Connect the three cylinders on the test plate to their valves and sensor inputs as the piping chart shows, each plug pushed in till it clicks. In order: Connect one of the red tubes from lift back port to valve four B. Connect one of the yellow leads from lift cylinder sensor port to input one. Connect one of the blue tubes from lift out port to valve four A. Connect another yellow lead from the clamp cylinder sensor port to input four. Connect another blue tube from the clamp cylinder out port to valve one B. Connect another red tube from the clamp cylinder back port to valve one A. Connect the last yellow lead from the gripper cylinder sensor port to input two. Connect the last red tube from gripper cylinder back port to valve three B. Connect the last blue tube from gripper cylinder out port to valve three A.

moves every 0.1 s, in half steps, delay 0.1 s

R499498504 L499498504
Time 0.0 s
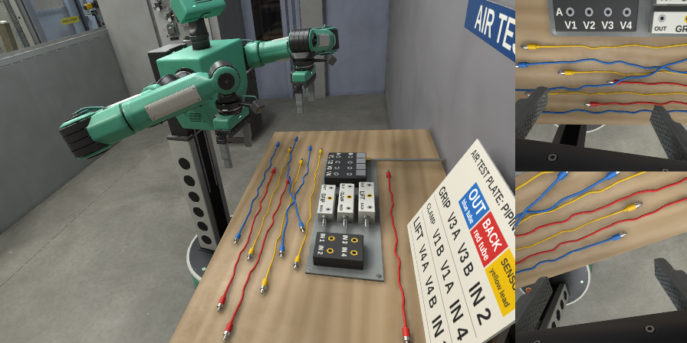C530 R475605456500600500459500409110e385570442 L531604530500600499458500409110e563568616

B500497501
B501490503
B503481505
B505471508
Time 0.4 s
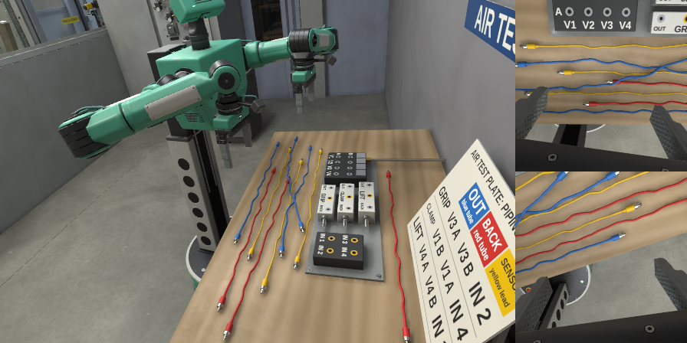C530 R475605453500600500459500409110e385570438 L530603528500600499459499409110e561568613

B506462510
B507454512
B508447514
B509442516
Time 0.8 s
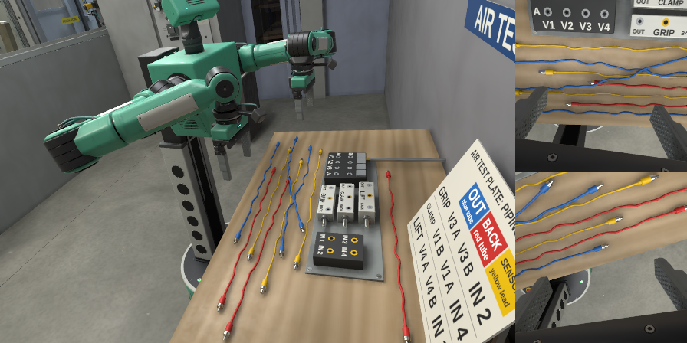C530 R475605439500600500462500407110e385570424 L528603514500600499461499408110e557568603

B509438517
B510435518
B510435518
B510435517
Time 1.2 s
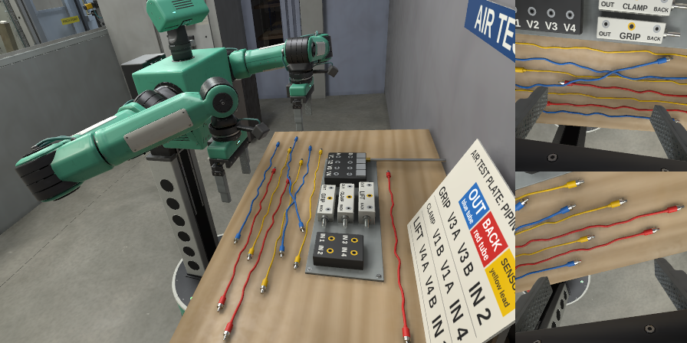C530 R476606412500600500468500405110e388570390 L524603491500600500467500406110e548568579

B510438516
B509441516
B508447515
B507454513
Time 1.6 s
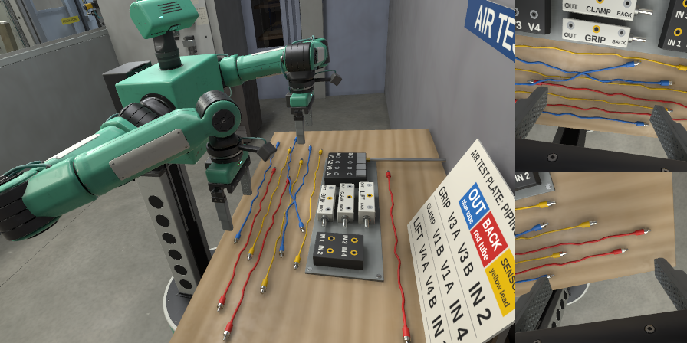C530 R478606390500600500472500404110e391570364 L523604471500600500471500404110e542568561

B506462510
B504470508
B503480506
B502489503
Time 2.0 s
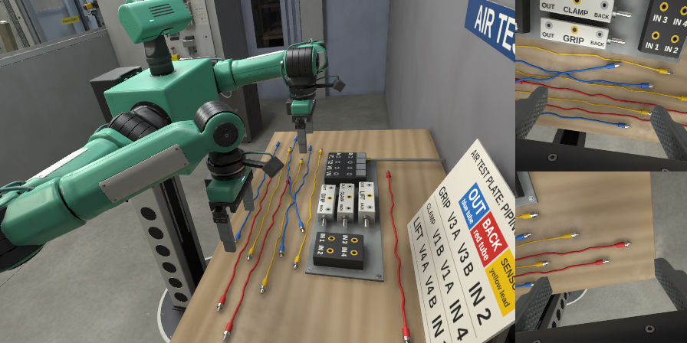C530 R480606379500600500474500403110e393569352 L522604461500600500474500404110e540568553

hold
hold
hold
hold
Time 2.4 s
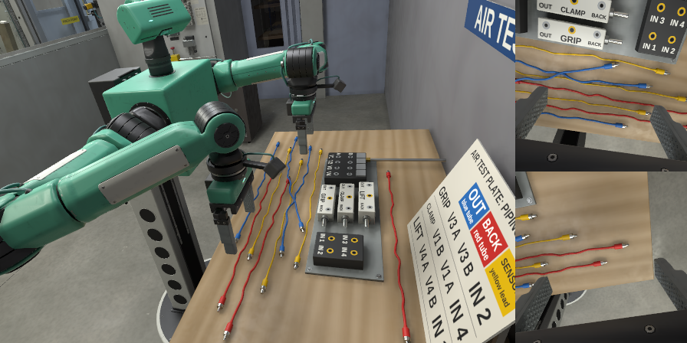C530 R480605378500600500475500403110e394570349 L522603460500600499474499403110e539568550

hold
hold
hold
hold
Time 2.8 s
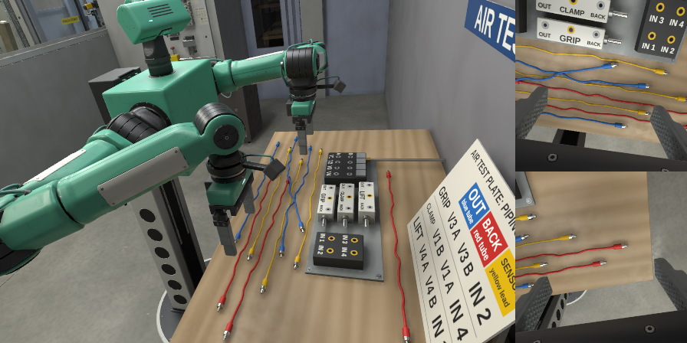C530 R480606377500600500475500403110e394570349 L522604459500600500474500403110e539568550

hold
L496500500499500502500
L489500496498498506500
L481502493495496509500e500500500
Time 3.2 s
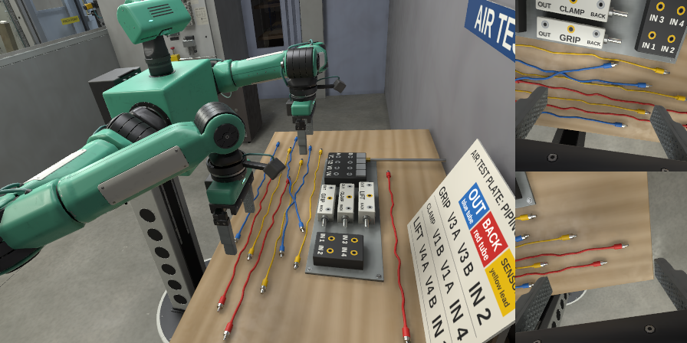C530 R480606378500600500475500403110e394570349 L522604459499600499474499403110e539568550

L472504490493496514500
L464504487492494521500e500502500
L456504482490490526500e500502500
L447500476489486530500e500502500
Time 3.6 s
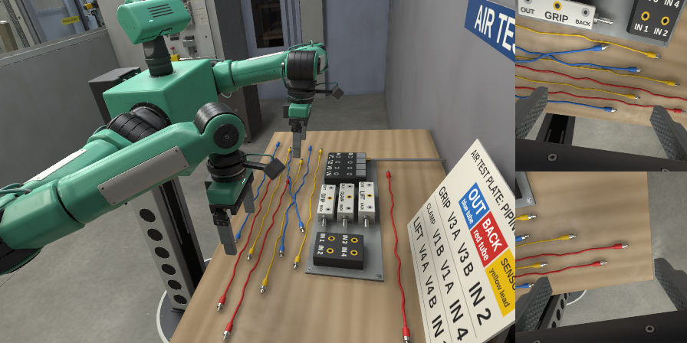C530 R480606378500600500475500403110e394570349 L514605456485599493480490403110e539568550

L438500473489484536500e501508498
L432492471487480542500e501510498
L430484466487476548500e502512505
L428474463489472553500e501510503
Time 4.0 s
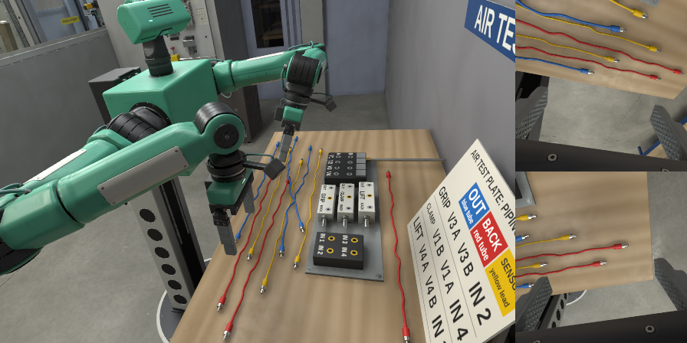C530 R480606378500600500475500403110e394570349 L501604448458589480499478402110e540570551

L430464457491468559500e501512498
L434452452496462564500e501516498
L445442448498458570500e501516498
L459436444501454573500e502516505
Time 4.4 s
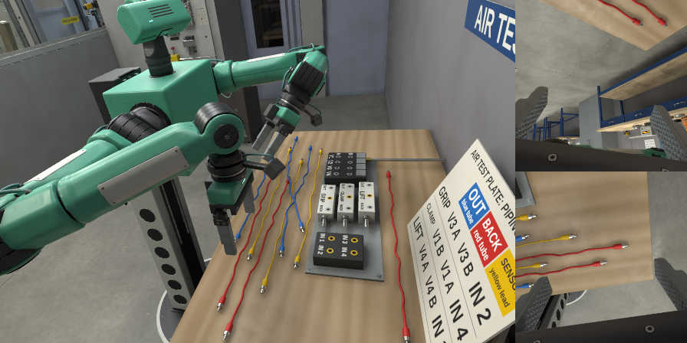C530 R480606378500600500475500403110e394570349 L487595438431562462535483408110e540572551

L477428440505448579500e502518505
L498426435512444583500e501518503
L523432432517442587500e501522503
Re502492501 L549440431521440589500e501518503
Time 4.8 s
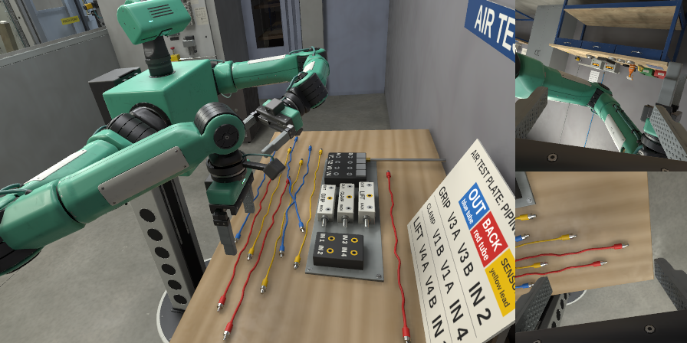C530 R480606378500600500475500403110e394570349 L486580424426522436567521429110e540574552

Re502490501 L572458433528438593500e500518504
Re500496500 L591484438531438595500e501522503
L609508446536436594500e503522503
Re504502500 L621538455541434596500e503520503
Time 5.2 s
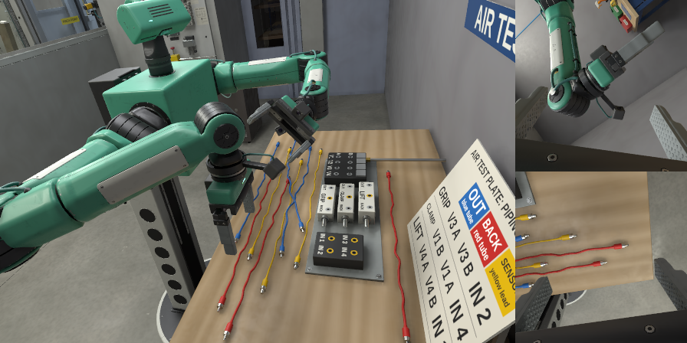C530 R480605378500600500475500403110e393569349 L502575411451499413560572465110e540576552

L624570469546432594500
L621600485549432586500
L612620503552432574500e500504494
L594632522555436559500e500500489
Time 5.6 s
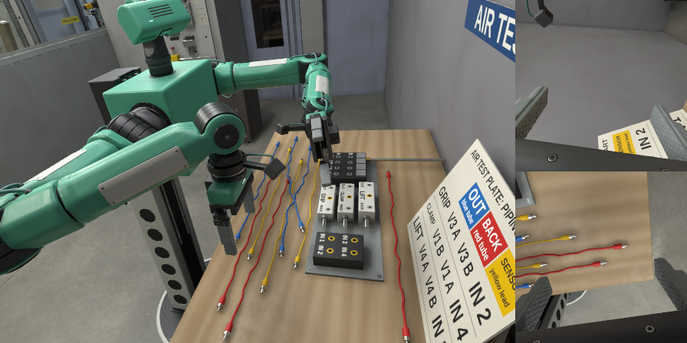C530 R480605378500600500475500403110e394570349 L531595406501518402499598518110e540579553

Re500494500 L583634541558440538500e497482484
L576622555562444516500e494464475
L573604569566452499500e492454469
L573582584569460487500e490448464
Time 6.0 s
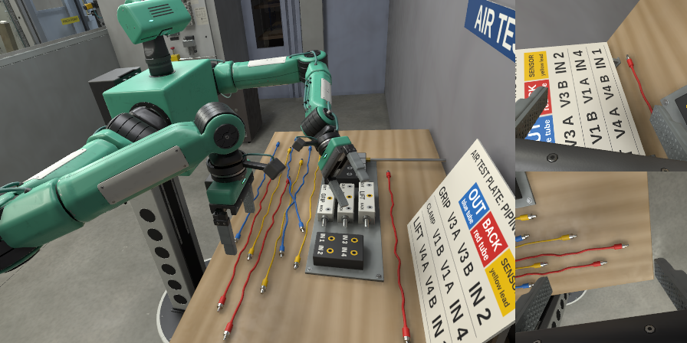C530 R480606378500600500475500403110e393569349 L546619414528554421470583547110e540576551

L579560599569464481500e487442465
L584538614570464479500
L582522624567462480500
L578508635562458487500e486454476
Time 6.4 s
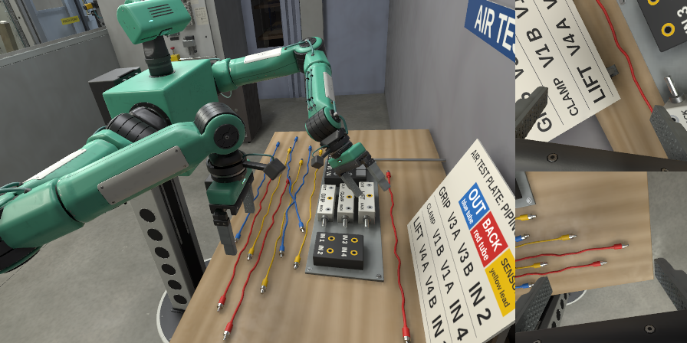C530 R480606378500600500475500403110e393569349 L563631436552578466462557573110e538564545

L571498643558454492500e487460483
L559490645552450498500e488466485
L546486642546448502500e491476490
L533480636541448504500e494484493
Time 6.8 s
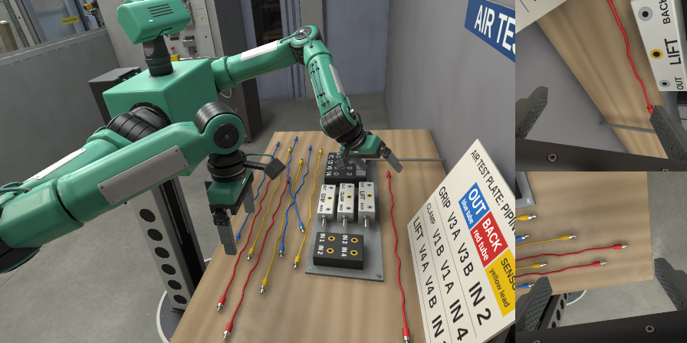C530 R480606378500600500475500403110e393569349 L578631469557579523435526571110e535554543

L520476625537450505500e497490497
L511474615532450505500e498494499
L503476601526454505500e498494499
L498476587521460506500e498494499
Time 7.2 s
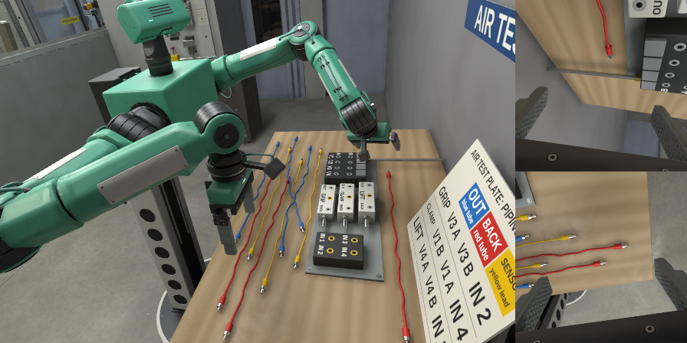C530 R480606378500600500475500403110e393569349 L581626492539572558413509548110e535551544

L495474571519466505500e500500500
L494478557516472504500e501502498
L493484542511478504500e501504498
L495486530508484503500e499500497
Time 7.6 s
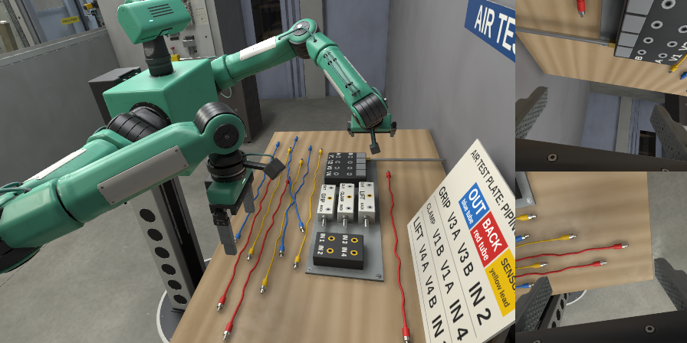C530 R480606378500600500475500403110e393569349 L580622504522566572404501529110e535550545

L495492519506490502500
hold
L499498504
hold
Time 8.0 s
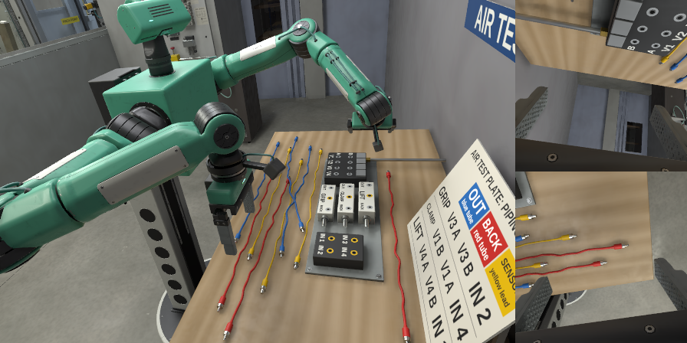C530 R480606378500600500475500403110e393569349 L579621506519564574403500524110e535550545

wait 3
L497498503
L496496505
hold
hold
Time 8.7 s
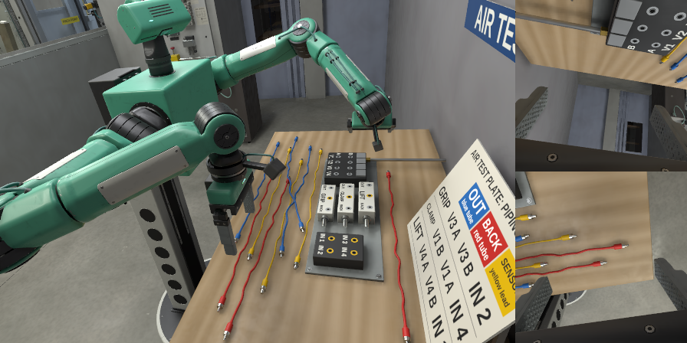C530 R480606378500600500475500403110e393569349 L579621507519564574403500525110e535550545

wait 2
R500498506503500499500
R504498512505500498500
R508500520510500497500
R512500530514500497500
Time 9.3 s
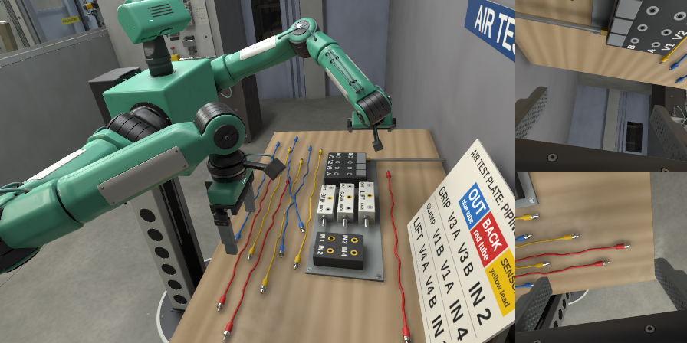C530 R481606379501600503475503403110e394569349 L579621507519564574403500525110e535550545

R518498539519500494500
R523494547524500492500
R527492555529502490500
R530488562536504490500
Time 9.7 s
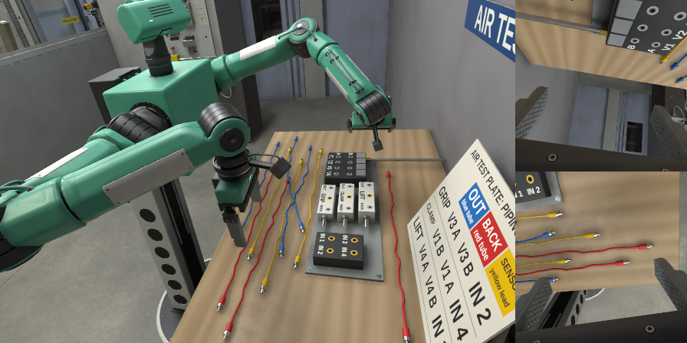C530 R485606386504599516475516405110e395568349 L579621507519564574403500525110e535550545

R535482568540506489500
R541474573543508488500
R546464577547512489500e517482500
R551454576551516489500e519482501
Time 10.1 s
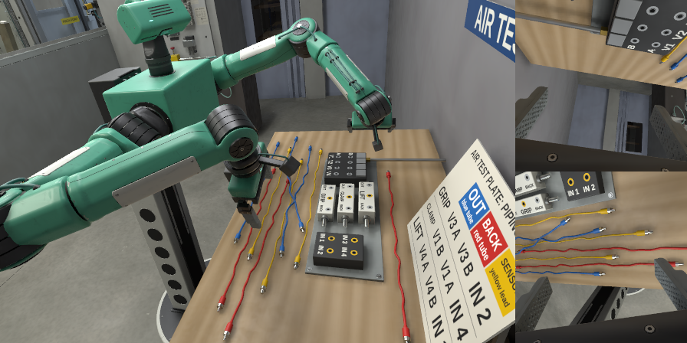C530 R492602400512590542473544414110e397567349 L579621507519564574403500525110e535550545

R557444570554520488500e519486501
R565436562557526489500e519486501
R572428552560532492500e521484501
R582422539562538495500e521482501
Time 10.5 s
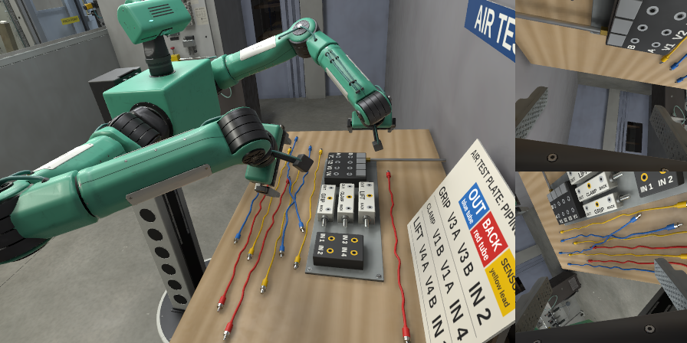C530 R507590416529563573465577447110e402562349 L579621507519564574403500525110e535550545

R590420520563544497500e525488501
R598420500564550500500e525488501
R604428477564556504500e527486501
R605442451562560510500e525482503
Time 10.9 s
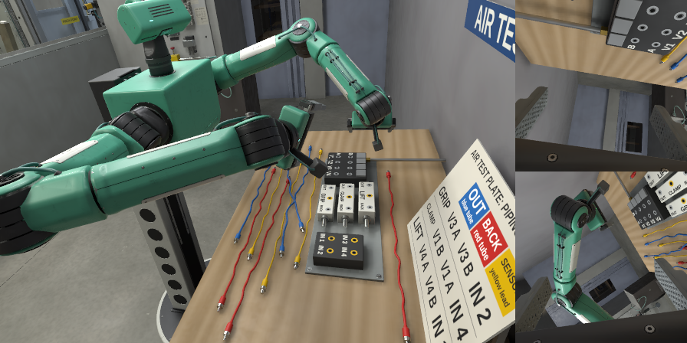C530 R527574418555527579456590500110e407559349 L579621507519564574403500525110e535550545

R606462432560564518500e531486503
R602480425556566523500e539490504
R599494421554568528500
R587508421554568528500
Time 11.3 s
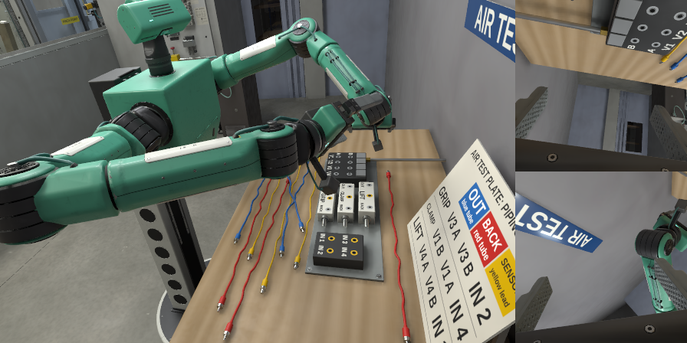C530 R549568404584509553457571556110e414556350 L579621507519564574403500525110e535550545

R575520417555568529500
R561536416555568529500
R548546415554570528500
R532560420551570529500
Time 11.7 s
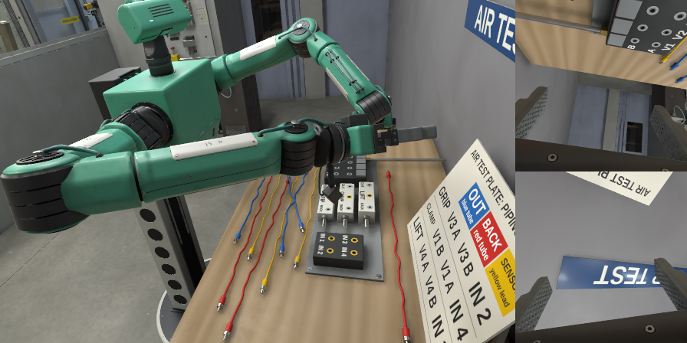C530 R565574386598516512483533593110e424554352 L579621507519564574403500525110e535550545

R514568426549570529500
R499574434545572527500e555502512
R485580443542572526500
R470584455537570526500
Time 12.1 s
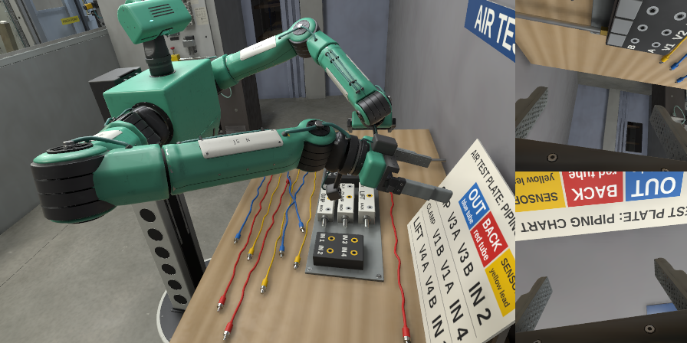C530 R568587372591536477524504597110e431553353 L579621507519564574403500525110e535550545

R456582464533570527500e555506514
R444576477526568527500
R436570487522564527500
R433562497518562526500e548512515
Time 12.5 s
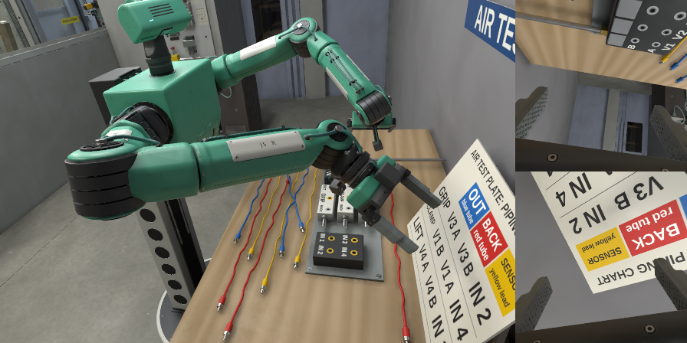C530 R560604363562560449568491573110e441555356 L579621507519564574403500525110e535549545

R428554505514560526500e548516515
R425544513507556526500e547512517
R425534519503552527500e544508518
R427526524501548526500e542512518
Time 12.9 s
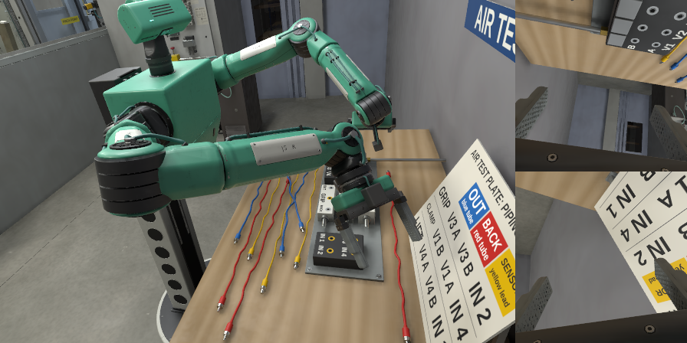C530 R543617364520574436594503533110e451557359 L579621507519564574403500525110e535550545

R433516526499544525500e539514516
R461508524496532518500e542512520
R521504523489512500500
R566502522486496486500
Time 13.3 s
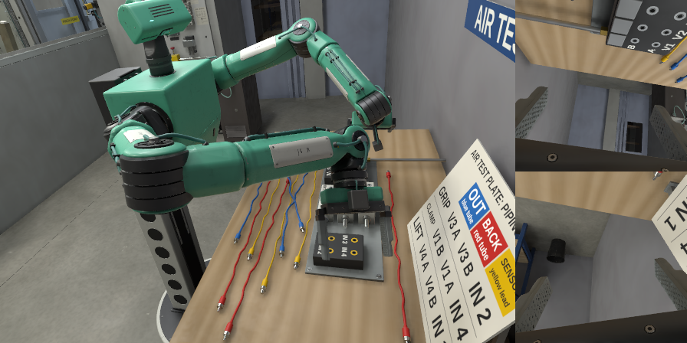C530 R533621368493574433598517508110e456559361 L579621507519564574403500525110e535550545

R578498525487488483500
R570496524489488483500
R558496521491490484500
R546496519492492486500
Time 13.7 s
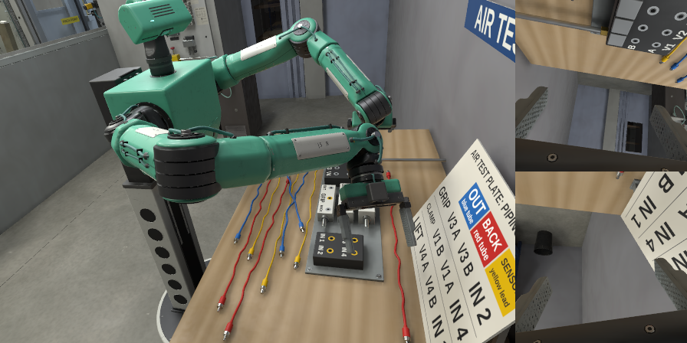C530 R549621373505568426599506512110e468560369 L579621507519564574403500525110e535550545

R534498517495492492500
R523498513496494494500
R512496507
R504496506499498497500
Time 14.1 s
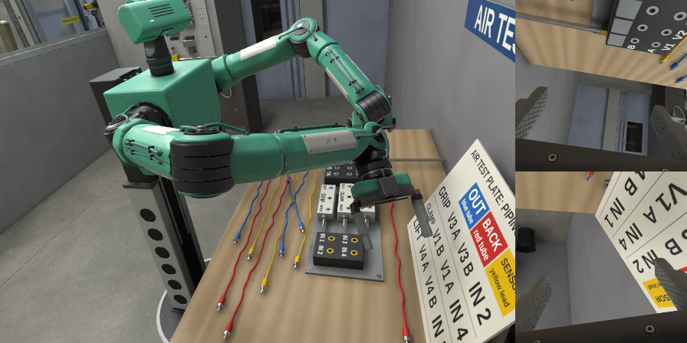C530 R556621375512564425599501517110e471561371 L579621507519564574403500525110e534550545

hold
hold
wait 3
R497496503
R496494505
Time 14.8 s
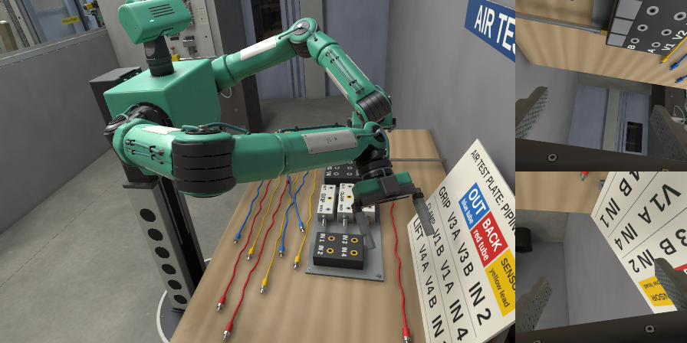C530 R557621375513564425598500517110e471561371 L579621507519564574403500525110e535550545

hold
hold
R499498502
R499500502500500500460e508496507 L499502502500500500460
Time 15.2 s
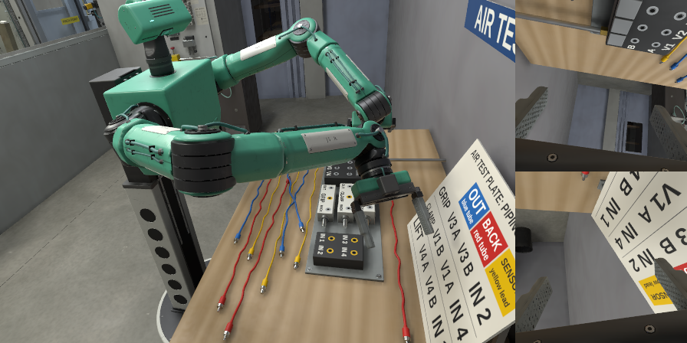C530 R556621376513564424598500517110e471561371 L579621507519564574403500525110e534550545

R499518504500500500460 L506520500500500500460
R498542506500500500460 L518544496498500499460
R497570508500500500460 L531568490500500500460
R499582508500500500466 L538580484500500500474
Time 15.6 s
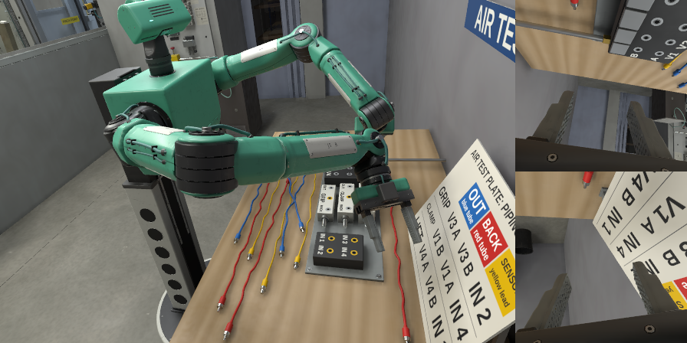C530 R556629376513564425598500517046e473564372 L583629505518564574403500524037e536557542

R497590509 L539586480e498582448
R496590511 L540588483e490584445
R495586509 L538586489
R497582501 L534586493
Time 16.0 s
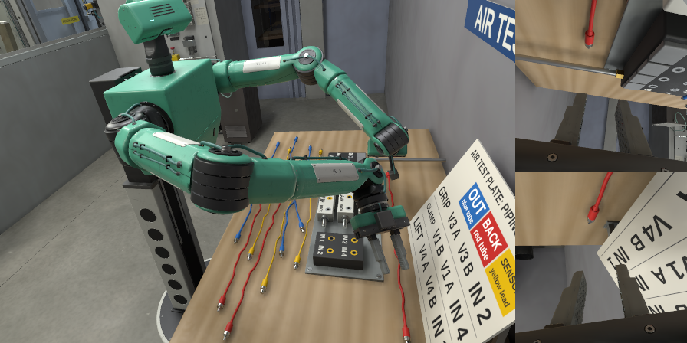C530 R556649378513564425599500517032e477574374 L592648501518564575403499524032e535574531

R500566494e516536514 L524572505e489588479
R500550489 L512556513
R498526493 L505530515
L500510506
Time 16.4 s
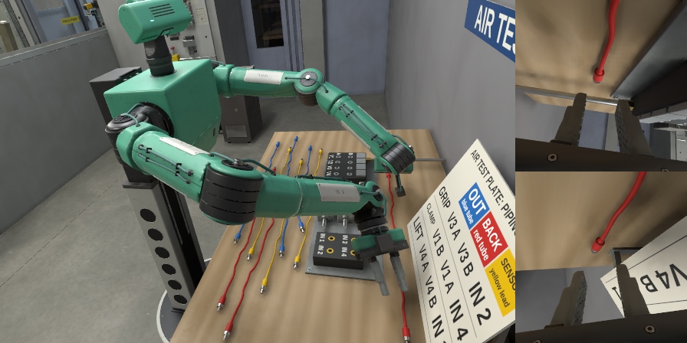C530 R556661376513564425598500517032e478580375 L596661502518564574403499524032e533587529

L497498503
R499496502
hold
hold
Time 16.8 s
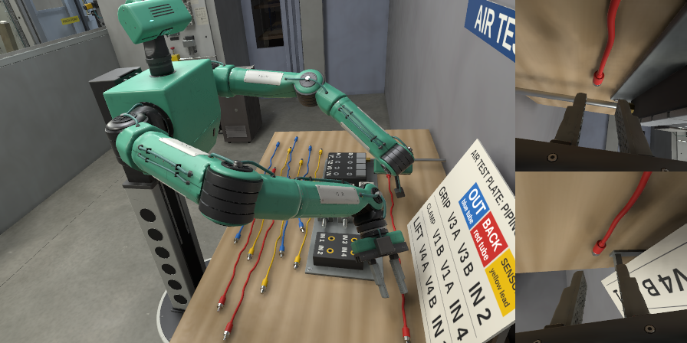C530 R556661376513565425598500517032e478580375 L596661502519564574403500524032e534587529

hold
R501512475 L506510525500502500492
R502528448 L514524548
R504542437498498499500 L516536555e508534535
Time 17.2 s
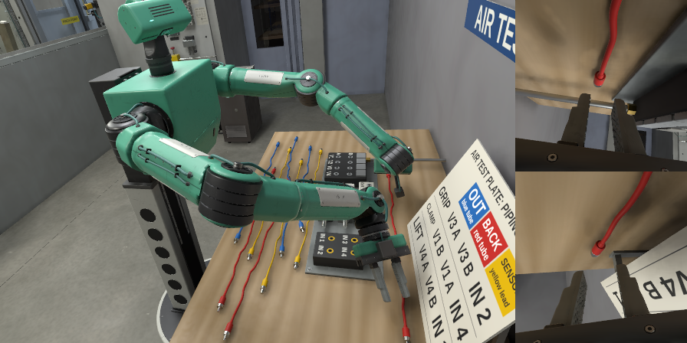C530 R557663372513565425599500517032e478581375 L597663506519564574403500525024e534587531

R505544444 L512540547
R504538459 L510536538
R501528475 L504524525
R500514489 L501512515
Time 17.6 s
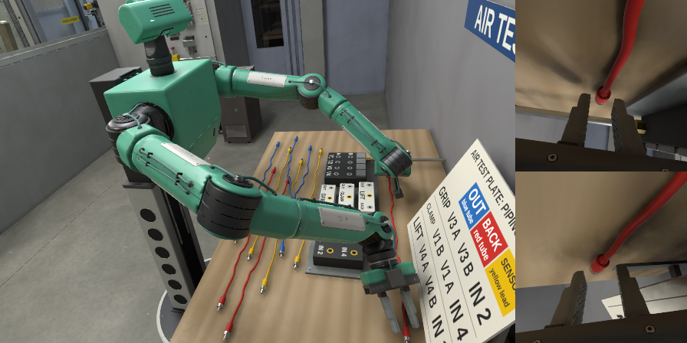C530 R558673360514564425598500518032e476587374 L600671514519564574403500525024e536593538

hold
R499496504
hold
hold
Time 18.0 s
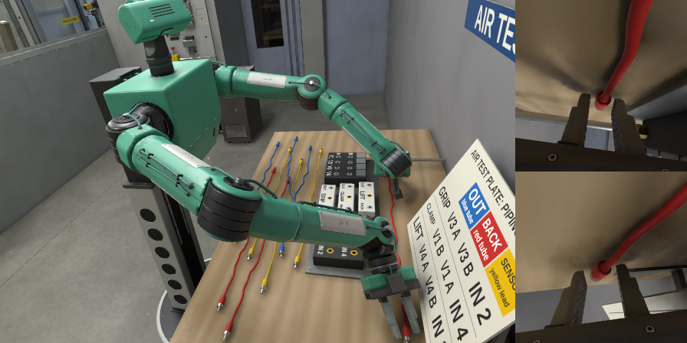C530 R558674360514564425598500518032e476588374 L601672515519564574403500525024e536594538

hold
R499496502500500500468 L497498501500502500476
hold
hold
hold
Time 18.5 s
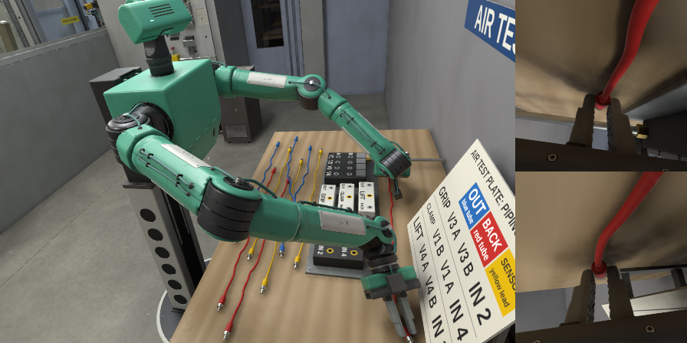C530 R558673360514564425598500518014e476587374 L601672515520564574403500526014e536594538

hold
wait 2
R497480503510506495500 L497480503488494498500
R497462503521514489500 L497460503476490495500
R497450503525520484500e479472482 L497452503470486495500
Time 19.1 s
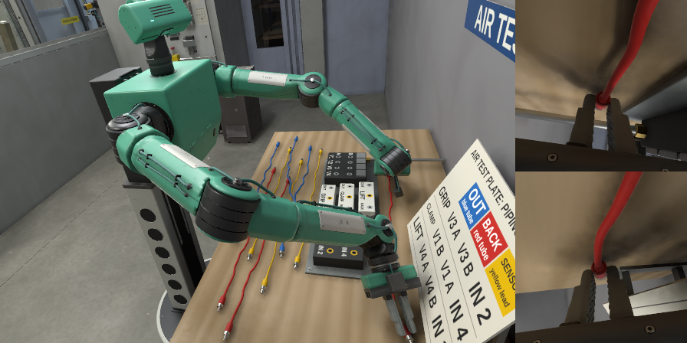C530 R558671360513567427599497515013e476587373 L601670515519568571403502524014e537592540

R497454508527520484500e483478483 L495458502470486495500
R498458510527520484500 L497462503472486496500
R498464512529520485500 L496466505471486498500
R499460515529522485500 L495462507468486499500e508466558
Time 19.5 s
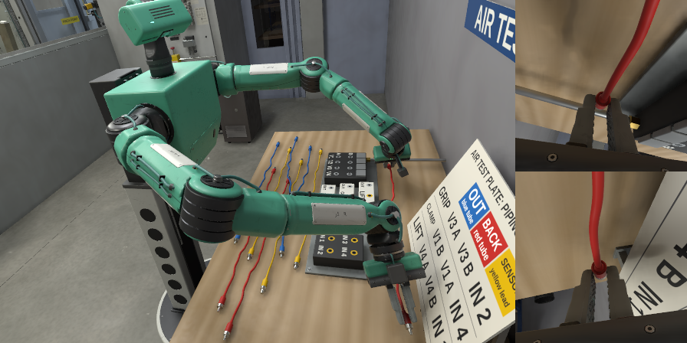C530 R558661362512581442598482496013e469581367 L600660515514583555401510511014e541581556

R496464518528522487500 L491466512469486497500
R494464521526522486500 L491464514469484497500
R494466521526520486500 L491468514470484500500
R495464524528520487500 L491468514470486500500
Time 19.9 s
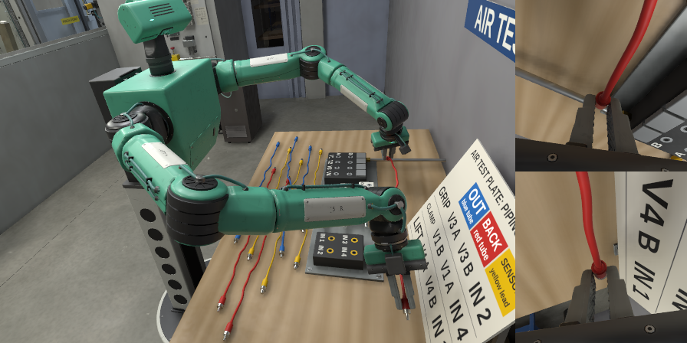C530 R557654366512590458594476476013e464579364 L599654517511593536401513498014e542575571

R494464528528522487500 L486468514471486498500
R494464534528522487500 L482468515471484498500
R494464538528522487500 L482466515471484498500e488486566
R496464545528522487500 L479466511471484498500
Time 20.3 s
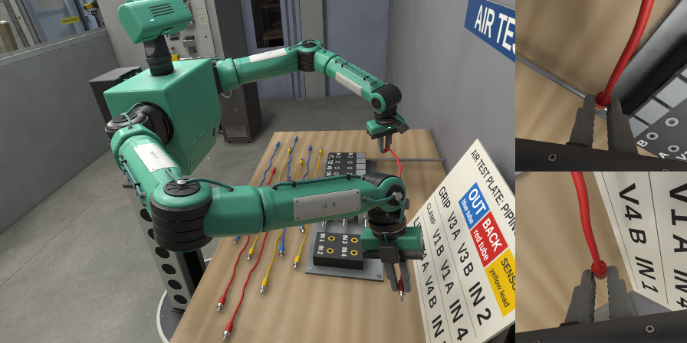C530 R557648371515595473587474458013e460578361 L596648519510598519402513486014e540573583

R495464549526522486500 L476466508471484498500
R496464556526522486500 L474466507470484500500
R497464561528524487500e492494497 L473466509470484500500
R499464568528524489500 L473466509471484498500
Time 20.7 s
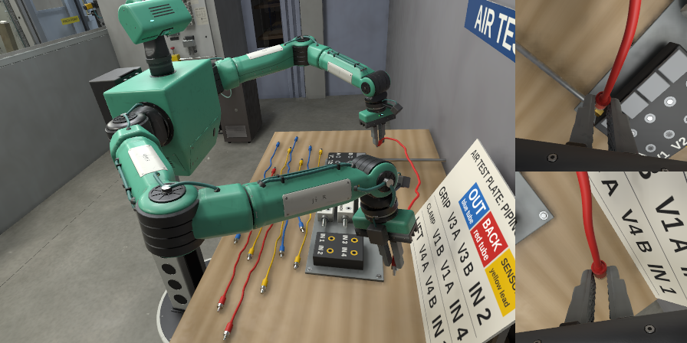C530 R556641382521597489576476439013e456578359 L591641521510599499404510472014e537570598

R498466574526522488500 L473468509471484498500
R499468585526522486500 L468468507471484498500e474500559
R498472597526524486500 L461474503471484498500
R499480606524522487500 L455478496474486497500
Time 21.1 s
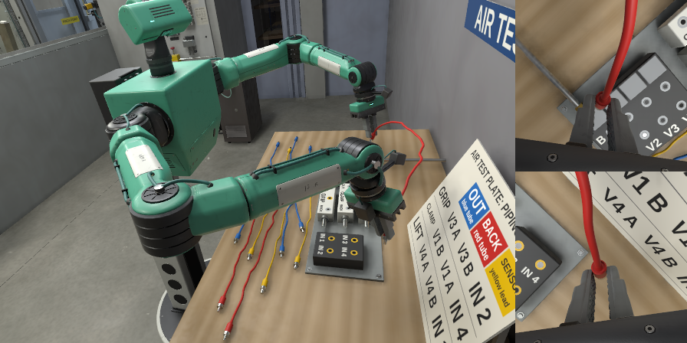C530 R556634401531595504560484421013e454577358 L584634522514596477409504458014e529571616

R500488611522520487500 L451488495475486497500
R499496613519518488500 L450496490478488496500
R497504612517516487500 L447504487479490494500
R496512609518516485500 L442512483479488494500
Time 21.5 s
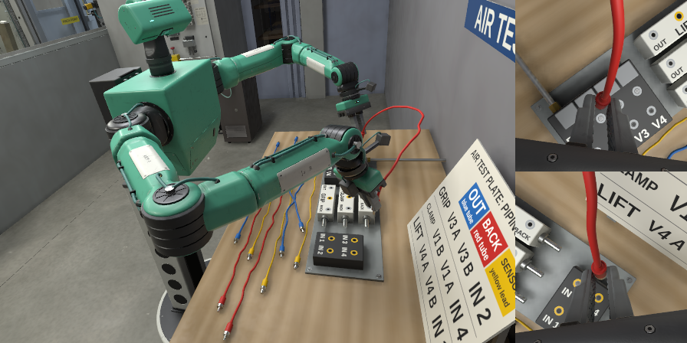C530 R556633422539591512548490413013e458580360 L575633520519591465413499450014e525573623

R494520609517516483500e535518521 L439520482477488492500e481520529
R499526606515514482500 L439526473480490491500
R508532599513512483500 L446530467483494489500
R528542581509508482500 L470540455486496486500
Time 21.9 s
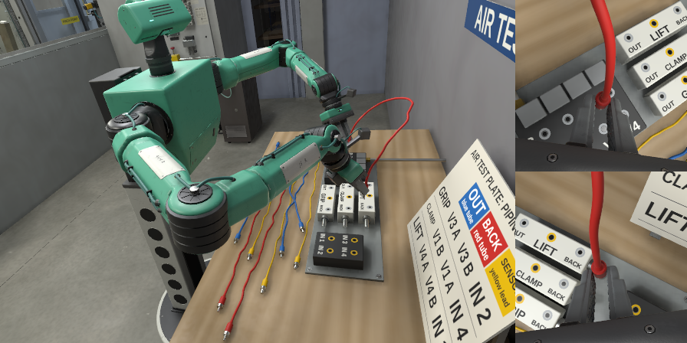C530 R556639448553583517536496407013e468586367 L562639515530583452418497443014e520579630

R543548556502504482500 L495548449488496485500
R538550531501502485500 L506550460491498488500
R522542510501502492500 L506542477e513528475
R506524500 L502524490e509510486
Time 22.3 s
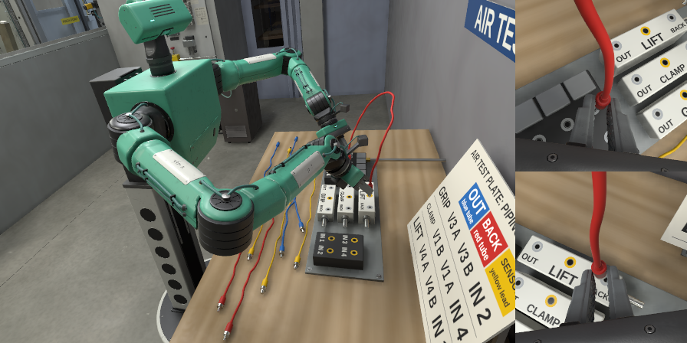C530 R564649456561577517533495406013e474595373 L563649506537577448418500442014e524587625

R498506499e505500504
hold
hold
hold
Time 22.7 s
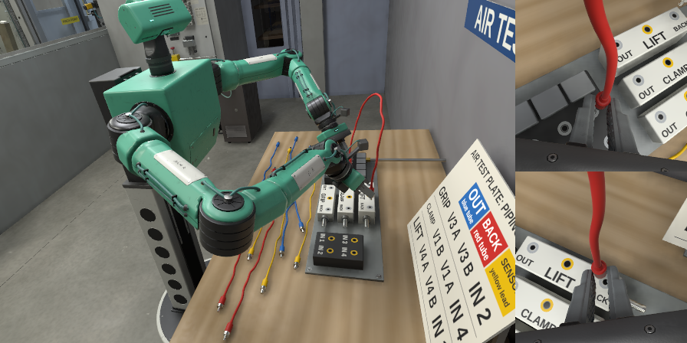C530 R564650456561577517533494406013e474595373 L562650506537577448418500442014e524586624

hold
R499498497 L499498497
R500498496
hold
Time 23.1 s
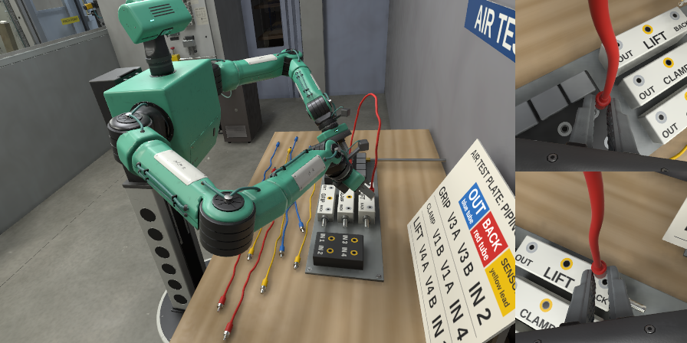C530 R564650455561577517533494406013e474595373 L563650506537577448418500442014e525586624

hold
hold
hold
hold
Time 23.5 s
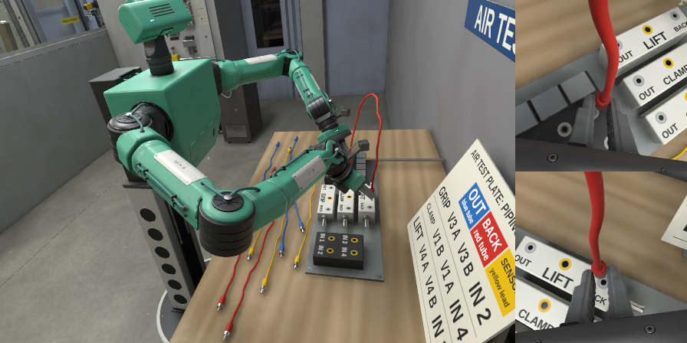C530 R564650455561577517533494406013e474595373 L563650506537577448418500442014e525586624

hold
hold
R492510497500502500500 L497510508499500497500
R489522496502502501500 L499520515
R491522497 L498520512
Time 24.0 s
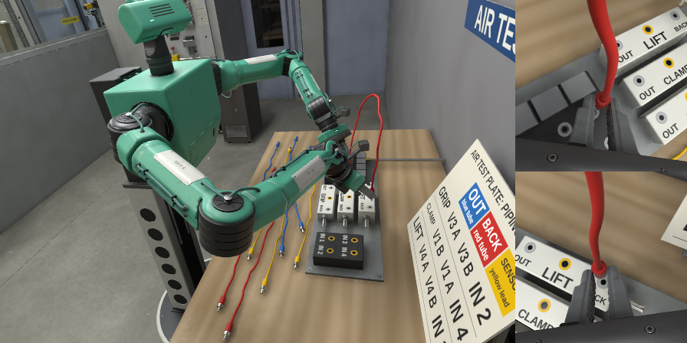C530 R564652455561577517532495405013e473597373 L563652507537576448418500442014e523588625

R496514499 L499514504
R498512499 L498512499
R498512499 L498512499
R498514499 L498516499
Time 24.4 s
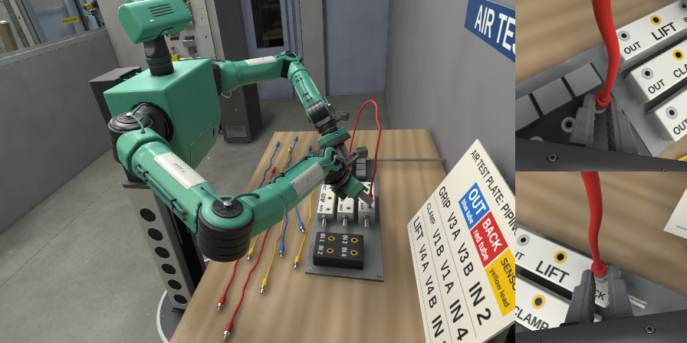C530 R563655455561577517532495405013e473599373 L563656508538576447418500442014e523589625

R497518501 L498520499
R500526500499500502500 L499524497502498501500
R500534500499500504500 L499530497503498503500
R500530500 L499528497503500503500
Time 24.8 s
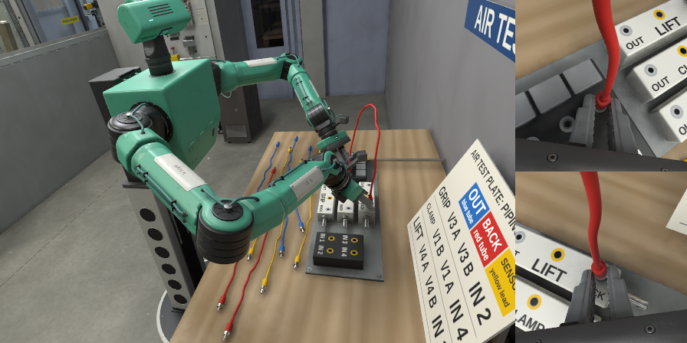C530 R563658455562577517532495405013e473600373 L563658508538576447419501442014e523591624

R500522500 L498522499
R498506499501500503500 L497504501501500503500
R496496499 L497494501499500502500
R496494499500502500500 L497490501
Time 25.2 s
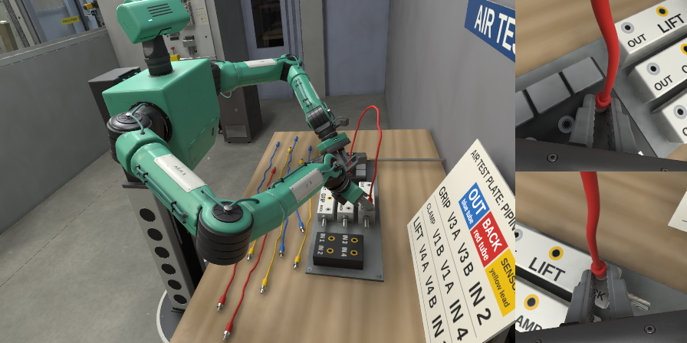C530 R563659455562576518532496405014e472601373 L563660508538576447419500442014e523592625

R496492499498502499500
hold
hold
hold
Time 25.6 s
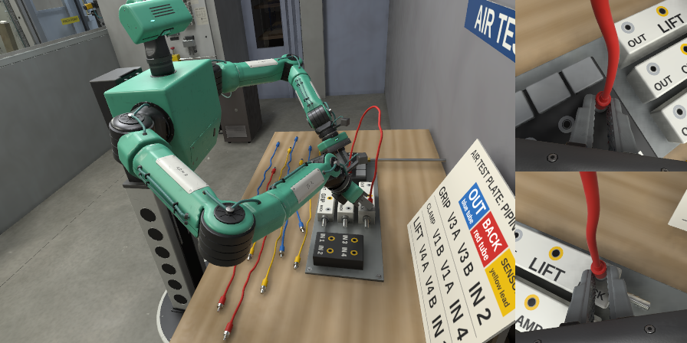C530 R563659455561577517532496405014e472601373 L563660508537577447419500442014e523592625

hold
R496494499501500498518 L496492500499500497519
hold
L495496502
hold
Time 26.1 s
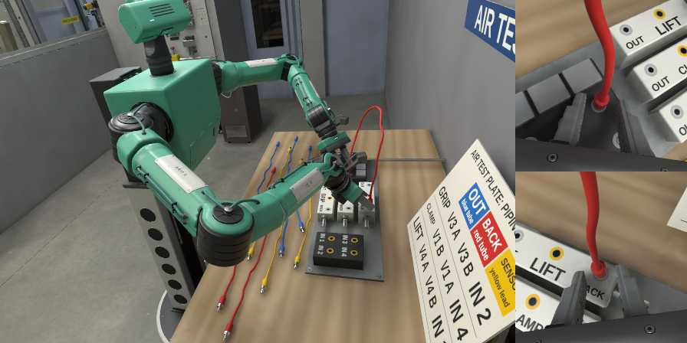C530 R563658455562576517532496405032e472601373 L563658508538576447419500442033e523592625

R492496497 L495496507
R479484494 L487486517
R461466490e480478478 L476468532
R443450487e472468471 L464452544
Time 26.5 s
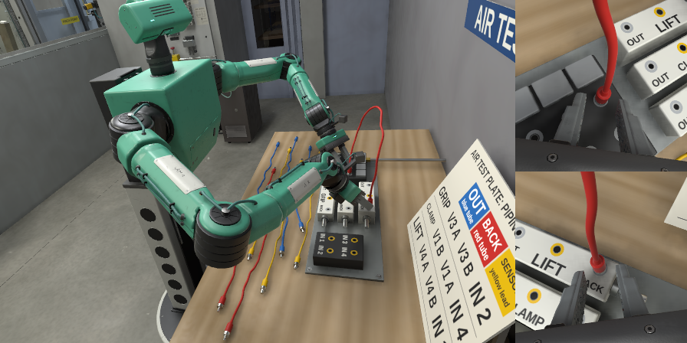C530 R559655453562577517532496405032e469599370 L561656511538576447419500442033e520590629

R439446486 L461444548
R449450488 L466450541
R465464491 L479464528e478474526
R484484496 L491484512e492484510
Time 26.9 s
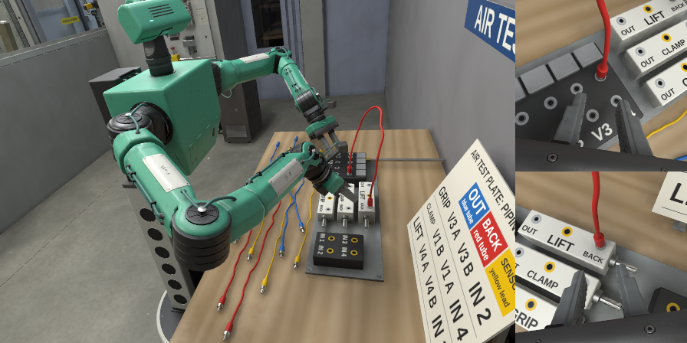C530 R549646451562576517532496405032e464594365 L554646520538576447419500442033e514586637

R496496499
hold
hold
B497500500
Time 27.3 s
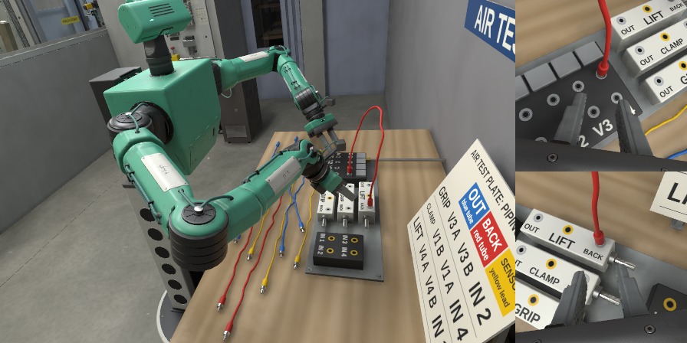C530 R548645451562577517532496405032e463593364 L554645520538576447419500442033e513584638

B486500501
B470499501
B456499502
B449499502
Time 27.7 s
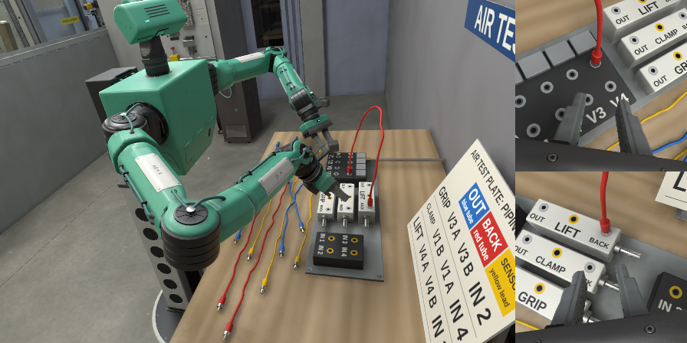C530 R541646453562577517532496405032e457593366 L547646522538576447419500442033e506584640

B449499502
B456499502
R508506496 B469500501
B486500500
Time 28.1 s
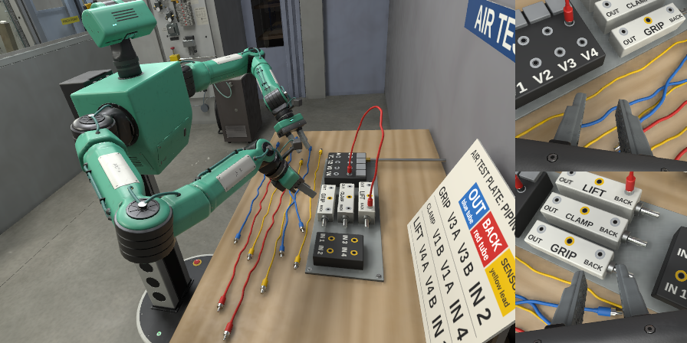C530 R519644459562576518532495406032e435593372 L524645529539576447419500441033e483584646

hold
hold
hold
hold
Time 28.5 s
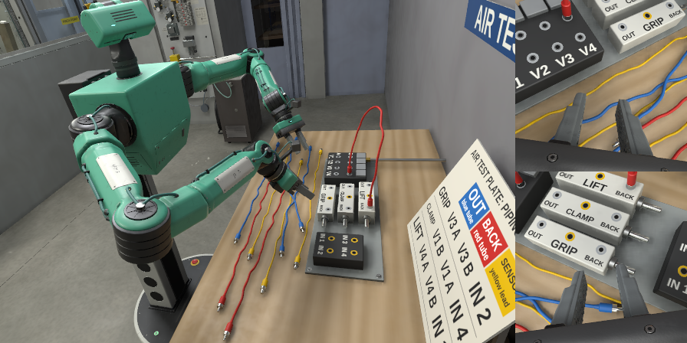C530 R520646459561577518533496406032e434593372 L525646529538576448419500441033e482584646

hold
hold
hold
R495506490492494510500 L509506510512506502500
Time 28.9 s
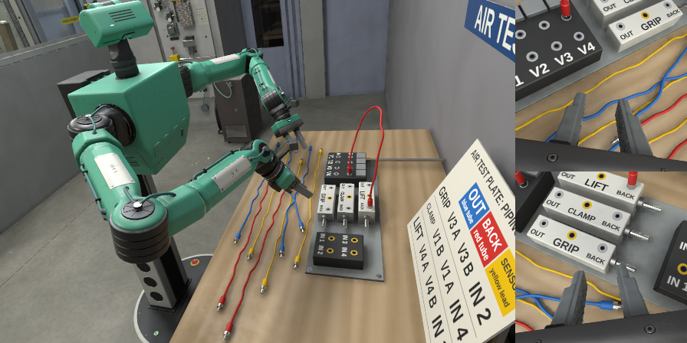C530 R519645459562577518532496406032e434593372 L524645529538576447419500441033e482584647

R490510481483488517500 L516510521526510505500
R489510479477484521500 L516510525533512508500
R491510479477484523500 L516510525535514509500
R491510479476484525500 L516508525535516509500
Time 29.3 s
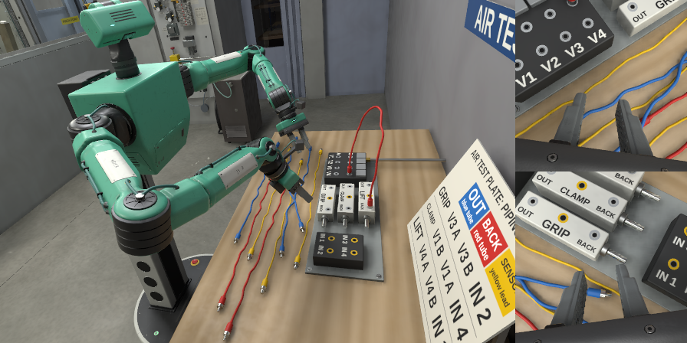C530 R518647455548587511543488411032e437588373 L528648534530587462414508449033e486579642

R489508479476484525500 L515508523535516509500
R489506479478484526500 L515506523535514509500
R491506479478484526500 L515506523536514507500
R491506479476484525500 L515504523536514507500e532476452
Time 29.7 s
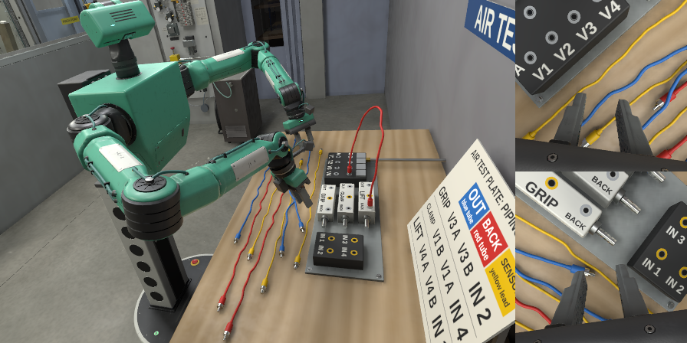C530 R516649451533595502555483418032e441584376 L531649538522596480409513460033e491576637

R489506479476482525500 L515504523535514509500e531474450
R489504479477482523500e533476527 L515502523535514509500
R491504479477484523500 L515502523535514509500
R491502479476484525500 L515500523536514507500
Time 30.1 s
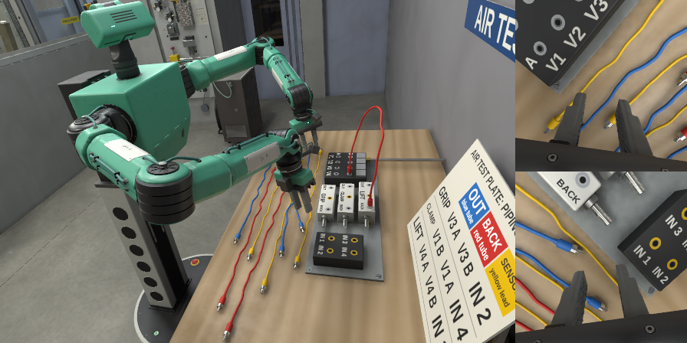C530 R515651446516598488568480430032e447580381 L535650543515599504405515474033e497571627

R489506479476484525500 L514504524536514507500
R491504479477484523500 L515502523536516507500
R490506481477484523500 L515502523535514509500
R490506481476484525500 L517500523535514509500
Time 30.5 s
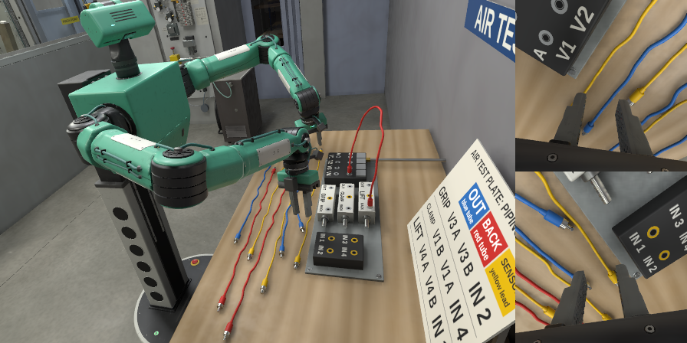C530 R513652441499595470581483444032e455576389 L539651549510595531401514491033e503567614

R492506480476484525500 L516502525535514509500
R492508482477484523500 L514504524536516507500
R491510484477482523500 L514508524536516507500
R491510484476482525500 L513510524536514507500
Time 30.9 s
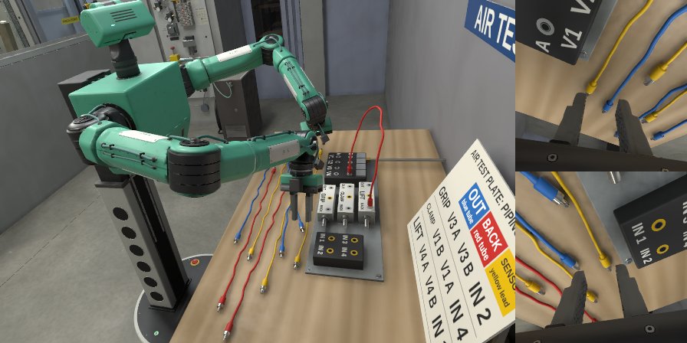C530 R511654438488588455589489455032e460576394 L543652553509586550400509503033e506567607

R493512485477484523500 L511514523535514509500
R493516485478486520500e526508539 L507520522530512507500
R492518486480488518500e524508539 L504522518524510505500
R494510493490492511500 L500514511514506503500
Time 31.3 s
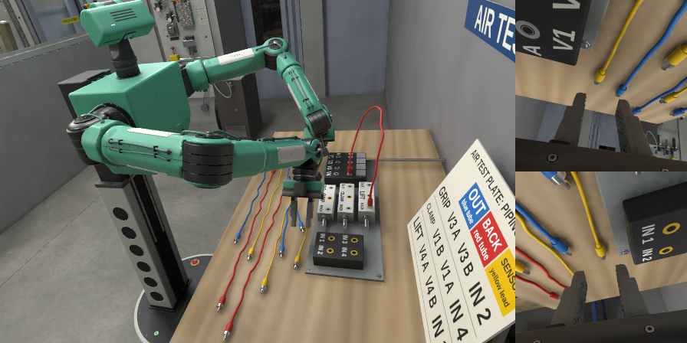C530 R510658434479575438595499468032e466577404 L545657558510571570401501514033e509570595

L499504504
hold
hold
hold
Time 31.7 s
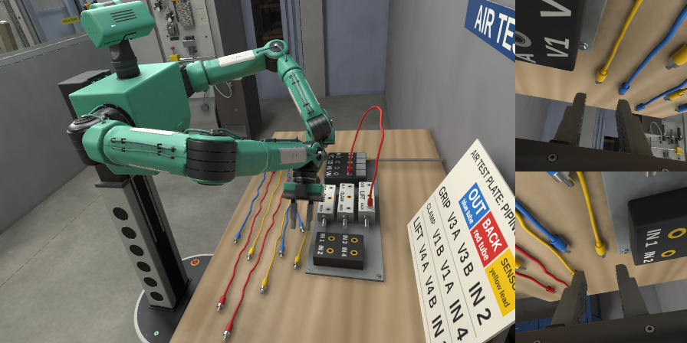C530 R510658434479574436595500469032e466577404 L546657559511569571401500515033e510571594

hold
hold
R497500501
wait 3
R490518475500500500492 L501516526500502500493e499506508
R480538450 L506536553e495512524
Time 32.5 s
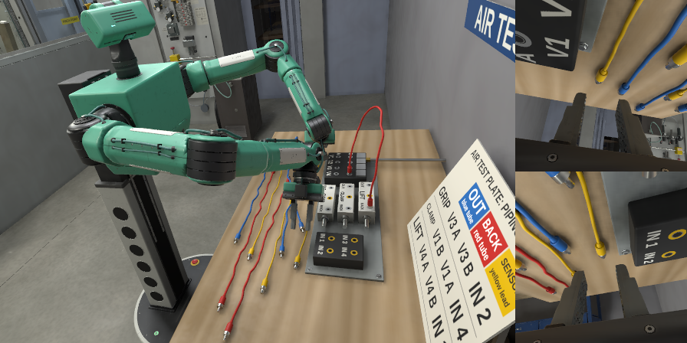C530 R510659434479574436595500469032e466578404 L546658559511570571401500515031e509571595

R478552439500498500500 L506550564500502500500
R480554446 L506552558
R485546460 L505544544501502498500e496538528
R488536474 L502536530e494540523
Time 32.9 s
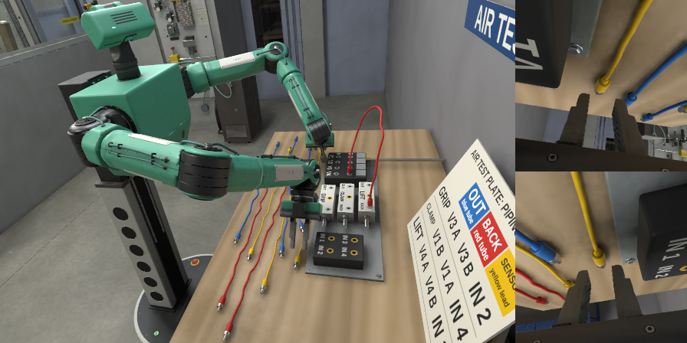C530 R506670422480574436595500470024e462583397 L548668572512569571401500516026e508577602

R494518487 L499518515e498526510
Re497514497 Le499516502
R500496500
L498496499
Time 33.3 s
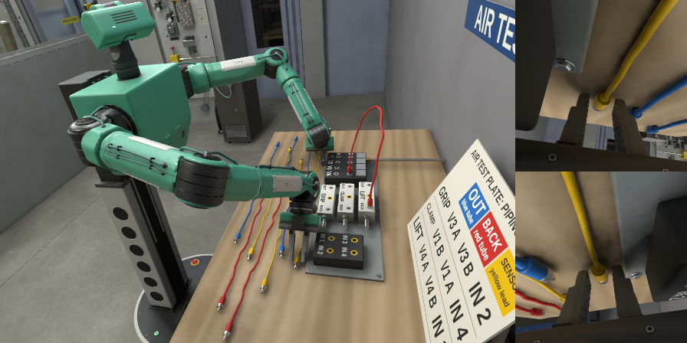C530 R505674420480574436595500470024e461585396 L548672575512569571401500517026e508580604

hold
hold
R498498499500500500476 L498498499500500500475
hold
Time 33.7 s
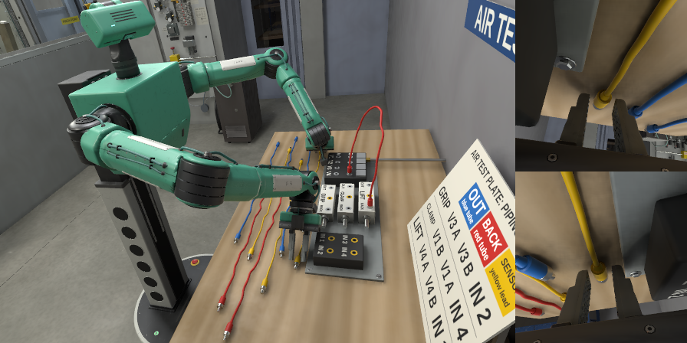C530 R505673420480574436595500470023e461585396 L548672575512569571401500517026e508580604

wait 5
L497498501
hold
hold
hold
R497478501506506489500e490482486 L496476499489494496500
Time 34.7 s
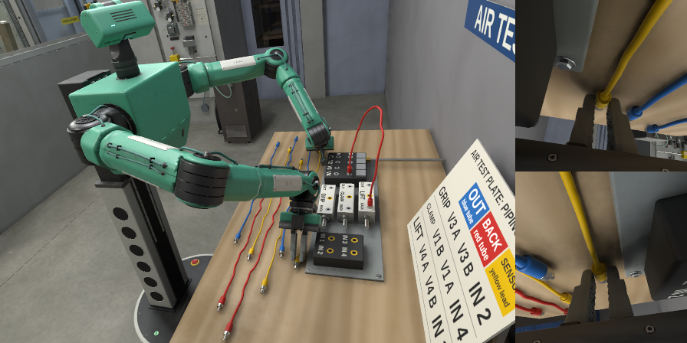C530 R505673420480574436595500470013e461585396 L548672575512569571401500517014e508580604

R497456503516514480500 L496456499477488494500
R497444503521518478500 L495442496470484495500
R497448503524520481500 L494444493469482497500
R499450497526522486500 L498446489470480502500
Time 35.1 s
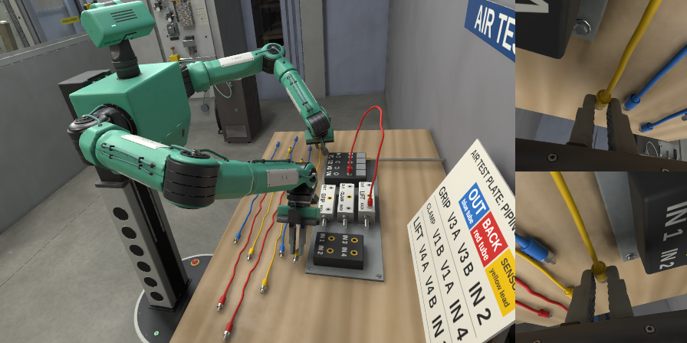C530 R505666420483582445592493462013e456580390 L547665574510578562401505509014e505576613

R500450494528524489500 L501446485470478506500e485478531
R499450491527524491500 L501446479471478509500
R497448490526526493500 L501442475473476509500
R496450488525526494500 L501446475475474510500
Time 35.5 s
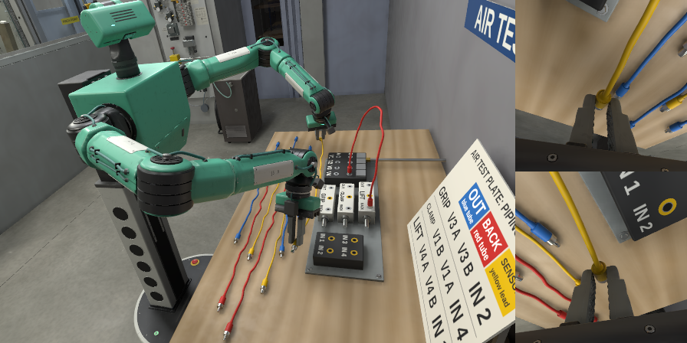C530 R505655419484593468582495443013e445575378 L548652570497591541400501491014e500570622

R499450487525528494500e464488472 L504446472475474510500
R500452487524530494500e470486478 L506448462476472508500
R503452491523530496500 L506448453478472509500
R504452495521530495500 L507448445479472509500e511490476
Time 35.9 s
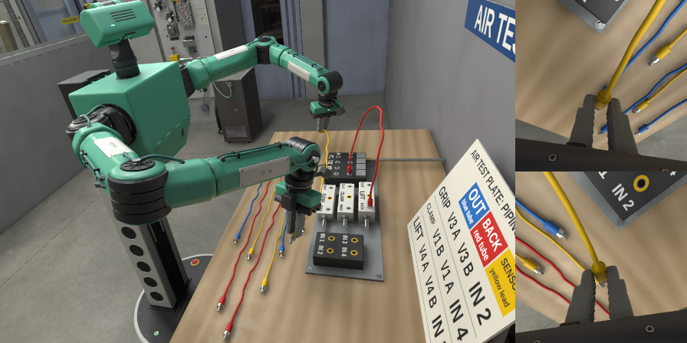C530 R506646417483598486570502429013e438573374 L549642564486596524404492474014e499569623

R507450498520530497500 L508448437479470509500
R507450498518532498500 L507448428481468510500
R506452500518534498500 L506450421484468509500
R508454501516534497500 L505452412485468507500
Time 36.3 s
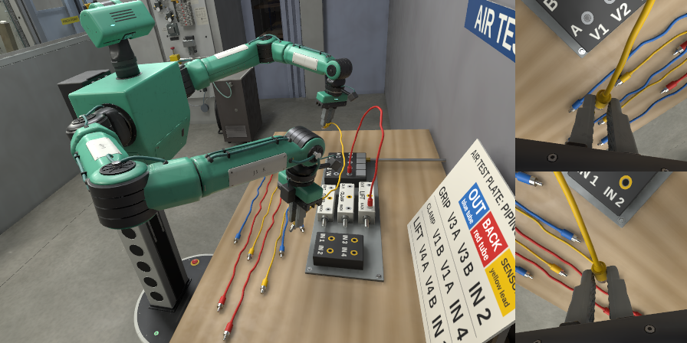C530 R507636416484599504552512416013e433571370 L550631551475597506412480456014e502568618

R510458502514532497500 L504456403485468507500e520492446
R512466509510530495500 L504464395486472503500
R514476514508526495500 L508472392489474500500
R517486519505522491500 L508486390491476497500
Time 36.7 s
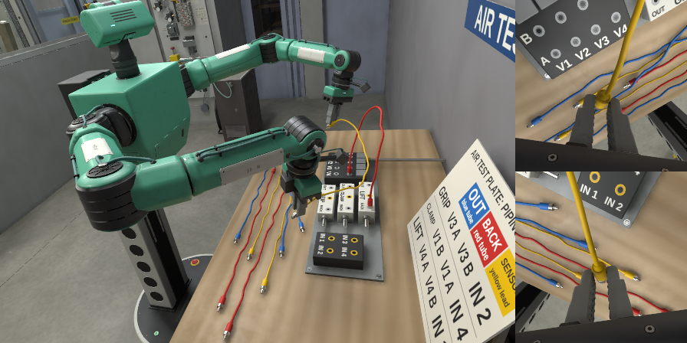C530 R510627417490598518529520407013e430570369 L552622527472595488427470439014e507566604

R520496522502520488500 L510496391488480491500e516500433
R521508525501520481500 L512508392487482484500
R523518525501520475500 L513518394487482478500
R521530525498518470500 L514532403486482474500
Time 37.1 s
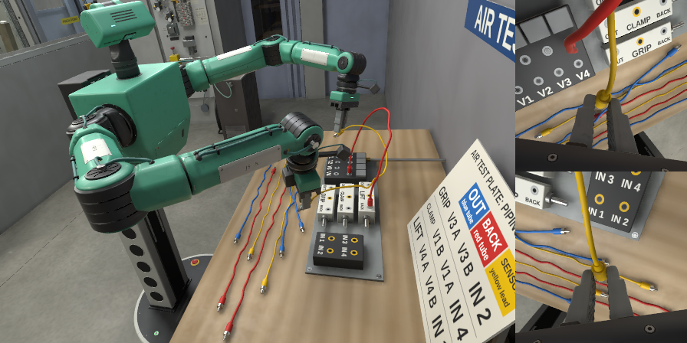C530 R515627422504598521517520403013e429572368 L555622504481595476435470430014e510567591

R521538523497514467500 L517540414483484470500
R526544522496512464500e489518494 L523546421484488469500e506520466
R530546522496512464500 L530548424485490467500e504516459
R533546521497508463500 L533550423485492465500
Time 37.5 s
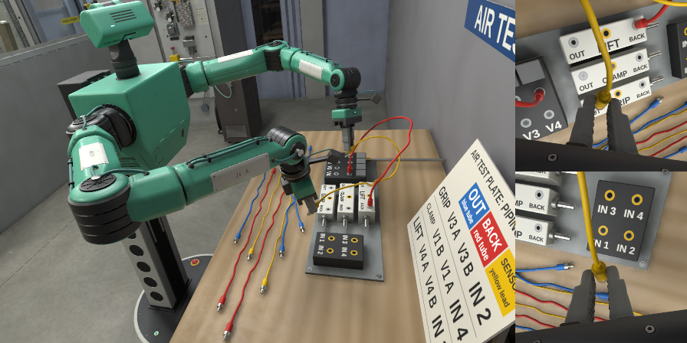C530 R520635426526595518511515402013e426575366 L559630487501594467437475427014e511570586

R532546518495506462500 L534548431486494463500
R527536512492504463500 L526538452487496461500
R520528509492502463500e497528501 L517528472487498461500
R515524506490502462500e491532497 L513524488489500462500
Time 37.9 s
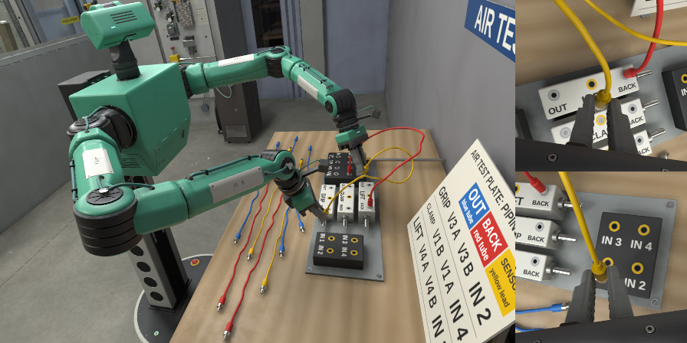C530 R527644429551585513509509401013e426581366 L566640472526587459436484425014e511573578

R514524503492502463500e492540499 L512524491489500466500
R514532503493500472500 L509532493491500473500
R512532502495500479500 L507534494492500480500
R505522504 L503522499
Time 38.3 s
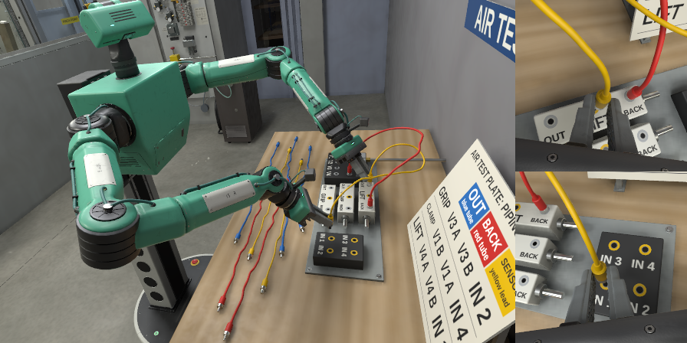C530 R530650430571570508510502400013e424589365 L569645469546575452433494426014e512575578

L499506502
hold
hold
hold
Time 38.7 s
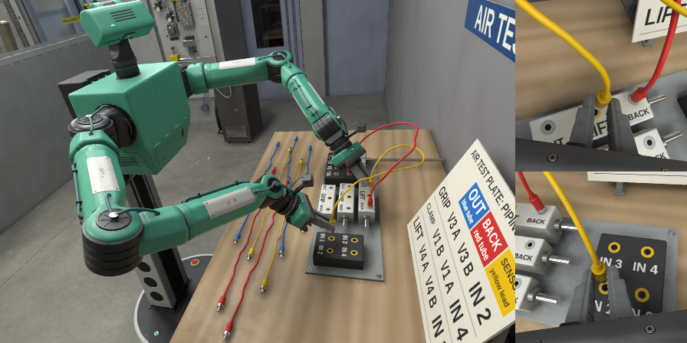C530 R531653430574567507510500400013e423592366 L570649468549572451433496426014e512578578

hold
R499498502 L499498504
R501496503 L498498506
hold
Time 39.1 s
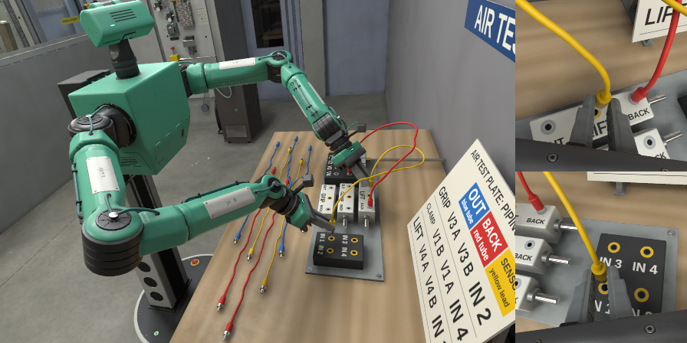C530 R531653430574567507510500400013e424592366 L570649469549572451433496426014e512578579

hold
hold
hold
R490516503500500496500 L497512503501502496500
R486532503 L496524505
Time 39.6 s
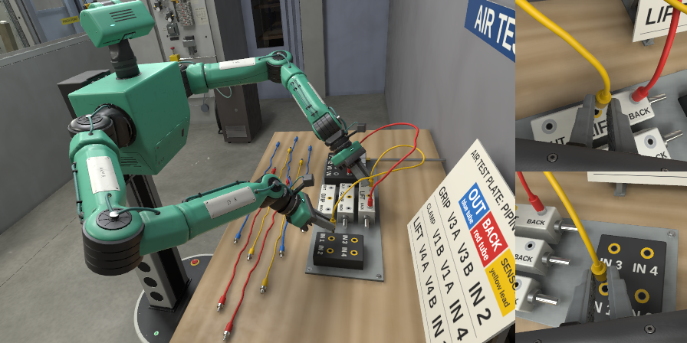C530 R531654430574566507510500400013e423593366 L570650469550572451433497426014e512579579

R490530503501500496500 L497524503
R497516501 L497516503
R499516502 L497516501e500506489
R499518502499502502500 L499518502
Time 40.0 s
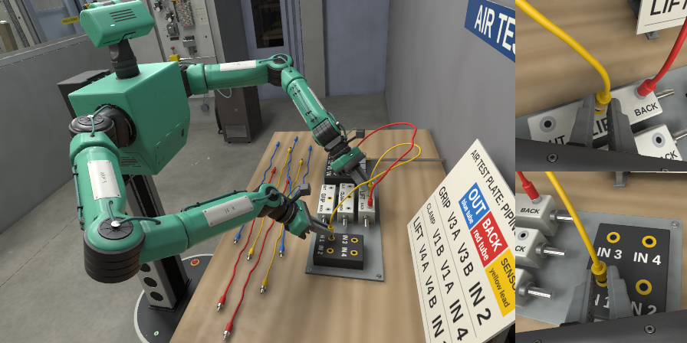C530 R530659430576565508510501400013e422597366 L570654469550571451432497426014e512581578

R499526502499502504500 L500524500502500501500
R499534502 L500534500
R499530502 L500530500503500503500
R499524502 L499528502
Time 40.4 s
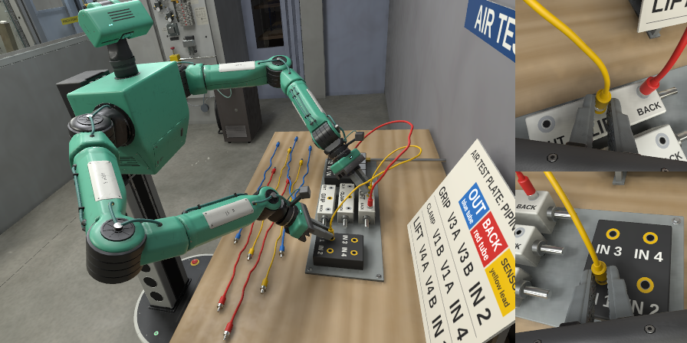C530 R530662430576564507509500400013e423599367 L570656469551570451432498426014e512583577

R497508501500500504500 L497516503503500503500
R496496500499500502500e500488496 L496504505502500501500
R496494500 L496502505
R496494500500500500500
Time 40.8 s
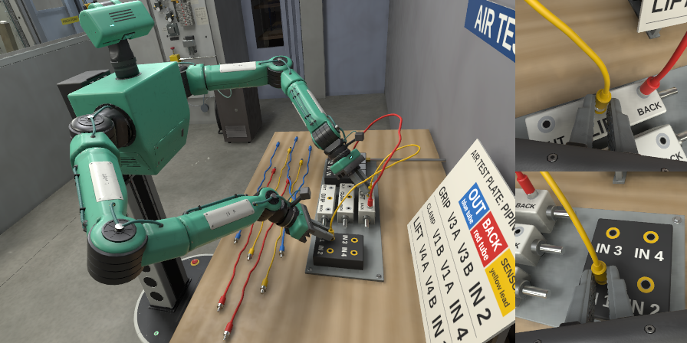C530 R530662430576565507509500400013e423598366 L570656469551570450432498427014e512583578

hold
hold
L497508503498502495500
L499516502495504490500
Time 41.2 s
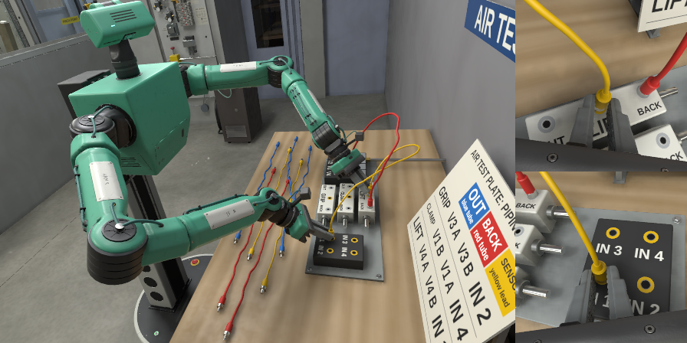C530 R530662430576564507509500400013e423598366 L570656469551570450432498427014e512583578

L499524502e499526497
L500530500e499514485
L500532500e499508478
L499526502
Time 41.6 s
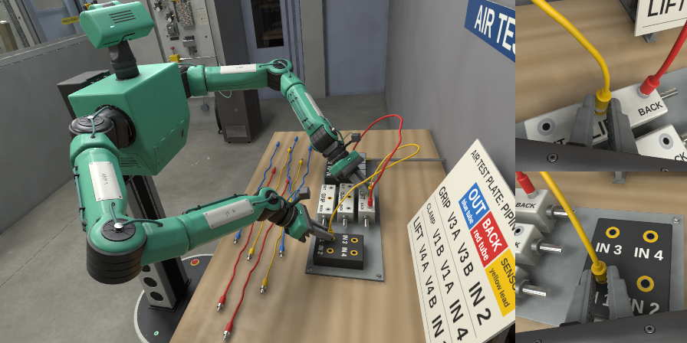C530 R530662430576565507509500400013e423598366 L570656469554565447431500428014e511586580

L497514503501500503500
L496500505500500500500
L494498504
L495496502
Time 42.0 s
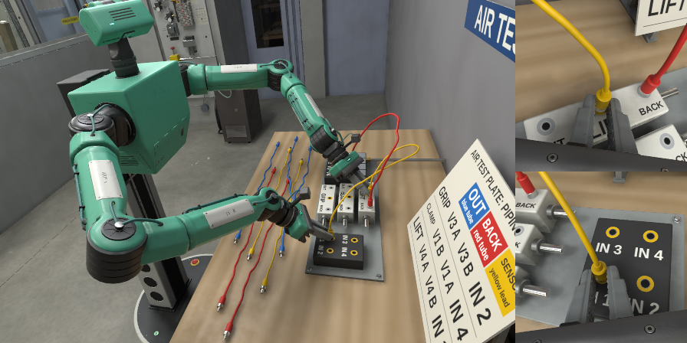C530 R530662430576565507509501400013e423598366 L570657469554565447431499428013e511587581

hold
hold
L495486502
L495476502
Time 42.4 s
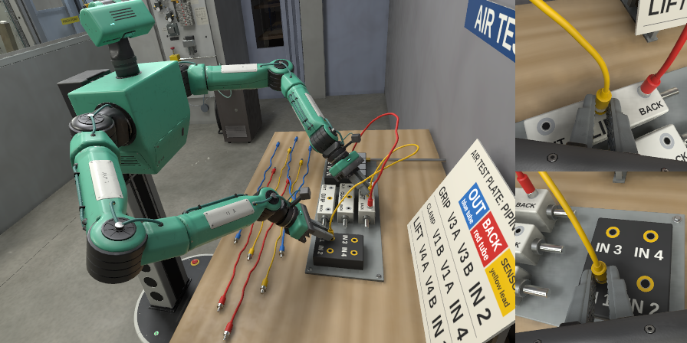C530 R530662430576565507509501400013e422597366 L570657469554566447431499428014e511586581

L497464503
L497462503
L497482503
hold
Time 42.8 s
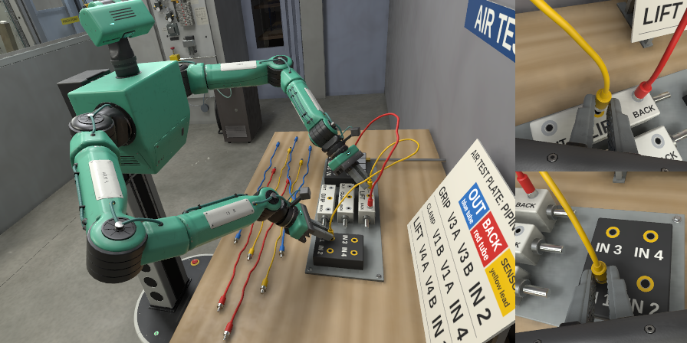C530 R530662430576565507509500400013e423597366 L569651469554565447431499428014e511583582

hold
hold
hold
L499506502499502497500
L499512502
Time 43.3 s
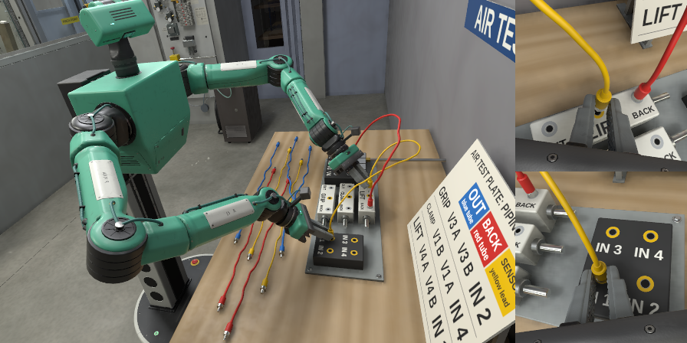C530 R530662430576565507509500400013e423597366 L570651469554565447431499428014e511583582

L499516502
L497514501501500498500
L497516501e501504485
L497518501502500501500e500506487
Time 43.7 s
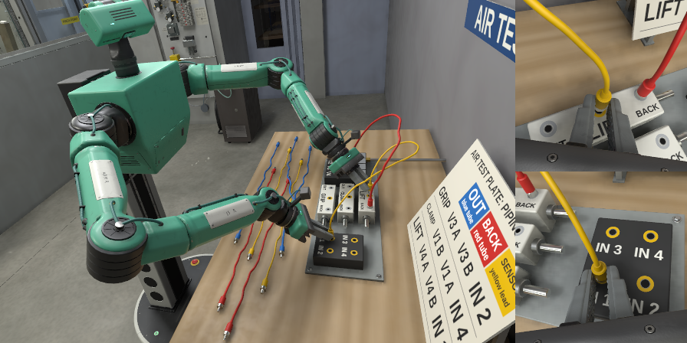C530 R530662430576565507509500400013e422598366 L570655469555565447430500429014e511585581

L500524500e500510483
L500532500501500503500e499518485
L499530502503500503500
L497526503
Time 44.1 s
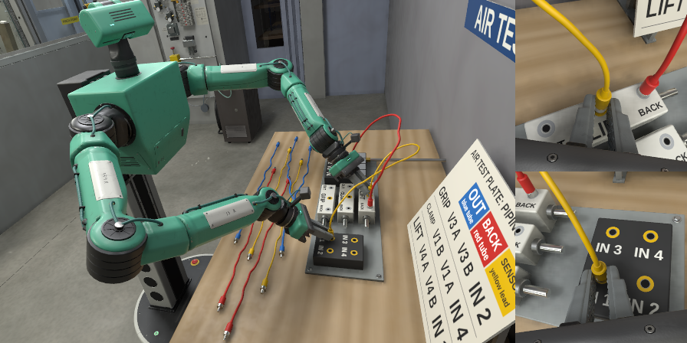C530 R530662430576565507509500400013e423598366 L570656469555564446430500429014e511586580

L496512505503500503500
L496502505500500500500
L496500505
hold
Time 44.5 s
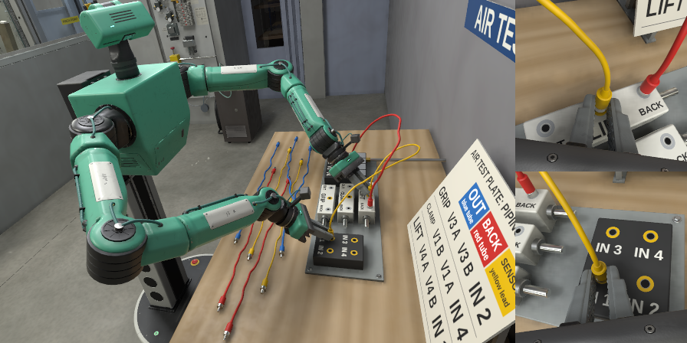C530 R530662430576565507509501400013e423598366 L570657469555563446430500429014e511587581

L494498504
hold
hold
L496488505
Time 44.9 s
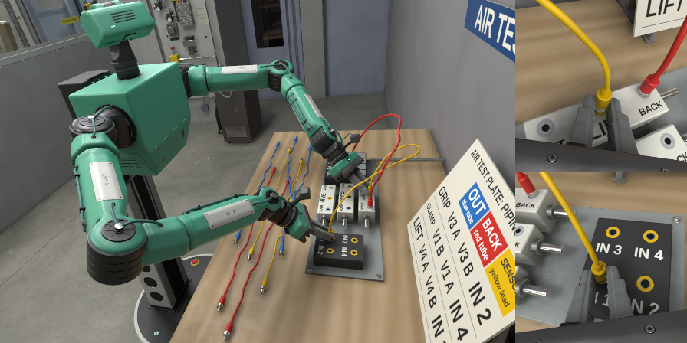C530 R530662430576565507509501400013e422598366 L570657469555564446430500429014e511587581

L496478505
L496468505
L496470505
L497480501
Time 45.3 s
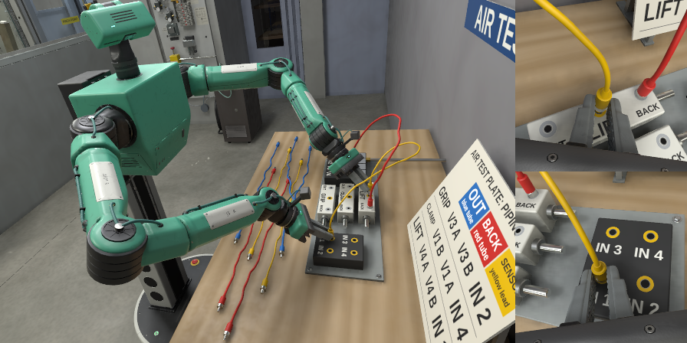C530 R530662430576565507509501400013e422598366 L570653469555564446430500429014e511585582

hold
hold
hold
L497508501495500496500
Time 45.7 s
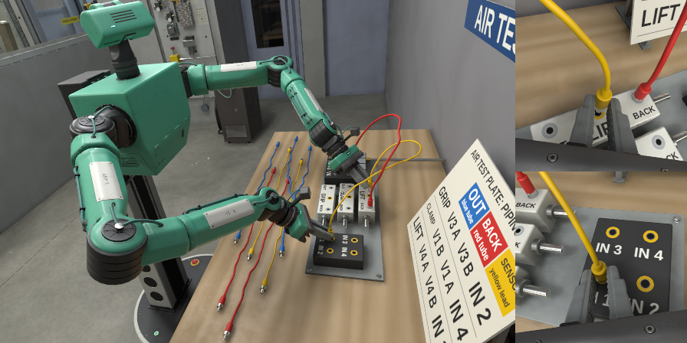C530 R530662430576565507509500400013e422598366 L570651469555564446430500429014e511583582

L497516501492500493500
L499518502e497528501
L499512502e499514491
L497512501e500508487
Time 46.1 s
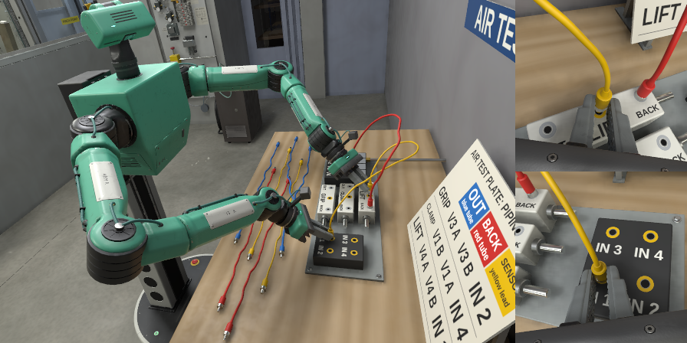C530 R530662430576565507509500400013e422598366 L570654469557560444430500429014e511588583

L497512501
L497512501
L499512502
hold
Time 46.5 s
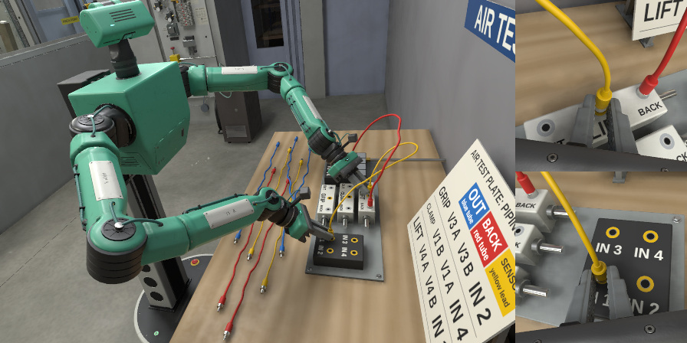C530 R530662430576565507509500400013e423598366 L570656469557560444430500429014e511590583

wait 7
L497504501
L497502501
hold
L497502501500500500500
hold
hold
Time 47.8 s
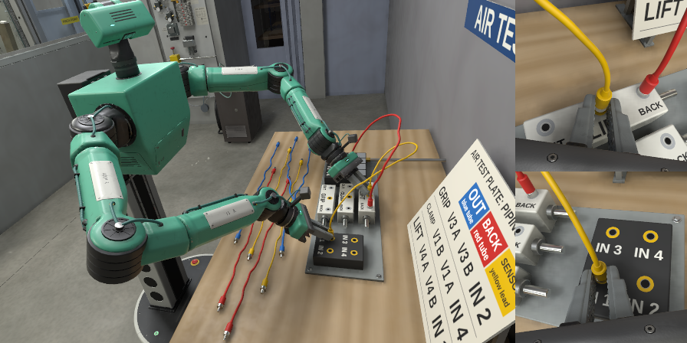C530 R530662430576565507509500400013e423598366 L570656469557560444430500429014e511591583

L499502502502500501510
L499502502502500501507
L497498501500500500500
hold
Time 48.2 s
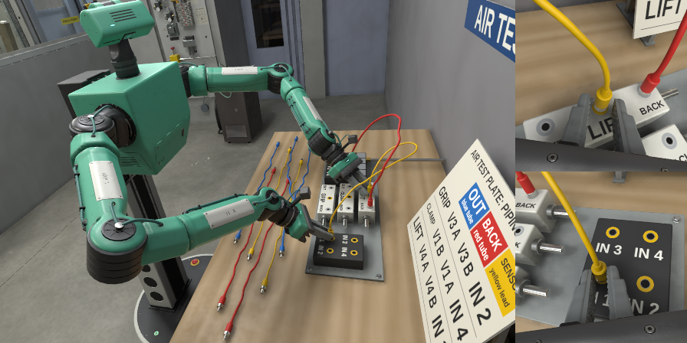C530 R530662430576565507509500400013e422598366 L570657469557560444430501429022e511590583

hold
L499492502
L499488502
L497488501
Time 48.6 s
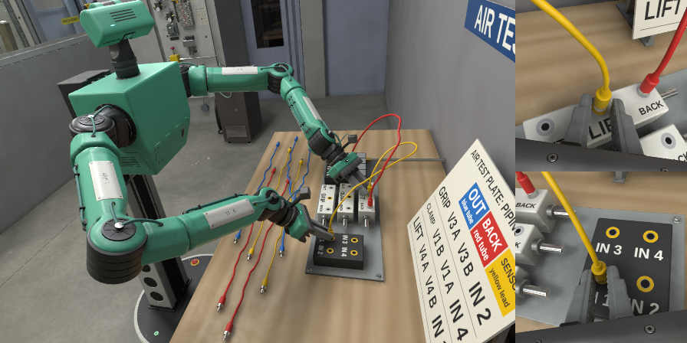C530 R530662430576565507509500400013e422598366 L570657469557560444430500429021e511590583

hold
hold
hold
L497498501500500500480
hold
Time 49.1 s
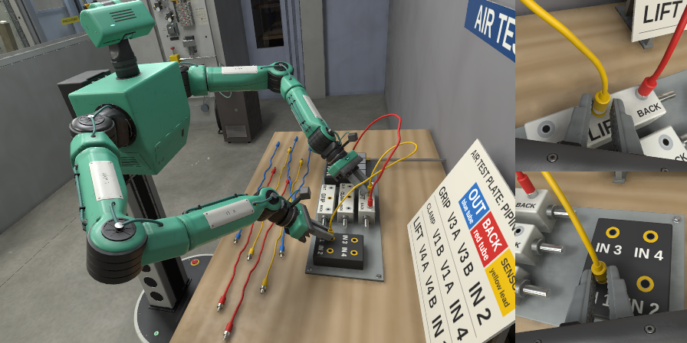C530 R530662430576565507509500400013e422598366 L570655469557560444430501429021e511589583

hold
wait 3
L499508502499500502500
L500518500501500503500
L500528500
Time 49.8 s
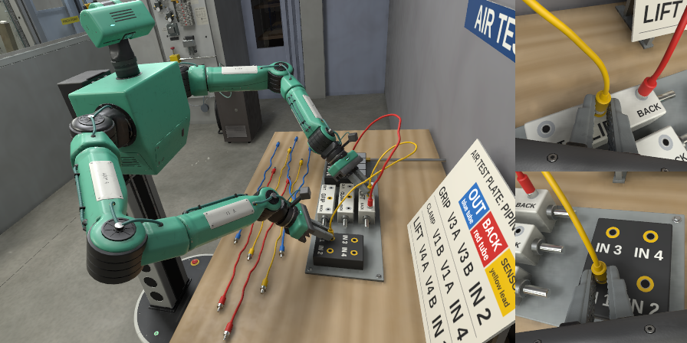C530 R530662430576565507509500400013e423598366 L570655469557560444430500429014e511590583

L503532499503500503500
L502528501
L500522500
L499510502501498503500
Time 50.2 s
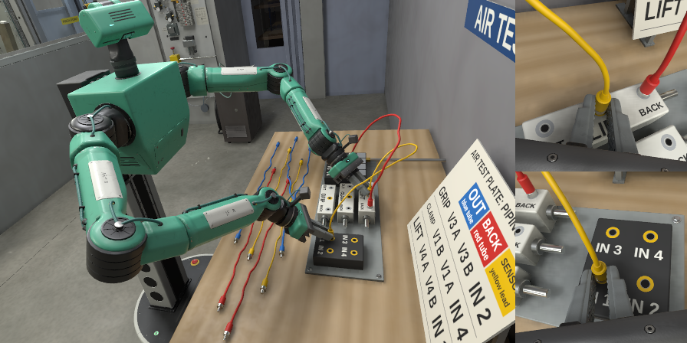C530 R530662430576565507509500400013e423598366 L570657469557560444430500429014e511591582

L497498503500498500500
L497496503500500500500
hold
hold
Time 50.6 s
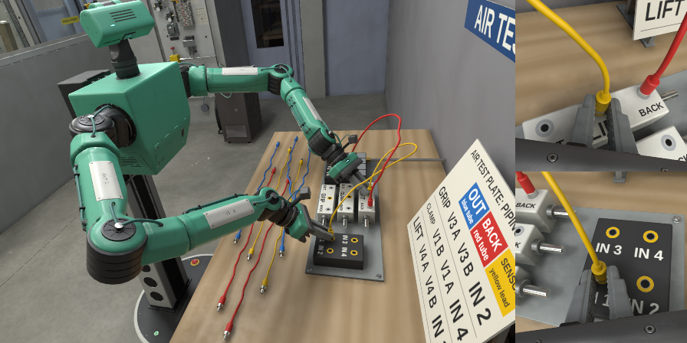C530 R530662430576565507509501400013e422598366 L570657469557560444430500428014e511591583

hold
hold
L495494502
hold
hold
R497496501498500499519 L495494502500500500519
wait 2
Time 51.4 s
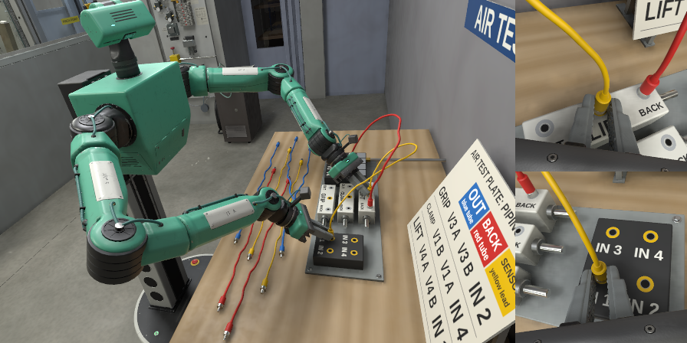C530 R530662430576565507509500400022e422598366 L570657468557560444430500428026e511591583

hold
R489492502 L492492510e501492503
R471480502 L480480525e500484523
R458470504497496503500 L464468546e497480548
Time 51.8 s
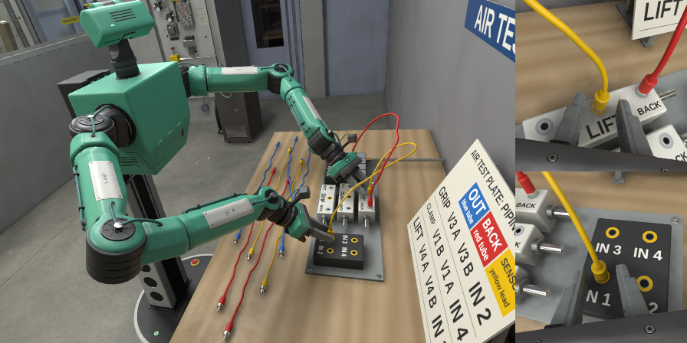C530 R528661430576565507509500400032e420597365 L569655470557560444430500428033e511589586

R453468511488490510500 L452464567502502501500e493470572
R458472516481486517500 L449468581511504504500
R465482521475482521500 L453480583523510508500
R473486522475480523500 L459490577531514509500
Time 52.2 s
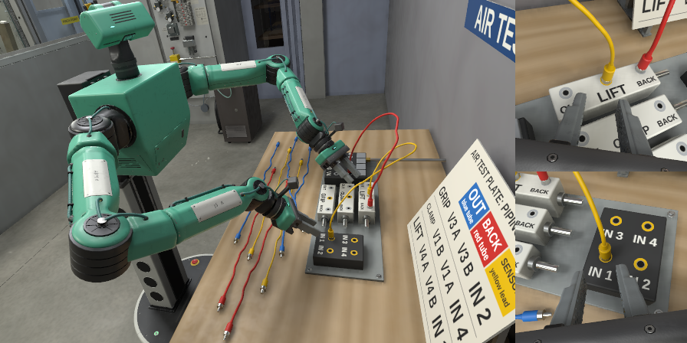C530 R519655432570571506517491402032e420589364 L559649484555564447429503430033e509579600

R476490525475480523500 L464498576534514511500
R481494529475480523500e549462522 L466500575534514511500
R486496533475480523500e556460527 L468502576534514511500
R490498533475482521500 L470504576534514511500
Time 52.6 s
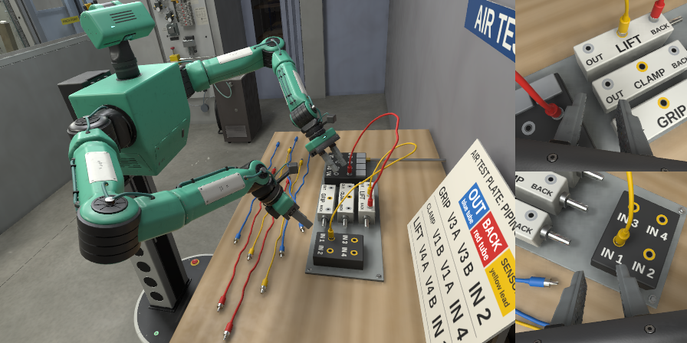C530 R515653437557582501534477409032e429581368 L552649500545579459421513440033e506564605

R490500533475482521500 L472506577536514511500e489474517
R493500531475480523500 L473504573536514511500e491488518
R493500530475480523500 L472506571536514511500
R494500528473480522500 L472504571534514511500
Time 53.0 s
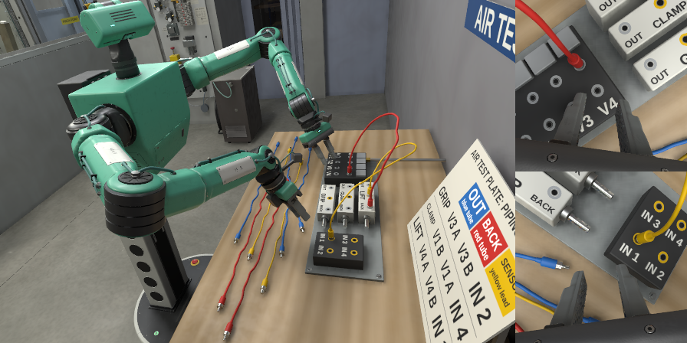C530 R513654443545589493549469419032e438577373 L547650514536589474415520451033e504560609

R494500528473482520500 L474502569534514511500e494498515
R494500528475482521500 L474502571534514511500e495504513
R496498528475480521500 L474504571534514511500e496494505
R494500528475480523500 L474504569535514509500e498500506
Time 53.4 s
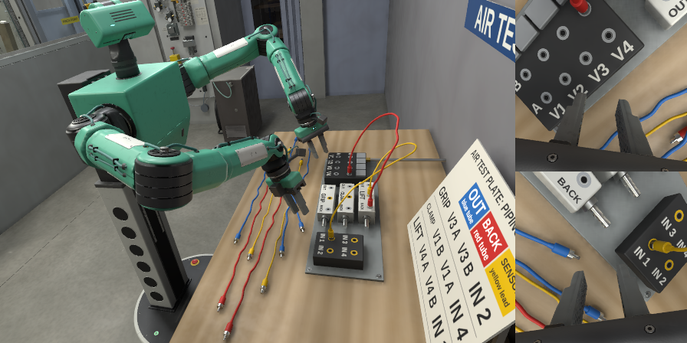C530 R513654448533593481565463433032e450572383 L541651529528596494409524465033e502558613

R495498526475482523500 L474500569537514509500e499512508
R495498526475480521500 L474500571536514511500e499510508
R494498528475480521500 L474500569534514511500e499502504
R494498528473480520500 L474500569535514509500e499512508
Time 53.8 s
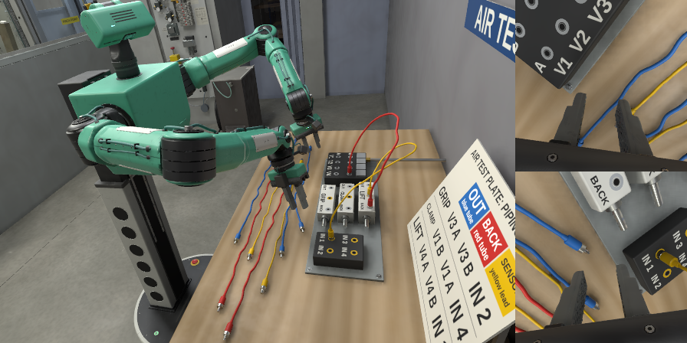C530 R512654454521592468580464451032e460569395 L536652543521596516405524481033e501558616

R495498526475482521500 L474500569535514509500e500512506
R497496526475482523500 L476498572534514511500e498514510
R497496526475480523500 L476498572534512511500e498518510
R496498528475480521500 L474500571535512509500e498516510
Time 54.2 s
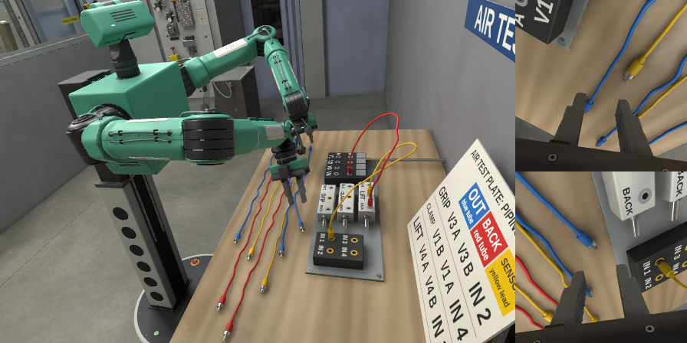C530 R511654460512587453591471470032e468567409 L531652559517591538402520497033e500560619

R496496528475480521500 L474498571535514509500e499502504
R496498528473480520500 L472498575534514511500
R496498528473480520500 L474498576534514511500
R496502528475480521500 L474504578535514509500
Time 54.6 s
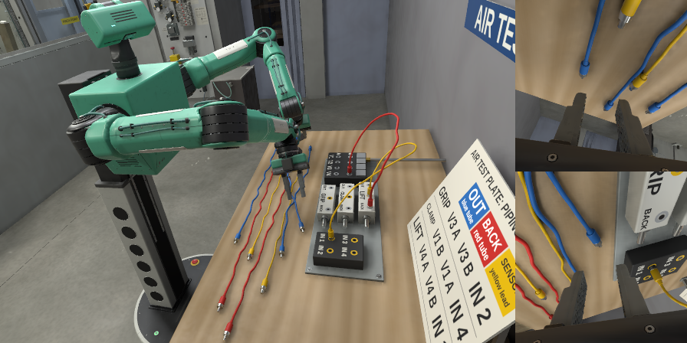C530 R511654467507577437598483491032e476567427 L525652577515578560401510513033e499561622

R499506527475482521500 L475508580533514508500
R499518521479484518500 L478518573527510508500
R498530512484486513500 L487528559e491528524
R499528502491492507500 L493526538506502502500e489534530
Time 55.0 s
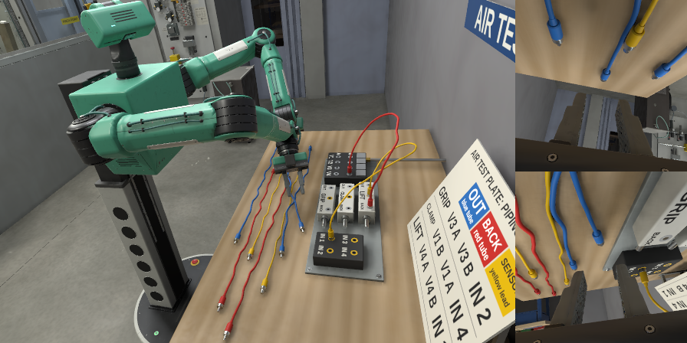C530 R511656472506566425600497505032e479572440 L521655593517565574402500522033e497564626

R499514497 L494510515
L496500500501500498500
R497498497500500500500
hold
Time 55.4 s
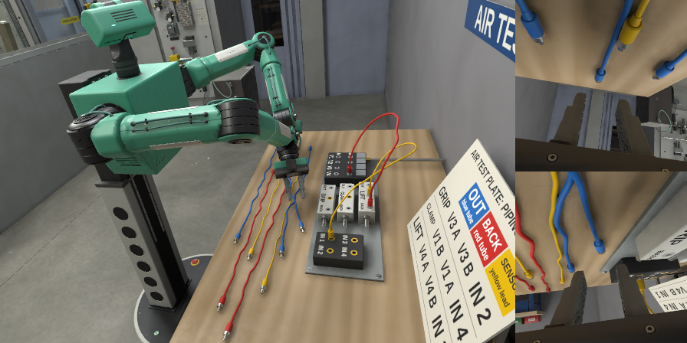C530 R511660472506564424600500507032e479573441 L521658597517564575403500522033e496567628

hold
hold
hold
R495498496 L500498496
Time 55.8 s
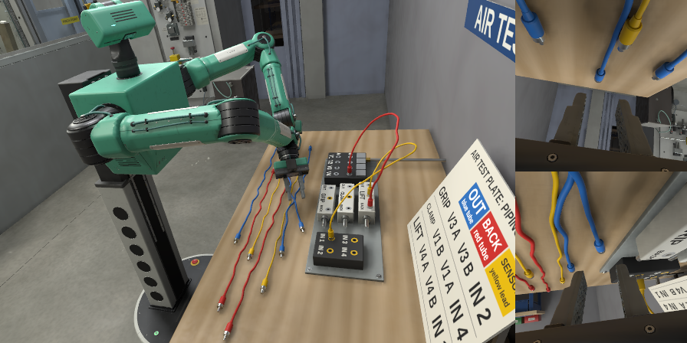C530 R511660472506564424600500508032e479573441 L521658597517564575402500522033e496567628

hold
R497498497
hold
hold
R500516470500498500492 L504514529500502500492e485524529
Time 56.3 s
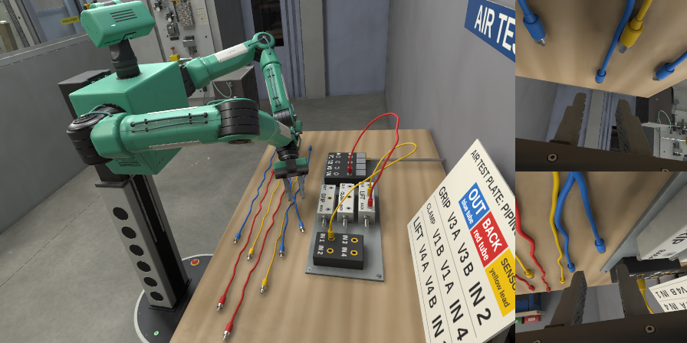C530 R511659472506564424600500507032e479573441 L521658596517564575403500522033e496567628

R502534443 L512532560500504500500e467544556
R503548433500498500500e495520466 L515546574500504500500e457558565
R501550439 L516550568500504500500e460560558
R503542452e497512484 L510542553e472542535
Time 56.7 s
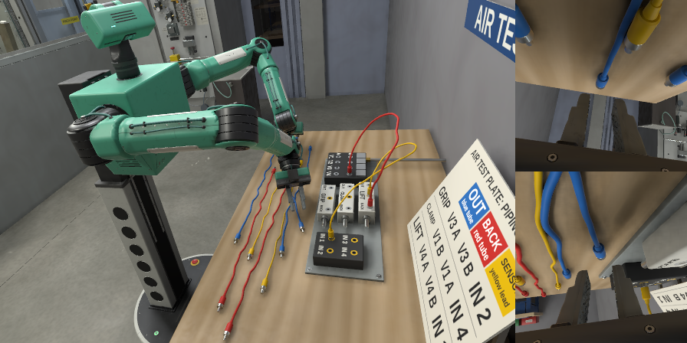C530 R512666463506564424600500508024e478576435 L523665606518564574403499524025e490575638

R499536468e499524487 L505534534e482534519
R499516485 L501516513
hold
hold
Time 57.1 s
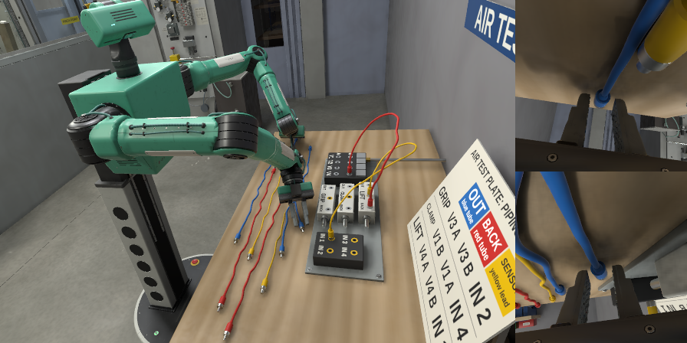C530 R512674456506564424600501509024e477579432 L525672615519564574403499525025e485582643

hold
L498498499
R498498499501500498476 L498498499501500498476
hold
L499496497500500500500
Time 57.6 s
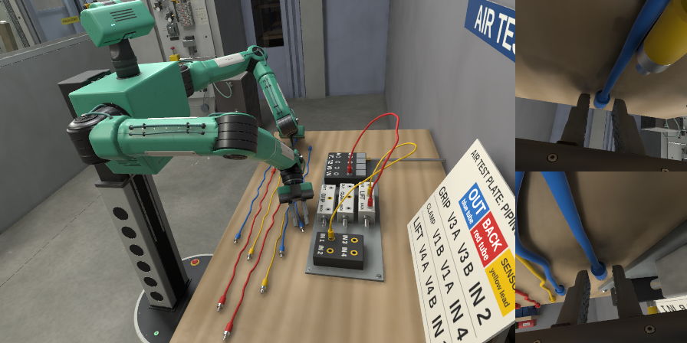C530 R512673456507564424600500509021e477579432 L525672615519564574403500525019e485582643

hold
hold
L496498499
hold
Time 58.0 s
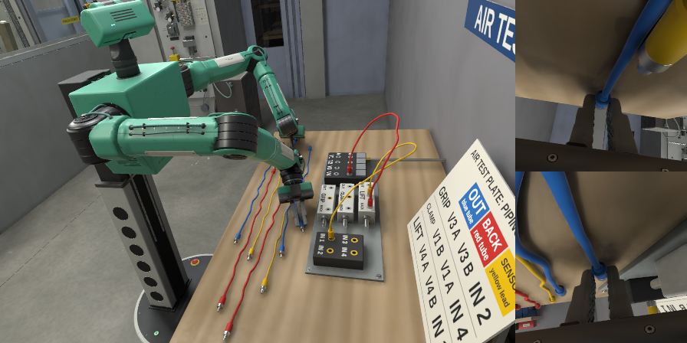C530 R512673456507564424600500509013e477579432 L525672614519564574403500525014e485582643

hold
hold
hold
hold
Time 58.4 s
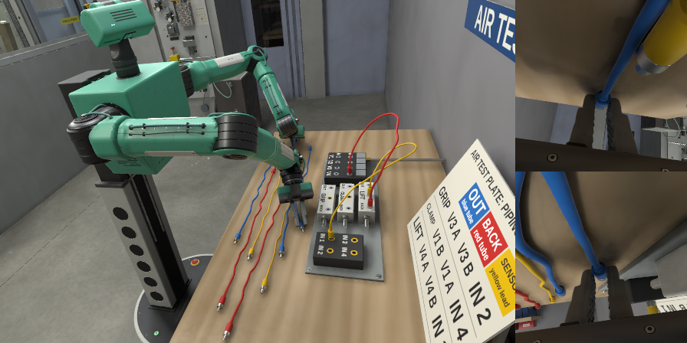C530 R512673456507564424600500509013e477579432 L525672614519564574403500525014e485582643

hold
R498478499509508493500 L499478497489494496500
R497460501520516486500 L498460495477486492500
R497452501527520484500 L494454493472482490500
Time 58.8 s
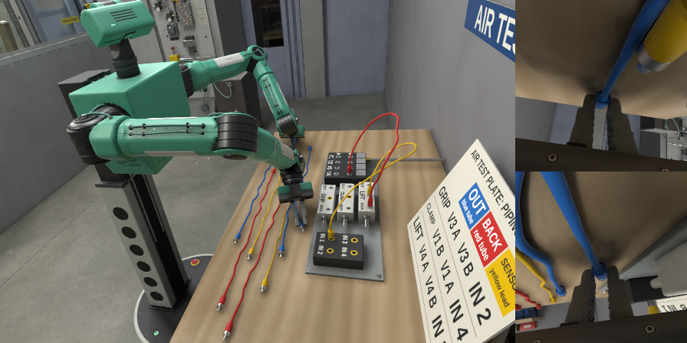C530 R513672456507566425600498507013e477578430 L525671614519566573403502523014e484581645

R496458500527522484500 L494458493471482492500
R498462499529522485500 L497462490470482493500
R501464498529522485500 L500466489470480493500
R503464497530524488500 L499468487472480494500
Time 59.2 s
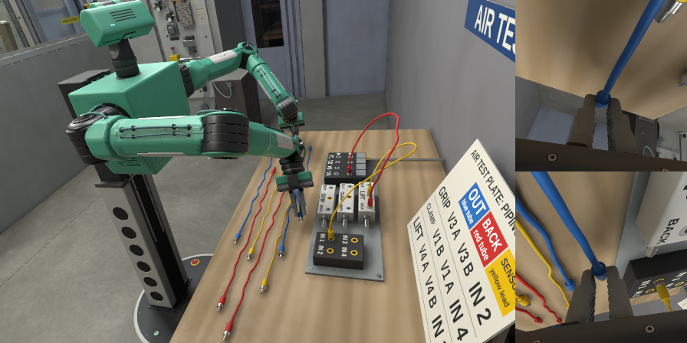C530 R512663456505579439599486490013e473572418 L525662613515579559401511509014e475578654

R504464495530524488500e474482450 L500468483472480494500
R505464493528524487500 L501466481472480496500
R505464493528524489500 L503468480472478496500
R507466492529524490500 L504468478472478494500
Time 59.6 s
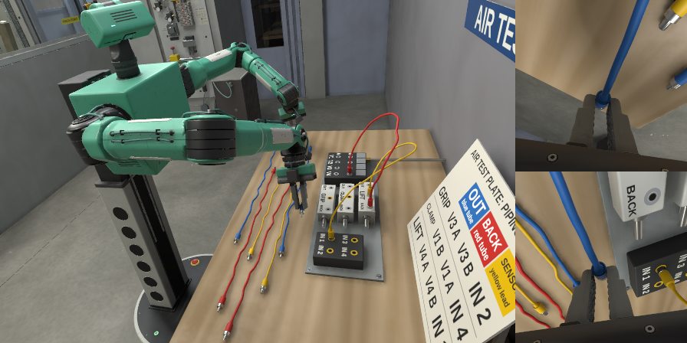C530 R514655455503591459592481467013e465567404 L525655609510591541402515489014e466577660

R511466493528524489500 L506468472472480494500e486490508
R514466497528526489500 L505468463474478497500
R517466500528526489500 L507468458474478497500
R520466503528526489500 L508468450474478495500
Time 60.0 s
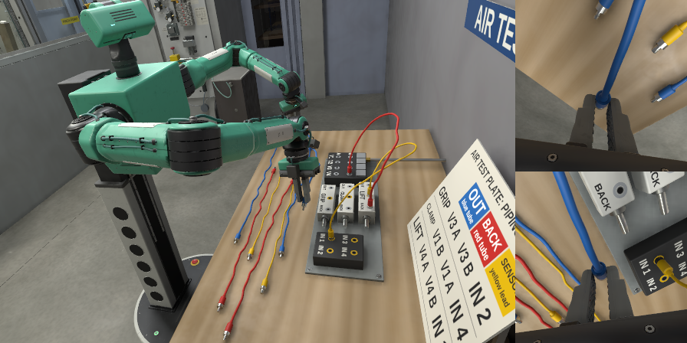C530 R517648455505597478583484446013e459567395 L527649603508597523406514470014e464575661

R523464506528528489500 L507466445474476495500
R524464509526528488500 L506466438474476495500
R526464512526528488500 L504466431474476495500
R527466512526528488500 L503468422474476495500
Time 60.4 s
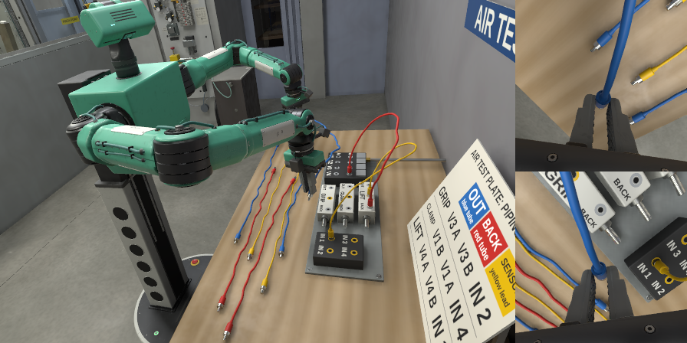C530 R521642456509599493571489430013e456568391 L528643593509599508412511454014e465575660

R531468515526528488500 L505468412474476495500e528490481
R539472523523526489500e503504503 L507474400474478495500e541486468
R544478531521526489500e512504513 L508478390477478494500e551488459
R550484538519524488500e520510522 L509488384479480492500e557490455
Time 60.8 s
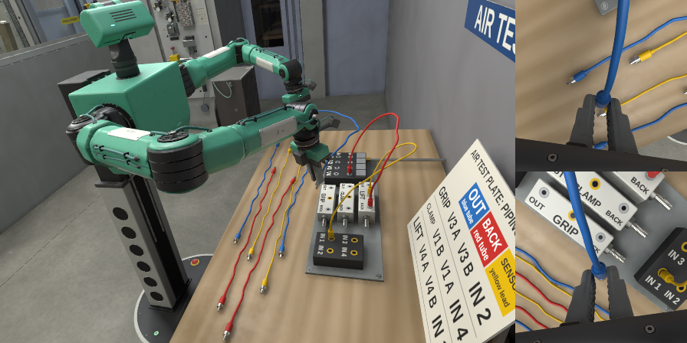C530 R529635460517598508554498416013e455569389 L530637574513599491422504438014e471573656

R551494540517520487500e523514525 L509496382480482491500
R553502541514520484500 L510502380481484487500
R555508542513520481500 L513508383482486485500
R561516542512518479500 L521516386481486482500
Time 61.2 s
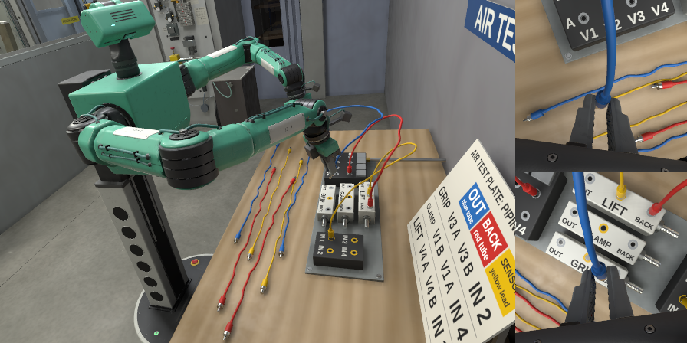C530 R542634470530594517538505408013e460572395 L533636546523595479432500426014e486572642

R568522542511516476500 L530522390480486480500
R575526538508512477500 L539526393482488480500e555520426
R581528534504510478500 L547528400486492480500
R581536530501508473500 L553536415486496476500
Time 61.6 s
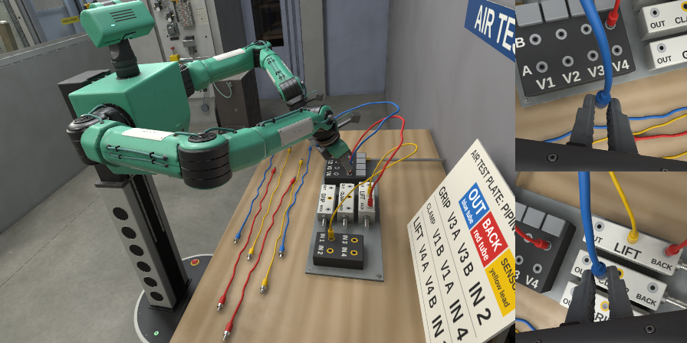C530 R555639478544588520529507405013e465577402 L539641526535589470439498421014e495575631

R572544524498506470500 L552542434487496472500
R549544516496502475500e518534539 L540546459490498475500
R526542510497502484500 L523542479495498485500e510540474
R509524503 L508526495498500493500e505518487
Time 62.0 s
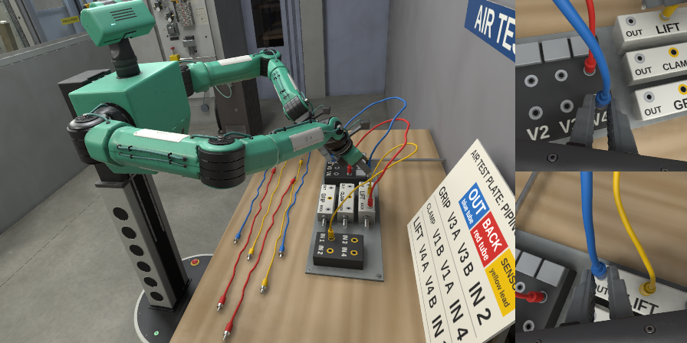C530 R571649484560578517526501403013e471585413 L551651511551578464441501419014e502586619

L502508501
R496500499
hold
L498498499
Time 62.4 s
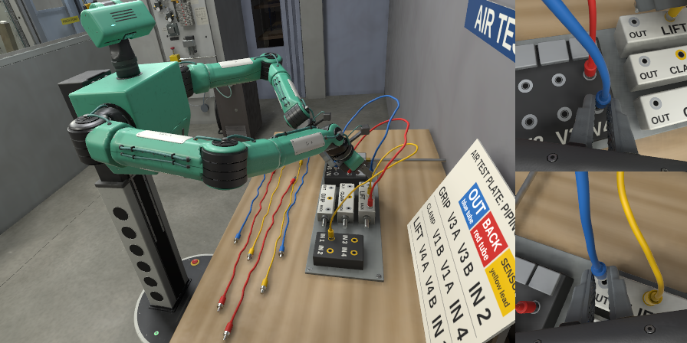C530 R572651484562577517525501403013e471586413 L551653510553577463441501419014e502586618

hold
hold
hold
R494508500 L497504501499498497500
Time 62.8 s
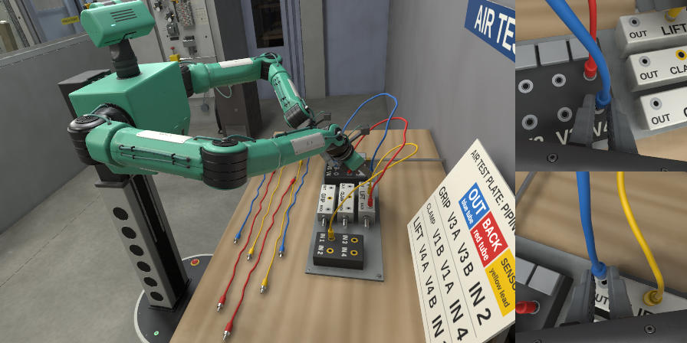C530 R572651484562577517525501403013e471586413 L551653510553577463441502419014e502586618

R490518498 L499512502
R492518497 L499514502
R496514499 L498512499
R498516499 L496514499
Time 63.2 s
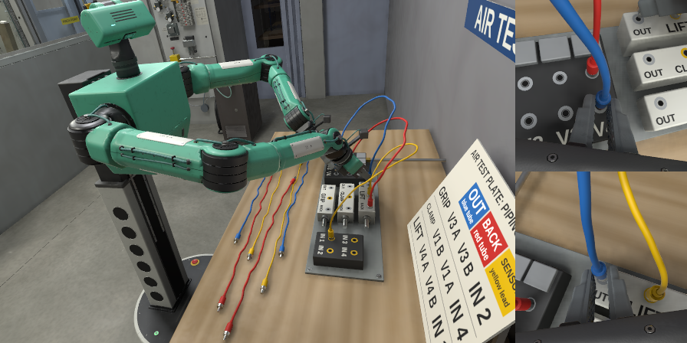C530 R571655484562577517525501403013e471589413 L552656511554576463442502418014e502588618

R496518499 L496518499
R498524499 L498526499
R498534499499500502500 L500532500501500503500
R498530499499500504500 L500528500
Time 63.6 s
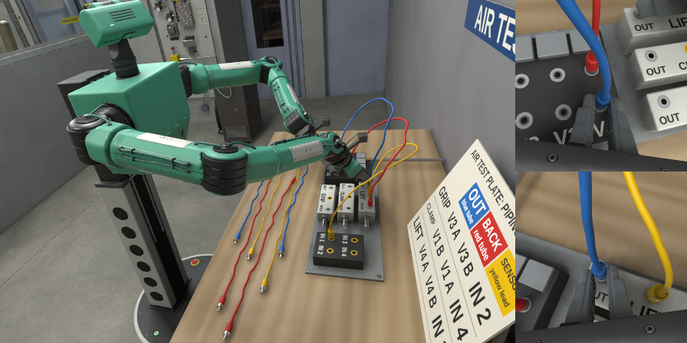C530 R571657484563576517525501403013e471590414 L552658511555575463442502418014e502590618

R499524497 L500522500
R499506497 L497506501
R496494499499500502500 L497496501501500503500
R496492499500500500500 L497494501
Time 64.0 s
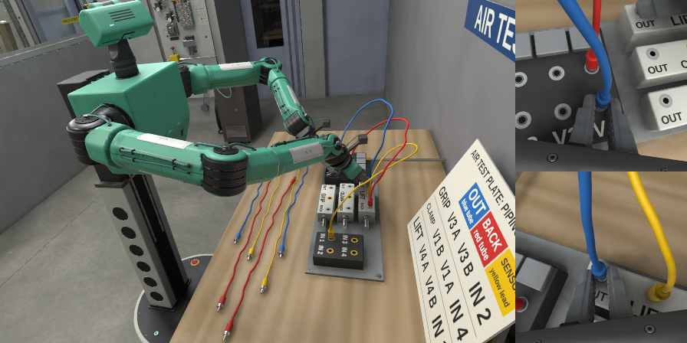C530 R571659484562576517526501403013e471592414 L552660511554575463442501419014e501591618

hold
hold
hold
R496492499501500498519 L497492501501498498519
hold
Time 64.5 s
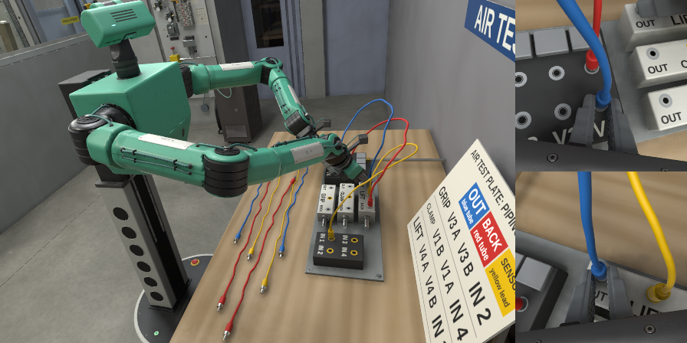C530 R571659484562577517526501403013e470591414 L552660511553576463442501419014e501591618

L496496500
hold
hold
hold
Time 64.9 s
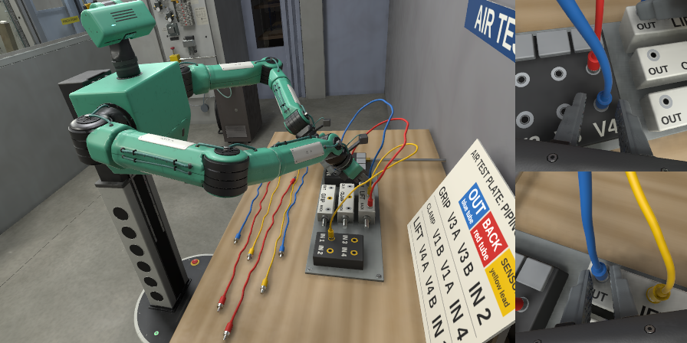C530 R571658484562576517526501403030e470591413 L552659511554576463443501418033e501591619

R487494495 L490492503504502501500e503486497
R470482489 L476480513509506503500e501474503
R446470478497500503500e483472460 L463460520515510506500e499456508
R428466469493496508500e477462451 L455446524523514508500
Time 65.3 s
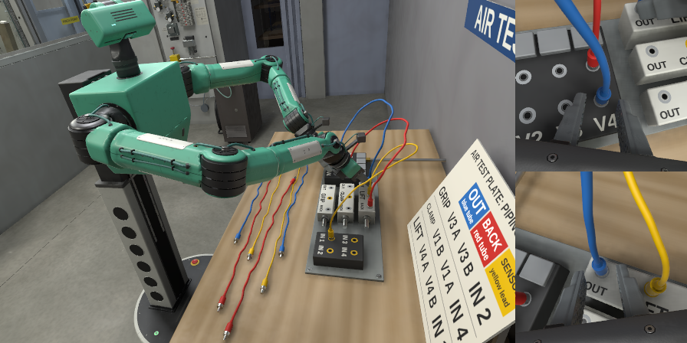C530 R569656483562576517526501403032e469590410 L550657512552577465441503419033e501588619

R421470465486490514500e478458456 L456436522528516510500
R425482460480486520500e481458465 L461432518532518512500
R432492460477484523500e487460478 L467432514532518512500e506462485
R436498459476482525500e488464485 L472430511532518512500e507440475
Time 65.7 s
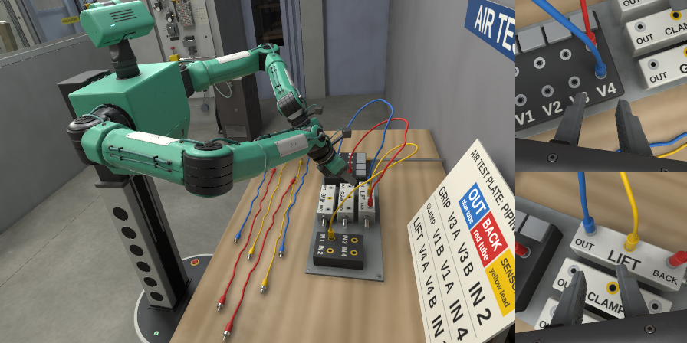C530 R552650475553584512533493406032e463578399 L540643517542588477431515430033e501573620

R438500460475482527500e491470488 L475434510531518514500e507430469
R439502456475482527500e494472493 L478428509530518511500e505434468
R442506455475482527500 L476432508530518511500
R444504456475482527500 L476432508532518512500
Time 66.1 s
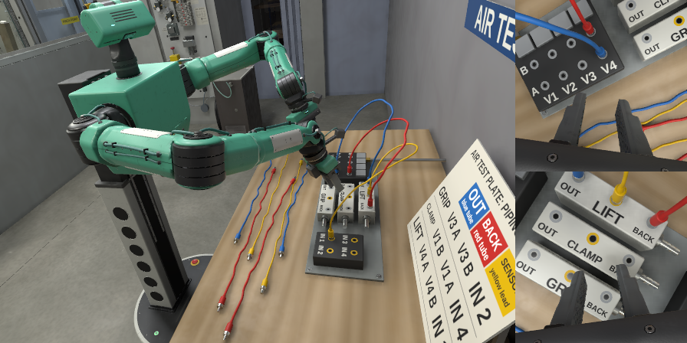C530 R539651466535594502547484413032e461572396 L535629520532594492421522444033e502560614

R445504458475482527500 L475436510531516514500
R446506457473482526500 L471438515530516511500
R446504457474484525500 L462450522530518511500
R445502458476484525500e502482507 L452468533530518511500e496468482
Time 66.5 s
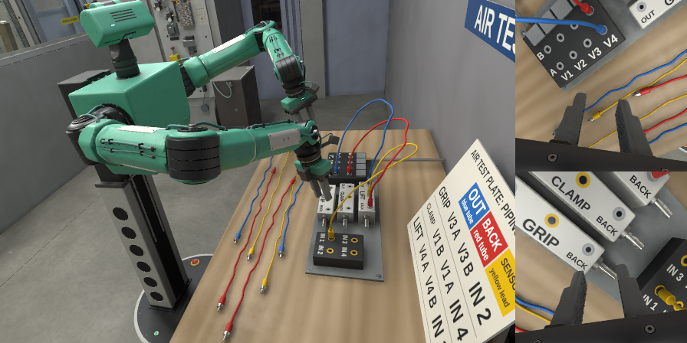C530 R528652456518598488561479424032e460568396 L529616523524597509412526460033e502551609

R447502459475482527500 L447492540532518512500e499480487
R448502457473482526500 L450516543530516511500e502494488
R448502457474484525500 L457536542529516513500e507506486
R449502458476484525500 L465548536529516513500e512512474
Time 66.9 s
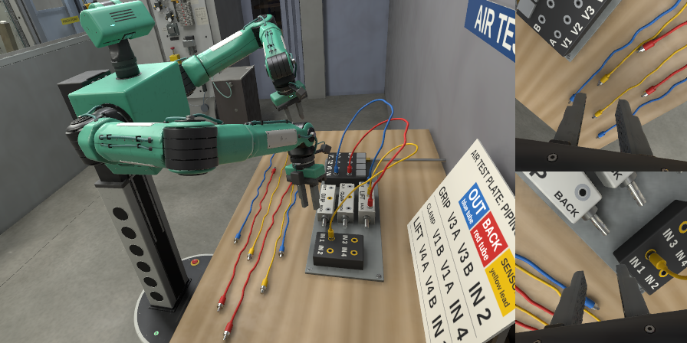C530 R517652447503596471574478437032e460564397 L519616531518594528406525477033e502548607

R449502458476482525500 L474554529532518512500
R448500457476482525500 L484558522530518511500
R446500455474484525500 L492562516530518511500
R446500455474484525500 L500566513530518511500
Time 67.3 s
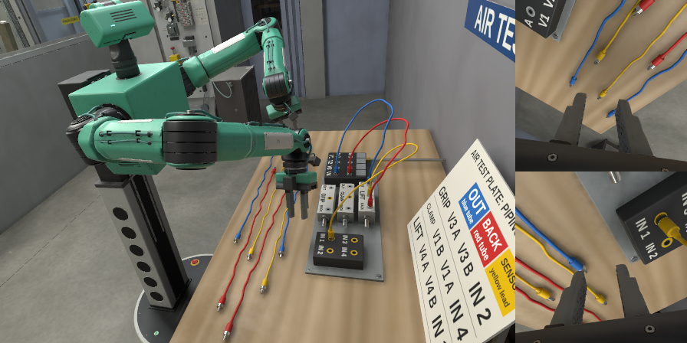C530 R507653438491588454585483451032e460562397 L515628537515587546402520495033e506553599

R448500455476484525500 L505568508530516511500
R446502455476482525500e505494508 L511568506528516510500e519538432
R446506450474482525500e505496508 L515568506528518510500
R444510450474484525500e504500506 L517570506528518510500
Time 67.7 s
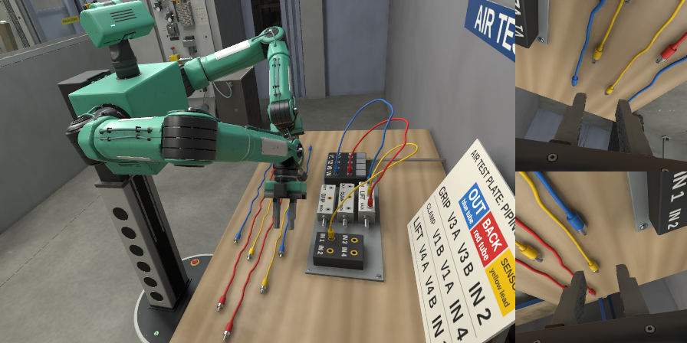C530 R497653429484578439592490463032e460561398 L517642538514578561401512508033e509559589

R450520452479488522500 L516568510526516510500
R462530458486492514500 L514560514521514508500
R475528469 L509540512513510505500
R488514487 L502518505506504502500
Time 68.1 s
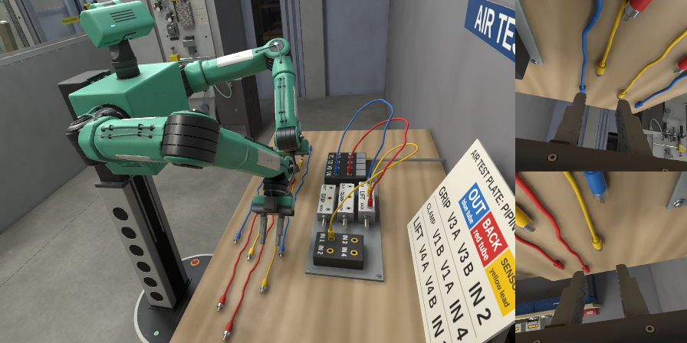C530 R487658419480565427596500473032e460563397 L520656540517566573402501521033e511568578

R494502498500500500500
R497498503
hold
R499498502
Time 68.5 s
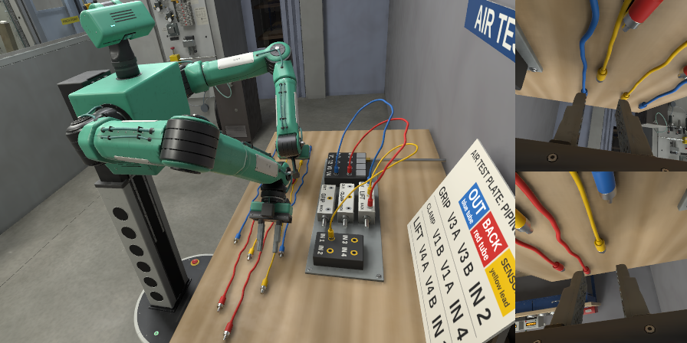C530 R486660417479564426596500473032e460564396 L521658541517564575403500523033e511570577

hold
R501498503
hold
hold
hold
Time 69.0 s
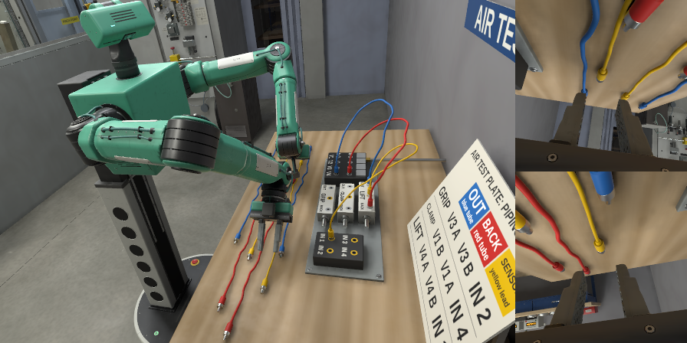C530 R486659417479564426596500473032e460564397 L521658541517564575403500523033e511570577

R490516475500498500492 L504516529500500500492
R483534449500496500500 L509534557500502500500
R478546439 L512546566e500518536
R482548444500498500500e471544457 L512548560
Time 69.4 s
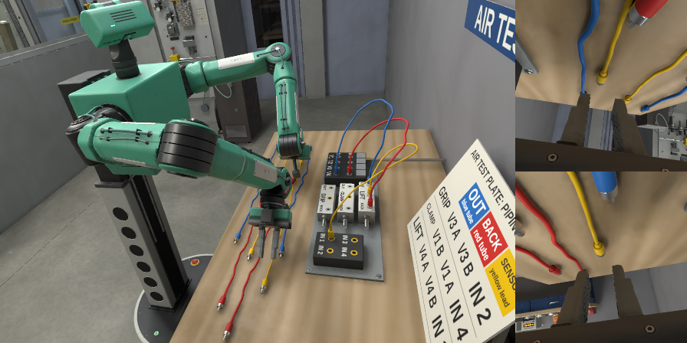C530 R485663412480564426597500474024e458566393 L522662547518564575403500523025e511572581

R486542457e473548462 L509542546
R490534471e481544476 L504534529
R495516485e493524491 L501518515
Re500510500
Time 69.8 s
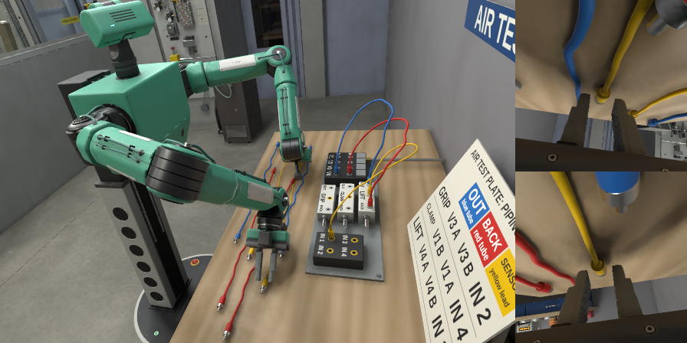C530 R482673402481564426597501475024e452575386 L525672557518564575403500524025e511576587

hold
hold
hold
hold
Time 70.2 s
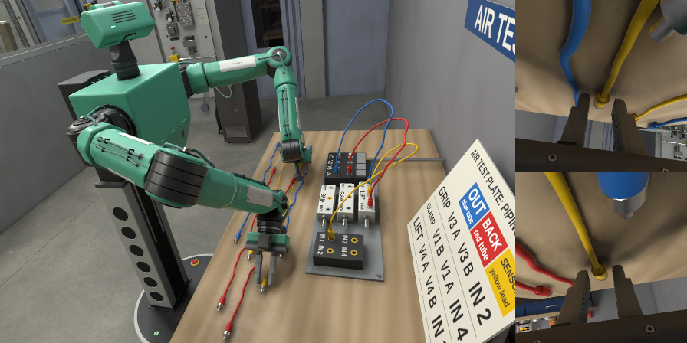C530 R482673402481564426597500475024e452575386 L525672557518564574403500524025e511576587

R497498501500500500476 L498498499500500500476
hold
hold
hold
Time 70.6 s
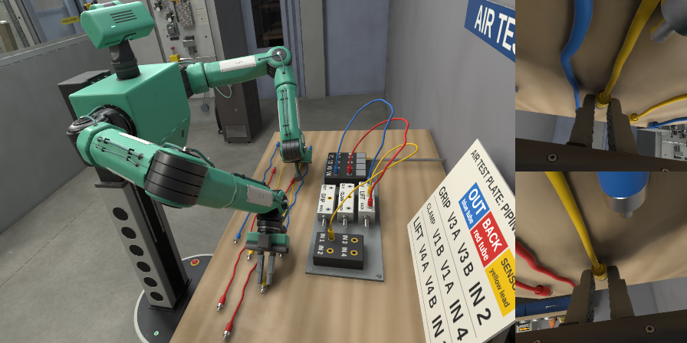C530 R482673402481564426597501475014e452575386 L525672557518564574403500524014e511576587

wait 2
R499478502508506490500 L497478501489494496500
R499456504518512481500 L498456499475488493500
R496446505524516481500 L497444497468482495500
R497448503527520484500 L495446496468480499500
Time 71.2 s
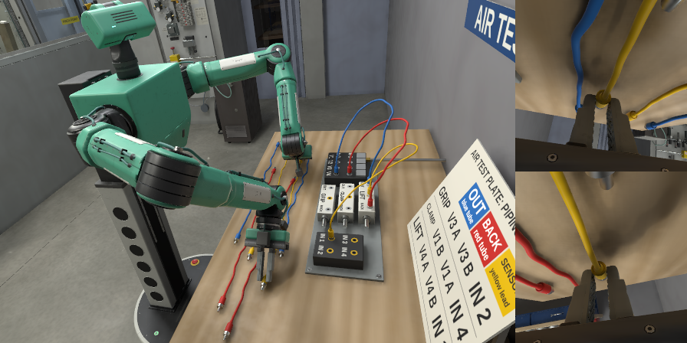C530 R482669402482570431596496471013e448572382 L525668557517570569402504520014e510572593

R500452500530522488500 L498450493469478503500
R503454497531522492500 L502450490469478508500e481478557
R506452496530522494500 L503450486471478510500e483482547
R508452495529524496500 L504450484472476511500e484482537
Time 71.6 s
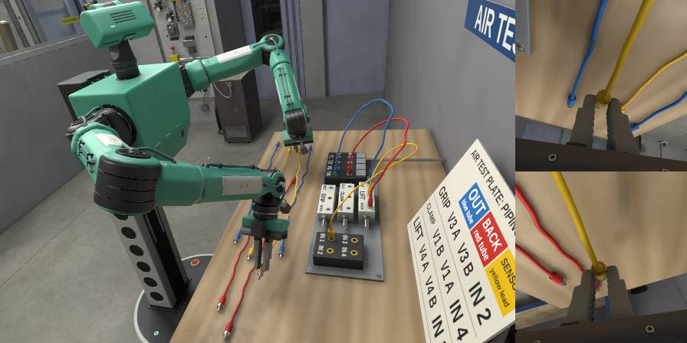C530 R482657402479586453589496454013e432565370 L525655555504586551400504501014e505565610

R509454493531526497500 L504452482474474512500e486492533
R512454491529526498500 L508450479475472510500e488496527
R517454494527528497500 L510452472477472511500
R521454495524528498500 L513452464477472511500
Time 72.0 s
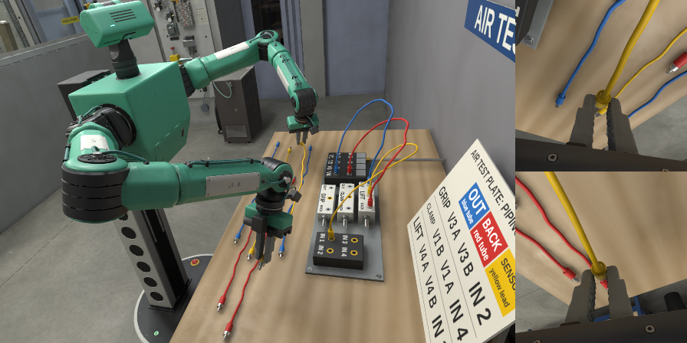C530 R485648400475594477578506438013e424564366 L526645550488594533402494482014e502563616

R526454499524530498500 L513454458479470511500
R529454502523530500500 L513452452479468509500
R530454505523532500500 L512452445481468510500
R532454505521532501500e511494506 L511452440483468511500e510494474
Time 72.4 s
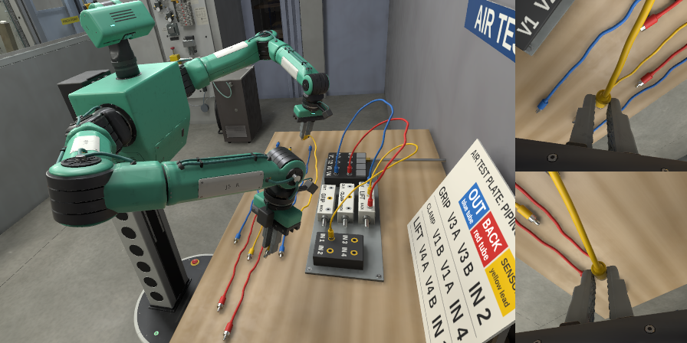C530 R490640400473596497565516426013e422564365 L529637542477596516408484465014e502563616

R538456507519534501500e517492511 L511456429484466509500e515496465
R543458511515534499500 L514458416485466507500e517496455
R551466517514532497500 L518468404486466503500e521502444
R560480522512530491500 L522478395486470497500e522504435
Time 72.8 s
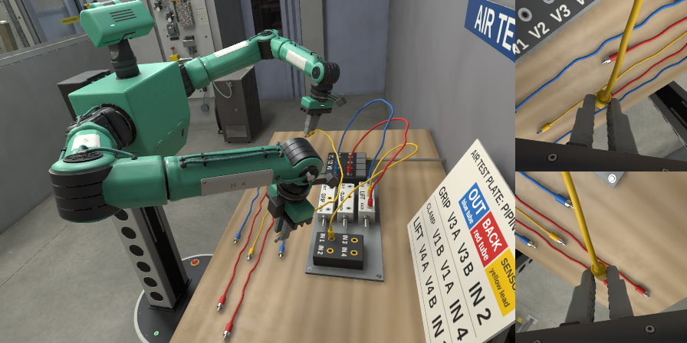C530 R500630402475595519542528414013e425563367 L533626524468595496422471444014e505562606

R567496527508528484500 L524496389484472490500e517502436
R567512527504524478500 L525512392485476484500
R565526526502522471500 L524526405484478475500
R560534522500518466500 L524536417483482470500
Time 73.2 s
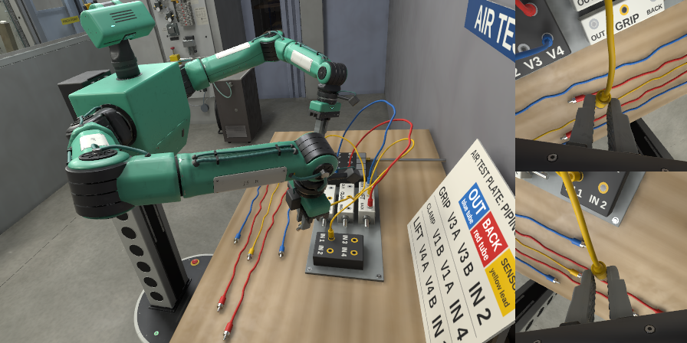C530 R515630407491596527528529409013e429565369 L538627501478596481432471432014e509563594

R559544520499516463500e506520500 L529546427483484466500
R563548519497512463500 L534550431483488466500
R568552519495510462500 L539552433483492464500e509520459
R567550516493508461500 L540554438486494463500e507514451
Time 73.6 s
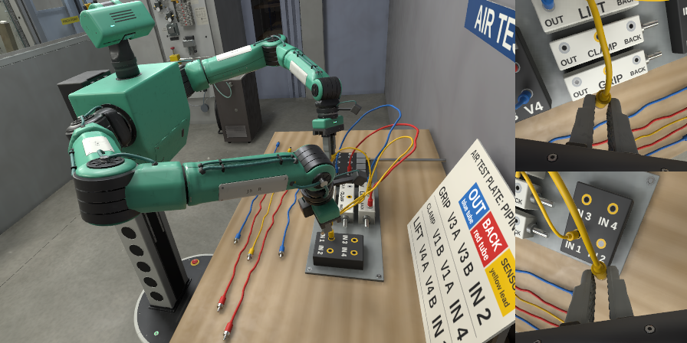C530 R528640411518595526525521405013e431569369 L545636485503595468434478428014e510566587

R553542513494504459500 L532544452487496461500
R533532508491502460500 L521532472487498461500
R521524506491502460500 L514524484487498461500
R516522508490502462500 L510524491488498464500
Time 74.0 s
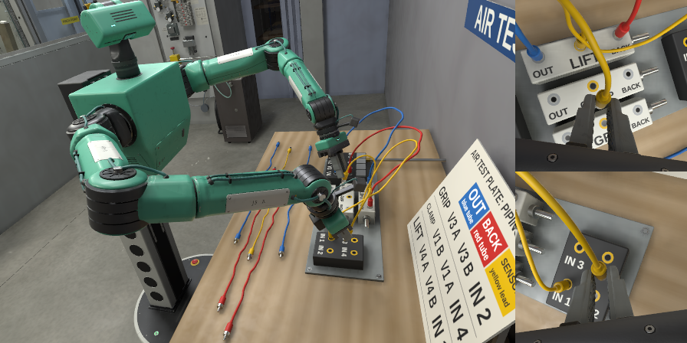C530 R539649413545587521526510404013e430574368 L552645475529587460432490428014e511567582

R514530507493500468500 L509532493490500471500
R512534507496500477500 L507536492493500478500
R505524504 L503524497
L500506500
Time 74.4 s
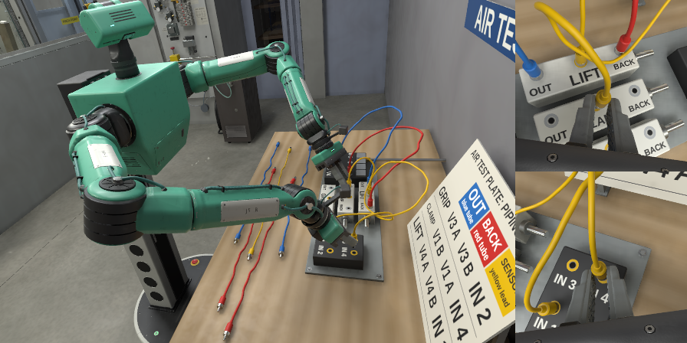C530 R542655414561577517526501403013e429578368 L554651473545577455431498427014e511572582

Re508498503
hold
R499498504
hold
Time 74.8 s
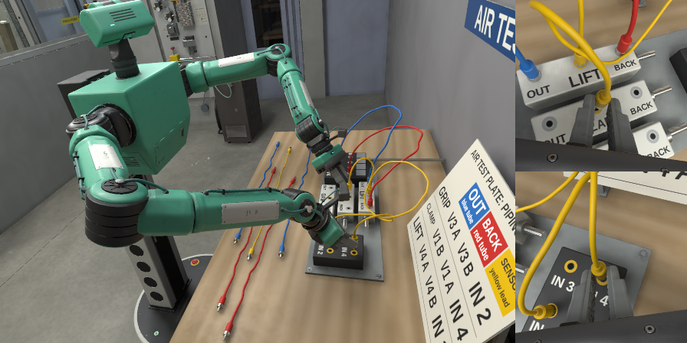C530 R542656414562577517526501403013e429578368 L554652473546577455431499427014e511572581

hold
L499498504
R496496505 L498498506
hold
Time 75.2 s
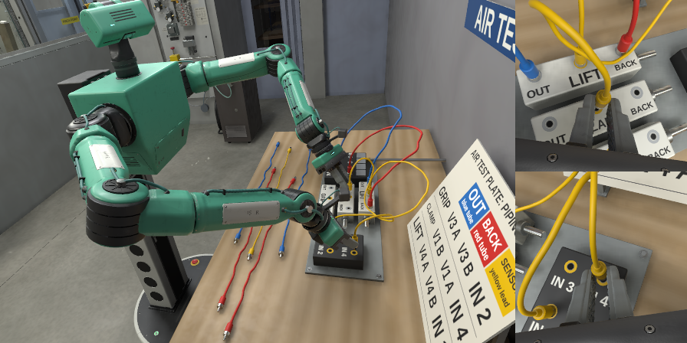C530 R542656414562577517526501403013e430578368 L554652473546577455431499427014e511573582

hold
R499498502
hold
R499502504 L499502502
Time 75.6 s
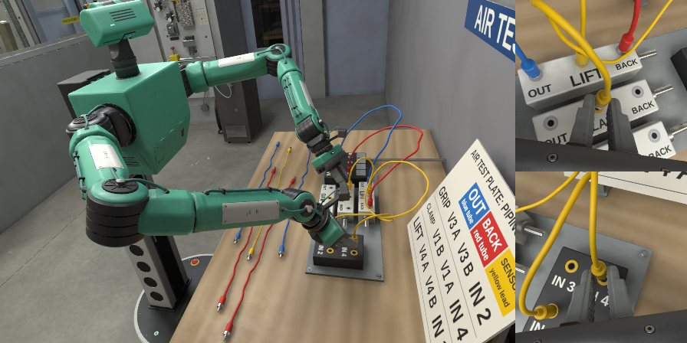C530 R542656415562577517526501403013e430578368 L554653473546577455431499427014e511573582

R497510503 L499508504499500497500
R497514501 L499512504
R499512502 L499512502e501510492
R499512502 L497514501e501508492
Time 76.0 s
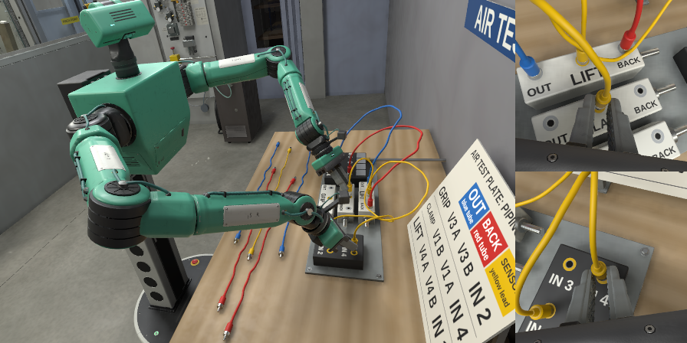C530 R542659415562577517526501403013e430580368 L555655473547576455431499427014e511574582

R497516501 L497516501e500508494
R497522501 L499522504
R497532501 L499530502
R499530502 L499530502
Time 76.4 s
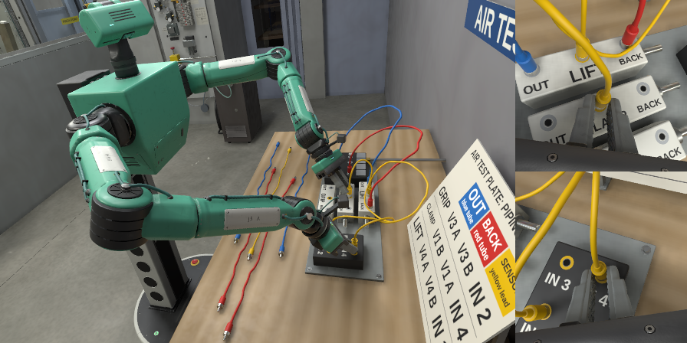C530 R542661415563576517526500403013e431581368 L554657473547575454431499427014e512576581

R499528502 L499528502
R499512502 L499514502
R497500501499500504500e504490501 L499500504
R497494501499500502500e503488503 L499494504501500503500
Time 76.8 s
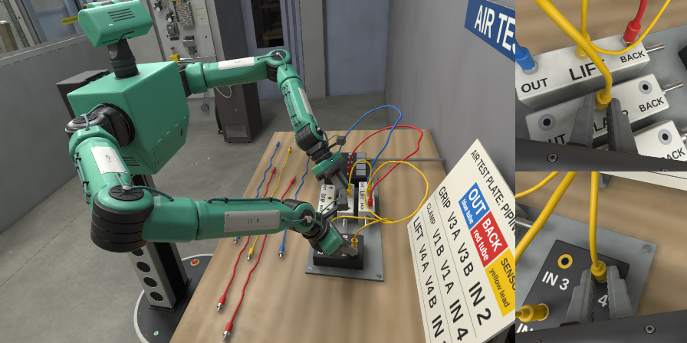C530 R542663415563576517526500403013e431583369 L555659473547575454431499427014e512578581

hold
R497492501
hold
L499494504501500498500
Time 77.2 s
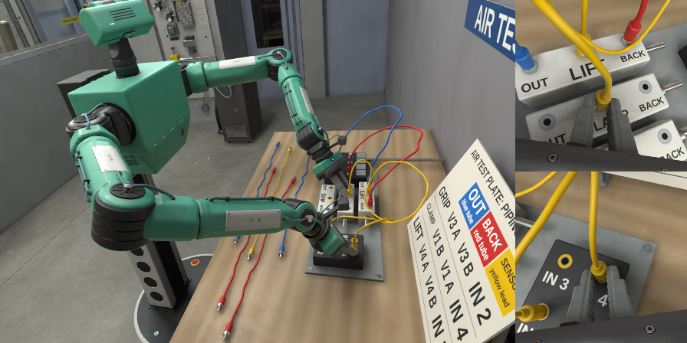C530 R542663415562576517526501403013e431581369 L555659473546576454431498428014e512577581

R497494501498500499519 L499494504501500498519
hold
hold
hold
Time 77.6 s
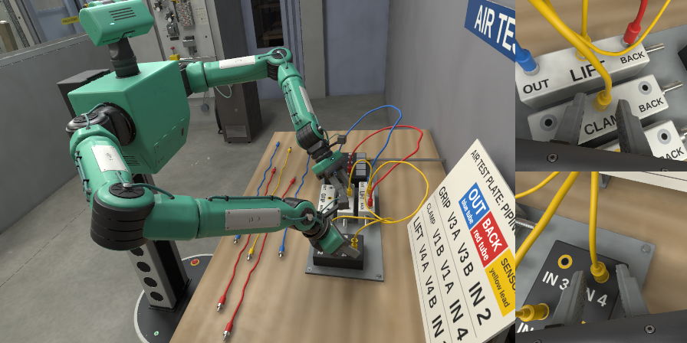C530 R542662414562576517526500403032e431581369 L555658473547576454431499428033e512576581

R489492500 L491494507502502501500
R471480498 L480484520508504503500
R454470498497498503500 L466470534516508504500
R446468502488492510500 L456462545523512506500
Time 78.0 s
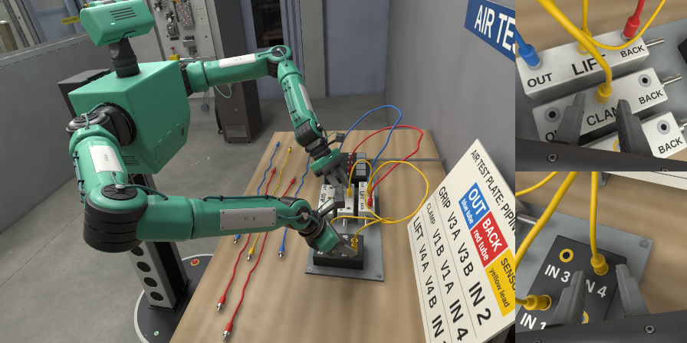C530 R537659414562577516527499404032e426579366 L551655477544579458429502430033e511571584

R447472506481486517500 L451460552529516508500
R453480512477482521500 L454464556531516509500e490432505
R459486519475482523500 L456466556533516510500
R461490524475480523500e528466517 L457468559533516510500
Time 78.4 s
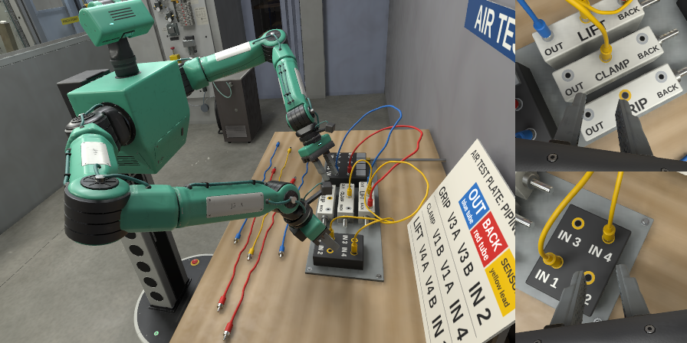C530 R528655415551585511537490408032e424574365 L542648487537588469422511438033e510560586

R465494526475480523500e535466521 L457472559531516509500
R469496531474482525500 L460476562531516509500
R471498532474482525500 L464482563530516511500
R474500531475482523500 L467488567532516512500
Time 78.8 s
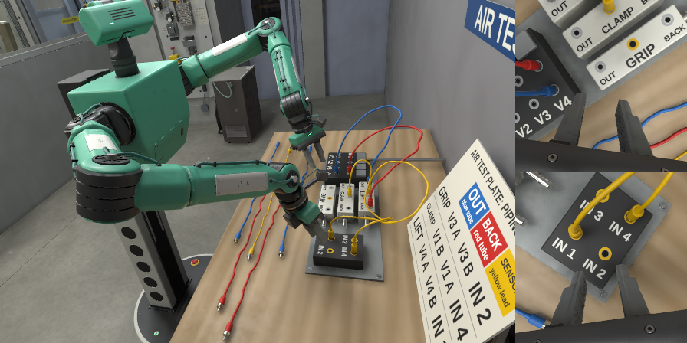C530 R520654421533594499554480418032e432565370 L533643501527596489414518453033e506549590

R476502532475482523500 L469494567533516510500
R476500532475482523500 L471498568531516509500
R476500530475482523500e555476548 L474504569531516509500e494486500
R476500530475482523500 L476510570533516510500e498496499
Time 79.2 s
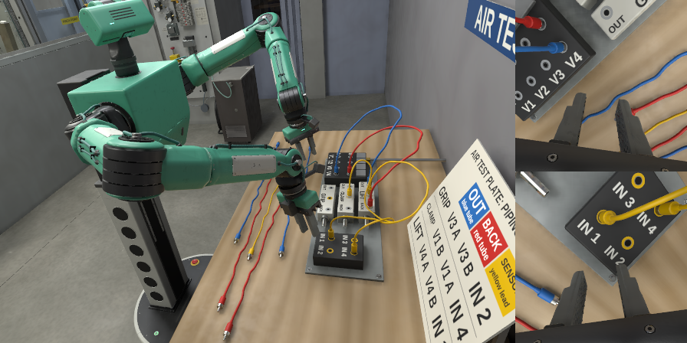C530 R515655427518597484568476430032e443561379 L527643515520598508408521468033e505545592

R478498530473482522500 L480512567531516507500e505518510
R476498530475482523500 L483514568531514509500e507524511
R476498530475480523500 L487516570531514509500e506524507
R477498528475480523500 L490516569531516509500e507532511
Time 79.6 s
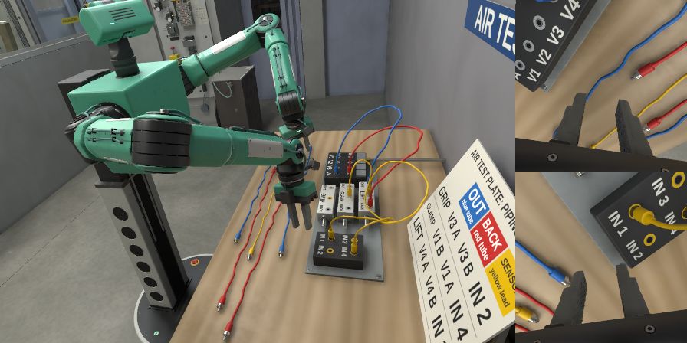C530 R510654433506594467581476446032e453557389 L524646530515595528404520483033e505548595

R479496528475482523500 L494516568531516507500e507530509
R478496530475482523500 L500518570531516507500e507534509
R476498530475482523500 L506516570531516509500e507534511
R476498530475482523500 L511516570531516509500e505532508
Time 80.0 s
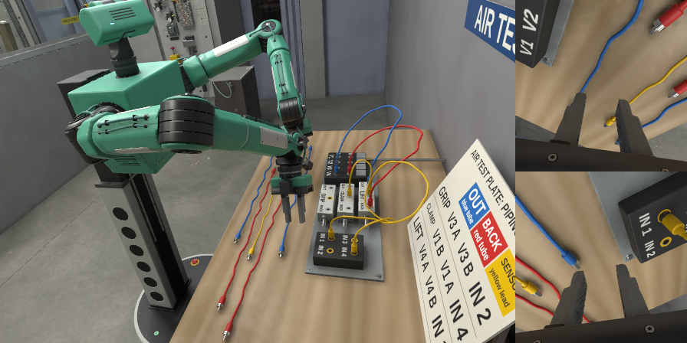C530 R506654438496587450591482462032e462555402 L524650544514587547401516499033e506555598

R476496530475482521500 L517512570531516507500e505534510
R476498532473482522500 L521514571531516507500e504534512
R476502532473482522500 L525514571531516509500e504522501
R476506532475482523500 L529518571531516509500e504514495
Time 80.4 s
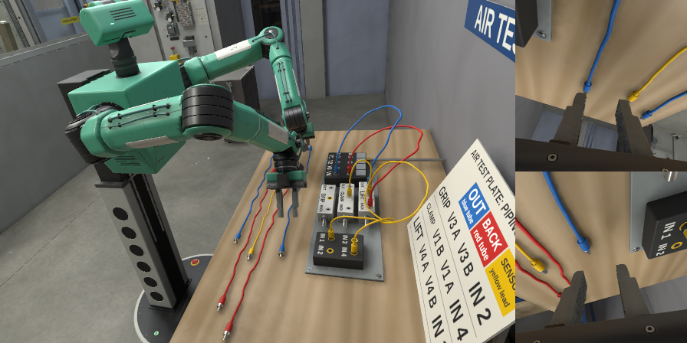C530 R501654445491574434597491477032e470556417 L529653560515575564401508514033e507560601

R475516523478484520500 L528520563528514506500e505516491
R479530509484488513500 L522526551522512504500e506520489
R485530501491492507500 L514522533514508503500e506514485
R490516498 Le503508492
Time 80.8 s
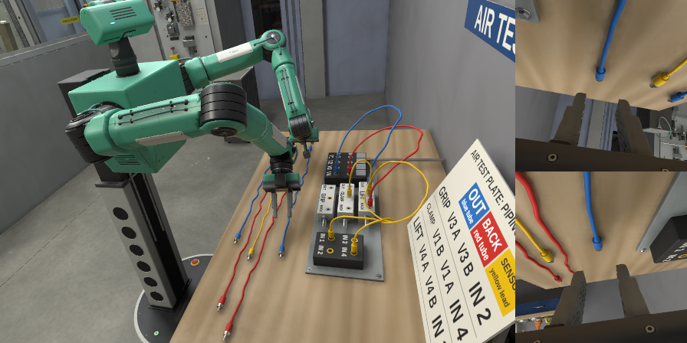C530 R498659448490564424599500487032e475561426 L534659571517565574403500523033e508563600

R496502499
L496496499500500500500
R498498499
hold
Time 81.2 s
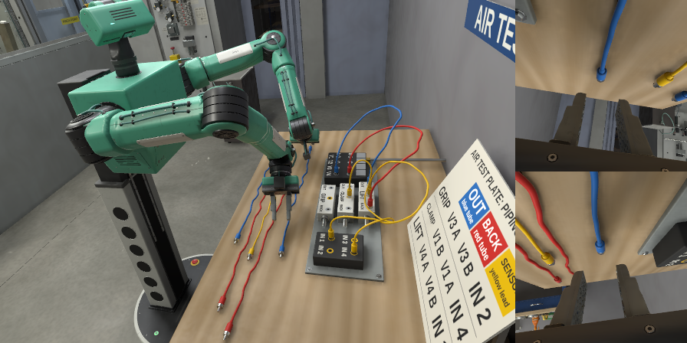C530 R497660448491564424599500488032e475561427 L535658571517565574403500523033e508563600

hold
hold
R498498495 L497498497
hold
L497498497
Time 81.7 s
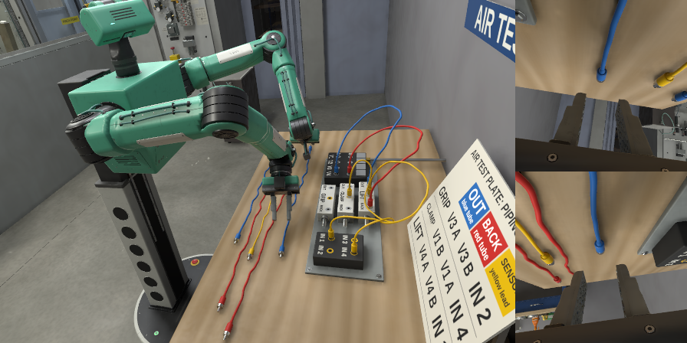C530 R497659448491564424599500487032e475561426 L535659571517565574403500523033e508563599

hold
hold
R493516472500504500492 L504514525500496500492e497530525
R489534443500506500500 L510530553501494498500e493546542
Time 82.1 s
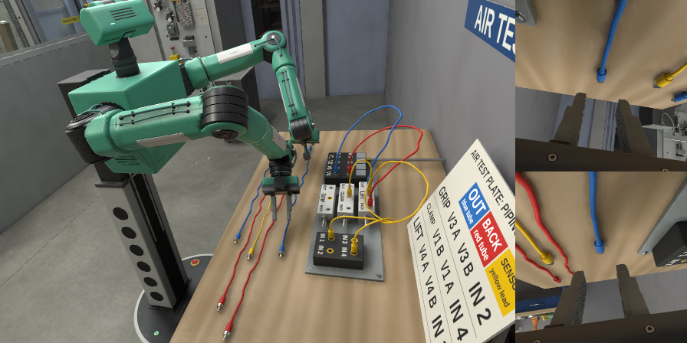C530 R497661446490564424599500487024e474562425 L535660572517565575402500522029e508565602

R487546431500506500500e488540451 L513544564500494500500e491550548
R487548436500506500500e485554443 L512546555500494500500e490554543
R490544452e488548457 L508542543e492544529
R493536468 L502534529
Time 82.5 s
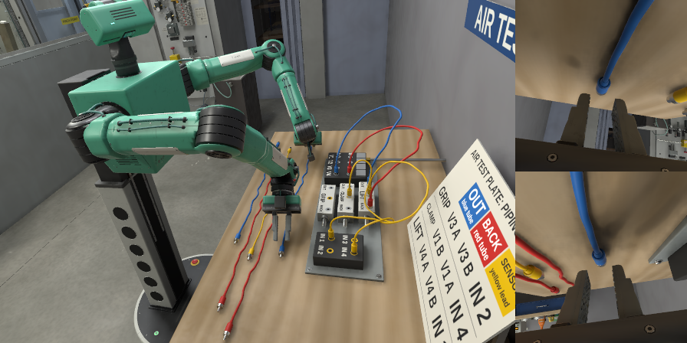C530 R495670434486564424598500482024e472568416 L538668584513564575402500517025e506573610

R495516485 L500514513
R496506494 L497504503
hold
R498498499
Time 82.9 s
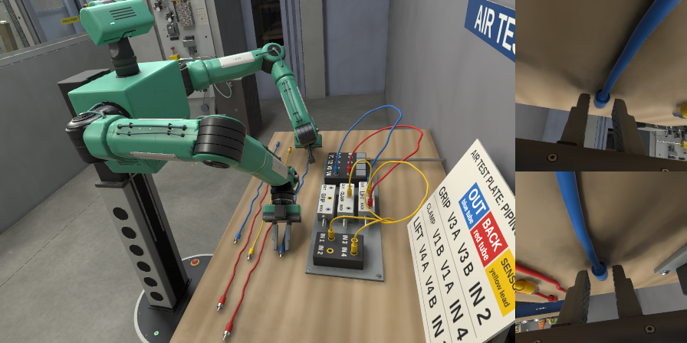C530 R495673431487564424598500483024e471573413 L538672586514564575402500518025e505576612

R498498499500500500476 L498498499500500500476
hold
L498496499
hold
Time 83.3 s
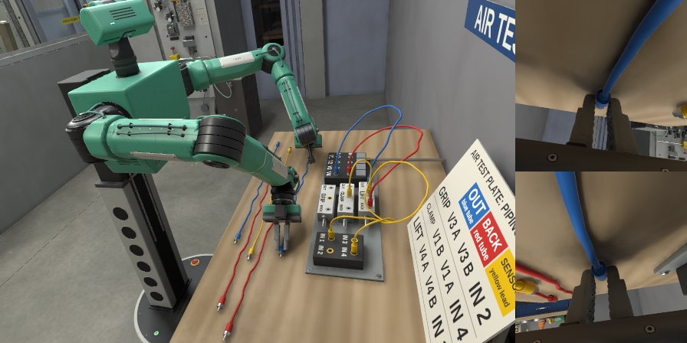C530 R495673431487564424598500483013e471573413 L538672586513564575402500518014e505576612

hold
L498498499
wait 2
R497478501510508491500 L497478497489494496500
R497458503519514483500e468478441 L497458497477488492500
R497452503525518479500e457486425 L494450498469486491500
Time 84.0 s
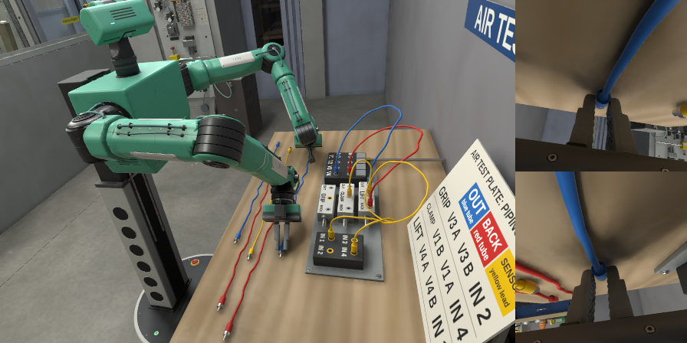C530 R495670431487568428598497479013e468570408 L538669586513568572401503515014e503574617

R497458501527518480500e457488431 L494456498469484493500
R501460503528520481500 L500460496468482495500
R504464506528520481500 L503466499467482496500
R505464508528522482500 L504464500467482496500
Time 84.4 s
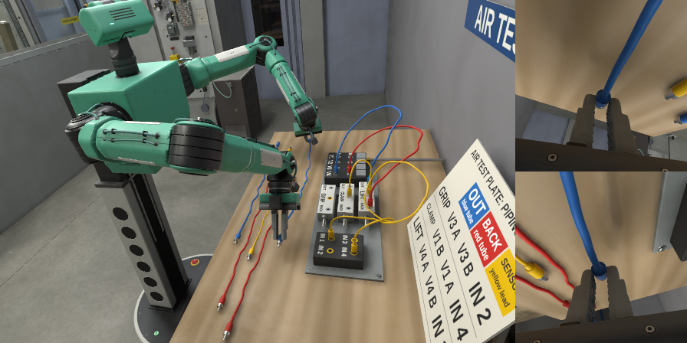C530 R495662432489583445593488464013e459566394 L538661586509583555400510502014e495570630

R507464509530522483500 L504464500467482496500
R509464510530522483500 L505464498469480497500
R512464509528522482500 L508464496469480497500
R517466513527522484500 L511466493469480497500
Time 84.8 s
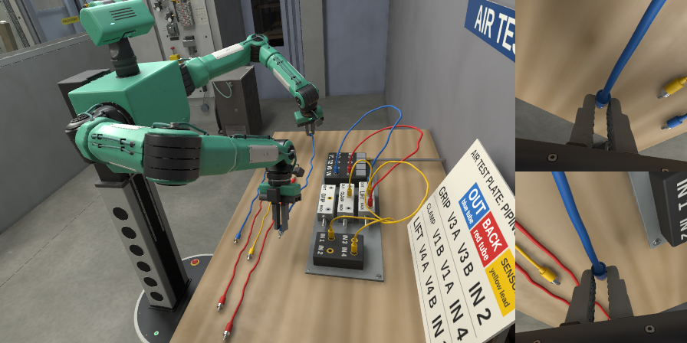C530 R497654435493593465584487447013e450564384 L539653585505593535402510485014e488569640

R519466518527524484500 L512466491469480497500
R523464525528524482500 L511464487470478495500
R526464529528524482500e482498485 L513464481470478495500e483494517
R530464534527524484500 L513464477471478498500
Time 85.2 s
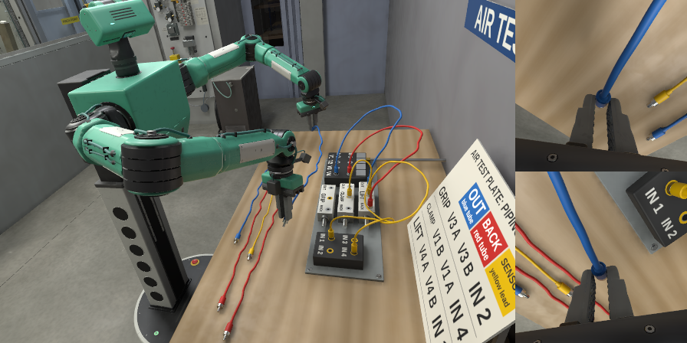C530 R502647439500599485572489431013e444564379 L542646583503599514406508468014e482568646

R533462538526526486500 L513462475471478498500
R537464545526526486500 L514464473472478496500
R540466553525526484500 L516466468472478496500
R549470565524526481500e521502518 L518472456470476495500
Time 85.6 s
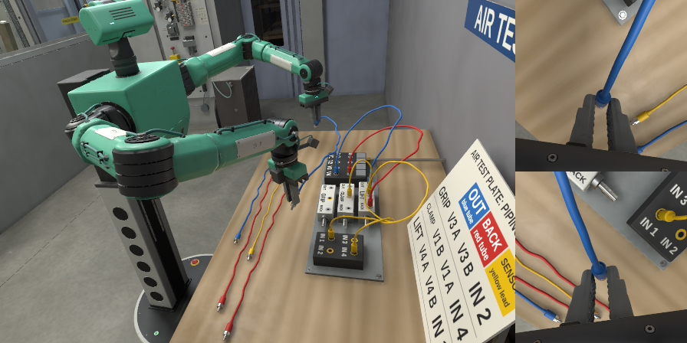C530 R509641447508600501558496419013e444564379 L545640579505600496411502454014e480568649

R557476576524526481500 L523478444470476493500
R566488586522524480500 L524488434474478490500
R574500589518522479500 L527498427475480487500e520502482
R576514583516520474500 L529514426475482482500
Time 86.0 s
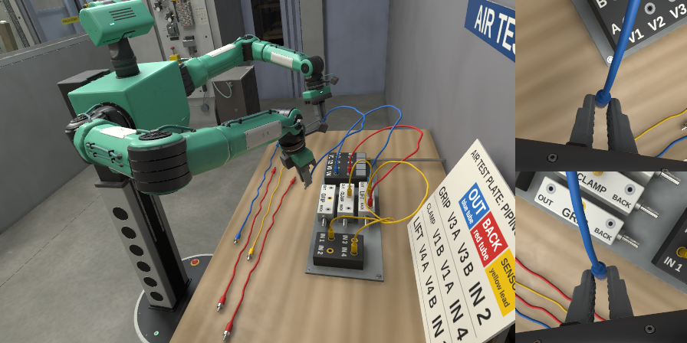C530 R523637465524596516540505408013e453567387 L551636566513596475421495439014e481570647

R580522578514518469500e550528555 L534522425473484480500
R584530567509514469500e549532558 L542528426478488479500
R589532558506510472500e547536562 L549530424482492479500
R588540545502508471500 L554540428484494473500
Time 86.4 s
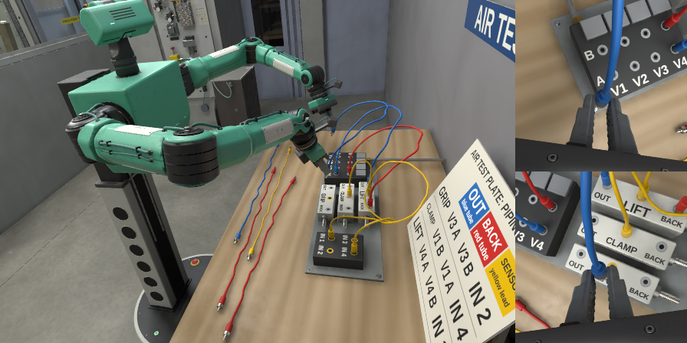C530 R541642481544587519530506405013e463573399 L560641550529587461427494431014e487573641

R578546531497506467500 L551544438486496469500
R551548517497502473500 L532546459489498477500
R527544508497502484500 L515542476495500485500
R509526499 L506526489
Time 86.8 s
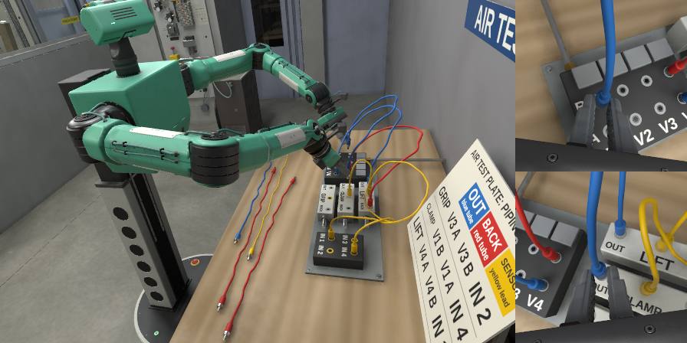C530 R556652488560578518527501404013e468582407 L570651539544577455429500430014e492580635

R501508498499500497500 L500508496
hold
R496498499
hold
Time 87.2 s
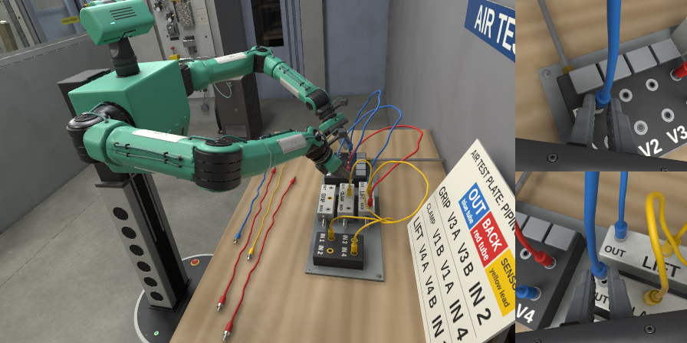C530 R557654488562577517527500404013e468584408 L570653538546577455429501430014e492581635

hold
hold
hold
hold
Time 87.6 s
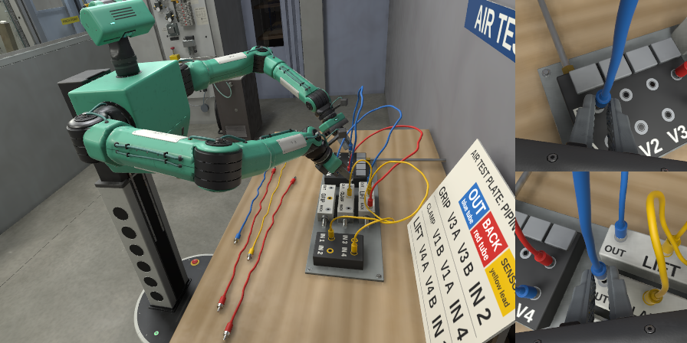C530 R557654488562577517527500404013e468584408 L570653538546577455429501430014e492581635

hold
hold
hold
R494506498 L498504499498498499500
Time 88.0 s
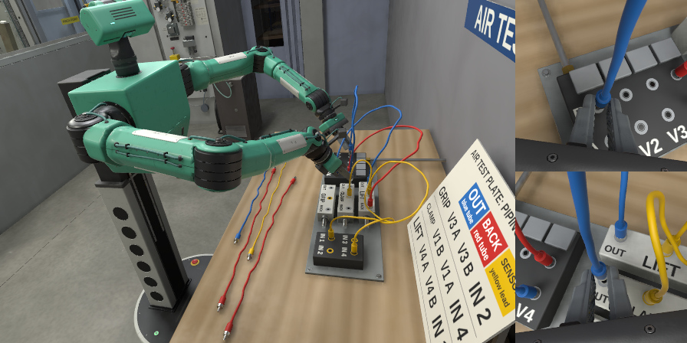C530 R557654488562577517527500404013e468584408 L570653538546577455429501430014e492581635

R494516498503500499500 L500510500
R494518498 L500512500
R497514497e502508505 L498510499501500498500
R499514497e504504508 L496514499
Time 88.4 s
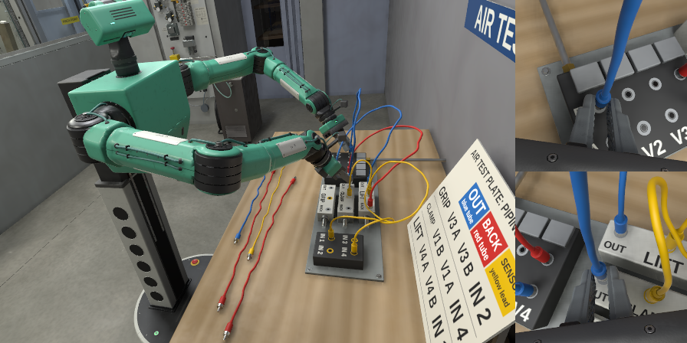C530 R556657488562576518527501404013e468586407 L571655538546576454429501429014e493582634

R498518499 L496518499
R496526499 L498524499e509506486
R498532499499500502500 L498532499501500503500
R498530499499500504500 L498528499
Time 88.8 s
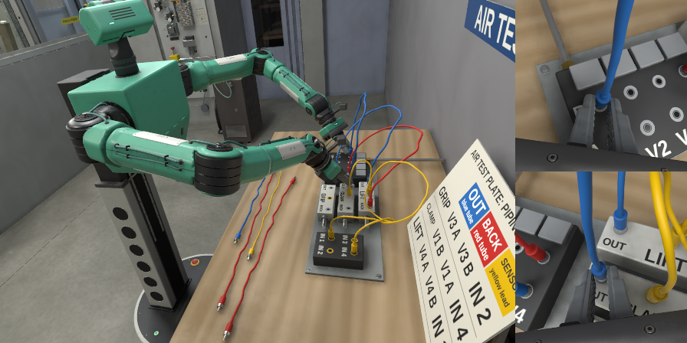C530 R556659488563576518527500404013e468587408 L571658538547575454429501429014e493583634

R499524497 L498524499
R497506497 L498506499
R497496497499500502500 L498494499502500501500
R496494499 L496492499502500501500
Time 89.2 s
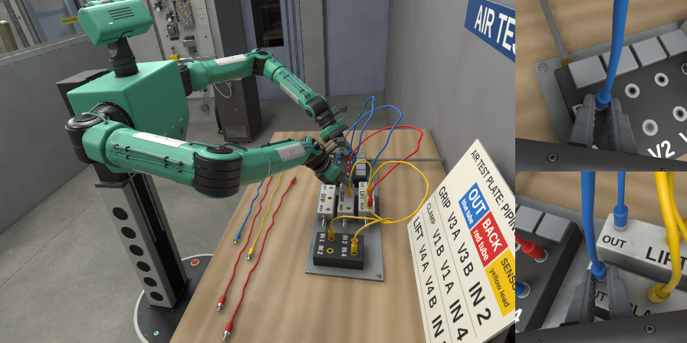C530 R556661488563576518527500404013e468588408 L571660538547575454429501429014e493583634

hold
hold
R497494497500502500519 L496492499501500498519
hold
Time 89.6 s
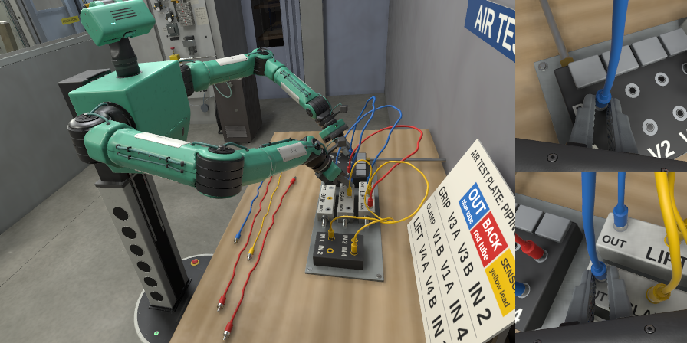C530 R556661488562576517527500404013e468588408 L571659538546576454429501429015e493583634

L496494500
hold
R494498498 L497498501
R479488494 L486490510506502502500
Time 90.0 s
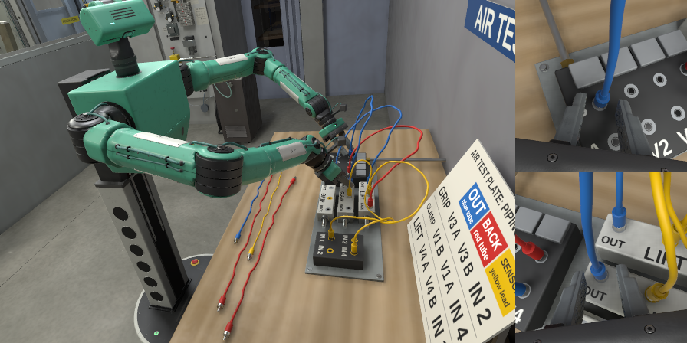C530 R556660488562576517526500403032e468588408 L571658539547576454429501429033e493583634

R459474485 L471478521512506502500
R437466468500498500500e472474449 L457466529520512503500
R424464453497496503500e466464443 L450460533526516503500
R421472443490492511500e466452447 L446460531530518505500
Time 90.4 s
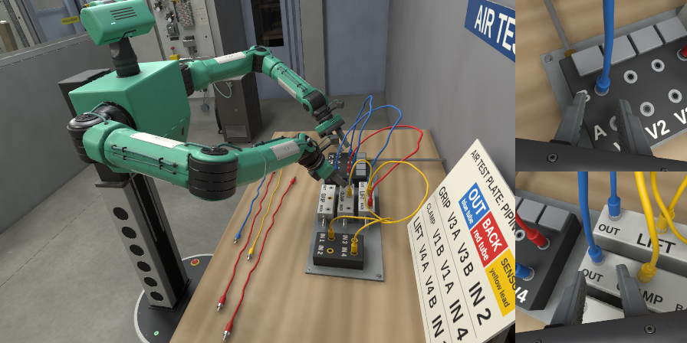C530 R549656484562576517526500404032e464584401 L566655543544580459426506433033e490579637

R424482440480488520500 L445464527530518507500e493464506
R429492438476484525500 L445468522530516507500
R436496436476484525500 L443468515530516505500
R439502435478484526500 L442472506530518505500
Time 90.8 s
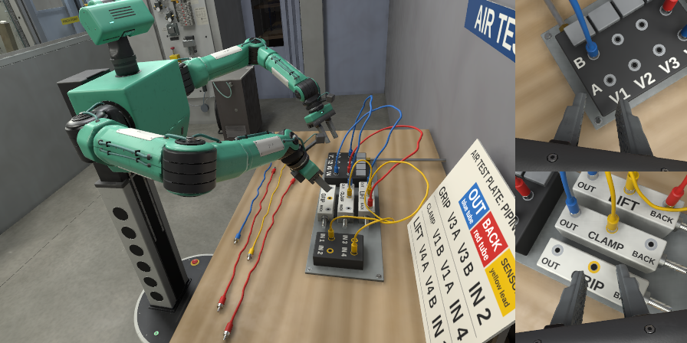C530 R531652470550586511536491407032e456571390 L553647549535590474417517446033e487570641

R439502433478484526500 L441472498530518507500
R441504436476484525500 L443476487531518507500e523468466
R444504437476484525500 L445480482532516505500e529468455
R446504438476484525500 L447484476530518505500e532468448
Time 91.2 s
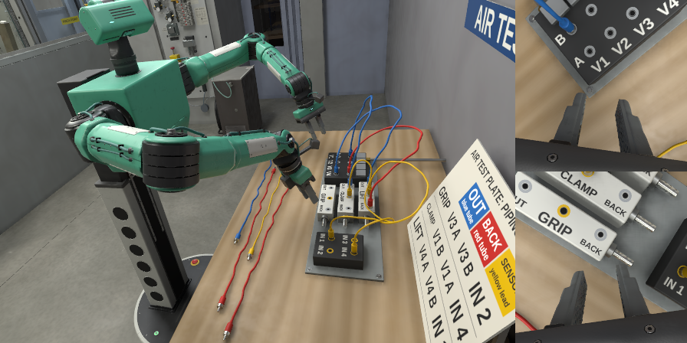C530 R520652458535594502547484413032e452566386 L543642549530595488411523460033e489566638

R446504438476484525500 L448488472530518507500
R446500438476484525500 L452490468530516507500
R446502438475484527500e494478500 L456492464530516505500
R448500438476484525500e494478500 L459496461530518505500
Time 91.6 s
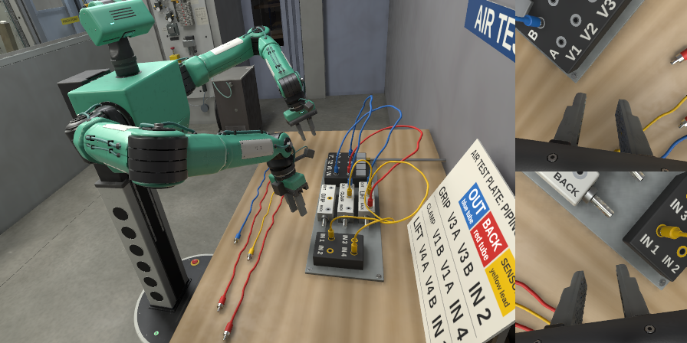C530 R508653443516598486562479424032e447560383 L531639543525596508406526479033e498558623

R448500438476484525500e492484497 L461498460530518505500
R448500438476484525500e494486498 L464498459530516505500
R448500438476484525500e497490501 L467500456530516507500
R448500438476484525500e492498493 L472504455530516507500
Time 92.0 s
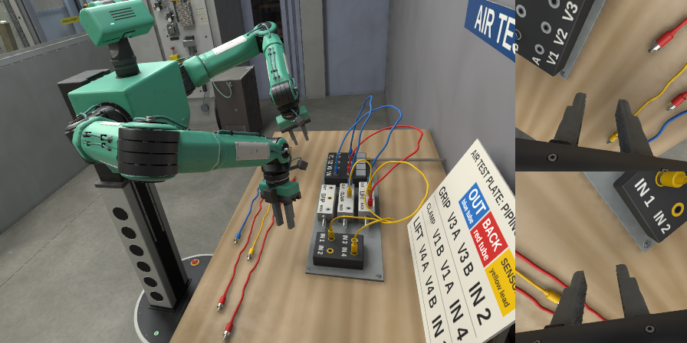C530 R499654432503596473573479435032e445558382 L524639535524594524404526495033e503555609

R448500438476484525500e490514488 L474508454528516504500
R448498438476484525500e488524485 L475512452528518504500
R447498436476484525500e482530479 L474516454528518506500
R447498436477484523500e482520480 L475520457530518507500
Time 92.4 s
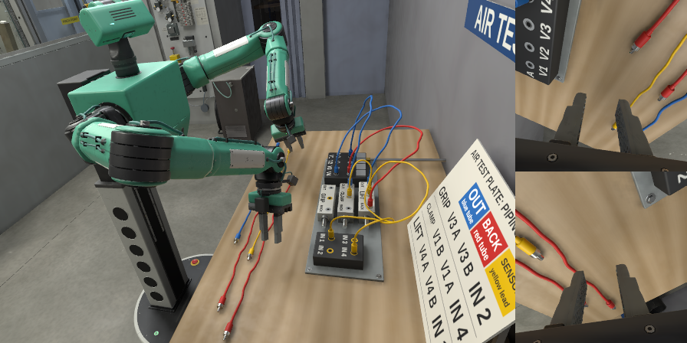C530 R488654418490589456584483448032e442559379 L519641525525588541403521512033e508554588

R445500435477484523500e487506489 L473524456530516505500
R446498433474484525500 L470528459528516504500
R445500431474484525500 L467532462528518504500
R445506431477484523500 L467536467528518504500
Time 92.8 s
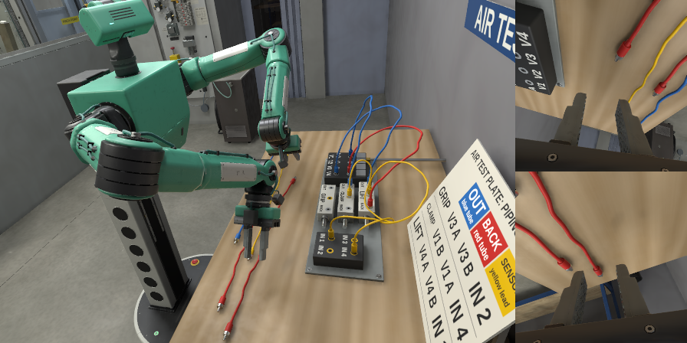C530 R476654402481576438592492462032e437561374 L513647514528577557405512530033e509559560

R446514431477486521500 L469540469528516504500
R456524441484492515500 L475544480524514505500
R471530457e474536478 L485544494518512504500
R484518479 L494528504e493522472
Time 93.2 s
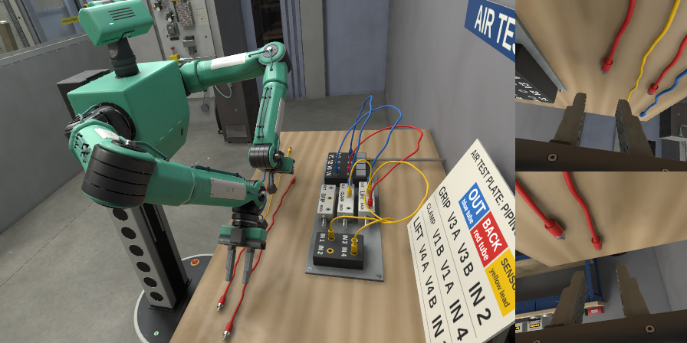C530 R466657389478565427596500470032e434563372 L507655508532567567409502541033e507566547

R493504495 L496508505503502499500
hold
hold
hold
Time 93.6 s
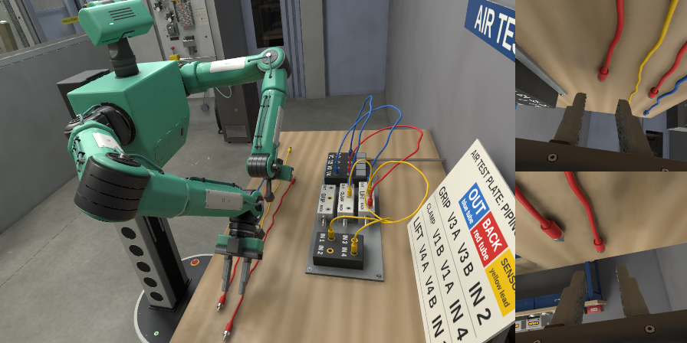C530 R465660386477564427596500471032e431566370 L507658509533564569410500543033e506568544

hold
L501498503
R498496506 L500498504
hold
L499500504
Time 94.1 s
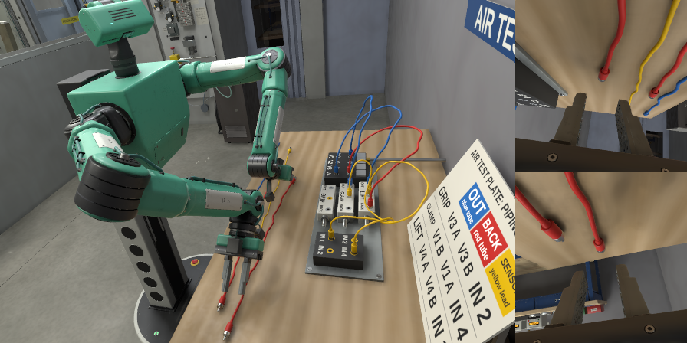C530 R465660386477564427596500470032e431566370 L507658509533564569410500543033e506568544

R499498502
hold
R496508488500498500492 L503508516500500500492
R487524465e471532481 L513524541
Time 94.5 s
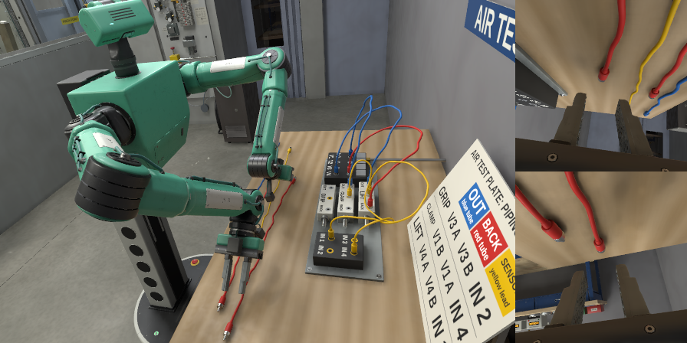C530 R465660386478564427596500471029e431567369 L507659510533564569410500543033e506569545

R481540448e447554465 L522540557
R480548444e449558471 L524548558
R484546451e465544481 L518548549
R488538468498498499500 L512540536
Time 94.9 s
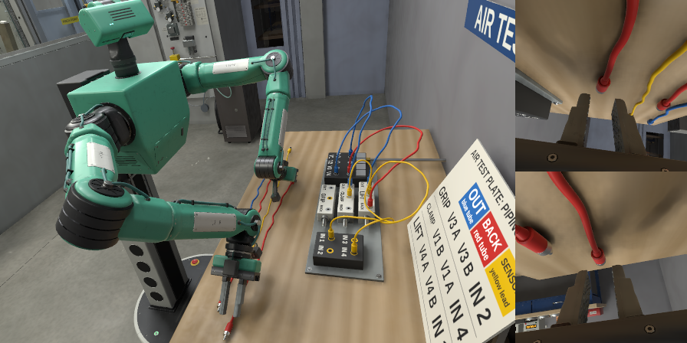C530 R461669375478564427596500471024e423575364 L512668520533564569410500543025e508572551

R494522483e483530494 L509524522
L502512511
R496500500
hold
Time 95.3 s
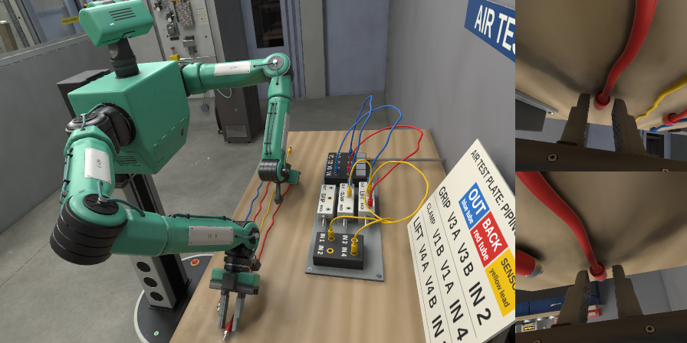C530 R461673372478564426596500472024e418581362 L513672524533564569410500543025e509575554

hold
R499498502500500500476 L499498502499502502476
hold
hold
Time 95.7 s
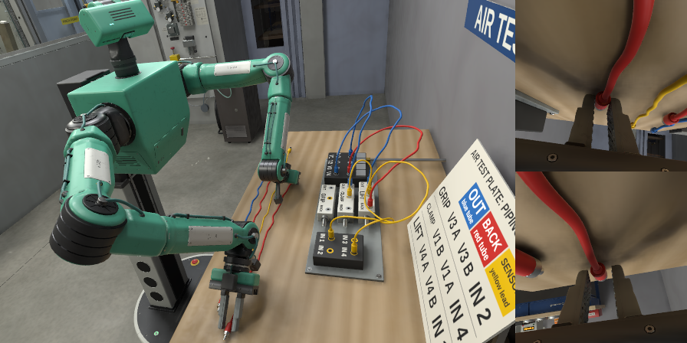C530 R460674372478564426596500472014e418581362 L513672524534564569410499544014e509575554

hold
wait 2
R499476504508506490500 L497478501488492498500
R498458506517512483500 L497460501474484495500
R497452508523516479500 L497454503468480495500
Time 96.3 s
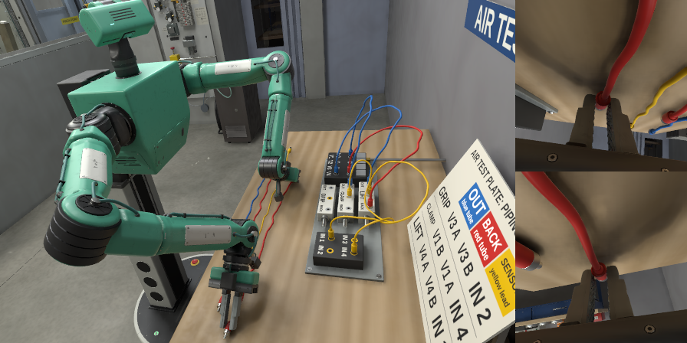C530 R461670372480570431595496468013e412579360 L513668523531570565408505539014e510571559

R498458510525516479500 L496460505467480496500
R504462512525516479500 L502462507468478499500
R509464516524518481500 L505466510468478501500e500472575
R511464521526518482500 L507468515468478501500
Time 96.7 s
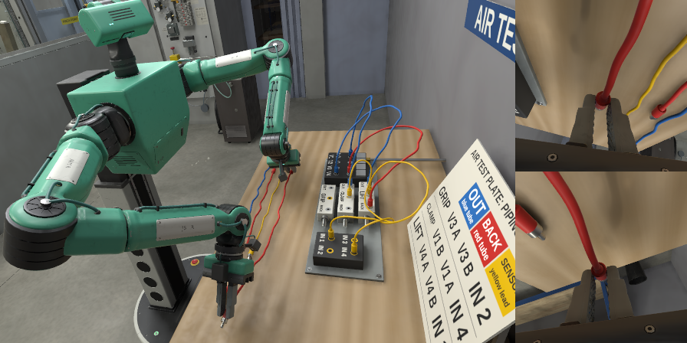C530 R461662374483582446590490457013e402576357 L513661524524581553404513524014e511567571

R514466524525518484500 L508466520468478501500
R518466528525520484500 L509466522470478502500
R521466531525520484500 L513468524470476502500
R526466535526520482500 L516470525470476502500
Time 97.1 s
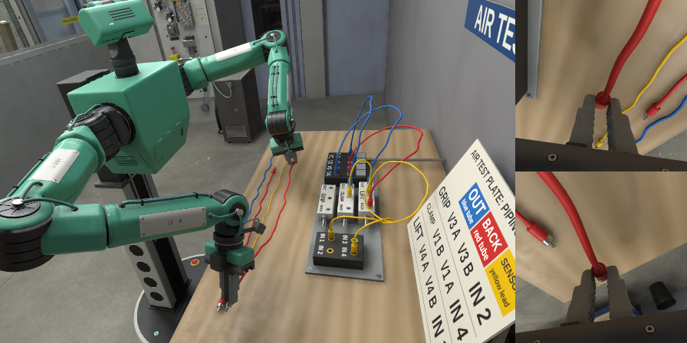C530 R465655380488594467580489440013e394574356 L516654529516593533401516502014e509561594

R530466539524520481500 L518468528470476502500
R537466545523520483500 L518466526470476502500
R541466551525522484500e518488504 L520466527470474502500
R545466557525522484500 L525466526470474502500e467498577
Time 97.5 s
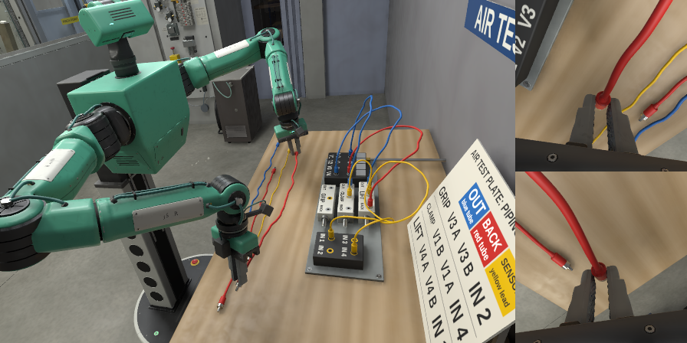C530 R473648389496599485568492427013e394573356 L520647534510598514403513481014e503561614

R547462562523522483500 L524466528470474502500e464498574
R551462570523522483500 L525464531472474500500
R555468578523522485500 L526468535472474500500
R560468586523522485500 L531468537472474500500
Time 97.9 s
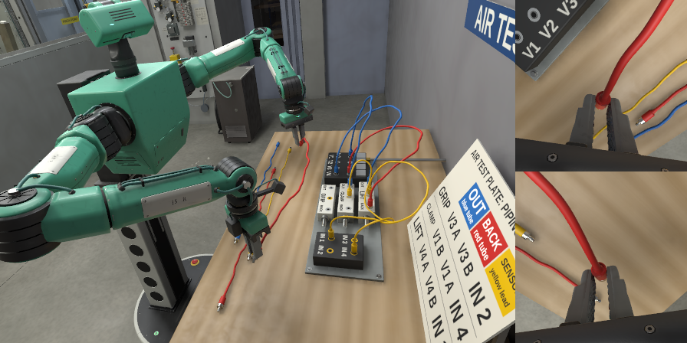C530 R482642401506600500556497417013e398571357 L525641539509600497407507463014e497561626

R566472593521520484500 L534474536475474499500
R570478594518520485500 L533480531477476498500
R571486590516518485500 L532486524480480497500
R573492591514516484500e577498528 L533494521482482498500
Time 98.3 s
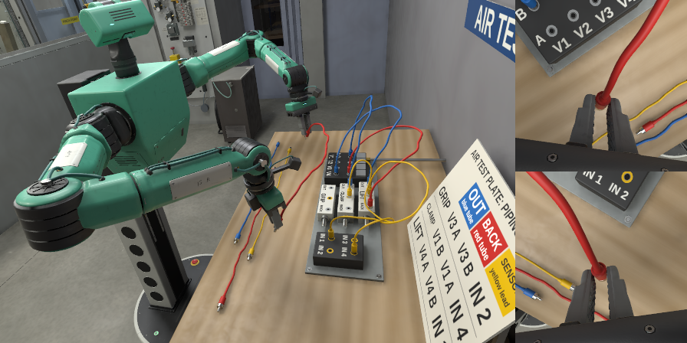C530 R497637421517598512543504410013e410570360 L532636546511597480416499446014e488565639

R575498587513514483500e579502533 L532500518482484496500
R577506586511512483500e582508539 L533504514482484491500
R581512581510514478500e578514542 L534510511481484489500
R586518574507514475500 L539516504481484487500
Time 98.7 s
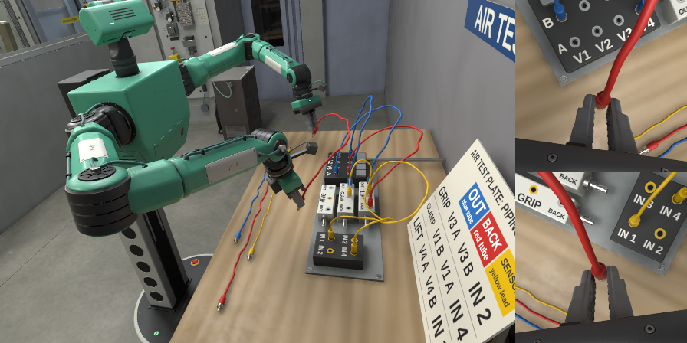C530 R516638441532593519532508406013e430571369 L541637550520593468423494436014e482568646

R591522565507512475500 L544522495482486485500
R594526556505508476500 L548524486485490484500
R595528550502506477500 L550526480487492483500
R590534539500504472500 L552532470487494478500
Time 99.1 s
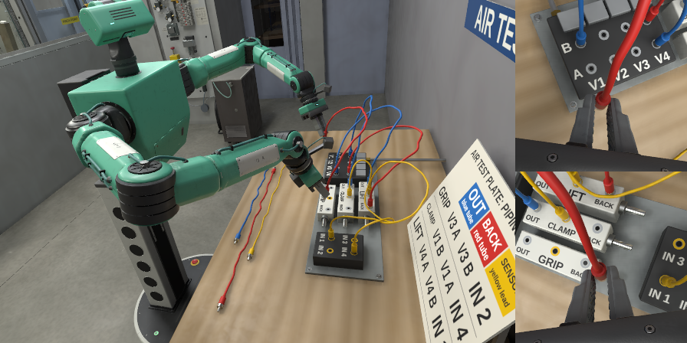C530 R536644455548586519527507404013e445578379 L552643547533586460428495430014e483573646

R579540529497504469500e544540542 L547540464486496474500e527524472
R552546515496502475500e528540529 L531544469491498479500
R528544506499500487500e515536518 L515540478494498487500
R509528499498500493500e505524508 L504524489
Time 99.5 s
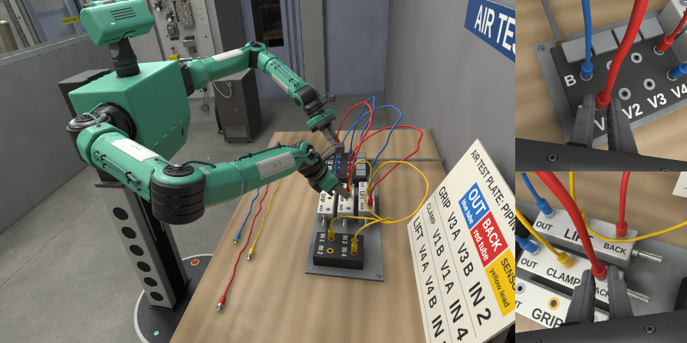C530 R548652459560578518526502403013e451584385 L559651542544578455429499429014e487577642

Re504512506
L496498499
R496498499500500500500
hold
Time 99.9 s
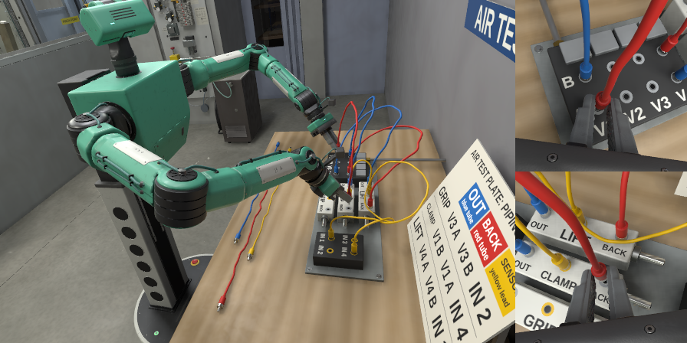C530 R549654459562577517526501403013e452587386 L560653541546576455430500429014e488579641

R499498497
hold
hold
hold
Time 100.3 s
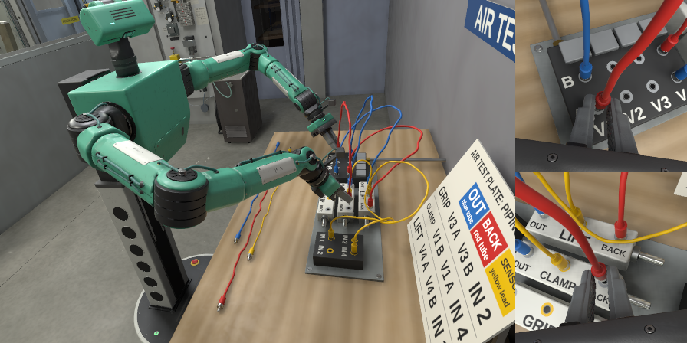C530 R549654459562577517526501403013e452587386 L560653541546577455430500429014e488579641

hold
hold
hold
hold
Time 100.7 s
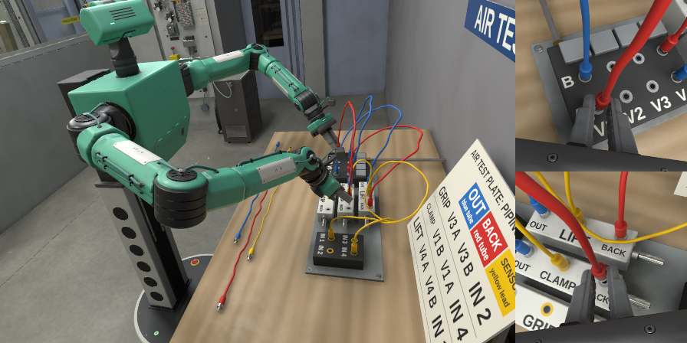C530 R549654459562577517526501403013e452587385 L560653541546577455430500429014e488579641

hold
hold
hold
R496506499 L498504499499500497500
R496514499 L500510500
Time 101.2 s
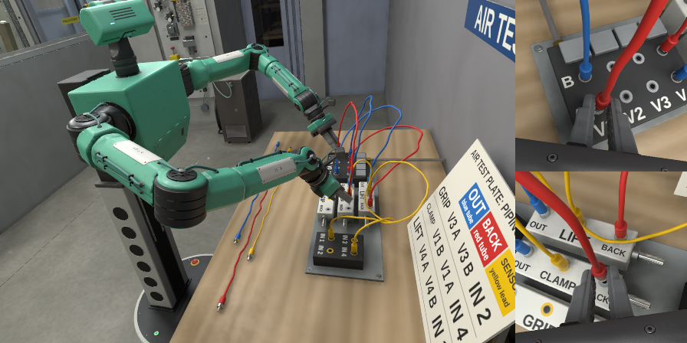C530 R549655459562577517526501403013e452587386 L560654541546576454430500429014e488579641

R496518499 L497512501499500497500
R496514500 L498512499
R496514499 L498514499
R498518499 L498518499
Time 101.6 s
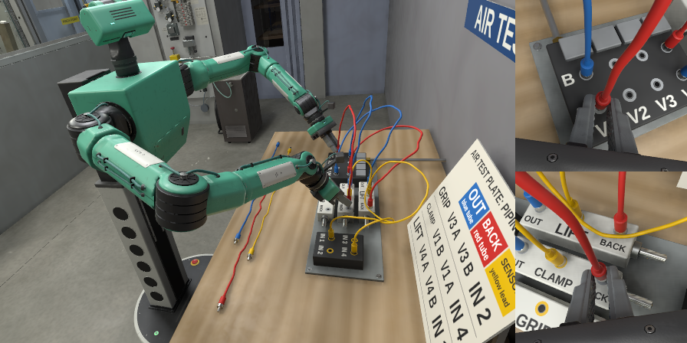C530 R549658459562577517526501403013e451589386 L560657541547575454430500429014e488581640

R498526499 L497526501502498501500
R498532499e510512512 L498532499
R498530499e507510509 L498528499
R500522500 L500522500
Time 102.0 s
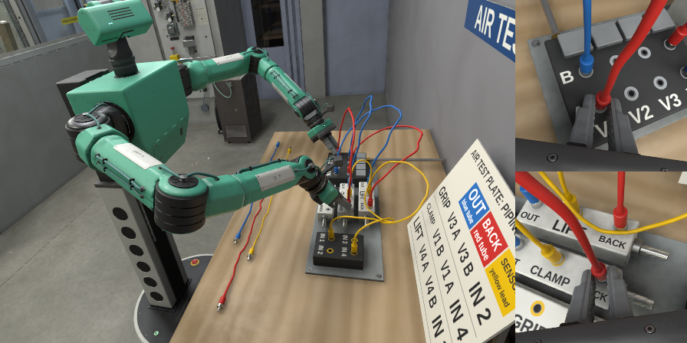C530 R549661459564575517526500403014e452591386 L560660541548574454430501428014e488583640

R498506499 L497504501
R498496499 L497494501501500503500
R496494499 L497492501
hold
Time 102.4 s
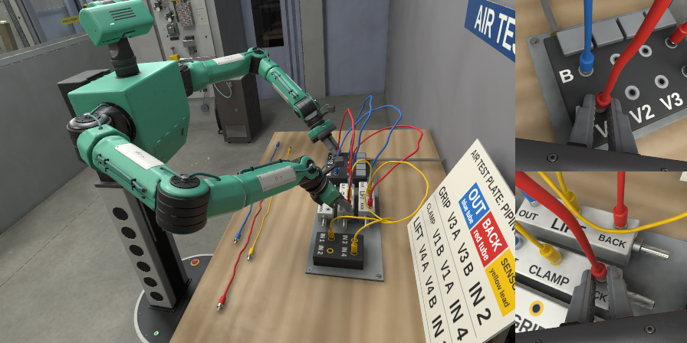C530 R549661459562577517526501403013e452591386 L560660541547575454430500429014e488583640

hold
hold
hold
hold
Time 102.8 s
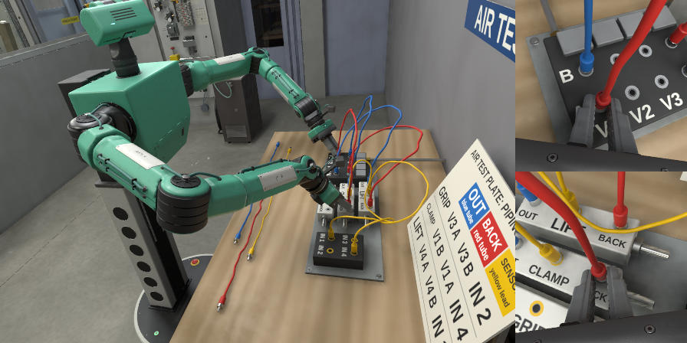C530 R549661459562577517526501403013e452590386 L560660541547576454430500429014e488583640

hold
hold
R496494499501500498519 L497492501501500498519
hold
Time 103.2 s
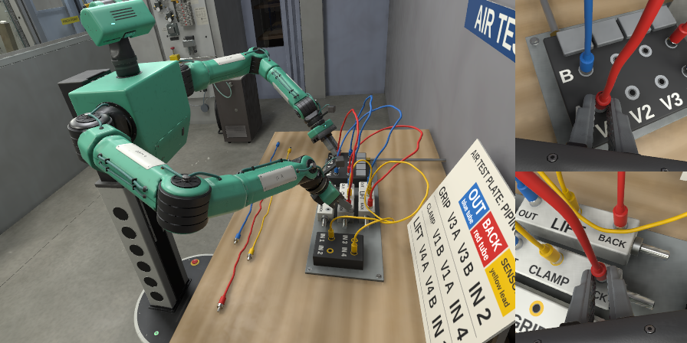C530 R549661459562577517526501403015e452590386 L560659541547575454430500429017e488583640

hold
hold
R498500499 L496500500
R482490496 L486490510504502501500
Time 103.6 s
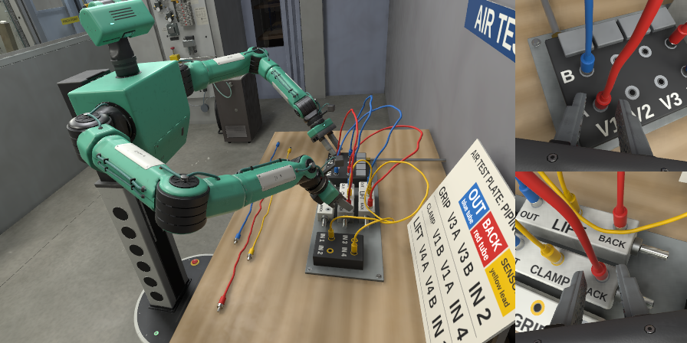C530 R549660459562576517526501403032e451590386 L560659541547575454430501429033e488582641

R465476491 L473476522509506503500
R448470490493496506500 L457460535519510505500
R440470489486492514500e488458485 L447454545528514506500e477454521
R441478491480486518500e498446493 L445452546531516509500
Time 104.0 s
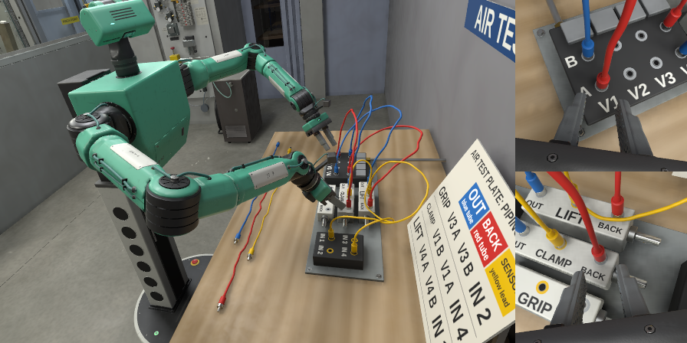C530 R541656457560579516528499404032e448588382 L553653547543581460426506433033e485579644

R446484491477484521500 L446452542531514509500
R450490492476484525500 L448454538531514509500
R451490495476484525500 L449450535533516510500e492464505
R448496496476482525500 L446450531533516510500e496462499
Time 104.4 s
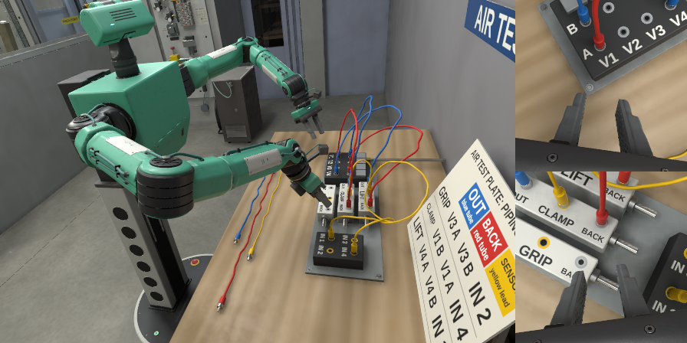C530 R530653455545589508539488409032e448577381 L542643556534591475419514443033e480571649

R449498494476482525500 L446448525533516510500
R450500497478484526500 L447450521533516510500
R452500497476484525500 L448448515533516510500
R452502497476484525500 L445450510533516510500
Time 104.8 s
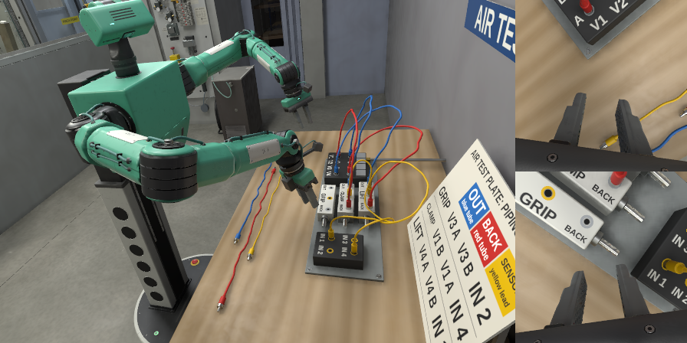C530 R520653454528596497553482417032e451571384 L531633562526596493412520457033e478564649

R452502497476484525500 L445452503533516510500
R453502495476484525500 L443454498533516510500e524454464
R453502495476482525500 L439458497531516509500
R455500496477482523500e524482532 L436470506531514509500
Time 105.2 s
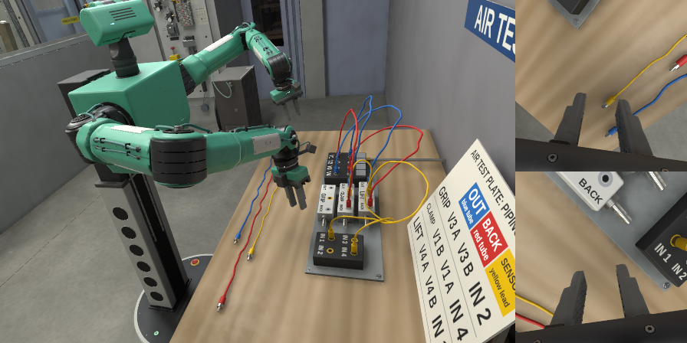C530 R510653453511598481566479428032e455567389 L520623562519597512406522473033e481556644

R455500496477484523500e526484535 L432484518533514510500
R454500498476484525500e527488538 L434504529533516510500
R455500496476484525500 L445520535531516509500
R455498496477484523500 L458540534531516509500
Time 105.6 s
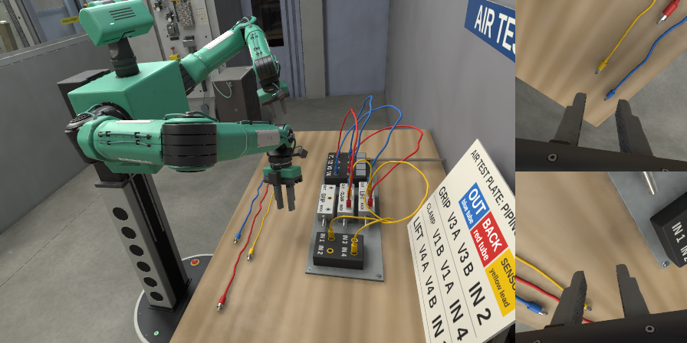C530 R499654452496593463580480443032e461563398 L505623568515593535402520490033e485551639

R455498496477484523500 L473554526531516509500
R453500495477484523500 L491562514533516510500
R453500495476484525500 L506564502533514508500e558514423
R451500495476484525500 L517566494531514507500e558518411
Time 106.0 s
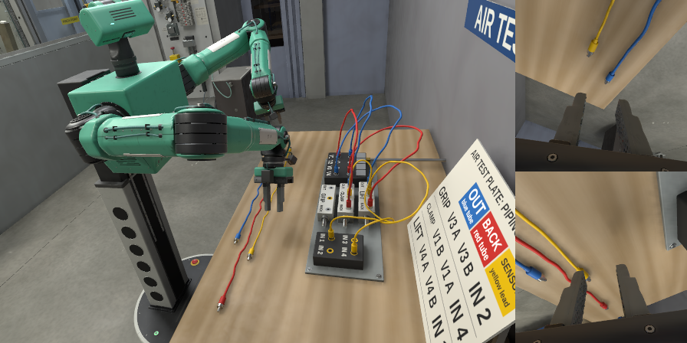C530 R491653452488585449588485455032e465563403 L503634572514584552401514504033e491553632

R451502493477484523500 L523566489529516508500
R450506490477482523500 L524568492529516508500
R453512489477484523500 L524570498529514508500
R460522487482488519500e517520530 L520564503525512507500
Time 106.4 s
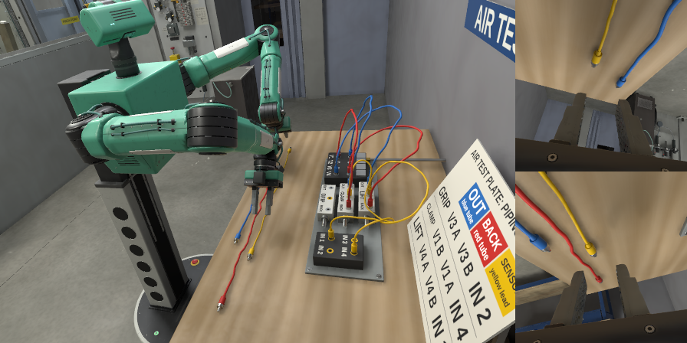C530 R480655450481570431595496470032e470565413 L509651570516570570402504518033e504561610

R469532485489492513500e511522517 L514552509518510504500
R483522489493496506500 L505528508508506501500
R491508495 L499510504
L496498499500502500500
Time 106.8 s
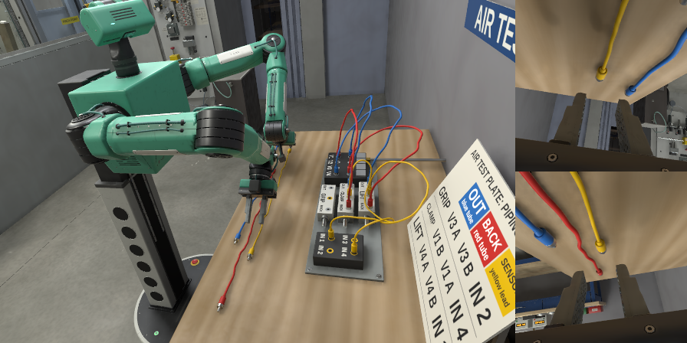C530 R477659448479564426596500473032e472568416 L511658572518564575403500523033e507566604

L496498499
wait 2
R498500499
L497498497
R497500497
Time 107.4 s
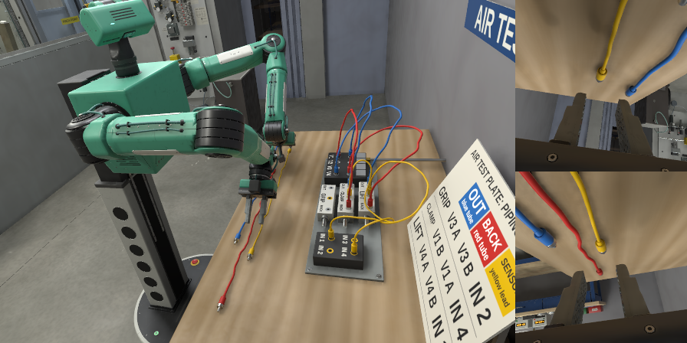C530 R476660447479564426596500473032e472568415 L511659572518564574403500524033e507566604

hold
hold
hold
R491514473500498500492 L505514527500500500492
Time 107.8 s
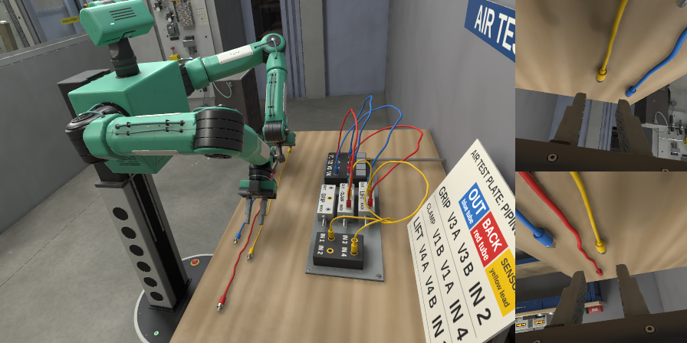C530 R476660447479564426596500473032e471568415 L511659571518564574403500524033e507566604

R483532447 L510532553500502500500
R481546436500498500500 L513544564
R483548441 L513548558500502500500
R486542457500498500500 L510542542e488540538
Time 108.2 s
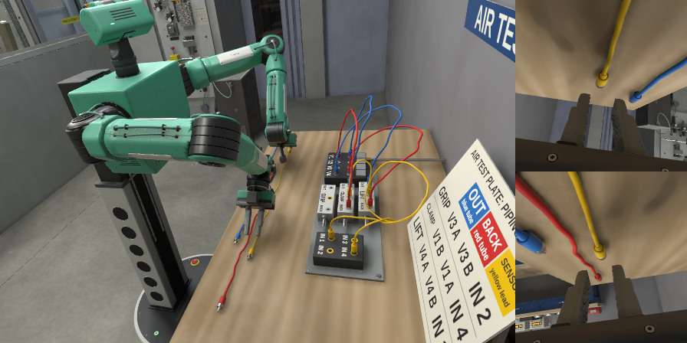C530 R474666438480564426597500475024e469571409 L513665580518564574403500524025e505569610

R491532471 L505532527
R497518486 L501518515
L499504504501502498500
hold
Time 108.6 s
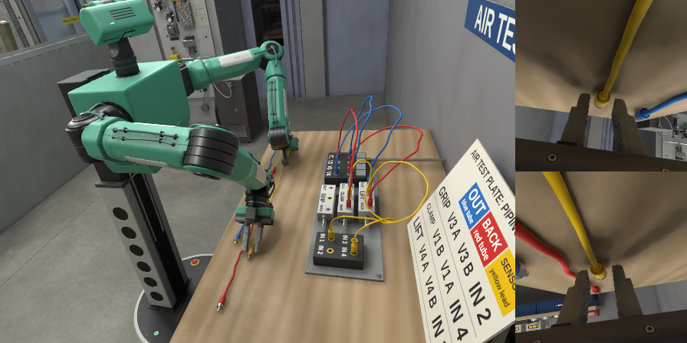C530 R473673432481564426597500475024e467575406 L515672587519564574403500525025e503575616

hold
hold
hold
R498498499501500498476 L500498500500500500476
hold
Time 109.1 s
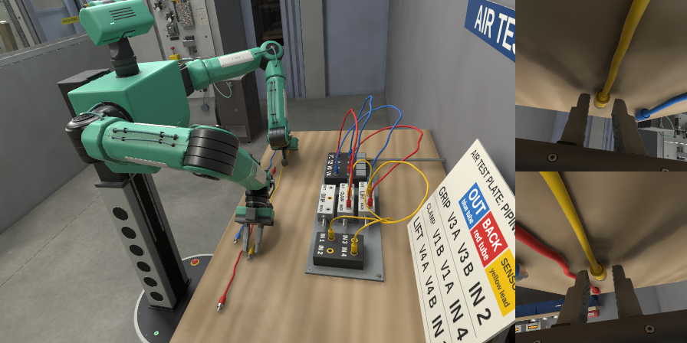C530 R473673432481564426597500475024e467575405 L515672587519564574403500525025e503575616

R496498499500500500500
hold
hold
hold
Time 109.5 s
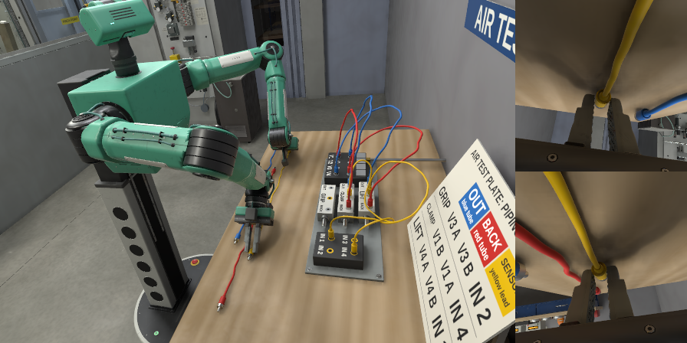C530 R472673431481564426597500475013e467575405 L515672587519564574403500525014e503575616

hold
hold
R497478501508506490500e489478483 L496478499489494496500e482498536
R499458504516514480500e474458461 L495458496477488494500e463498572
R497448503523520479500e460456447 L495448496470482495500
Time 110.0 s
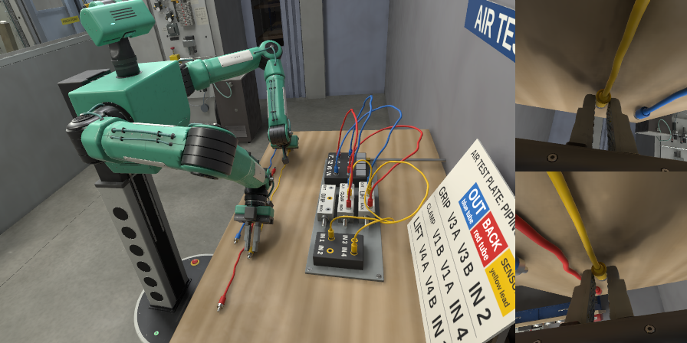C530 R473670432482568429596497472013e466573404 L515669587518568571403503522014e502575619

R496452500525522484500 L496450494468482499500
R498454493526522486500 L499450487471480504500
R502454488528524489500 L499452480472480507500
R505454487527526491500 L499454478471478509500
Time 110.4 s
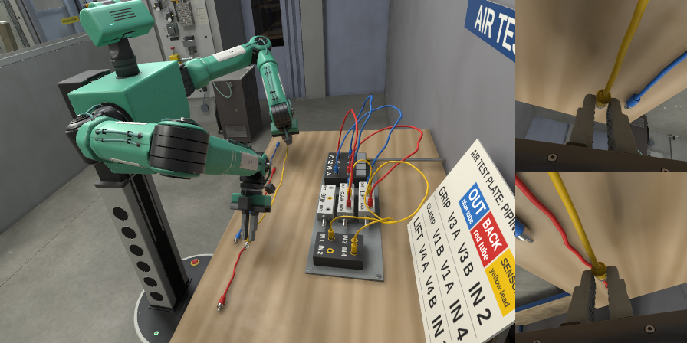C530 R472659431480583449588492454013e452563387 L515658585507584554400505506014e491570636

R504454484526526493500 L500454477472476511500
R505454481525528494500 L501454473474474512500
R508454477525530494500 L504454465475474510500e493486506
R513458477523530496500 L507456458477474511500e501488498
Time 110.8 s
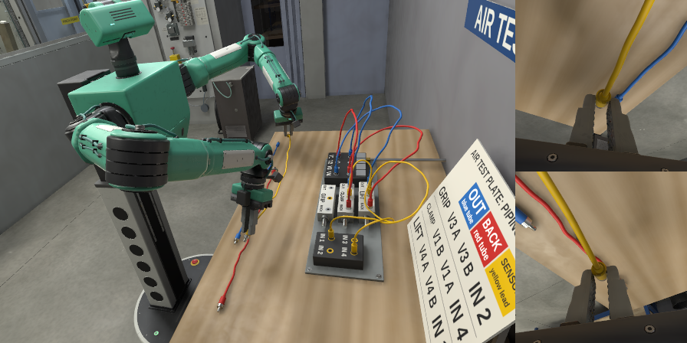C530 R474651428476592467578498438013e441560378 L515650580494592538401498489014e487568641

R516458478523530496500 L508456450477472511500e505488491
R520456480523532496500 L506456443479470511500
R524454481520532497500 L509452435479470509500
R526454482518532498500e471492485 L508454426481470510500
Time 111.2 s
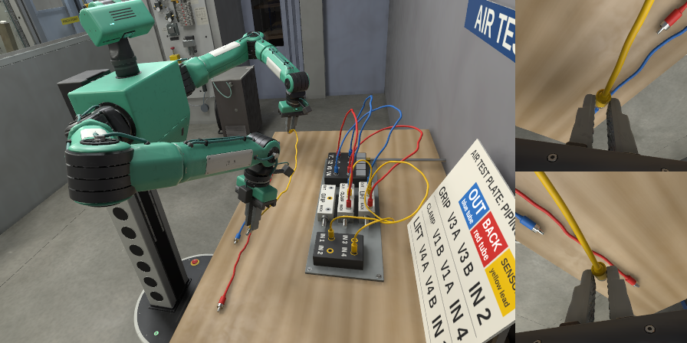C530 R478642424474596489562508422013e429559370 L517640569480596520405487470014e488566640

R526454482517534500500 L508456420483468511500
R527456480515534499500 L505458410483468511500
R529462479513534499500 L505460400484468509500e534494449
R534466483510532495500 L506466391487470506500e537492439
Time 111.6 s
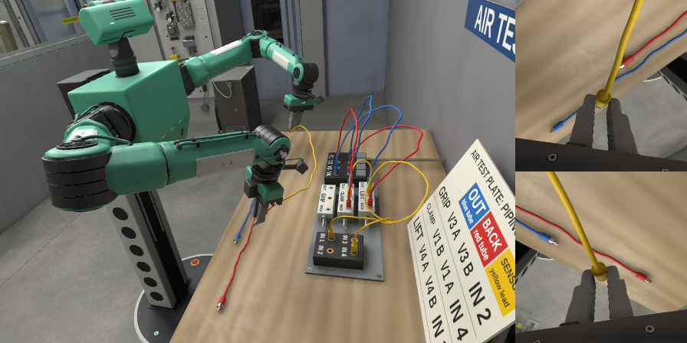C530 R485632419474596509538518409013e422558366 L519630547469595500418474450014e494564630

R539474487508528495500 L508474390489472502500e537492435
R543484492505524491500 L509484388488476498500e536496430
R546492498504524489500 L512494387488478493500e534500430
R548504498502522484500 L514508388488480487500e531500428
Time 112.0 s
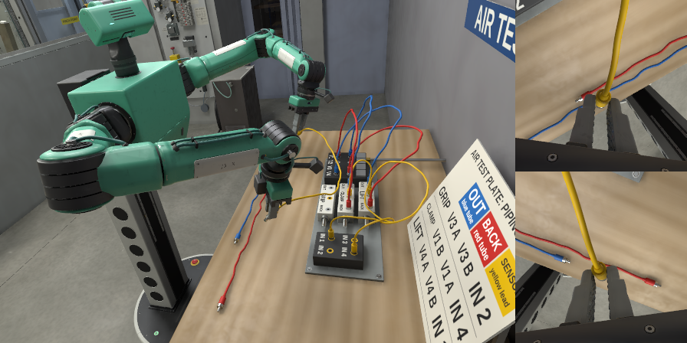C530 R493628417481597517523521405013e421558366 L521626526470595489427470439014e500562620

R549516499500520477500 L517518391487482483500e527504431
R549530501498518471500 L519530401486482476500e522508440
R550538503497516467500 L521538408483484470500e518514451
R554544505496514464500 L525546415482486468500e516516451
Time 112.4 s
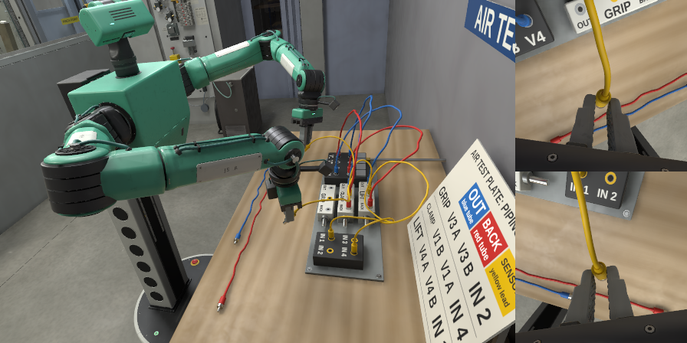C530 R506634417504598518511517402013e422561366 L526633501489596475432474431014e507563603

R561546503497512463500 L532548420483488466500e516514446
R565550503495510462500 L537550422485492465500e515518442
R563548502493508461500 L540550427486494463500e514520439
R548540503491504460500 L532544448486496463500e509518459
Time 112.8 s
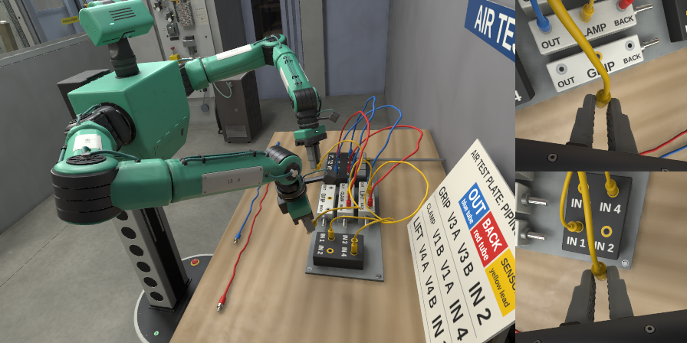C530 R518644418528595514508513401013e424564366 L533642485510594466432482429014e509565595

R533530504491502460500 L522530470487498461500e505516474
R521522506491502460500 L513526483487500461500e503522491
R515524506492502463500 L510526489488500464500e503528491
R513530505494500470500 L509532493491500471500
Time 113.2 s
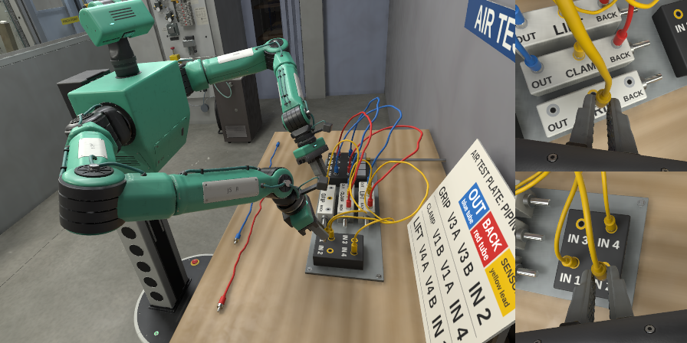C530 R525651418556583507508504400013e423570365 L538650478538582457430495429014e511570588

R511534504498500478500 L508534495492500480500
R506524502498500489500 L503522497495500490500
L500506500
R497496503
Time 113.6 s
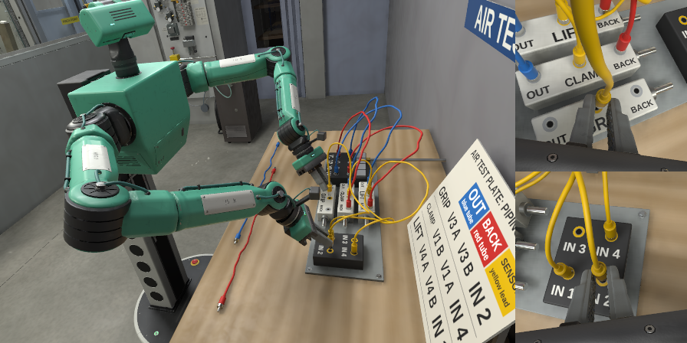C530 R527656418564577506508501400013e423576364 L539655477545577455430499429014e511576588

hold
hold
hold
L500500504
R500498504 L500500506
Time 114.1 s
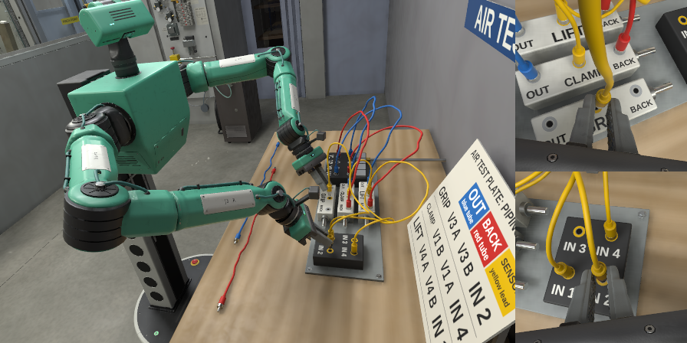C530 R527656418564577506508501400013e423576364 L539655477545577455430500429014e511576588

hold
hold
hold
hold
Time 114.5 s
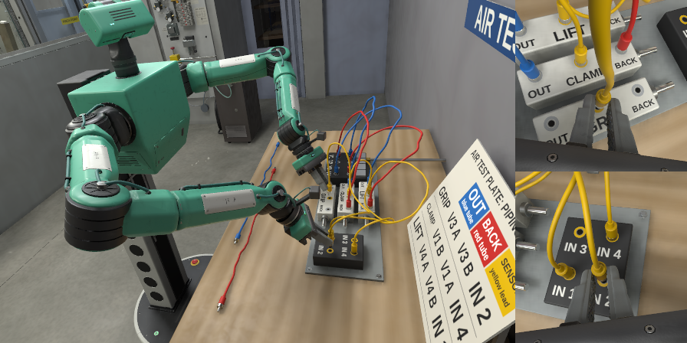C530 R527656418564577506508501400013e423576364 L539655477545577455430500429014e511576588

R495502502500500496500 L499504502501498498500
R492508504 L501508503
R495512502500500496500 L499512502
R497514501 L499512504
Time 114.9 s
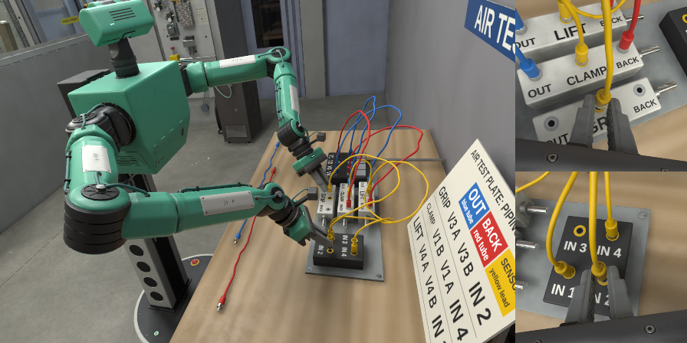C530 R527657419565576506508501400013e422578364 L540656477546577455430500428014e511577588

R499516502 L499516504
R499518504e514506507 L499518502
R497524501499500502500 L499526502
R499532502 L499532502
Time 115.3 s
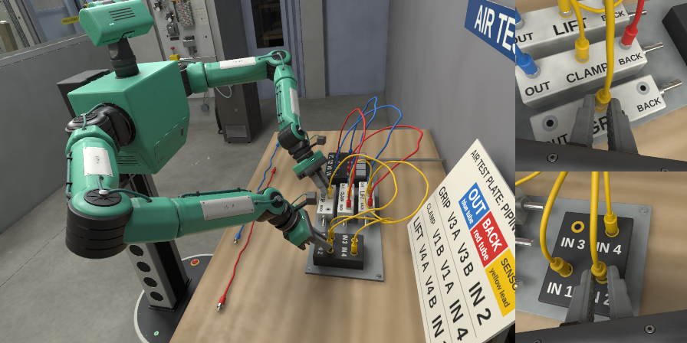C530 R527660419567574506508501400013e423580364 L540659477547576455430500428014e511580588

R499528502 L499528504
R499522502
R496504500 L499504502e502490490
R496494500499500502500 L499494504502500501500
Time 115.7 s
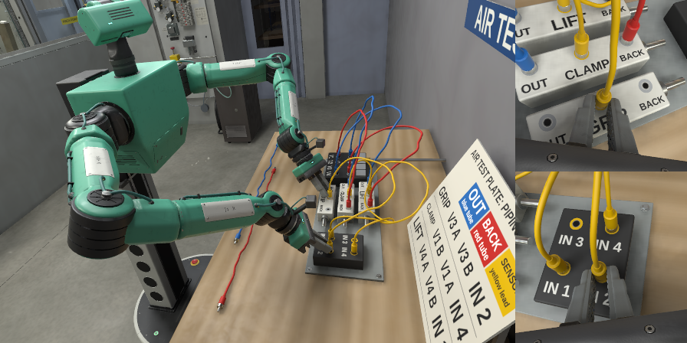C530 R527662419567574506508501400013e423581365 L539661477547575454430500428014e511582588

R496492500 L499492504
hold
R496492500500500500500
hold
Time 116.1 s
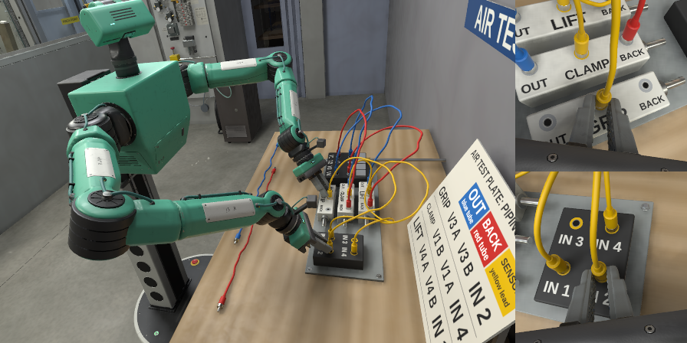C530 R527662419566575506509501400013e423581364 L539661477546576455430500429014e511581588

hold
R497492501498500499519 L499492504501500498519
hold
hold
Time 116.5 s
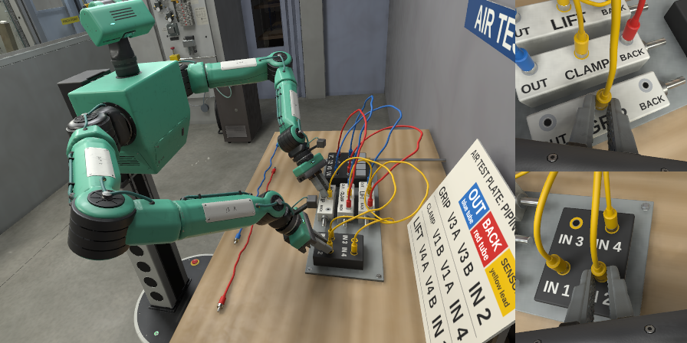C530 R527662418566575506509501400032e423580364 L540661477547576455430501429026e511580588

hold
R495498502 L499498504
R480486501 L487490512506502502500
R462474499499500502500 L473476526511506504500
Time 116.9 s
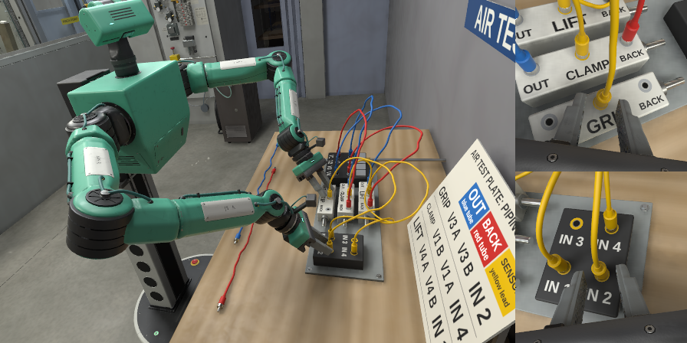C530 R526661419566575506509501400032e421580364 L539660478547576455430501429033e511579588

R448470498493494508500 L458464538519510505500
R441474498486488516500 L453460547527514508500e495424502
R448478498481484523500e499446502 L450460548531516509500
R452484497480482527500e510448508 L451462546531516509500
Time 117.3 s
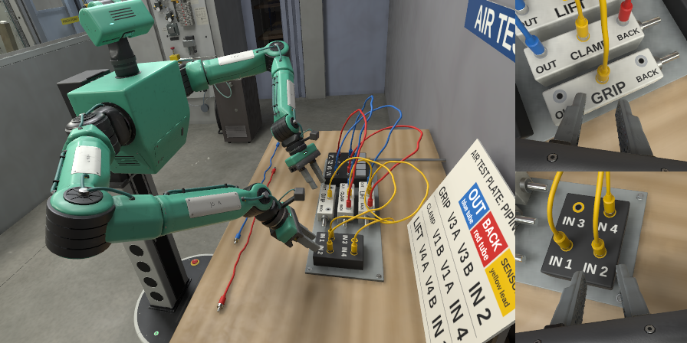C530 R515656418560580505515495401032e416573362 L531653486540585464424509435033e510565590

R456488499477480528500 L452462544531516509500
R453492500477480528500 L452464544531516509500
R454494498477480528500e512486507 L453462542531516509500
R454496498477480528500e511496504 L451464540533516510500
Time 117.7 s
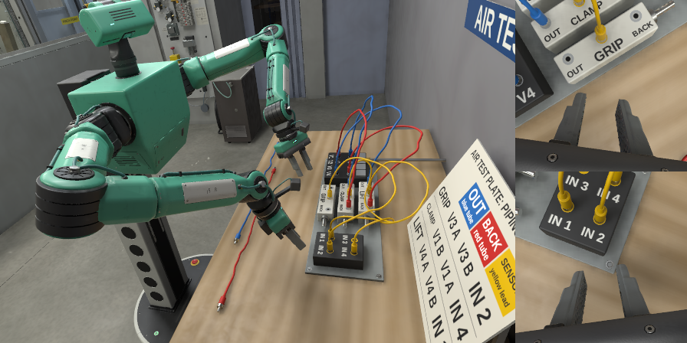C530 R507654416545589499529484405032e417566362 L522646494532592478417516446033e508555590

R454498498477480528500 L451464540533516510500
R456498497478482526500 L452466538531516509500
R458500497478482526500 L450466537531516509500
R458500499478480526500e527494514 L449466535531516509500
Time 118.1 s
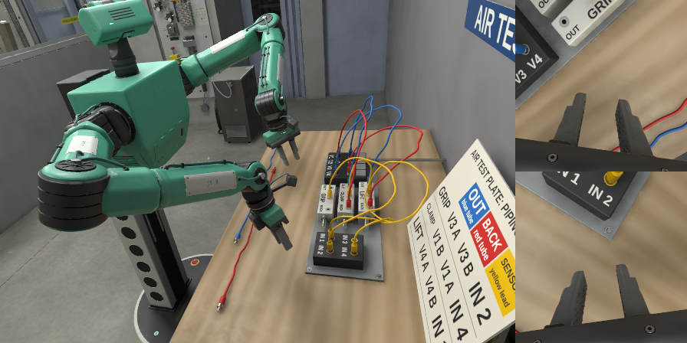C530 R496654415526596487548476415032e420563364 L511638503523597499410521462033e505543587

R456500499478480526500e524504511 L448468532531516509500
R455502496477482528500e527502512 L446470531531514509500
R457500495477482528500e531492515 L443474528533516508500
R459500496478482526500 L441480527531516509500
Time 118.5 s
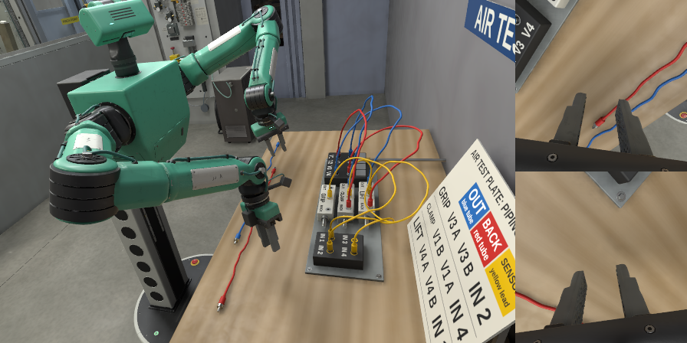C530 R487654414510596474564474428032e425562367 L500631509518597518405522477033e503537581

R458498497478480526500e529506515 L440490529531516509500e492484452
R456498497478480526500e526514512 L441500532531514509500
R456498497478482526500 L449518535531516509500
R457498495476482525500 L462534535531516509500
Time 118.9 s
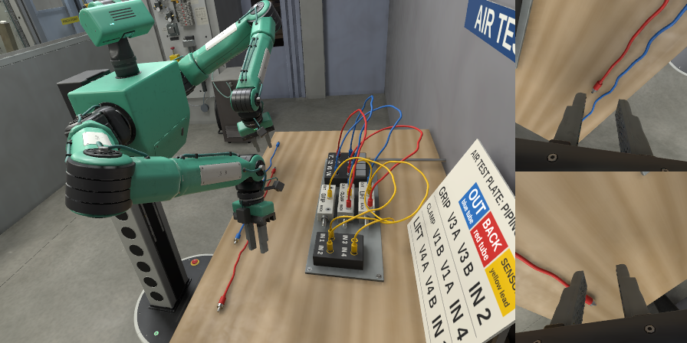C530 R480654413498592461577477441032e428563368 L489630515515592536402520491033e502534573

R459498496475480527500 L482548536531514509500
R458496497477480528500 L502552535529514508500
R455498496478482526500 L515556533531516509500
R455500494478482526500 L521556531531516507500
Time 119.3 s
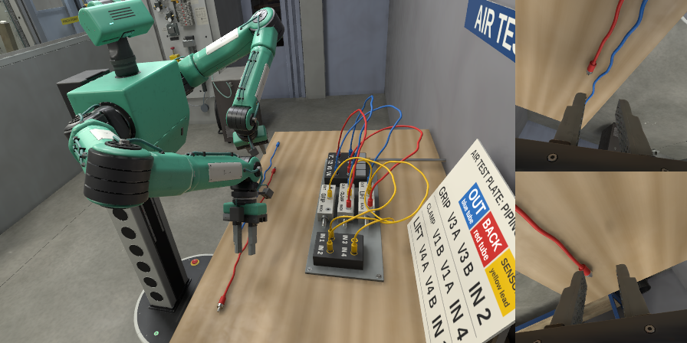C530 R471654411488583445588484456032e435562373 L485639521514583554401513506033e504541563

R455506490477482528500 L522558532530516507500
R459512489478482526500 L522558532527516508500e506552460
R466522488482486519500 L518554532523514506500e503546463
R473530486489490513500 L511546528518510504500
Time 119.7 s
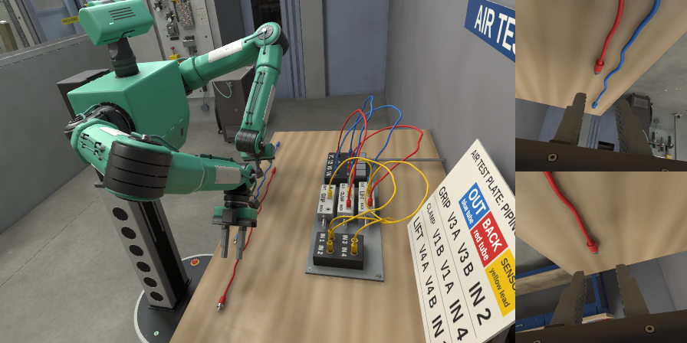C530 R461656409482568429596497472032e443565378 L491654529517569571402503521033e506554552

R483520489 L503526516510506502500
R492506497497498501500 L500508506
L499498502500500500500
hold
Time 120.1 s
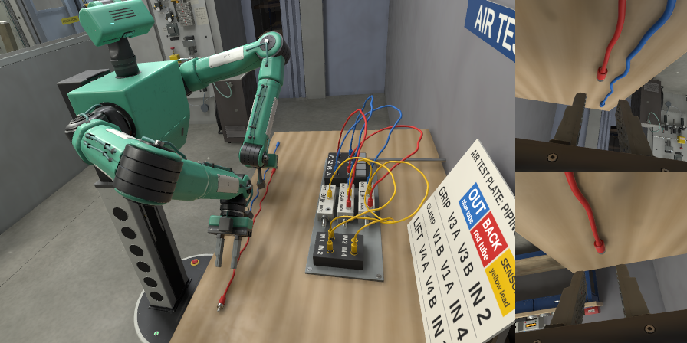C530 R458660406482564426597500476032e444567379 L492658531519564575403500525033e506557550

hold
hold
R493516474500500500492e488502491 L505518527500500500492e511518523
R485534448e472512477 L512536555e520544554
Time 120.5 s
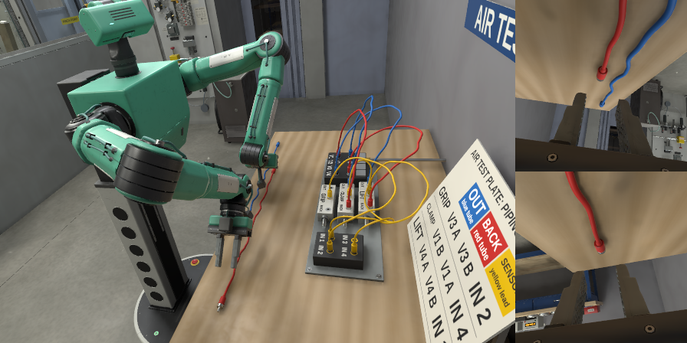C530 R458660407482564426597500476032e444567379 L492658531518564575403500524033e506557551

R483544441e456536463 L512548566e520550561
R483546447e454546464 L512552560e517554557
R485542458500498500500e464544472 L509544544e513556552
R491532473e471540481 L506534530e508542535
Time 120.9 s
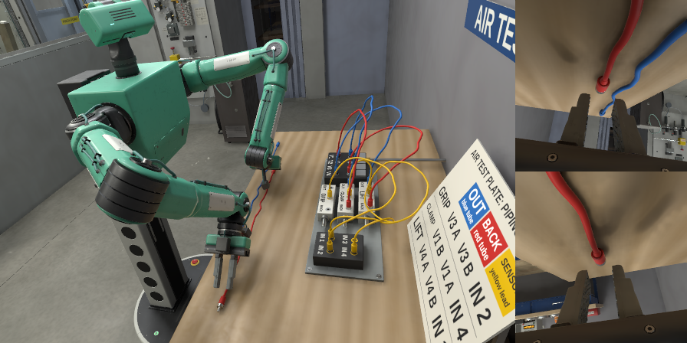C530 R456669395481564426597500475024e436572372 L495668543518564575403500524025e510567562

R496516488e484526490 L503518516
R497504497e495510496
hold
hold
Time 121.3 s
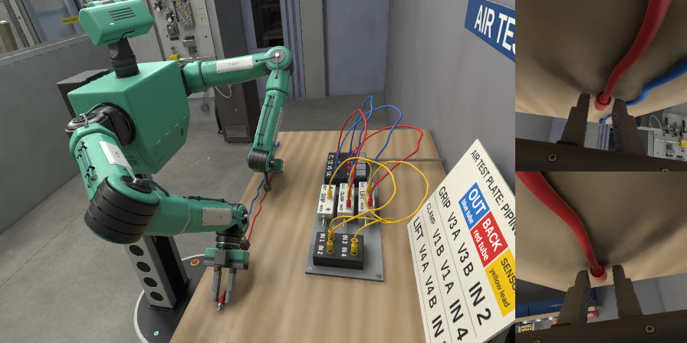C530 R454673391482564426597500476024e431578369 L496673547518564575403500524025e511572566

hold
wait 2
R499496504
hold
hold
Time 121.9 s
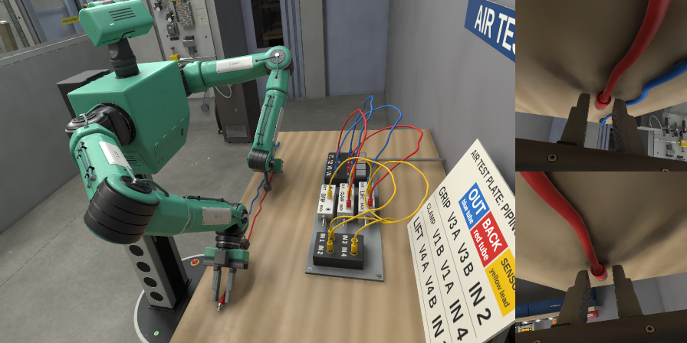C530 R454673391482564426597500476024e431578369 L496673547518564575403500524025e511572566

hold
R499498502500500500476 L497498501498502499476
hold
L499500504500500500500
L499500504
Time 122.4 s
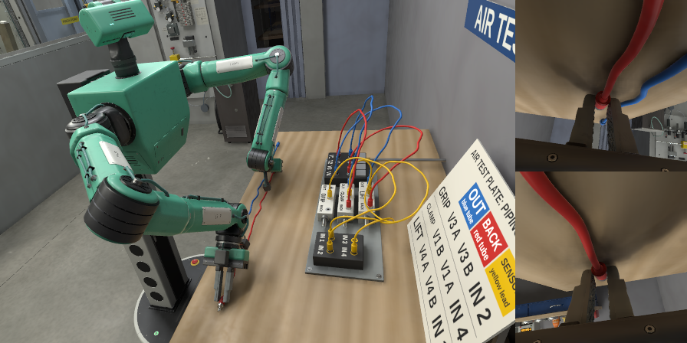C530 R455673391482565426597500476013e431578369 L496672547519564574403500525014e511572566

hold
hold
R499480504507506492500 L497480501489492494500
R499462504516512485500 L498462499478484490500
R498456506522516480500 L496456499473480488500e500472575
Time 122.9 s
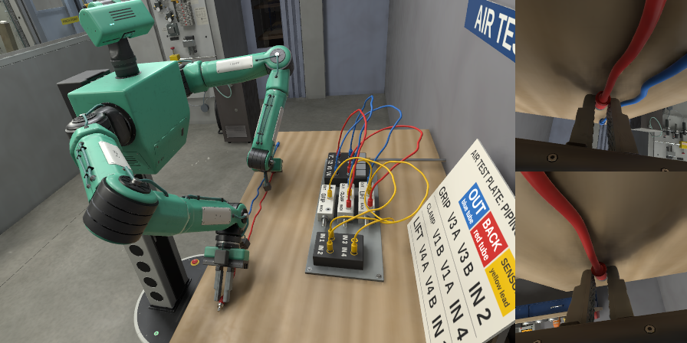C530 R455671391482568429596497473013e426575366 L496670547518567572402504521014e511568571

R497462508522516480500e427490467 L496462500472480490500e498492587
R501464509522518480500e424504470 L501464503472478490500e494492585
R505468510523518483500e431504474 L507466505472476490500e490480579
R507468511525518484500e442498483 L507468505471476492500
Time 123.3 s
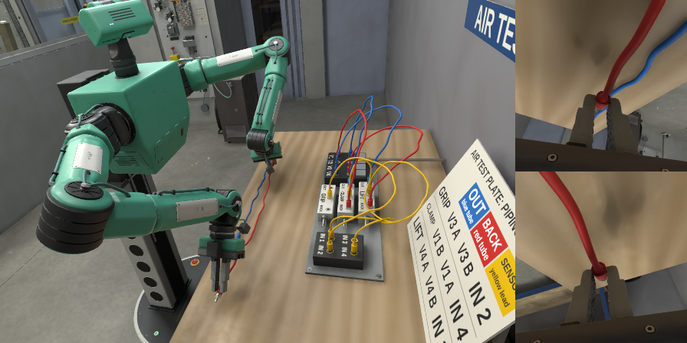C530 R455663393485581444591489460013e410574359 L496662546514580559401514504014e510564589

R510470514525518484500e450490486 L509468505471476492500
R513470517525518484500 L512468507473476492500
R516468521523518483500 L516468508473476492500
R518470521525520484500 L521470508473476492500
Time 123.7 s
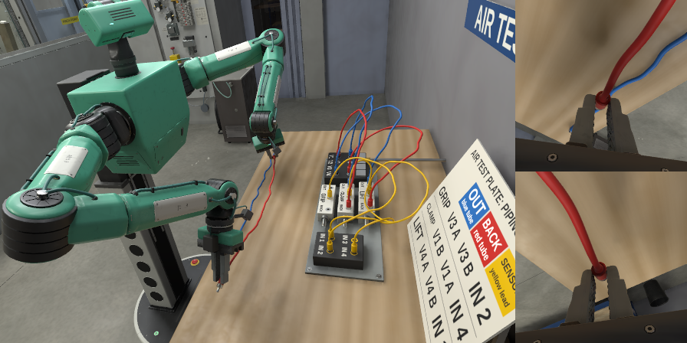C530 R457658395488591460585488448013e402573357 L498656547510589545403519485014e507561602

R521470523525520484500 L523470506473476492500
R528470527525520484500 L526468503473476492500
R532468535523520485500 L530468500473474492500
R535468538523522485500 L533468497474474490500
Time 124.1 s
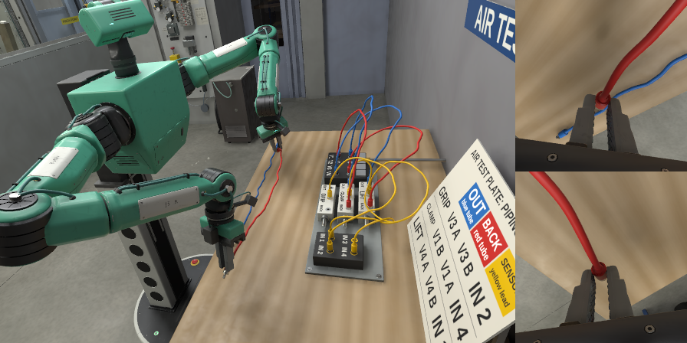C530 R462652400495597478574489434013e395572356 L503650548509596528408519465014e501559618

R538468542523522485500 L534468493476474491500
R540468549524522486500 L535466492475474493500
R542468554524522486500 L537466492475472493500e476496536
R547468562523524485500e533486508 L539468493476472491500
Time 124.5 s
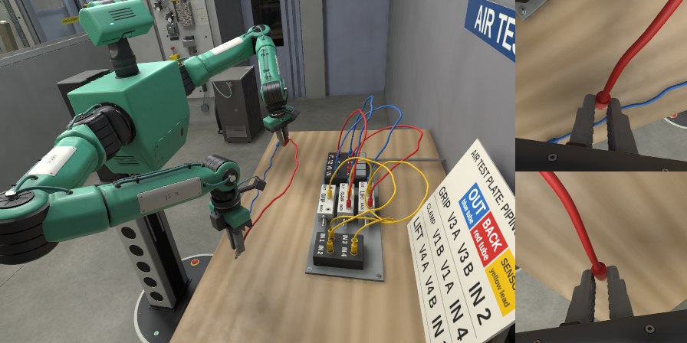C530 R471644411504600497560495420013e397571356 L511642546511599510420515442014e493559630

R553470571521524484500 L544470491476472489500
R563474578521522484500 L551474483476474489500
R569482585521520484500 L554482475478476490500
R573490586517518483500 L557490468481478489500
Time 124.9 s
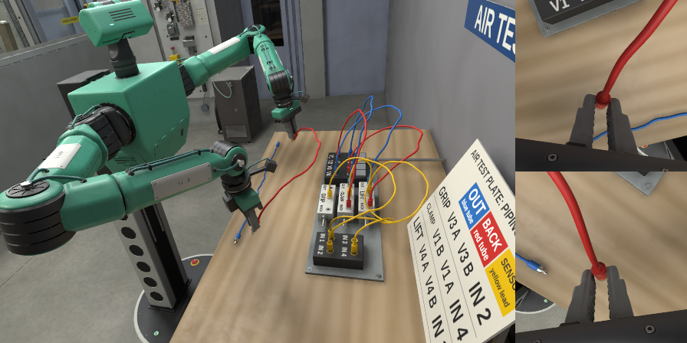C530 R482639424514599509547502412013e405569358 L520637544517599497433509427014e491559634

R573496584515518482500e581500530 L556498463483480489500e516504480
R576504583514516480500 L558504459482482485500e519508477
R577510580510514478500 L563510457482482480500e520512473
R582520573509514476500 L570518455480482480500e524524470
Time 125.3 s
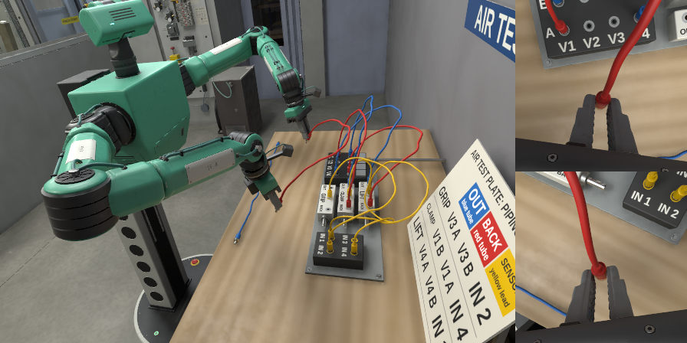C530 R500639444529594518534507406013e426570366 L534636535528595486447503415014e495561629

R588524567508514473500 L577524452480484478500e527526461
R592526557505510474500 L582526451484490479500
R592528551502506477500 L584530452488492481500
R586534538499504474500 L580532457488494474500
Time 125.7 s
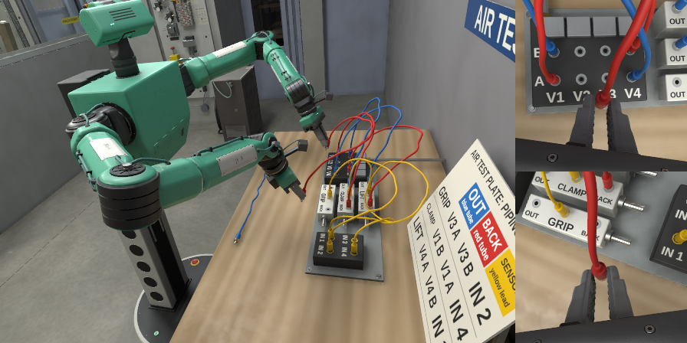C530 R517644456545587519527507404013e437575373 L549641526542588479455500411014e499566623

R573542527498504470500 L568540465488496470500
R548544515498502476500 L545544476491498478500e516544474
R525540507499500485500 L522542487494498487500e510532478
R508526501498500493500 L506524496e507522488
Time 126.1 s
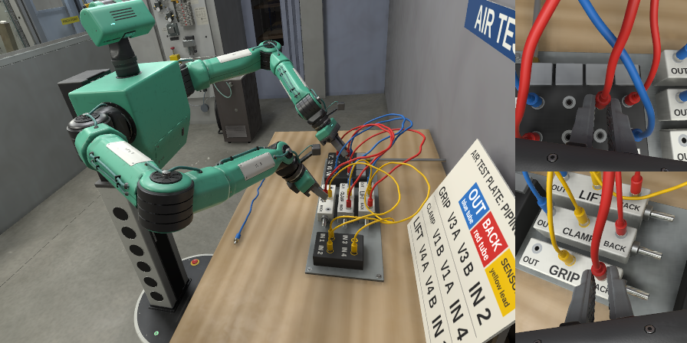C530 R533653463560578518526502403013e447586381 L565650518557578474459500409014e504575615

L498510499e502516494
Le502500494
hold
hold
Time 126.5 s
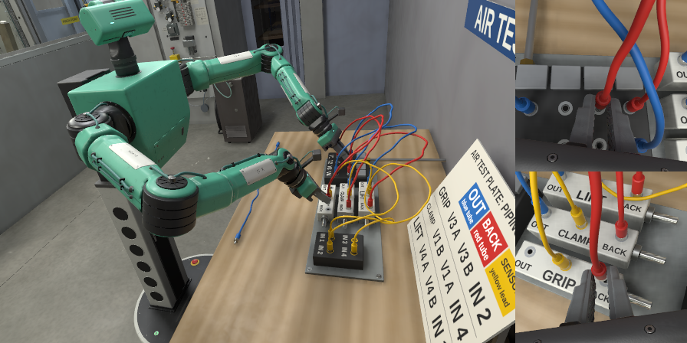C530 R534656463562577517526501403013e447587381 L566653518558577473459500409014e504577615

hold
R499498497
L496496499
hold
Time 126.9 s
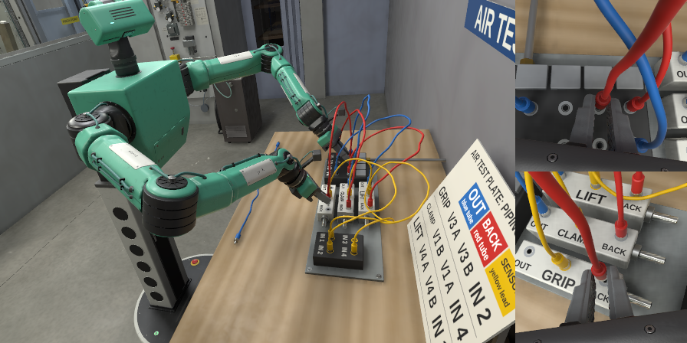C530 R534656463562577517526501403013e447587381 L566653518558577473459500409014e504577615

hold
L498498499
hold
hold
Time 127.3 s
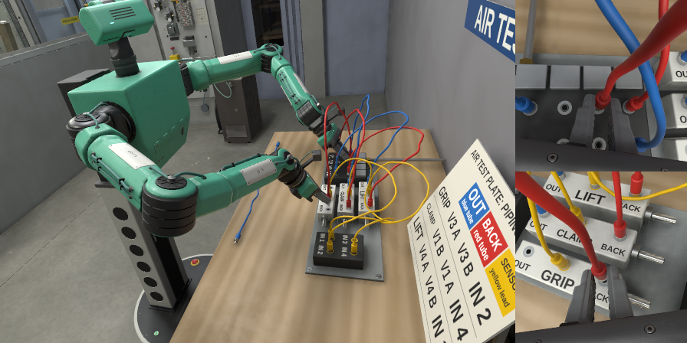C530 R534656463562577517526501403013e447587381 L565653518558577473459500409014e504577615

hold
hold
hold
hold
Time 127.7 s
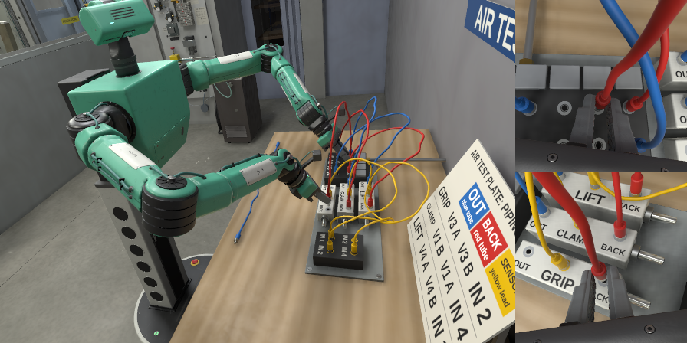C530 R534656463562577517526501403013e447587381 L565653518558577473459500409014e504577615

hold
hold
hold
R496506499 L497504501501500498500
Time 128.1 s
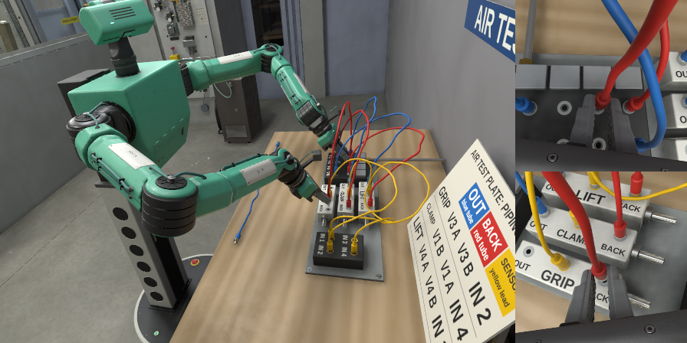C530 R534656463562577517526501403013e447587381 L565653518558577473459500409014e504577615

R496514500498500499500 L497510501
R496516500 L498512499
R497514501 L498512499
R498516499 L498516499
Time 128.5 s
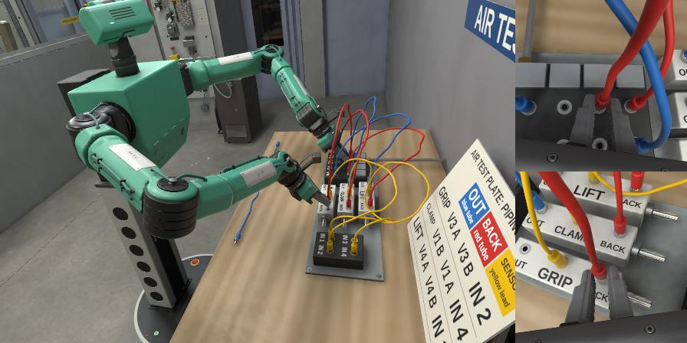C530 R534658463562577517526500403013e447589381 L566655518559576474459500409014e504578614

R498518499 L497518501
R498526499 L500524500
R498534499 L500532500
R498530499e506510507 L499528502
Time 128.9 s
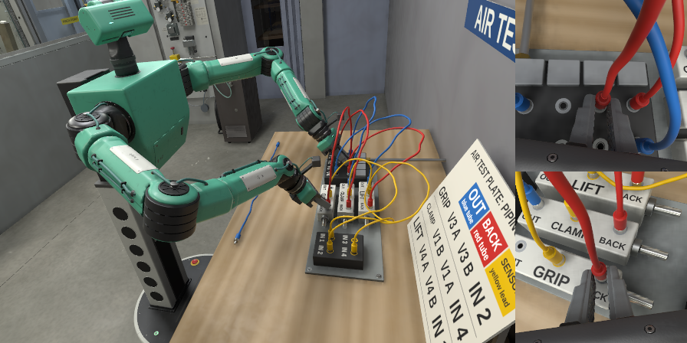C530 R534661463563576517526500403013e447592382 L566658518560575473459500409014e504581614

R498520499 Le503506492
R498506499 L497506501501500503500
R496496499499500504500 L497494501
R496494499 L497492501
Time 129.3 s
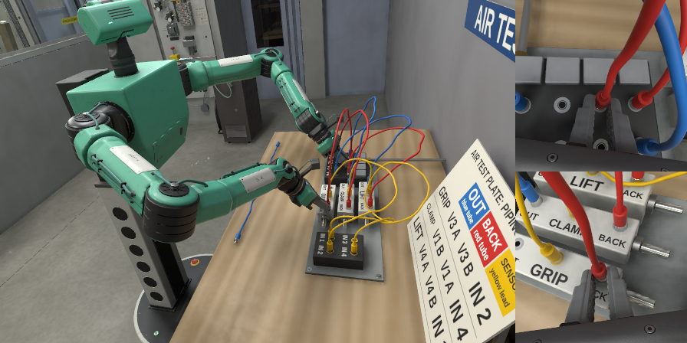C530 R534663463563576517526500403013e447591382 L565659518560575473459500409014e504581614

R496494499500500500500 L497492501500500500500
hold
hold
R498494499500502500519 L497492501501500498519
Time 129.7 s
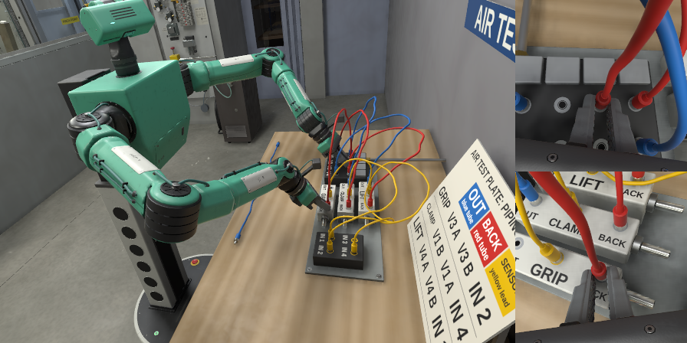C530 R534663463562576517526501403013e447591382 L565659518559576473459500409014e504581614

hold
hold
hold
R494498498 L495500502
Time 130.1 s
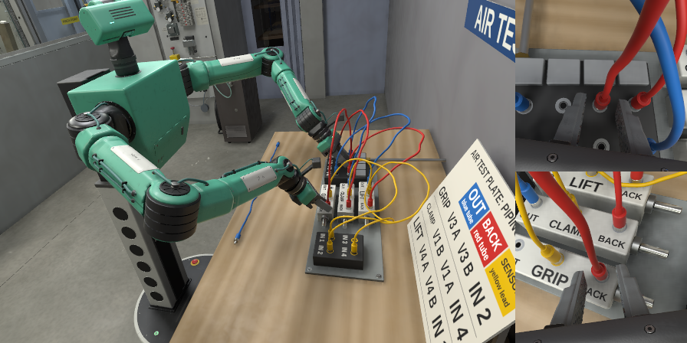C530 R533662463562576517525501403032e447591382 L565658518560576473459500409033e504581614

R480488497 L481490510507504505500
R462476493498498499500e491498495 L465478521514510507500e497464509
R448470491492494505500e485472482 L453470536520514509500e494450517
R441470491486490514500e492452486 L449472547526518512500
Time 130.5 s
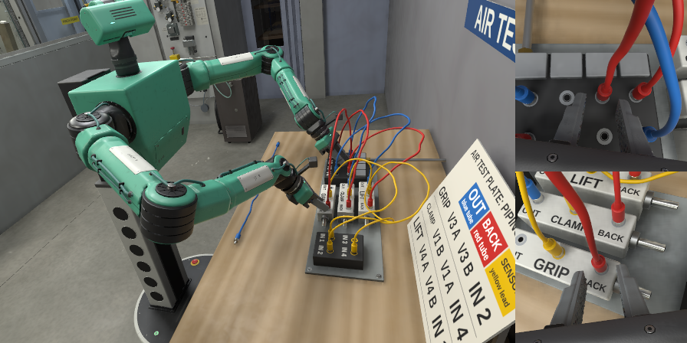C530 R528659462562577516526499403032e444588378 L561656521556579476454505411033e503574617

R446476497482486519500e503444497 L451476552529520515500
R449486498477484523500 L456484556531520515500
R453488500476482525500 L460486556529520515500
R452492504476482525500 L460490558529520515500
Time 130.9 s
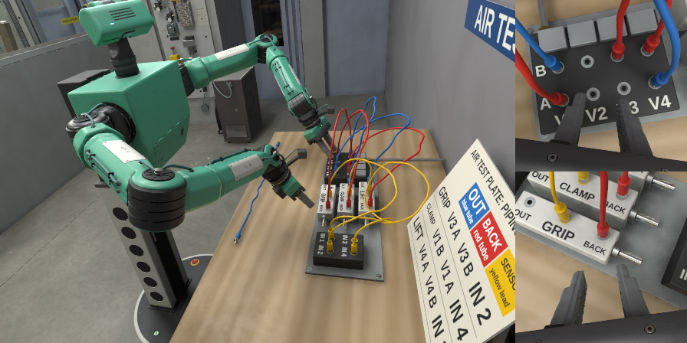C530 R517655460549587510537490408032e445577379 L551651532545588486441517421033e499565622

R451494505476482525500 L460490558531520515500
R451496505476484525500 L460490558531520515500
R455498507476484525500 L460492556531522515500
R456500509475482523500 L458496555529520513500
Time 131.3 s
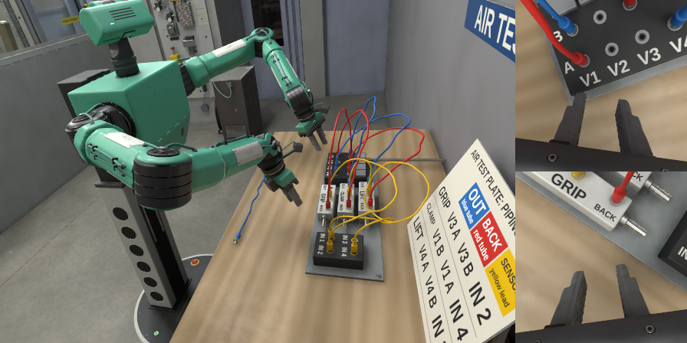C530 R507654461532595499551482416032e450571384 L543649544534594500428525436033e496560626

R456500509475482523500e534474540 L458494551529520513500e495496509
R454500509476484525500e537474544 L454496549531520515500e495502507
R456500509476484525500 L452496544531520515500
R457502508476484525500 L448498538529520513500
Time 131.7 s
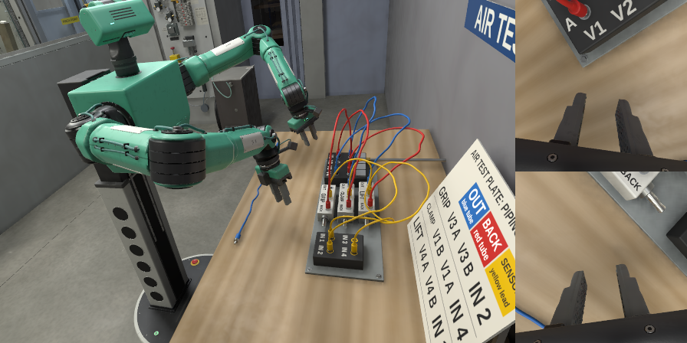C530 R498654463516598485564478427032e457565392 L534649555525596516416529453033e495559628

R457500506477484523500 L443498532529520513500
R457498508477482523500 L441498527529520515500e507512492
R457498508477482523500 L440498525531520515500e512514485
R457500508476484525500 L440502525529520513500
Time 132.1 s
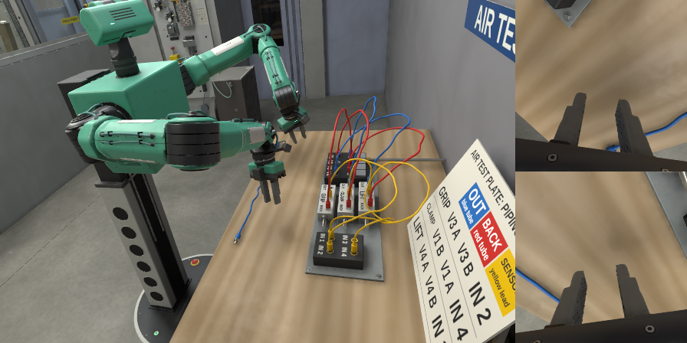C530 R490654464502595469577478440032e464564402 L522649562519593532408528473033e496560627

R457498508476484525500 L442502525529520513500
R455498507477484523500 L441504527529520515500
R455496507475482523500 L445504535531520515500
R455498507475482523500e527498559 L449504541529520513500
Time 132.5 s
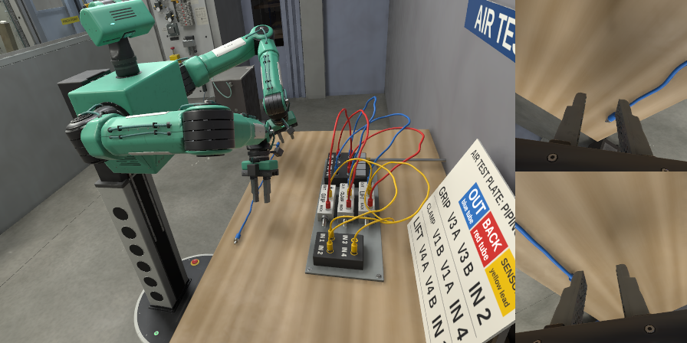C530 R481654466491587452587483453032e470563413 L510650568516586549403522493033e498560623

R455498507477484523500 L454506549529520513500
R455500507477484523500 L460510558529520515500
R454506504476484525500 L467514560529520515500e505504491
R455512501477484523500 L473518561529520513500
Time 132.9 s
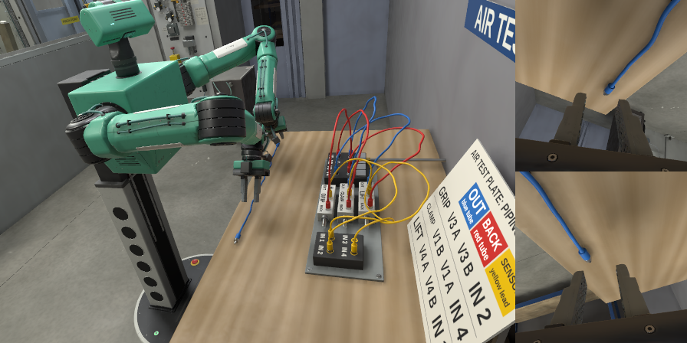C530 R472654467484575435594492468032e475565425 L501652579516575564401511511033e499560622

R462524493483488517500 L483526553526518512500
R472532490490492511500 L490532543520514509500
R483522489493496506500 L495522524512508507500
R493508495
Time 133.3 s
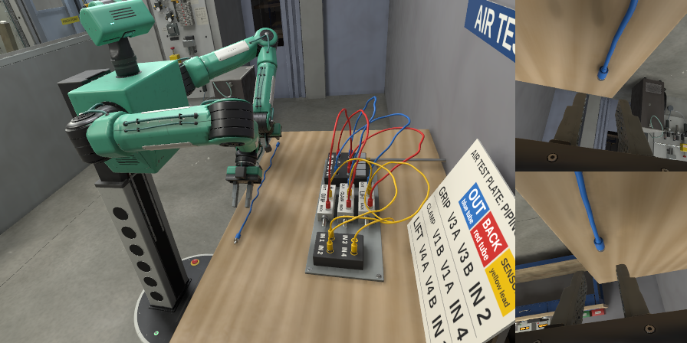C530 R465659466482565426597500476032e477571430 L499658590519565574403500524033e500564620

hold
hold
hold
L498498499
R495508483500500500492 L501508513501500498492e494514517
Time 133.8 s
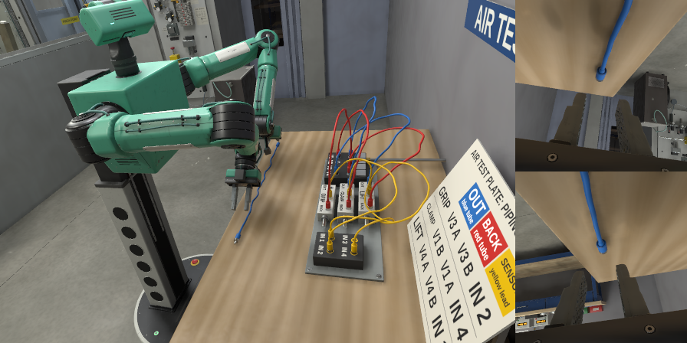C530 R465660466481564425597500476032e477571431 L499658590518564574403499525033e501564620

R488524457 L509524540e476540553
R484538439 L513540556e464556576
R486548435 L514548561e458562574
R487548444 L511546551
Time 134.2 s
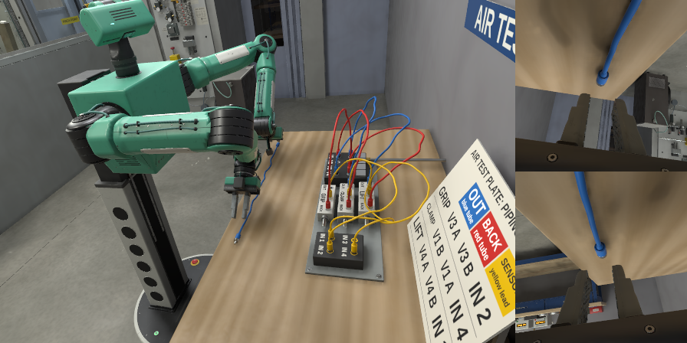C530 R463664459481564425597500476024e476573425 L501663597519564575403500524025e496571629

R489540460e494516481 L508538535e470544542
R494524476e497510490 L504524518e479536528
R496510492 Le488518515
hold
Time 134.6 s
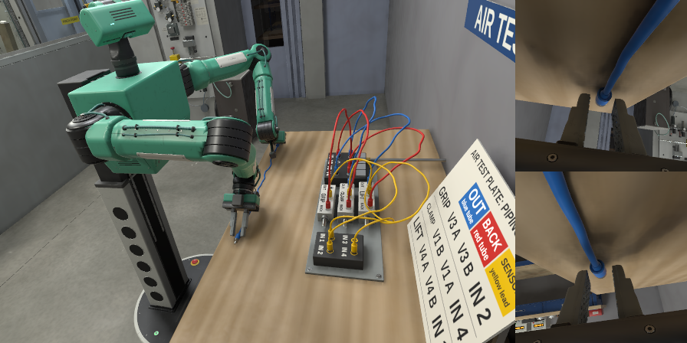C530 R461673450481564425597500476024e474577420 L503672606518564575403500524025e489580639

hold
L498498499
R498498499501500498476 L498498499500500500476
hold
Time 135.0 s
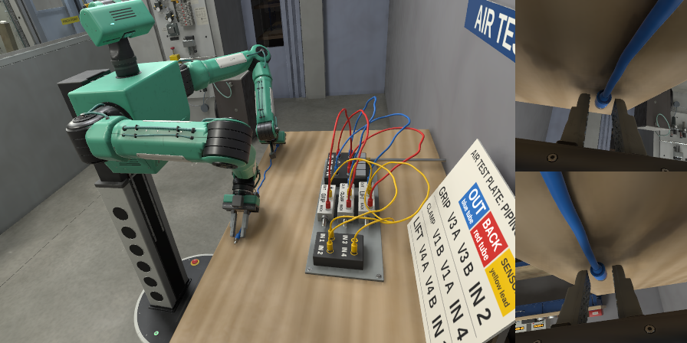C530 R461673450481564425597500476024e474577420 L503672606519564575403500525025e489581639

hold
R497500497
hold
hold
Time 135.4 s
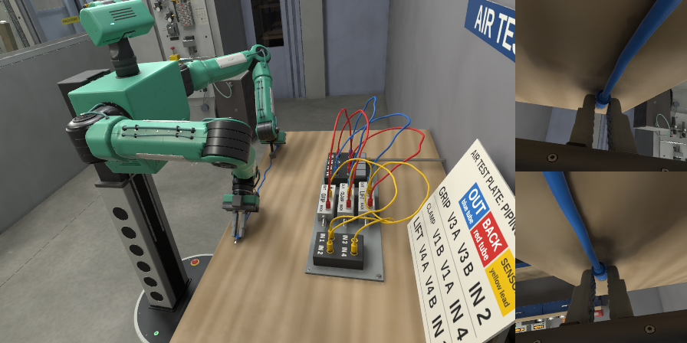C530 R461673450482564426597500476013e474577420 L503672606519564574403500525014e489581639

hold
R497480501509506493500 L497478497489494496500
R499460502519512483500 L497458497475488493500
R497454503523516479500 L495452496469484493500
R497460503525518479500 L494456493469482493500
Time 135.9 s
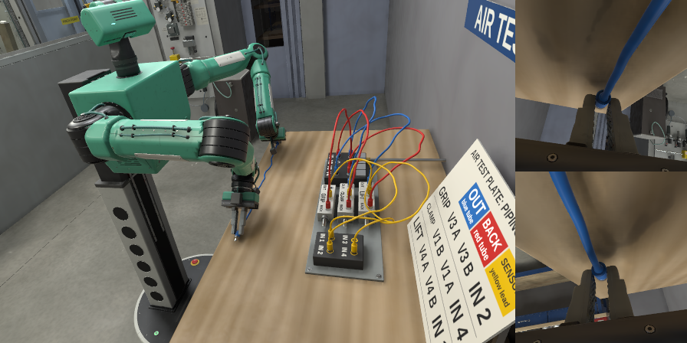C530 R462668450483572433595495470013e470571412 L503667606517572567402505519014e481577648

R501464503527518480500 L499460491468480495500e438496554
R506466500528520481500 L503462491467480496500e437502549
R508466501528520482500 L507464492469480497500e441498544
R511468500528520482500 L508464490469482497500
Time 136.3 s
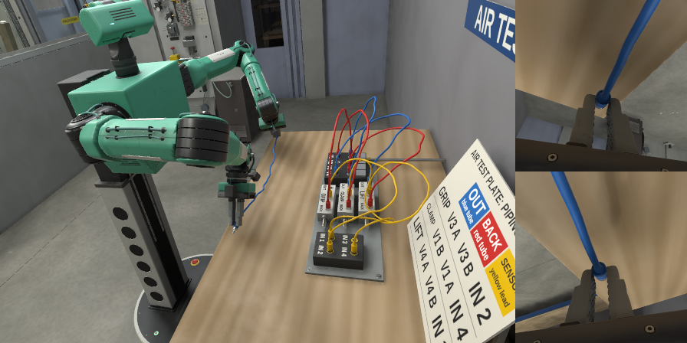C530 R462660451486586450589488455013e461564397 L503659604511586550401511502014e467576659

R513470500526520482500 L511466487469480497500
R517466500526522482500 L513464483469478497500
R521468501527522484500 L516466478469478497500
R526468503527522484500 L520466473469478497500
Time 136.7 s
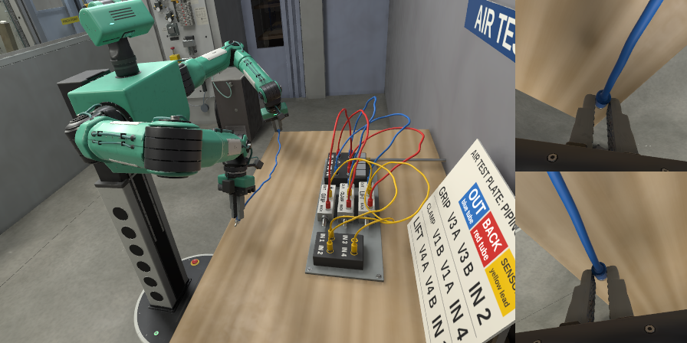C530 R466654451492595470579488440013e449561385 L506652601506595531402511485014e458576664

R533468510526522482500e458492463 L523464466469478497500
R537466516526524482500 L523464460469478497500
R539466521525524484500 L524464453471476498500
R542464524525524484500 L526464448471476498500
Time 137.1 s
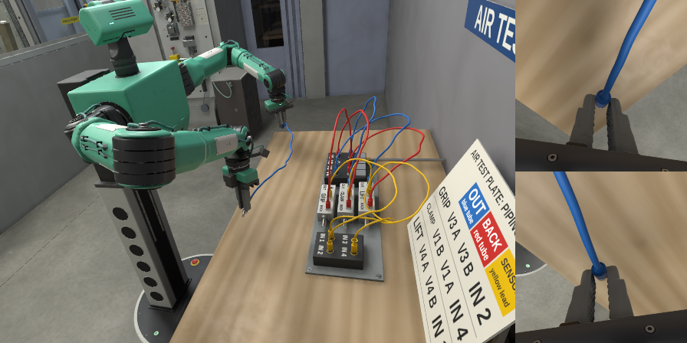C530 R473647454500599489566492425013e442560378 L511645594505599509406508466014e457575665

R547466528525524484500 L528462442471476498500
R550468531525524484500 L527464433471476498500
R559472541523524483500 L530470419472476496500
R571476552521524482500e527504520 L535476404472476494500
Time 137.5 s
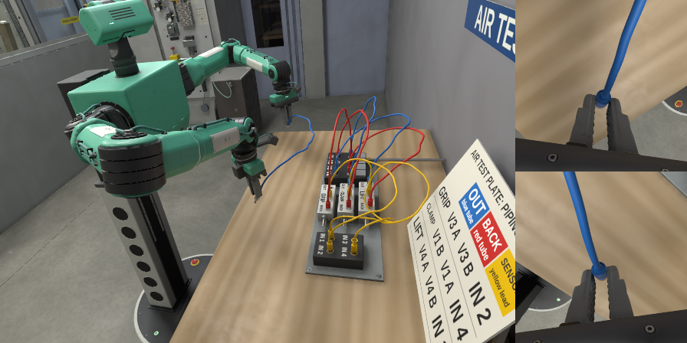C530 R484640461511599506551500414013e440562376 L517638581506599489414500449014e462573662

R579486559520522482500e541506532 L542486396475478493500e561484456
R584494563518520481500e548512539 L543496394477482494500e564486453
R584504561514518480500 L544504393478484490500e565496451
R585512559511516476500 L546512393478484485500e565504445
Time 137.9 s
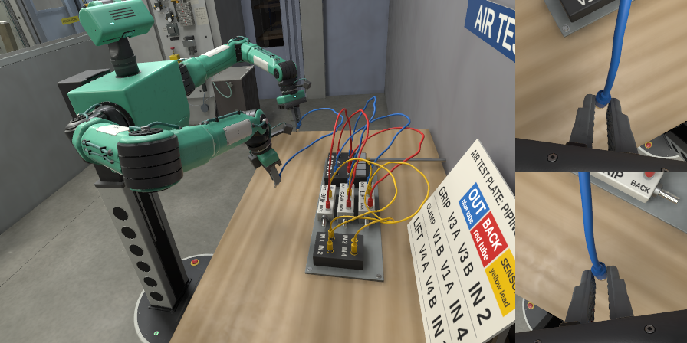C530 R502638474526595517537506407013e450563384 L527636559514595473423493437014e475571653

R588518551510514474500 L552518400479486482500e561506446
R592524546509512476500 L560522405480488480500
R594526541506510477500 L565526409483490481500
R596528535502506477500 L566528413487492483500
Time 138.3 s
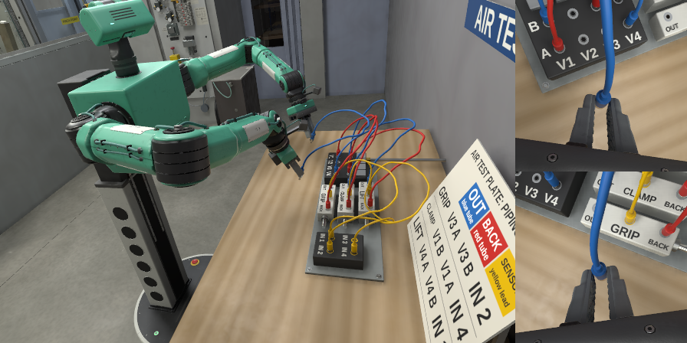C530 R518642484541589519529507405013e457569392 L537639540526589463428493431014e485572644

R588534528499504474500 L562534423487496476500
R575542523498504470500 L556542435489498472500
R550546514496502475500e520546533 L536544460491498478500e524538464
R525542507497500486500e512534519 L516542478495498485500e513530475
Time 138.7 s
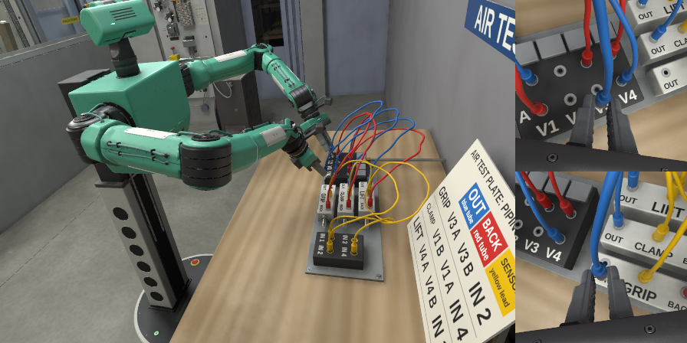C530 R539651491559579518526503403013e466580403 L552648523542579456430497429014e496581630

R508524503498500493500e505524510 L505526491
Re502512505
hold
hold
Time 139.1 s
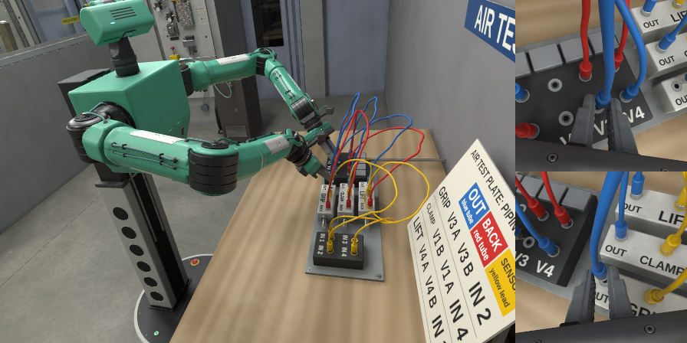C530 R542656492562577517526500403013e466583404 L554653521546576455430499428014e496583629

hold
R498500499
hold
hold
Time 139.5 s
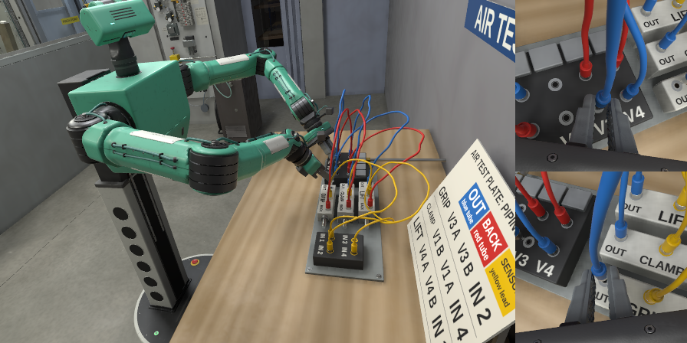C530 R542656492562577517526500403013e466583404 L554653521546577455430500428014e496583629

hold
hold
hold
hold
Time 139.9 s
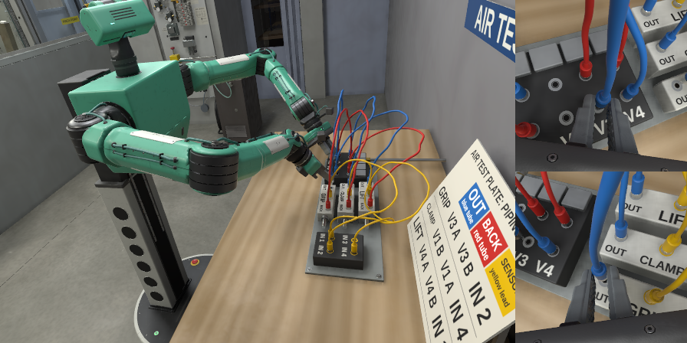C530 R542656492562577517526500403013e466583404 L554653521546577455430500428014e496583629

hold
hold
hold
hold
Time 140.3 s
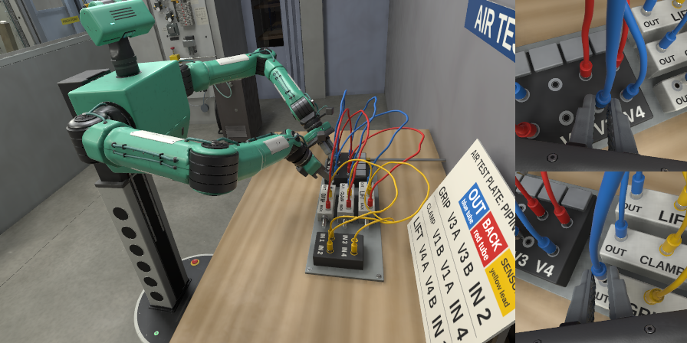C530 R542656492562577517526500403013e466583404 L554653521546577455430500428014e496583629

R495504496501500498500 L496504499
R495510496 L496512499499500497500
R495514496501500498500 L498514499
R496514499 L500512500
R496516499 L498514499
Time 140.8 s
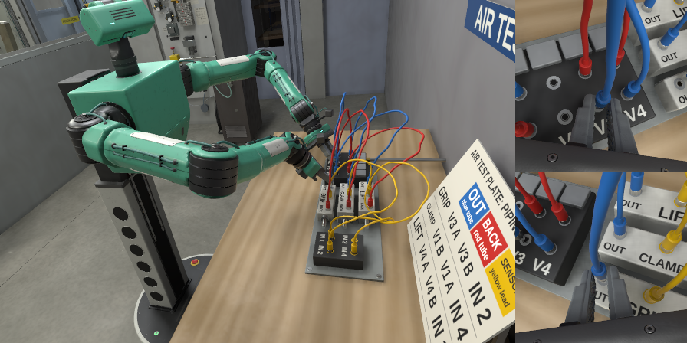C530 R541658491563576517526501403013e466586404 L554656521547576455430500428014e496585629

R498518499 L496518499
R499524497 L496524499
R499532497e505514510 L498532499501500503500
R499528497e504510508 L498528499
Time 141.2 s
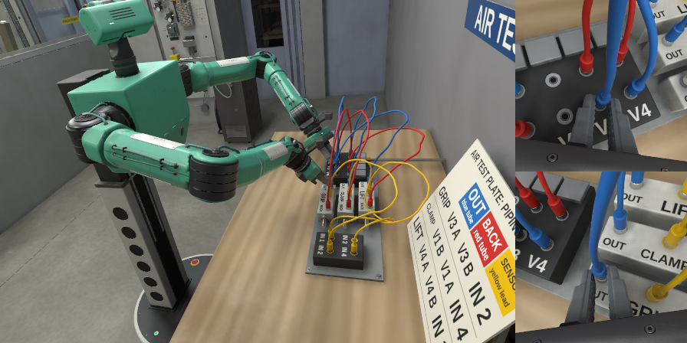C530 R541661492564575517526501403013e466588404 L554658521548575454431500428014e496587629

L498522499
R499506497 L496504499
R497494497 L496494500501500503500
R497492497499500502500 L496492500
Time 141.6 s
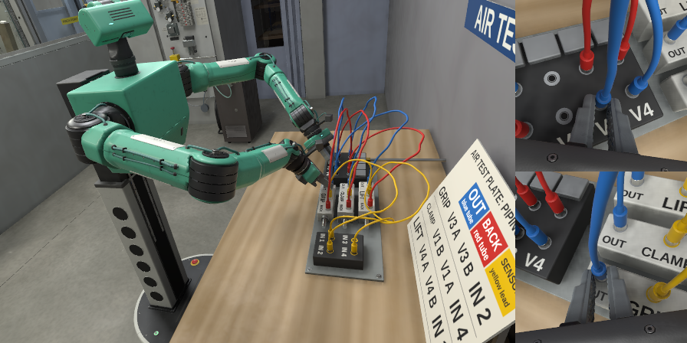C530 R541662492564575518526501403013e466588404 L554660521547575454431500428014e496587629

hold
hold
R497492497501502498519 L496492499501500498519
hold
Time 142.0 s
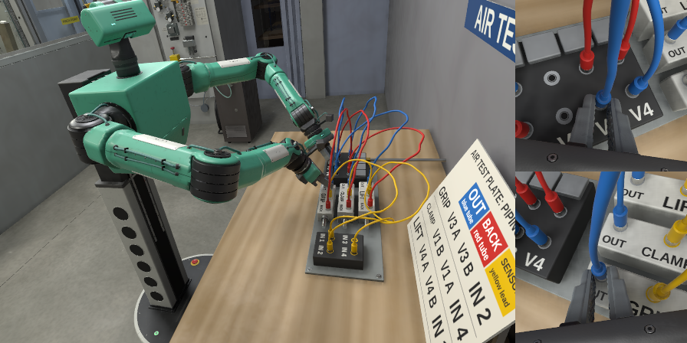C530 R541662492563576518526501404013e466588404 L554660521546576454430499428014e496587629

hold
hold
R496498499 L497498501
R482488496 L488488510
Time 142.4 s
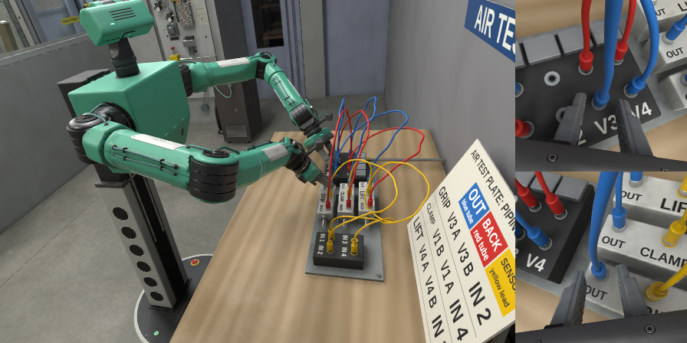C530 R541661491564575518526501403032e466588404 L554659521547575454430500428033e496587629

R465474491 L475474523e488480521
R445456486 L456456537
R430444481e476464461 L446442548
R422434480e473454458 L442432553
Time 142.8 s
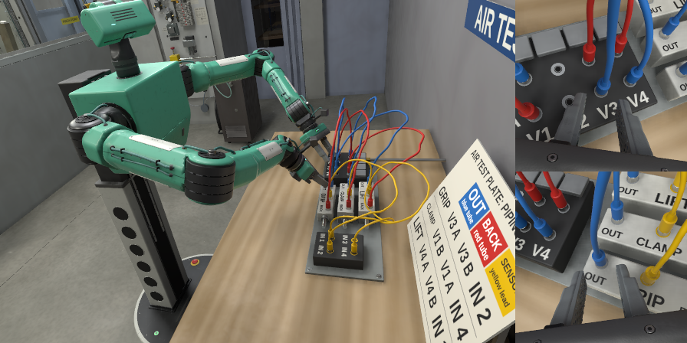C530 R535657490564575517526501403032e463585399 L549654526547575454430500428033e492584635

R422432480 L442430553
R425432479 L445432552
R431428479 L449428547
R440440484 L456440537
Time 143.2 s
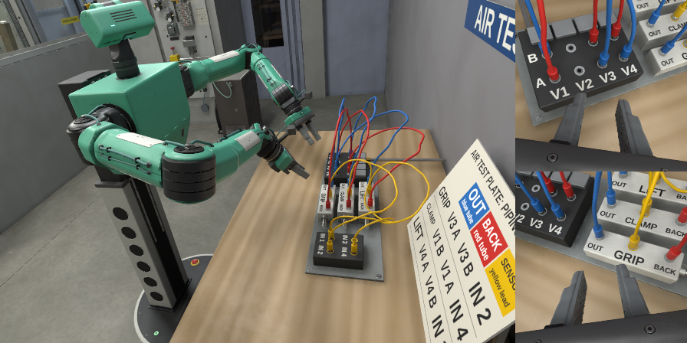C530 R519642485564575518526501403032e456576390 L537640538547575454430500428033e480578649

R455452488e482466485 L466452528e464480529
R477472494 L484472515
L494490504
hold
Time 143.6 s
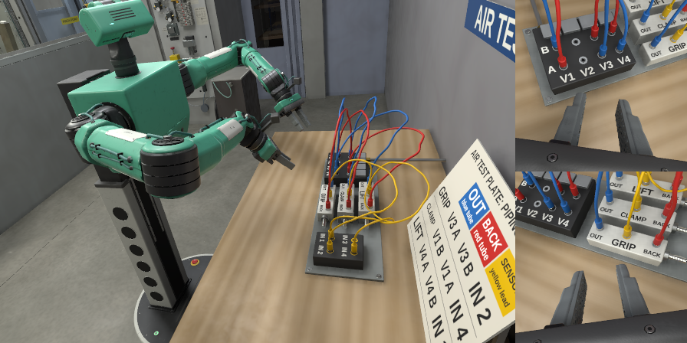C530 R509632483564575517525501403032e452570385 L530630544547575454430500428033e472574656

hold
hold
hold
L496498499
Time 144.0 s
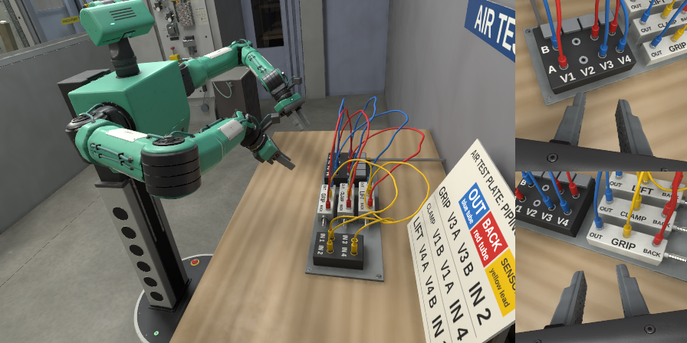C530 R509633483564575517525501403032e452570385 L531630544547576454430500428033e472574656

R496498499 L496498499
R496498499
hold
hold
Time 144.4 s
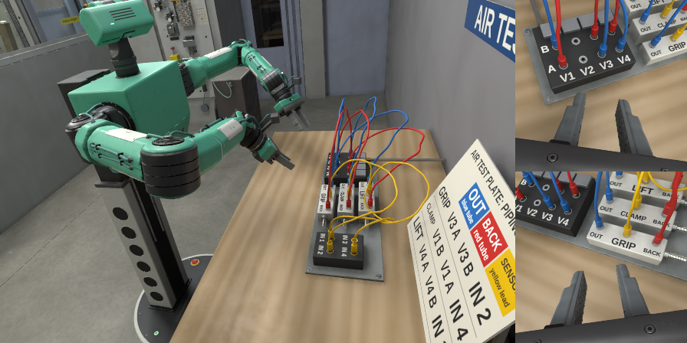C530 R509633483564575517525501403032e452570385 L530630544547576454430500428033e472574656

hold
hold
R496498499
hold
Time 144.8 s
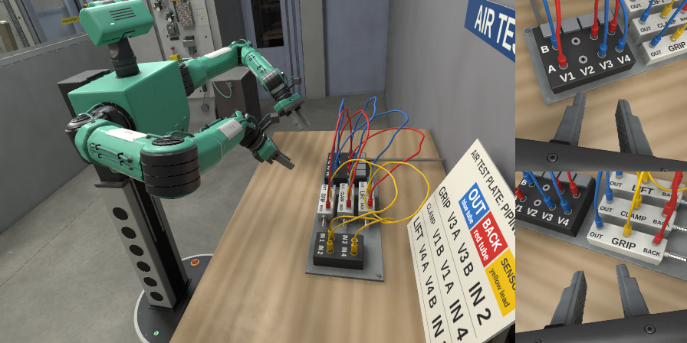C530 R509632483564575517525501403032e452570385 L530630544547576454430500428033e472574656

hold
hold
R498498499
done
